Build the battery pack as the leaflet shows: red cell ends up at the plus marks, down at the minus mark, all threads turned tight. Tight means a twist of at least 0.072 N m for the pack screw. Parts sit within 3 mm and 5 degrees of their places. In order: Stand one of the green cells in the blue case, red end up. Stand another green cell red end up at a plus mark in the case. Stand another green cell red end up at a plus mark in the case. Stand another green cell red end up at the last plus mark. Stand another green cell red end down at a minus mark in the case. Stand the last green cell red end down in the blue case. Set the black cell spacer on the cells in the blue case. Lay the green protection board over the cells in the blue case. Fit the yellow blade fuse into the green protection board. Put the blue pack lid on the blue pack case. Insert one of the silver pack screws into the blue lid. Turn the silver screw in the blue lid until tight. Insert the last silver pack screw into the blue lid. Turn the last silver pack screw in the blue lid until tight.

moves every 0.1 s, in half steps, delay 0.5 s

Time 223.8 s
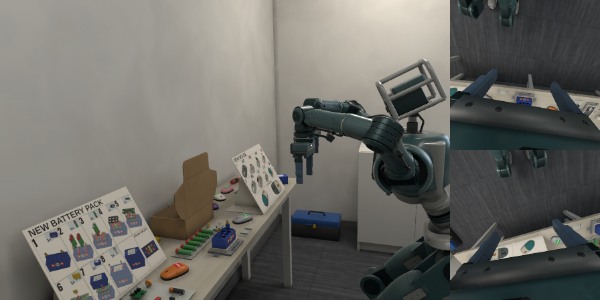C511 R592586642500600500453500412110e649542689 L564587552500600500453500412110e602542489

hold
R500498500 L500496500
R500488500e500488500 L500488500e500488500
R500476500e500476500 L500478500e500476500
R500466500e500464500 L500466500e500466500
R500458500e500460500 L500458500e500460500
R500448500e501454498 L500448500e502454501
R500450500e501456498 L500450500e502454501
R500456500e500458500 L500456500e502458501
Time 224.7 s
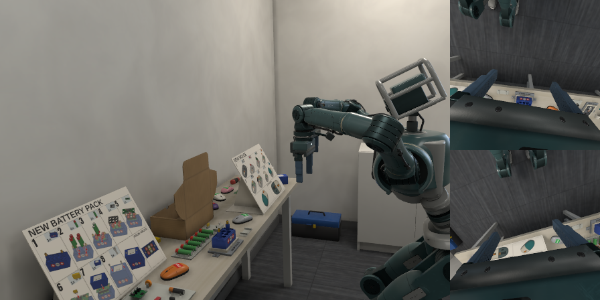C511 R592583642500600500453500412110e649539689 L563584552500600500453500412110e602539489

R500460500e500460500 L500460500e500460500
R500462500e500460500 L500462500e500460500
R500460500e500460500 L500460500e500460500
R500460500e500460500 L500460500e500460500
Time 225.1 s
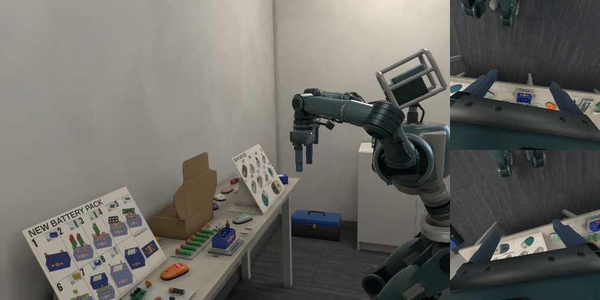C511 R592573642500600500453500412110e649530689 L564574552500600500453500412110e602530489

R500462500e499460502 L500462500e498460499
R500458500e500458500 L500458500e500458500
R500458500e500458500 L500458500e500458500
R500460500e500460500 L500460500e500458500
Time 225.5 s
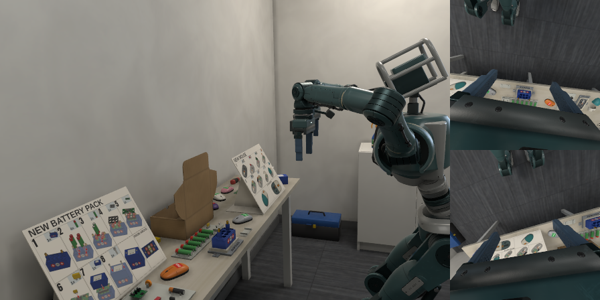C511 R592563642500600500453500412110e649521689 L563564552500600500453500412110e603521489

R500462500e500460500 L500462500e500460500
R500462500e500460500 L500462500e500462500
R500460500e500460500 L500460500e500460500
R500458500e500460500 L500458500e500458500
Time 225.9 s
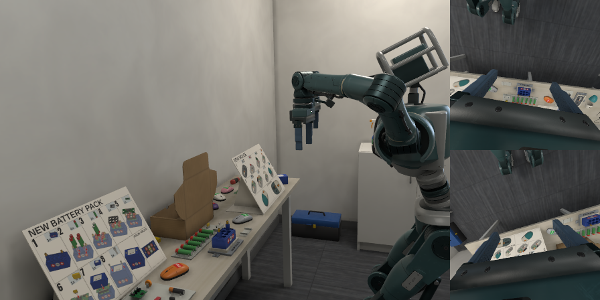C511 R592554642500600500453500412110e649512689 L564555552500600500453500412110e603512489

R500458500e500460500 L500458500e500458500
R500462500e500460500 L500460500e498460499
R500468500e499460502 L500468500e497462498
R500480500e499470502 L500480500e497472498
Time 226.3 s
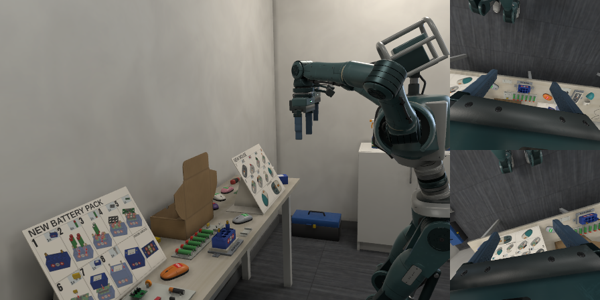C511 R592547642500600500453500412110e649504689 L564548552500600500453500412110e603504489

R500492500 L500492500
hold
hold
hold
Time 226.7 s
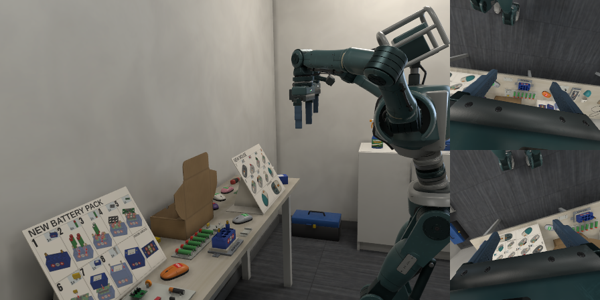C511 R592538642500600500453500412110e649495689 L564540552500600500453500412110e602495489

hold
hold
B505502501
B514505503
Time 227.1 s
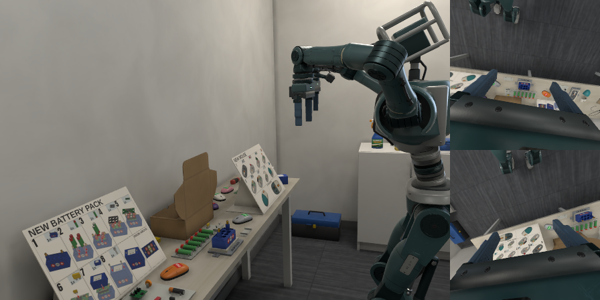C511 R592538642500600500453500412110e649494689 L563539552500600500453500412110e602494489

B526508505
B537511506
B546514508
B553517509
B558519510
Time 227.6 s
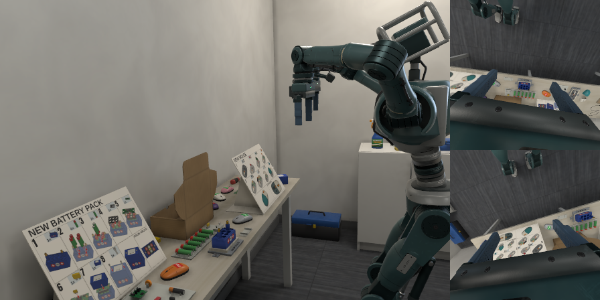C511 R590537642500600500453500412110e647494690 L562538552500600500454500411110e600494489

B561521511
B563521512
B563520512
B560519511
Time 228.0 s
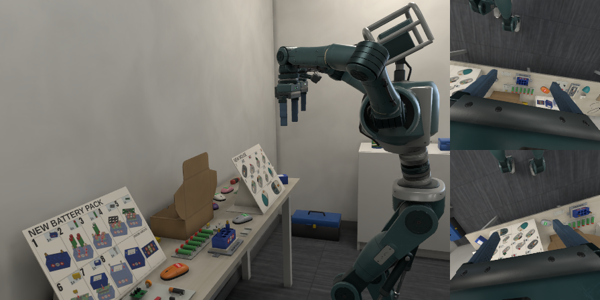C511 R573537644500600500455500411110e625494693 L546538553500600500455500411110e583494491

B555518510
B548516508
B540513507
B531510506
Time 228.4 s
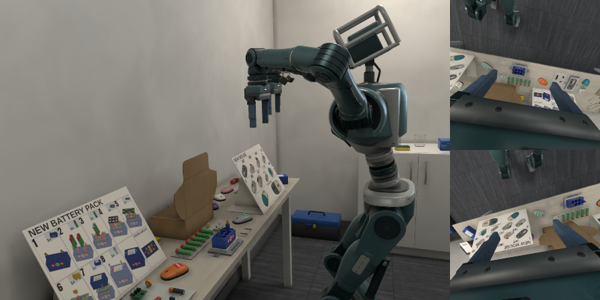C511 R543537645500600500458500409110e594494695 L519539553500600500458500409110e559494492

B521507504
B510503502
hold
hold
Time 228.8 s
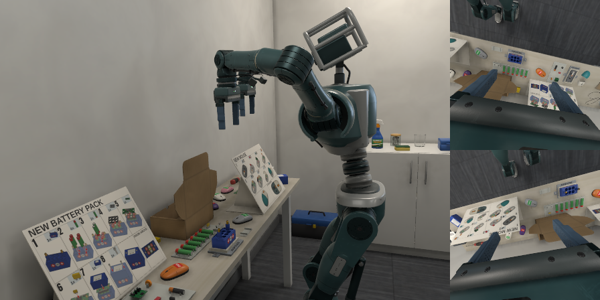C511 R518537645501600500460500408110e569494697 L497539553500600500461500408110e539494493

hold
hold
hold
hold
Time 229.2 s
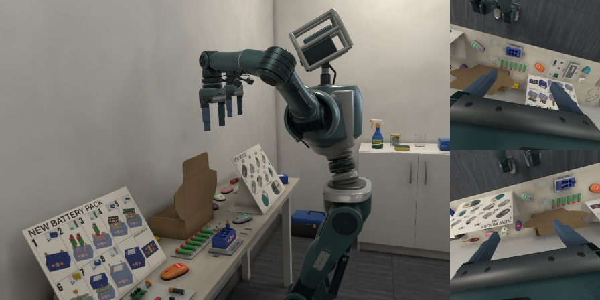C511 R509538645501600500461500408110e562494697 L489539553500600500462500408110e534494493

hold
hold
L501502503503498499500
L503506507506494499500
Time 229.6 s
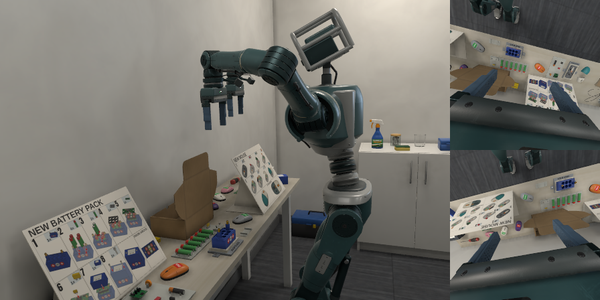C511 R510537645500600500461500408110e562494697 L490539553500600500462500408110e534494493

L504510512509490497500
L504512519515484496500
L507516526522478493500e504512491
L509518533526472491500e506514487
L509516540529468486500e504518486
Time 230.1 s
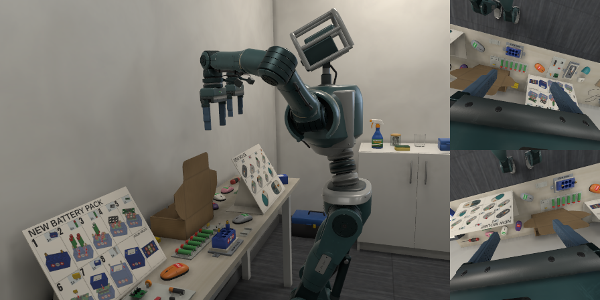C511 R510537645500600500461500408110e562494697 L490539553500600502464502407110e534494492

L511516545534462482500e503524485
L512514551536456478500e503530481
L514508558539452473500e503534481
L514504562543448464500e503536481
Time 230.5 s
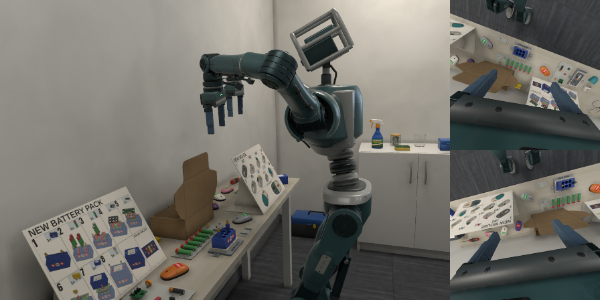C511 R510537645500600500461500408110e562494697 L491542558503599514476515404110e535497490

L510496564546444456500e504540479
L506488567546440449500e502546479
L502480566547436440500e501550481
L495474562549436430500e501554481
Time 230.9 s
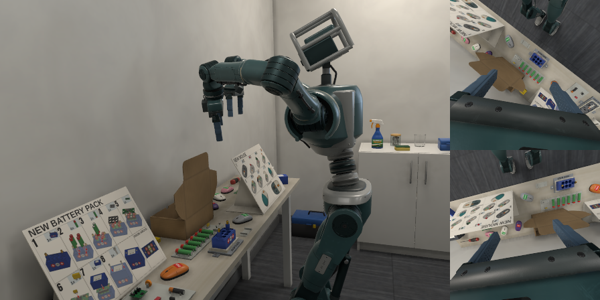C511 R510537645500600500461500408110e562494697 L493545568509591540508539408110e535502487

L487466556552436422500e501554484
L475462548553438413500
L463460541554438404500
L450464529557440393500
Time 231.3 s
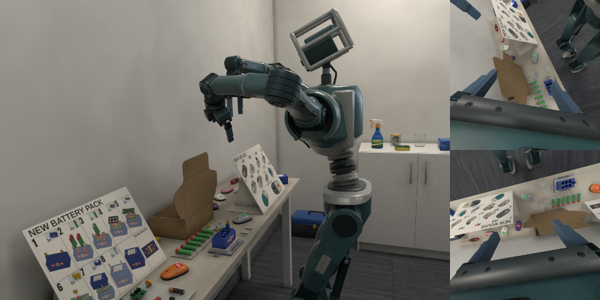C511 R510537645500600500461500408110e562494697 L495544582512568572559554439110e535511483

L437472516557442389500e496560495
L426484503558444385500e492562502
L418500493558448385500e489558502
L415522484557450386500
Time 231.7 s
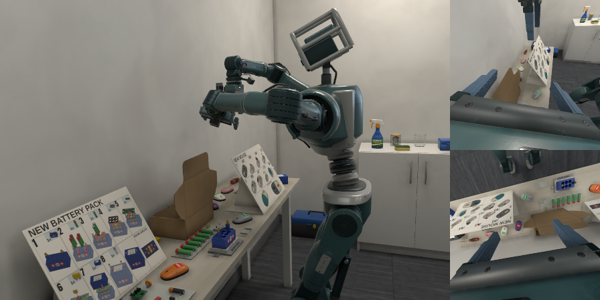C511 R510537645500600500461500408110e562493697 L492537593502530595599516493110e535523480

L417542476555450388500
L425564472553450388500e489548509
L438580471548450392500e484540516
L452594471543450396500e483538518
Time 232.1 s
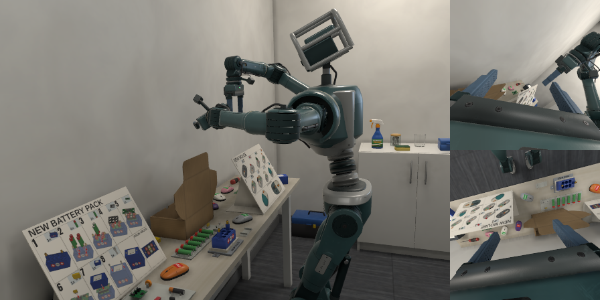C511 R510537645500600500461500408110e562494697 L476532596467497594563425520110e534535480

L473610475539452398500e483538518
L494616479534452402500e482536519
L516620484526452407500e480534523
L533616486520454412500e481528521
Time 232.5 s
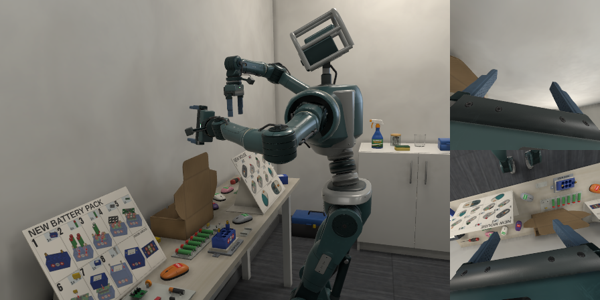C511 R510537645500600500461500408110e562494697 L460544590434506575483402493110e531546483

L551610488514456418500e481528526
L564600490506458422500e481530526
L572588490500460428500e479526527
L577576489494464436500e481520526
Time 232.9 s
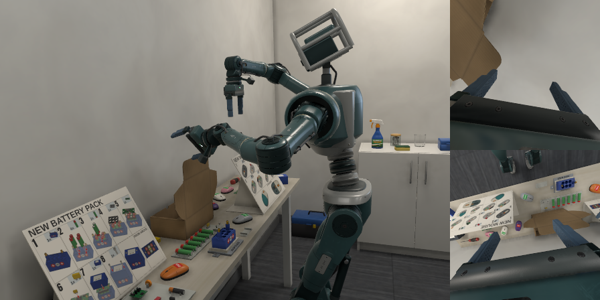C511 R510537645500600500461500408110e562493697 L457566587427536558435435459110e527554487

L579564486490468443500e482518524
L578550484487470448500e482516524
L573540484484474456500e482514524
L567530482482478462500e484512521
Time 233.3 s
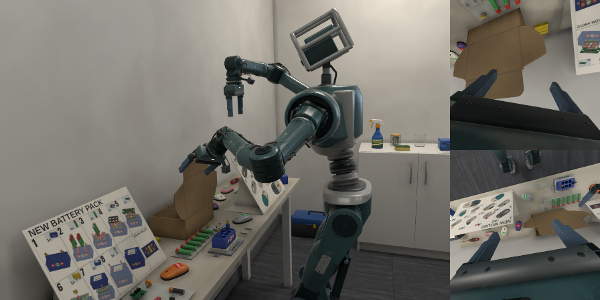C511 R510537645500600500461500408110e562493697 L469588584444572541428483433110e523560492

L560522482482482469500e487512520
L553514482483484474500e488506518
L544510484484488477500
L533506486485490483500
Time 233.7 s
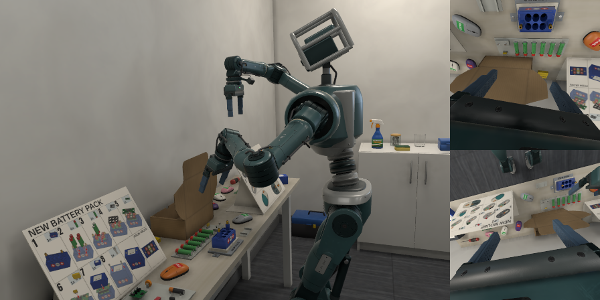C511 R510537645500600500461500408110e562493697 L486601582470592524444504417110e520563497

L524504489489492488500
L519502493493496493500
L511500495496498495500
L504500498
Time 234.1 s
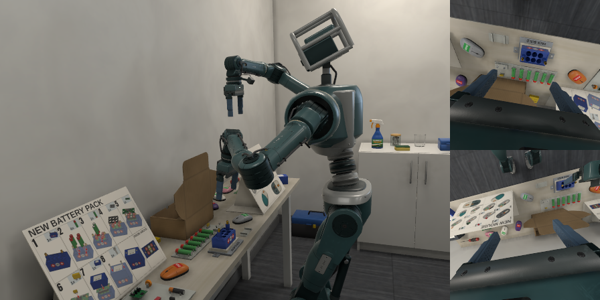C511 R510537645500600500461500408110e562494697 L499606577491599508457503410110e517565500

hold
hold
L490508508500500500460
L479516520500500500460
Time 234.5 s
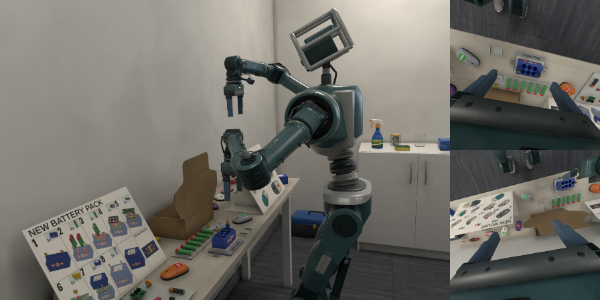C511 R510537645500600500461500408110e562494697 L503606576497600502461500408110e516566502

L461530537500500500460
L445540550500500500460
L437548559500500500460
L435550562500500500460
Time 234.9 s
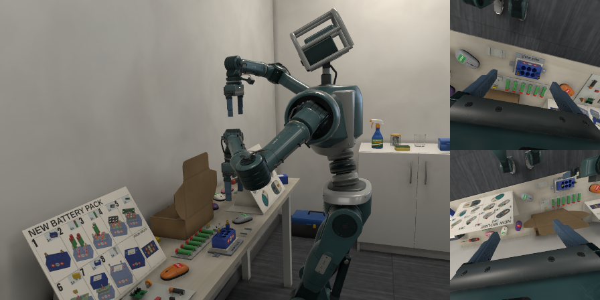C511 R510537645500600500461500408110e562494697 L502607577498600501461500408104e516566503

L433550561501500503460
L434552559501500503463
L443562553
L454574544
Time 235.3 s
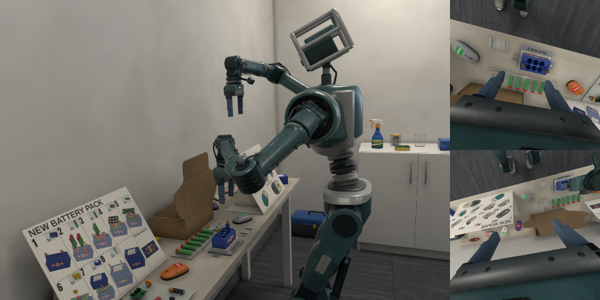C511 R510537645500600500461500408110e562494697 L492615586498600501461500408072e512573514

L473580523
L490578508
L498560499
L500538500
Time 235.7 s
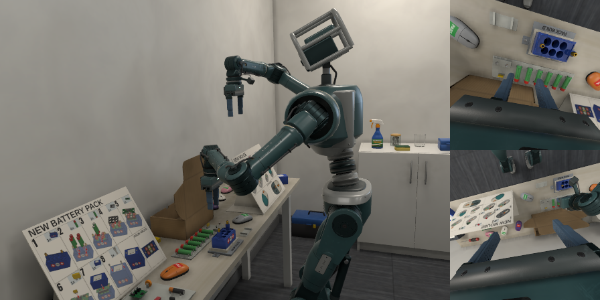C511 R510537645500600500461500408110e562494697 L478629599498600500461500408032e508578529

L500516500
hold
L500500500
hold
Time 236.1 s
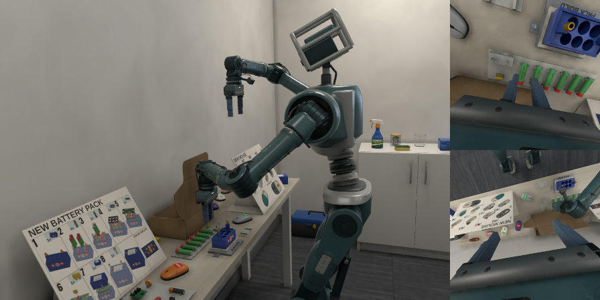C511 R510537645500600500461500408110e562494697 L475643601498600500461500408026e510582534

hold
hold
hold
L498506503
L497516505500502500500e496498507
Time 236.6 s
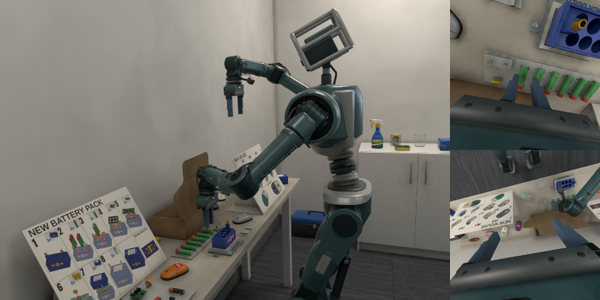C511 R510537645500600500461500408110e562494697 L476644601497600501461500408026e511583534

L494522508
L494526508
L496526507
L499524502
L500520500
L500514500
L500508500501500498500
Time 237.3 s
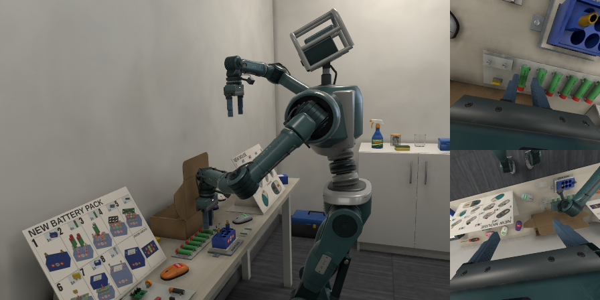C511 R510537645500600500461500408110e562494697 L475648603497600501460500408026e510583536

hold
hold
L500500500500500500483
hold
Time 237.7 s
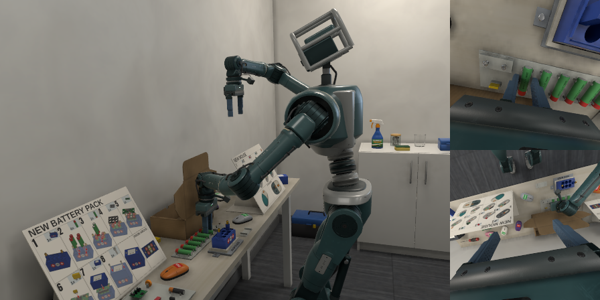C511 R510537645500600500461500408110e562494697 L474653603497600501460500408026e511584538

hold
hold
hold
hold
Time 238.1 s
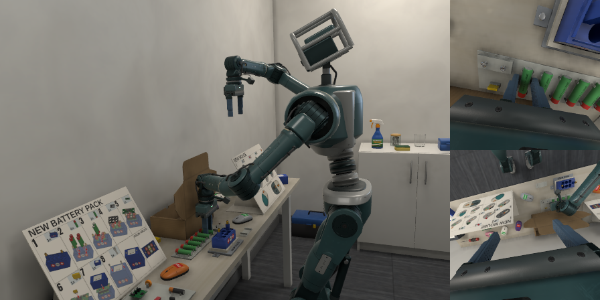C511 R510537645500600500461500408110e562494697 L474653603498600501460500408026e511585538

L502488501
L504480498
L514484493
L529494486
L534500484
L533502486
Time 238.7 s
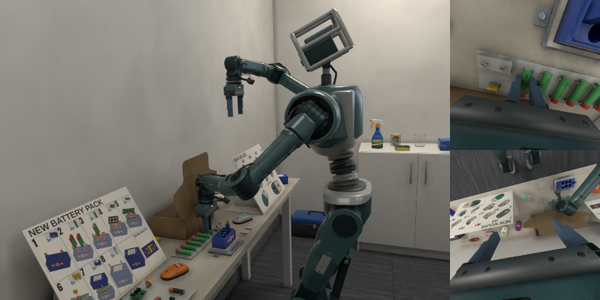C511 R510537645500600500461500408110e562494697 L474653603498600501460500408017e511584537

L520510492
L507518497500500500510
L500516500500500500509
hold
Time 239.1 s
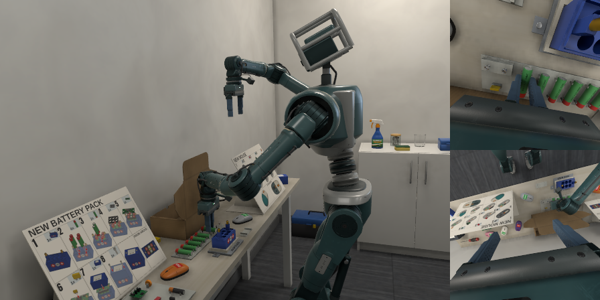C511 R510537645500600500461500408110e562494697 L479650601498600501460500408017e512585533

hold
L500498500
L500490500
L497480501
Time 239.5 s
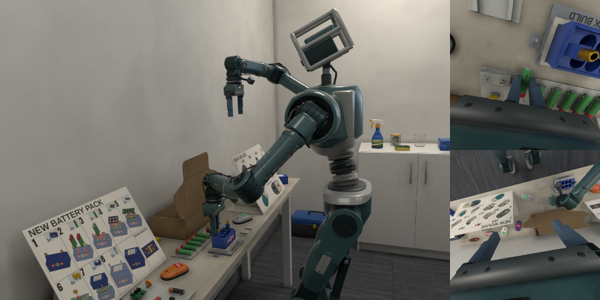C511 R510537645500600500461500408110e562494697 L482653600498600501460500408026e514586531

L480484508501500503500
L460494517503500507500
L453500519503500507500
L457502517503500507500
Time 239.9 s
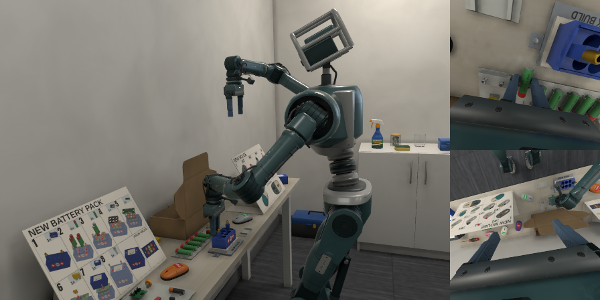C511 R510537645500600500461500408110e562494697 L482652600498600501460500408026e514586531

L475510512
L492518504
L500516500
hold
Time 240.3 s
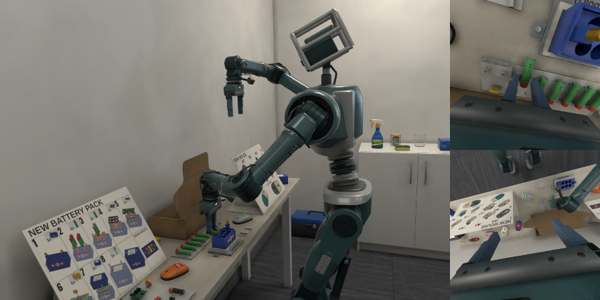C511 R510537645500600500461500408110e562494697 L474650603494600503460500408026e512585535

hold
L500498500500500500483
hold
hold
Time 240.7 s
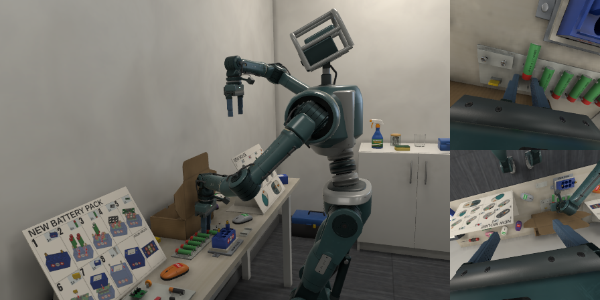C511 R510537645500600500461500408110e562494697 L472653604493600503460500408026e512585537

L500500500
hold
hold
L500484500
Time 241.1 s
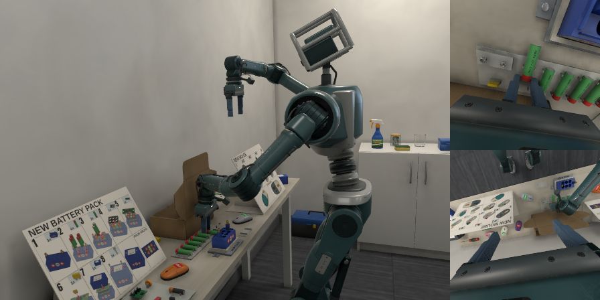C511 R510537645500600500461500408110e562494697 L472653604493600503460500408017e512585537

L499466497501500503500
L497454486506500513500
L496450471511500524500e508482431
L496452463515500532500e515480419
L495454461516500534500
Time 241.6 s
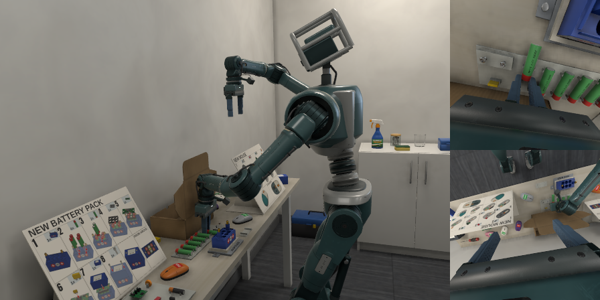C511 R510537645500600500461500408110e562494697 L472652604493600503460500408016e512585537

L495454461514500536500
L494452462514500536500
L494452462516500534500
L495452461516500534500
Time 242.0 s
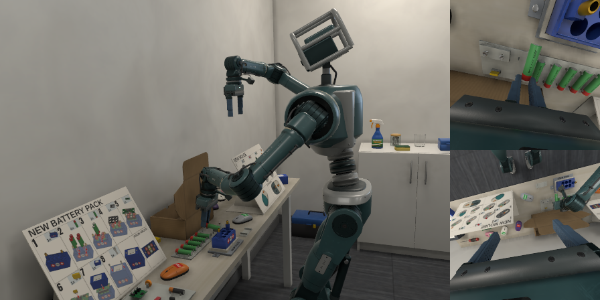C511 R510537645500600500461500408110e562493697 L471641598474596512460500408016e513581524

L495452461514498536500
L495450461514498536500
L497452462513500535500
L500454464514500536500
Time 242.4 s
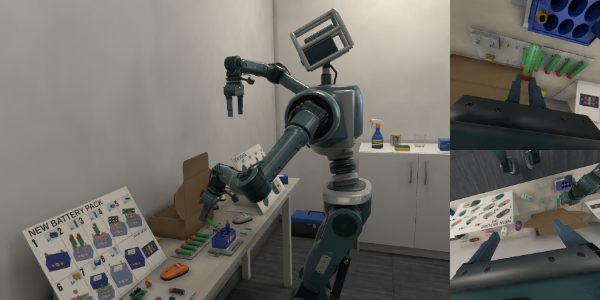C511 R510537645500600500461500408110e562494697 L470631591453586521460500408016e519577508

L510468471516500534500
L520482477516500534500
L527490482514500536500e538502479
L532494485514500536500e536508486
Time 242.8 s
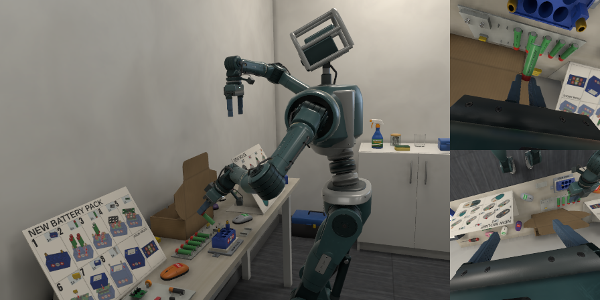C511 R510537645500600500461500408110e562493697 L469621582433568529461500408016e527570495

L533496486516500537500e537516491
L534496484516498537500
L534498484514498536500
L533504486514500536500
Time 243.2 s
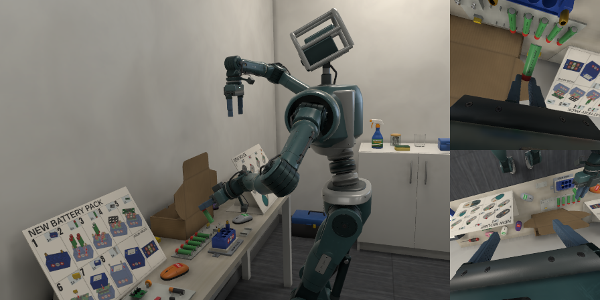C511 R510537645500600500461500408110e562494697 L473616577418545535461500408016e535567488

L527518489514500533500
L520528492513500531500
L515528496509500523500
L509520497506500513500
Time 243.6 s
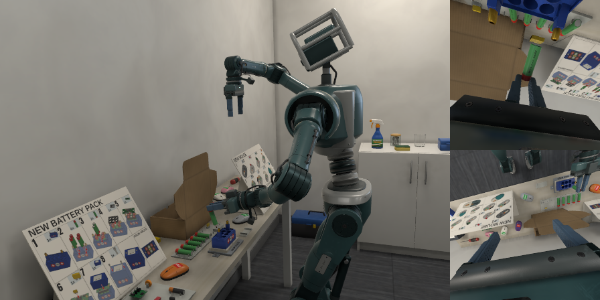C511 R510537645500600500461500408110e562494697 L482616573409515538461500408016e543571487

L503508499503500507500
L500502500
hold
hold
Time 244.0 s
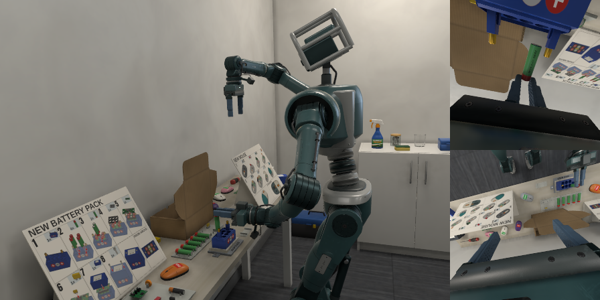C511 R510537645500600500461500408110e562494697 L486621572408494539461500408016e549580490

hold
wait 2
L499508497504500498500
L498514496505500496500
L498514496504500498500
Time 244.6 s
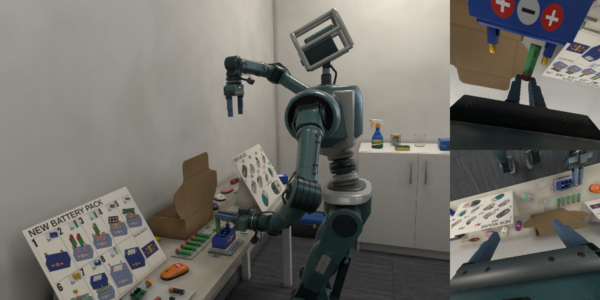C511 R510537645500600500461500408110e562494697 L486622571408492539461500408016e550581491

L498510499
L500510500
L500512500
L500510500
L500504500
hold
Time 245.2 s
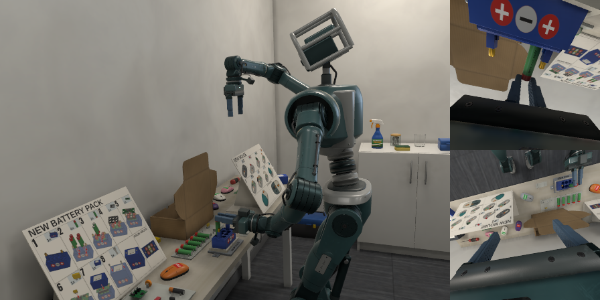C511 R510537645500600500461500408110e562494697 L486624571408493539461503408016e550582492

hold
L500510500499500497509
L500520500499500494500
L497518501493500486500
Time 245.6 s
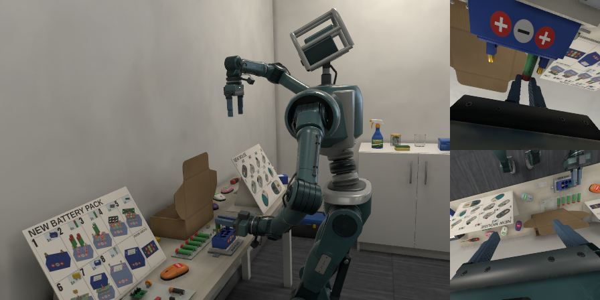C511 R510537645500600500461500408110e562494697 L486627571408493539461504408016e550583493

L497508501488500475500
L499504502486500467509
L502504501486500464500
L499504502486500464500e474462481
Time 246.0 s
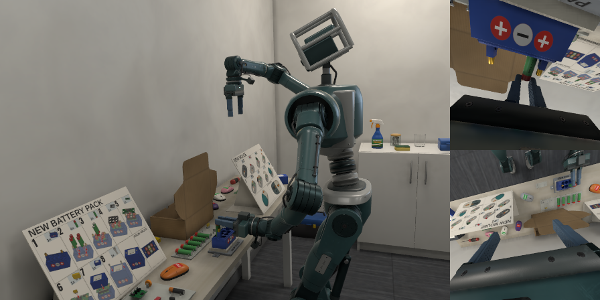C511 R510537645500600500461500408110e562494697 L486629571408495539461504408017e551584493

L499504502486502464500
L499504502484502466500
L500504500483500465500
L500504500484500463500
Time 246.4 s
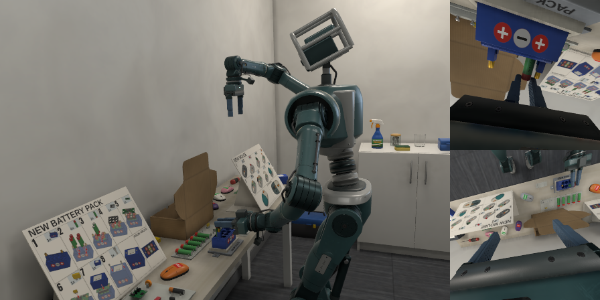C511 R510537645500600500461500408110e562494697 L485630571410522537462503407018e549578489

L500504500486500464500
L500506500486500464500
L500506500484500463500
L500506500484500463500
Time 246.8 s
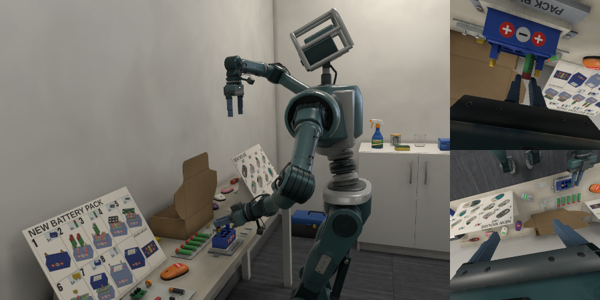C511 R510537645500600500461500408110e562494697 L485631571418545535462502407017e543571487

L503508499484500463500
L503508499486500464500
L503508499486500464500
L501508498484500463500
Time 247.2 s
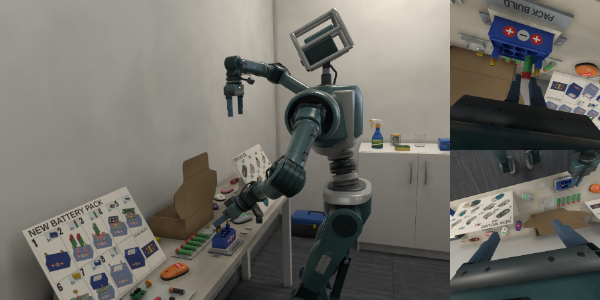C511 R510537645500600500461500408110e562494697 L485632571433569528463502407018e536566487

L503508499484500463500
L503510499484500463500
L502514501486500464500
L502516501486500467500
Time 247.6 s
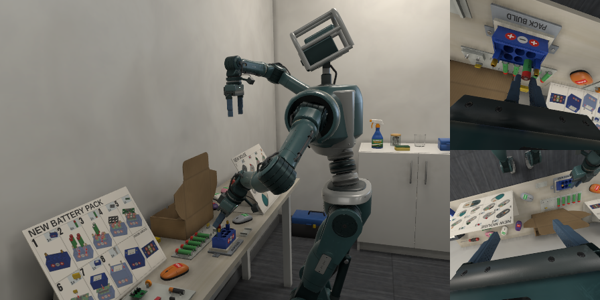C511 R510537645500600500461500408110e562493697 L485633571453586519463501407018e530566490

L503518499487500472500
L503514499490500479500
L503508499494500487510
L500504500497500493504
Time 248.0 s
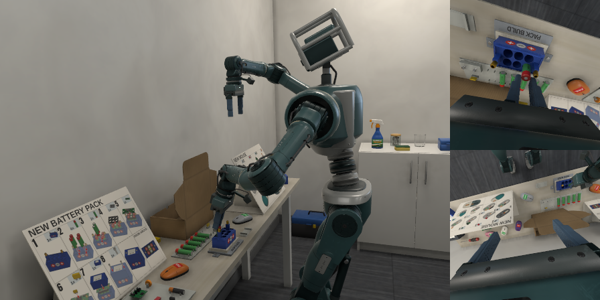C511 R510537645500600500461500408110e562493697 L485635571478597509463500407018e524569497

L500502500
L500500500500500500497
L500500500
hold
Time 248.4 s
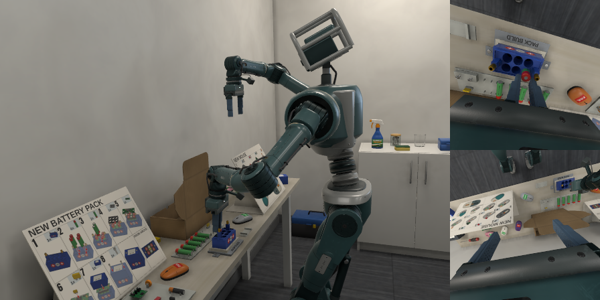C511 R510537645500600500461500408110e562493697 L485638571495600501463499407026e520572503

L500500500500498500497
hold
L500500500500500500500
hold
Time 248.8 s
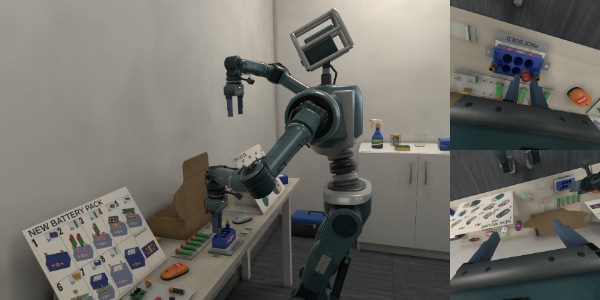C511 R510537645500600500461500408110e562494697 L485638571495600501462499407025e520572503

hold
L500486500
L496474499500500500504
L472478506e483490511
L448494513500502500500
L427520519499502497500
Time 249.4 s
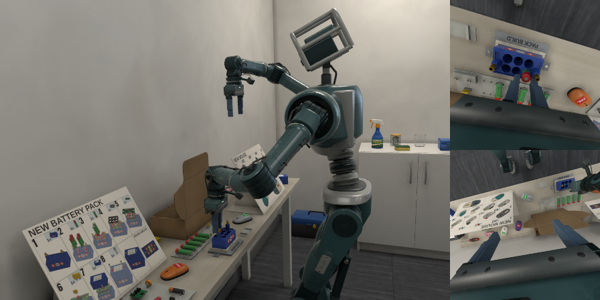C511 R510537645500600500461500408110e562494697 L485638571495600501463499407022e520573503

L417540519499502497500
L427550519501502498500
L444552516501502498500
L467544509500502500500
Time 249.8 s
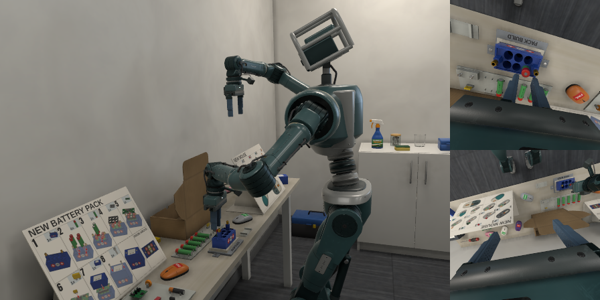C511 R510537645500600500461500408110e562493697 L481634572495600501463499407026e517571506

L488532504
L500516500
L501506498
hold
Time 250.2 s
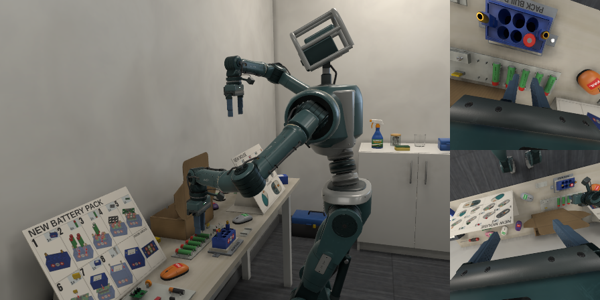C511 R510537645500600500461500408110e562493697 L465644576498600501461500408026e512576518

hold
L500500500
hold
hold
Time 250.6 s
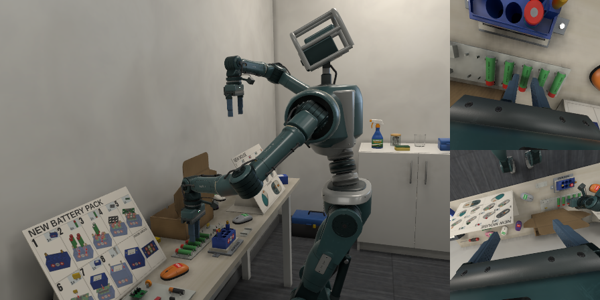C511 R510537645500600500461500408110e562493697 L463649577498600501461500408026e512578520

L500510500
L500518500
L500522500
L500518500
L500512500
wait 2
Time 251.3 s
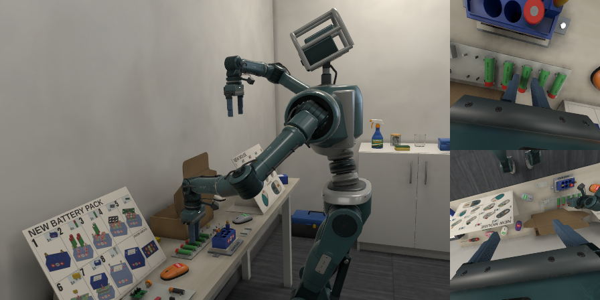C511 R510537645500600500461500408110e562493697 L463651577498600501461500408026e512578520

L500500500500500500483
hold
hold
hold
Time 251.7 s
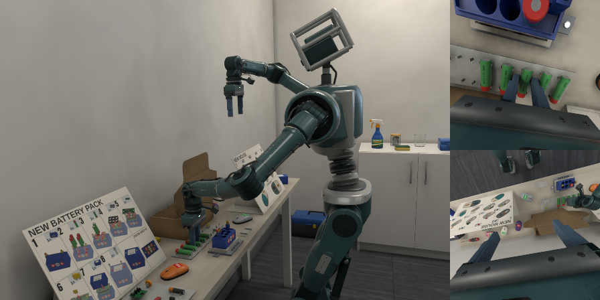C511 R510537645500600500461500408110e562493697 L463653577498600501461500408026e513579521

hold
hold
L500488500
L503480499
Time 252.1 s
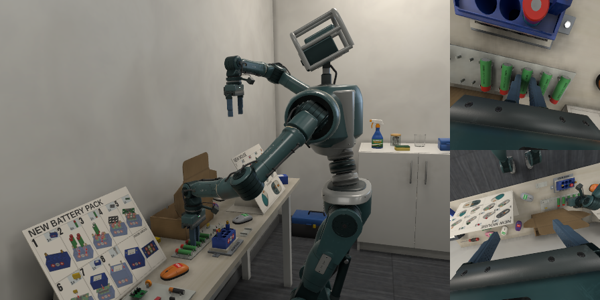C511 R510537645500600500461500408110e562493697 L463653577498600501461500408017e513579521

L513482494
L529494488
L534500484
L533502486
L520510492
L508520496500500500510
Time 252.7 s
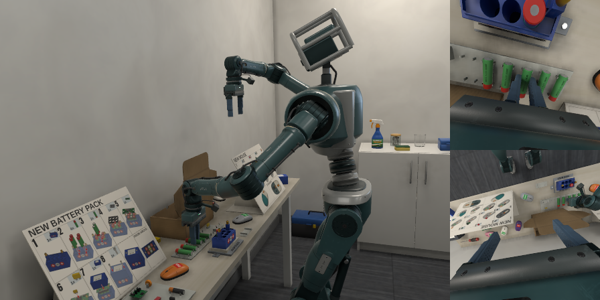C511 R510537645500600500461500408110e562493697 L465650576497600501461500408017e513578519

L500516500
hold
hold
L500498500
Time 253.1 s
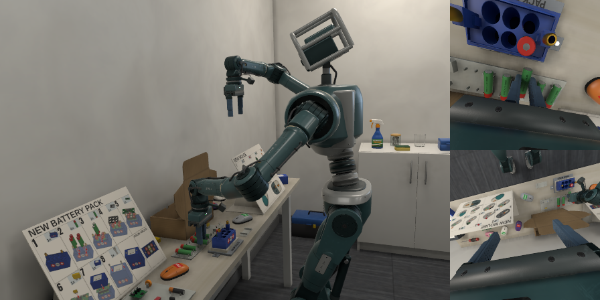C511 R510537645500600500461500408110e562493697 L471652573497600501461500408017e516578514

L500490500
L497482501
L480484508502500501500
L460494517502500504500
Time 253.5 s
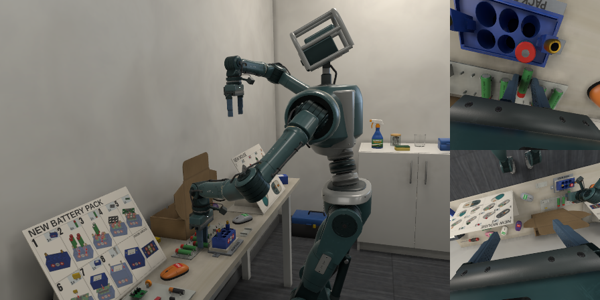C511 R510537645500600500461500408110e562493697 L471653573497600501461500408027e516579515

L453500519503500507500
L459502518503500507500
L476510511
L492518504
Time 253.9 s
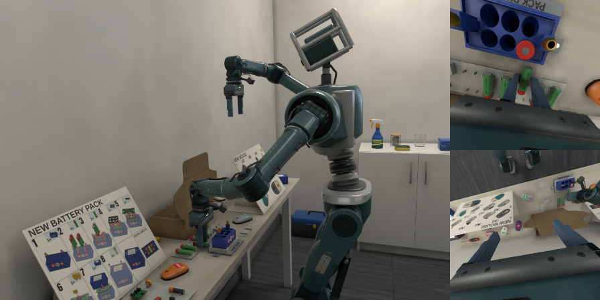C511 R510537645500600500461500408110e562493697 L469650574497600502461500408027e515578515

L500516500
hold
hold
L500500500500500500482
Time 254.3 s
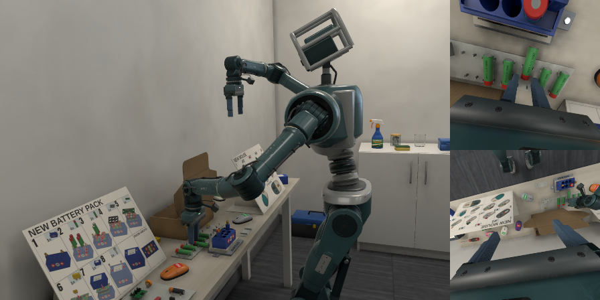C511 R510537645500600500461500408110e562493697 L461652578493600503461500408027e513579521

hold
hold
hold
hold
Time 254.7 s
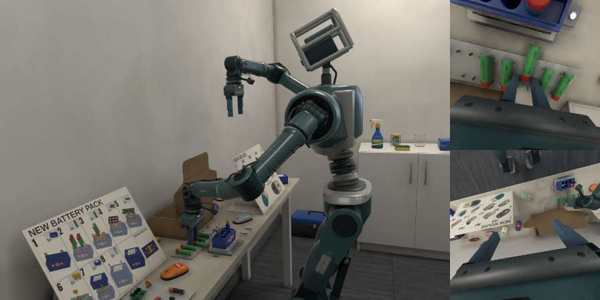C511 R510537645500600500461500408110e562493697 L461653578493600503461500408027e513580521

hold
L500484500e494488491
L502466501501500503500
L506452506506500513500
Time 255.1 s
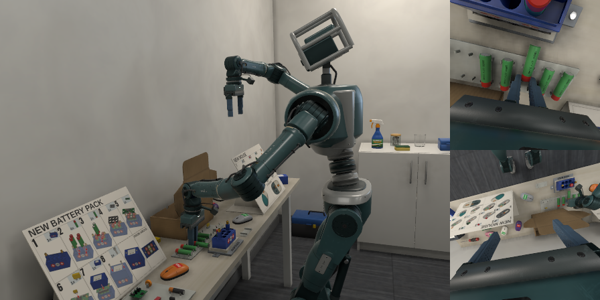C511 R510537645500600500461500408110e562493697 L461653578493600503461500408017e513580521

L512450511509500526500
L517450514512500532500
L518452517516500534500
L517454518516500534500
L519454518516500534500
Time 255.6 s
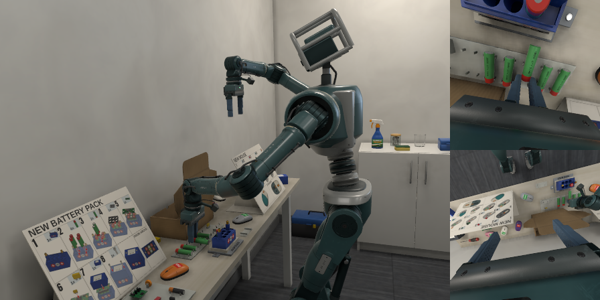C511 R510537645500600500461500408110e562494697 L461647578489599505461500408017e513577517

L519452518516500534500
L518452517516500534500
L518450517516500534500
L519450518516500534500
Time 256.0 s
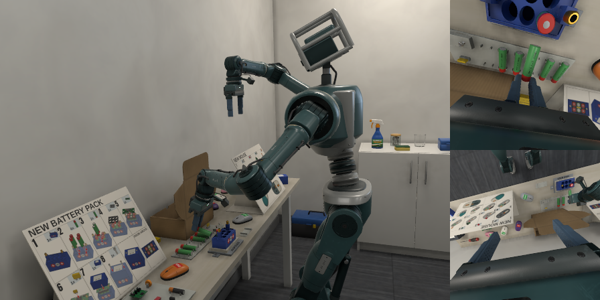C511 R510537645500600500461500408110e562494697 L465635582462591516461500408017e518575507

L521452516514500536500
L520456513514500536500
L524468504514500536500
L527480496514500536500
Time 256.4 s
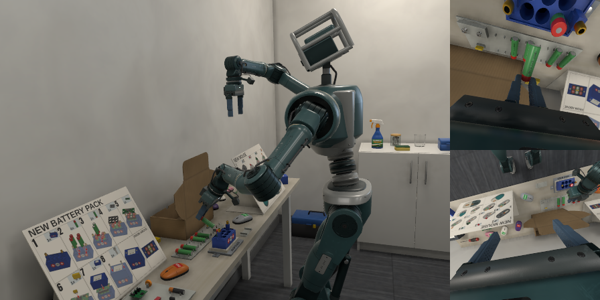C511 R510537645500600500461500408110e562494697 L470625586440576526461501408017e524574500

L531490489514500536500
L532494485516500537500e545508479
L532496485516500537500
L533496486514500536500
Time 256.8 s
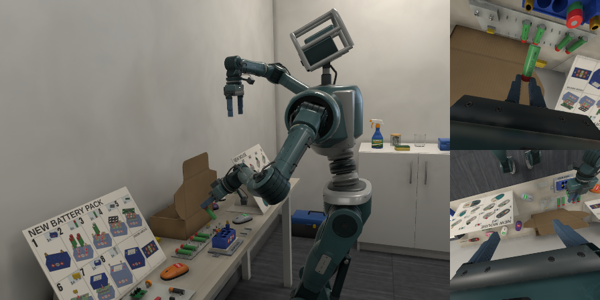C511 R510537645500600500461500408110e562494697 L474617588425558532461500408017e531576497

L534500484514500536500
L533504486514500536500
L528520487514500533500
L521534490513500531500
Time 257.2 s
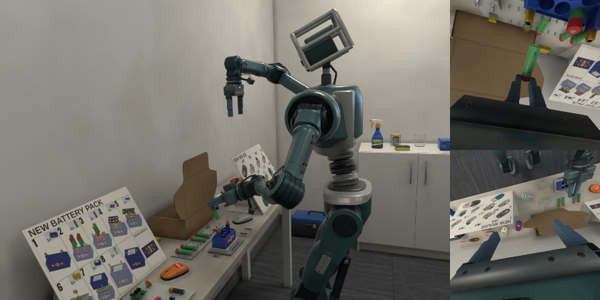C511 R510537645500600500461500408110e562494697 L481616585413532538460501408017e540578492

L513532494509500523500
L508522498506500513500
L503508499503500507500
hold
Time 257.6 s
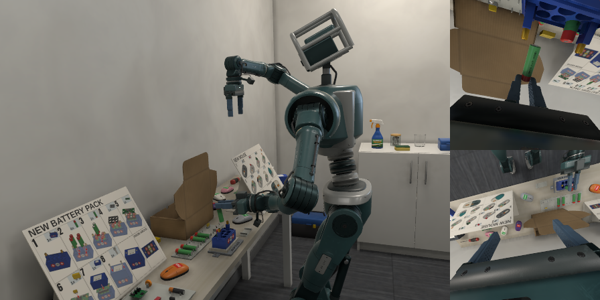C511 R510537645500600500461500408110e562494697 L488619581408503540460500408017e549583492

L500500500
hold
hold
hold
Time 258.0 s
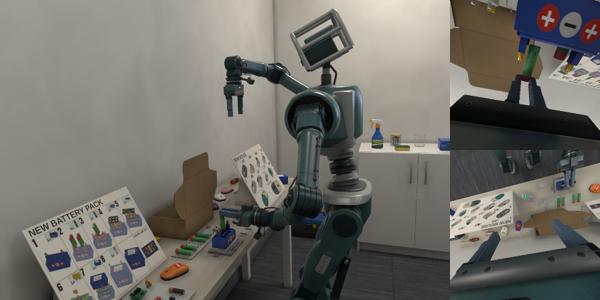C511 R510537645500600500461500408110e562494697 L490623581409493540460500408017e552588496

hold
L502506501503500499500
L502514501504500498500
L500518500
L500516500
L500510500
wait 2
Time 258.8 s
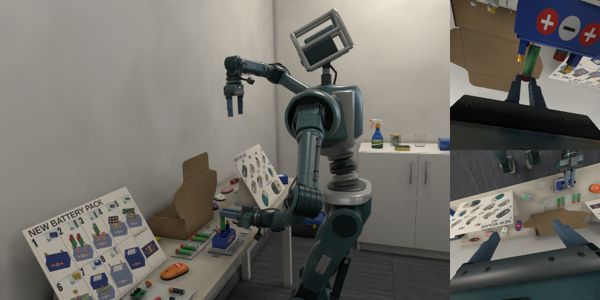C511 R510537645500600500461500408110e562494697 L490624581408493540460502408017e552588497

hold
L500510500498500499509
L500520500498500496500
L500518500494500484500
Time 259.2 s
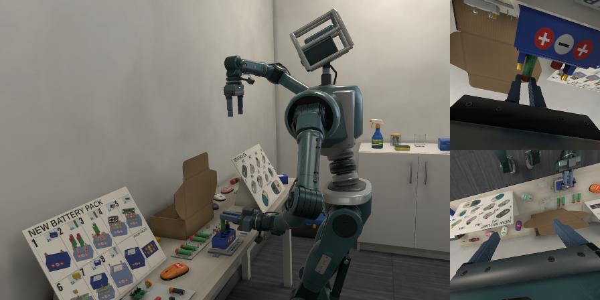C511 R510537645500600500461500408110e562494697 L490627581408493540460502408017e552589497

L497508501489500473500
L499504502486500467500
L500504500484500466500e483472479
L500504500484502466500
L499504502486502464500
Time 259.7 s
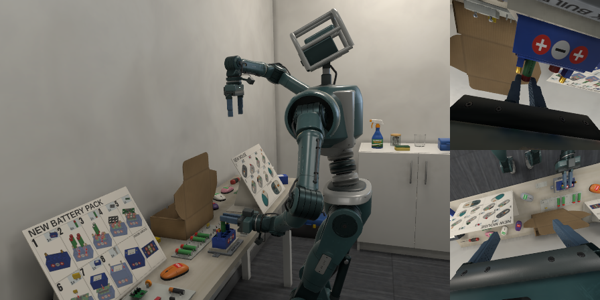C511 R510537645500600500461500408110e562494697 L490629581408496540460502408017e553589497

L499504502484500463500
L500504500483500465500
L500504500484500466509
L500506500486500464500
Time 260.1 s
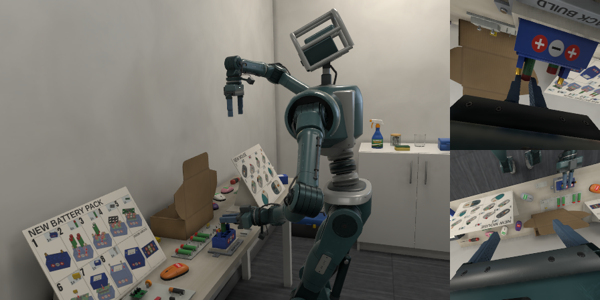C511 R510537645500600500461500408110e562494697 L490630581411525539461502408018e549584493

L501506498484500463500
L503506499484500463500
L502506501484500463500e460488514
L502506501486500464500
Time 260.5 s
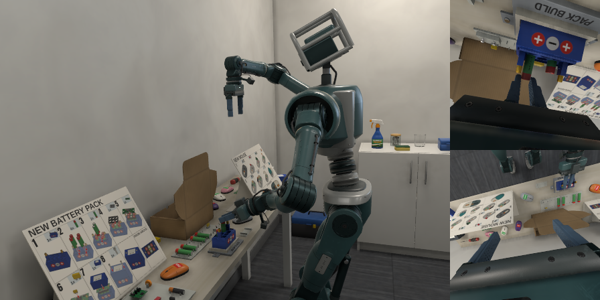C511 R510537645500600500461500408110e562494697 L490631581420549535461501408018e544579492

L503506499486500464500
L503508499484500463500
L500508500484500463500
L502508501486500464500
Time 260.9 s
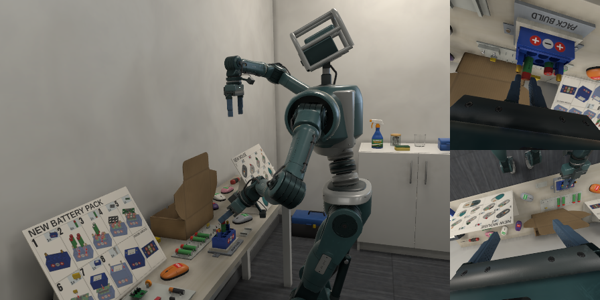C511 R510537645500600500461500408110e562494697 L489632581436571528461501408018e535577494

L503510499484500466500
L503514499484500466500
L503516499484500466500
L503516499487500469500
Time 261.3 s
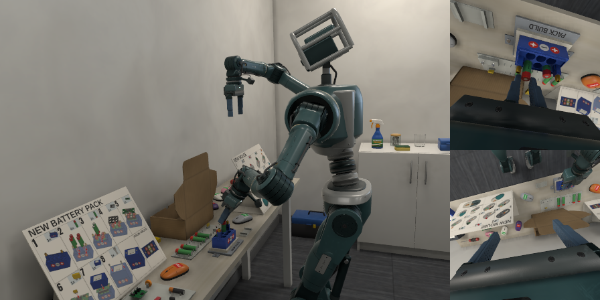C511 R510537645500600500461500408110e562494697 L489633581457588518461500408018e528576499

L501514498490500479500
L503514499494500487510
L503514499496500495504
hold
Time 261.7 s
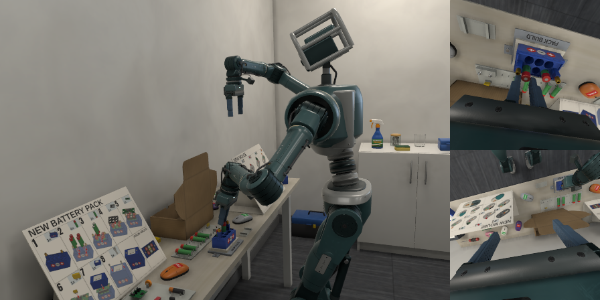C511 R510537645500600500461500408110e562493697 L490636581481598508461500408018e522579506

hold
hold
hold
hold
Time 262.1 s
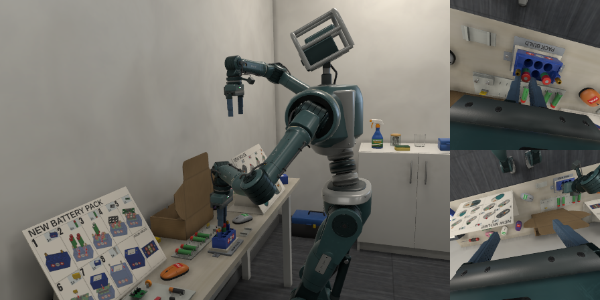C511 R510537645500600500461500408110e562493697 L490637581496600502461500408025e520579510

hold
hold
L503512502
L503500499
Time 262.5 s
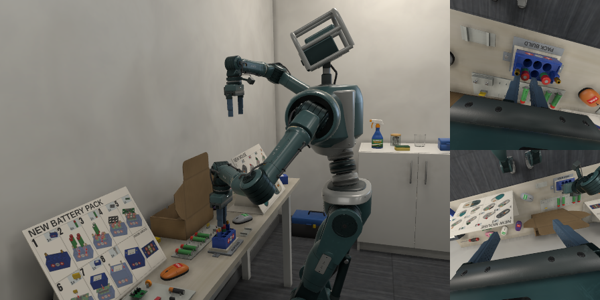C511 R510537645500600500461500408110e562494697 L490637581495600501461499408021e520579510

L498488499500498500505
L474480488
L451482477502500501500
L431504463501500498500
L418524457
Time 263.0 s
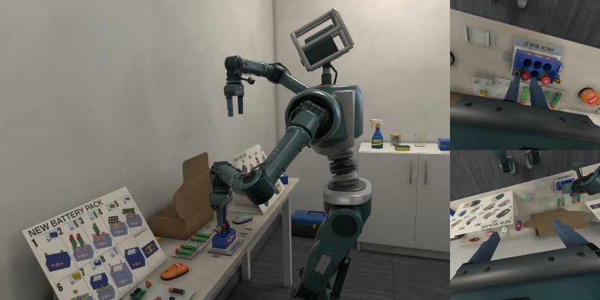C511 R510537645500600500461500408110e562494697 L490637581496600501460499408021e520579510

L413534457
L417536459500500500500
L428540471
L444546487500500500500
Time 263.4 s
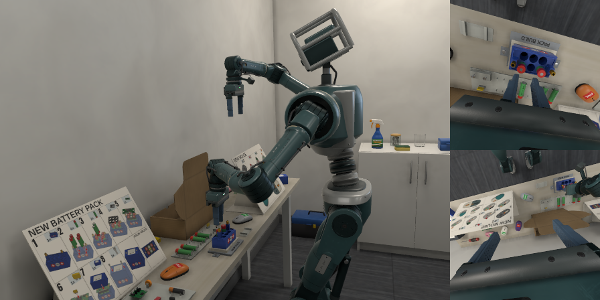C511 R510537645500600500461500408110e562493697 L483634578496600502461500408026e518577509

L469540496
L488530499
L499516502
L500506500500500500500
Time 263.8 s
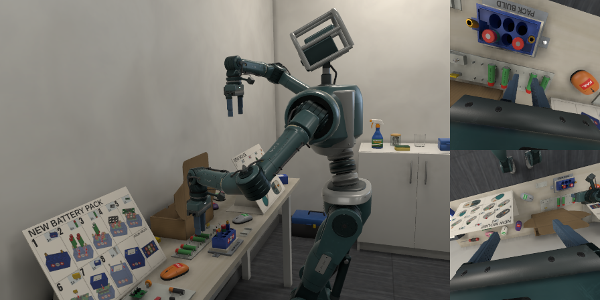C511 R510537645500600500461500408110e562493697 L464642568498600502461501408026e515577513

L500500500
hold
hold
hold
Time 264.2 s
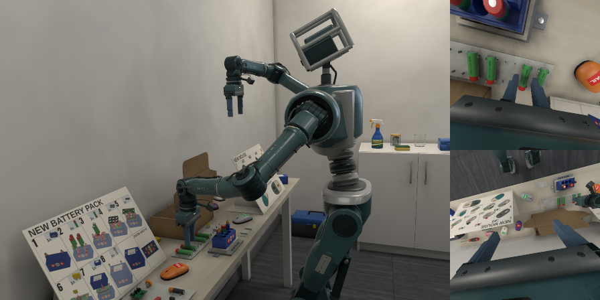C511 R510537645500600500461500408110e562493697 L459648568498600501461500408026e515579517

hold
L500510500
L500518500e498500503
L500522500
L498518499
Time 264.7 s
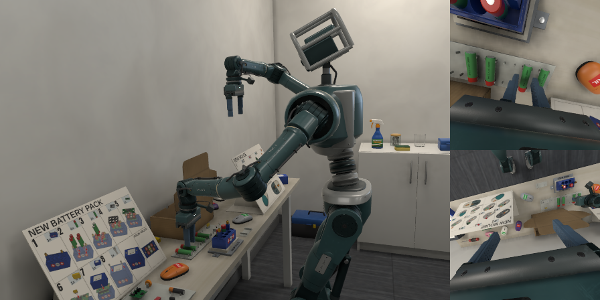C511 R510537645500600500461500408110e562494697 L459649568498600501461500408026e515579517

L502512501
hold
L500500500
L500500500500500500483
hold
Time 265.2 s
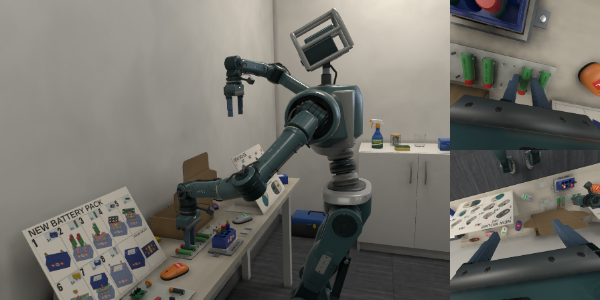C511 R510537645500600500461500408110e562494697 L459653568498600501461500408026e514579518

L500500500
hold
hold
hold
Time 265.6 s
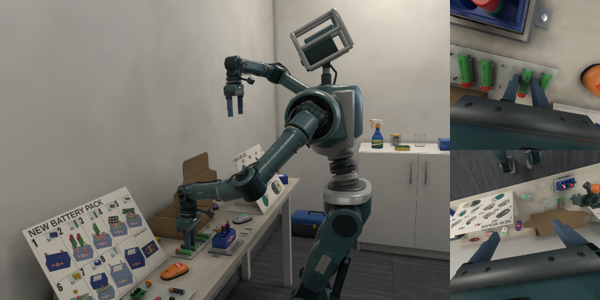C511 R510537645500600500461500408110e562494697 L459653568498600501461500408025e515579518

L500490500
L503480499
L514482493
L529494488
L536500486
L533502486
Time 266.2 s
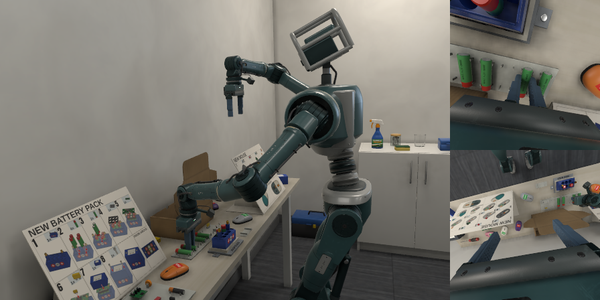C511 R510537645500600500461500408110e562494697 L459653568498600501461500408017e515579518

L518510491
L507520497498500499510
L502516501498502499509
hold
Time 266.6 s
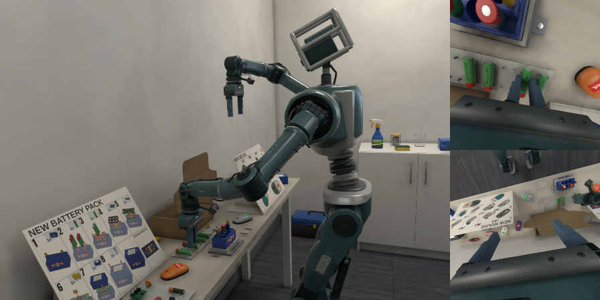C511 R510537645500600500461500408110e562494697 L464650566498600501461500408017e517578512

hold
L498498499
L498488499
L496480502
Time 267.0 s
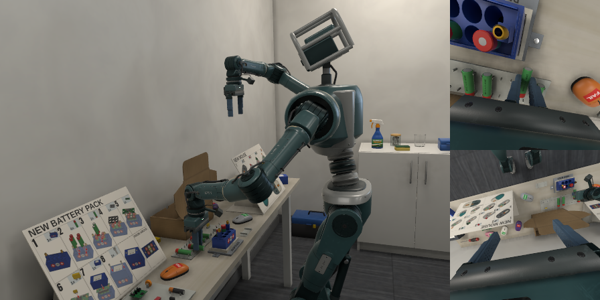C511 R510537645500600500461500408110e562494697 L467653565498600501460500408026e518579512

L480484508502500504500
L463496516503500507500
L455502521503500507500
L459502518504500505500
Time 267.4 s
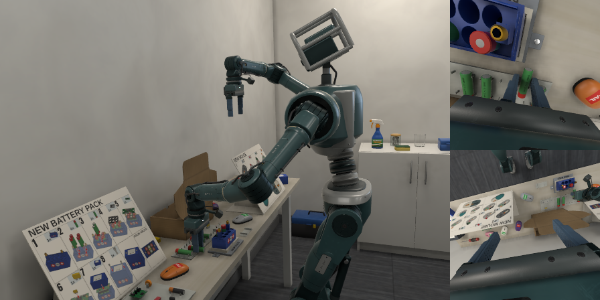C511 R510537645500600500461500408110e562494697 L467652565498600501460500408026e518578511

L474510509
L491518503
L500514500499500502500
L502506501
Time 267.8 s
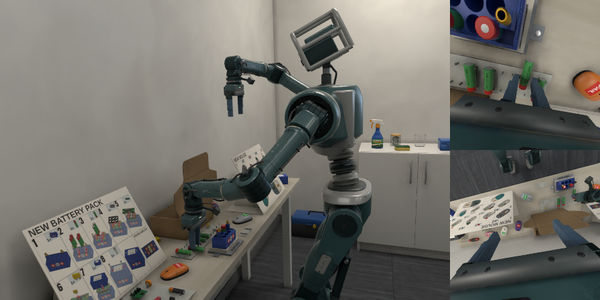C511 R510537645500600500461500408110e562494697 L460650568495600502460500408026e516579515

hold
L500500500500500500483
hold
hold
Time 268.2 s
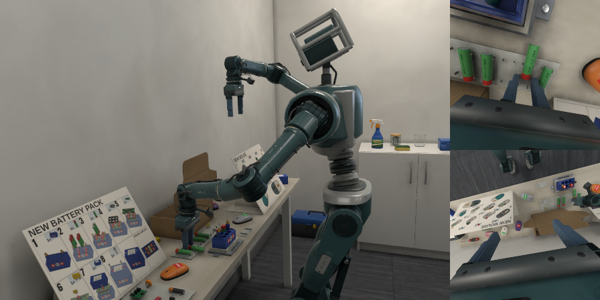C511 R510537645500600500461500408110e562494697 L457653569493600503460500408026e515580518

hold
hold
L500500500
hold
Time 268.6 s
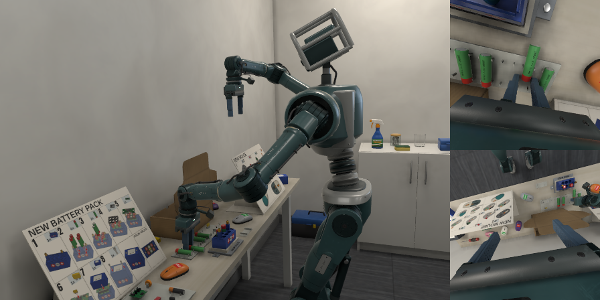C511 R510537645500600500461500408110e562494697 L457653569493600503460500408017e515580518

hold
L500484500
L502466501501500503500
L509454504504498515500
L517450507507496526500
L522450510509496533500
L524452511513496535500
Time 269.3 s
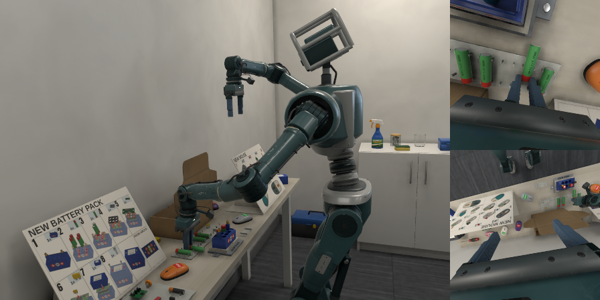C511 R510537645500600500461500408110e562494697 L457651569493600503460500408017e515580517

L525454509513496535500
L524452511512496537500
L526452512512498537500
L527452511512498537500e528484466
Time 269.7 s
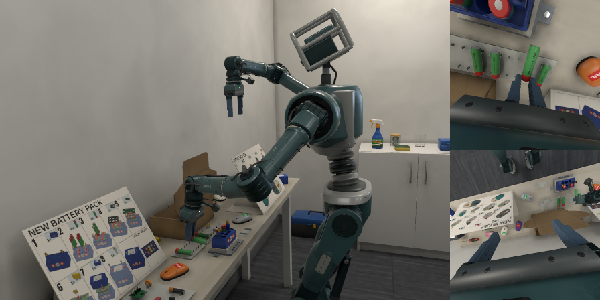C511 R510537645500600500461500408110e562494697 L460642570476597507462498407017e519577508

L525452509512496537500e526488472
L525452509512496537500e527494477
L525452509512496537500
L526456508512496537500
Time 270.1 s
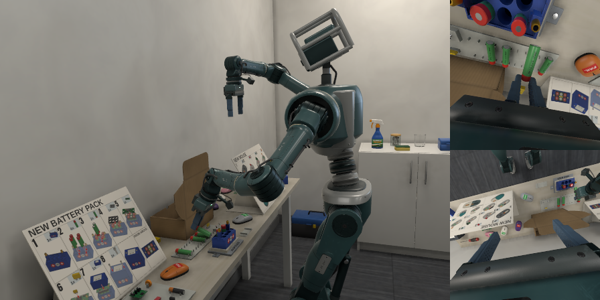C511 R510537645500600500461500408110e562494697 L466630573448584516466496406017e526573498

L529468500512496537500
L531480494512496537500
L531490489511496538500
L532494488511496538500
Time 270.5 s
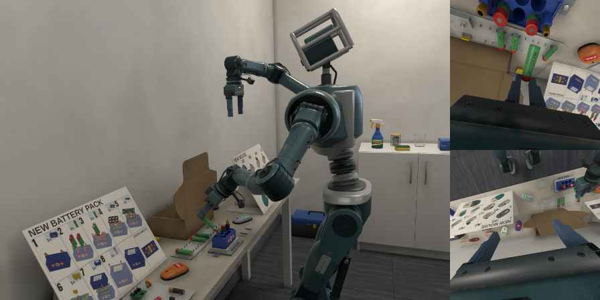C511 R510537645500600500461500408110e562493697 L472620575427566521470496405017e532572492

L533496486511496538500e542518494
L534496484512496537500e537518498
L534500484512496537500e538522504
L533506486511496538500e537528510
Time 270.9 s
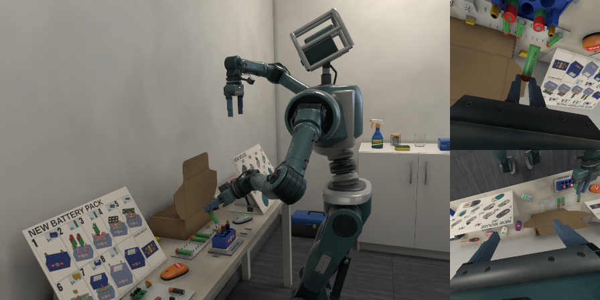C511 R510537645500600500461500408110e562494697 L478616574414545523473497404017e541574489

L527520489512496537500
L522534493511496531500
L515532496506498523500
L508522498503498514500
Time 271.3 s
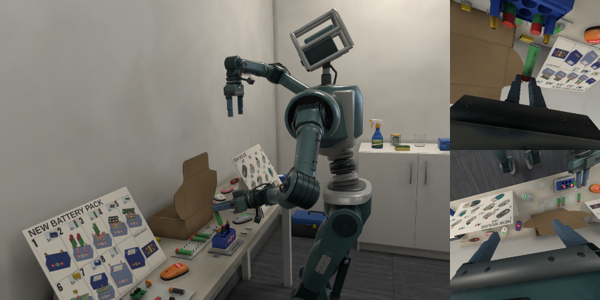C511 R510537645500600500461500408110e562494697 L486616570404515523477498403017e550578489

L503510499501500506500
hold
L500500500500500500500
hold
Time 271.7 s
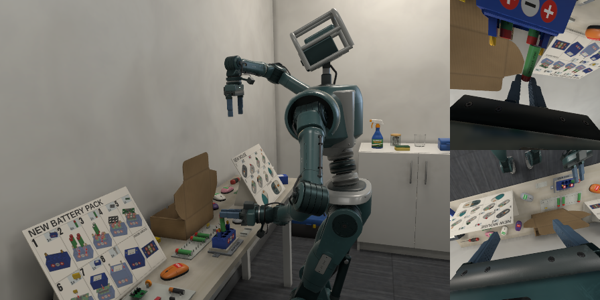C511 R510537645500600500461500408110e562494697 L490622569402495521479500402017e556586493

hold
hold
hold
L500506500503500499500
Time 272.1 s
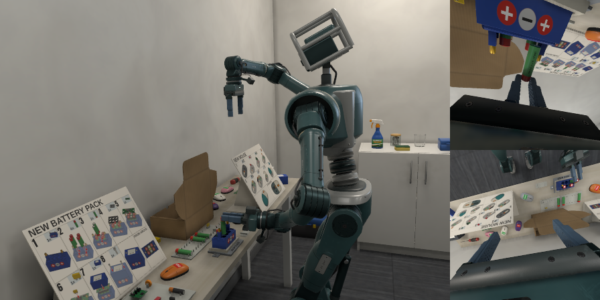C511 R510537645500600500461500408110e562494697 L491623569402493521479500402017e556587494

L500514500504500501500
L500518500
L498516499
L500510500
L500504500501500498500
hold
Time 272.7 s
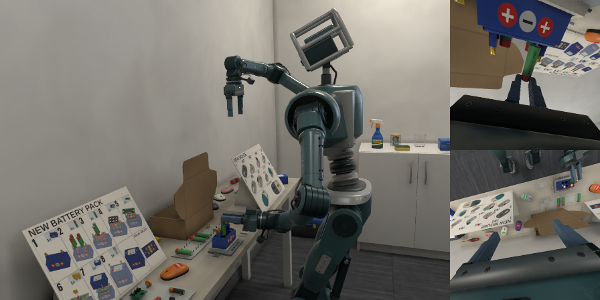C511 R510537645500600500461500408110e562494697 L491625569402492520479502402017e557588495

hold
L500510500
L500520500
L500530500
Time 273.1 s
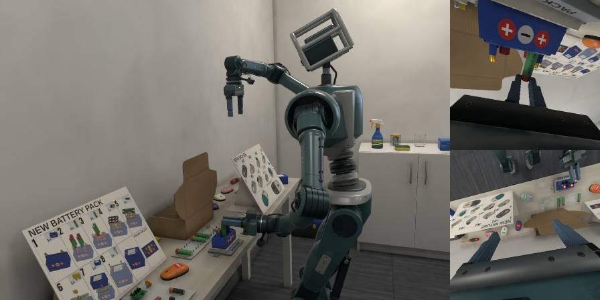C511 R510537645500600500461500408110e562494697 L491627569402492520479502402017e557589496

L500536500
L500532500
L500524500500500500510
L500512500500500500505
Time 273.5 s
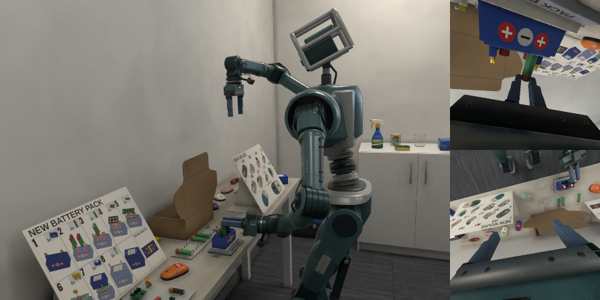C511 R510537645500600500461500408110e562494697 L491630569402492520479502402017e557590497

hold
L500500500
hold
hold
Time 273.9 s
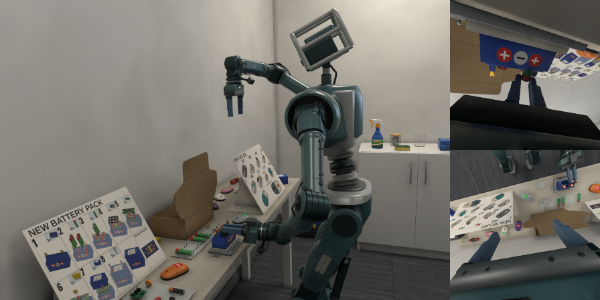C511 R510537645500600500461500408110e562494697 L491635568402492520479502402019e558593500

hold
hold
L500482500
L498466499499500497504
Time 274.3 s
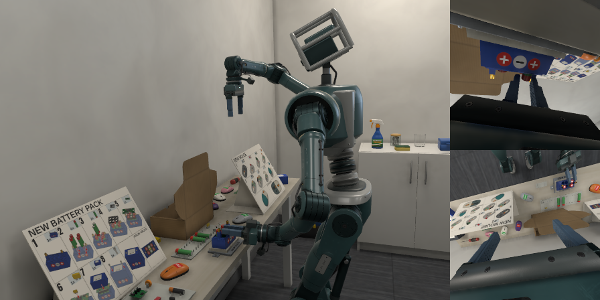C511 R510537645500600500461500408110e562494697 L491636569402492520479503402022e558593500

L486468496494500487500
L473480494491502474500
L464494493489502466500
L462508492488502463500
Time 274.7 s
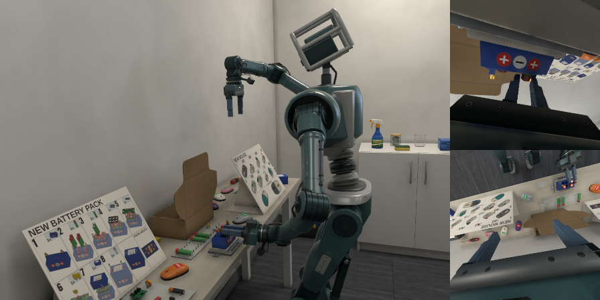C511 R510537645500600500461500408110e562494697 L491634569402492520479502402022e558592500

L462516492487502462500
L462516492487502462500e461468486
L465516491487502462500e455466489
L465516491487502462500
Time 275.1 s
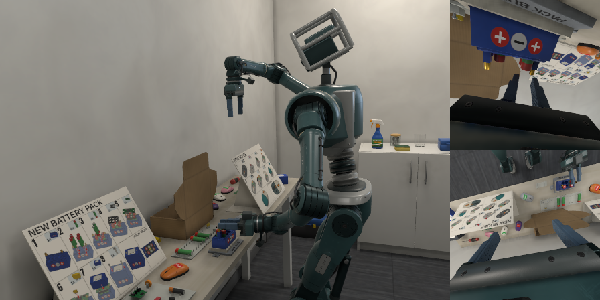C511 R510537645500600500461500408110e562494697 L485630567403513521479500402026e555585493

L466516489488502461500
L466516489488502461500
L468516491488502461500
L468516491488504461500
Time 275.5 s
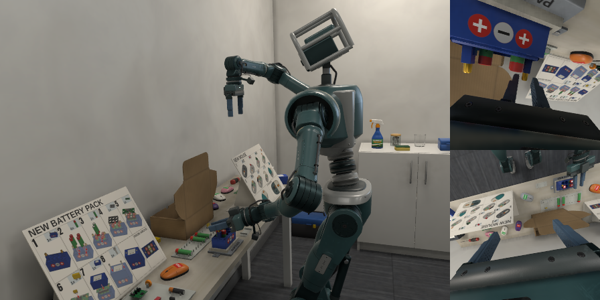C511 R510537645500600500461500408110e562494697 L478633566409537520477496403026e547579490

L467514488488504461500
L469514489488504461500
L470514487489504459500
L471514490491504460500
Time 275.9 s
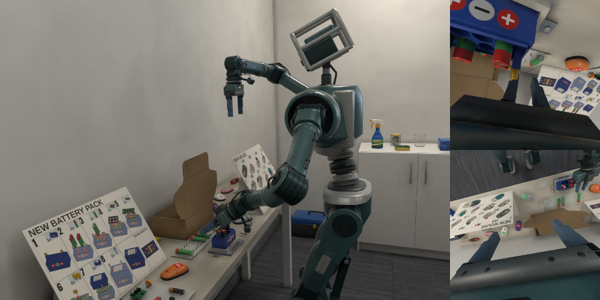C511 R510537645500600500461500408110e562494697 L469637563426565516474494404026e538573490

L471512490489506462500
L472512491489506462500
L476516493491504460500
L482522498491504460500
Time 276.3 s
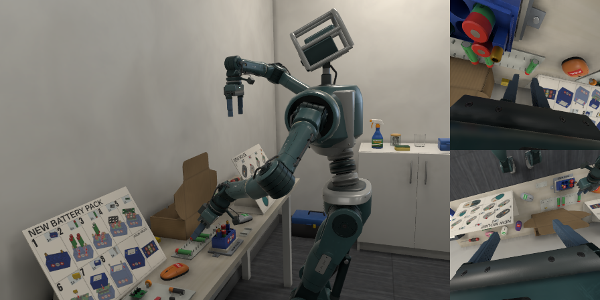C511 R510537645500600500461500408110e562494697 L463639561445583512470494405026e529569493

L489528502491506463500
L495530504492506468500
L501524503494504477500
L503514499496502485500
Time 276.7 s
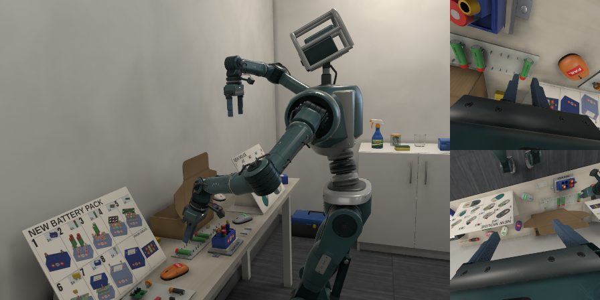C511 R510537645500600500461500408110e562494697 L456643559475597506464497407026e521570501

L503506499
hold
hold
hold
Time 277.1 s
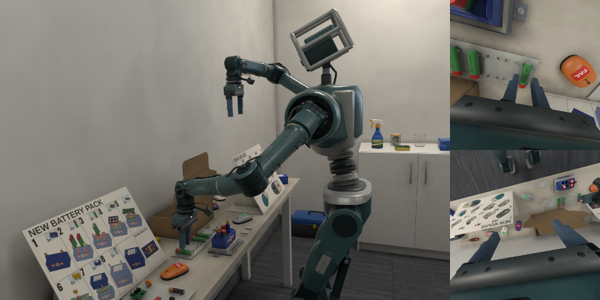C511 R510537645500600500461500408110e562494697 L456648560496600502461500408026e514573511

hold
hold
hold
L500512500
L499522497
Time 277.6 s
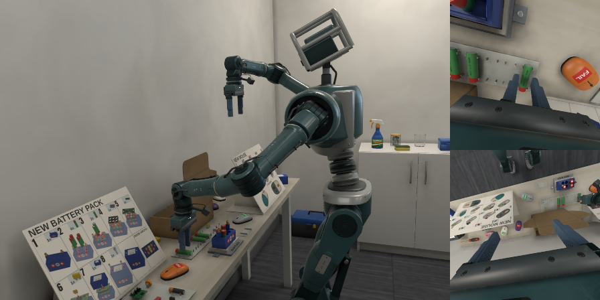C511 R510537645500600500461500408110e562494697 L456648560497600501461500408026e513574513

L499524497
L498520499
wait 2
L500500500
L500500500501500498483
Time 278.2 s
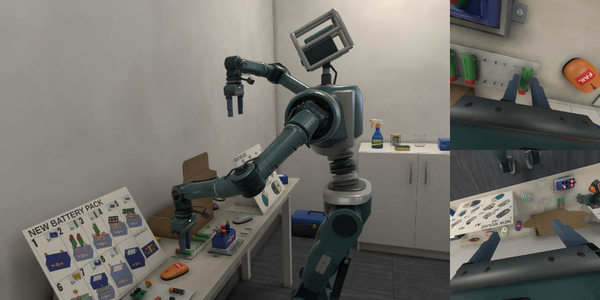C511 R510537645500600500461500408110e562494697 L456652559497600501461500408026e514575514

hold
hold
hold
hold
hold
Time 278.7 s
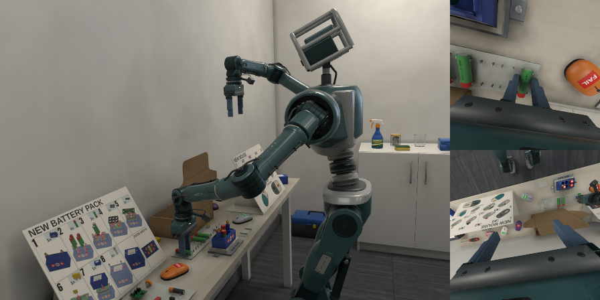C511 R510537645500600500461500408110e562494697 L456653559498600501460500408022e514576515

L500490500
L503480499
L514484493
L531494487e511486469
L537500484
L533502486
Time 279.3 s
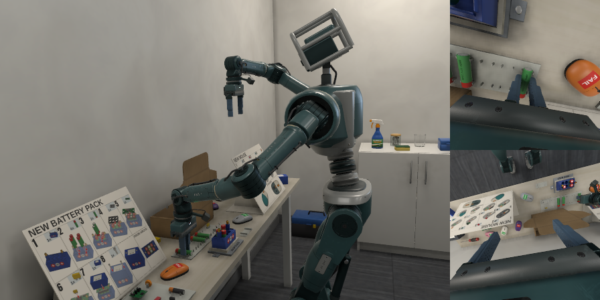C511 R510537645500600500461500408110e562494697 L456653559498600501460501408017e514576514

L520510492
L507518497500500500510
L500516500
hold
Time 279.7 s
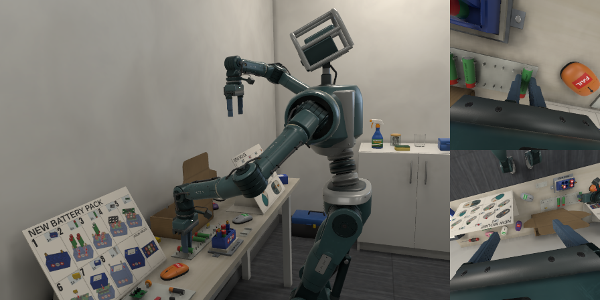C511 R510537645500600500461500408110e562494697 L461651557498600501460500408017e516573509

hold
L500498500
L500488500
L496480502
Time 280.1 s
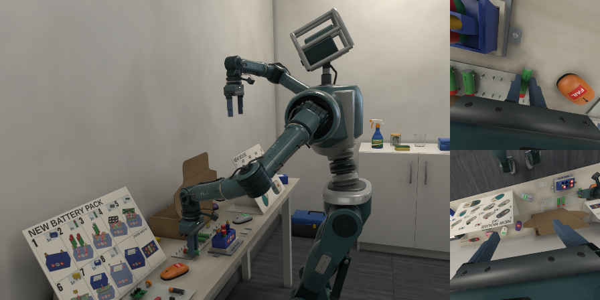C511 R510537645500600500461500408110e562494697 L463653556498600501461500408026e517574507

L480484508501500503500
L461494515501500506500
L453500519503500507500
L458502520503500507500
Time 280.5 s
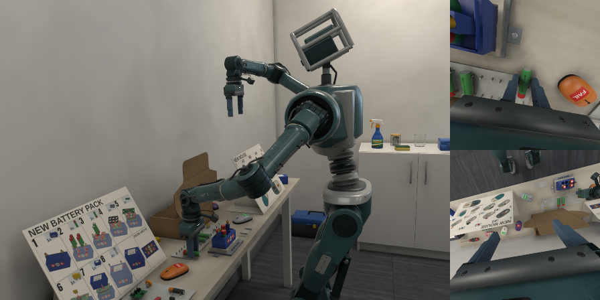C511 R510537645500600500461500408110e562494697 L463653556498600501461500408027e517573507

L475510512
L491518503
L498514499
hold
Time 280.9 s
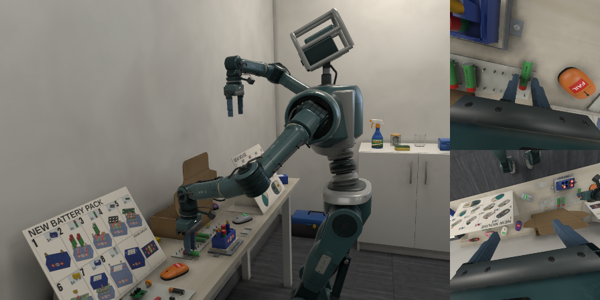C511 R510537645500600500461500408110e562494697 L458651558495600502460500408027e515574511

hold
L502500501500500500482
hold
hold
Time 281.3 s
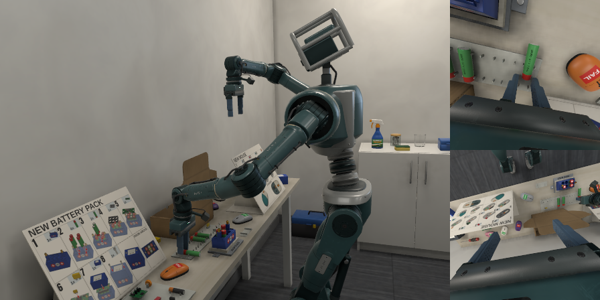C511 R510537645500600500461500408110e562494697 L453653560493600503461500408027e514575514

hold
hold
hold
L500484500
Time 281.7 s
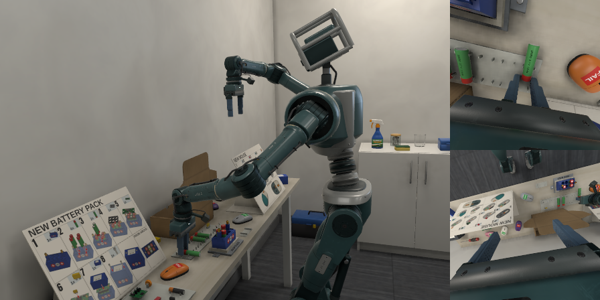C511 R510537645500600500461500408110e562494697 L453653560493600503461500408017e514575514

L502468501502500504500
L512454515508502513500
L527450528513504523500
L537450539516504530500
L539452543519504532500
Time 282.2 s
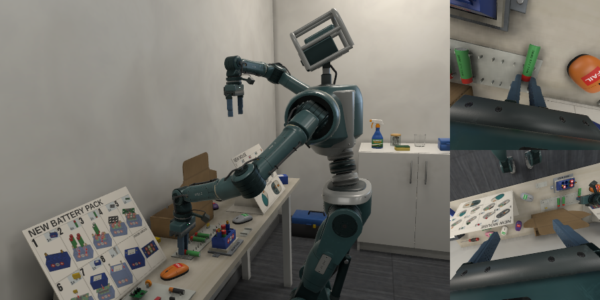C511 R510537645500600500461500408110e562494697 L454652560493600503460500408017e514575514

L539452543519504532500
L538452540519504532500
L539452543519504532500
L539452543518504534500
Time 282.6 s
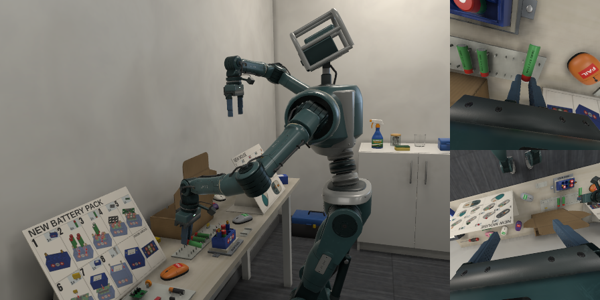C511 R510537645500600500461500408110e562494697 L459641567475596513458502409017e518571504

L539452543518504534500
L540450541519506532500
L539450538519506532500
L537454534518504534500e528512490
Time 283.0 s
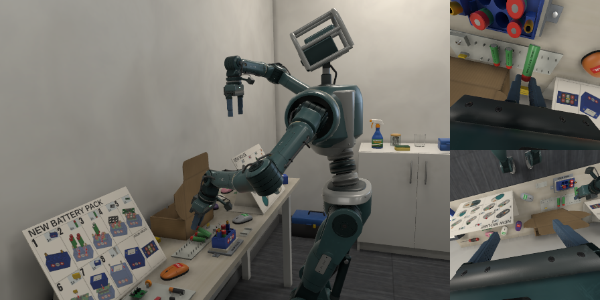C511 R510537645500600500461500408110e562494697 L466632574456586526455504411017e525568495

L536466522520502535500e536512486
L534480506520504535500
L534490492520504535500
L532494485520504535500
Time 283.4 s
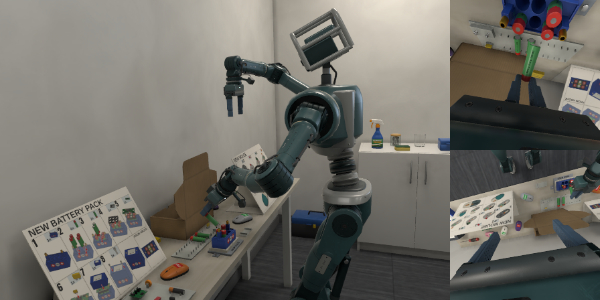C511 R510537645500600500461500408110e562494697 L475621583438569539451505413017e531569491

L532496485518504534500
L533496483517504535500
L533500483517504535500e555518496
L533506483520504535500e544520503
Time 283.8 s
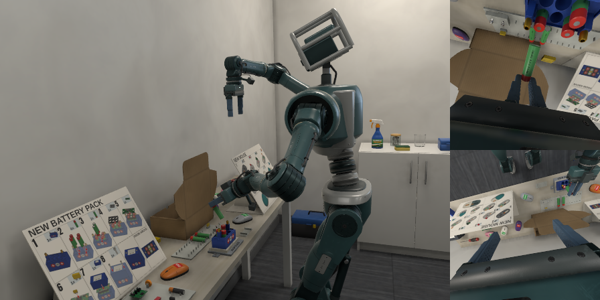C511 R510537645500600500461500408110e562494697 L484616585424542550447505415017e541571488

L526520486519504532500e530528513
L521532490517504528500
L515530496512502522500
L508522498506502513500
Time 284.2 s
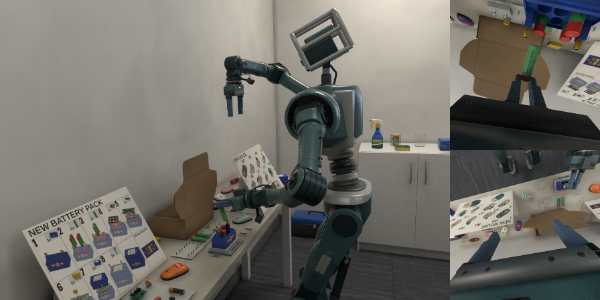C511 R510537645500600500461500408110e562494697 L490616581419519555444502417017e554575485

L504510501
L502502501502500501500
L500500500
hold
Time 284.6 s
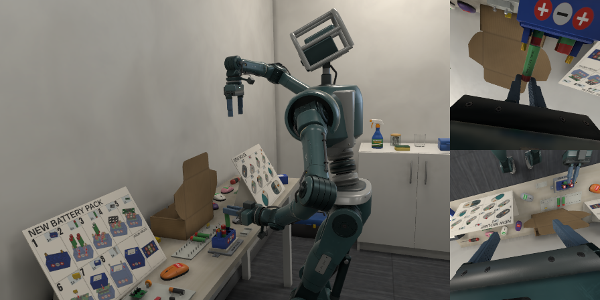C511 R510537645500600500461500408110e562494697 L495622579419494558442500419017e559581488

hold
hold
hold
L500506500
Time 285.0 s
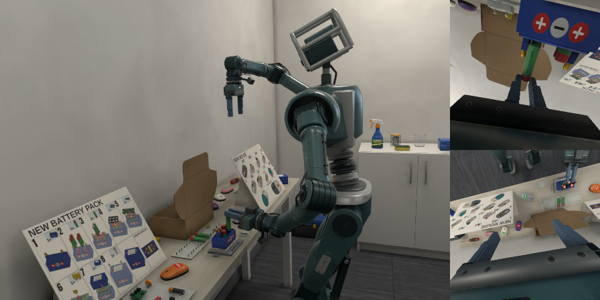C511 R510537645500600500461500408110e562494697 L496623579419493558442500419017e559582490

L498514499
L498518499
L500516500
L500510500
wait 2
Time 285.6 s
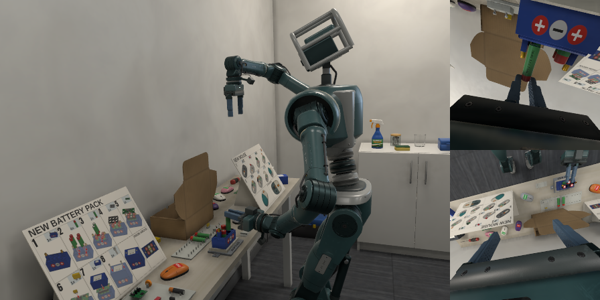C511 R510537645500600500461500408110e562494697 L495625579419493558442500419017e559583490

L500510500
L500520500
L500532500
L500536500
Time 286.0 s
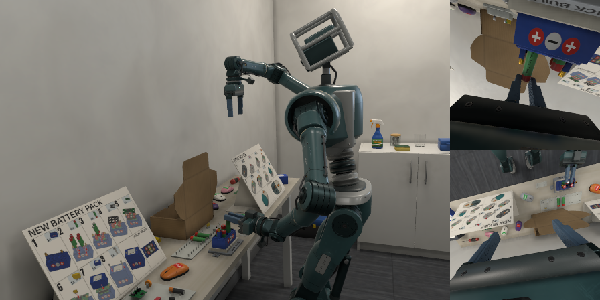C511 R510537645500600500461500408110e562494697 L495627579419493558442500419017e559584491

L500532500
L500522500500500500510
L500512500500500500505
hold
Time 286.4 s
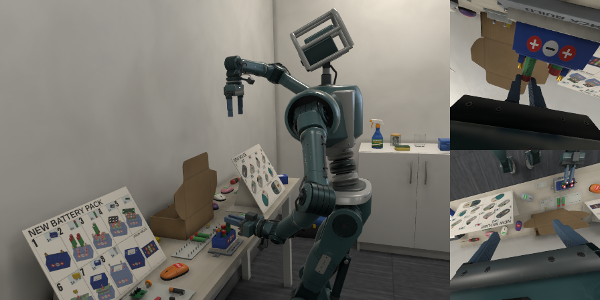C511 R510537645500600500461500408110e562494697 L495631579419493558442500419017e559586493

hold
hold
hold
L500484500
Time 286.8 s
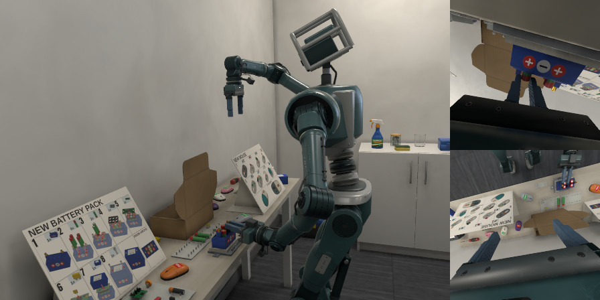C511 R510537645500600500461500408110e562494697 L495636579419492558441500419022e559589495

L498470499498500499504
L489464502490500493500
L479470506483500486500
L473484508477500480500
L468500508472500477500
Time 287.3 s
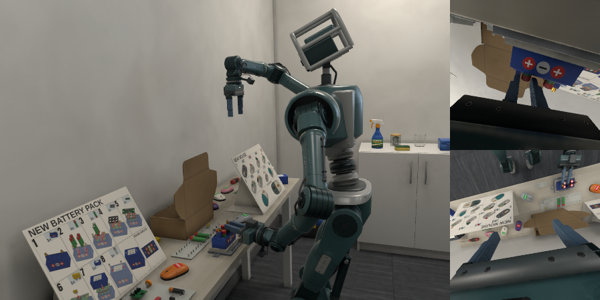C511 R510537645500600500461500408110e562494697 L495634579419492558442500419022e559588495

L468508508469502477500
L470508509471502478500
L468506508471502478500
L471508507471502476500
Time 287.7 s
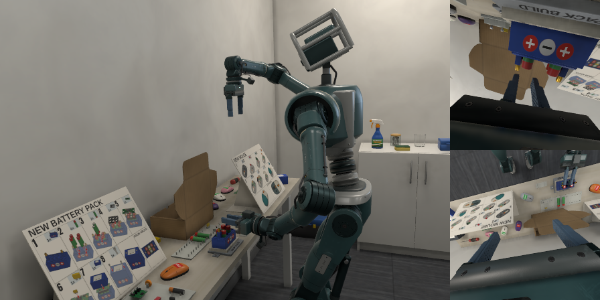C511 R510537645500600500461500408110e562494697 L491629580419510558442496419026e558583490

L472510506469504475500
L473512504469504475500
L472510503472504474500
L473510504472506474500
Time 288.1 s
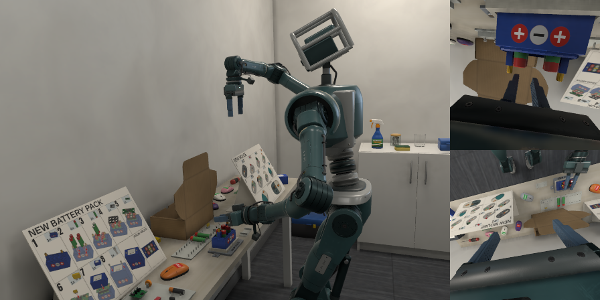C511 R510537645500600500461500408110e562494697 L485630581422531555440489421026e553580489

L473508504472506474500
L474508502472506474500
L479512503472506474500
L486518503473506472500
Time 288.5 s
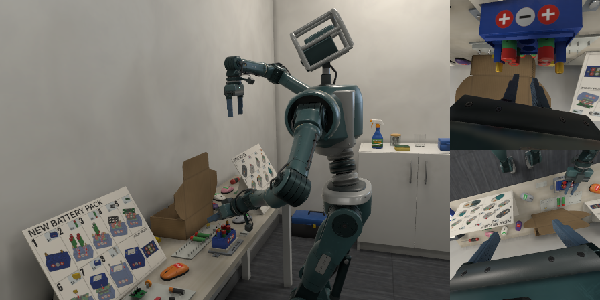C511 R510537645500600500461500408110e562494697 L478632583432555547435484426026e538573490

L496526499474508473500
L502534497474508473500
L506540494476508472500
L508538496477508473500
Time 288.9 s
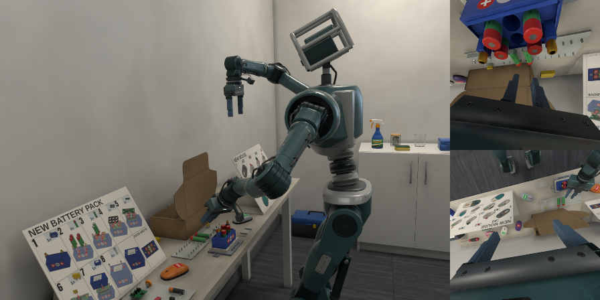C511 R510537645500600500461500408110e562494697 L472634584448578535428481433026e526570495

L508534496478508476500
L507526497479514481500
L503516499480542494500
L500506500479574506500
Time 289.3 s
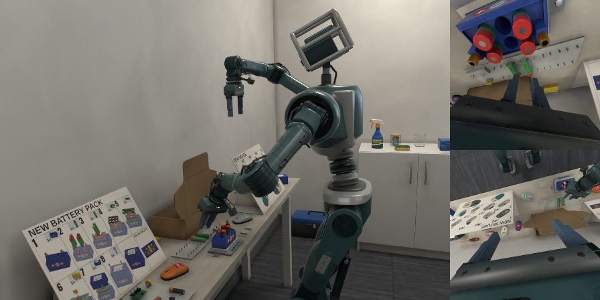C511 R510537645500600500461500408110e562494697 L472640583464590523422484440026e519571503

L501500498479590510500e482476502
L499498497479594513500
L500500500479594513500
L502502501478594512500
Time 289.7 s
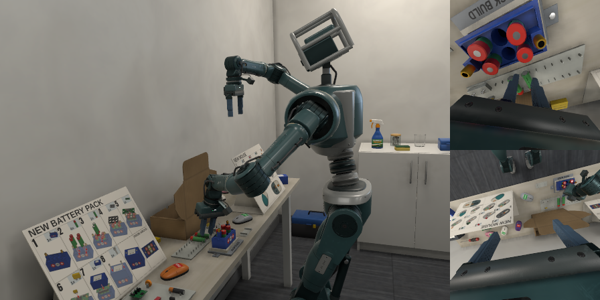C511 R510537645500600500461500408110e562494697 L474646582479597512408484463026e515573509

L500500500479596510500
L500500500481594511500
L498500499479594513500
L500500500479596513500
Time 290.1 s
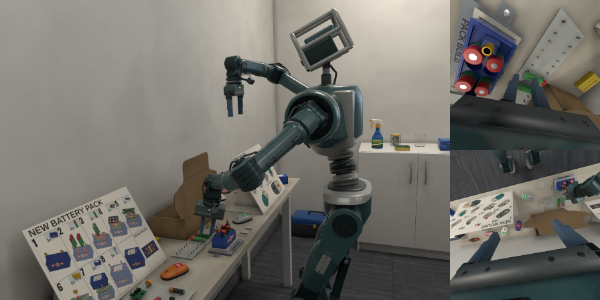C511 R510537645500600500461500408110e562494697 L474646582478597512406476523026e512568509

L500498500479594510500
L500500500479594510500e487478506
L500500500479594513500
L500502500481588511500
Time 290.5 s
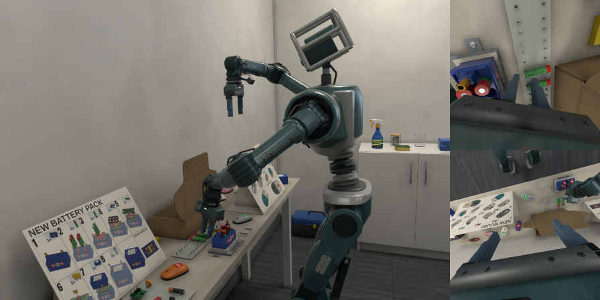C511 R510537645500600500461500408110e562494697 L474646582478597512454479586026e510565510

L503508499484558499500
L504516498486526488500
L504516498489508488500
L503510499494502491500
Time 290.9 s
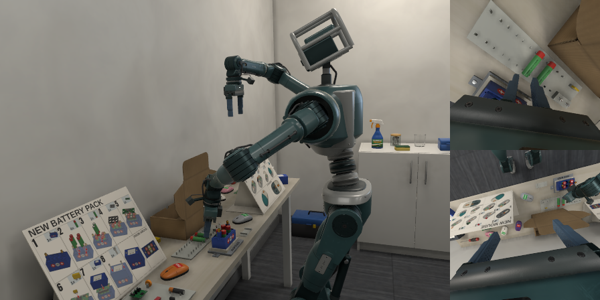C511 R510537645500600500461500408110e562493697 L474646582478597512521493597026e507561511

hold
hold
hold
hold
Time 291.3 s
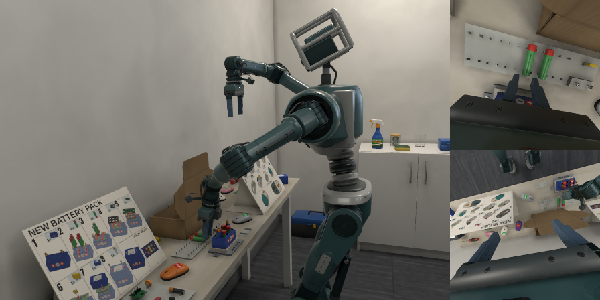C511 R510537645500600500461500408110e562493697 L474649582485599507540500592026e505561515

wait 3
L500510500
L499520502
L499524502
L497520501
hold
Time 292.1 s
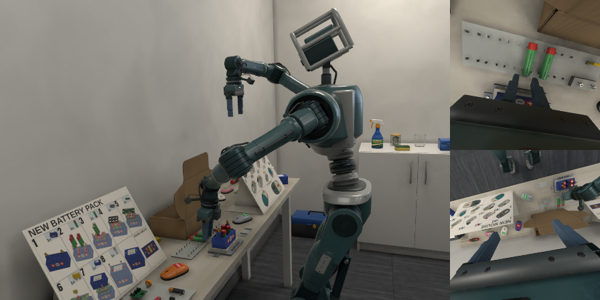C511 R510537645500600500461500408110e562493697 L474649582487599506540500592026e505561515

hold
L500500500
L500500500498500499483
hold
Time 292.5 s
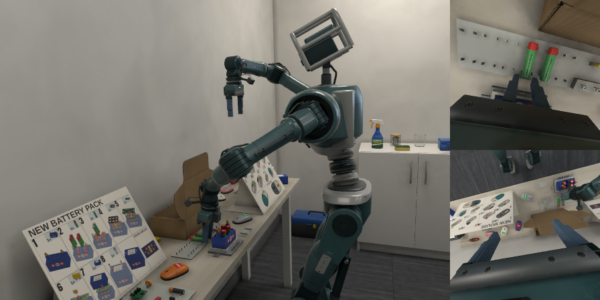C511 R510537645500600500461500408110e562493697 L474653582487599506540500592026e505563517

hold
hold
hold
hold
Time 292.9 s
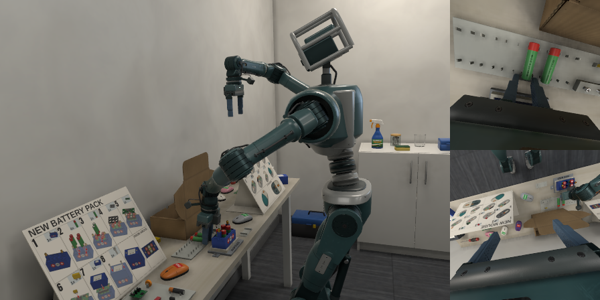C511 R510537645500600500461500408110e562493697 L474654582487599506540500592022e505563517

L500482500
L500460500500496500500
L500432500503484499500
L500412500503472499500
L500410500504468498500
L500422500504464498500
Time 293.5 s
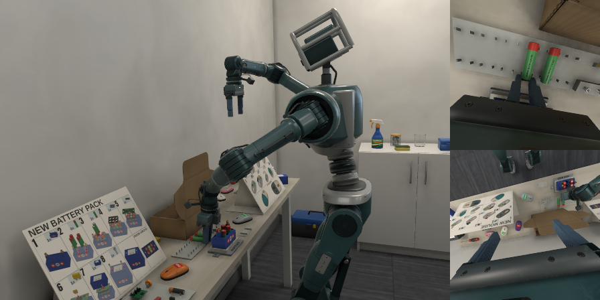C511 R510537645500600500461500408110e562493697 L474653582488599505540500592016e505563517

L500454500507442497500e499482490
L500486500511416495500
L500500500513402494500
L500502500513400494500
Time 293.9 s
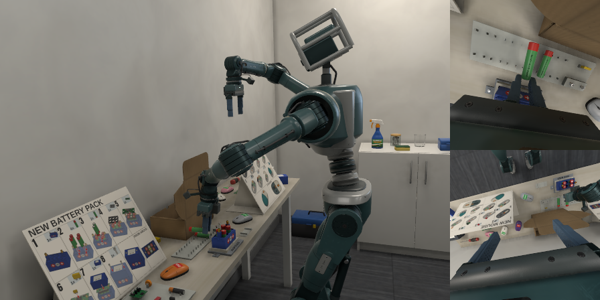C511 R510537645500600500461500408110e562493697 L474638582487599505526498596016e505556512

L500500500512400496500
L499500502513400494500
L499500502513400494500
L500500500512400493500
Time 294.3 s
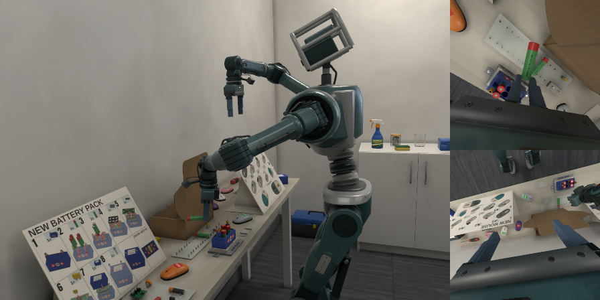C511 R510537645500600500461500408110e562494697 L474630582487599505477492597016e505555511

L500500500512398493500e503508499
L500500500513400494500
L500500500512400496500
L500500500512398493500
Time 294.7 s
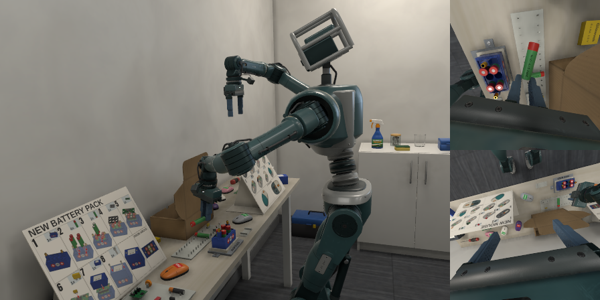C511 R510537645500600500461500408110e562494697 L474630582487599506418486556016e507558510

L500500500513400494500
L500498500514406497500
L502490501514438507500
L503480502518474519500
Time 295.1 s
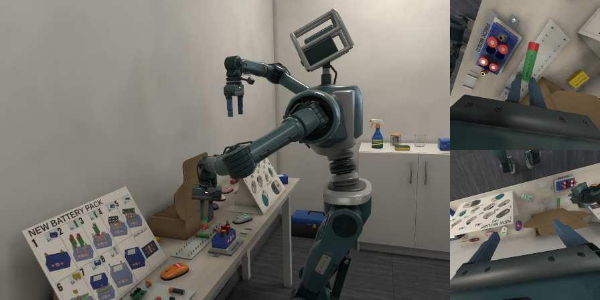C511 R510537645500600500461500408110e562494697 L474630582487599505404489475016e508561510

L502472504520492528500
L502468504519494532500
L504466505521494533500e525482462
L504466505523496534500
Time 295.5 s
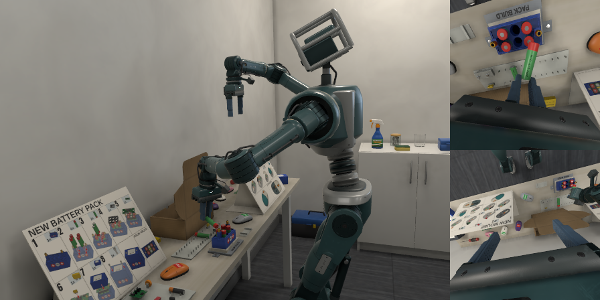C511 R510537645500600500461500408110e562494697 L474629582484598507437495422016e510564509

L505466503521496533500
L506468502521494533500
L507470500521494533500
L511476498521494533500
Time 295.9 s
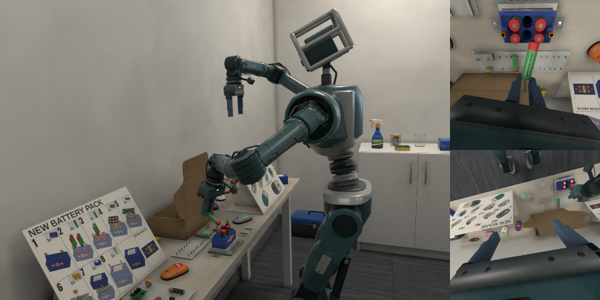C511 R510537645500600500461500408110e562494697 L474624583465592518442494419016e515561500

L517486492521494533500
L522494486521494533500
L524496482523494534500
L526496483523494534500
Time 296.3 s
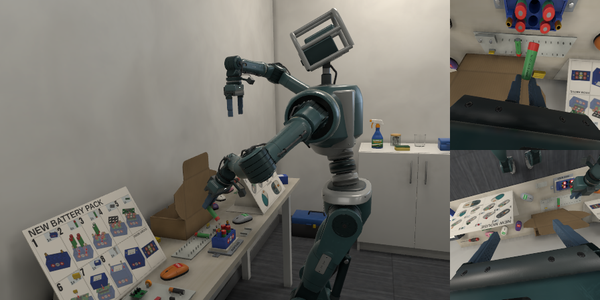C511 R510537645500600500461500408110e562494697 L476617583443576530447494415016e521559494

L526496483520496535500
L526500483520494535500
L522520486519494532500e519538508
L518540488517496528500
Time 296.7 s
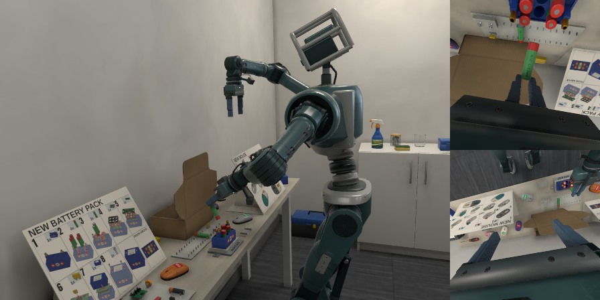C511 R510537645500600500461500408110e562494697 L480614581425555537452495412016e529561489

L512542493513498521500
L507534497508498513500
L503518499
hold
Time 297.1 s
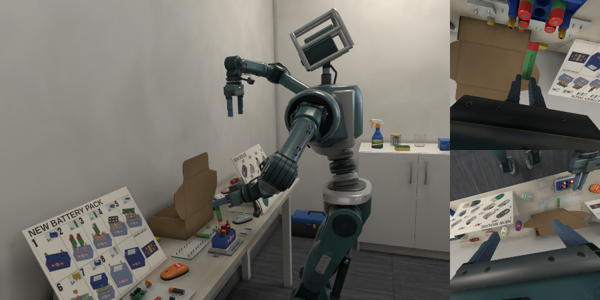C511 R510537645500600500461500408110e562494697 L486616577412526541458498409016e534566488

hold
hold
hold
hold
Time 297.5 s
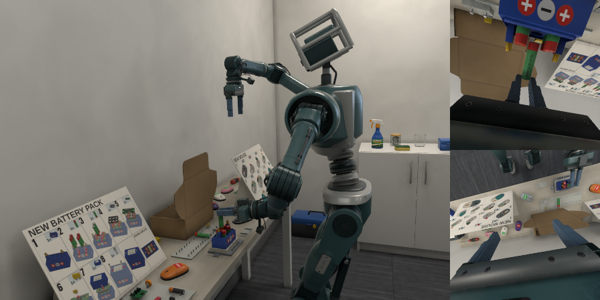C511 R510537645500600500461500408110e562494697 L488623576410513541459500409016e537574491

hold
L498504499
L496510499
L497514501
L500514500
L500510500
L500504500
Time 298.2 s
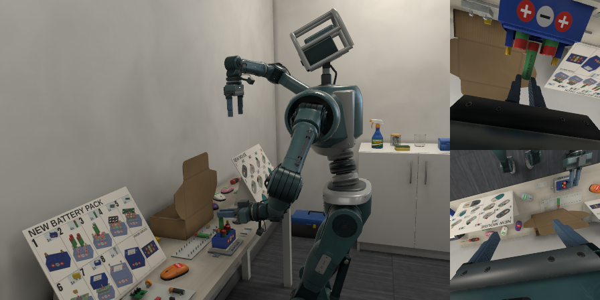C511 R510537645500600500461500408110e562494697 L488623576410514541459500409016e537574491

L500502500
hold
L500502500
L500516500
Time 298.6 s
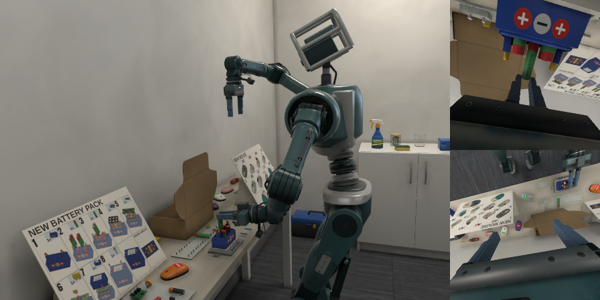C511 R510537645500600500461500408110e562494697 L487626576410513541459500409016e537575492

L500532500
L500538500
L500532500500500500510
L501520498500500500506
hold
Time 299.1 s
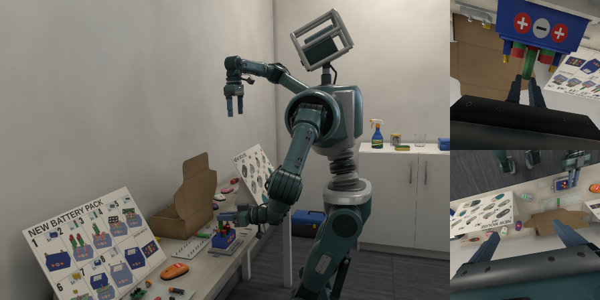C511 R510537645500600500461500408110e562494697 L487626576410514541459500409016e537576492

hold
hold
hold
hold
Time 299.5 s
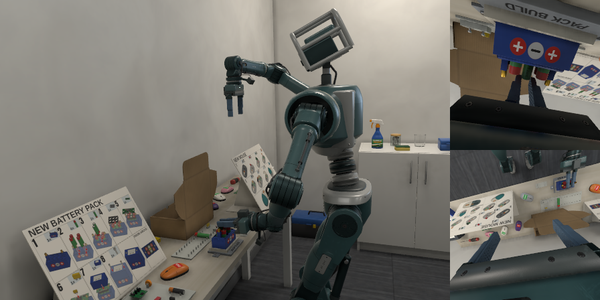C511 R510537645500600500461500408110e562494697 L487633576410513541459500409021e538579495

hold
hold
hold
L500482500
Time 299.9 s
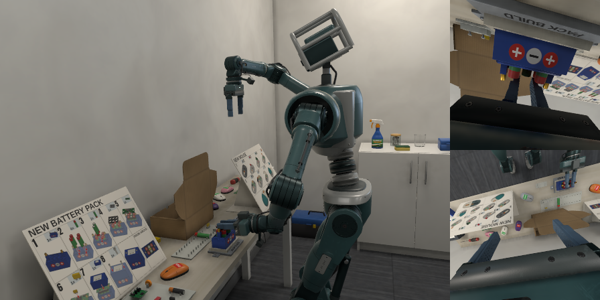C511 R510537645500600500461500408110e562494697 L488634576410513541459500409022e538579495

L499466502498500499504
L492466509492502490500
L483476518483502482500
L479492524476504474500
L479508527474504471500
L479514527474504471500e466490516
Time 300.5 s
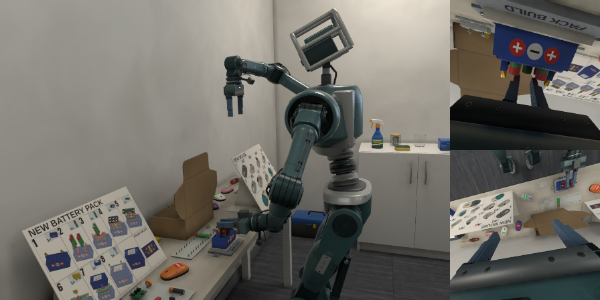C511 R510537645500600500461500408110e562494697 L487630576410514541459499409023e538578493

L479514527474506471500
L479514527474506471500
L481514526475508469500
L482514524475508469500
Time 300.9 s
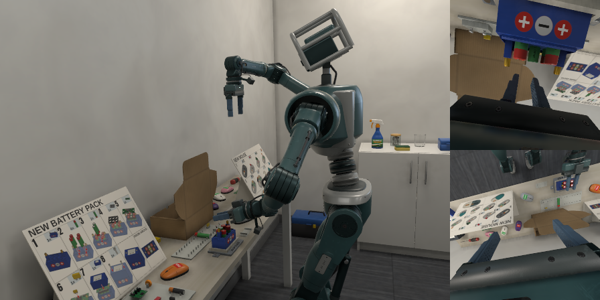C511 R510537645500600500461500408110e562494697 L483628581415535539456493410026e534573493

L482514524475508469500
L484514523476510467500
L487516520478510468500
L495526511478510468500
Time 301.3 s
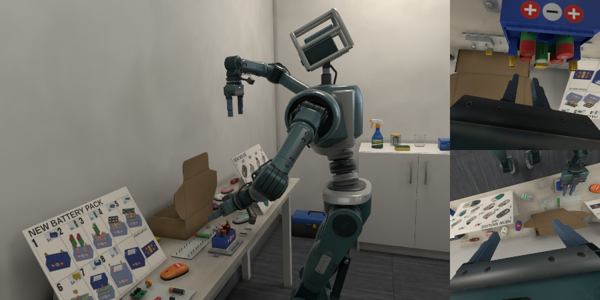C511 R510537645500600500461500408110e562493697 L478631587429562533449485415026e525572498

L504534505479512467500
L507540500479512467500
L509540497481510468500e473496533
L509538497481510471500
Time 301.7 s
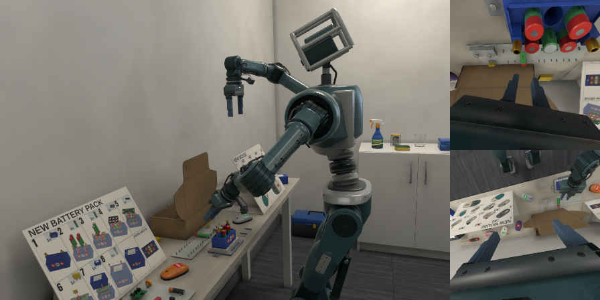C511 R510537645500600500461500408110e562493697 L475635592447581525440484422026e517571505

L507530497482516476500
L504518498479546491500
L501506498479580503500
L501500498479596510500
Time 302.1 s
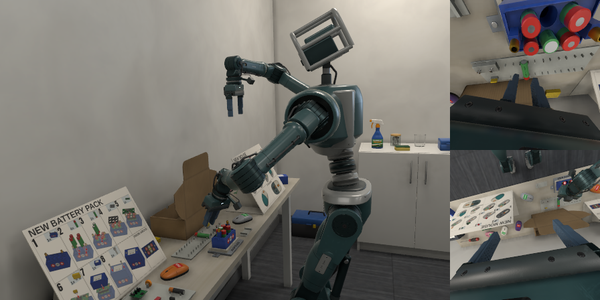C511 R510537645500600500461500408110e562494697 L476643592469594514430488429026e511570512

L501500498478600512500
L500500500476602511500e484474506
L499500502477602509500
L500500500477600509500
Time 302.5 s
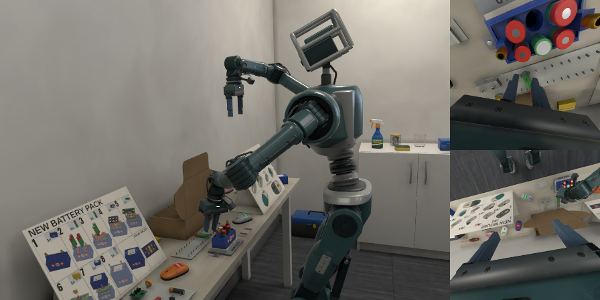C511 R510537645500600500461500408110e562494697 L477646591478597510408483466026e508569517

L501502498479600510500
L500500500479602510500
L500500500478602512500e484472509
L500500500478600512500
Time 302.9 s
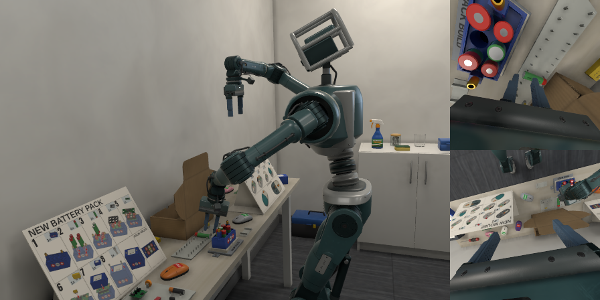C511 R510537645500600500461500408110e562494697 L477646591478597510408476531026e505564518

L500500500477600509500
L500500500477600509500
L500500500477594509500
L502508501484562499500
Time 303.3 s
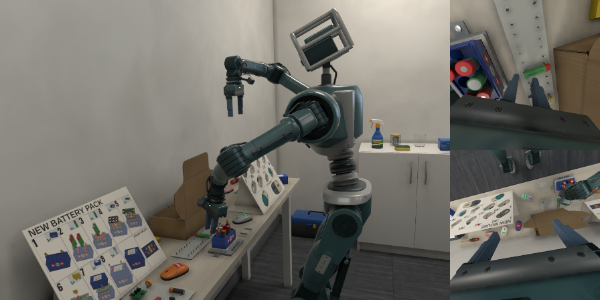C511 R510537645500600500461500408110e562494697 L477646591478597510465482592026e502559519

L503516499491528489500
L504516498494508487500
L504510498495504489500
L503504499
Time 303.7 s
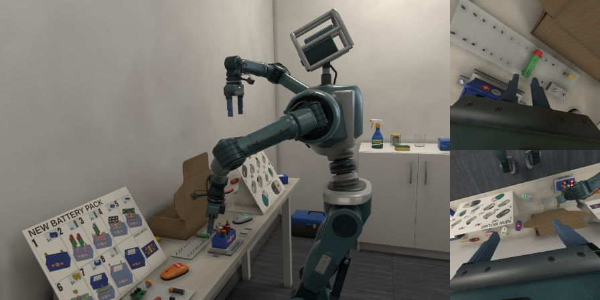C511 R510537645500600500461500408110e562494697 L477646591478597509527497596026e500555522

hold
hold
hold
hold
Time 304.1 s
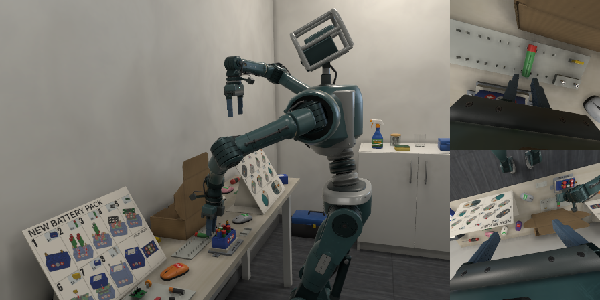C511 R510537645500600500461500408110e562494697 L478649591487599506539499592026e498555525

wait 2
L500510500501500503500
L500520500501500506500
L500524500503500507500
L500520500
L500512500501500503500
hold
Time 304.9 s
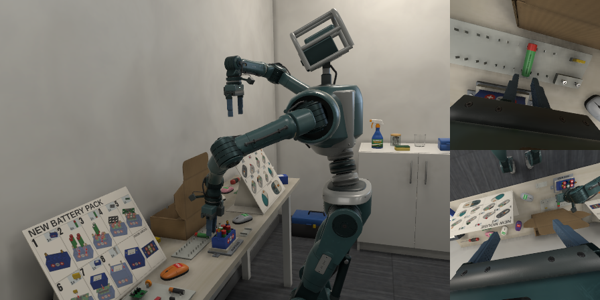C511 R510537645500600500461500408110e562494697 L478649591487599506540500592026e498555525

hold
L501500498500498500483
hold
L500500500500500500500
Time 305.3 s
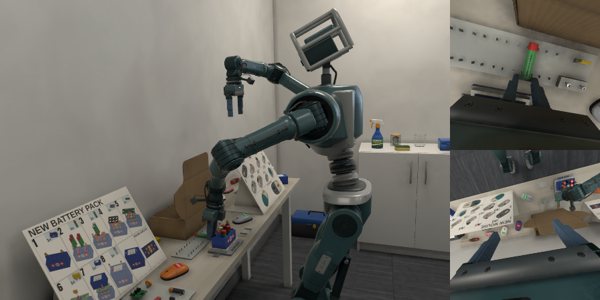C511 R510537645500600500461500408110e562494697 L478654591484598507540500592026e499558526

hold
hold
hold
L500482500
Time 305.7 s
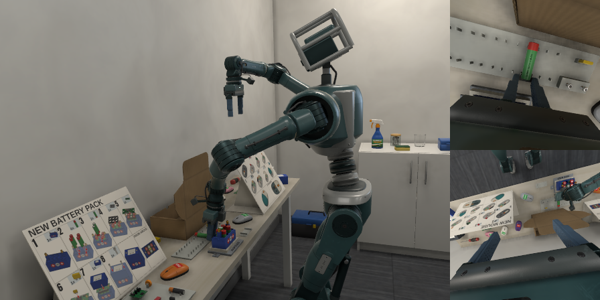C511 R510537645500600500461500408110e562494697 L478654591483598507539500592017e499558526

L500460500500498500500
L498432499503484499500e496462481
L500412500506472499500
L500408500507468497500
L500422500505464496500
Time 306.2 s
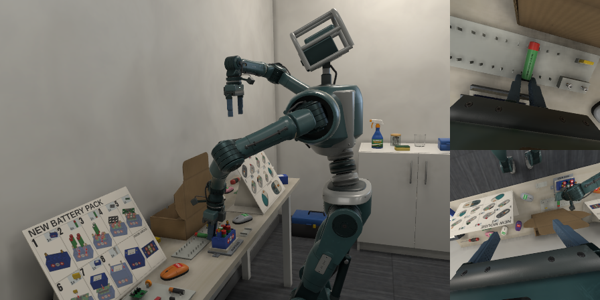C511 R510537645500600500461500408110e562494697 L478654591483598507539500592016e499557525

L500454500509442494500
L500486500514416493500
L500500500516404494500
L500500500516400494500
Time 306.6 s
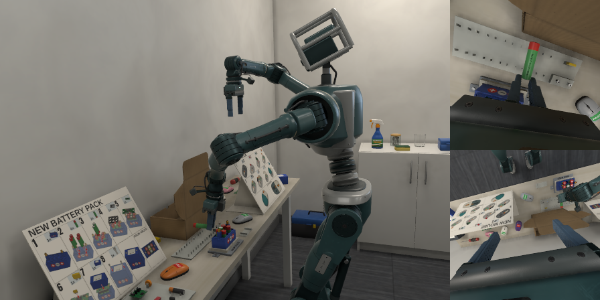C511 R510537645500600500461500408110e562493697 L478638591483598507526497596016e499549520

L500500500517400492500e504512498
L500500500517400492500
L500500500516400494500
L500500500516400494500
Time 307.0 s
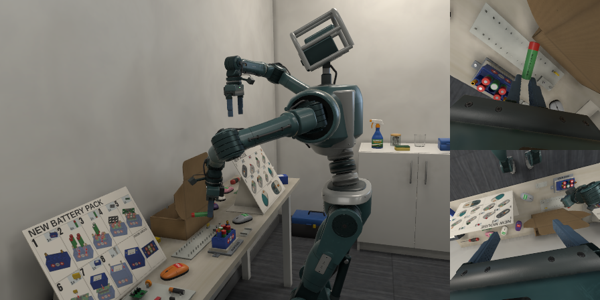C511 R510537645500600500461500408110e562494697 L478630591483598507477489597016e500550517

L500500500517400492500
L500500500517400492500
L500500500517400492500e506512499
L499500502516400494500
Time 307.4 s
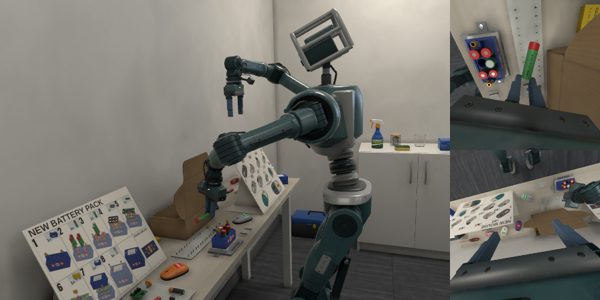C511 R510537645500600500461500408110e562494697 L478630591483598507413482547016e501553517

L500500500516400494500
L501498498518406495500
L502488494518440505500
L503478488518474517500
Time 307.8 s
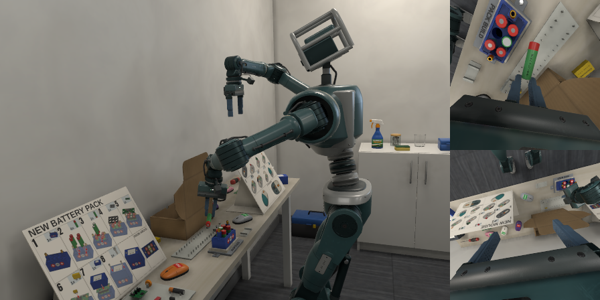C511 R510537645500600500461500408110e562493697 L478630591483598507403485483016e503556516

L505472482518492527500
L506468480521494530500
L508466481521494530500
L508464481521494530500
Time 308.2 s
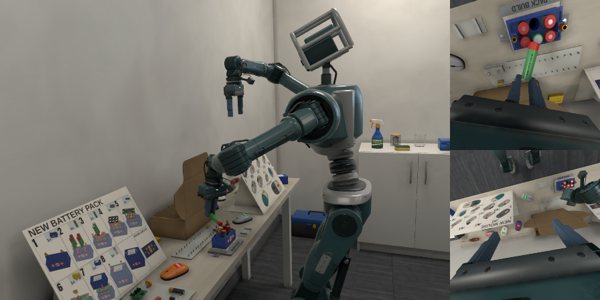C511 R510537645500600500461500408110e562493697 L478630591482598508435494424016e505559514

L508464481519494532500
L508464481519496532500
L508470481519496532500
L512476482521494530500
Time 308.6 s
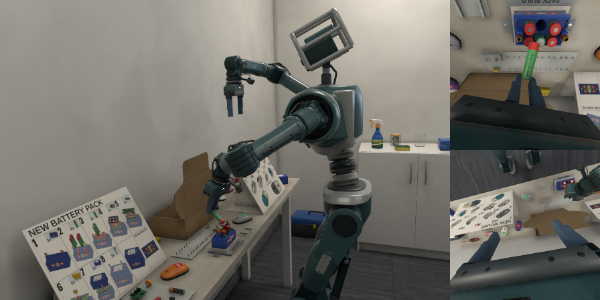C511 R510537645500600500461500408110e562493697 L479623587462590519443494418016e512557502

L518488483521494530500
L521494483519494532500e524504482
L524498482519494532500
L524498482521494533500
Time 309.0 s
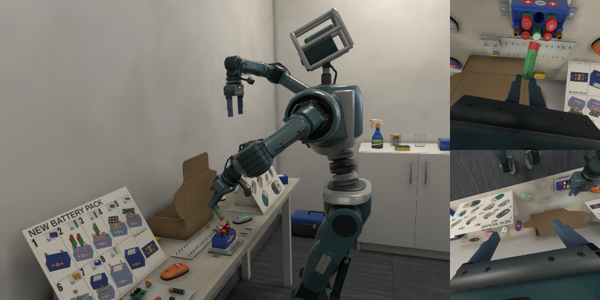C511 R510537645500600500461500408110e562493697 L481616583442575530448493415016e520554493

L526498483521494533500
L524502485519494532500
L521522487517496528500
L516542491517496526500
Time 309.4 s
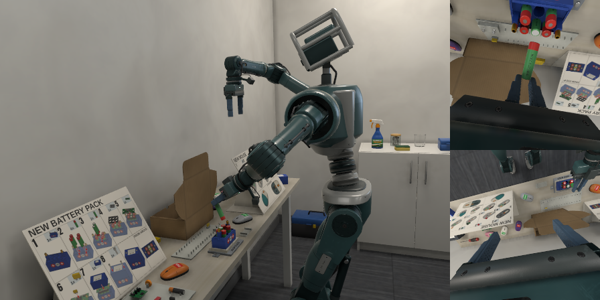C511 R510537645500600500461500408110e562494697 L485614578424553537453495412016e526555488

L509544494512498518500
L505530496506498509500
L503516499502498504500
hold
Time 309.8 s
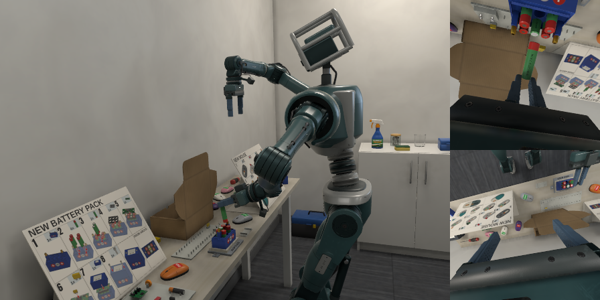C511 R510537645500600500461500408110e562494697 L491616575413529540458498409016e529562489

hold
hold
hold
hold
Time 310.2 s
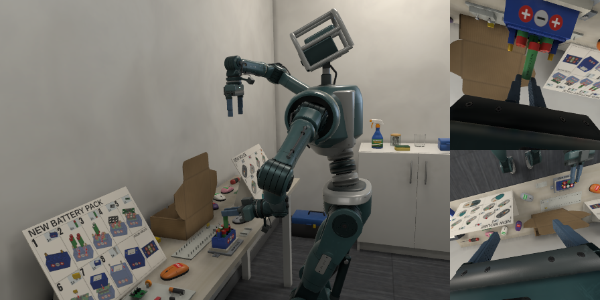C511 R510537645500600500461500408110e562494697 L492622574410518540459500409016e531569492

hold
L498504499
L498510499501500498500
L499516502
L499516502
L500510500
hold
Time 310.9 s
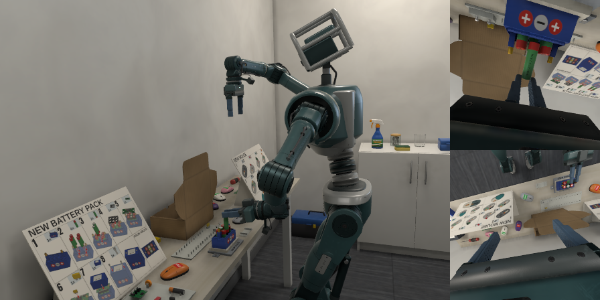C511 R510537645500600500461500408110e562494697 L492623574410518540459500409016e531569492

hold
hold
L500516500
L500532500
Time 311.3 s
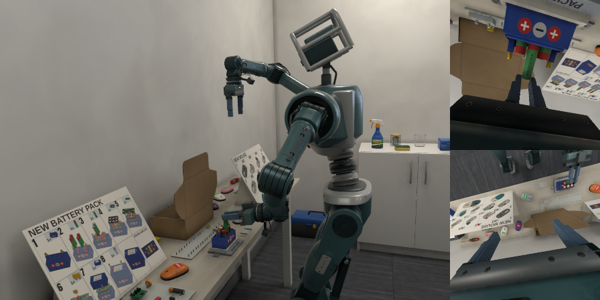C511 R510537645500600500461500408110e562494697 L492626574410518540459501409016e531571493

L500538500e496520517
L500534500500500500510
L500520500500500500506
L501508498
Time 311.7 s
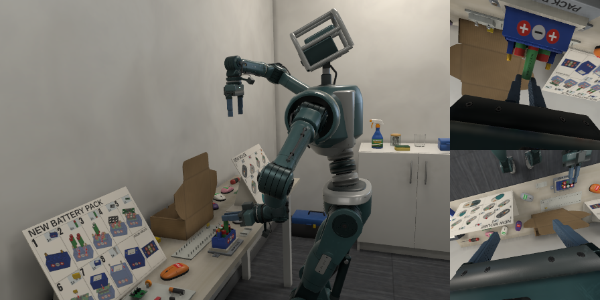C511 R510537645500600500461500408110e562494697 L492627574410519540459501409016e531571493

hold
hold
hold
hold
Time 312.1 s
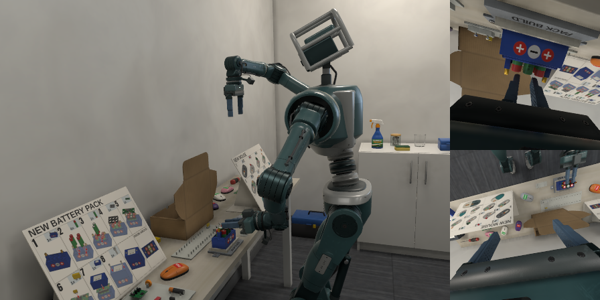C511 R510537645500600500461500408110e562494697 L492634574410518540459501409022e531575496

hold
L500484500
L500468500498500499500
L498454499495500489500
L498450496492500480500
L496460488487500472500
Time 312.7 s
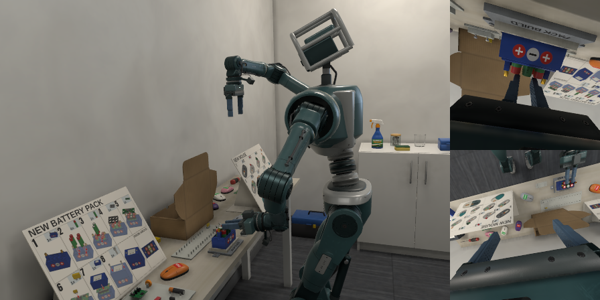C511 R510537645500600500461500408110e562494697 L492634574410518540459501409022e531575496

L493480478485500468500
L491490470484500466500
L489492466484500466500
L490492465484500466500
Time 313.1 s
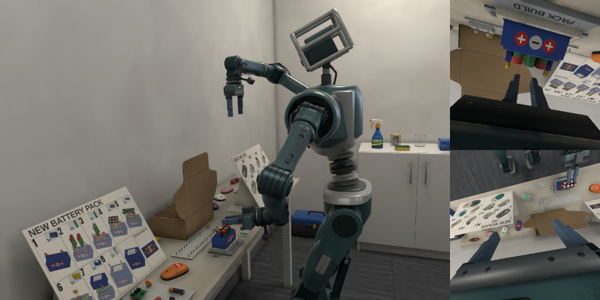C511 R510537645500600500461500408110e562494697 L492625574412527539460501409022e530567491

L490492465486500464500
L490492465486500464500
L491492463486500464500
L491492463484500466500
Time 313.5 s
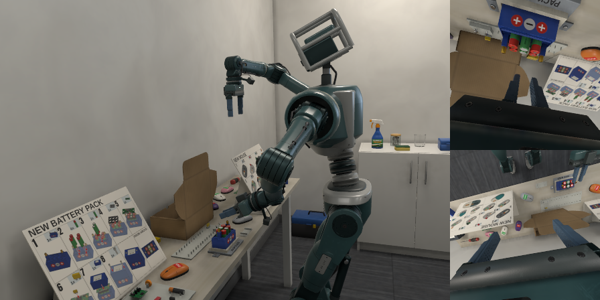C511 R510537645500600500461500408110e562494697 L490622569420548535460500408022e530554485

L491492463484500466500
L491492463486500464500
L494490462484500463500
L496490463484500463500
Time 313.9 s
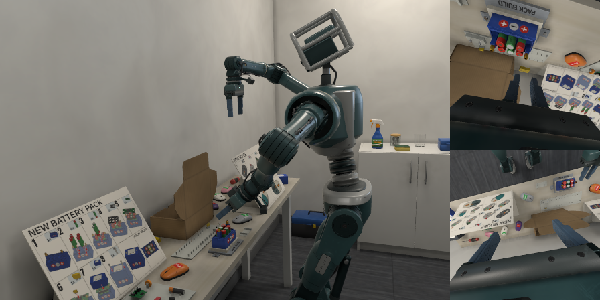C511 R510537645500600500461500408110e562494697 L488620561435571529460500409022e533541481

L496490463486500464500
L493488464484500466500
L494488465484500466500
L496488466486500467500
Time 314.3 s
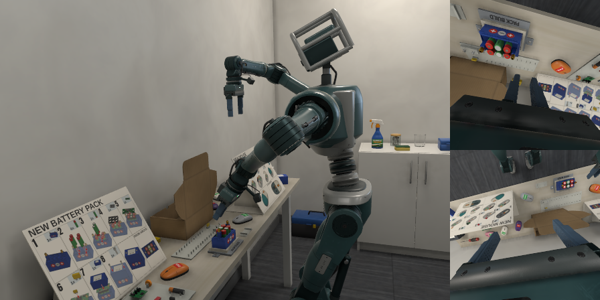C511 R510537645500600500461500408110e562494697 L485617552459589518460500408022e535536480

L496488471487500469500
L497490479490500479500
L499494487494500487500
L500498493
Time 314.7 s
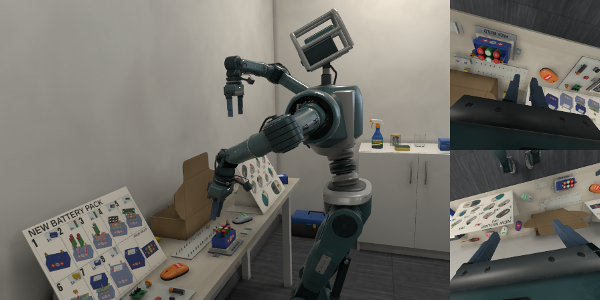C511 R510537645500600500461500408110e562494697 L484615545479597509460500408022e533537481

hold
hold
hold
B501496500
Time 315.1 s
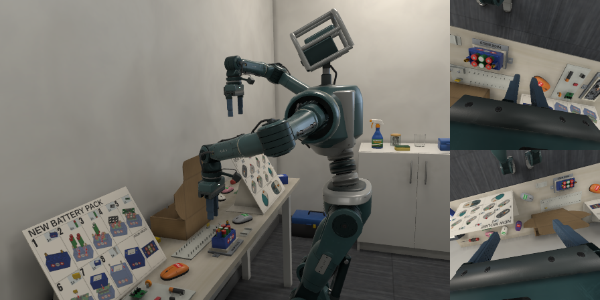C511 R510537645500600500461500408110e562494697 L483613540499600501460500408022e530539482

B504489500
B507482500
B510476500
B511471500
B512468500
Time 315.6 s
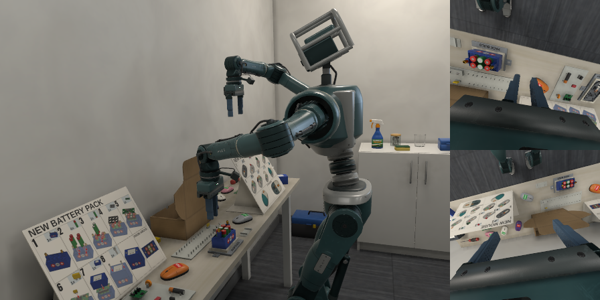C511 R510537646500600500461500408110e562494698 L483613540500600501460501408022e530540483

B513466500
B513467500
B512470500
B510475500
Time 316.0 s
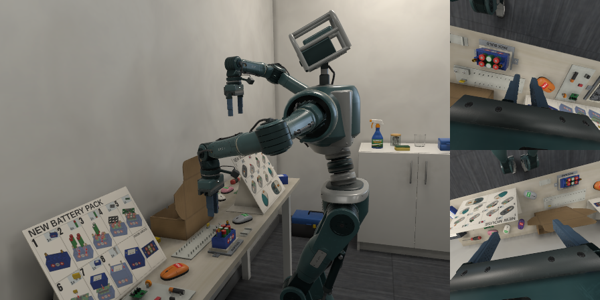C511 R510537657500600500461500408110e563494708 L484613552500600501460500408022e530539493

L499500497 B508480500
B505487500
hold
hold
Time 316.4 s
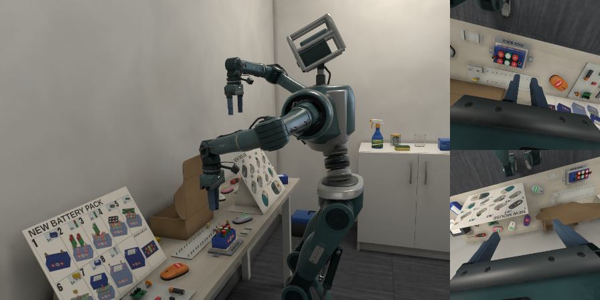C511 R510537671500600500461500408110e563494723 L484613565500600500460500408022e531540508

hold
hold
hold
hold
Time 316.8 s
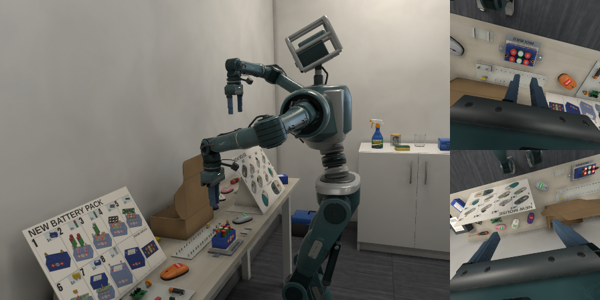C511 R511537678500600499461500408110e563494730 L484613572500600500460500408022e531540515

hold
R503506514500506500460
R508514534500512500460
R514526562500522500460
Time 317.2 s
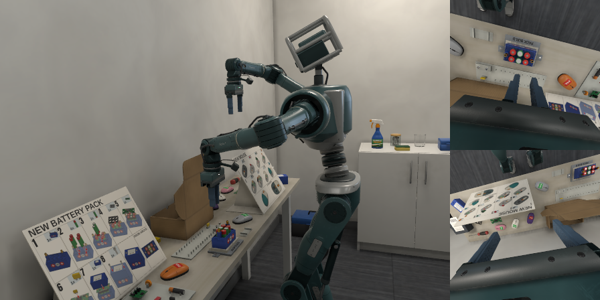C511 R511537677500600500461500408110e563494729 L484613571500600500460500408022e531539515

R518534584500530500460
R521540598500536500467
R523542599500536500500e559522559
R523542599500536500500e561520553
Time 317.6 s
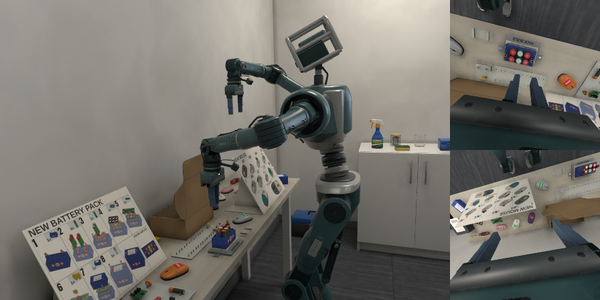C511 R511539680500600500457500410100e565494732 L484613571500600500460500408022e531539515

R523540599500536500500
R522540601500538500500
R522542601501538498500
R522542601503536499500
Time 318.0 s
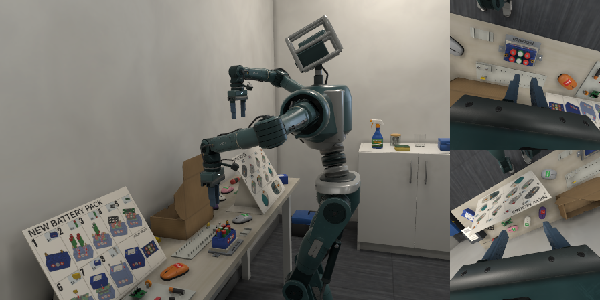C511 R517548702500600500434500425060e575500745 L484613571500600500460500408022e531540515

R522542601502536501500
R523540599500536500500e551526524
R523540599500536500500e547524519
R522540601502536501500e542524516
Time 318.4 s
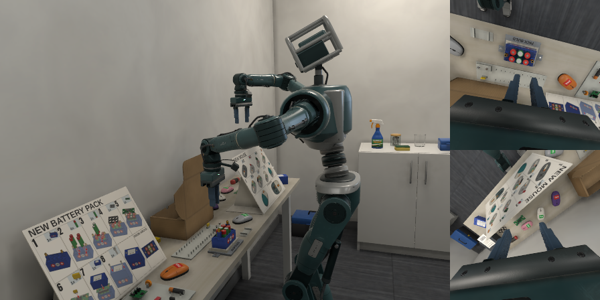C511 R522557724501600499416500446058e588506754 L484613571500600500460500408022e531539515

R523542602500538500500
R522542601500538500500
R523542599501536498500
R521542598503536499500
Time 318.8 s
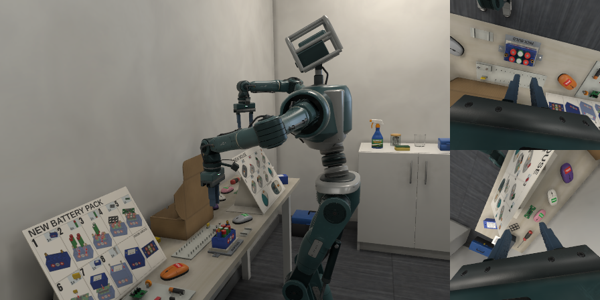C511 R526565743500600499406500467058e599513760 L484613571500600500460500408022e531539515

R521544595502536501500
R518556584500538500500
R517570569500538500500
R509586544502538501500e493522503
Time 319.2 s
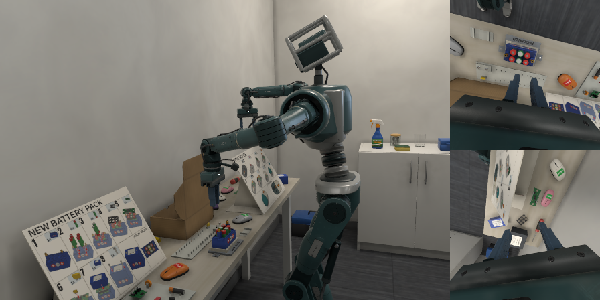C511 R532575767501600499400501497058e606518763 L484613571500600500460500408022e531539515

R504596522502538501500e487518501
R500604507500536500500
R499610502500536500500
R498612499500536500500
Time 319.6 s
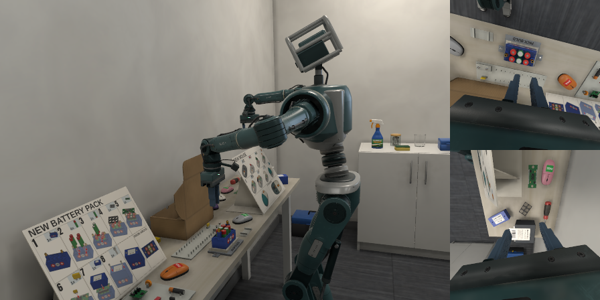C511 R535586782500600499402501522058e607524764 L484613571500600500460500408022e531539515

R500612500502538501500
R498610499501538503500
R499608497499536502500
R501602498500532500500
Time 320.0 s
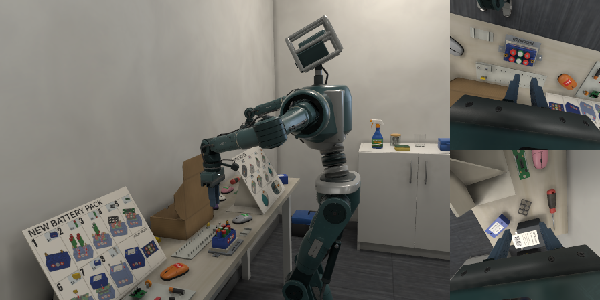C511 R536608785501600500412501548058e603529764 L484613571500600500460500408022e531540515

R500590500500528500500
R500566500500518500500
R498540499500508500500
R498518499
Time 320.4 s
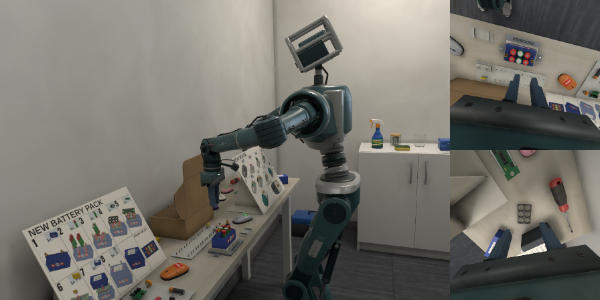C511 R536635785500600500431501572058e596539762 L484613571500600500460500408022e531540515

hold
hold
hold
hold
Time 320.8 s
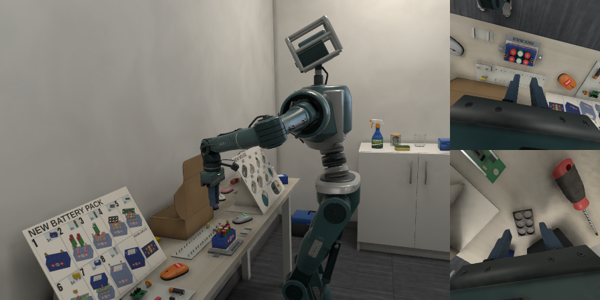C511 R536647785501600500440501580058e591548760 L484613571500600500460500408022e531540515

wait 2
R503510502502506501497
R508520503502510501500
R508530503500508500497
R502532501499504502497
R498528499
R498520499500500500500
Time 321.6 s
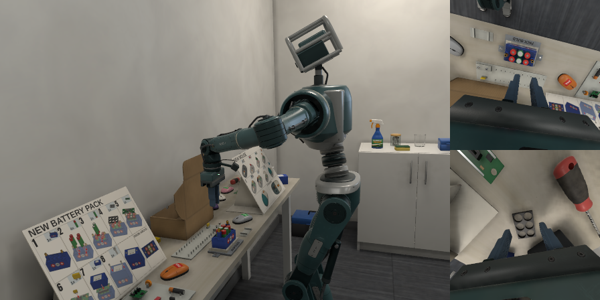C511 R536648786500600500441500581056e591548759 L484613571500600500460500408022e531540515

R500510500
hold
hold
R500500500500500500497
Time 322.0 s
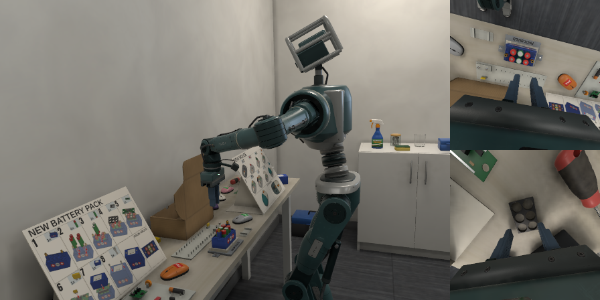C511 R537654786499600500444499583052e589553758 L484613571500600500460500408022e531540515

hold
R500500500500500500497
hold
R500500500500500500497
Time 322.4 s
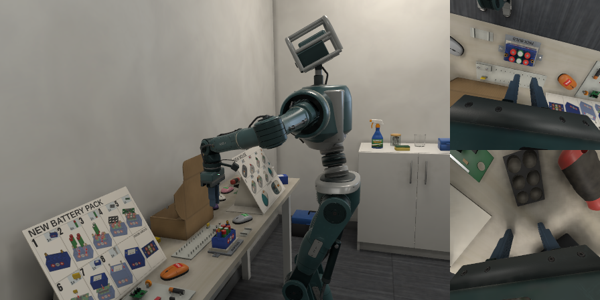C511 R537655786500600500444500583052e588554758 L484613571500600500460500408022e531540515

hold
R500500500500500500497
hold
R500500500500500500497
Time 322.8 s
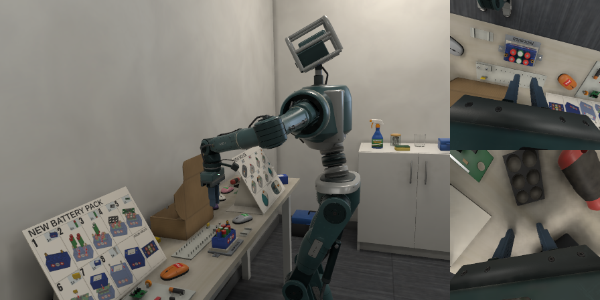C511 R537656786500600500444500583047e588554757 L484613571500600500460500408022e531540515

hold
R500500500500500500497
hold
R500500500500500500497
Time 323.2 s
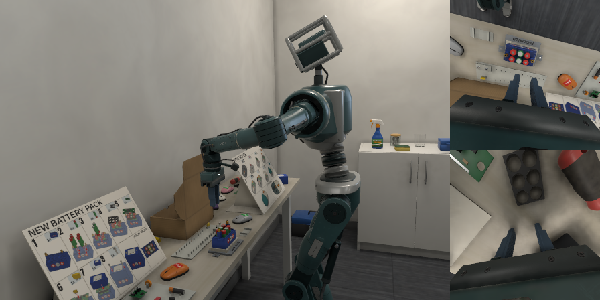C511 R537656786500600500444500583041e588554757 L484613571500600500460500408022e531540515

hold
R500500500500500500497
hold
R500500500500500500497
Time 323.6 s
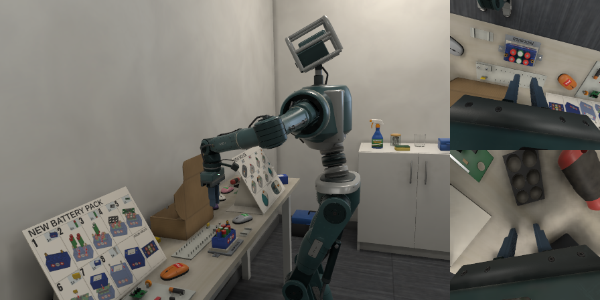C511 R537656786500600500444500583035e588554757 L484613571500600500460500408022e531540515

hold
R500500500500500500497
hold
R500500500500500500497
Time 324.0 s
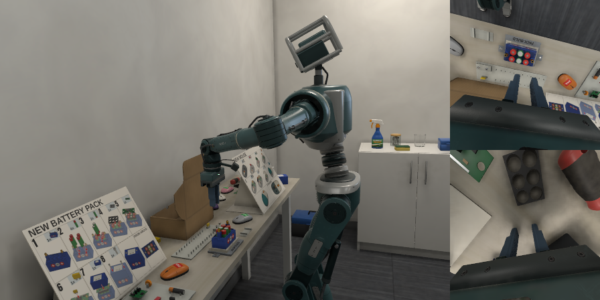C511 R537656786500600500444500583029e588554757 L484613571500600500460500408022e531540515

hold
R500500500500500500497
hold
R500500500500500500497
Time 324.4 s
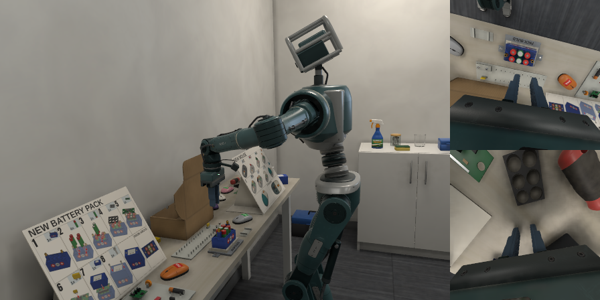C511 R537656786500600500444500583023e588554757 L484613571500600500460500408022e531540515

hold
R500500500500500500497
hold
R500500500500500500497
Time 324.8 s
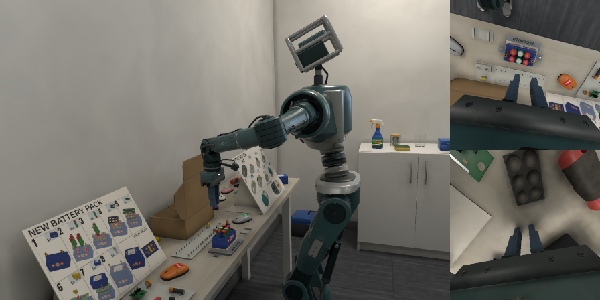C511 R537656786500600500444500583017e588554757 L484613571500600500460500408022e531540515

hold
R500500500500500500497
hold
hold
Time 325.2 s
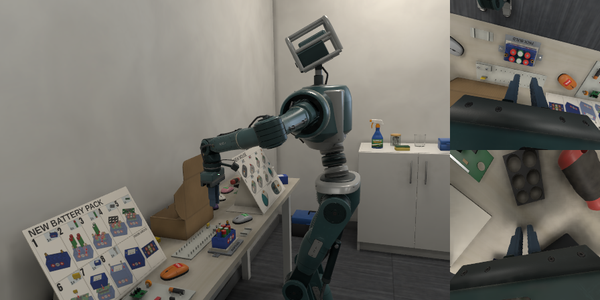C511 R537656786500600500444500583011e588554757 L484613571500600500460500408022e531540515

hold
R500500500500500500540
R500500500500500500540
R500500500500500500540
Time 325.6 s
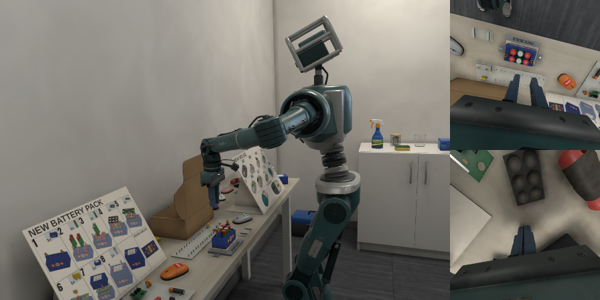C511 R537656786500600500444500583000e588554757 L484613571500600500460500408022e531540515

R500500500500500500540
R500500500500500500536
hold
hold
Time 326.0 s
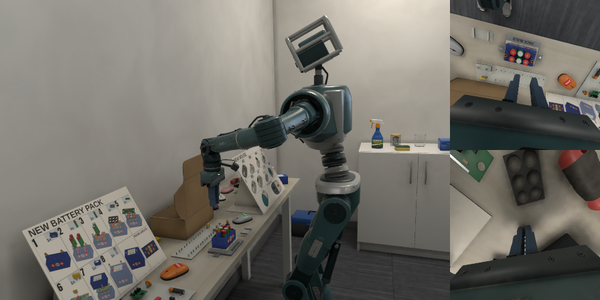C511 R537656786500600500444500583013e588554757 L484613571500600500460500408022e531540515

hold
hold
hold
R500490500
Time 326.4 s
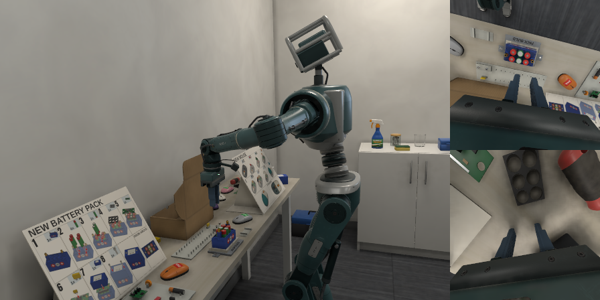C511 R537656786500600500444500583049e588554757 L484613571500600500460500408022e531540515

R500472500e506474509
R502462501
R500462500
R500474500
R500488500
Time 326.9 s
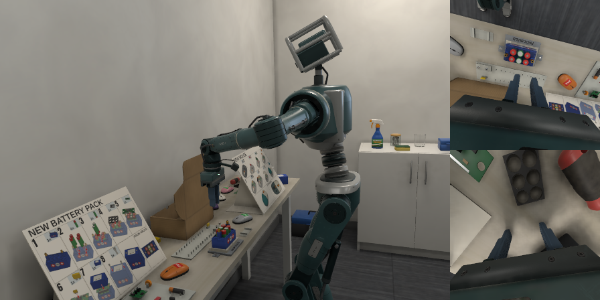C511 R537655786500600500444500583058e589553758 L484613571500600500460500408022e531540515

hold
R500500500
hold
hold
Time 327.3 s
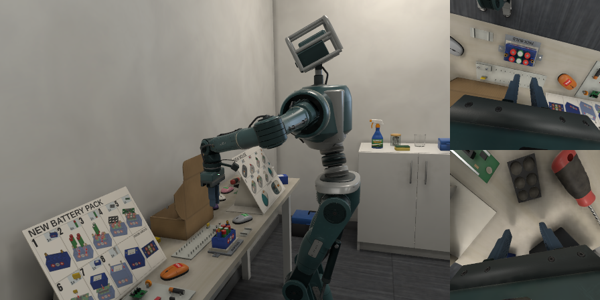C511 R537647786500600500444500583058e591547760 L484613571500600500460500408022e531539515

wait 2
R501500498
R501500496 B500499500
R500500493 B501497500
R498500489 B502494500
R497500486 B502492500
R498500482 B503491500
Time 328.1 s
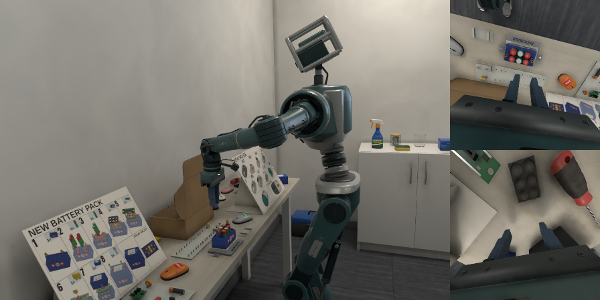C511 R537647786500600500444500583058e591547760 L484613571500600500460500408022e531539515

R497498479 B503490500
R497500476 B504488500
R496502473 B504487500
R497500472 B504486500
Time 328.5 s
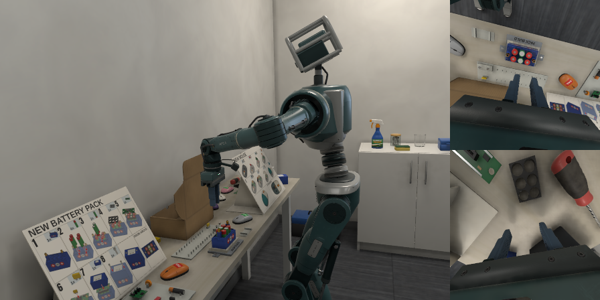C511 R537647786500600500444500583058e592546762 L484613574500600500460500408022e531539517

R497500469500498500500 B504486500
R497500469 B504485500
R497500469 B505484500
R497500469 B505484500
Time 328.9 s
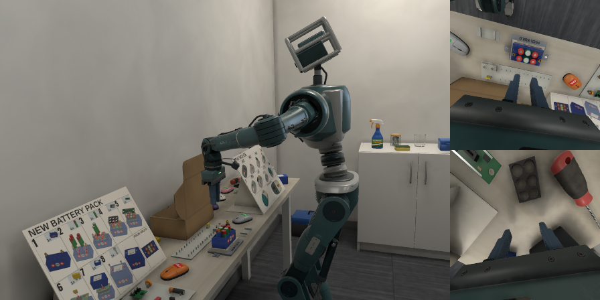C511 R537647786500600500444500583058e593545768 L485613579500600500460500408022e532539522

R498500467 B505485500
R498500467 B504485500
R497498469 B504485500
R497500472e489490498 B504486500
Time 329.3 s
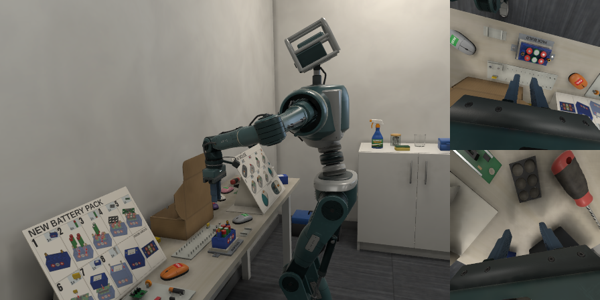C511 R537647786500600500443500582058e594544775 L486613585500600500460500408022e532539529

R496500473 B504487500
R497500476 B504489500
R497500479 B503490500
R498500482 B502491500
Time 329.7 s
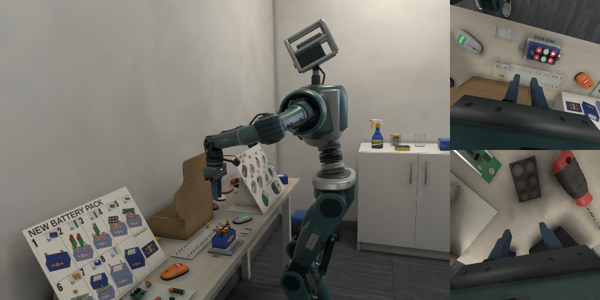C511 R537647786500600500443500582058e594543781 L487613593500600500460500408022e533539535

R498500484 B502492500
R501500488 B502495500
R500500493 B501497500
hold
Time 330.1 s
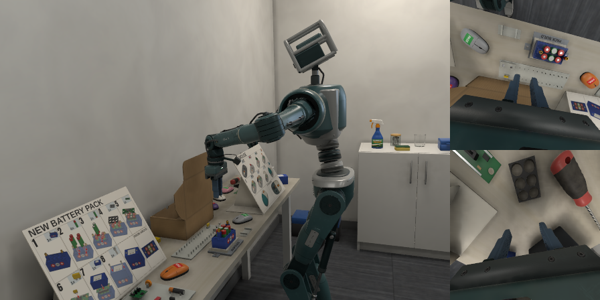C511 R537647786500600500443500582058e593542786 L487613597500600500460500408022e534539541

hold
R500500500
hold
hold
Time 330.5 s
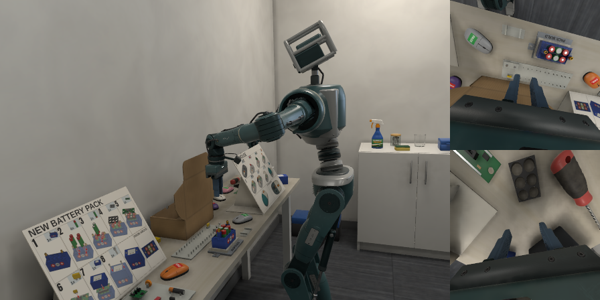C511 R537647786500600500443500582058e592542789 L487613600500600500460500408022e534539543

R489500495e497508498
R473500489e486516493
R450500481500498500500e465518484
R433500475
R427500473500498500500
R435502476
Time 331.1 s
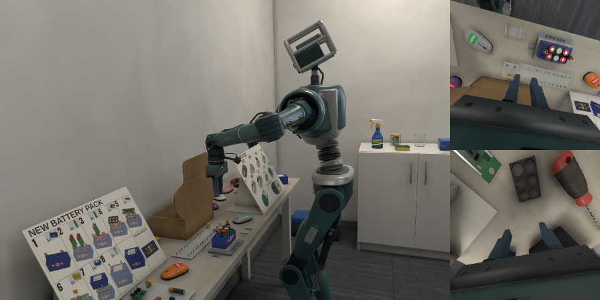C511 R537647786500600500443500582058e592542788 L487613600500600500460500408022e534539543

R455500482
R473500489500500500500
R486500496
hold
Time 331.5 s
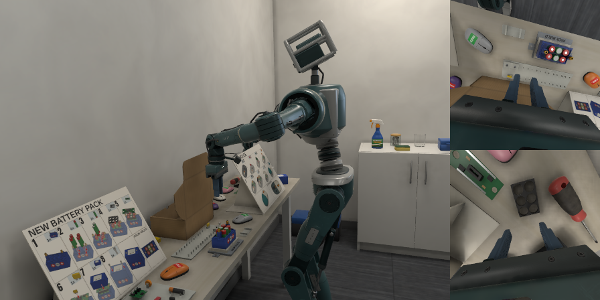C511 R523647781500600500442500582058e582546784 L487613600500600500460500408022e534539543

hold
hold
hold
hold
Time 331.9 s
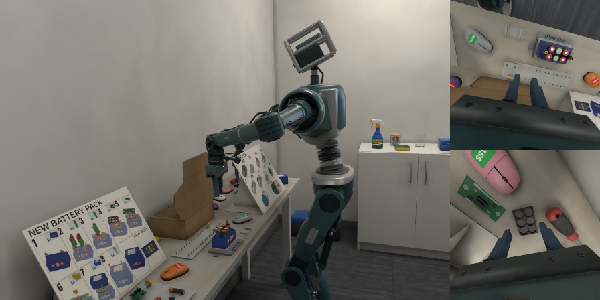C511 R516647778500600500442500582058e577548780 L487613600500600500460500408022e534539543

hold
R500510500500500500497
R502520501
R501530503500498500497
R498532503
R500530500
R500520500
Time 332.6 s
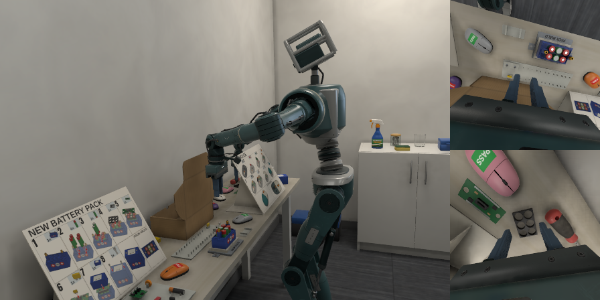C511 R516648778500600500442500582055e577548780 L487613600500600500460500408022e534539543

R500510500
hold
hold
R500500500500500500497
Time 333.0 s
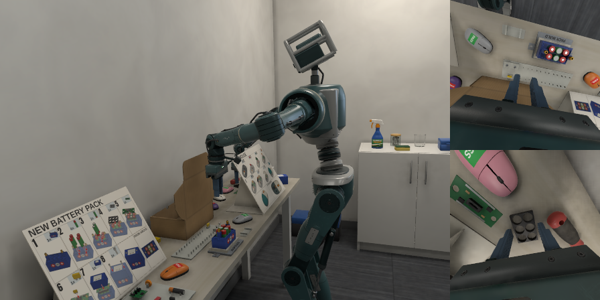C511 R516655779500600500441500581052e575553778 L487613600500600500460500408022e534539543

hold
R500500500500500500497
R500500500500500500497
R500500500500500500497
R500500500500500500497
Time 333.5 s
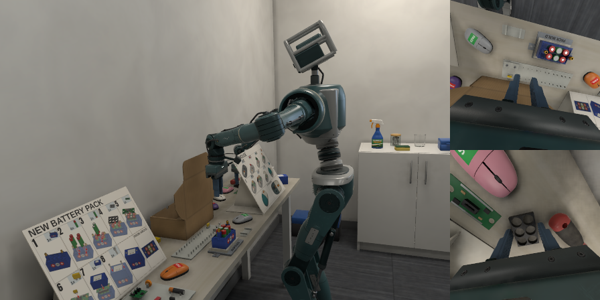C511 R516656779500600500441500581052e575554777 L487613600500600500460500408022e534539543

hold
hold
hold
hold
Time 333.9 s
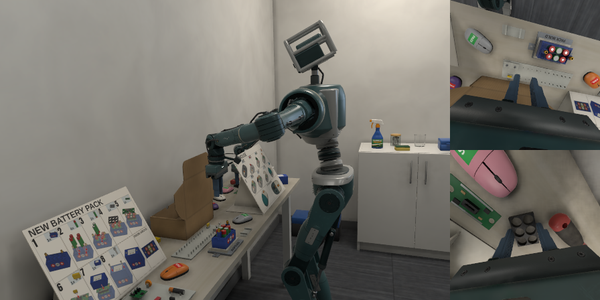C511 R516656779500600500441500581045e575554777 L487613600500600500460500408022e534539543

R500482500
R500460500
R499430502500498500500
R501406503500494500500
R501388503500492500500
R500386500501490498500
R500386500501488498500e522438517
R500386500498488499500e521438512
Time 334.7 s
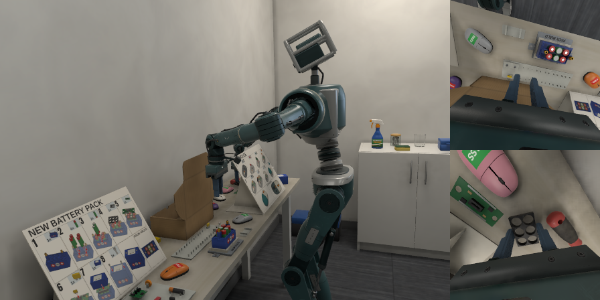C511 R516645779500600500441500580045e577549780 L487613600500600500460500408022e534539543

R500386500498490499500
R500386500500490500500
R501386498500488500500
R501390491501488498500
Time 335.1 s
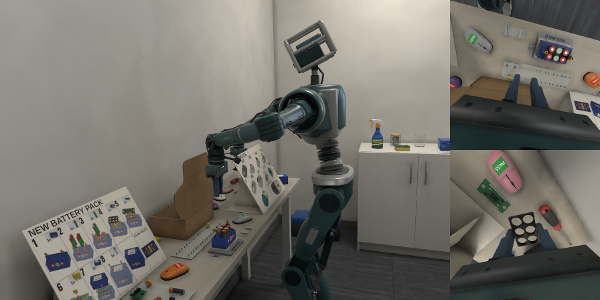C511 R516624779500600501435499576045e583535785 L487613600500600500460500408022e534539543

R497404465501486498500
R494426433498486499500
R493454409498486499500
R492480394500488500500e467474478
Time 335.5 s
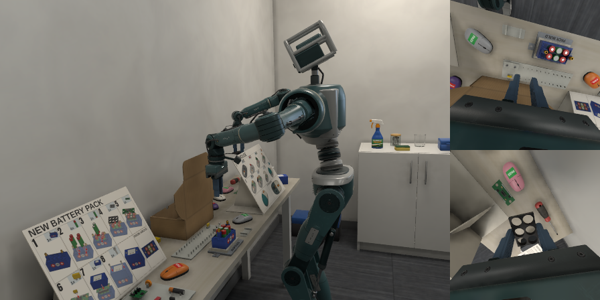C511 R516599779500600500429500571045e588524787 L487613600500600500460500408022e534539543

R493496385500488500500
R493498385500490500500
R492498386500490500500
R493498387498488499500
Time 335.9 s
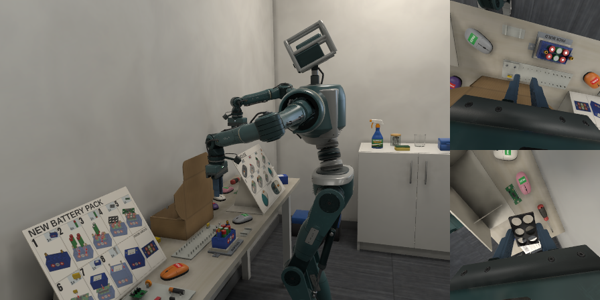C511 R515582763500600500422500562045e587517785 L487613600500600500460500408022e534539543

R493498385498488499500
R492498386500488500500e443486448
R492496386500488500500e442484440
R492496386499490502500
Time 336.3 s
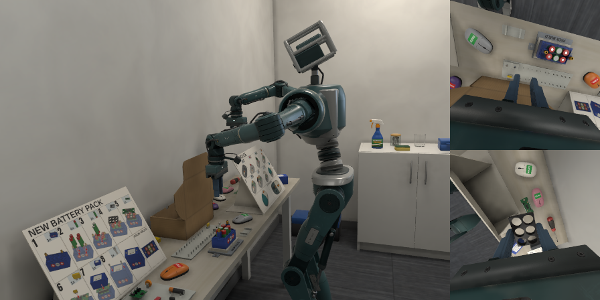C511 R513582739500600501417500556045e577514779 L487613600500600500460500408022e534539543

R493498387497490501500
R493498387498488499500
R493496395500490500500
R494496405499490502500
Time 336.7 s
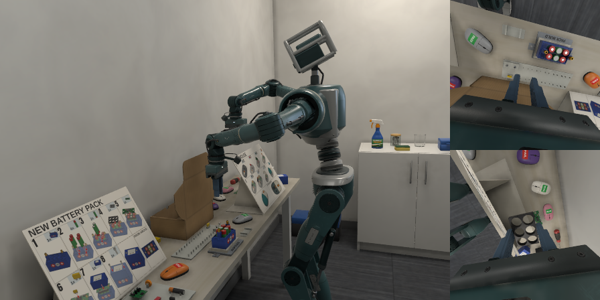C511 R511581714500600501412500548045e564511767 L487613600500600500460500408022e534539543

R495498432
R496500459498496499500
R498500482
hold
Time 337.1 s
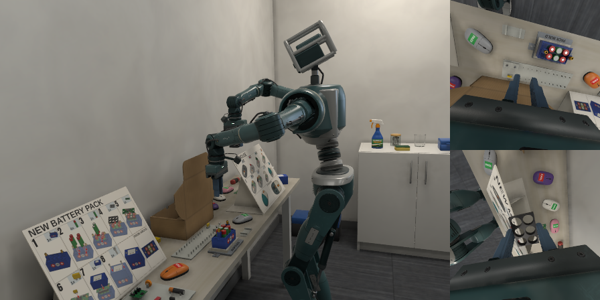C511 R510580691500600501409500541045e553511752 L487613600500600500460500408022e534539543

hold
hold
B500501500
B499503500
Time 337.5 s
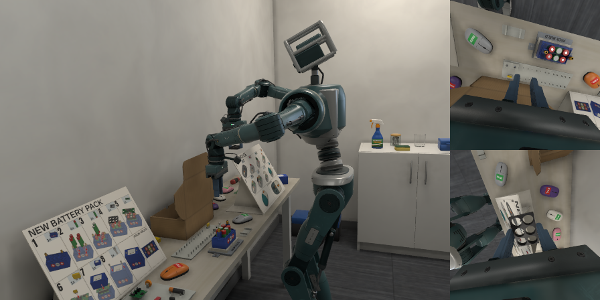C511 R509580683501600500408501539045e549511744 L487613600500600500460500408022e534539543

B498506500
B498509500
B497513500
B496516500
B495519500
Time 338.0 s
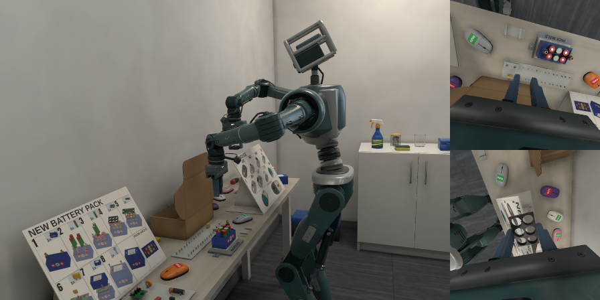C511 R509580683501600500408501539045e549511744 L487613599500600500460500408022e534539543

B495521500
B494524500
B494526500
B493529500
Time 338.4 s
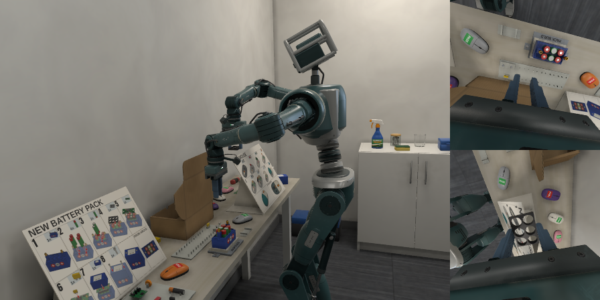C511 R508580676501600500408501539045e548511739 L486613593500600500460500408022e533539538

B492531500
B492533500
B491535500
B491536500
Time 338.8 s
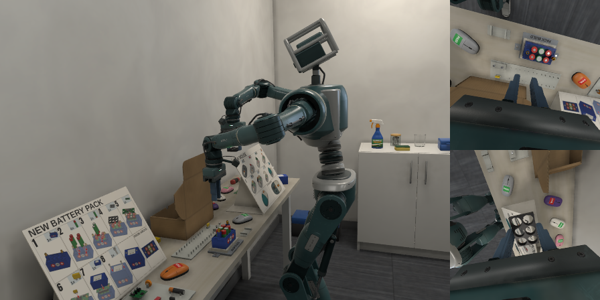C511 R506580667501600500408501539045e547511729 L485613584500600500460500408022e531539527

B491537500
B491538500
R500500500 B490540500
B490540500
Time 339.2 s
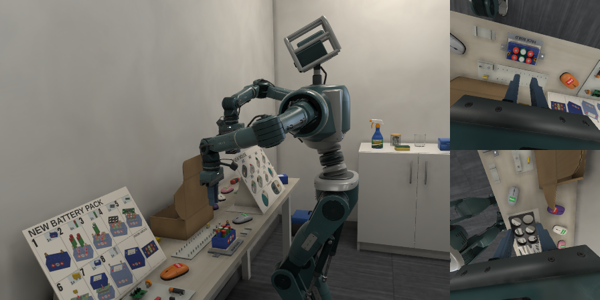C511 R504580653501600500408501539045e544511714 L482613570500600500460500408022e529539513

B490540500
B490540500
B490540500
B490539500
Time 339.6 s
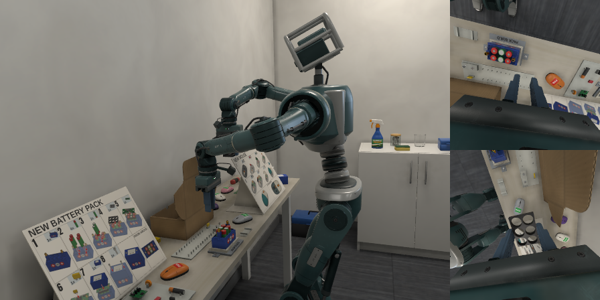C511 R501580636501600500408501539045e542511698 L480613553500600500460500408022e527539496

B491538500
B491537500
B491537501
B491535501
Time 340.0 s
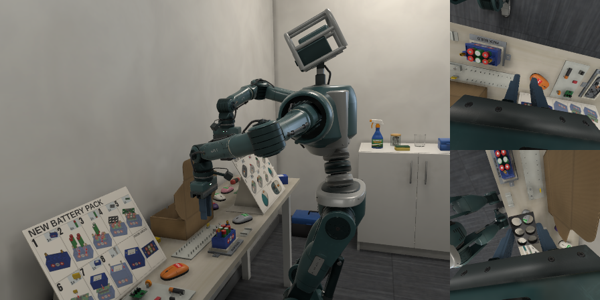C511 R498580617501600500408501539045e539511680 L477613533500600500460500408022e524539479

B492533500
B492530499
B493529500
B494526500
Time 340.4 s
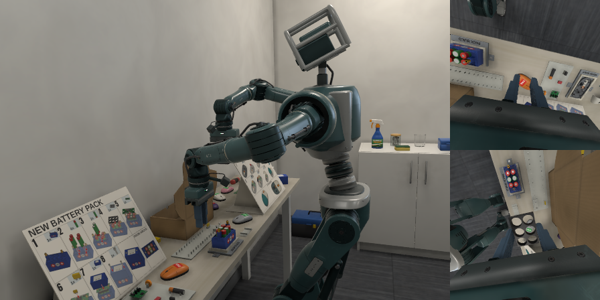C511 R496580602501600500408501539045e536511664 L474613519500600500460500408022e521539462

B494524500
B495521500
B495518500
B496515500
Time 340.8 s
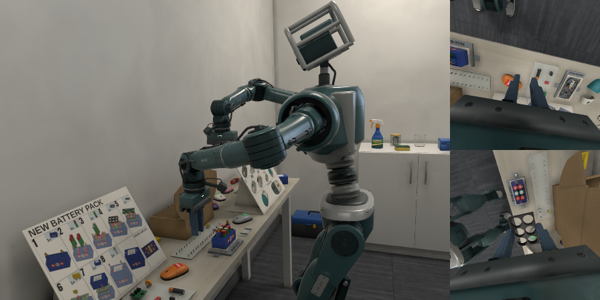C511 R494580587500600500408501539045e534511650 L472613504500600500460500408022e519539449

B497512500
B498509500
B499506500
hold
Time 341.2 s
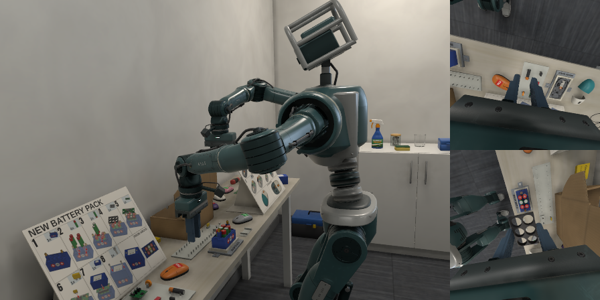C511 R492580579501600500408501539045e533511641 L471613496500600501460500408022e518539439

hold
hold
R500516500
R500536500
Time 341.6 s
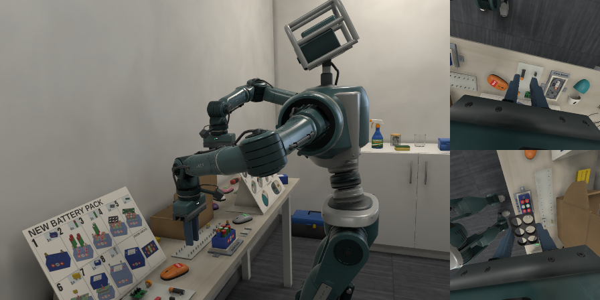C511 R492580575501600500408501539045e532511636 L470613491500600500460500408022e517539435

R502564501
R502588501
R502602501
R502606501
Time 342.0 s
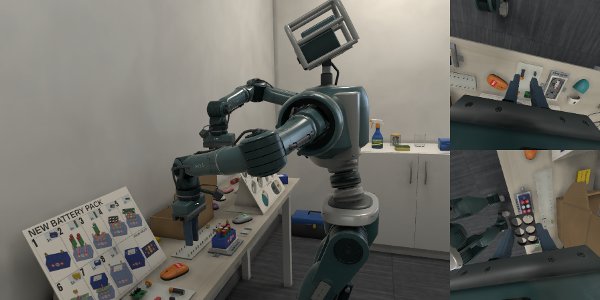C511 R492581575500600500408501539045e532512636 L470613492500600500460500408022e517539435

R502608501
R502608501
R502598501499502502500
R502586501
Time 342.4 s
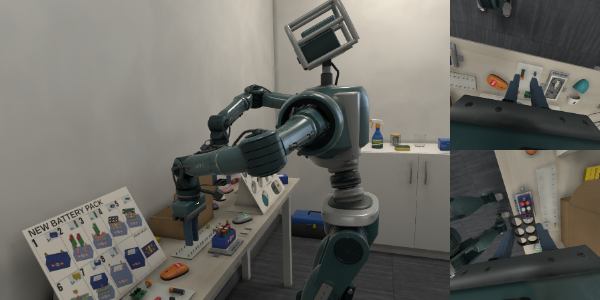C511 R492599575501600500408501539045e529521636 L470613492500600500460500408022e517539435

R500562500
R501538498
R500516500
hold
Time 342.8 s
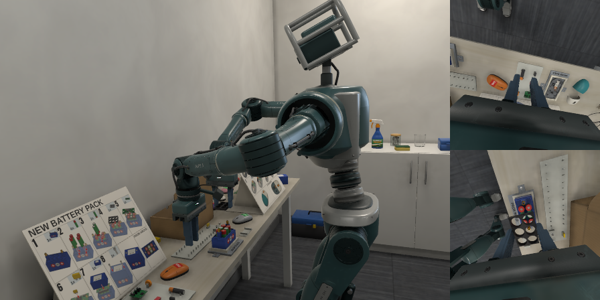C511 R492621575501600500408501539045e527534633 L470613492500600500460500408022e517539435

hold
R500500500
hold
hold
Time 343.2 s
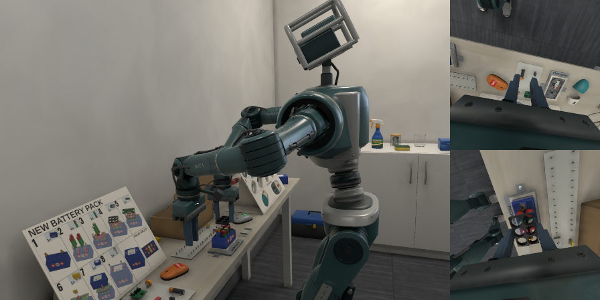C511 R493631575500600500408500539045e527540632 L470613492500600500460500408022e517539435

hold
R494506501
R490510501499500502500
R493512500
R497510501
R500516500
R500522500e498506492
R500516500
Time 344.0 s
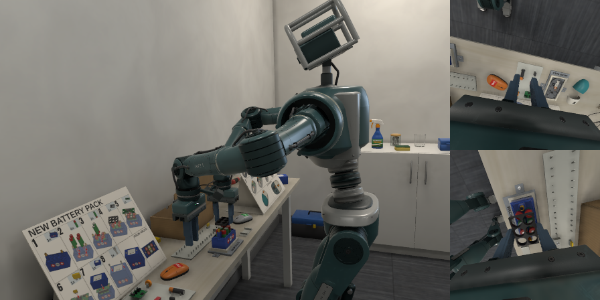C511 R491632576500600499408500539045e527541631 L470613492500600500460500408022e517539435

hold
hold
hold
hold
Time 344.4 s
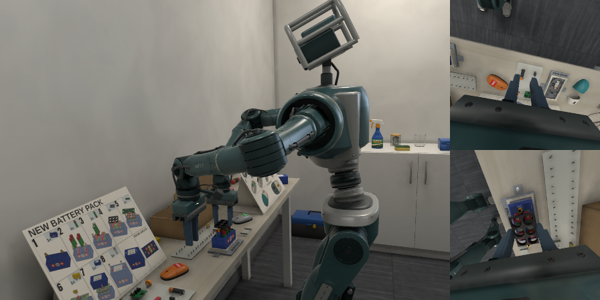C511 R491636576499600499408500539045e527543630 L470613492500600500460500408022e517539435

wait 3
R500502500
R500508500
R500516500
R500516500
R500512500
R500506500
hold
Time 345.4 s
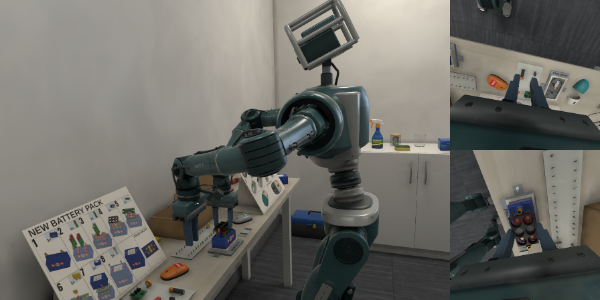C511 R491636576499600499408500539045e527543630 L470613492500600500460500408022e517539435

hold
R500500500500500500508
hold
hold
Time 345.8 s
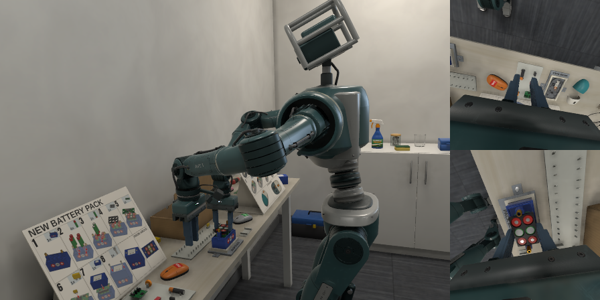C511 R491639576499600499408500539045e527545629 L470613492500600500460500408022e517539435

hold
R500492500
R500478500
R503456507
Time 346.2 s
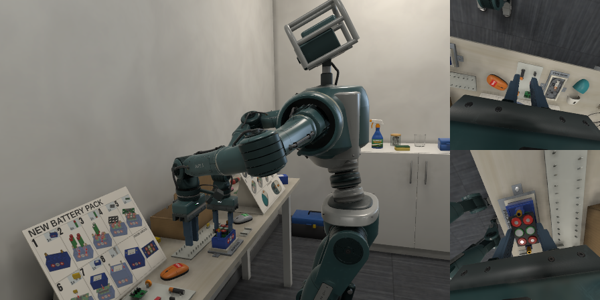C511 R491639576499600499408500539053e527545629 L470613492500600500460500408022e517539435

R509434518
R521428538
R536438562
R546450579
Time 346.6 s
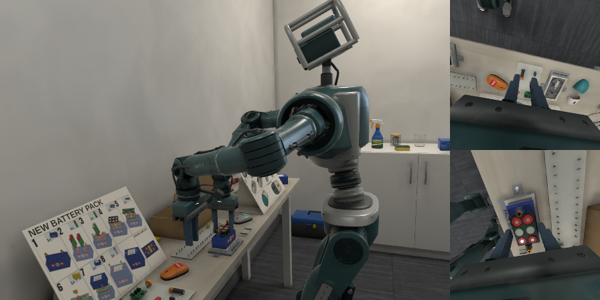C511 R491636576499600499408500539053e527543630 L470613492500600500460500408022e517539435

R549454585501500498500
R549454585
R549454585e562452573
R549454585e570456571
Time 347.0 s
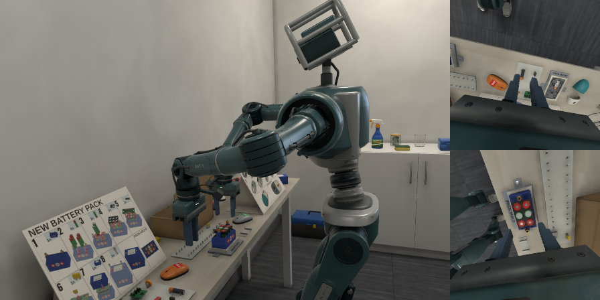C511 R496624583499600499408499540053e530533640 L470613492500600500460500408022e517539435

R549454585e579464569
R551454587
R549454585503500499500
R549454585
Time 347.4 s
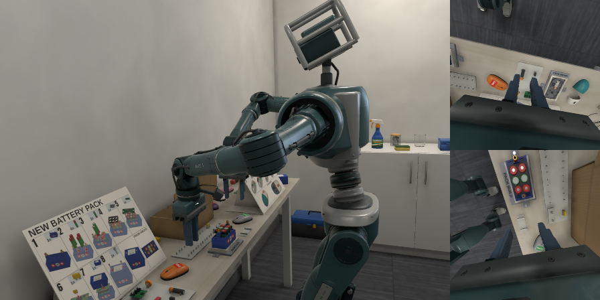C511 R506613601499600499408500540053e542523658 L470613492500600500460500408022e517539435

R549454585
R549452585501500498500
R549452585e610492530
R548454583e610512525
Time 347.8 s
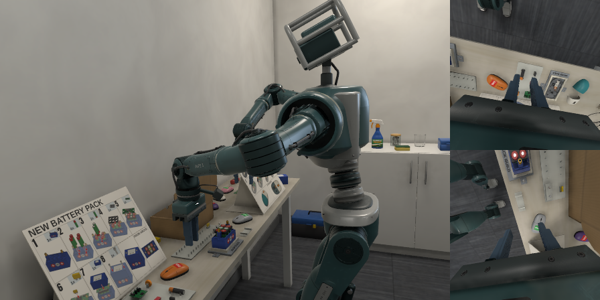C511 R517603619499600499408500540053e561516672 L470613492500600500460500408022e517539435

R547454584e607536520
R547454584e600534512
R544458578
R535466559
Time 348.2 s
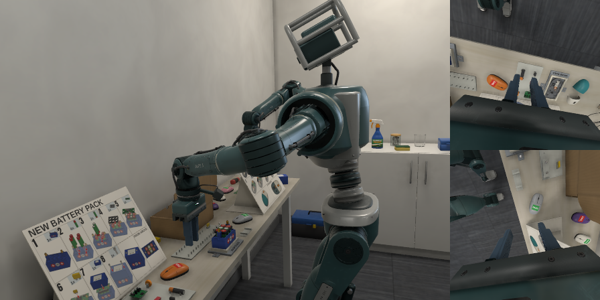C511 R529592639499600499408500540053e585515681 L470613492500600500460500408022e517539435

R521478540
R511488524
hold
hold
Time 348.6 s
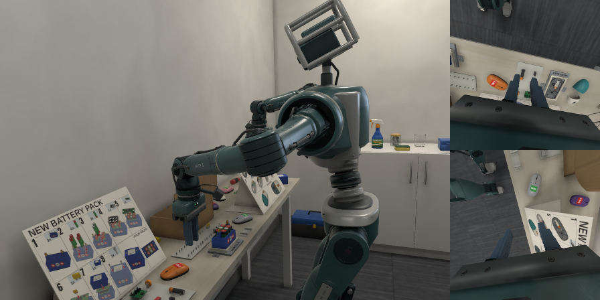C511 R538584654499600499408500539053e607521684 L470613492500600500460500408022e517539435

hold
R500500500501500498500
hold
B501499500
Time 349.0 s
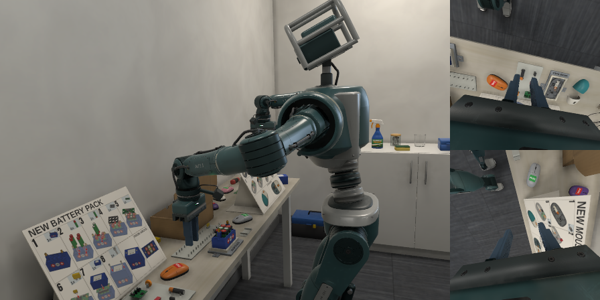C511 R541580660500600499408500539053e613524684 L470613492500600500460500408022e517539435

B502495500
B503491500
B504488500
B505484500
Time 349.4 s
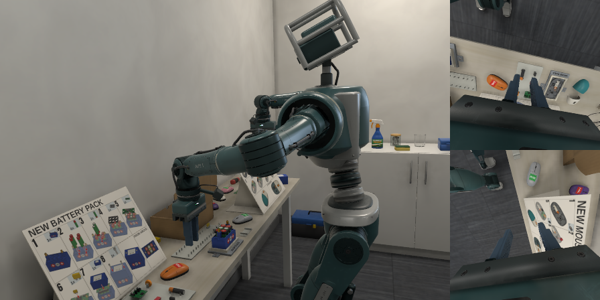C511 R541580660500600500408500539053e612524684 L470613492500600500460500408022e517539435

B506481500
B507478499
B508475499
B509472500
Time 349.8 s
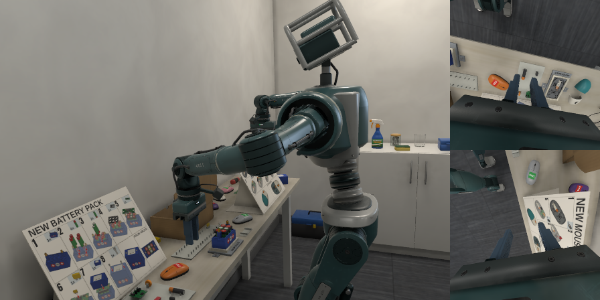C511 R541580664500600500408500539053e612524687 L470613496500600500460500408022e517539438

B510470500
B511467500
B511465499
B512464499
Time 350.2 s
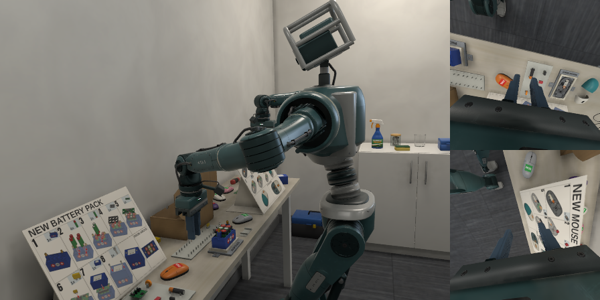C511 R542580674500600500408500539053e613524697 L471613506500600500460500408022e518539448

B512463499
B513462500
B513461500
B513460500
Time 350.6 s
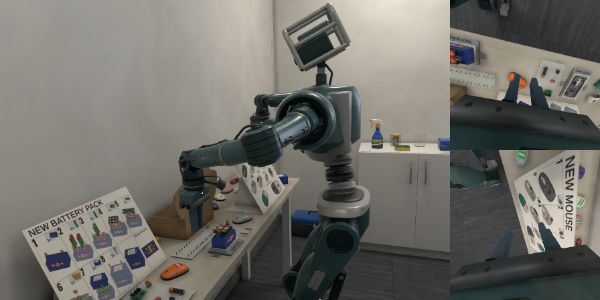C511 R544580689500600500408500540053e615524711 L472613522500600500460500408022e519539463

B513460499
B513461499
B513462499
B512463500
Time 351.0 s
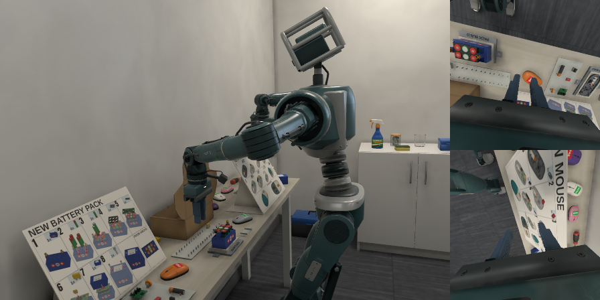C511 R545580704500600500408500540053e616524728 L474613537500600500460500408022e520539480

R500500500 B512464500
B511465500
B511467499
B510469499
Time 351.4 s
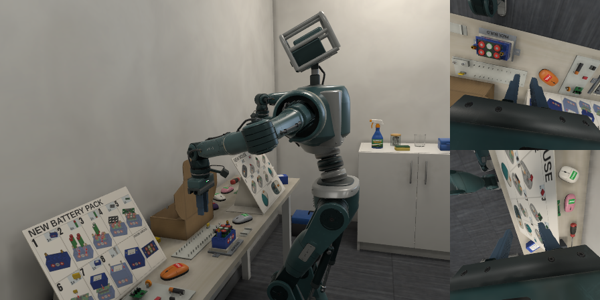C511 R547580724500600500408500540053e618524746 L475613557500600500459500409022e521539498

B509472500
B508474500
B508477500
B507480500
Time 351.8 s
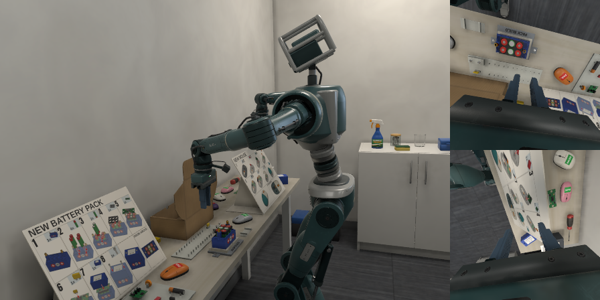C511 R548580738500600500408500540053e620524762 L476613571500600500459500409022e523539514

B505484500
B504487500
B503491500
B502494500
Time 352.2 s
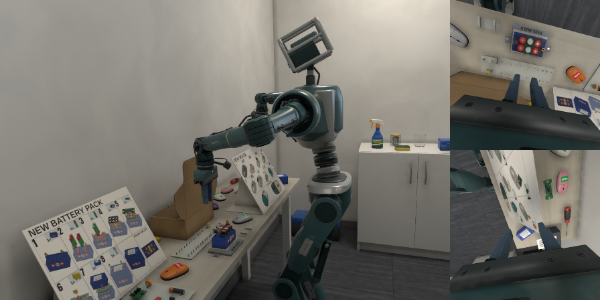C511 R550580750500600500408500540053e621524773 L477613583500600500459500409022e524539526

hold
hold
hold
R486500500500494500497
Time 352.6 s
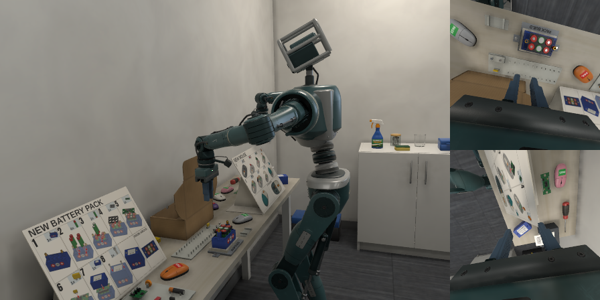C511 R550580757500600500408500540053e621524780 L478613589500600500459500409022e524539532

R468502498498486499500
R443504496498476499500
R421506496498466499497
R411506496498462496500
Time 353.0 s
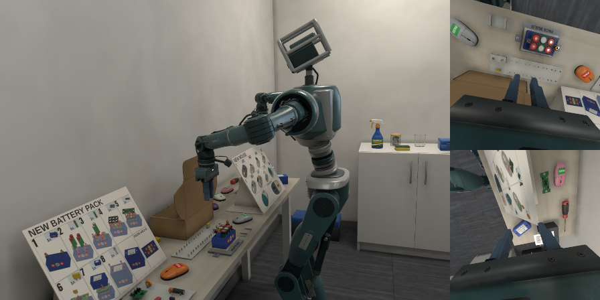C511 R550580757500600500408500540053e621524780 L478613589500600500459500409022e524539532

R410504495498460496497
R408504494497460498500e405480480
R409506492497460501497e410486476
R417514495498460499500
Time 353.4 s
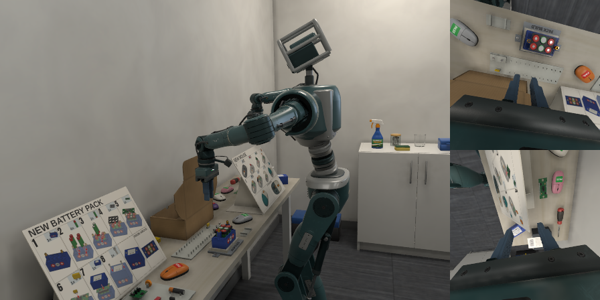C511 R539581756501600499403502524047e609519780 L478613589500600500459500409022e524539532

R427524497498460499497
R446542498497460498500
R465558498496460499497
R484574499496460499500
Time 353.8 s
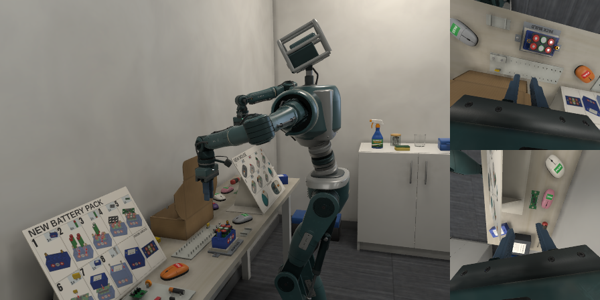C511 R519582755504600498400504495041e588515776 L478613589500600500459500409022e524539532

R496586499496460499500
R500592500497462498500
R500592500497462498500e477542492
R500592500496460499500e478540490
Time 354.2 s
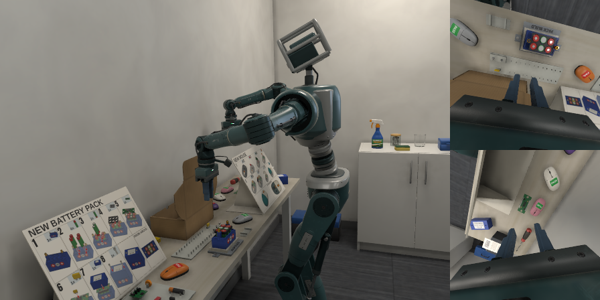C511 R507593755507600497408505462035e575519772 L478613589500600500459500409022e524539532

R502592501494460501500
R503592499496460499500
R501592498496460499500
R501592498496460499500
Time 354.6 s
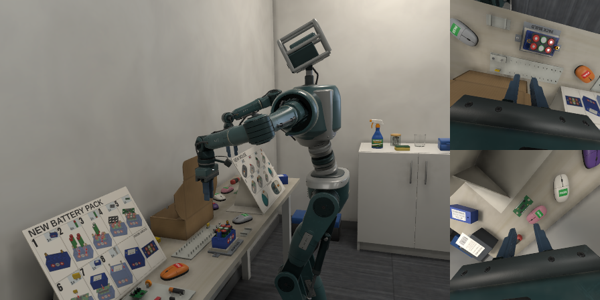C511 R507612755510599496423505437035e570528771 L478613589500600500459500409022e524539532

R503590499496462499500
R513578494496472499500
R527562489497482501500
R532534488499490502500
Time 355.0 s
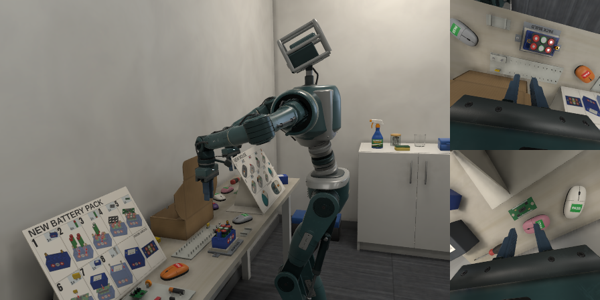C511 R507632755512599495445503417035e566539768 L478613589500600500459500409022e524539532

R531510487
R517498492500500500500
hold
hold
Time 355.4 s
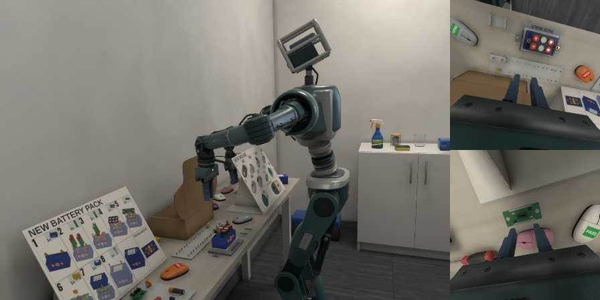C511 R510646754513599495460500408035e564549765 L478613589500600500459500409022e524539532

hold
hold
R500500500
hold
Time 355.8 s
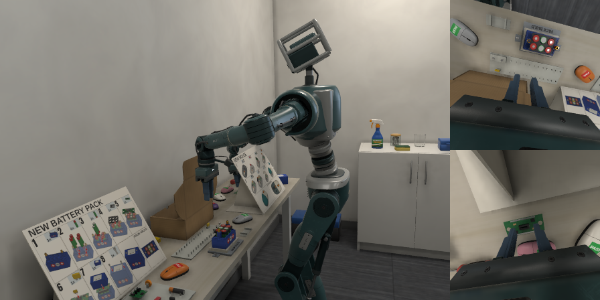C511 R514648752513599495462500408035e566549767 L478613589500600500459500409022e524539532

hold
R501512503
R501522506
R499528504
R499526502
R500522500
R500514500
R500508500
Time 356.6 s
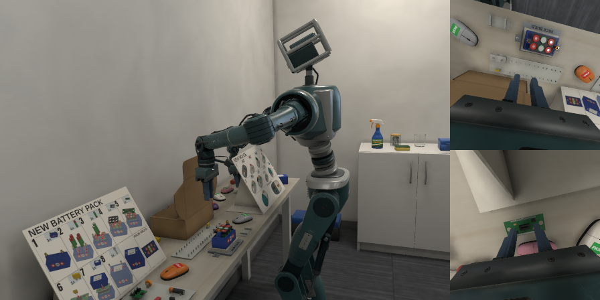C511 R514650753513599495462500408035e566550766 L478613589500600500459500409022e524539532

hold
hold
R500500500500500500496
hold
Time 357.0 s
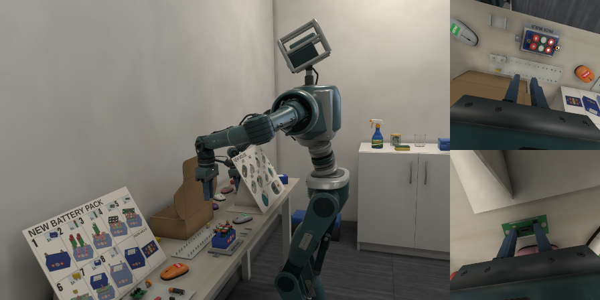C511 R514655753513599495462500407035e565554765 L478613589500600500459500409022e524539532

hold
R500500500500500500496
hold
R500500500500500500496
hold
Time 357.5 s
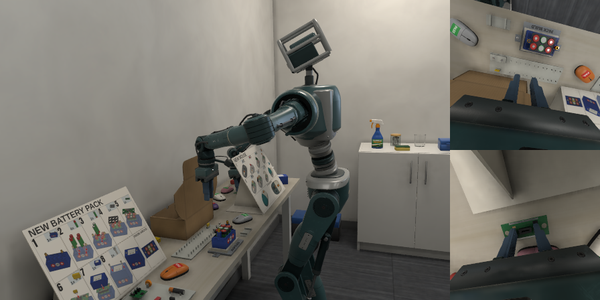C511 R514655753513599495462500407031e565554765 L478613589500600500459500409022e524539532

R500500500500500500496
hold
hold
hold
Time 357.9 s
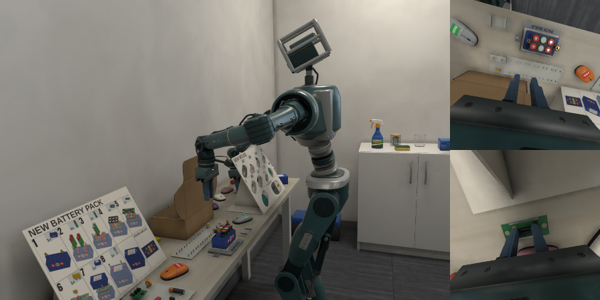C511 R514655753513599495462500407024e565554765 L478613589500600500459500409022e524539532

hold
R500484500
R496466502e502474508
R473448511e492468502
R456434519
R464414514
R484396506
R498388503
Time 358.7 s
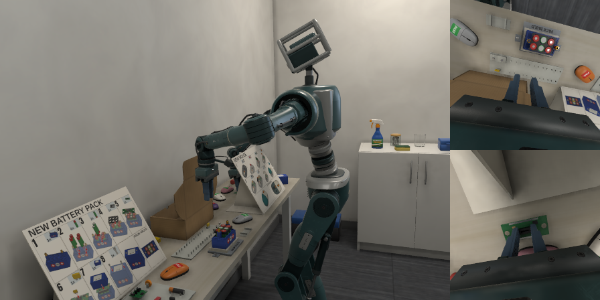C511 R514652753513599495462500408024e565551766 L478613589500600500459500409022e524539532

R502388501
R500390500
R500390500e518442509
R500388500e516442506
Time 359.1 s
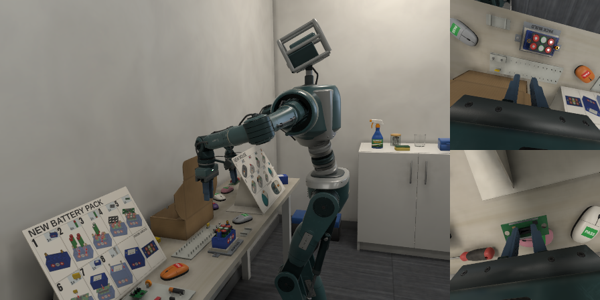C511 R507634756513599495462500408024e565542767 L478613589500600500459500409022e524539532

R502388497e515444503
R501396481501502498500
R501406462
R501434431
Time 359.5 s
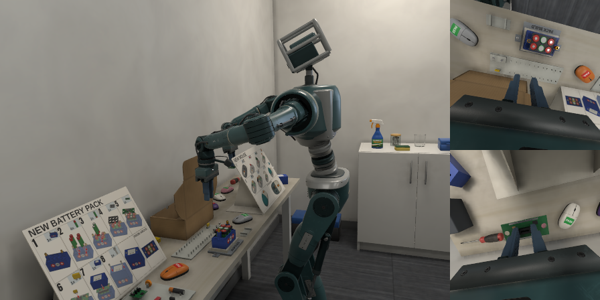C511 R507613756513599495462500408024e570530771 L478613589500600500459500409022e524539532

R500464406
R500486392
R499494389e464486471
R500498387e460484466
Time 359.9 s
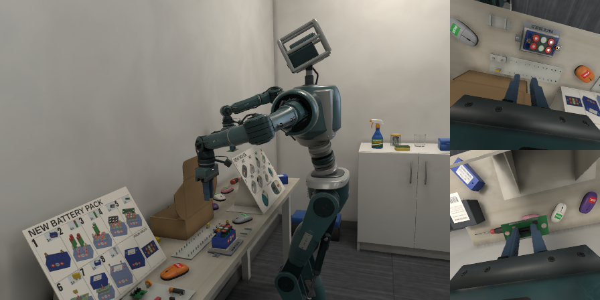C511 R507587752513599495461501408024e572519771 L478613589500600500459500409022e524539532

R501498390e458486462
R501498390e456490458
R500496387497502501500e453492452
R500496387e452492446
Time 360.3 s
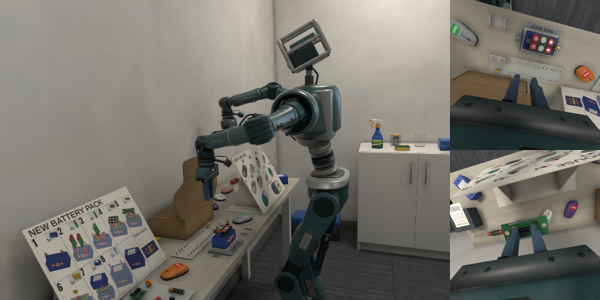C511 R507582733513599496461501408024e566515766 L478613589500600500459500409022e524539532

R501498390e452492442
R501498397
R500498409
R500498435
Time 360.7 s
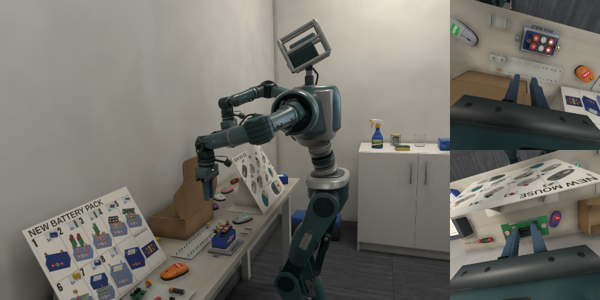C511 R507582709513599495461501408024e556513756 L478613589500600500459500409022e524539532

R499498458
R501498481
R501500496
hold
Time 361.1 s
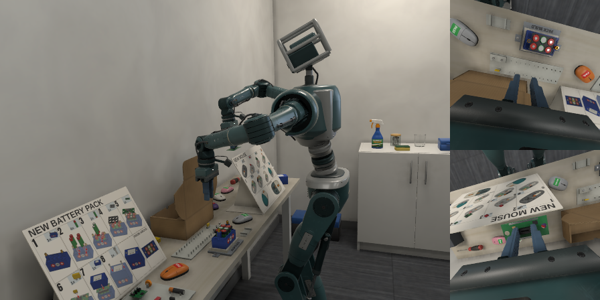C511 R507581684513599495460501408024e546511744 L478613589500600500459500409022e524539532

hold
hold
hold
B500501500
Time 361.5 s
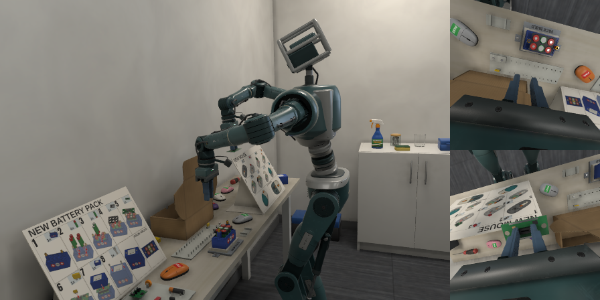C511 R507581679513599495460500408024e544511740 L478613589500600500459500409022e524539532

B499504500
B498508500
B497512500
B496515500
B495518500
B495520500
B494523500
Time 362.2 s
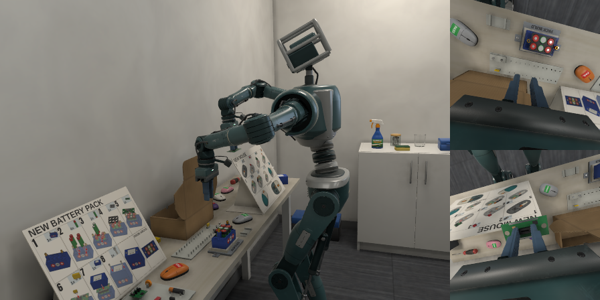C511 R507581678513599494460500408024e544512739 L478613588500600500459500409022e524539531

B493526500
B493529500
B492531500
B491533500
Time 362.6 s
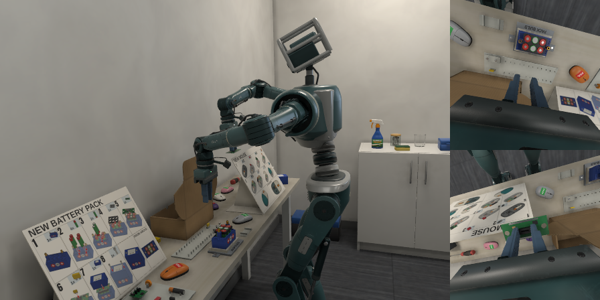C511 R506581670513599494460500408024e543512731 L477613580500600500459500409022e523539523

B491535500
B491536500
R498500499 B491538500
B490539500
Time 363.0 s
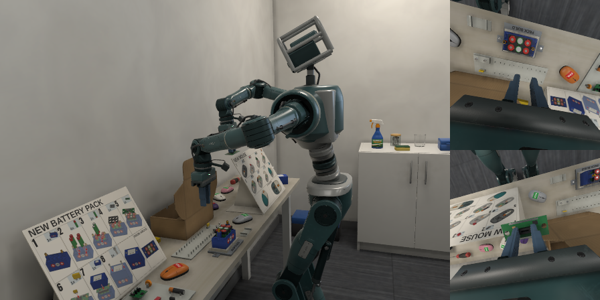C511 R504581659513599494460500408024e541511719 L475613570500600500459500409022e521539511

B490539500
B489539501
B490540501
B490540500
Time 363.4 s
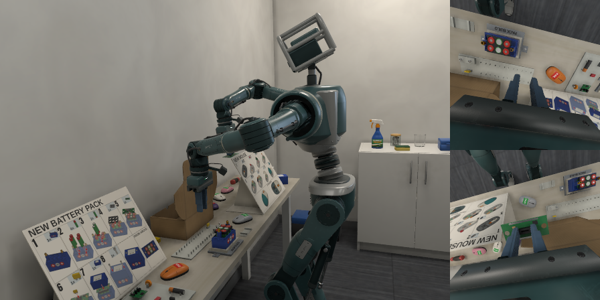C511 R501581644513599495460500408024e538511703 L473613554500600500459500409022e518539495

B490540500
B490538500
B490538500
B491536500
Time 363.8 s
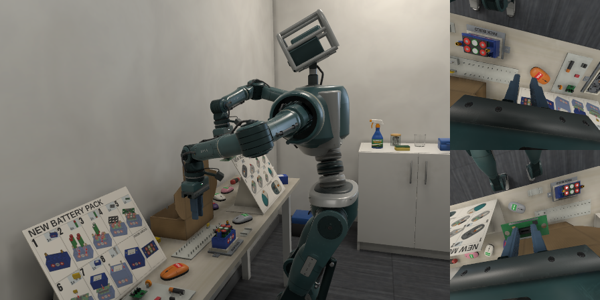C511 R499581626513599495460500408024e535512686 L470613537500600500459500409022e516539478

B491535500
B491533500
B492531500
B493529500
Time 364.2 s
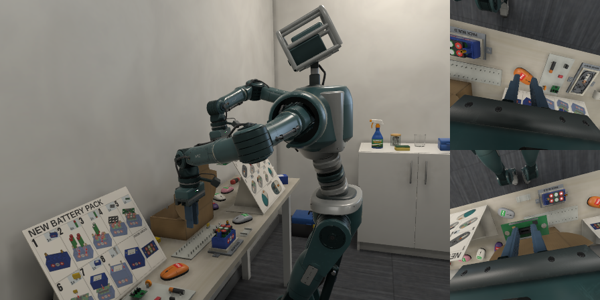C511 R496581607513599495460500408024e533512669 L467613518500600500459500409022e513539461

B493527500
B494524500
B494521500
B495518500
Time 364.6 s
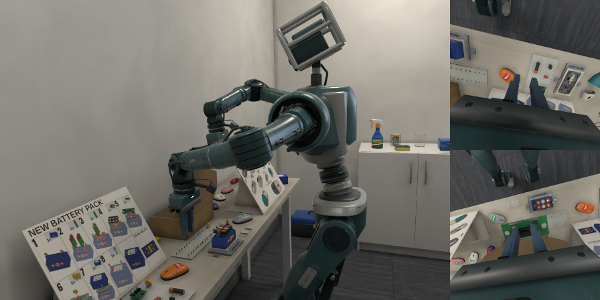C511 R494581594513599495460500408024e531512654 L465613504500600500459500409022e511539446

B496516500
B497512500
B498509500
B499505500
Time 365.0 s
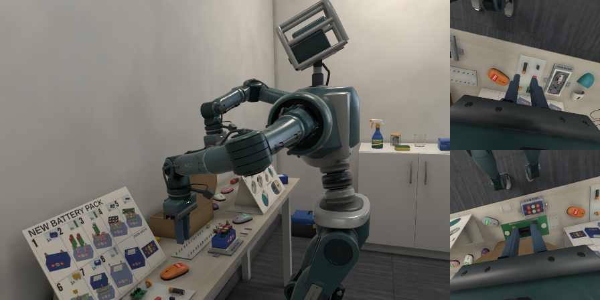C511 R492581581513599495460500408024e529511643 L463613492500600501459500409022e509539435

hold
hold
hold
R500514500
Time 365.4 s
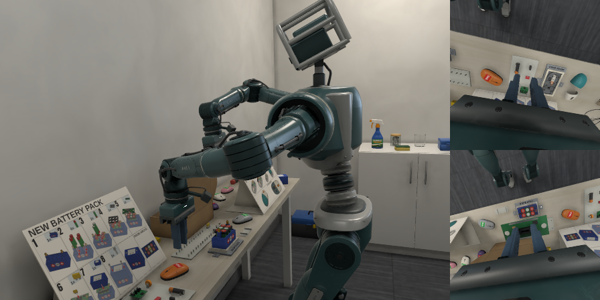C511 R491581576513599495460500408024e528512638 L462613487500600501459500409022e509539430

R500534500
R502564501
R502586501
R501600503
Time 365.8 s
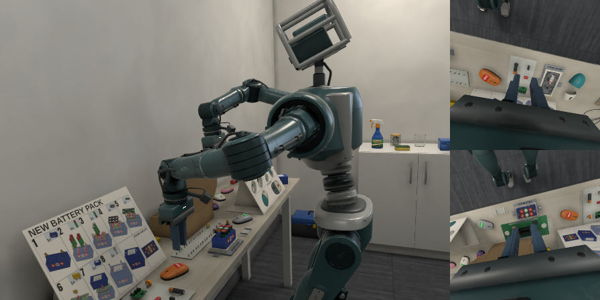C511 R491581576513599495460500408024e528512637 L462613486500600500459500409022e508539429

R501604503
R501606503e488552489
R501604503
R502596501
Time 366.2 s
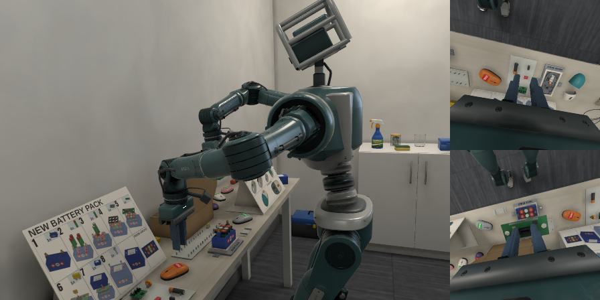C511 R491590576513599495460500408024e526518637 L462613486500600500459500409022e508539429

R502584501
R500560500
R500536500
R499516502
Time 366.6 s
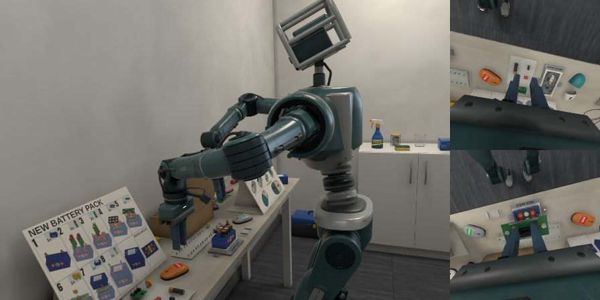C511 R491613576513599495460500408024e523530635 L462613486500600500459500409022e508539429

hold
hold
hold
hold
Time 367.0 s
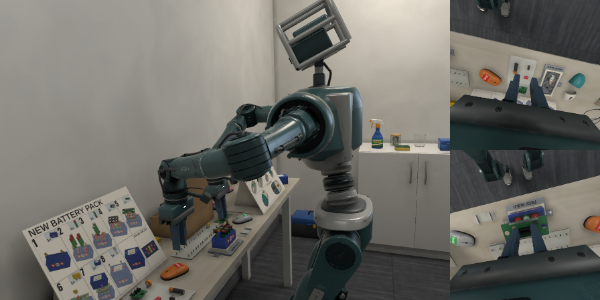C511 R491629577513599495460500408024e522538633 L462613486500600500459500409022e508539429

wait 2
R499504494498500499500
R499508490
R501508491
R499508497
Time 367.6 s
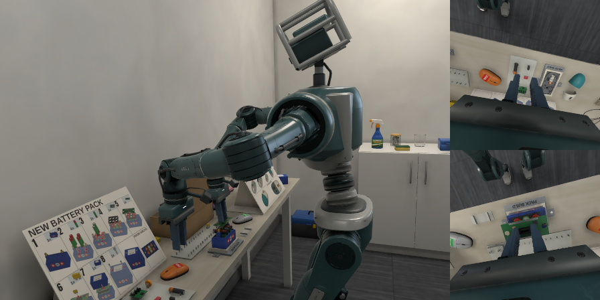C511 R491630577513599495460500408024e522539633 L462613486500600500459500409022e508539429

R500512500
R500518500
R500518500
R500516500
hold
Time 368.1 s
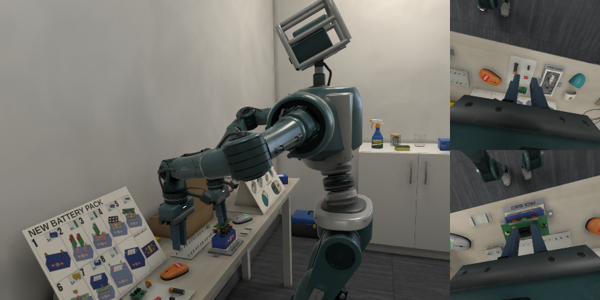C511 R491631575513599494460500408024e522540632 L462613486500600500459500409022e508539429

hold
hold
R500500500500500500510
R500500500500500500507
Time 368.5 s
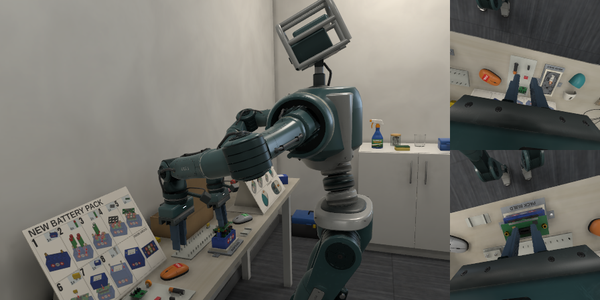C511 R491635575513599494460500408024e522543631 L462613486500600500459500409022e508539429

hold
hold
R500492500500500500497
R500478500
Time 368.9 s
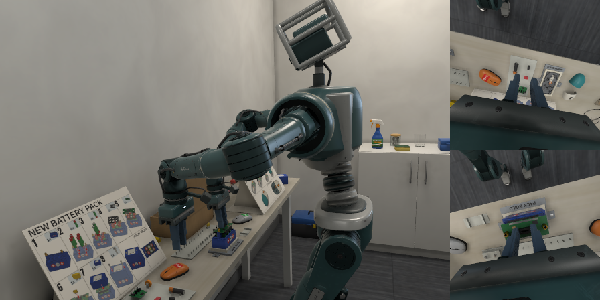C511 R491636575513599494460500408030e522543631 L462613486500600500459500409022e508539429

R501470520502500504500
R501474553503500509500
R502486583506500513500e526462555
R503496600506500516500
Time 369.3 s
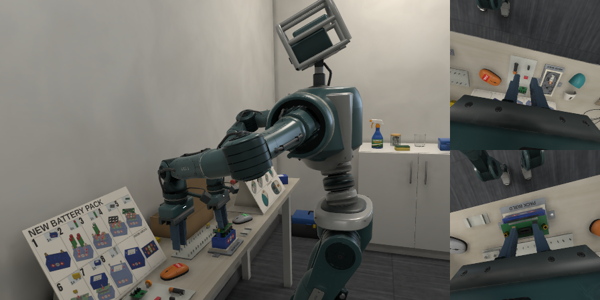C511 R491634575513599494461500408028e522543631 L462613486500600500459500409022e508539429

R501498607508500517500
R497500609508500517500
R480500599508500517500
R453500589509500518500
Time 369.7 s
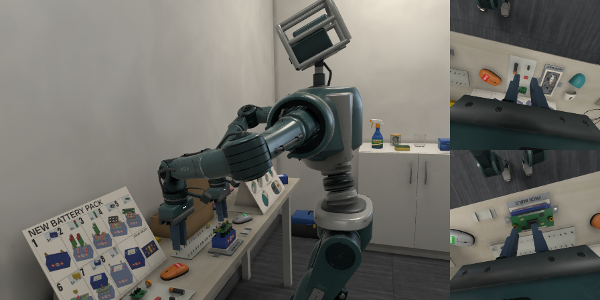C511 R492630588506600497461500408028e525536639 L462613486500600500459500409022e508539429

R429508570508500520500
R418526551508500520500e497538498 Le502500501
R433548532508500520500e491554489
R462570513508502517500e488554482 Le500498500
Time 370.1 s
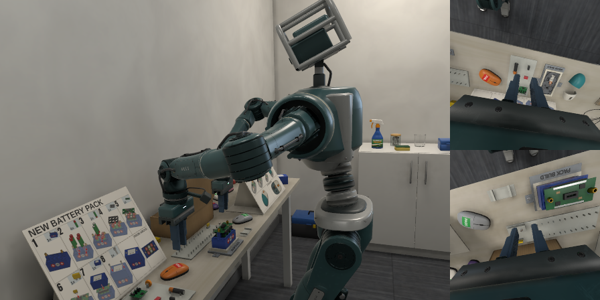C511 R491630608494600502461500408028e534531652 L462613486500600500459500409022e508540429

R487568501504500512500e491548482
R497548498503500507500e498538489
R501528498e502528497
R501512498
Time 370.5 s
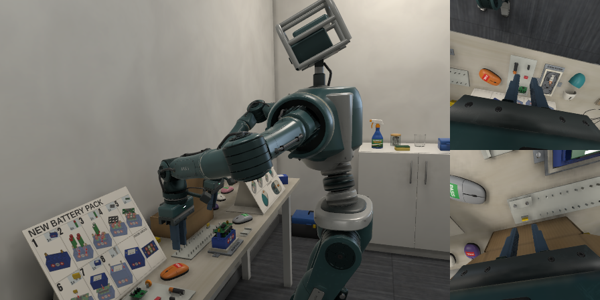C511 R476635620480598508461500408028e535538652 L462613486500600500460500409022e509540429

hold
hold
hold
hold
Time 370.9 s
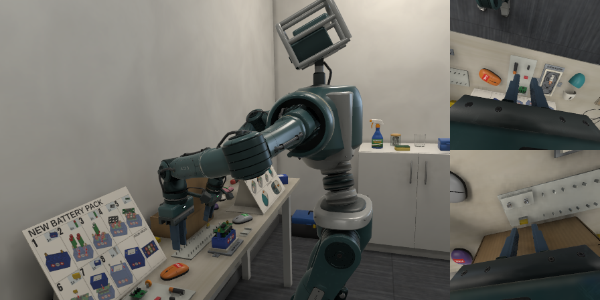C511 R474646620475596511461500408028e534546650 L462613486500600500459500409022e508539429

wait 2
R500510500
R502520501
R503526499
R503522499
R502512501
hold
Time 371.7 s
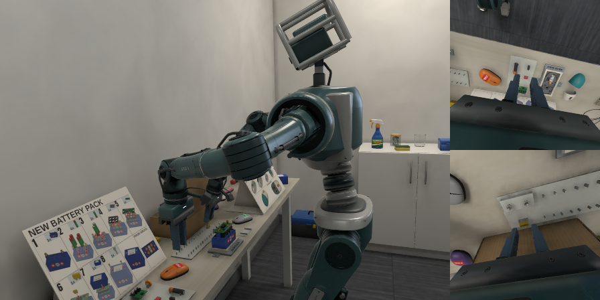C511 R474647620475596511461500408028e534547650 L462613486500600500459500409022e508539429

R500500500
R500500500500500500481
hold
hold
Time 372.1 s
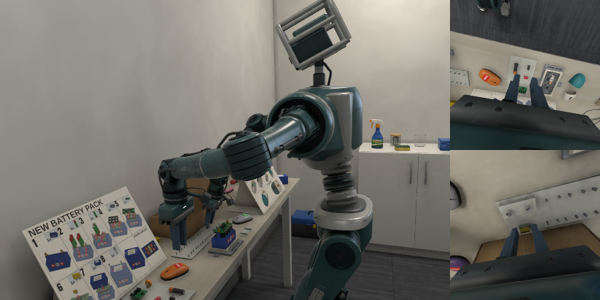C511 R475651621475596511461500408028e534550649 L462613486500600500459500409022e508539429

hold
hold
hold
R500486500
R500466500
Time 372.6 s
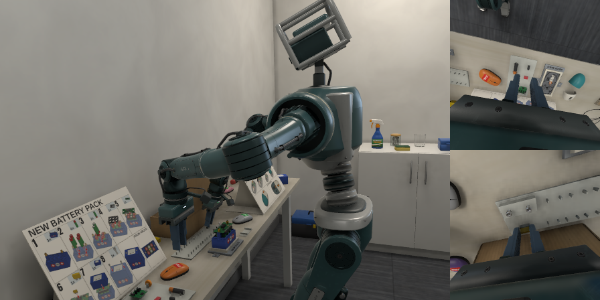C511 R475651621475596511461500408018e534550649 L462613486500600500459500409022e508539429

R499436502
R501414498
R506406484
R513416466
R523446436
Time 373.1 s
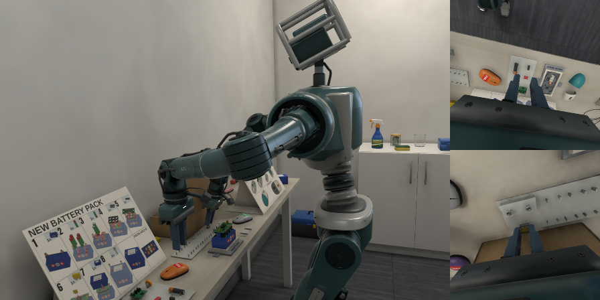C511 R474648620475596511461500408018e534547650 L462613486500600500459500409022e508539429

R533480414
R538496400e466500458
R539500398e463500451
R538500400
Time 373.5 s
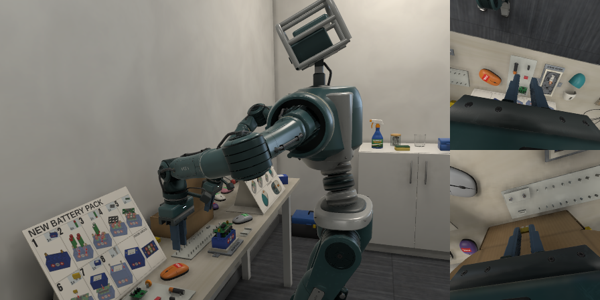C511 R476628615475596511460500408018e536536654 L462613486500600500459500409022e508539429

R537502402
R535502408
R530504422
R518512452
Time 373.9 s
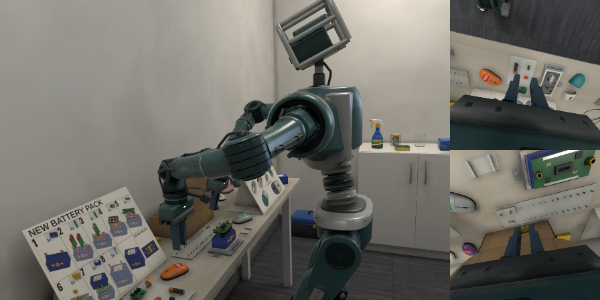C511 R483627597475596511460500408018e530535646 L462613486500600500459500409022e508539429

R508522481
R501518498
R500506500
hold
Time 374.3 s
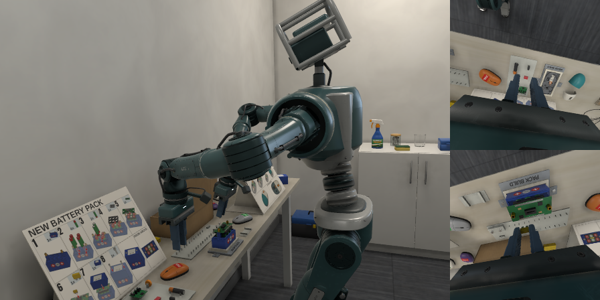C511 R490627578475596511460500408018e523538634 L462613486500600500459500409022e508539429

hold
hold
hold
hold
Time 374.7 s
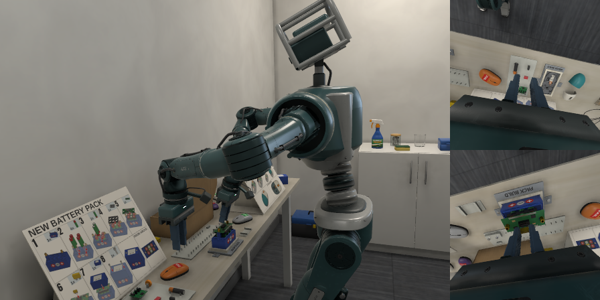C511 R491630575475596511461500408018e522540632 L462613486500600500459500409022e508539429

R499504502
R499508502
R499512502
R500514500
R502512501
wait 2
R502510501499498497510
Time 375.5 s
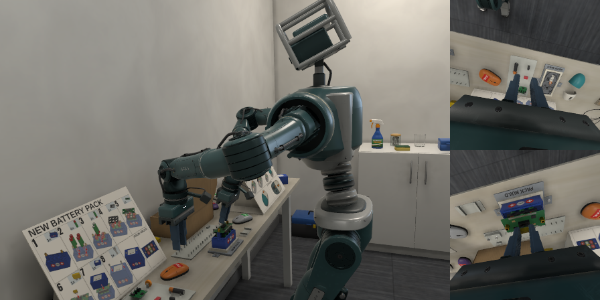C511 R491631576475596511461500408018e522541632 L462613486500600500459500409022e508539429

R502510501498500499506
hold
hold
hold
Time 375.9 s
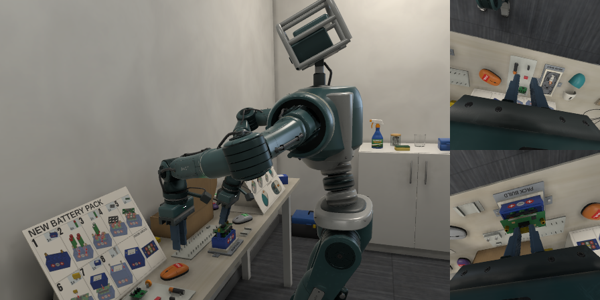C511 R491632576474596511461500408018e522541632 L462613486500600500459500409022e508539429

hold
R500490500
R500476500501500498500
R502472501497500491500
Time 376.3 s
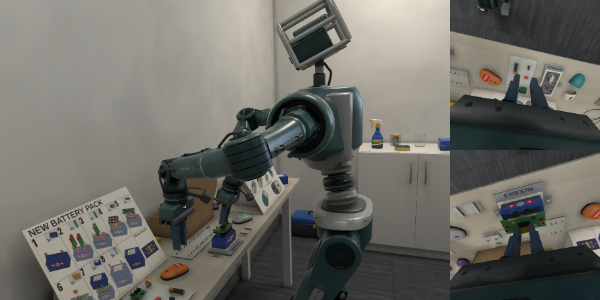C511 R491633576474596510461499408023e522542632 L462613486500600500459500409022e508539429

R506476499492500480500
R504482498489500473500
R498490499487500472500
R496496499489500476500
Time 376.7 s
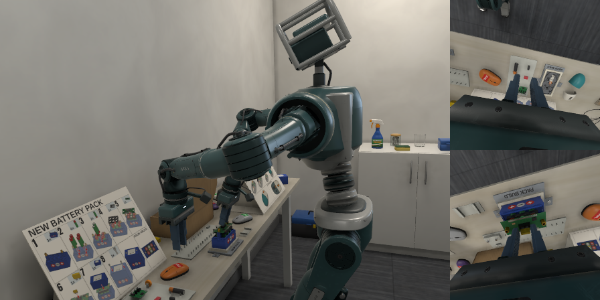C511 R491631576475596511461500408024e522540632 L462613486500600500459500409022e508539429

R497500501494500484500
R498500499497500491500
hold
hold
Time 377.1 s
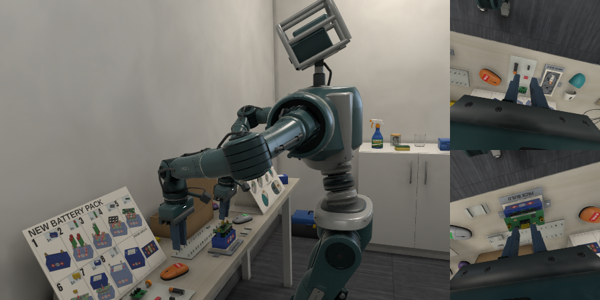C511 R492627575494600502460499408024e523539635 L462613486500600500459500409022e508539429

hold
R502502501500500500483
hold
R499500502
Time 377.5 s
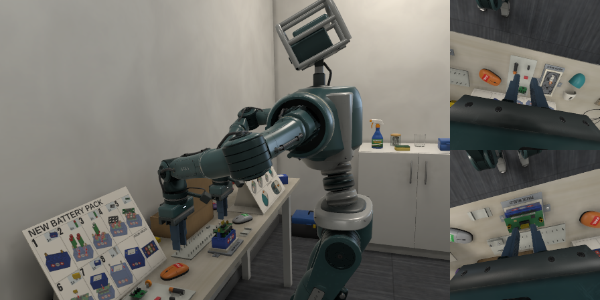C511 R491627575500600500460500408024e524541635 L462613486500600500459500409022e508539429

hold
hold
R500500500
hold
hold
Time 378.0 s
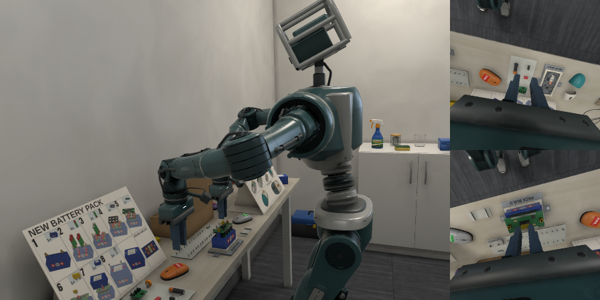C511 R491627575500600500460500408003e524541635 L462613486500600500459500409022e508539429

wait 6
R500512500
R500522500
R502528501
R499526502
R500528500
R503536499
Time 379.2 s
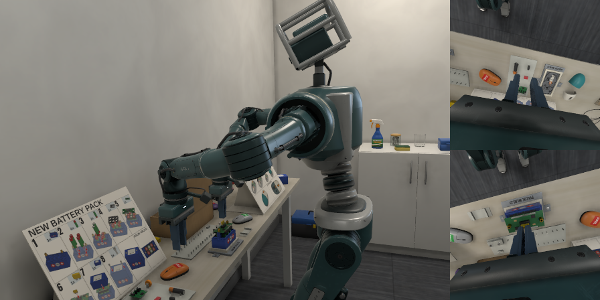C511 R491628575500600500460500408003e524541635 L462613486500600500459500409022e508539429

R503542499
R501544503
R501546503
R496502499
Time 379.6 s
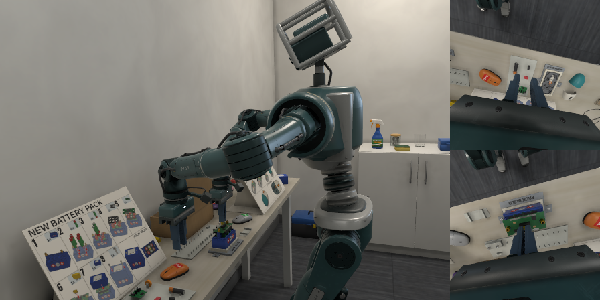C511 R491632575500600500460500408003e524543635 L462612486500600500459500409022e508539429

hold
R496504499
hold
R502504501
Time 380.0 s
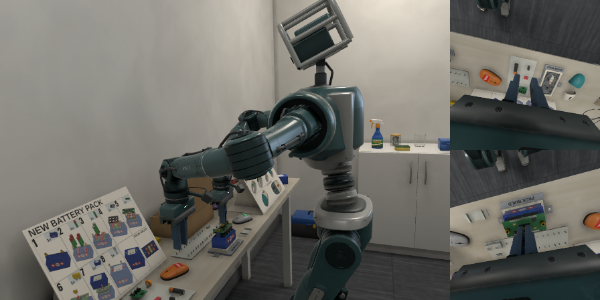C511 R491632575499600500460500408003e524544634 L463612486499600500459500409022e508539429

hold
R502502501
R502498501
R502490501500500500527
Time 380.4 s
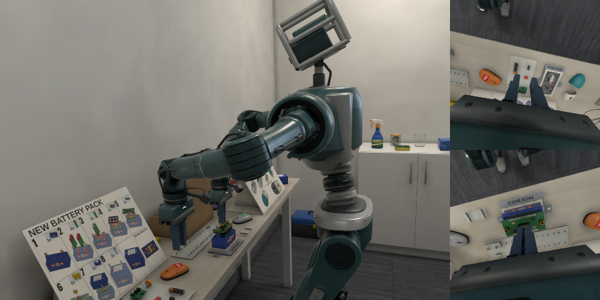C511 R491632575500600500460500408003e523544634 L462613486500600500459500409022e508539429

R500480500
R500476500
R500480500
R499486502
hold
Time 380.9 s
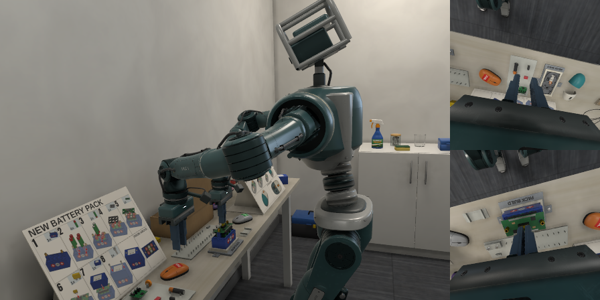C511 R491631575500600500460500408006e524543635 L462613486500600500459500409022e508539429

hold
hold
hold
hold
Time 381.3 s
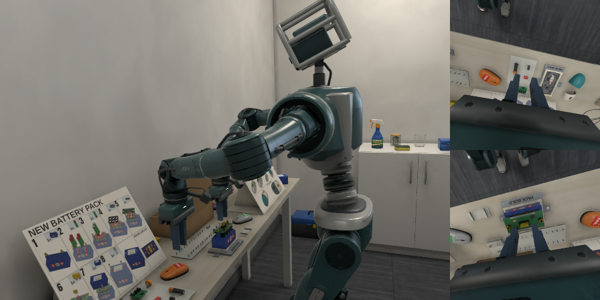C511 R491627575500600500460500408030e524541635 L462613486500600500459500409022e508539429

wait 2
R500488500
R500476500
R500472500
R500476500
R500486500
R500496500
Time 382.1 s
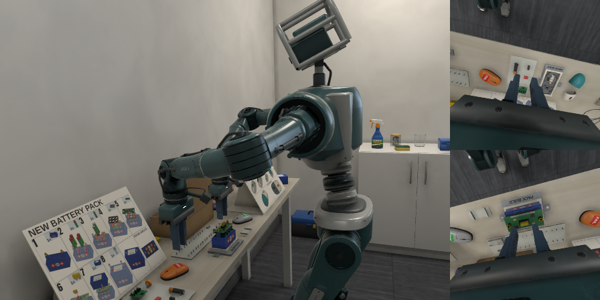C511 R491625575500600500460500408030e524540636 L462613486500600500459500409022e508539429

hold
hold
hold
B500499500
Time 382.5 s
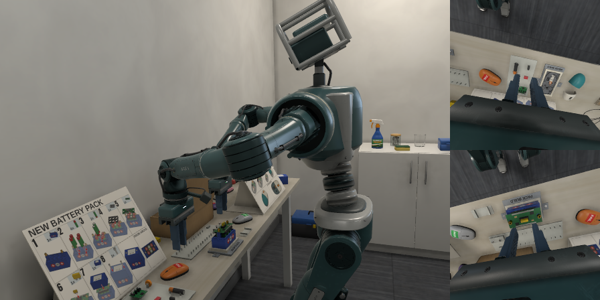C511 R491621575500600500460500408030e524537637 L462613486500600500459500409022e508539429

B500497500
B499494500
B499491500
B499489500
B499487500
B499484500
B499482500
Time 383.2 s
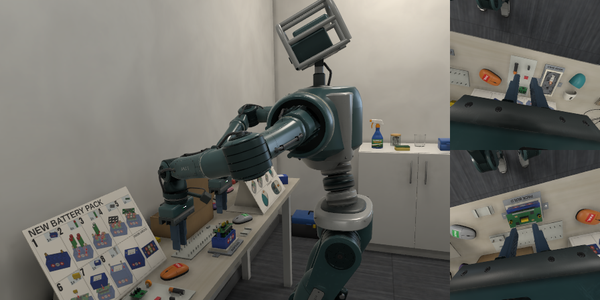C511 R491621576500600500460500408030e525537638 L463613487500600500459500409022e509539430

B499480500
B499478500
B498476500
B498474500
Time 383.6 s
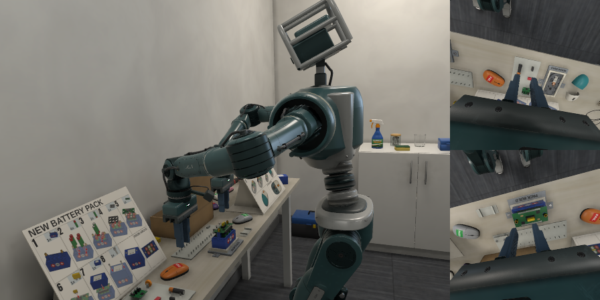C511 R494621581500600500460500408030e527537642 L465613492500600501459500409022e512539435

B498472500
B498470500
R500500500 B498468500
B498467500
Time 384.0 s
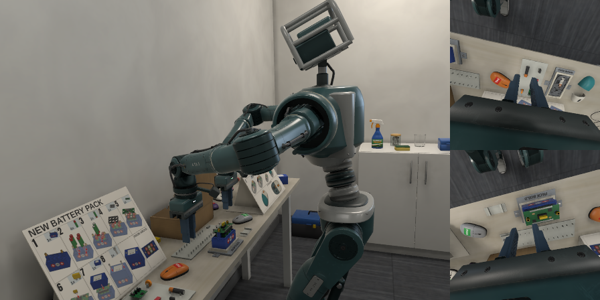C511 R498621590500600500460500408030e531537651 L469613500500600500459500409022e516539443

B498466500
B498464500
B497463500
B497462499
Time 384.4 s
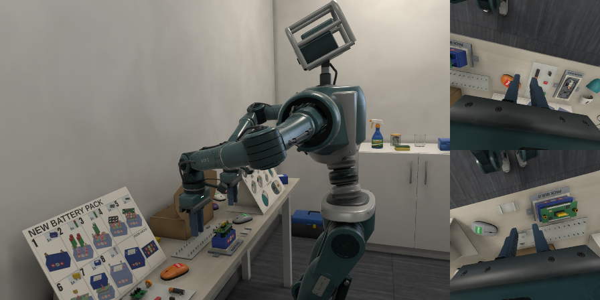C511 R503621599500600500460500408030e537537662 L474613510500600500459500409022e522539455

B497461499
B498461500
B498460500
B497460500
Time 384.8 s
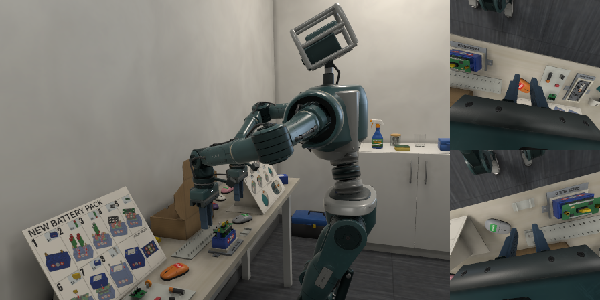C511 R510621613500600500460500408030e544537676 L481613523500600500459500409022e528539468

B497459500
B497459500
B497459500
B497460500
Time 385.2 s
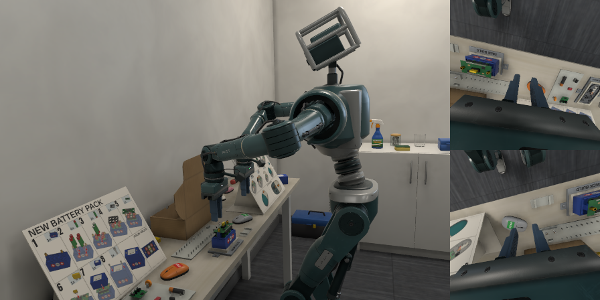C511 R519621630500600500460500408030e552537691 L490613540500600500459500409022e536539484

B498459500
B498460500
B497461500
B497462500
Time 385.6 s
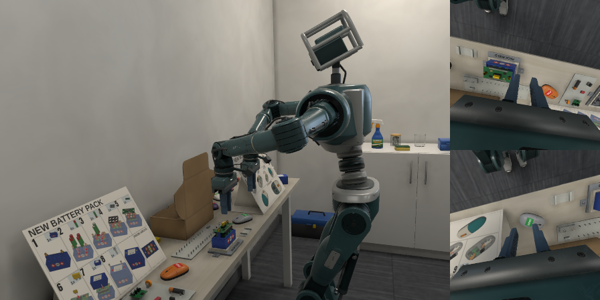C511 R527621645500600500460500408030e560537706 L498613556500600500459500409022e544539499

B498462500
B498463500
B498464500
B497466500
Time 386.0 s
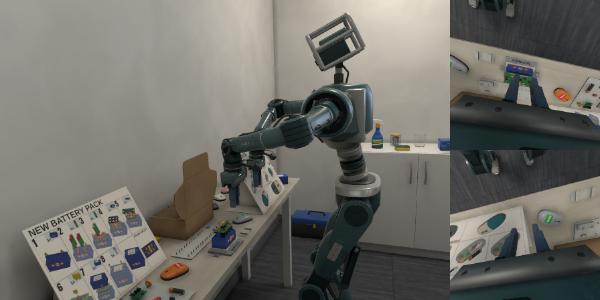C511 R534621659500600500460500408030e568537722 L505613570500600500459500409022e552539515

B497467500
B498469500
B498470500
B498473500
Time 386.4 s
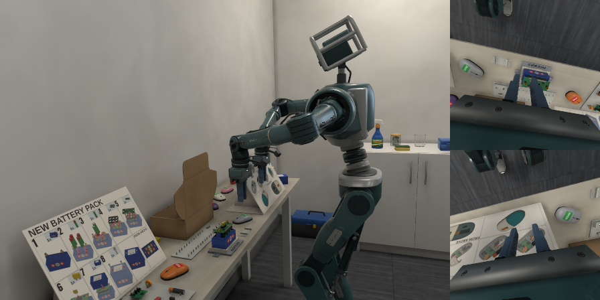C511 R541621673500600499460500408030e575537736 L512613584500600500459500409022e559539529

B498475500
B499476500
B499478500
B499480500
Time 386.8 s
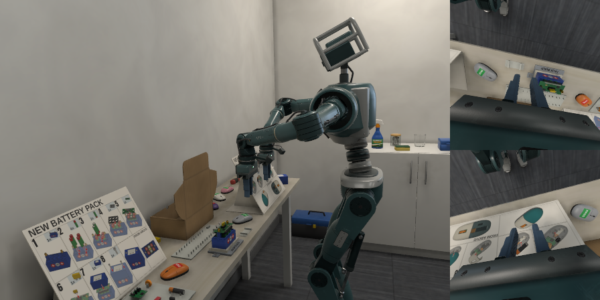C511 R548621687500600500460500408030e581537748 L519613598500600500459500409022e565539541

B499483500
B499485500
B499487500
B499490500
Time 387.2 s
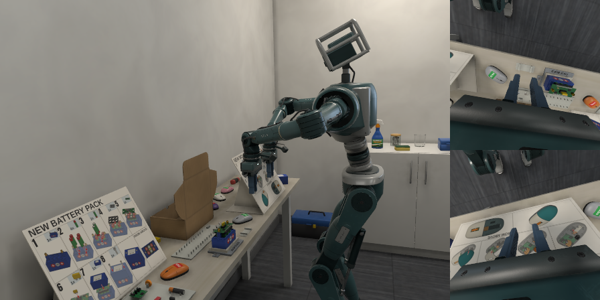C511 R553621696500600500460500408030e586537757 L524613607500600500459500409022e570539550

B499492500
B500494500
hold
hold
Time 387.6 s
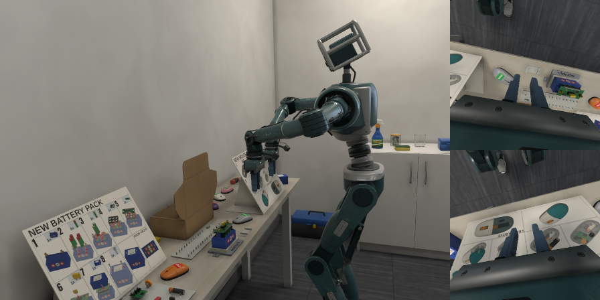C511 R555621702500600500460500408030e589537763 L526613612500600500459500409022e573539556

hold
hold
hold
R506502516500498500540
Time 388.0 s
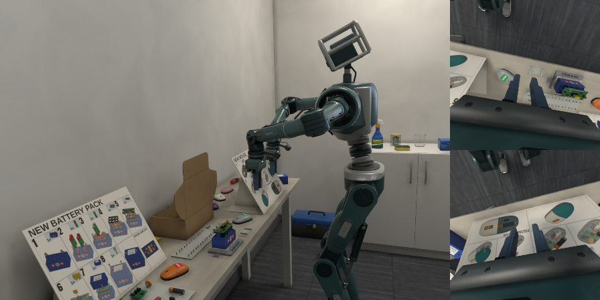C511 R557621705500600500460500408030e590537766 L528613615500600500459500409022e574539558

R516504534500494500540
R527506564500488500540
R538508588500484500500
R543508601500482500500
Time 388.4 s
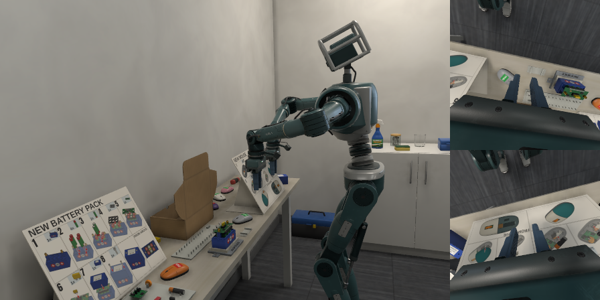C511 R557621705500600500460500408030e590537766 L528613615500600500459500409022e574539558

R544510606500482500500
R546510605500482500500
R546510605503482499500e574486566
R543512605503482499500e578484557
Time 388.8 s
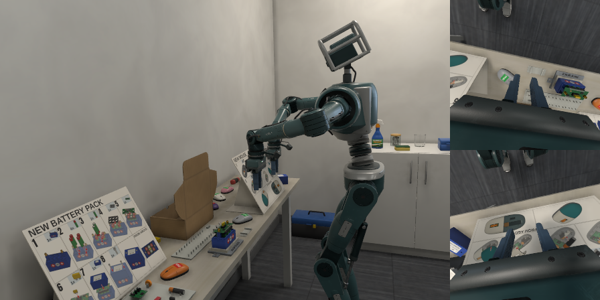C511 R562622717500600499467499405059e597536776 L528613615500600500459500409022e574539558

R537514606500482500500
R530520606500482500500
R519526609503482499500
R507534608503482499500
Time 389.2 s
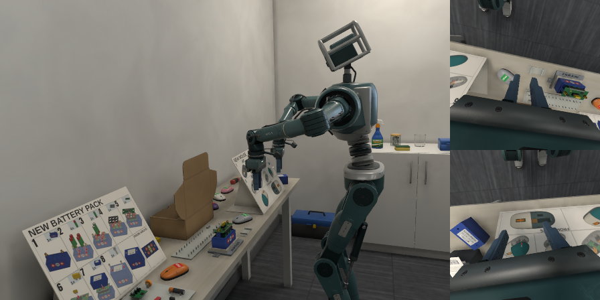C511 R571624736500600499479499402072e613534792 L528613615500600500459500409022e574539558

R500540605501482498500
R494544592500482500500
R494546573500484500500
R496542543500490500500e491514496
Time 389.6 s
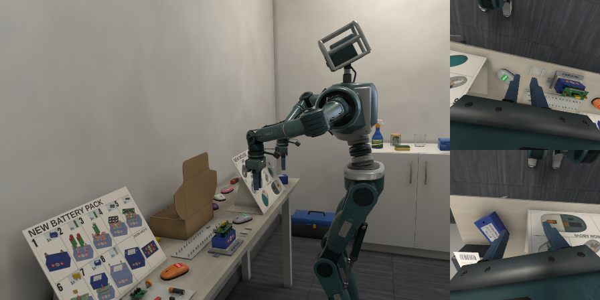C511 R579627759500600499492499400072e629534802 L528613615500600500459500409022e574539558

R497534515e483510493
R497518501502498501500e491508496
R499506497
hold
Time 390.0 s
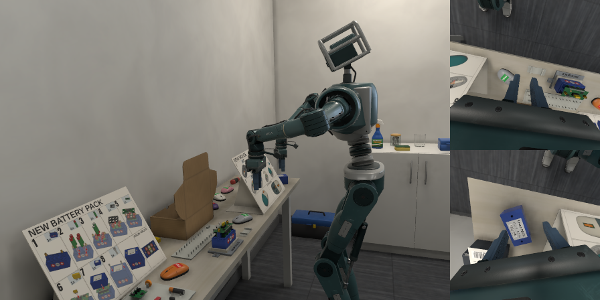C511 R579636780500600500505500400072e635538804 L528613615500600500459500409022e574539558

hold
hold
hold
hold
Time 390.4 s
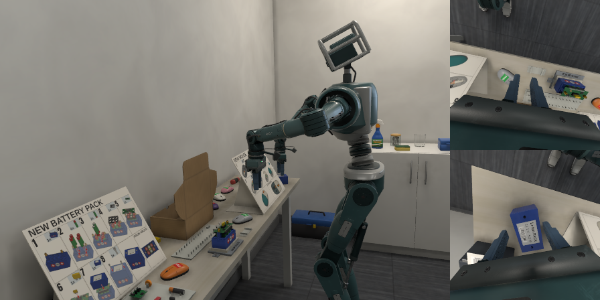C511 R578642784500600500509500400072e633539803 L528613615500600500459500409022e574539558

R505508496500500500495
R509518494500502500500e503518499
R506528494e506528499
R503532499500500500496
R500528500
R500520500500500500500
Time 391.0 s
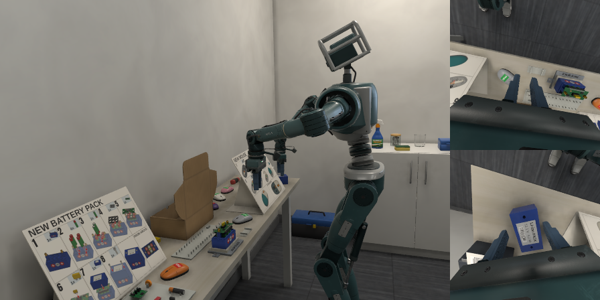C511 R579643783500600500509500400067e633539803 L528613615500600500459500409022e574539558

R500510500
hold
hold
R500500500500500500495
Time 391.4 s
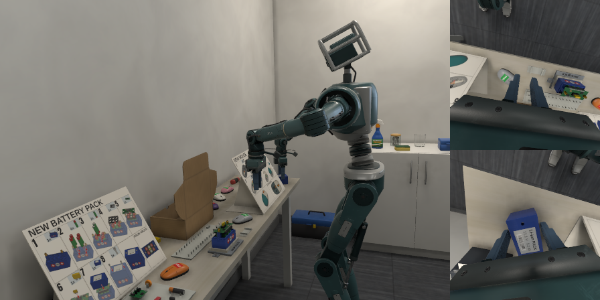C511 R580649783500600500508500400063e633544802 L528613615500600500459500409022e574539558

hold
R500500500500500500495
R500500500500500500495
R500500500500500500495
hold
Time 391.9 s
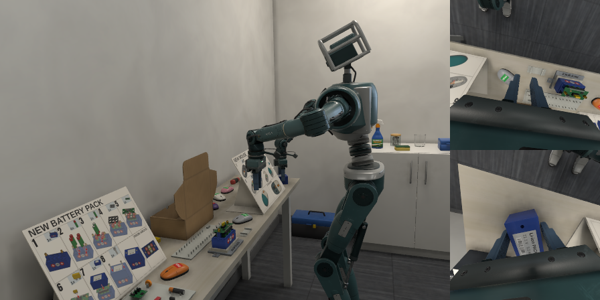C511 R580650783500600500508500400063e632545802 L528613615500600500459500409022e574539558

R500500500500500500495
hold
hold
R500484500
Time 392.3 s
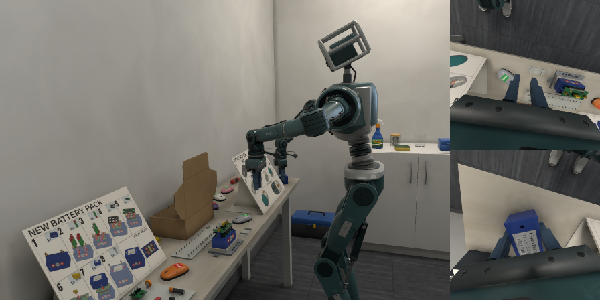C511 R580650783500600500508500400054e632545802 L528613615500600500459500409022e574539558

R501464498500502500500
R503446495500508500500
R509438489500518500500
R513448484500528500500
R516464479500534500500
R519472479500538500500
R518472476500538500500
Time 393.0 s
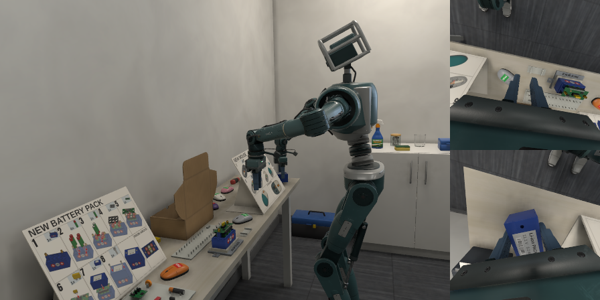C511 R580643782500600500506500400054e635542803 L528613615500600500459500409022e574539558

R518472476498538499500
R518474476498538499500
R517476478500538500500
R514476476500536500500
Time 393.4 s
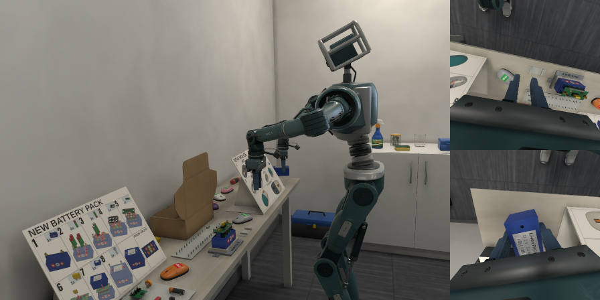C511 R583634778500600500482500402054e640538805 L528613615500600500459500409022e574539558

R507478471500536500500e496490499
R503482466500538500500
R497488462500538500500
R490492457500538500500
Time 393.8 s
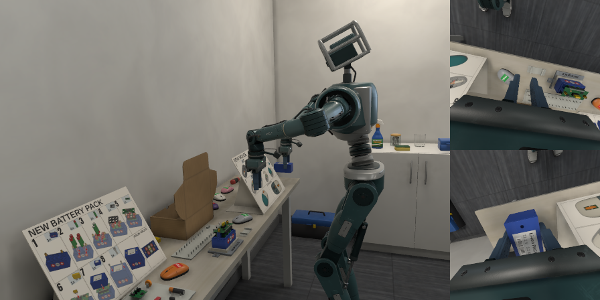C511 R587628772500600500452500412054e643537806 L528613615500600500459500409022e574539558

R488492456498538499500
R488492456498538499500
R490492457499538502500
R490492457500538500500
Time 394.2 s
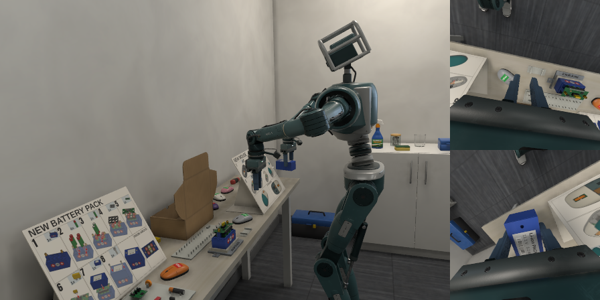C511 R588625766500600500432500426054e641536806 L528613615500600500459500409022e574539558

R489492455500538500500
R488492453500538500500e459502482
R482492447499538502500e452500478
R474494437499538502500e444506472
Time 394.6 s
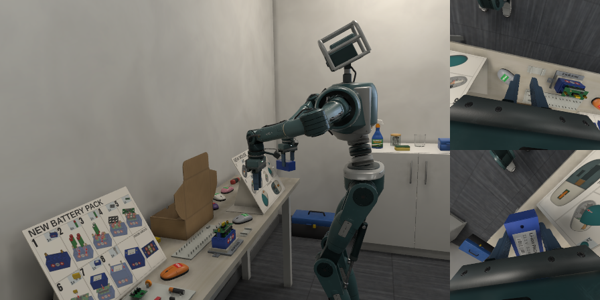C511 R585623756500600500413500451054e634537804 L528613615500600500459500409022e574539558

R467496423500538500500
R462498412500538500500
R457500406500538500500
R456500404497538501500
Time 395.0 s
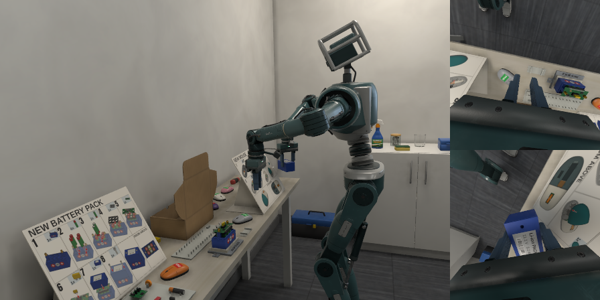C511 R582621747500600500403500474054e626537800 L528613615500600500459500409022e574539558

R454498402497538501500
R454500402500536500500
R457500409500534500500
R464500421499530502500
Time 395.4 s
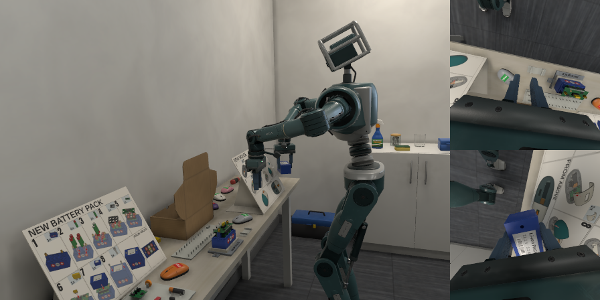C511 R574621729500600501400500502054e610541790 L528613615500600500459500409022e574539558

R474498445499522502500
R483498465500514500500e480498465
R491500484
R498500496500502500500
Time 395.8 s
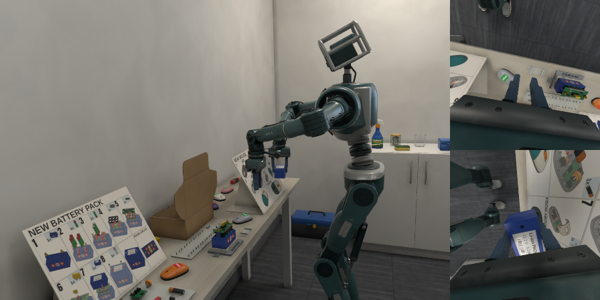C511 R564621708501600500404501528054e596546773 L528613615500600500459500409022e574539558

hold
hold
hold
B500501500
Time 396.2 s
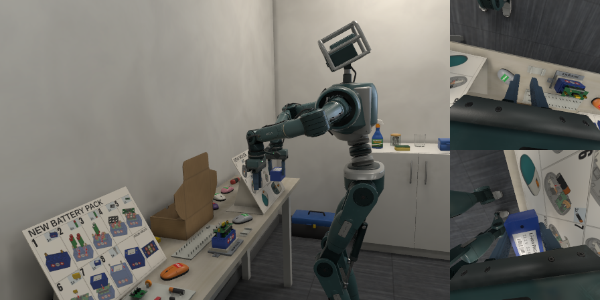C511 R560621700501600501408500540054e591547765 L528613615500600500459500409022e574539558

B500503500
B501506500
B501509500
B501511500
B501513500
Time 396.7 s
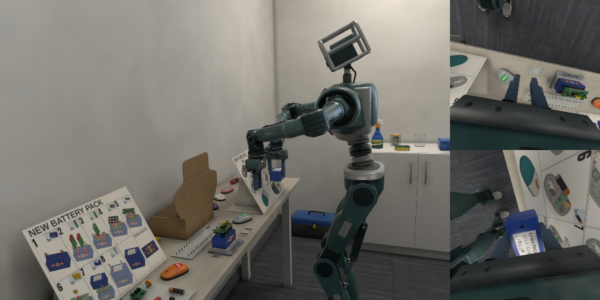C511 R560621700501600500408500540054e591547765 L528613615500600500459500409022e574539558

B502515500
B502518500
B502520500
B502522500
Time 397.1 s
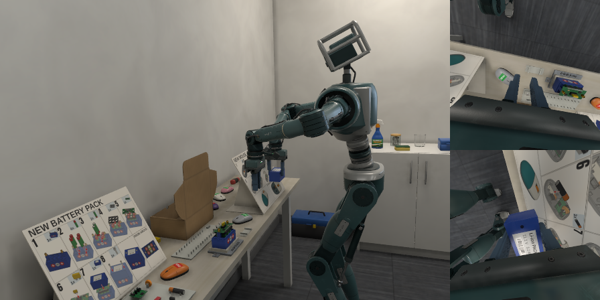C511 R558621697501600500408500540054e589547762 L526613612500600500459500409022e573539555

B502524500
B503526500
B503528501
B503529501
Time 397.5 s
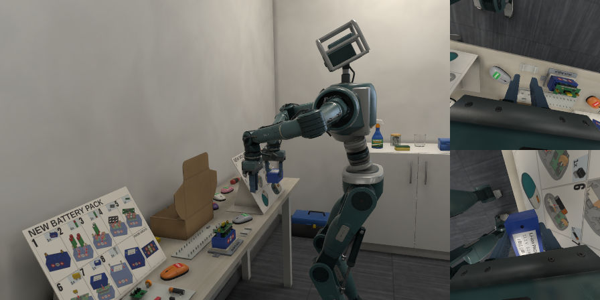C511 R555621690501600500408500540054e586547756 L522613606500600500459500409022e569539549

B503531500
B503533500
B504534500
B504535500
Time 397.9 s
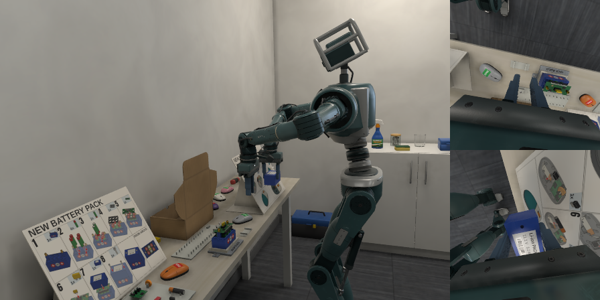C511 R549621681501600500408500540054e580547746 L517613596500600500459500409022e564539539

B504536500
B503538500
B504539500
B504540500
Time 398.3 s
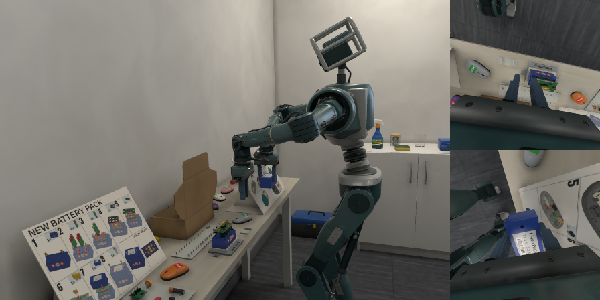C511 R543621668501600500408500539054e573547734 L511613584500600500460500409022e557539527

B504540501
B504540501
B504541500
B504541500
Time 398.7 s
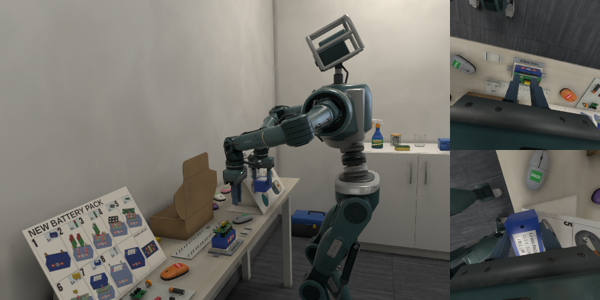C511 R534621652501600500408500539054e566547720 L502613568500600500459500409022e549539513

B504541500
B504540500
B504541500
B504541500
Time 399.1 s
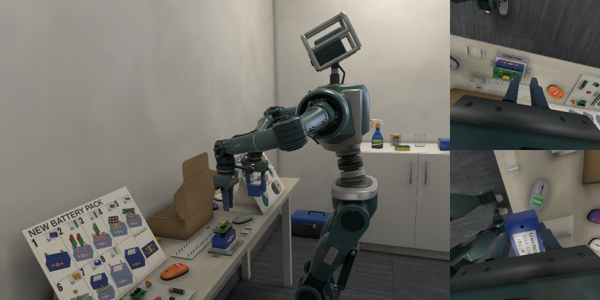C511 R527621639501600500408500539054e557547704 L494613554500600500460500409022e541539497

B504540500
B504539501
B504538501
B504537500
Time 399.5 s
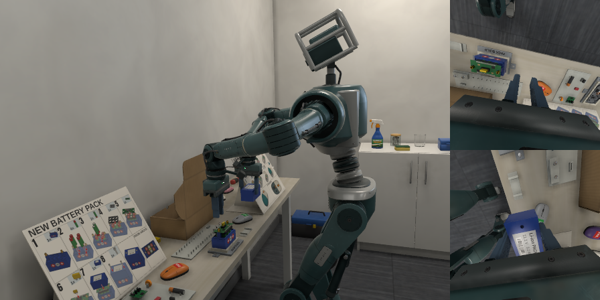C511 R518621624501600500408500539054e549547689 L486613539500600500460500409022e532539482

B504536500
B504535500
B503533500
B503531500
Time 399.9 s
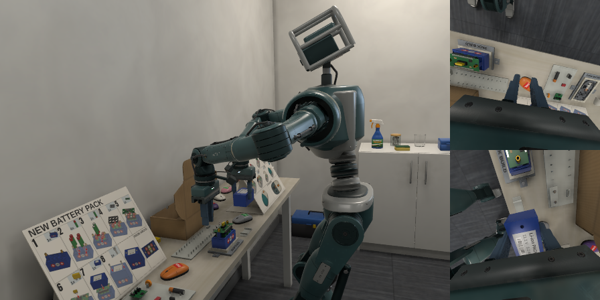C511 R510621608501600500408500539054e540547674 L478613524500600500460500408022e524539467

B503530500
B503529500
B503527500
B503525500
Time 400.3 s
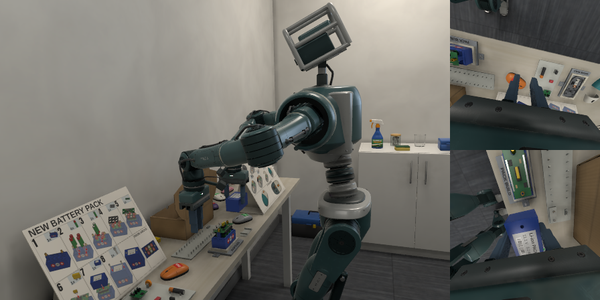C511 R502621594501600500408500539054e533547661 L470613509500600500460500408022e517539454

B502523500
B502521501
B502519501
B502517500
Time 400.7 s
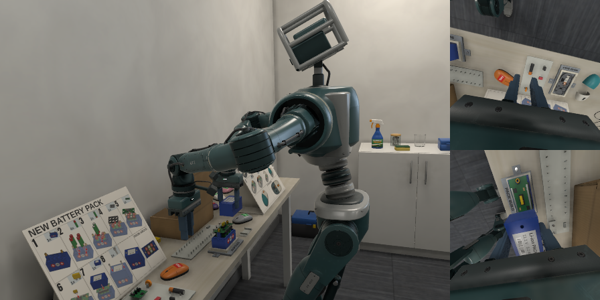C511 R496621583501600500408500539054e527547650 L464613498500600501460500408022e511539443

B501514500
B501512500
B501509500
B501507500
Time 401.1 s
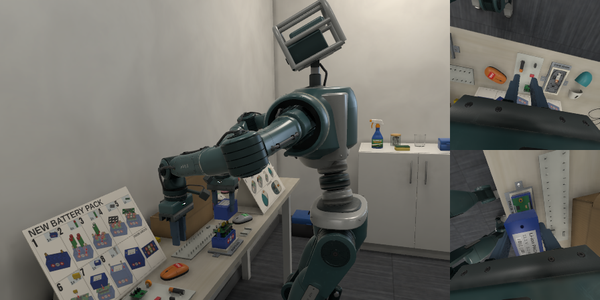C511 R492621576501600500408500539054e522547641 L460613491500600500460500408022e507539435

B501505500
hold
hold
hold
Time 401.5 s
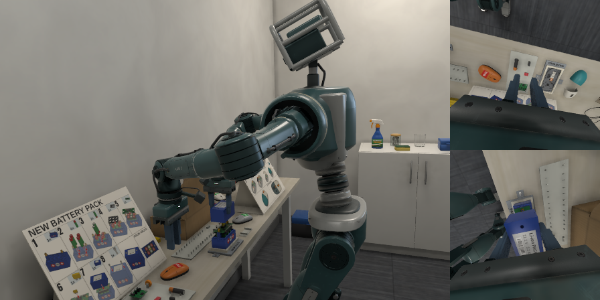C511 R489621571501600500408500539054e520547637 L457613486500600500460500408022e504539430

R498510506
R497520512
R498526511
R499524504
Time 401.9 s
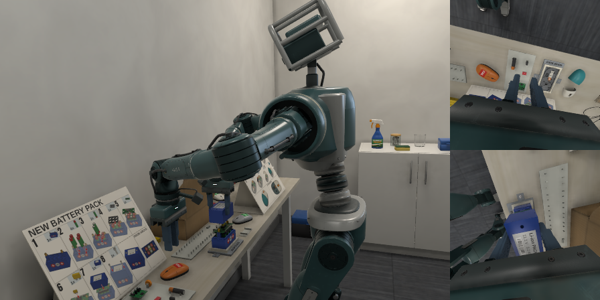C511 R489621570501600500408500539054e519547636 L457613486500600500460500408022e503539429

R500516500
hold
hold
hold
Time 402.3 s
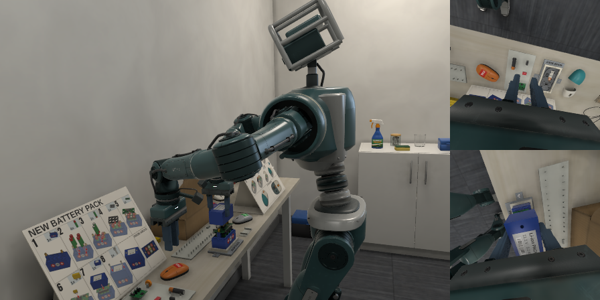C511 R488625572501600500408501539054e520549636 L457613486500600500460500408022e503539429

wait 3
R505508496
R509518494
R508518496
R503512499
R500514500
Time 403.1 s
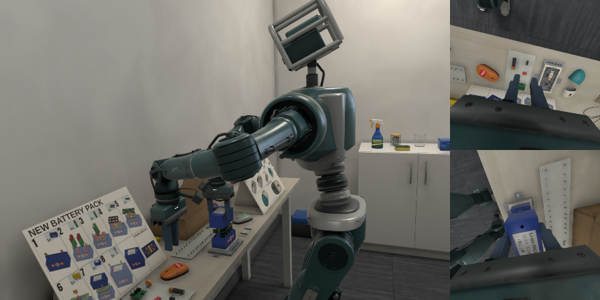C511 R488627572500600500408500539054e520550636 L457613486500600500460500408022e503539429

R501518498
R501518498
R500516500
hold
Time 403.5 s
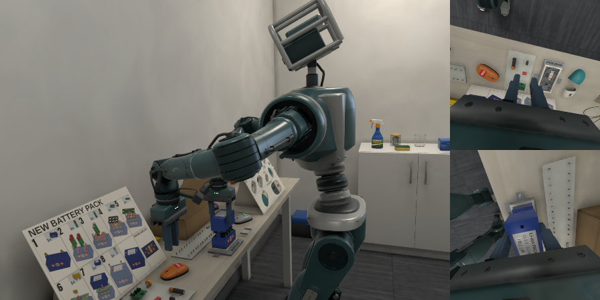C511 R490630571501600500408500539054e520551635 L457613486500600500460500408022e503539429

hold
hold
hold
hold
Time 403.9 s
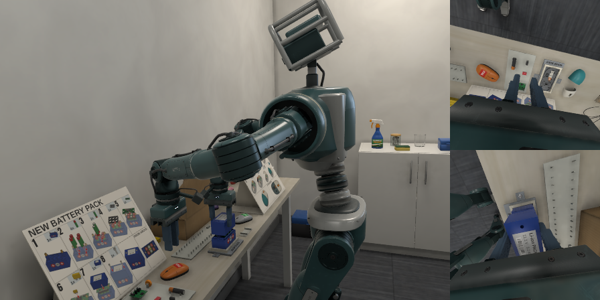C511 R490634571501600500408500539054e520554635 L457613485500600500460500408022e503539429

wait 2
R500506500
R500510500
R500516500499500502500
R500518500
R500512500
hold
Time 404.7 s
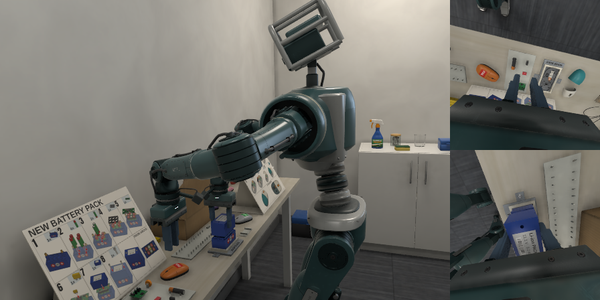C511 R490635571501600500408500539054e520554634 L457613485500600500460500408022e503539429

hold
R498506499
R498508499
hold
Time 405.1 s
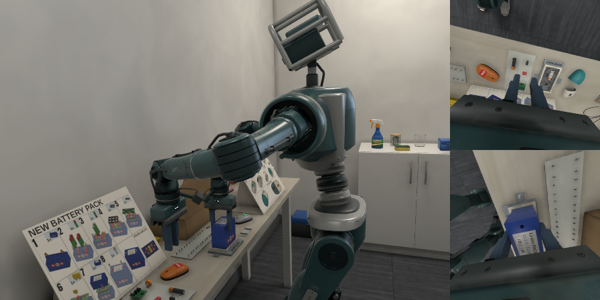C511 R490637571500600500408500539054e520555634 L457613485500600500460500408022e503539429

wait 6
R498508499500500500510
hold
hold
hold
R500494500
R500474500
R498458506499496502495
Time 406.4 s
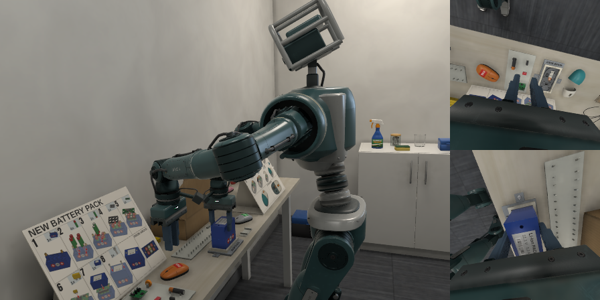C511 R489637571501600500408500539064e520556633 L457613486500600500460500408022e503539429

R498446518500486500500
R496452536500476500495
R492476555500468500495
R490496570500462500500
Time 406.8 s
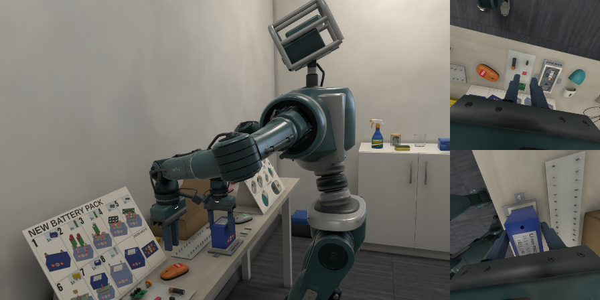C511 R489635571500600500408500539064e520555634 L457613485500600500460500408022e503539429

R490502577500460500495
R491500575502460501500
R491500575502460501495
R489500574500462500500
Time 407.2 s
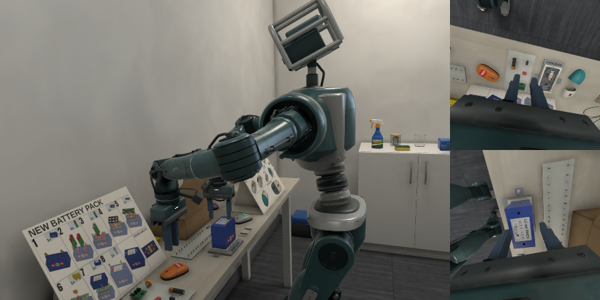C511 R488627578500600500403500524054e522548641 L457613485500600500460500408022e503539429

R489502574501462498495
R491508568501460498500
R491518557500460500495
R494534542500462500500
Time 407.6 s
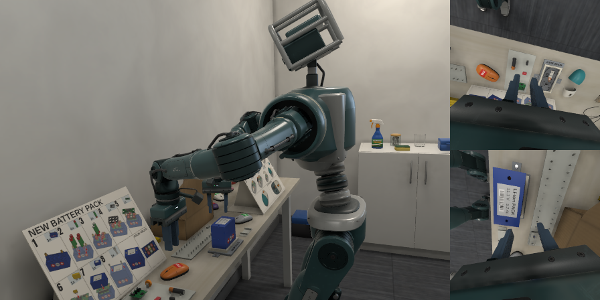C511 R486627596499600500400499491044e528546651 L457613485500600500460500408022e503539429

R498552525502462501495
R498560511502462501500
R498564503500464500500
R499554502500474500500
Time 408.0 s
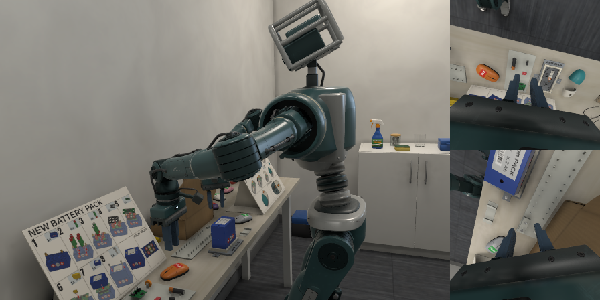C511 R484629610500600500407500463034e534545657 L457613485500600500460500408022e503539429

R500542500500486500500
R501526498
hold
R500502500
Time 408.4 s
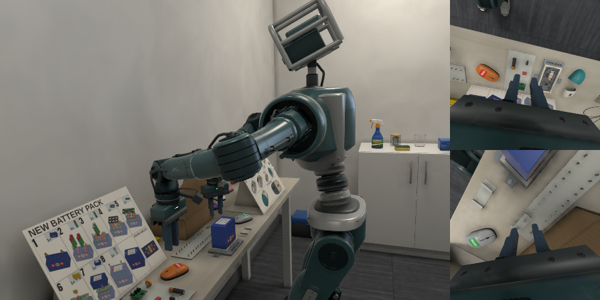C511 R484640612500600500419500442029e534550655 L457613485500600500460500408022e503539429

hold
hold
R500500500
hold
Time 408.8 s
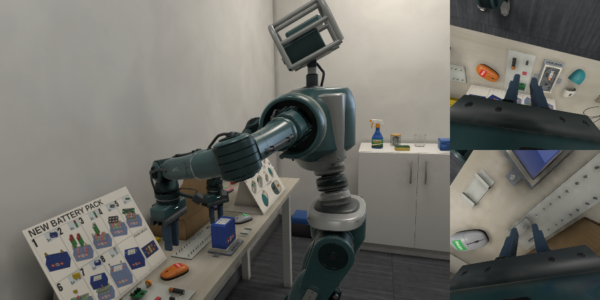C511 R484647612500600500422500437029e533554654 L457613485500600500460500408022e503539429

hold
R500508500
R502514501
R502518501500498500500
R500516500
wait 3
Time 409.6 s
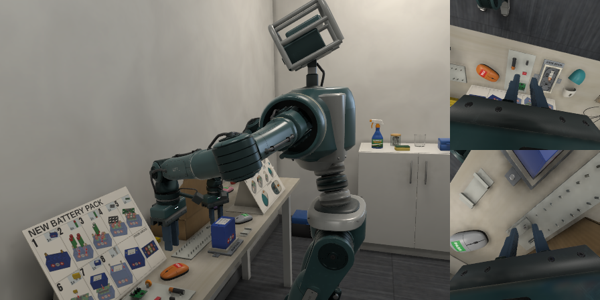C511 R484648612500600500422500437029e533555653 L457613486500600500460500408022e503539429

R500500500500500500471
hold
hold
hold
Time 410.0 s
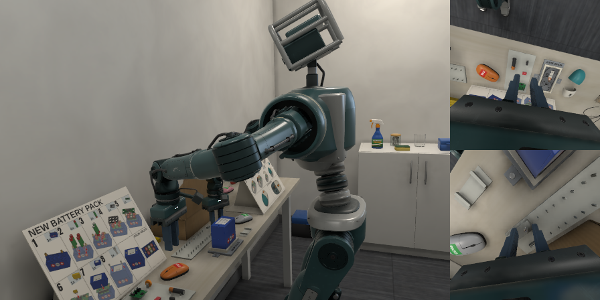C511 R484650612500600500423500436029e533556653 L457613485500600500460500408022e503539429

hold
hold
hold
hold
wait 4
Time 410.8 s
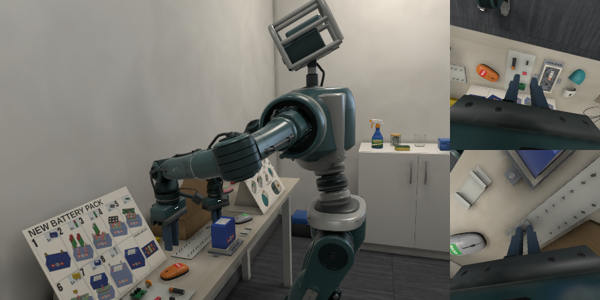C511 R484650612500600500423500436008e533556653 L457613485500600500460500408022e503539429

R500484500
R500466500500498500500e499474509
R499436502500490500500
R500412500500478500500
R502400497500470500500
R505406489500464500500
R516432465501462498500
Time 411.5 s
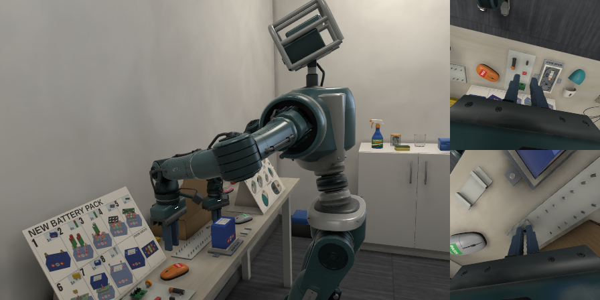C511 R484648612500600500423500436008e533553654 L457613486500600500460500408022e503539429

R527460438501462498500
R535482415500462500500
R536494406500464500500
R535500411500468500500
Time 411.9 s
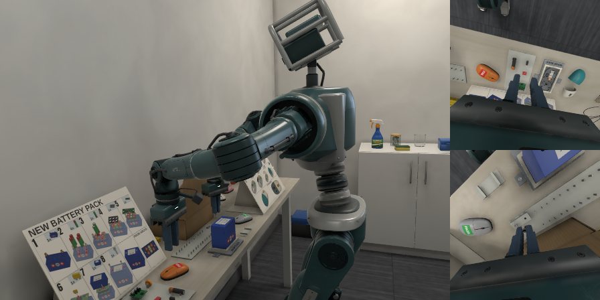C511 R484630612499600500435499424008e535542658 L457613486500600500460500408022e503539429

R531502425500466500500
R520502456500438500500e479494474
R508502484500406500500e491488489
R499500497500390500500e494486494
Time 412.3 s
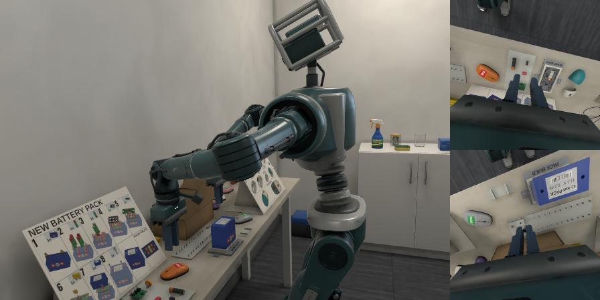C511 R491622595500600500462500408008e530540653 L457613485500600500460500408022e503539429

R499500502500388500500
R499500502500388500500
R500500500500396500500
R500500500502432501500
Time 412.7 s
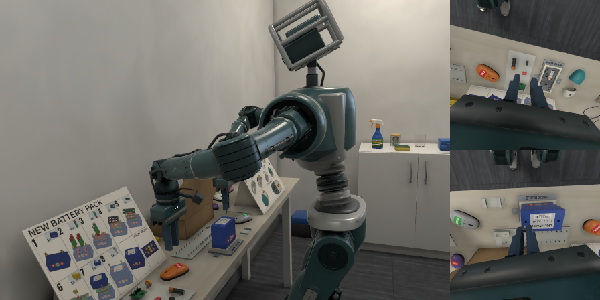C511 R495622584500600500496500400008e525539647 L457613485500600500460500408022e503539429

hold
hold
R500500500500500500500
hold
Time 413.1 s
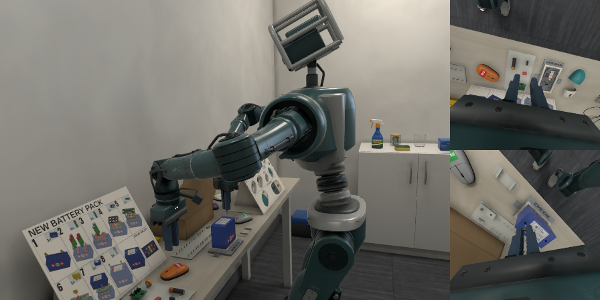C511 R495622584500600500576500436008e524537647 L457613486500600500460500408022e503540429

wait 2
R500512500
R500522500
R500522500
R500514500
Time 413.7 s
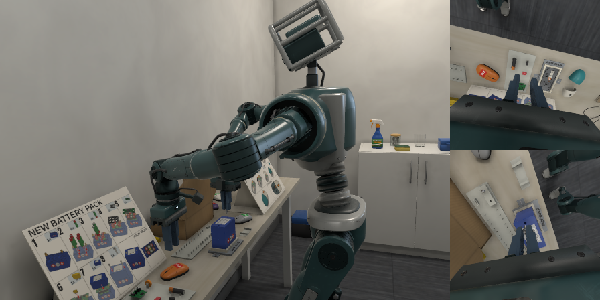C511 R495622584500600500583500445008e524536646 L457613485500600500460500408022e503540429

R500510500
R500508500
hold
R499502502
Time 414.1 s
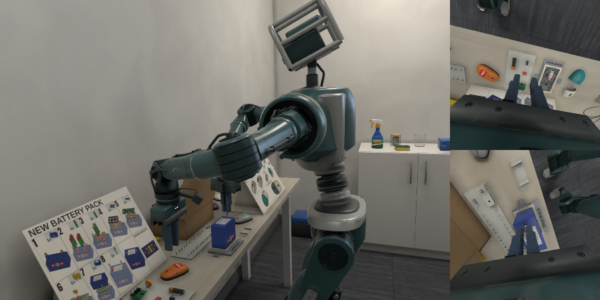C511 R495625584500600500583500445008e524538646 L457613486500600500460500408022e503540429

hold
hold
R500506500
R500512500
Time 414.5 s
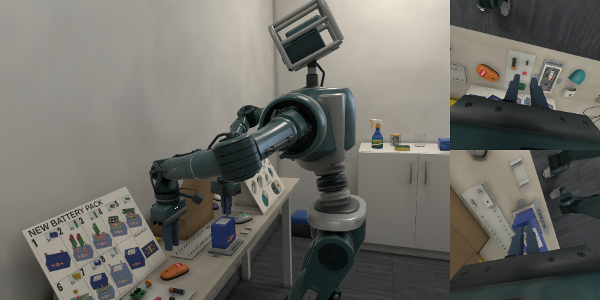C511 R495627584500600500583500445008e524539646 L457613485500600500460500408022e503540429

R501516498
R501518498500506500500
R500512500500544500500
R499508502500584500500
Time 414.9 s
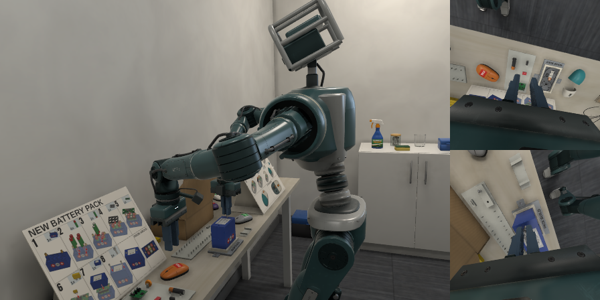C511 R495628585500600500583500445008e524540646 L457613485500600500460500408022e503540429

R499508502500606500500e503514502
R499508502500610500500
R499508502500610500500
R499508502498610499500
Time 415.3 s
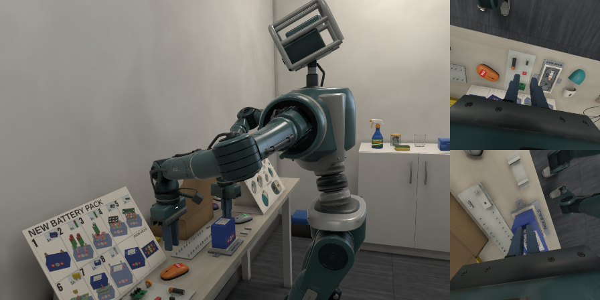C511 R495630584500600500576500435008e524542645 L457612485500600500460500408022e503539429

R499506502498612499500
R499506502500612500500
R498506503500610500500
R498506503500610500500
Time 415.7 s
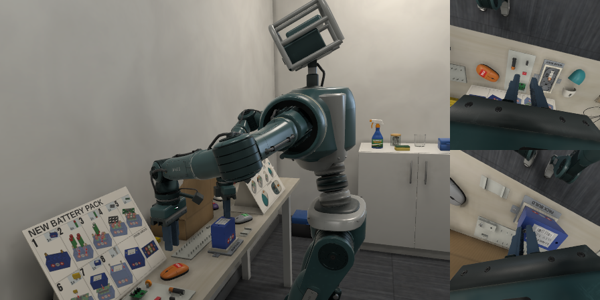C511 R495630584500600501508501400008e525545646 L457613485500600500460500408022e503540429

R498506503500612500500
R498506503500612500500e508518503
R499506504500610500500
R499506504500610500500
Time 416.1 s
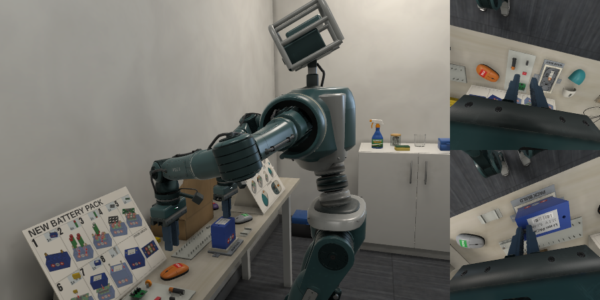C511 R495630584500600500427500432008e526549647 L457613485500600500460500408022e503540429

R499506504500610500500
R499506504500610500500
R499506504500610500500
R499506504500612500500
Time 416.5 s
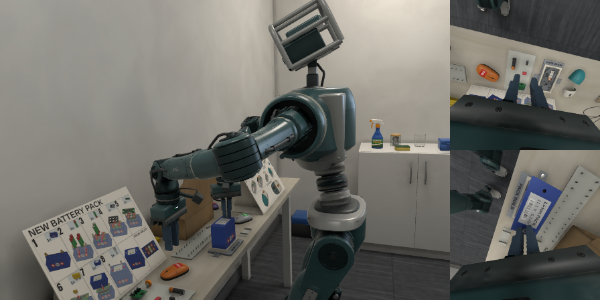C511 R495630584500600500400500505008e528553648 L457613485500600500460500408022e503539429

R501506503500610500500
R501506503500610500500
R501506503500610500500e510522499
R501506503500610500500
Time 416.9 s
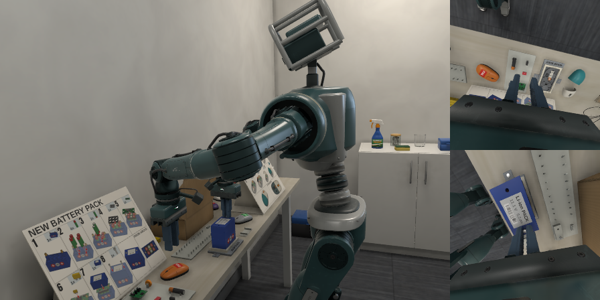C511 R495630584500600500427500568008e530558648 L457613485500600500460500408022e503539429

R501506503498610499500
R501506503498612499500
R501506503500612500500
R501506503500610500500
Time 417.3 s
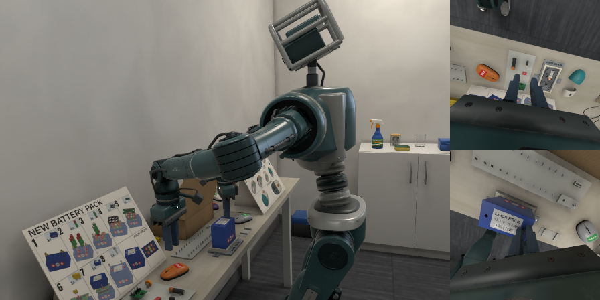C511 R495630584500600500508500600008e533563648 L457613485500600500460500408022e503539429

R499504504498610499500
R499504504498610499500e514526493
R499504504500610500500
R501504503501602498500
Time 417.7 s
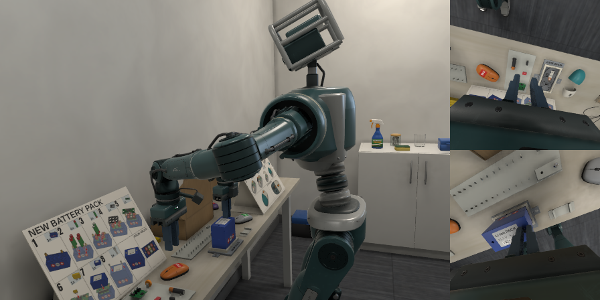C511 R495630584500600500571500570008e535569647 L457613485500600500460500408022e503539429

R499504504501566498500
R499504504500526500500
hold
hold
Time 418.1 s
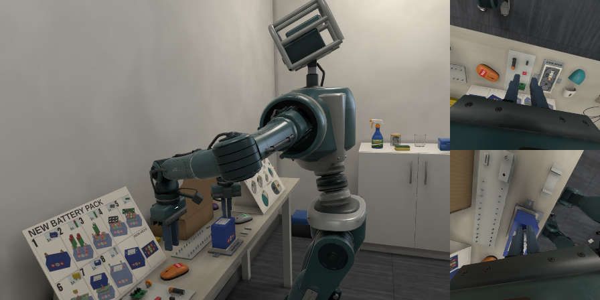C511 R496630584500600500600500499008e539575646 L457613485500600500460500408022e503539429

R501504503503456499510
R499504502503412499506
R499504502502392501500
R500502500500390500500
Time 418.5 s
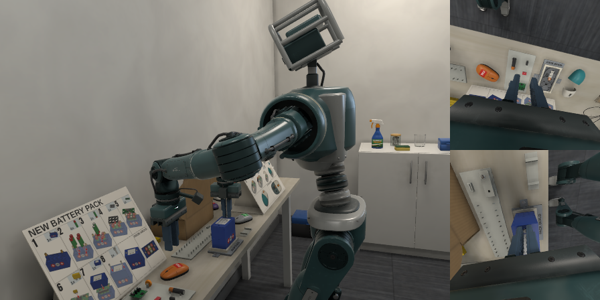C511 R496630584500600500595500470008e540577645 L457613485500600500460500408022e503539429

R501502503500392500500
R501502503502392501500
R499500502502390501500
R500500500501390498500
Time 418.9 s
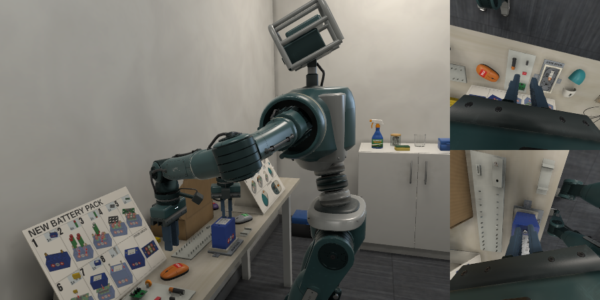C511 R495631584500600500598500521013e538573646 L457613486500600500460500408022e503539429

R500500500500390500500e483468503
R500500500500390500500
R500500500502390501500
R498500499500390500500
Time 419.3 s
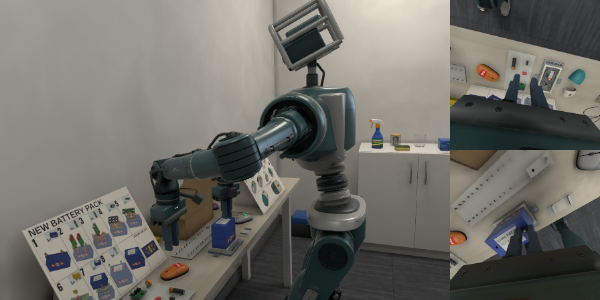C511 R496631584500600500553500585013e535567648 L457613486500600500460500408022e503539429

R501500498500390500500
R500500500500392500500
R501500498500392500500
R500500500500390500500
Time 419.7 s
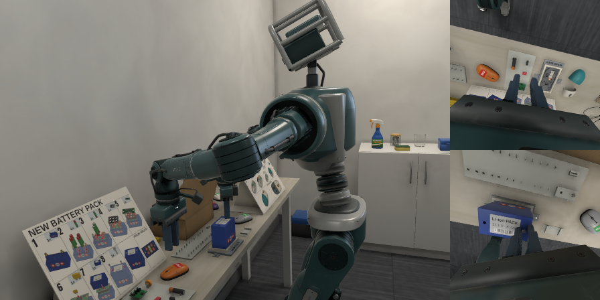C511 R495631585500600501476499597014e532561648 L457613486500600500460500408022e503540429

R500500500502390501500
R500500500500390500500
R500500500500390500500
R500500500500392500500
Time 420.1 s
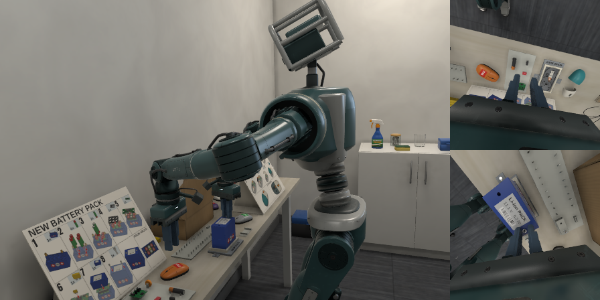C511 R496631584500600500413500550014e530556648 L457613486500600500460500408022e503540429

R500500500502392501500
R500500500502390501500e488474492
R500500500501390498500
R500500500501392498500
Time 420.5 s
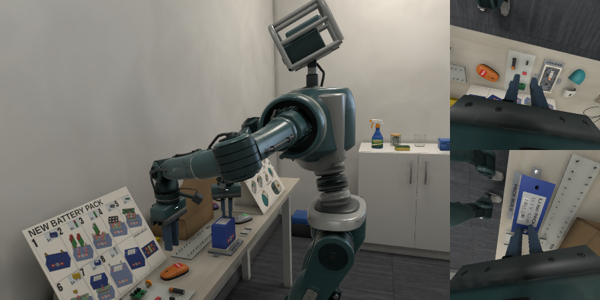C511 R496631585500600500407500463014e528552648 L457613486500600500460500408022e503540429

R500500500500392500500
R501500498500390500500
R500500500500390500500
R500500500500390500500
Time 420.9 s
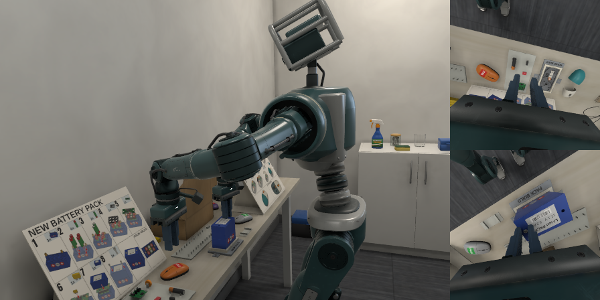C511 R495630585500600501462501407014e526547647 L457613485500600500460500408022e503539429

R500500500500390500500
R500500500502400501500
R500500500502436501500
hold
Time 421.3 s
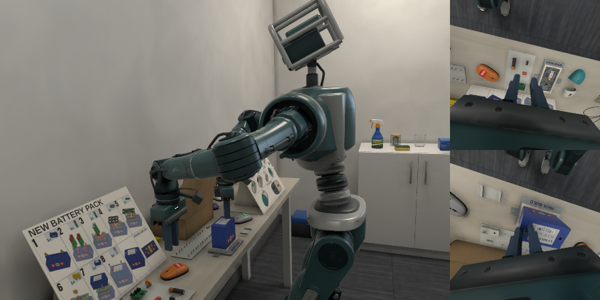C511 R496631584500600500531500405013e524544646 L457613485500600500460500408022e503539429

R500500500500496500500
hold
hold
R500500500500546500486
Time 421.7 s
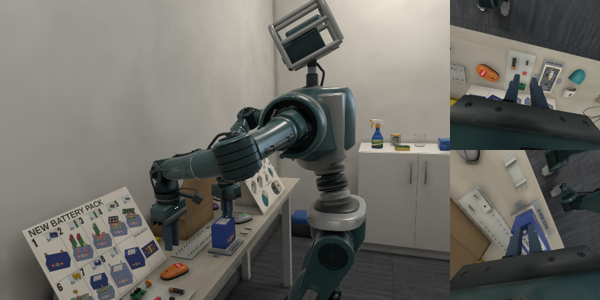C511 R496630585500600500584501445014e523541645 L457613485500600500460500408022e503539429

R500500500498590499500
R500500500498608499500
R500500500500610500500e503512502
R500500500500612500500
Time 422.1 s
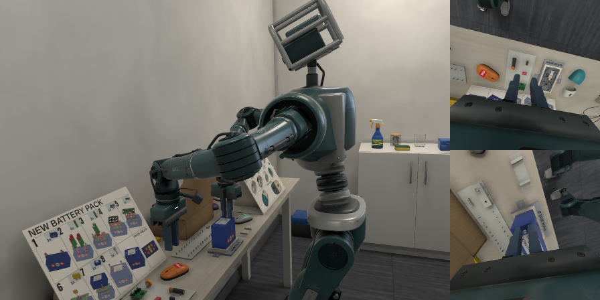C511 R496630585500600500585500447014e523541645 L457613486500600500460500408022e503539429

R499500502500610500500
R499500502498610499500
R499500502500610500500
R499500502500610500500
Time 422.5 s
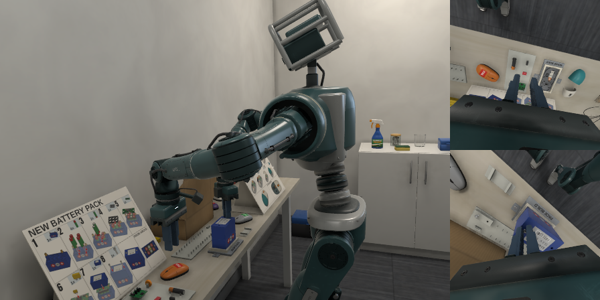C511 R496630584500600500529500404007e524544646 L457613486500600500460500408022e503539429

R499500502499610502500
R499498502499612502500e508516506
R499500502500612500500
R499500502500610500500
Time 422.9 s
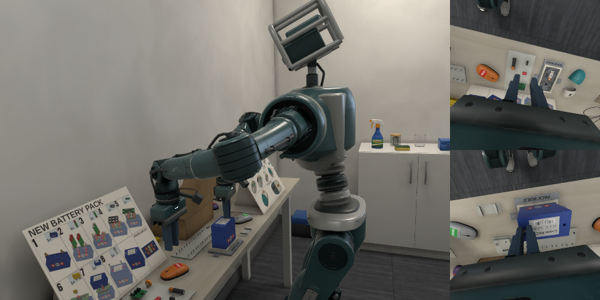C511 R496630584500600501442501419007e526548647 L457613485500600500460500408022e503539429

R499498502499610502500
R501498503499610502500
R500498500500610500500
R500498500500610500500e506516499
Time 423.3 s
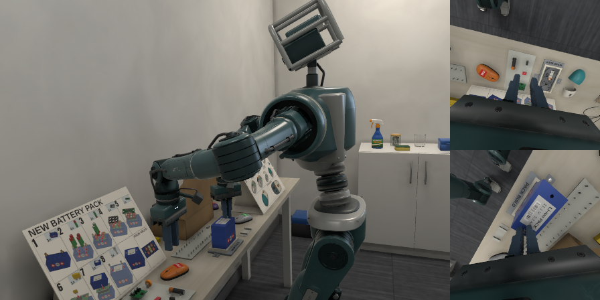C511 R495630584501600500401501487007e528552647 L457613485500600500460500408022e503539429

R500498500500608500500
R499498502500610500500
R501498503500610500500
R501498503499610502500
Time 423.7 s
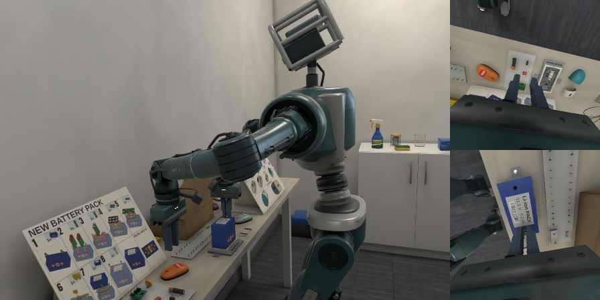C511 R495631584500600500416500554007e530557648 L457613486500600500460500408022e503539429

R502498501500610500500
R500498500500610500500
R499498502500610500500
R499498502500610500500e511522498
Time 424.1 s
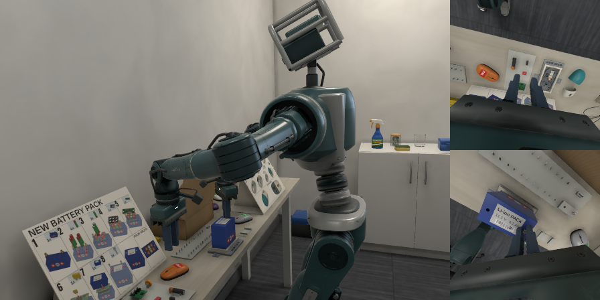C511 R495631584500600500481500598007e532561648 L457613485500600500460500408022e503539429

R499498502500610500500
R499498502500610500500
R499498502500610500500
R499498502502610501500
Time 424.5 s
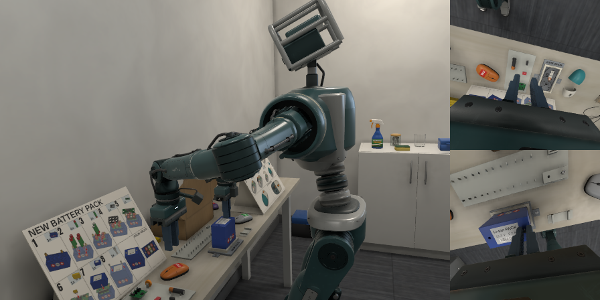C511 R496631584500600500566500575007e535568648 L457613485500600500460500408022e503539429

R499498502502604501500
R499498502501566503500
R499498502501526503500
hold
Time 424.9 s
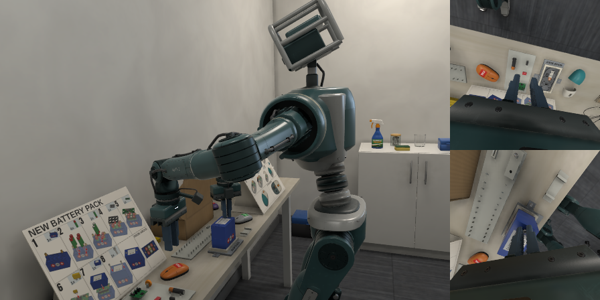C511 R496631584501600500600499505007e538573646 L457613485500600500460500408022e503540429

R499498502
R499498502500490500510
R499498502502454501506
R500500500502412501500
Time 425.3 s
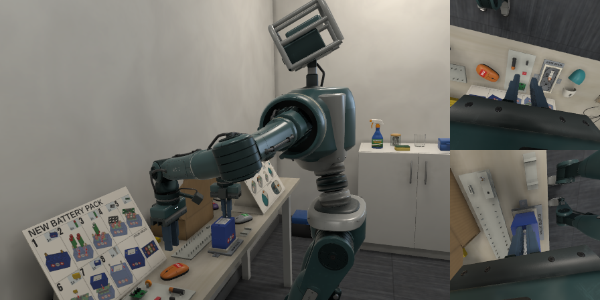C511 R496631584500600500594500465007e540578645 L457613485500600500460500408022e503540429

R501500498500392500500e482464512
R501500498500390500500
R500500500500392500500
R501500498500390500500
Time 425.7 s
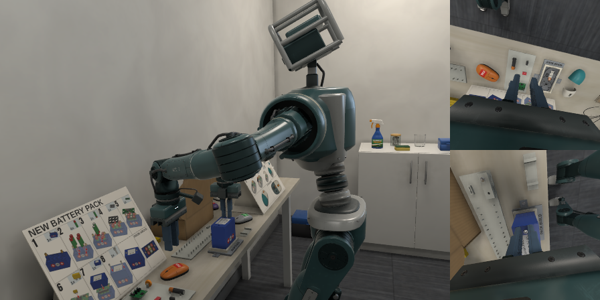C511 R495630585500600500597500478014e539576645 L457613486500600500460500408022e503539429

R500500500502390501500
R500500500502390501500
R501500498500390500500
R501500498500390500500
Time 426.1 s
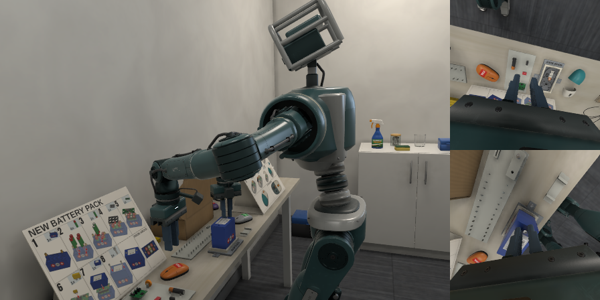C511 R495630585500600500584500554013e536569647 L457613486500600500460500408022e503539429

R500500500500390500500
R500500500500390500500
R500500500503390499500
R498498499502388501500
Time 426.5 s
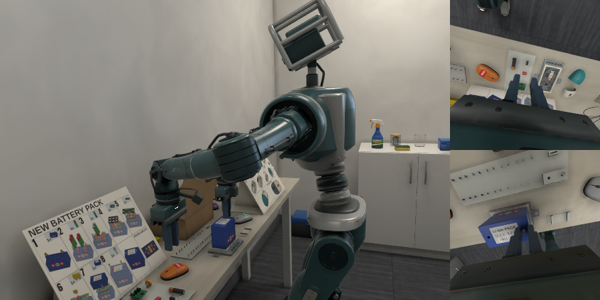C511 R496630585500600500509500600013e533564648 L457613485500600500460500408022e503539429

R501500498500390500500
R501500498500390500500e488474497
R500500500500390500500
R500500500500390500500
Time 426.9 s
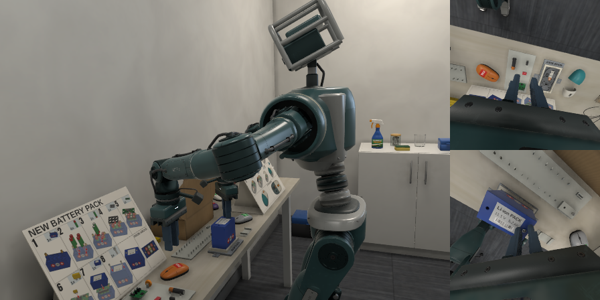C511 R496631585500600501434499575013e531559648 L457613486500600500460500408022e503539429

R500500500500390500500
R500500500503390499500
R500500500502390501500
R500500500500390500500
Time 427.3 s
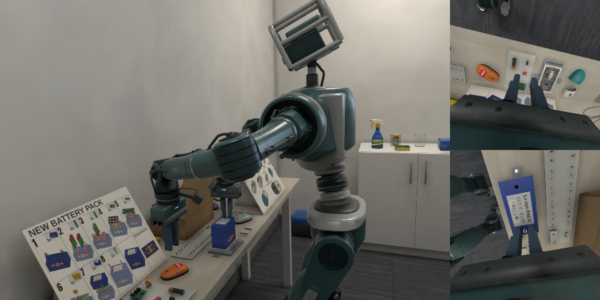C511 R496630584500600500400500504013e528553648 L457613485500600500460500408022e503539429

R500500500500390500500
R500500500501390498500
R500500500500390500500
R500500500500390500500
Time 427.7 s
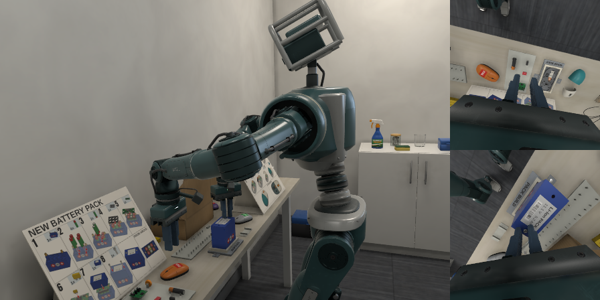C511 R495630584500600501422500438013e527549647 L457613485500600500460500408022e503539429

R500500500502390501500
R500500500502390501500e491480492
R500500500500390500500
R501500498500398500500
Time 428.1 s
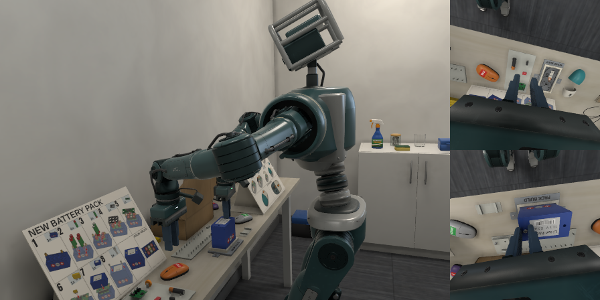C511 R496631585500600500501500400013e525546646 L457613485500600500460500408022e503539429

R500500500502436501500
R500500500500476500500
hold
hold
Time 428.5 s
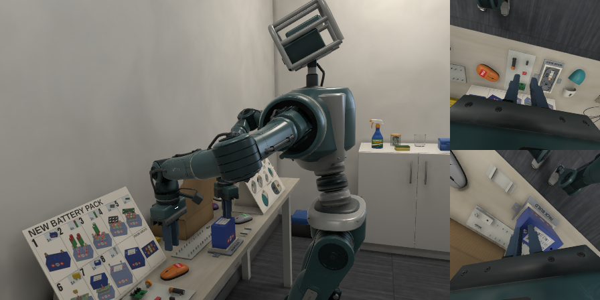C511 R496630585500600500566500425013e524542645 L457613485500600500460500408022e503540429

R500500500500546500486
R500500500500590500500
R500500500500610500500
R500500500500610500500e503512502
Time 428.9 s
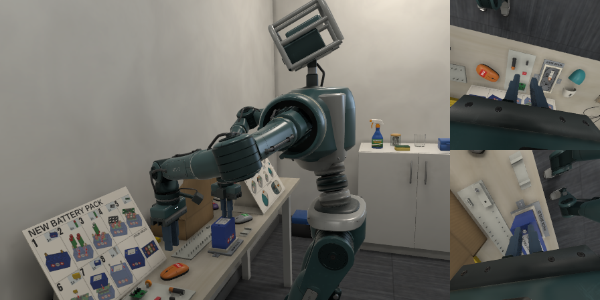C511 R495630585500600500585500447013e523541645 L457613486500600500460500408022e503539429

R500500500498610499500
R500500500498610499500
R500500500498610499500
R500500500500610500500
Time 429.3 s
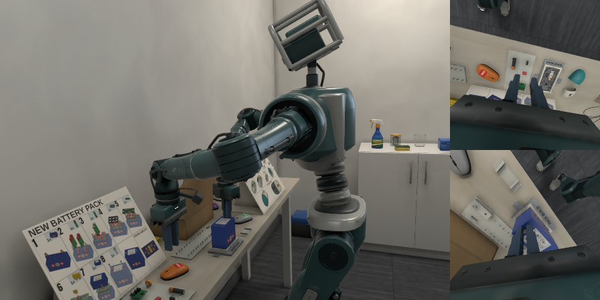C511 R495630584500600500547501412008e524543646 L457613486500600500460500408022e503539429

R499500502500610500500
R499500502500610500500
R499500502499610502500
R499500502499610502500e508514506
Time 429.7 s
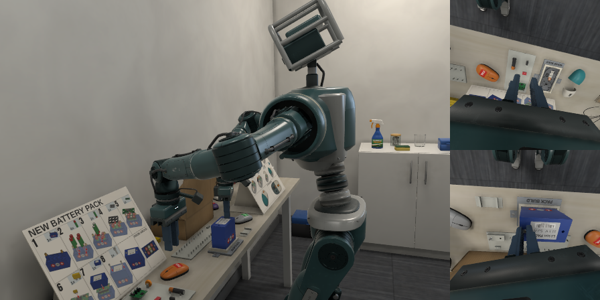C511 R496630584500600500459501409008e525546646 L457613485500600500460500408022e503539429

R499498502500610500500
R499498502500610500500
R499498502499610502500
R502498501499610502500
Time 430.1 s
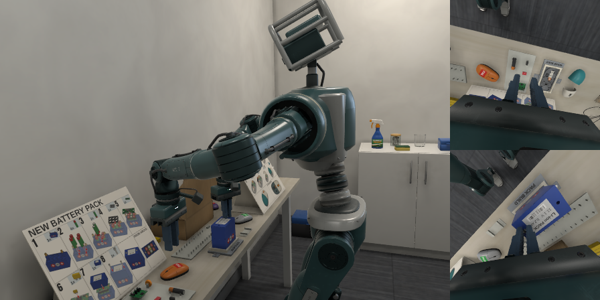C511 R496631584500600501410500457008e527551647 L457613485500600500460500408022e503539429

R501498503500610500500
R499498502500610500500
R499498502500610500500e507518500
R499498502500610500500
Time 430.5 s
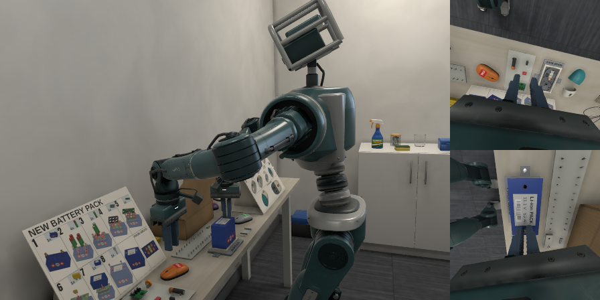C511 R495631584500600500411500545008e529555648 L457613485500600500460500408022e503539429

R499498502500610500500
R499498502500610500500
R499498502500610500500
R499498502500610500500
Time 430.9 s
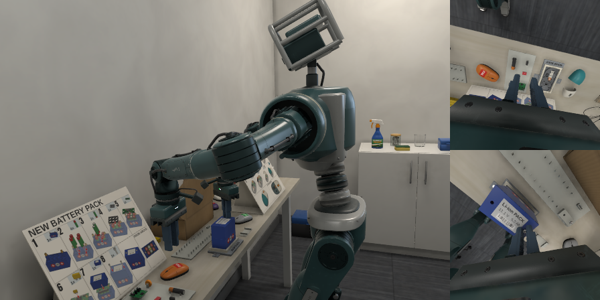C511 R495631584500600500461500592008e531560648 L457613485500600500460500408022e503539429

R499498502500610500500
R499498502502610501500
R499498502502610501500e511522495
R499498502500610500500
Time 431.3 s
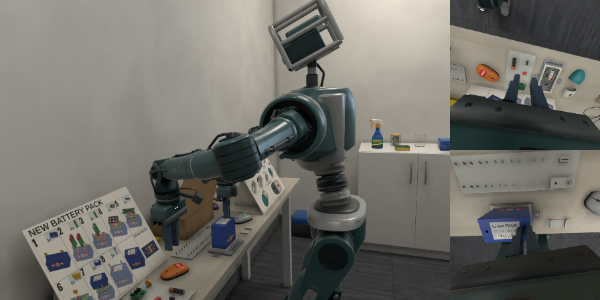C511 R495631584500600500540500592008e534565648 L457613486500600500460500408022e503540429

R499498502499610502500
R499498502502602501500
R499498502502564501500
R499498502502526501500
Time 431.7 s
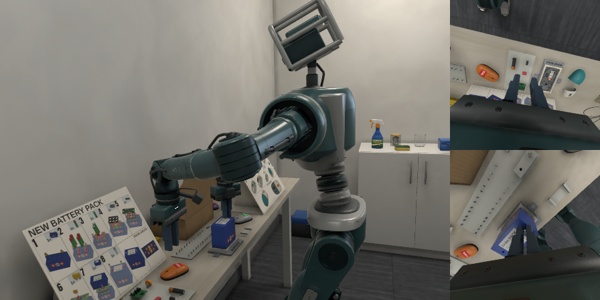C511 R496631584501600500594499535008e536571647 L457613485500600500460500408022e503540429

hold
hold
R499498502502454501510
R499498502502408501506
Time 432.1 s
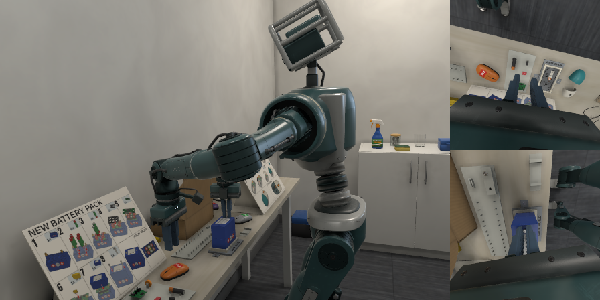C511 R496631584501600500595499469008e539576645 L457613485500600500460500408022e503540429

R501500498500388500500
R501502498500390500500
R501500498500390500500
R501500498500390500500e483464508
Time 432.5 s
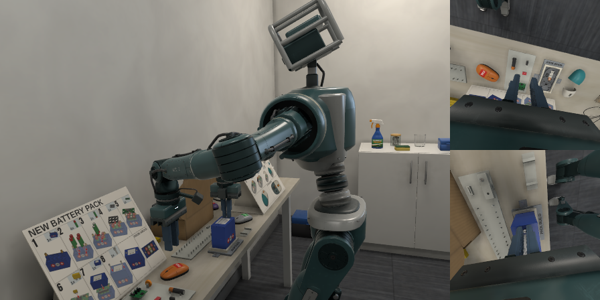C511 R495630585500600500597500477013e539576645 L457613485500600500460500408022e503540429

R501500498500390500500
R500500500502390501500
R500500500502390501500
R500500500500390500500
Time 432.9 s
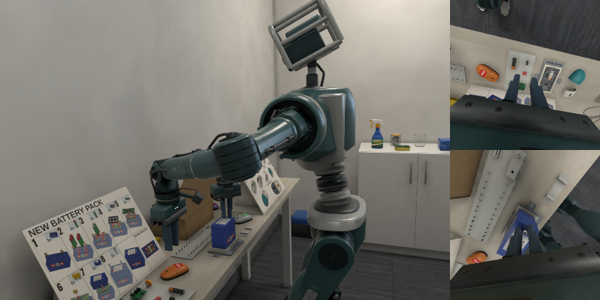C511 R495630585500600500584500555014e536570647 L457613485500600500460500408022e503540429

R501500498500390500500
R500498500500390500500
R500500500500390500500
R500500500500390500500
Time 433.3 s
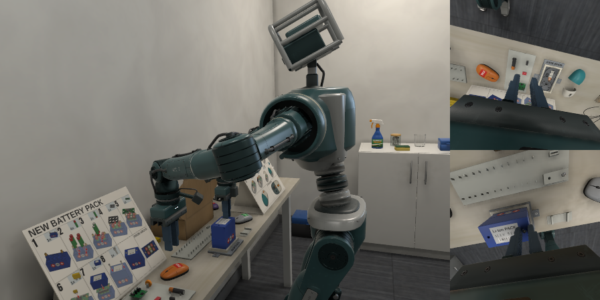C511 R496631585500600501508499600014e533563648 L457613486500600500460500408022e503540429

R501500498500390500500
R501500498502392501500
R500500500502390501500
R500500500501390498500
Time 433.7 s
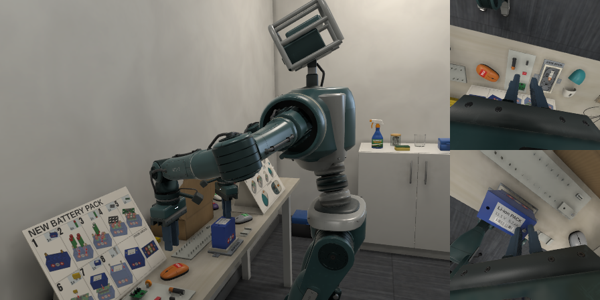C511 R496631585500600500441500581014e531558648 L457613486500600500460500408022e503540429

R500500500501390498500
R500500500500390500500
R500500500500390500500e491474496
R500500500500390500500
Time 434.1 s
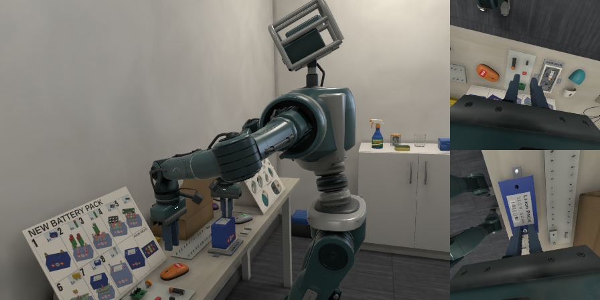C511 R496630585500600500400500503014e528553648 L457613485500600500460500408022e503540429

R498500499500390500500
R500500500502390501500
R500500500502390501500
R500500500500390500500
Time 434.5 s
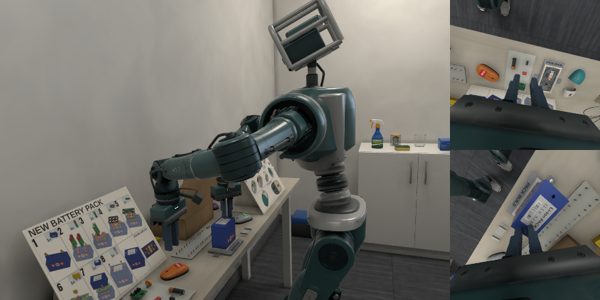C511 R496630584500600500429500430014e526549647 L457613486500600500460500408022e503539429

R500500500500392500500
R500500500502390501500
R501500498500390500500
R500500500501398498500
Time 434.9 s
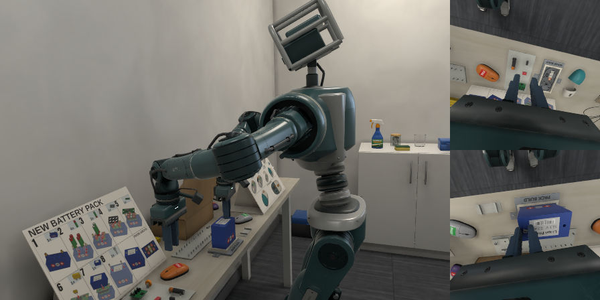C511 R495630585500600501492500400014e525545646 L457613485500600500460500408022e503539429

R499500502502434501500
R500500500
R501500498500496500500
R500500500
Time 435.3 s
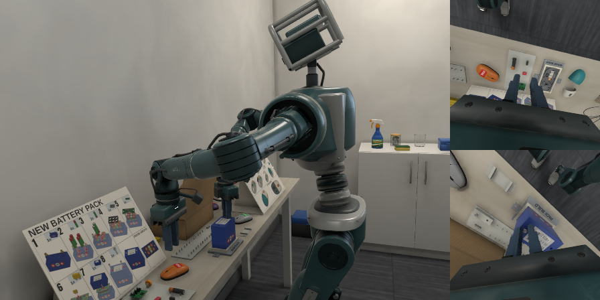C511 R496630584500600500566500425014e524542645 L457613485500600500460500408022e503539429

hold
R500500500500508500486
R500500500500546500500
R500500500500586500500
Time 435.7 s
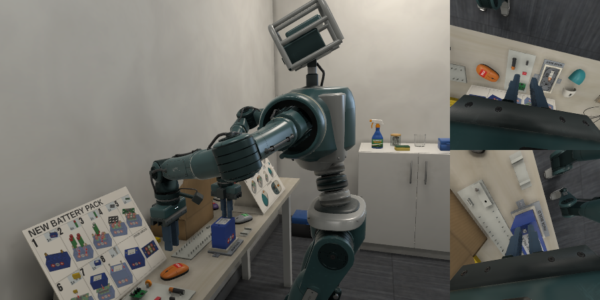C511 R495630584500600500585500447014e523540645 L457613486500600500460500408022e503539429

R500500500498606499500e506512506
R500500500498610499500
R500500500498610499500
R500500500500610500500
R500500500500610500500
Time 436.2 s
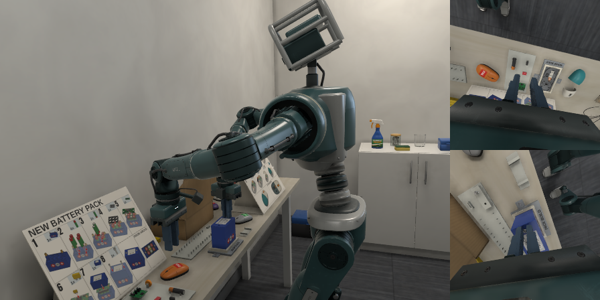C511 R495630584500600501564501423008e524542645 L457613486500600500460500408022e503539429

R499500502500610500500
R499500502500610500500
R499500502499610502500e507514504
R499500502499610502500
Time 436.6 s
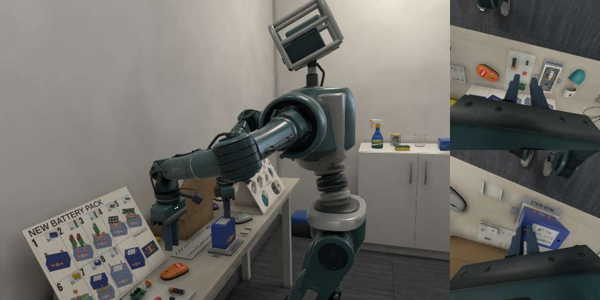C511 R495630584500600500498500400008e525545646 L457613485500600500460500408022e503539429

R499500502499610502500
R499500502498610499500
R499500502500610500500
R501500503500610500500
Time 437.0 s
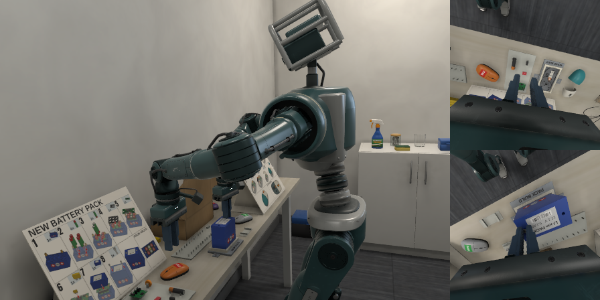C511 R496631584500600501427501432008e526549647 L457613485500600500460500408022e503539429

R502500501499610502500
R499500502500610500500e508516503
R499500502500610500500
R499500502500610500500
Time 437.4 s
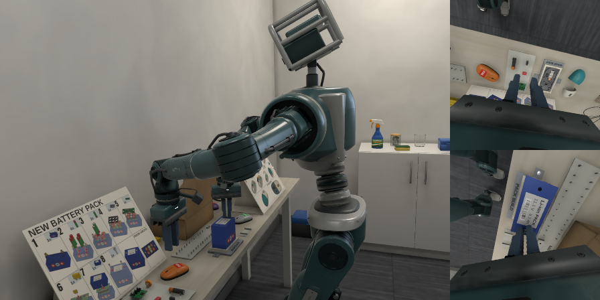C511 R495631584500600500401500516008e528554648 L457613485500600500460500408022e503539429

R499500502500610500500
R499498502500610500500
R499498502500610500500
R499498502500610500500
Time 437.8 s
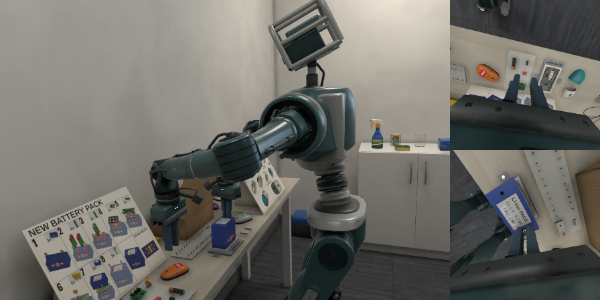C511 R495631584500600500435500576008e530558648 L457613485500600500460500408022e503539429

R499498502502610501500
R499498502502612501500
R499498502500610500500e511520498
R501498503499610502500
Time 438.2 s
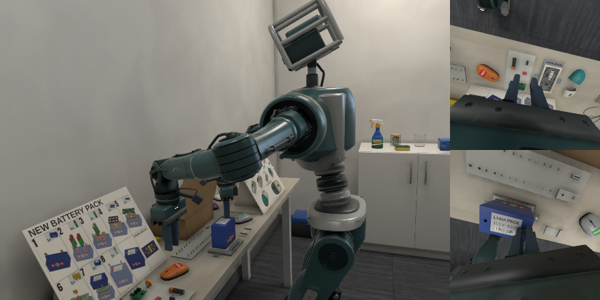C511 R495631584501600500510500599008e533564648 L457613485500600500460500408022e503539429

R499498502500610500500
R499498502502610501500
R499500502502604501500
R499500502500566500500
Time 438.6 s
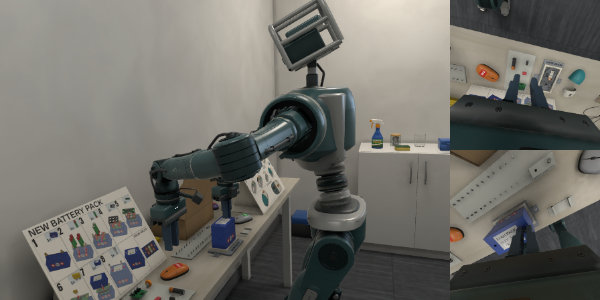C511 R496631584501600500585499553007e535569647 L457613485500600500460500408022e503539429

R499498502500524500500
hold
hold
R499498502502454501510
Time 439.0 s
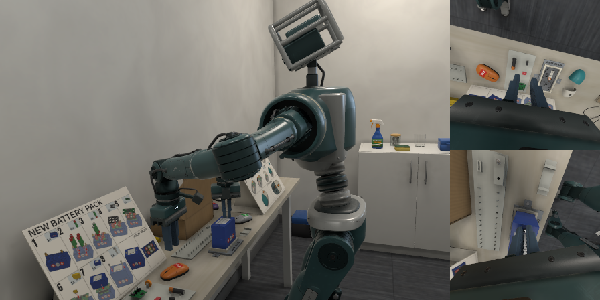C511 R496631584500600500599500486008e539575645 L457613485500600500460500408022e503539429

R499498502502410501506
R499500502502392501500
R501500498502390501500
R501500498500390500500
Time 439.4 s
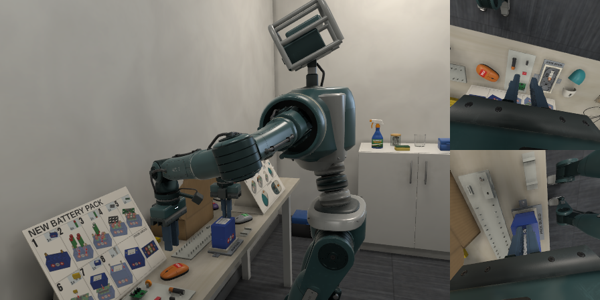C511 R496631584501600500594499466007e539576645 L457613485500600500460500408022e503539429

R501500498500392500500e484466506
R500500500500392500500
R500500500500392500500
R501500498500392500500
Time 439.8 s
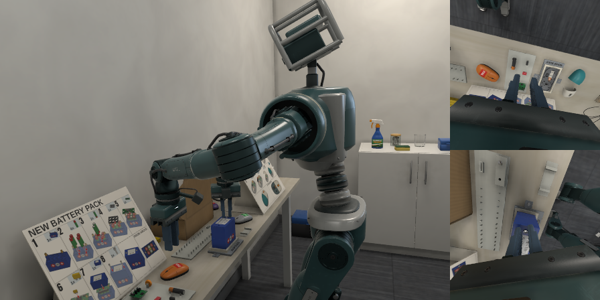C511 R495630585500600501593500536013e536571647 L457613486500600500460500408022e503539429

R501500498500392500500
R500500500502390501500
R500500500502392501500
R501500498500392500500
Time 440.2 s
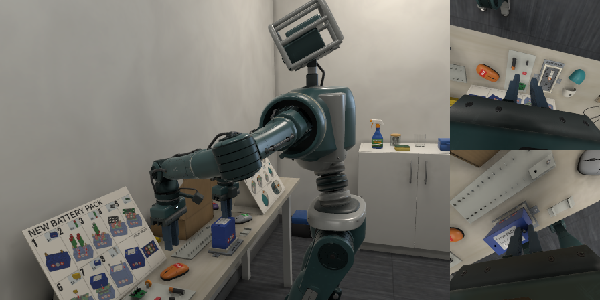C511 R495631585500600500539500592013e533564648 L457613485500600500460500408022e503539429

R501500498500392500500
R500500500500390500500
R500500500501390498500
R498500499502392501500
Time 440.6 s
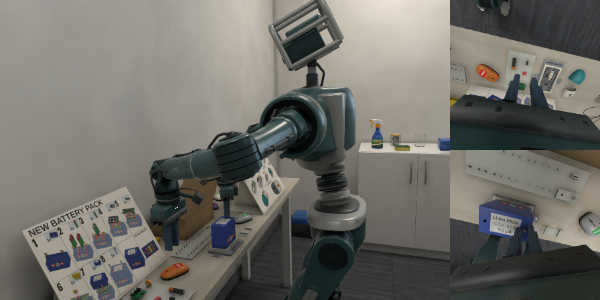C511 R496631585500600501462499592013e531559648 L457613486500600500460500408022e503539429

R500500500502392501500
R500500500500392500500
R500500500501392498500
R500500500500392500500e489474495
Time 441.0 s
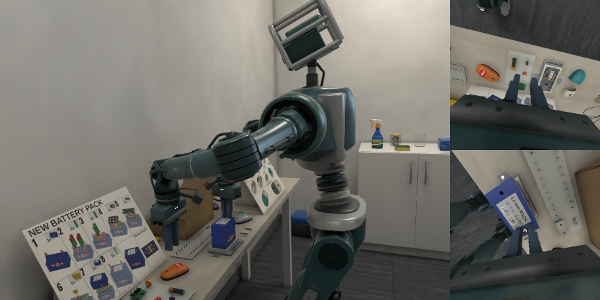C511 R496631585500600500411500546013e529555648 L457613486500600500460500408022e503539429

R500500500500392500500
R500500500500392500500
R500500500500392500500
R500500500500392500500
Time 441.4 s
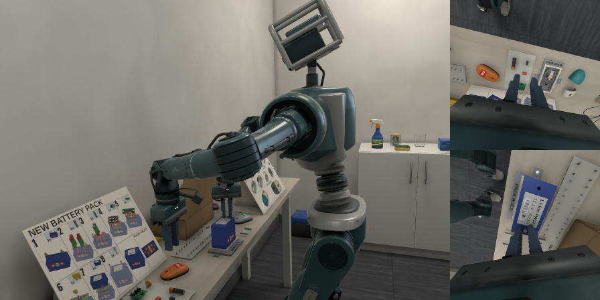C511 R496631584500600500408500460013e527550647 L457613486500600500460500408022e503539429

R500500500502392501500
R500500500502390501500
R500500500500398500500
R500500500500436500500
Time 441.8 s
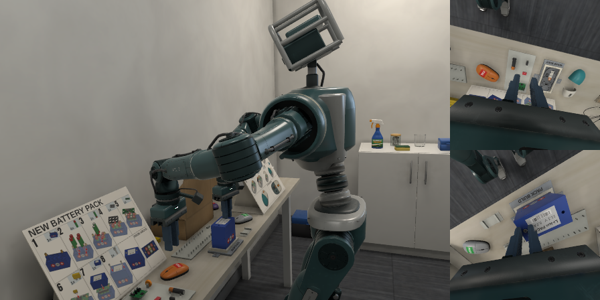C511 R495631584500600500456500410013e525546646 L457613486500600500460500408022e503540429

hold
R500500500500496500500
hold
hold
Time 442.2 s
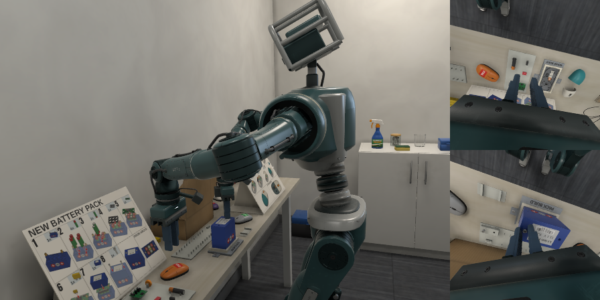C511 R495630584500600500541500409013e524543645 L457613485500600500460500408022e503540429

R500500500500500500486
hold
hold
hold
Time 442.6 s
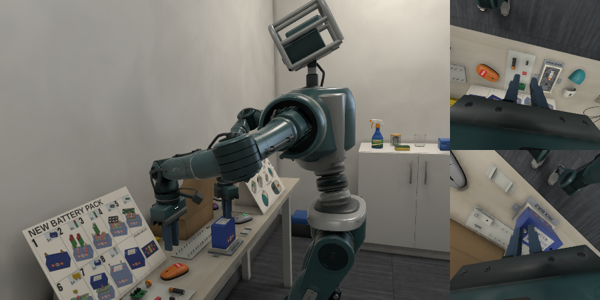C511 R496630584500600500550500414013e524542645 L457613485500600500460500408022e503540429

R500500500500508500500
R500500500500544500500
R500500500500584500500
R500500500500604500500
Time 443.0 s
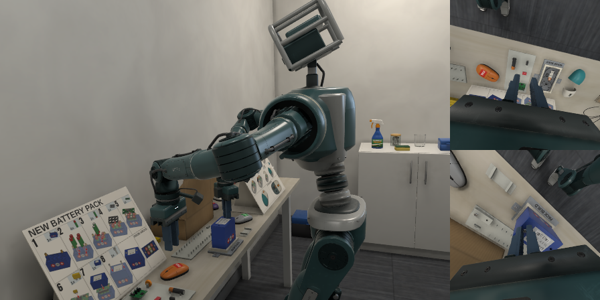C511 R495630584500600500550500414007e524542645 L457613485500600500460500408022e503540429

R500500500500608500500e503512502
R499500502498608499500
R499500502498608499500
R499500502500608500500
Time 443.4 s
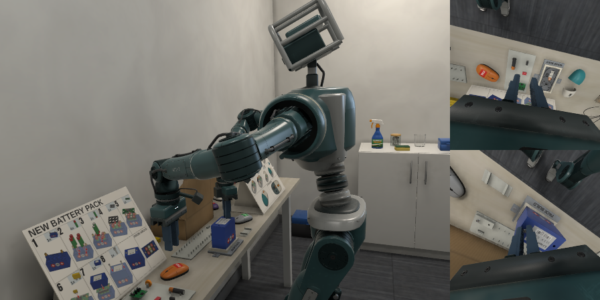C511 R496631584500600500512500401007e524544646 L457613485500600500460500408022e503540429

R499500502500608500500
R499500502500610500500
R499500502500610500500
R501500503500608500500
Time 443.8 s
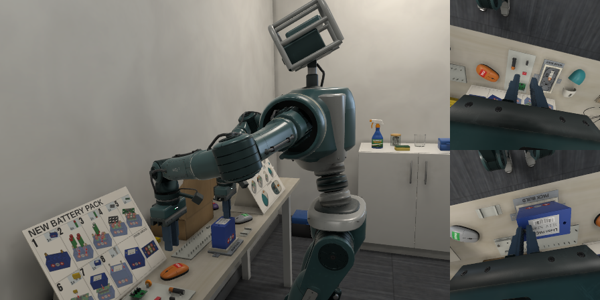C511 R496631584500600500438500422007e526547647 L457613485500600500460500408022e503540429

R501500503500608500500
R499500502500608500500e506514502
R500500500500610500500
R500500500500610500500
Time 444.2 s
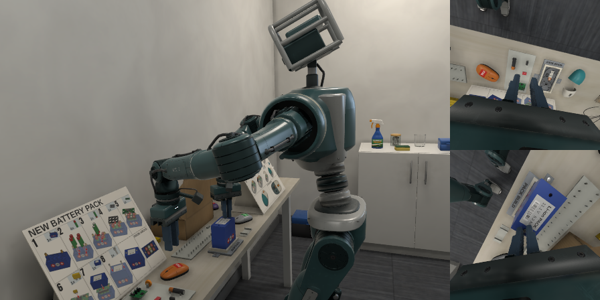C511 R495631584500600500402501480007e527551647 L457613485500600500460500408022e503540429

R499500502500608500500
R499500502500608500500
R497500501499608502500
R497500501501608503500
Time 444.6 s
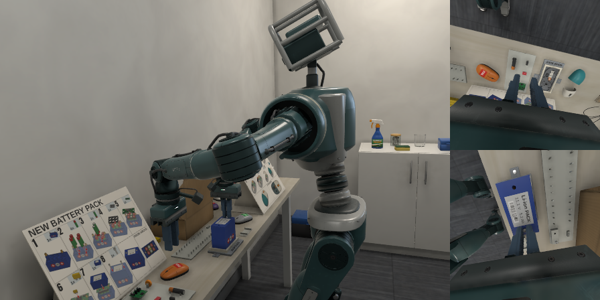C511 R496631584501600500423500564008e529555648 L457613485500600500460500408022e503540429

R499500502500610500500
R499500502500610500500
R499502502500610500500e509520497
R501502503500608500500
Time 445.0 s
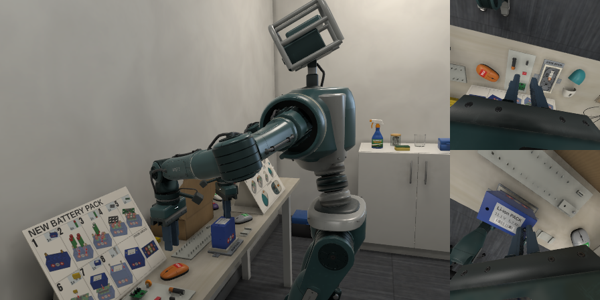C511 R496630584500600500481500598008e532560648 L457613485500600500460500408022e503540429

R501502503500608500500
R501502503501610498500
R501502503500602500500
R502502501500566500500
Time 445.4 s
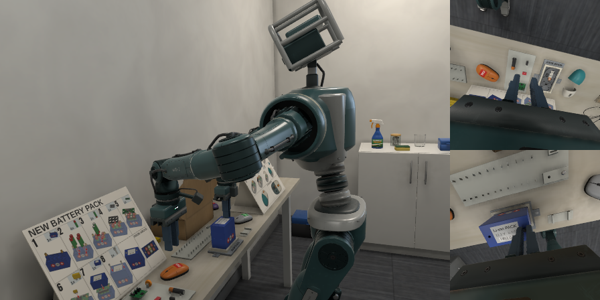C511 R495630584500600500565500576007e534566648 L457613485500600500460500408022e503539429

R500502500
hold
hold
R500502500500500500510
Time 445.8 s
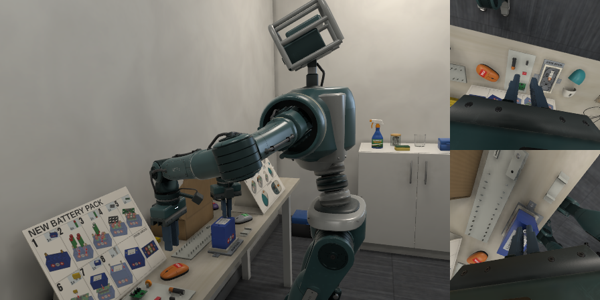C511 R496630585500600501598500519007e537571647 L457613485500600500460500408022e503539429

R500502500500500500509
hold
hold
R499492497500498500512
R499478497
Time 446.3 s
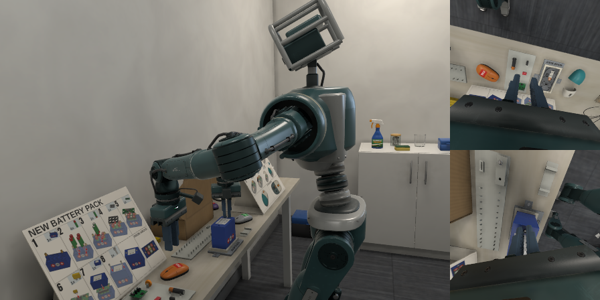C511 R496630585500600501600500507009e537572646 L457613485500600500460500408022e503539429

R495472518500502500500
R489480553500506500500
R483492583500508500500
R477498595498510499500
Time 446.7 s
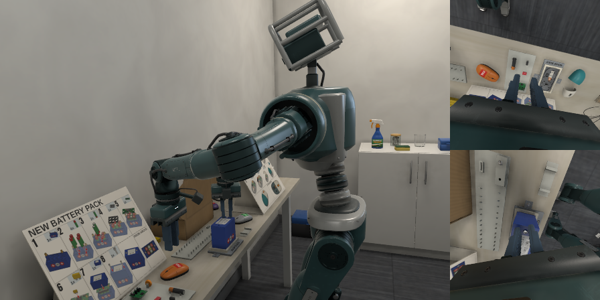C511 R496631585500600501600500508016e537572646 L457613486500600500460500408022e503539429

R477500600500510500500
R477504600500508500500
R480524588500510500500
R486554565500512500500e521504512
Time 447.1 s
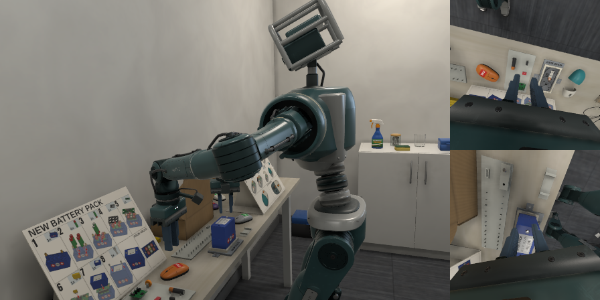C511 R493626594500600501600500504028e540569652 L457613486500600500460500408022e503539429

R492576538500510500500
R496580514500508500500
R499570502
R500546500
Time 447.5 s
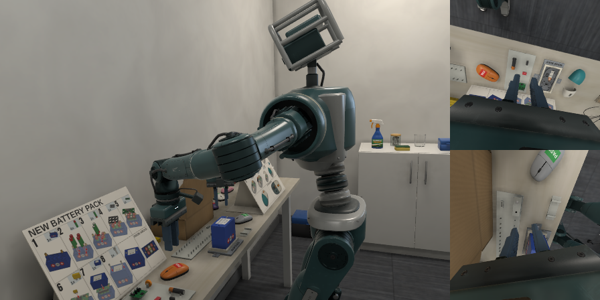C511 R489628615500600500600500497028e548566660 L457613486500600500460500408022e503539429

R500524500502502501500
R501510498
hold
hold
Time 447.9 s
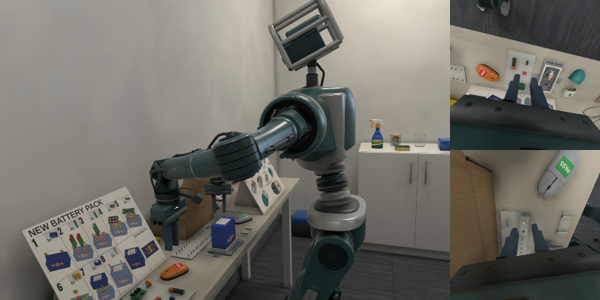C511 R488642620501600500600499491028e549571658 L457613485500600500460500408022e503539429

hold
hold
hold
hold
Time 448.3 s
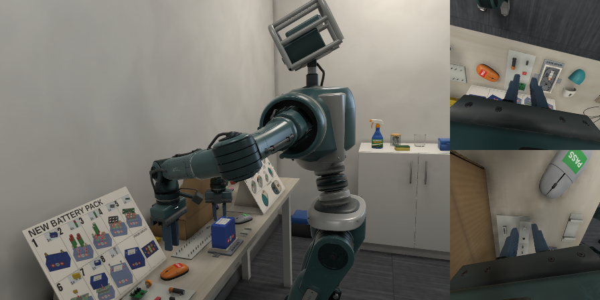C511 R488647620500600500600500490028e549572657 L457613485500600500460500408022e503539429

R499504497
R496510495
R498516496
R498518499
R500512500
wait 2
R500500500500500500472
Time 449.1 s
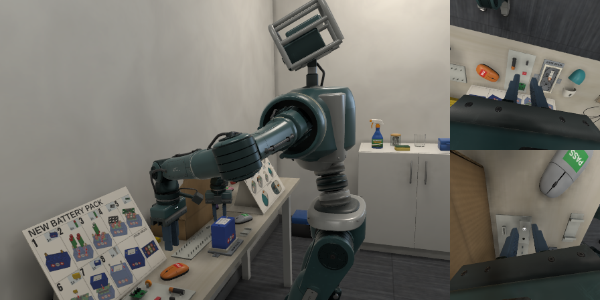C511 R487648619500600500600500490028e549573656 L457613486500600500460500408022e503539429

hold
hold
hold
hold
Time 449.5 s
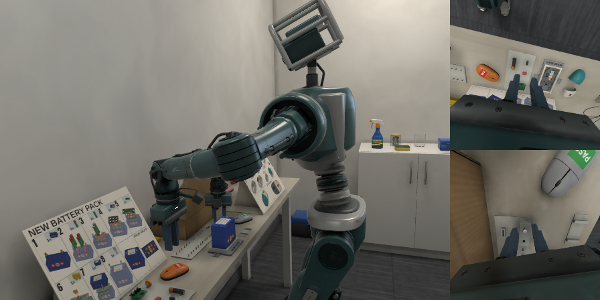C511 R487650619500600501600500490028e549574656 L457613486500600500460500408022e503539429

hold
hold
hold
R500484500
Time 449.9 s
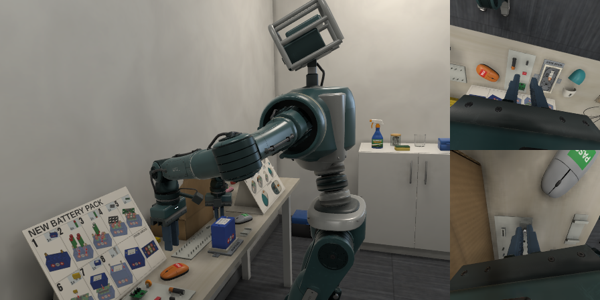C511 R487650619500600501600500490008e549574656 L457613486500600500460500408022e503539429

R500464500500498500500
R500436500500488500500
R500414500500478500500
R500406493500470500500
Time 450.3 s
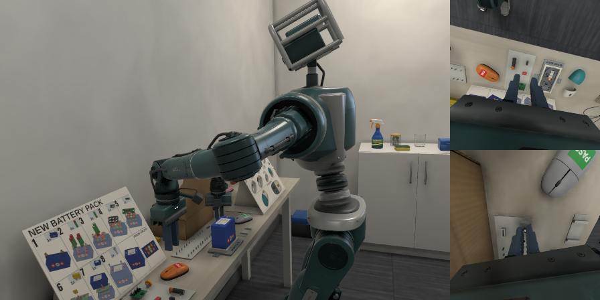C511 R487650619500600501600500490007e549574656 L457613485500600500460500408022e503539429

R501412484500464500500
R502432461500462500500
R502454436500462500500
R502478415501464498500e452494468
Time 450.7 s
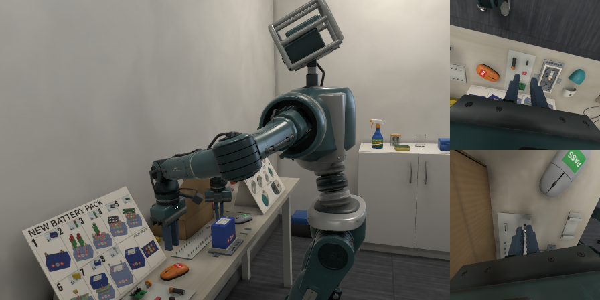C511 R487640619500600500600500496007e549569659 L457613486500600500460500408022e503539429

R502492400501464498500e446502455
R502498393498462499500e446508445
R500500392497462501500e447508438
R502500393500464500500
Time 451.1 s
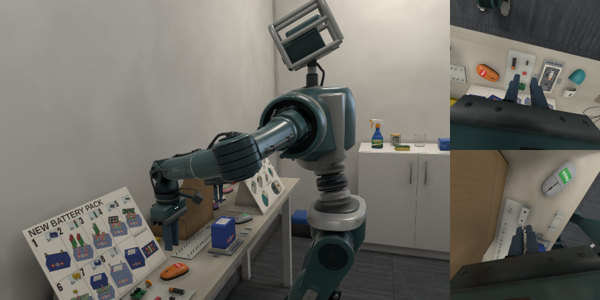C511 R487624613499600500598501522007e545563659 L457613486500600500460500408022e503539429

R502500393500464500500
R502500403500468500500
R501500419499466502500
R501500452499438502500
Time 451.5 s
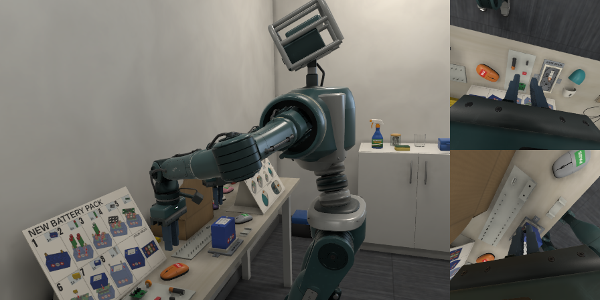C511 R488622589500600500586500551007e533564648 L457613486500600500460500408022e503539429

R499500483500406500500
R501500498500392500500
R500500500500390500500
R500500500500390500500
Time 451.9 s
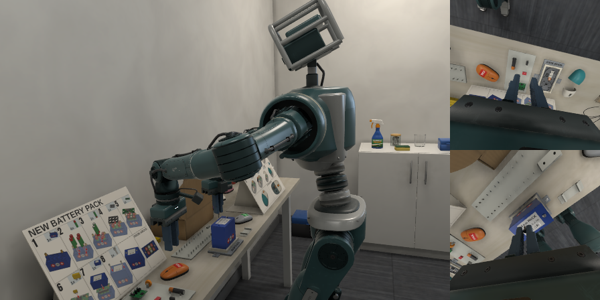C511 R488622570500600501573499569007e524565634 L457613485500600500460500408022e503539429

R499500502500388500500
R499500502500388500500
R500500500500388500500
R501500498500390500500
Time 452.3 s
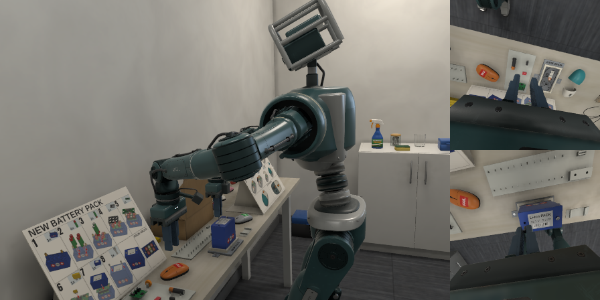C511 R488622566500600500504500600007e521560633 L457613486500600500460500408022e503539429

R501500498500390500500
R500500500500388500500
R500500500500388500500
R500500500500388500500
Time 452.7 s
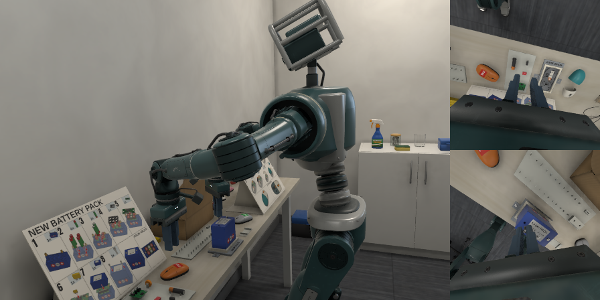C511 R488622566500600500437500578007e520555633 L457613486500600500460500408022e503539429

R500500500499388502500
R500500500500390500500
R500498500502390501500
R500500500502388501500
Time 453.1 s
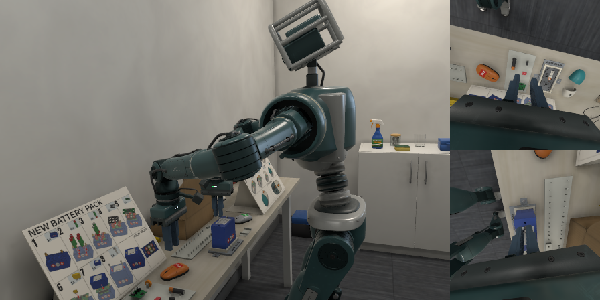C511 R488622566500600500400500497007e519552633 L457613486500600500460500408022e503539429

R500500500500388500500
R500500500500388500500
R502500501500388500500
R500500500500388500500
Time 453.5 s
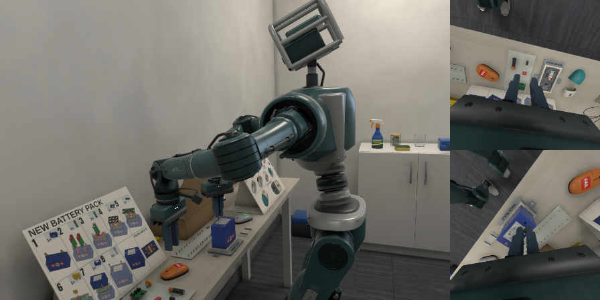C511 R488622566500600500434500425007e518548632 L457613486500600500460500408022e503539429

R500500500500388500500
R500500500502388501500
R500500500502396501500
R500500500500434500500
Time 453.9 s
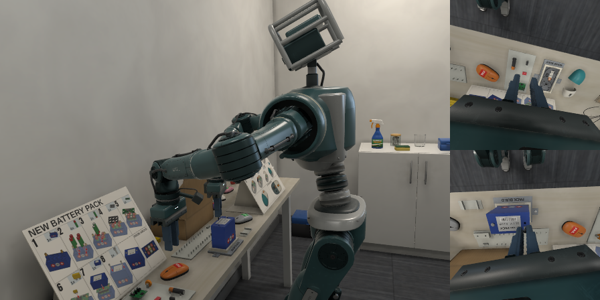C511 R488622566500600500510500400007e517545632 L457613485500600500460500408022e503539429

R500500500500476500500
R500500500500496500500
hold
hold
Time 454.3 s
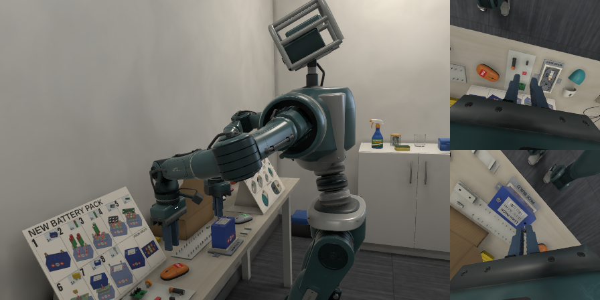C511 R488622566500600500578500438007e516543631 L457613486500600500460500408022e503539429

hold
hold
R500514500
R500524500
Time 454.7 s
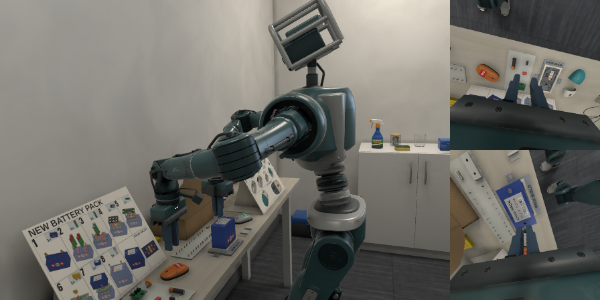C511 R488622566500600500585500447007e516543631 L457613486500600500460500408022e503539429

R500522500
R498514499
R500510500
R500508500
hold
R500502500
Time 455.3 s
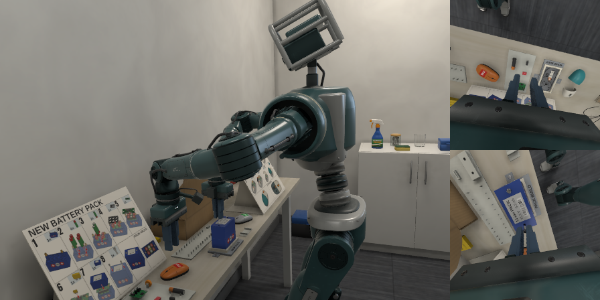C511 R488625566500600500585500447007e516545631 L457613486500600500460500408022e503539429

hold
hold
R500506500
R500512500
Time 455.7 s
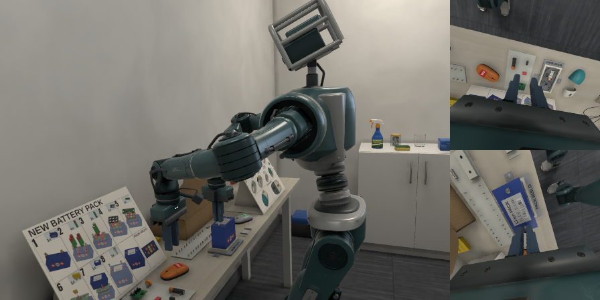C511 R488627566500600500585500447007e516546630 L457613486500600500460500408022e503539429

R500516500
R500518500500506500500
R500512500500544500500
R500508500500586500500
R500508500500606500500
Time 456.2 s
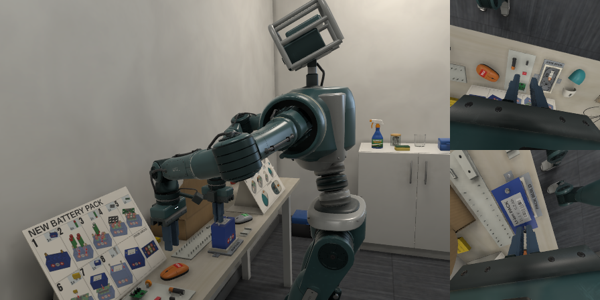C511 R488628566500600500585500447007e516547630 L457613485500600500460500408022e503539429

R500508500500610500500
R499508502500612500500
R499508502498612499500
R499508502498612499500
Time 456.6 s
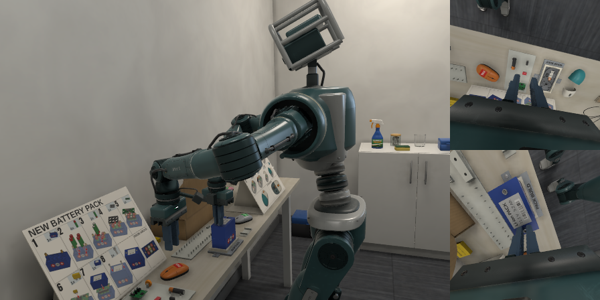C511 R488630566500600500571500430007e517548630 L457612486500600500460500408022e503539429

R499508502500610500500
R499508502500610500500
R498508503500612500500
R498508503500612500500
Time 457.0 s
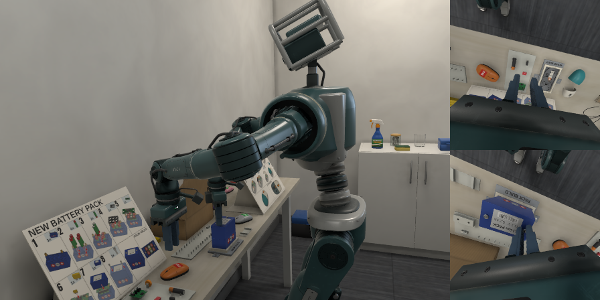C511 R488630566500600500490500401007e518552631 L457613485500600500460500408022e503539429

R499508504500612500500
R499508504500612500500
R499508504500612500500
R499508504500610500500
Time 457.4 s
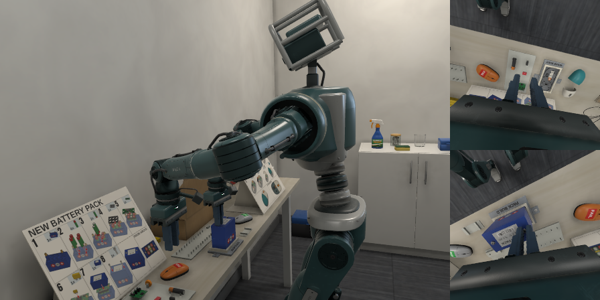C511 R488630566500600500421500438007e519555631 L457613485500600500460500408022e503539429

R499508504500610500500
R499508504501612498500
R499508504501612498500
R499508504500612500500
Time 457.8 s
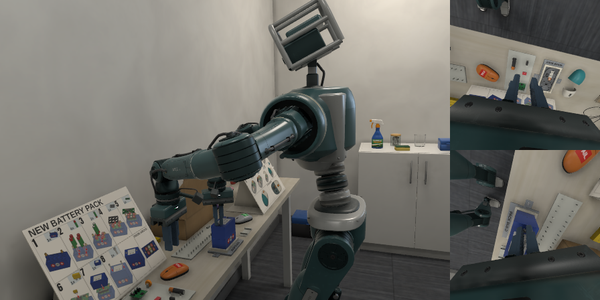C511 R488630566500600500400500504007e521560631 L457613485500600500460500408022e503539429

R499508504500612500500
R499508504500612500500
R501508503498612499500
R501508503498610499500
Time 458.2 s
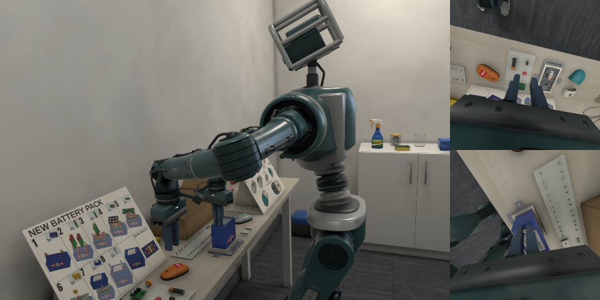C511 R487630566500600500442500581007e522564631 L457613485500600500460500408022e503539429

R501508503500610500500
R501508503500612500500
R501508503500612500500
R501508503498610499500
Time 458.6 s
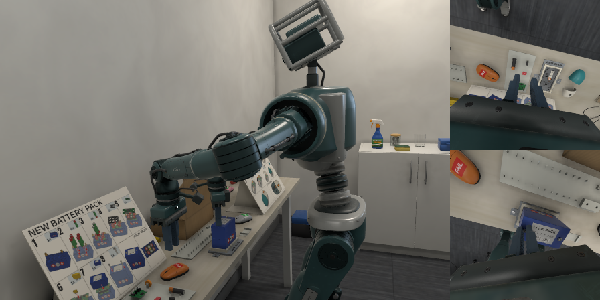C511 R487630566500600500508500600007e525570630 L457613485500600500460500408022e503539429

R499506504498610499500
R498506503500612500500
R498508503501604498500
R499506502501566498500
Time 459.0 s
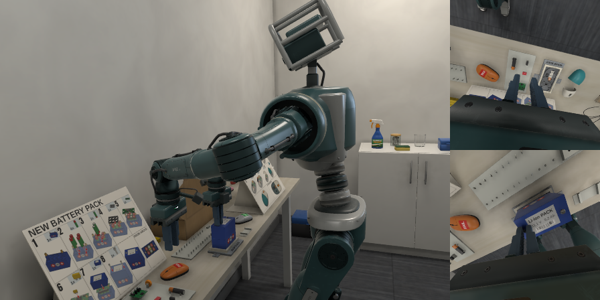C511 R488630566500600500578500563007e528576629 L457613485500600500460500408022e503539429

R499506502500526500500
R498506503500506500500
hold
R498506503500494500510
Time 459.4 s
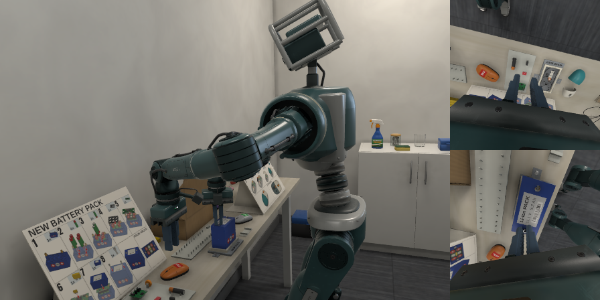C511 R488630566500600500598500480007e532583626 L457613485500600500460500408022e503539429

R499506502500456500507
R499506502502416501500
R499502502502394501500
R500500500500392500500
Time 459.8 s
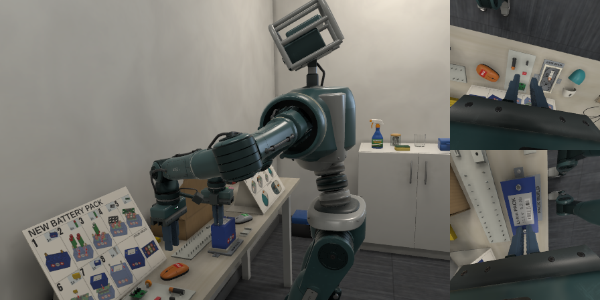C511 R488630566500600500595500469007e533584625 L457613485500600500460500408022e503539429

R500500500500390500500
R500500500500390500500
R500500500500390500500
R500500500500392500500
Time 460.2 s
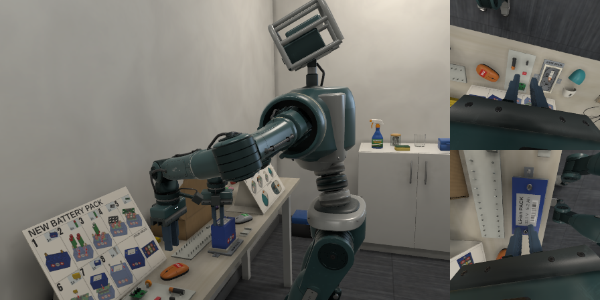C511 R487631566500600500600500510014e530579627 L457613486500600500460500408022e503539429

R500500500500390500500
R500500500500390500500
R500500500500390500500
R501500498500390500500
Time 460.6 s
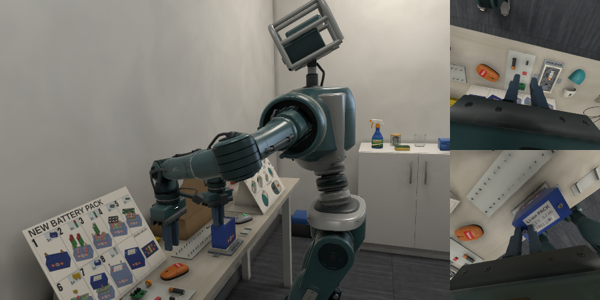C511 R487631566500600500554499584014e527573630 L457613485500600500460500408022e503539429

R501500498500390500500
R501498498500390500500
R501498498500390500500
R500500500500390500500
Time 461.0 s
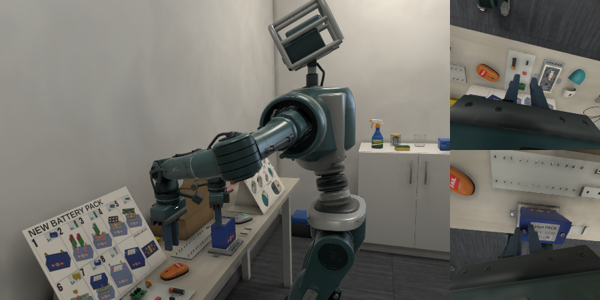C511 R488631566500600500486500599014e524567631 L457613485500600500460500408022e503539429

R500500500500392500500
R500500500500390500500
R498500499500390500500
R500500500500390500500
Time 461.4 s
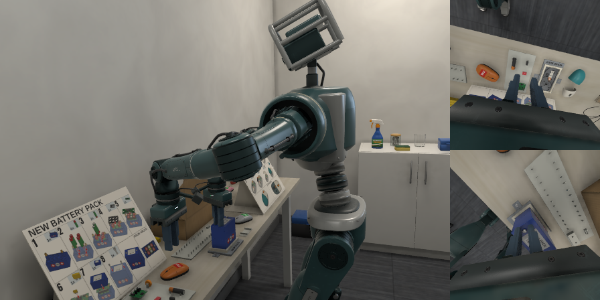C511 R488630566500600501419500558014e521561631 L457613485500600500460500408022e503539429

R500500500500392500500
R500500500500392500500
R500500500500390500500
R500500500500390500500
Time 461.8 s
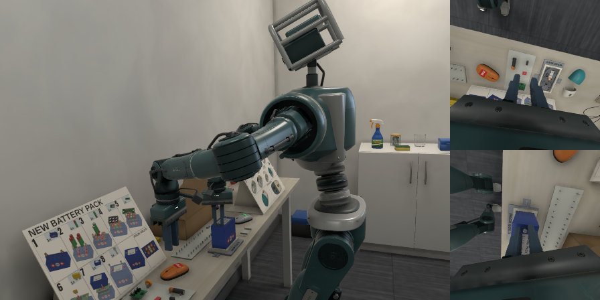C511 R488631566500600501402500482014e519557631 L457613486500600500460500408022e503539429

R501498498500390500500
R501500498500390500500
R500500500502390501500
R499500502502392501500
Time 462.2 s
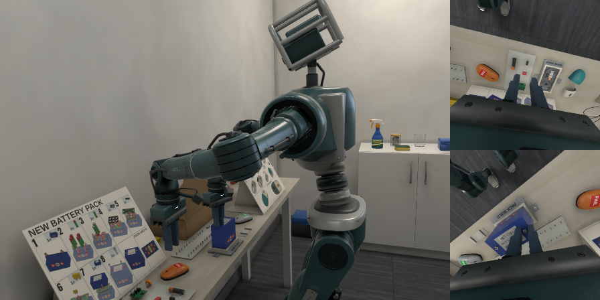C511 R487630566500600500445500417014e518553631 L457613486500600500460500408022e503539429

R500500500500390500500
R500500500500398500500
R500500500500436500500
R500500500500476500500
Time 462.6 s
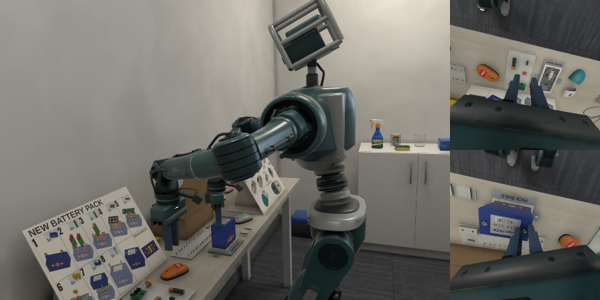C511 R488630566500600500522500403014e517549630 L457613485500600500460500408022e503539429

R500500500
hold
R500500500500508500486
R500500500500544500500
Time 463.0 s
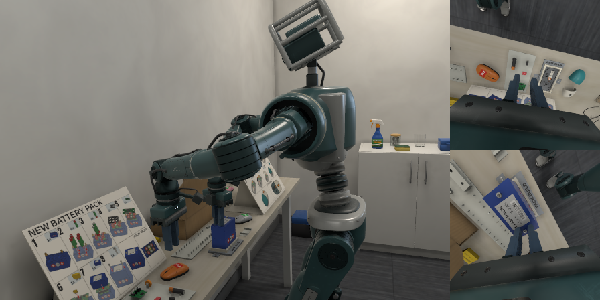C511 R487630566500600500584500446014e516547629 L457613486500600500460500408022e503539429

R500500500500586500500
R500500500500606500500
R500500500500610500500
R500500500498610499500
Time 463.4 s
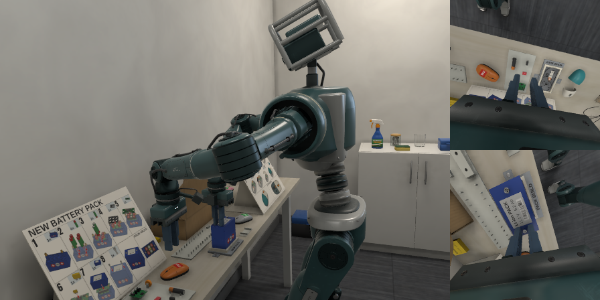C511 R487630566500600500585500447014e516547629 L457613486500600500460500408022e503539429

R500500500498610499500
R500500500500610500500
R500500500500610500500
R499500502500610500500e508524506
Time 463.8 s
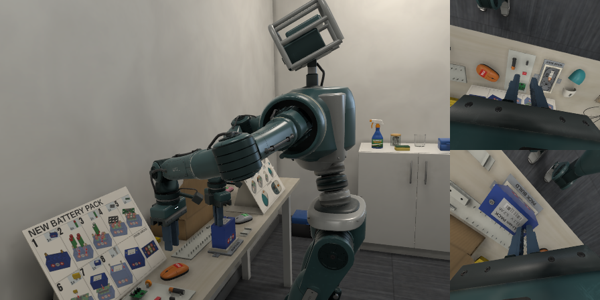C511 R488630566500600501529501404008e517549630 L457613486500600500460500408022e503539429

R499498502500610500500
R500498500500610500500
R500500500500610500500
R500500500500610500500
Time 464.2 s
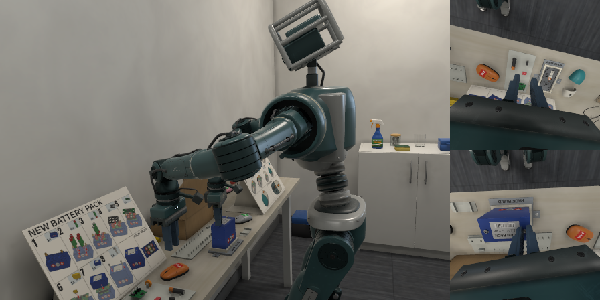C511 R488630566500600501451501413008e518553631 L457613485500600500460500408022e503539429

R499498502499610502500
R501498503499610502500
R499500502500610500500
R500500500500608500500
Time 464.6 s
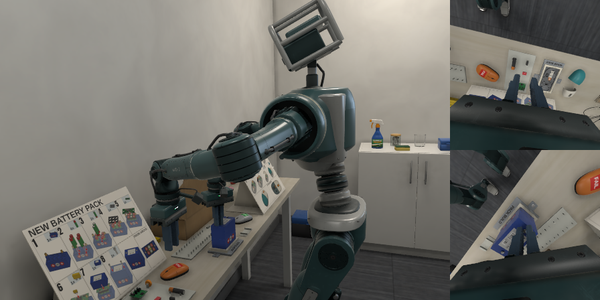C511 R487630566500600501403500476008e519558631 L457613486500600500460500408022e503540429

R500500500500610500500
R499500502500610500500
R499500502500610500500
R499500502499610502500
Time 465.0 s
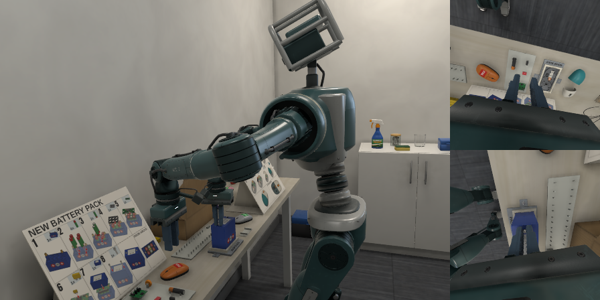C511 R488630566500600500415500553008e521562631 L457613485500600500460500408022e503540429

R499498502499610502500
R499500502500610500500
R500500500500610500500
R500500500500610500500
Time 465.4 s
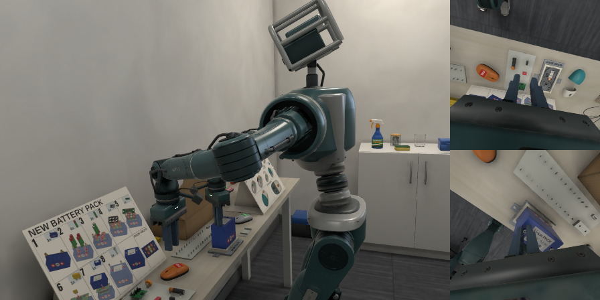C511 R488630566501600501470500595008e523567631 L457613485500600500460500408022e503540429

R500500500500610500500
R499500502498610499500
R499500502499610502500
R499500502499610502500
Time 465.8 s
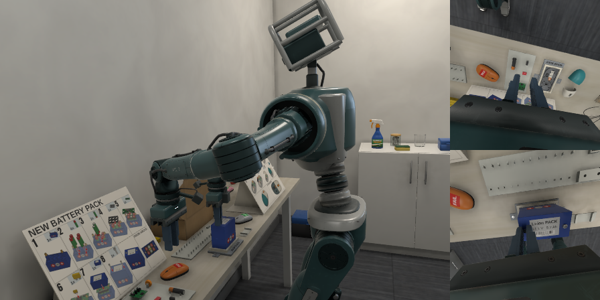C511 R487630566500600500548500588008e526573630 L457613485500600500460500408022e503540429

R499500502500602500500
R499500502500566500500
hold
hold
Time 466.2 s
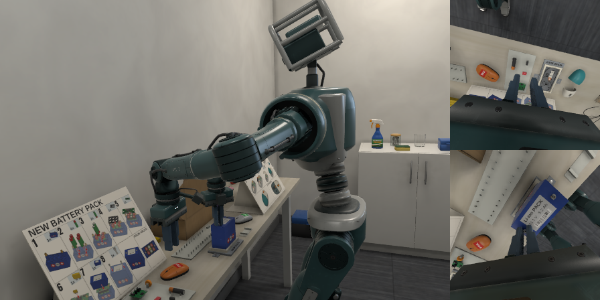C511 R488630566501600500597499525008e530579628 L457613485500600500460500408022e503540429

hold
R500500500500454500510
R500500500502410501506
R500500500502390501500
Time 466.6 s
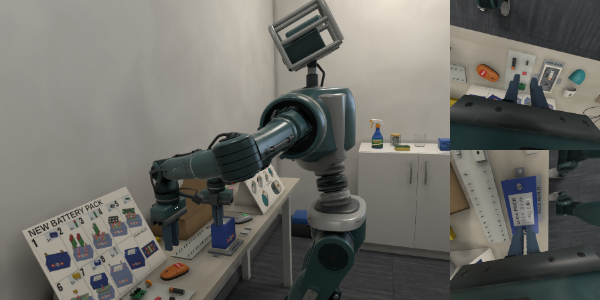C511 R488630566500600500594500467008e532583626 L457613485500600500460500408022e503540429

R501500498500390500500
R501498498500390500500
R500498500500390500500
R500500500500390500500
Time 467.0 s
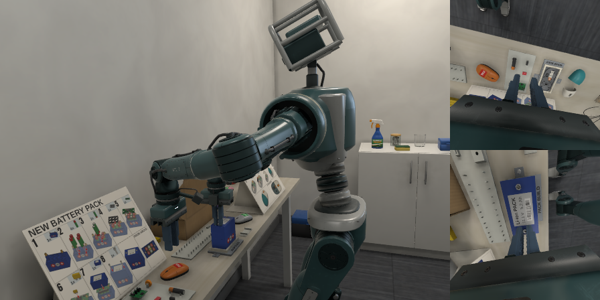C511 R487630566500600500599500488016e531581627 L457613486500600500460500408022e503540429

R500500500500390500500
R501500498500390500500
R501500498500390500500
R500500500500390500500
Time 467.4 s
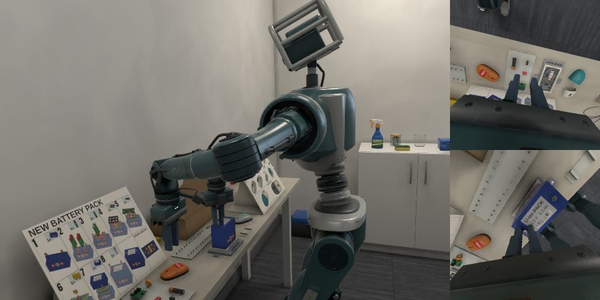C511 R487630566500600501577500564014e527574630 L457613486500600500460500408022e503540429

R500500500500390500500
R500500500500390500500
R500500500500390500500
R500500500502390501500
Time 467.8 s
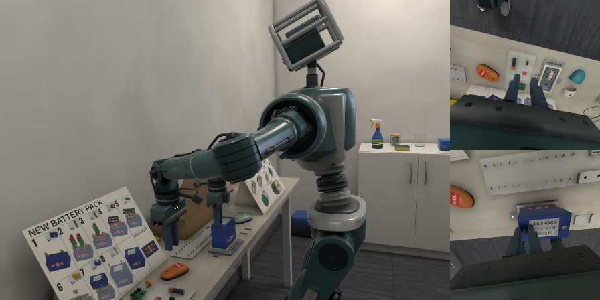C511 R488630566500600500497500600014e524568631 L457613486500600500460500408022e503540429

R501500498500390500500
R501500498500390500500
R500500500500390500500
R500500500500390500500
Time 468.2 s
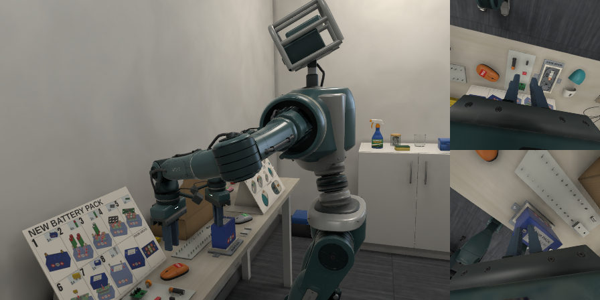C511 R487630566500600500433500574014e522562632 L457613485500600500460500408022e503540429

R500500500500392500500
R500500500502390501500
R500500500502390501500
R500500500500390500500
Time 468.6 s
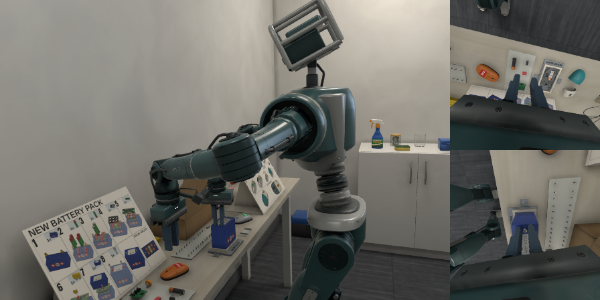C511 R488630566500600500400500502014e520557632 L457613486500600500460500408022e503540429

R500500500500390500500
R500500500500390500500
R501500498500390500500
R500498500502390501500
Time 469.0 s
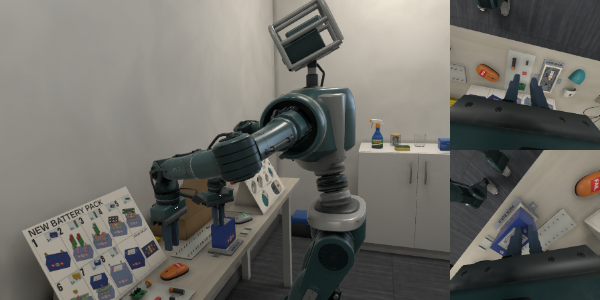C511 R488630566500600501437500423014e518553631 L457613485500600500460500408022e503540429

R500500500502390501500
R500500500500390500500
R500500500501398498500
R500500500500436500500
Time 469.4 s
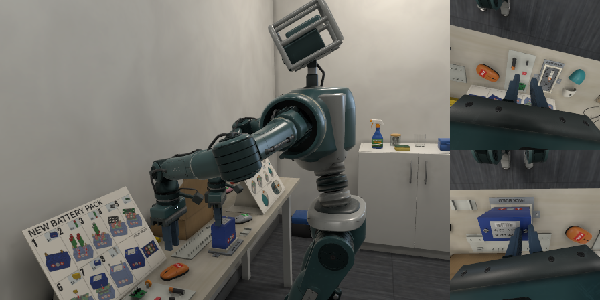C511 R487630566500600500502500400014e517550630 L457613486500600500460500408022e503540429

R500500500500476500500
R500500500
hold
R500500500500500500500
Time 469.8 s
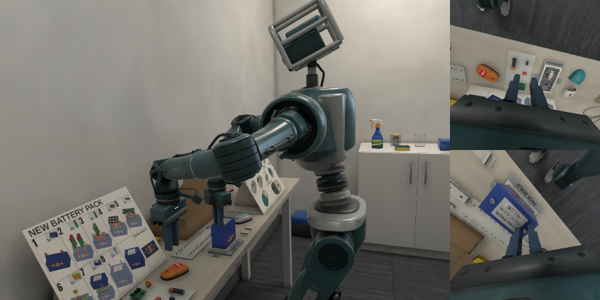C511 R488630566500600500579500439014e516547629 L457613486500600500460500408022e503540429

R500500500
R500500500500524500486
R500500500500568500500
R500500500500598500500
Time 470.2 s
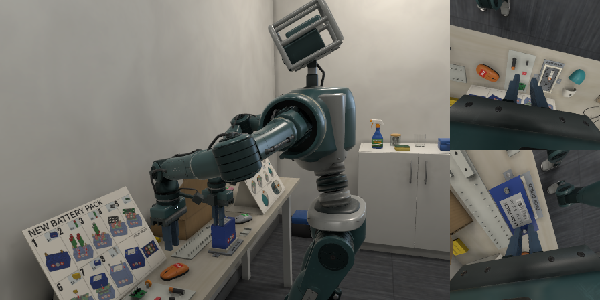C511 R487630566500600500585500447014e516547629 L457613485500600500460500408022e503540429

R500500500500608500500
R500500500500610500500
R500500500500610500500
R500500500500610500500
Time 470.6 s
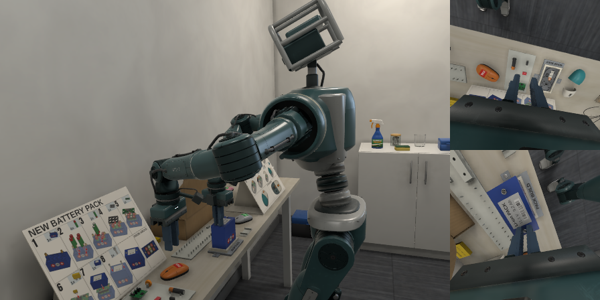C511 R488630566500600500571500430008e516547630 L457613485500600500460500408022e503540429

R499500502500610500500
R499500502500610500500
R500500500500610500500
R500500500500610500500e509524504
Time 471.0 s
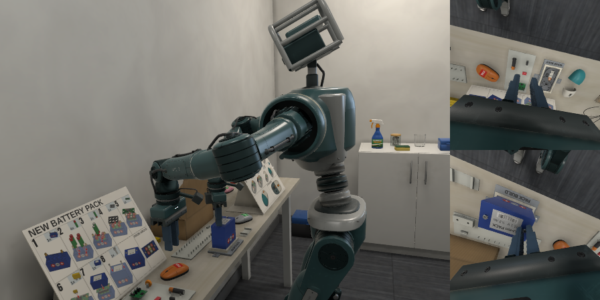C511 R488630566500600501490501401008e517550630 L457613486500600500460500408022e503540429

R500500500497610501500
R500500500497608501500
R499500502500610500500
R499498502500610500500
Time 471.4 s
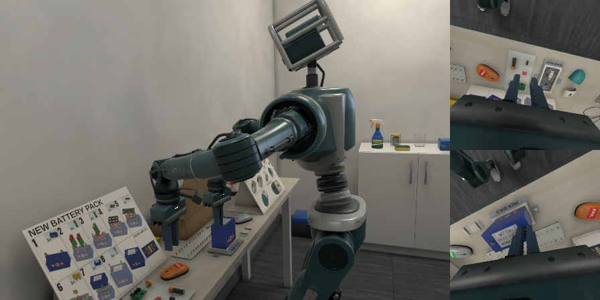C511 R487630566500600501427501431008e518554631 L457613485500600500460500408022e503540429

R501498503500610500500
R500500500500610500500
R500500500500610500500
R500500500500610500500
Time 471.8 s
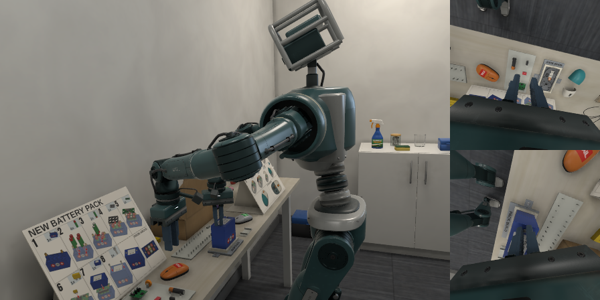C511 R487630566500600500400500505008e520559631 L457613485500600500460500408022e503539429

R499500502498610499500
R499500502498610499500
R501500503500610500500
R502500501500610500500
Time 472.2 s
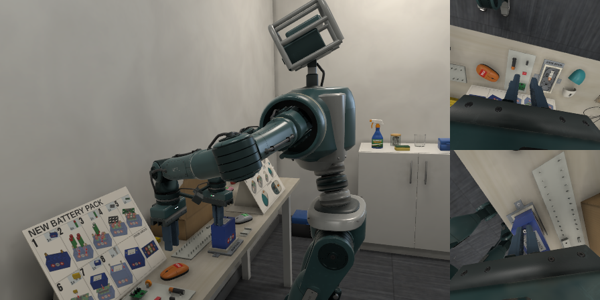C511 R488630566500600501434500575008e522563631 L457613485500600500460500408022e503539429

R499500502500610500500
R499500502500610500500
R499500502500610500500
R499500502500608500500
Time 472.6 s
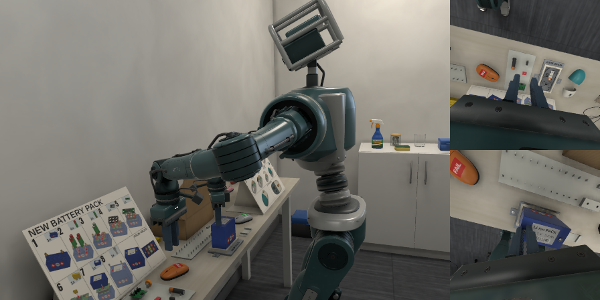C511 R487630566500600500509500600008e524569631 L457613485500600500460500408022e503539429

R499500502500608500500
R499500502500610500500
R499500502499610502500
R499500502499586502500
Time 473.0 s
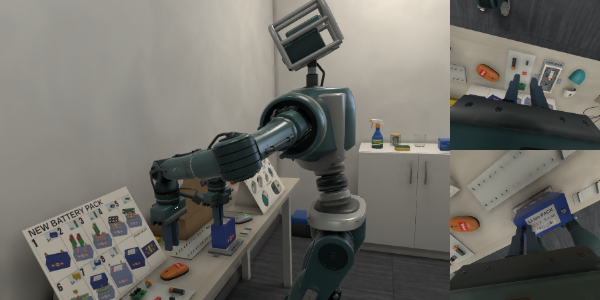C511 R488630566500600500584499554008e527575629 L457613485500600500460500408022e503539429

R499500502500542500500
R499500502500512500500
hold
hold
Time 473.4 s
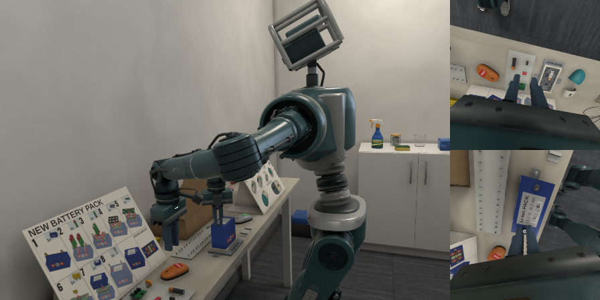C511 R488630566500600500598500478008e531581627 L457613485500600500460500408022e503539429

R500500500502454501510
R500500500502408501506
R500500500500390500500
R501500498500388500500
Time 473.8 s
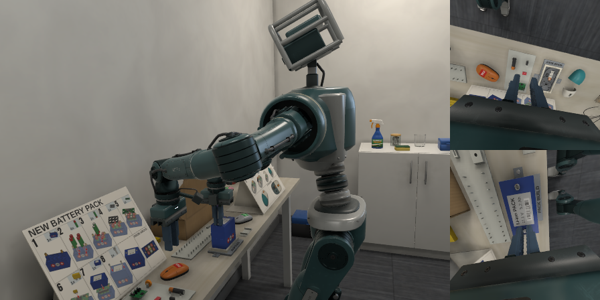C511 R487630566500600500595500467008e532583626 L457613485500600500460500408022e503539429

R501500498500390500500
R501500498500390500500
R500500500500390500500
R500498500500392500500
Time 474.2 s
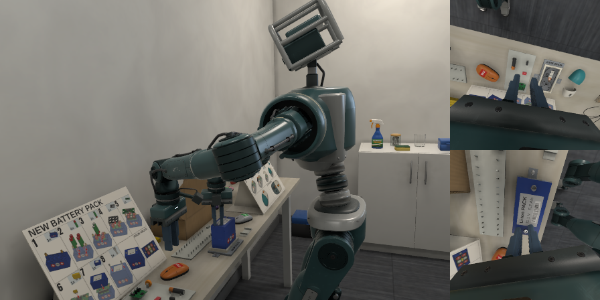C511 R487630566500600501598500519014e529578628 L457613486500600500460500408022e503539429

R500498500500390500500
R501500498500390500500
R501500498500390500500
R500500500500392500500
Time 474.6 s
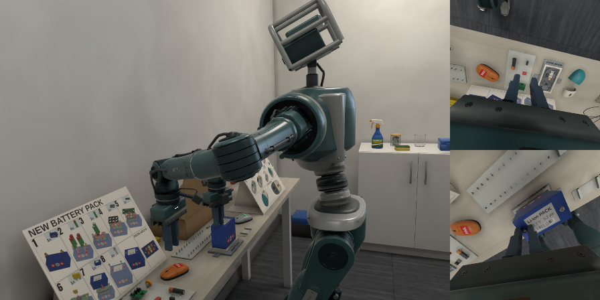C511 R488631566500600500554500584014e526572630 L457613486500600500460500408022e503539429

R500500500500390500500
R500500500500390500500
R500500500500390500500
R501500498500390500500
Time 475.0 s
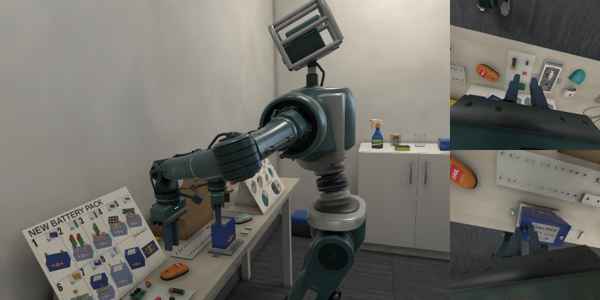C511 R488630566500600500476500597014e523566631 L457613486500600500460500408022e503539429

R500500500500390500500
R500500500500390500500
R500500500500390500500
R500500500500390500500
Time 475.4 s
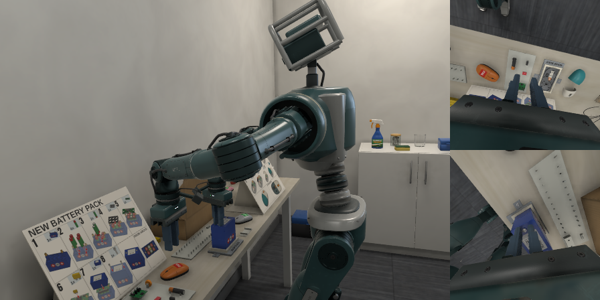C511 R488630566500600500409500541014e521561632 L457613486500600500460500408022e503539429

R500500500500390500500
R500500500500390500500
R500500500500392500500
R501500498500392500500
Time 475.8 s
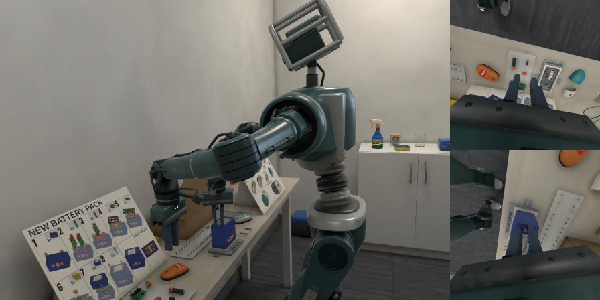C511 R488630566500600500404500472014e519556631 L457613486500600500460500408022e503539429

R500500500502390501500
R500500500500388500500
R500500500500390500500
R500500500500392500500
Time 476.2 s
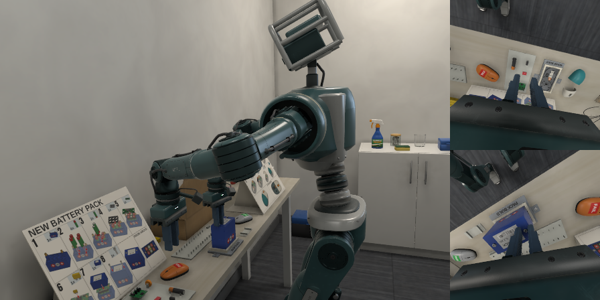C511 R488630566500600500462500407014e518552631 L457613486500600500460500408022e503539429

R500500500500392500500
R500500500500398500500
R500500500500434500500
hold
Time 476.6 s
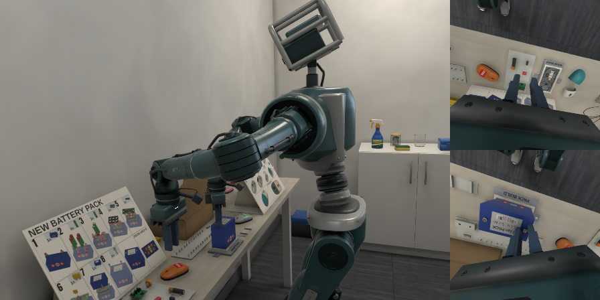C511 R488630566500600500532500405014e517549630 L457613485500600500460500408022e503539429

R500500500500496500500
hold
hold
R500500500500546500486
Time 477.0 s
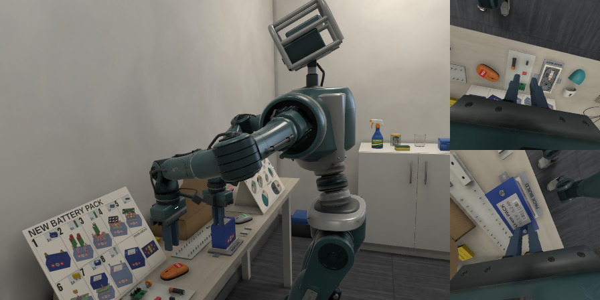C511 R488630566500600500584500446014e516547629 L457613485500600500460500408022e503539429

R500500500500590500500
R500500500500608500500
R500500500500610500500
R500500500500610500500
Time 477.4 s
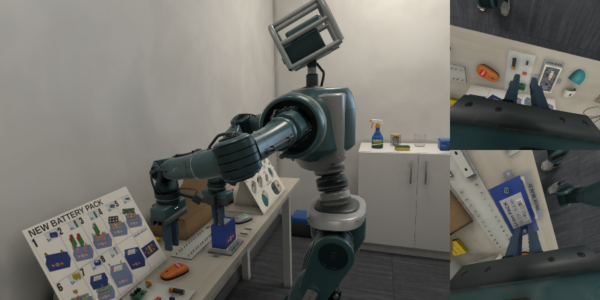C511 R488630566500600500583500445014e516547629 L457613485500600500460500408022e503539429

R500500500500610500500
R500500500500610500500
R499500502500610500500
R499500502500610500500
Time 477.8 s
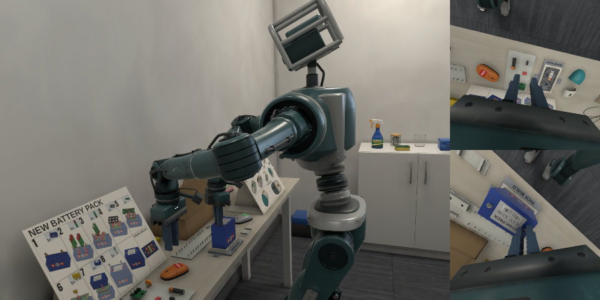C511 R488630566500600500529500404008e517549630 L457613486500600500460500408022e503539429

R500500500498610499500
R500500500498610499500
R500500500500610500500
R499500502500610500500
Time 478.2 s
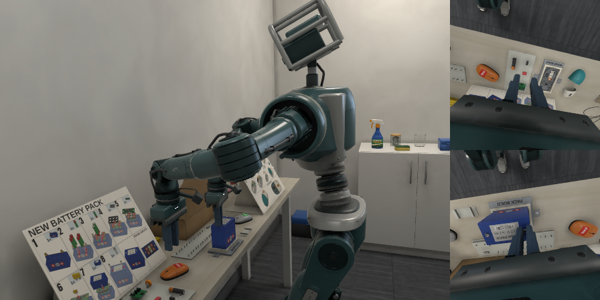C511 R488630566500600501451501413008e518552630 L457613485500600500460500408022e503539429

R499498502500610500500
R501498503500610500500
R500500500500610500500
R500500500500610500500
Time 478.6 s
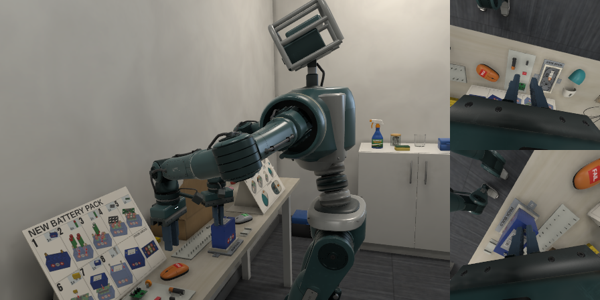C511 R487631566500600500403500475008e519556631 L457613486500600500460500408022e503539429

R500500500500610500500
R501498503500610500500
R499498502500610500500
R499500502500610500500
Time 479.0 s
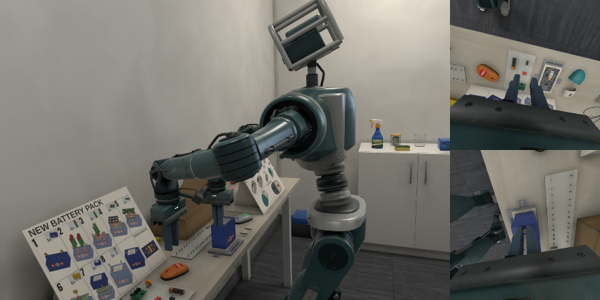C511 R487630566500600500415500553008e521560631 L457613485500600500460500408022e503539429

R500500500500610500500
R500500500500610500500
R499500502500608500500e516534494
R499500502500610500500
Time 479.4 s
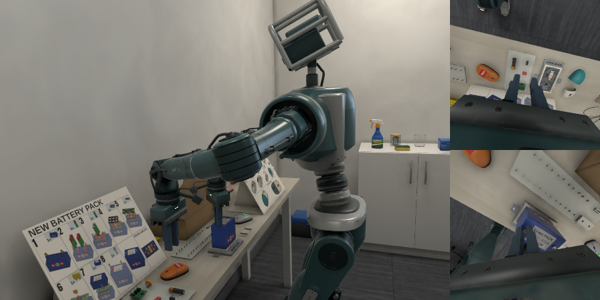C511 R488630566500600500480500598008e523565631 L457613485500600500460500408022e503539429

R499500502500610500500
R500500500499610502500
R500500500499610502500
R499500502500610500500
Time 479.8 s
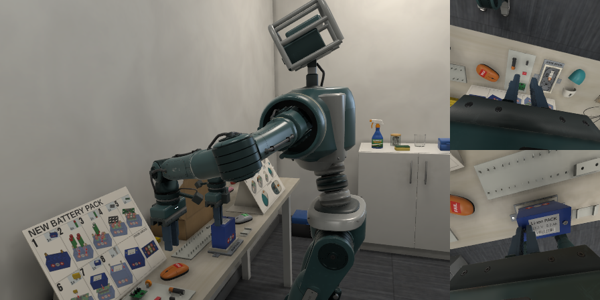C511 R488630566500600501556499583008e526572630 L457613485500600500460500408022e503540429

R499498502500602500500
R499498502500566500500
hold
R499500502502504501500
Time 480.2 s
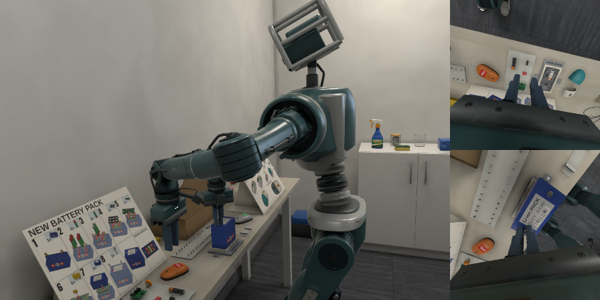C511 R488631566500600500599500516008e529578628 L457613485500600500460500408022e503540429

hold
hold
R499500502502454501510
R499500502502410501506
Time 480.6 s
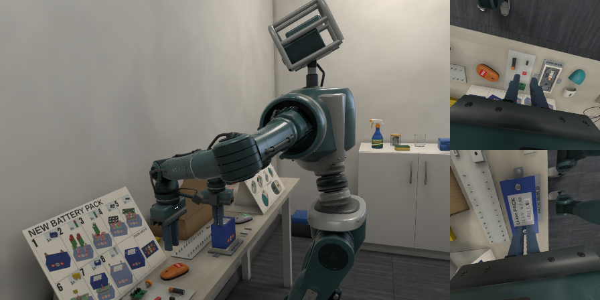C511 R488630566501600500595499468008e532582626 L457613485500600500460500408022e503540429

R499498502502392501500
R501500498500390500500
R501500498500390500500
R501500498500392500500
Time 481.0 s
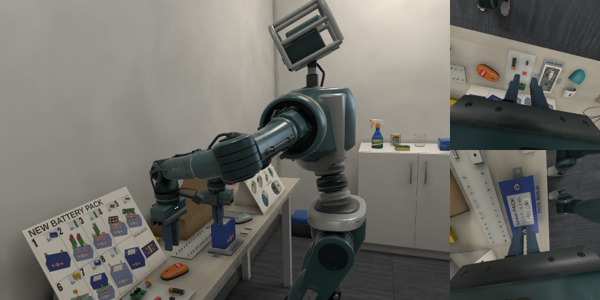C511 R488631566500600500598500478008e531582627 L457613485500600500460500408022e503540429

R501500498500392500500
R500500500500392500500
R500500500500392500500
R500500500500392500500
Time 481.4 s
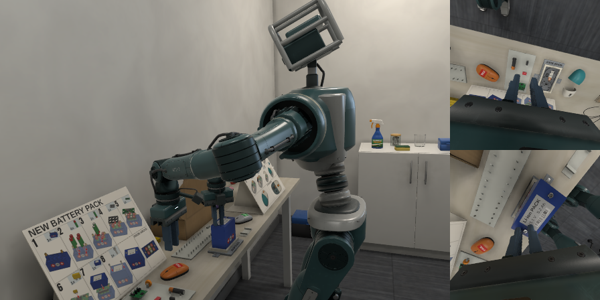C511 R487631566500600500584500555014e527575630 L457613485500600500460500408022e503540429

R501500498500392500500
R500500500502392501500
R500500500500392500500
R501498498500392500500
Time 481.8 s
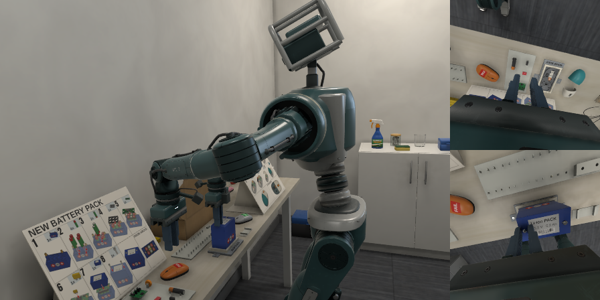C511 R488631566500600500520500598014e524569631 L457613485500600500460500408022e503540429

R500498500500392500500
R500500500500390500500
R500500500500392500500
R500500500500392500500
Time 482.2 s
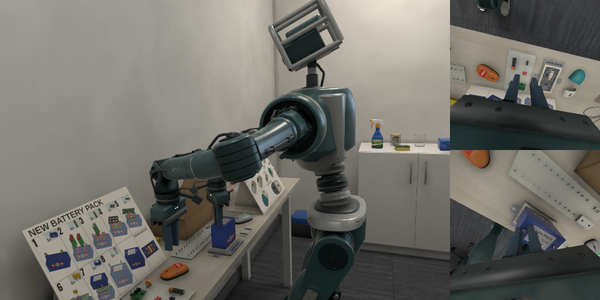C511 R488631566500600500444500583014e522563631 L457613485500600500460500408022e503540429

R500500500500392500500
R500500500500392500500
R500500500500390500500
R501500498500392500500
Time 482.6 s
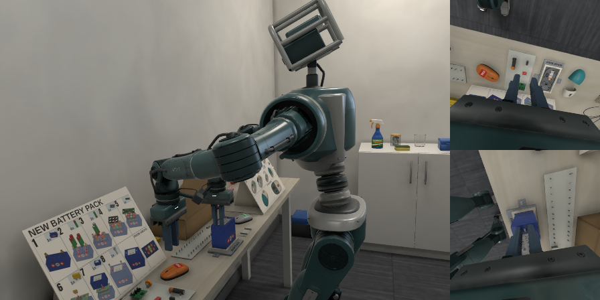C511 R488630566500600500400500508014e520558632 L457613486500600500460500408022e503540429

R500500500502392501500
R500500500500392500500
R500500500500392500500
R500500500500392500500
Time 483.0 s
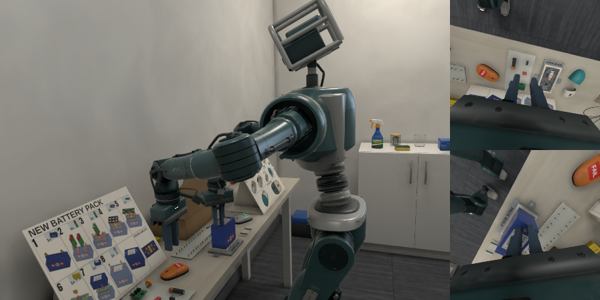C511 R488630566500600500419500442014e518554631 L457613486500600500460500408022e503540429

R501500498500392500500
R500500500500398500500
R500500500500436500500
R500500500502476501500
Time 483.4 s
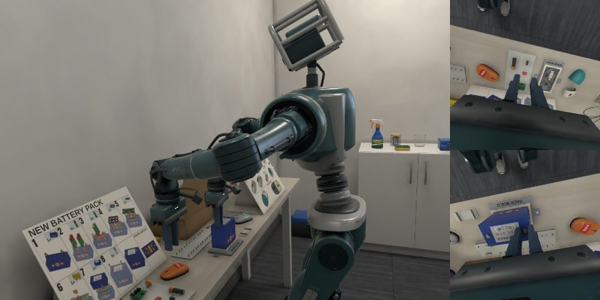C511 R488631566500600500484500401014e517551631 L457613485500600500460500408022e503540429

hold
hold
R500500500500500500486
hold
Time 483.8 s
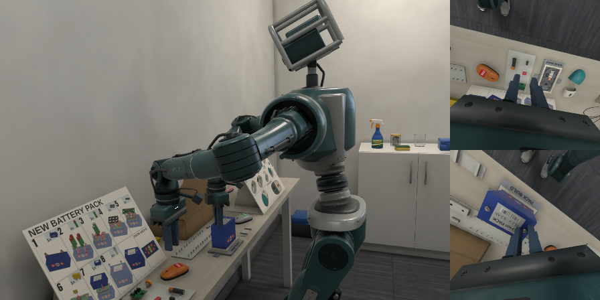C511 R488630566500600500550500413014e516548630 L457613486500600500460500408022e503540429

R500500500
hold
R500500500500508500500
R500500500498546499500
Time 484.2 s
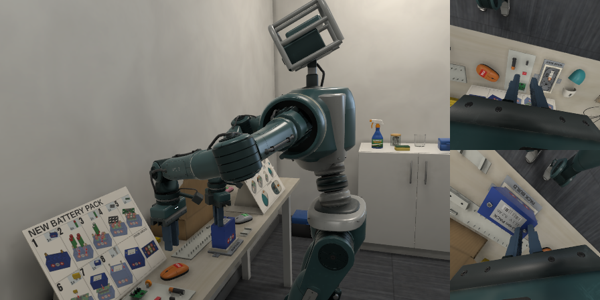C511 R488630566500600501550501414009e516548630 L457613486500600500460500408022e503540429

R500500500498584499500
R500500500500602500500
R499500502500606500500
R499500502500608500500
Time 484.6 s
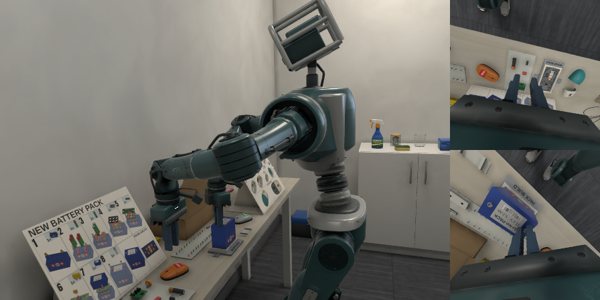C511 R488630566500600501549501413007e516548630 L457613486500600500460500408022e503540429

R499500502500608500500
R500500500500608500500
R500500500500608500500
R500500500498608499500
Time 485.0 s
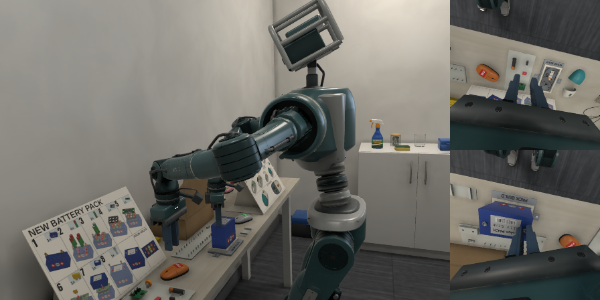C511 R488630566500600500482500402007e517551630 L457613485500600500460500408022e503540429

R500500500498608499500
R500500500500608500500
R500500500500608500500
R500500500500608500500
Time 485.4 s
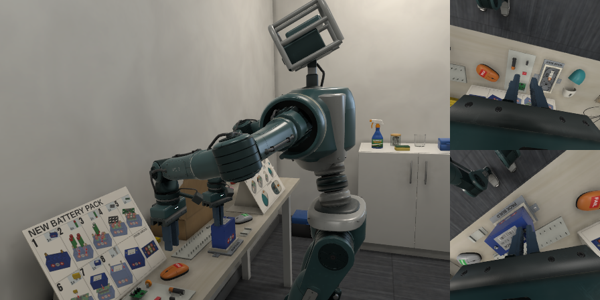C511 R487630566500600501418501443007e518554631 L457613485500600500460500408022e503540429

R501500503500610500500
R499500502500610500500
R500500500500610500500
R500500500500608500500
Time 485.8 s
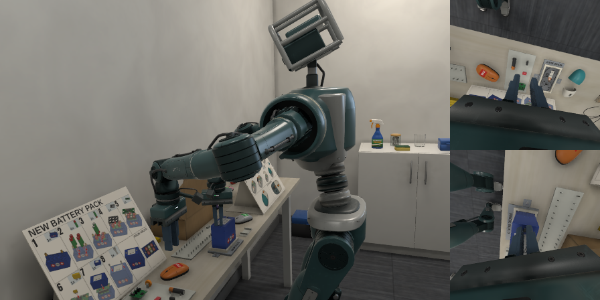C511 R487630566500600500402500518007e520558631 L457613485500600500460500408022e503540429

R499500502500610500500
R499500502500610500500
R499500502500608500500
R499500502500608500500
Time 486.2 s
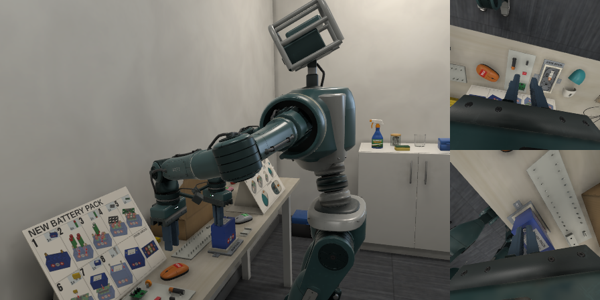C511 R488630566500600500444500583007e522563632 L457613485500600500460500408022e503540429

R499500502500608500500
R499502502500608500500
R499502502500608500500
R501500503500608500500
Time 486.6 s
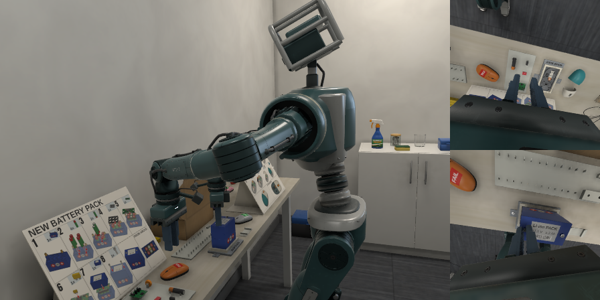C511 R488630566500600500520500598007e524568631 L457613485500600500460500408022e503540429

R502500501500602500500
R500500500500566500500
hold
hold
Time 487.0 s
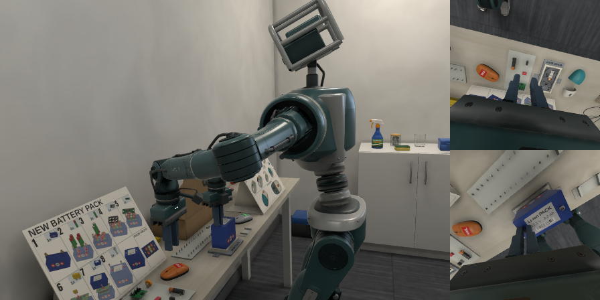C511 R487630566500600500584500555007e527574630 L457613485500600500460500408022e503540429

hold
R499500497500454500510
R499500497500408500507
R500500500500390500500
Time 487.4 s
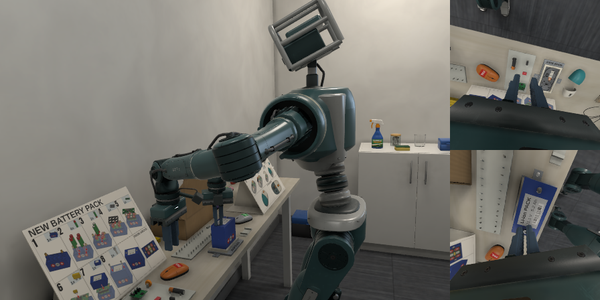C511 R488630567500600501600500509007e529578629 L457613486500600500460500408022e503540429

R502500501500390500500
R500500500500388500500
R500500500500388500500
R500500500500388500500
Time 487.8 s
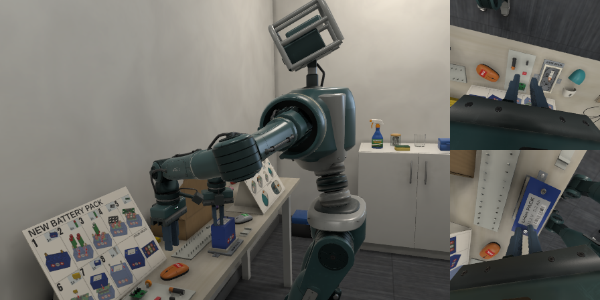C511 R487630566500600501591500541014e527575629 L457613485500600500460500408022e503540429

R501500498500388500500
R501500498502388501500
R500500500502388501500
R500500500500388500500
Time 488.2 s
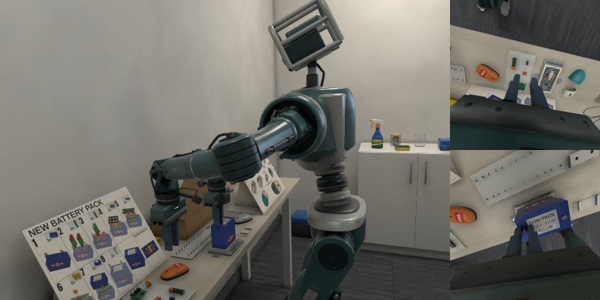C511 R487631566500600500523500597014e524569631 L457613485500600500460500408022e503540429

R500500500500388500500
R501500498500388500500
R501500498500388500500
R500500500500390500500
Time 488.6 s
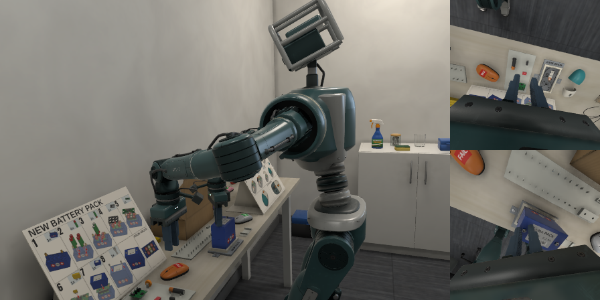C511 R488631566500600501453499589014e522563632 L457613485500600500460500408022e503540429

R500500500500390500500
R500498500502388501500
R500500500502388501500
R500500500500390500500
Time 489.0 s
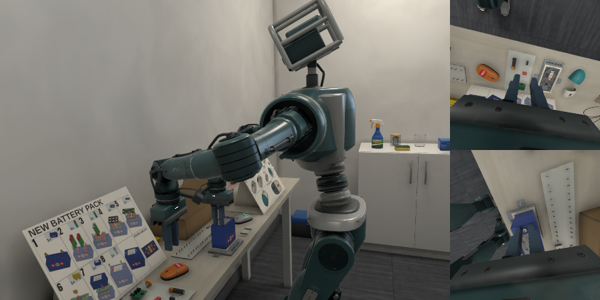C511 R488631566500600500403500526014e520558632 L457613485500600500460500408022e503540429

R500500500501390498500
R500500500500388500500
R500500500500388500500
R500500500500388500500
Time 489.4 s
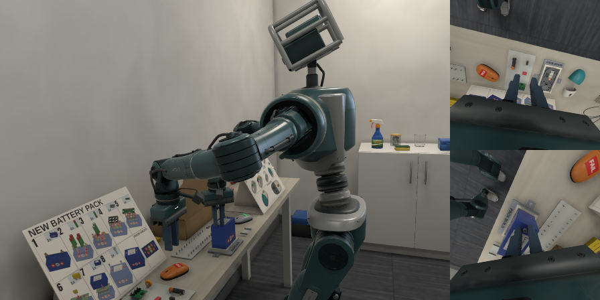C511 R488630566500600500415500447014e518554631 L457613485500600500460500408022e503540429

R500500500502396501500
R500500500500434500500
hold
R500500500500496500500
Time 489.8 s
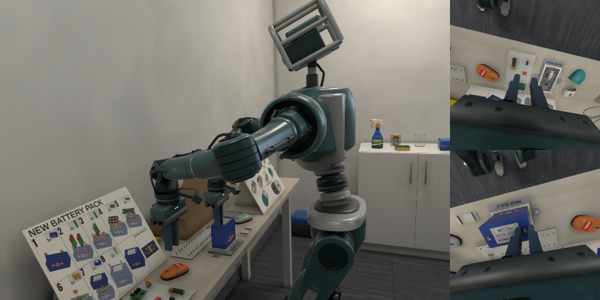C511 R488630566500600500480500402014e517550630 L457613485500600500460500408022e503540429

hold
R500500500500500500486
hold
hold
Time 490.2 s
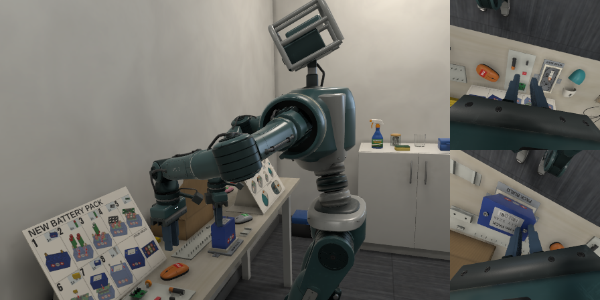C511 R487630566500600500530500405014e517549630 L457613486500600500460500408022e503540429

hold
hold
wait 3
R500500500500508500500
R500500500500546500500
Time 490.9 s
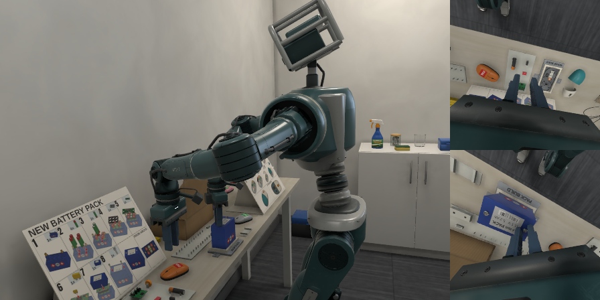C511 R487630566500600500530500405008e517549630 L457613485500600500460500408022e503540429

R500500500500588500500
R500500500500608500500
R500500500500610500500
R500500500498612499500
R499500502498612499500
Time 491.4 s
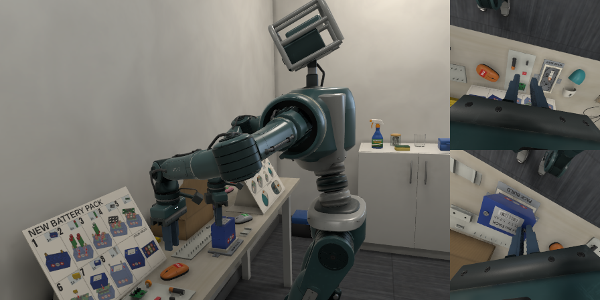C511 R487630566500600500524500403007e517549630 L457613485500600500460500408022e503540429

R499500502500612500500
R501500503500612500500
R502500501500612500500
R500500500500612500500
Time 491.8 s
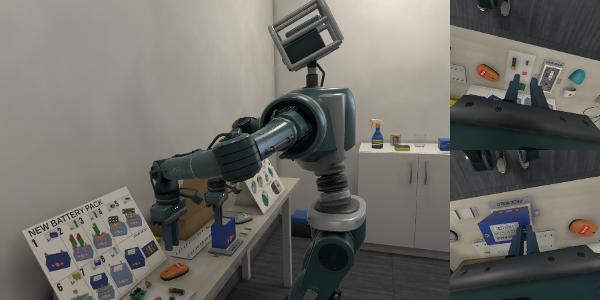C511 R488630566500600500441500419007e518552630 L457613485500600500460500408022e503540429

R500500500500612500500
R500500500500612500500
R500500500500614500500
R500500500500612500500
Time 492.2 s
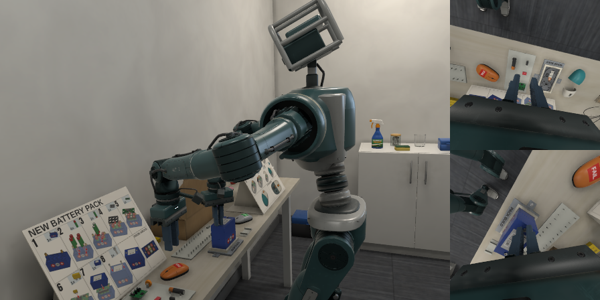C511 R487630566500600500403500477008e519556631 L457613485500600500460500408022e503540429

R500500500499612502500
R497500501500612500500
R499500502500612500500e514532497
R499500502500614500500
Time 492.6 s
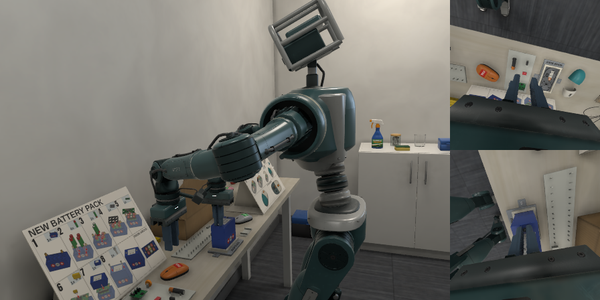C511 R488630566500600500417500556007e521560631 L457613486500600500460500408022e503540429

R499500502500614500500
R499500502500612500500
R499502502500612500500
R501502503500604500500
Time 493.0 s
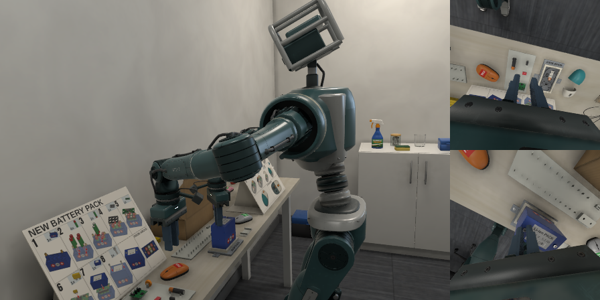C511 R488630566500600500494500600007e523566631 L457613485500600500460500408022e503540429

R501500503500566500500
hold
hold
R500500500500502500500
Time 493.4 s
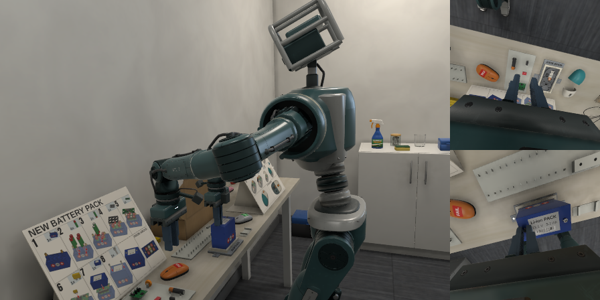C511 R487630566500600500569500572007e526572630 L457613485500600500460500408022e503540429

hold
hold
R500500500500500500510
R500500500500500500509
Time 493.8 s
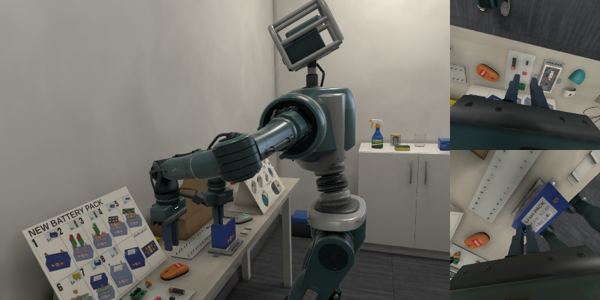C511 R487630566500600500587500550007e527574630 L457613485500600500460500408022e503540429

hold
hold
R500498500
R500486500
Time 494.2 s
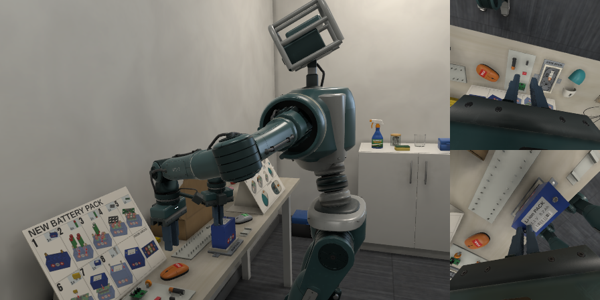C511 R487630566500600500587500549011e527574630 L457613485500600500460500408022e503540429

R506468499500500500514
R524450489
R547440481
R563446474
R565458474e493488500
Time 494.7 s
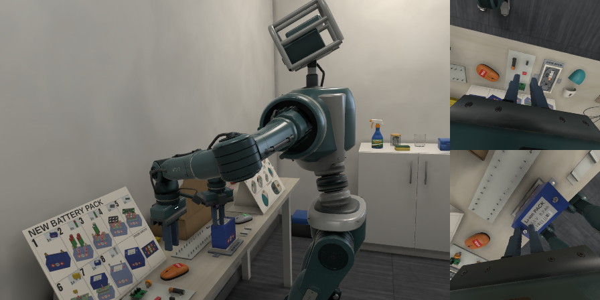C511 R487630566500600500587500549016e527574630 L457613486500600500460500408022e503540429

R550472478e488480499
R531484487e490480501
R516494494
hold
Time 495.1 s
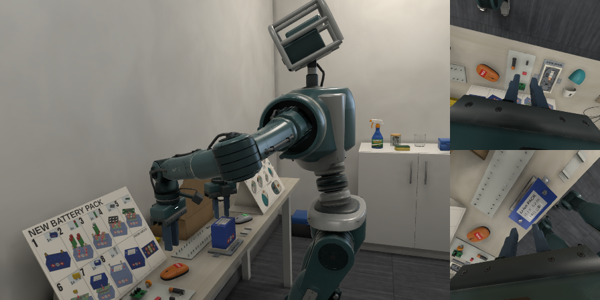C511 R496618563499600500587501549030e526572631 L457613485500600500460500408022e503540429

hold
hold
hold
hold
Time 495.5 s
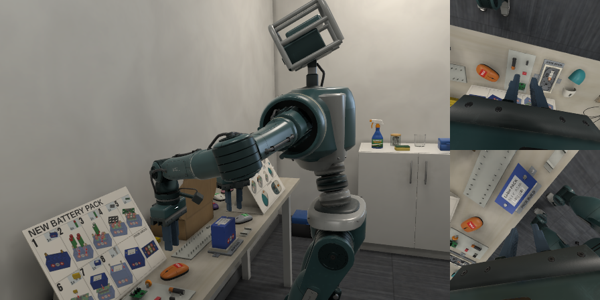C511 R504614560500600500587500549030e525569631 L457613485500600500460500408022e503539429

hold
hold
hold
hold
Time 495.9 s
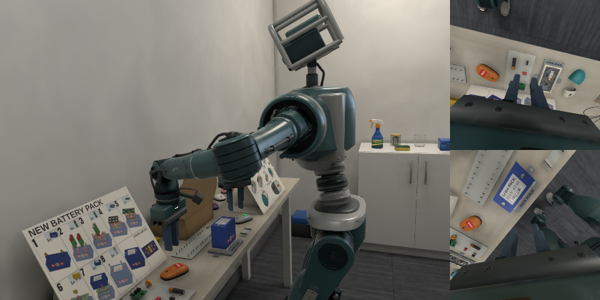C511 R504614560500600500587500549030e525569631 L457613485500600500460500408022e503539429

hold
hold
hold
hold
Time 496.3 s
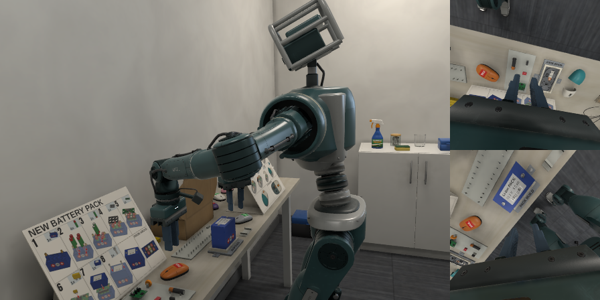C511 R504614560500600500587500549030e525569631 L457613486500600500460500408022e503539429

done
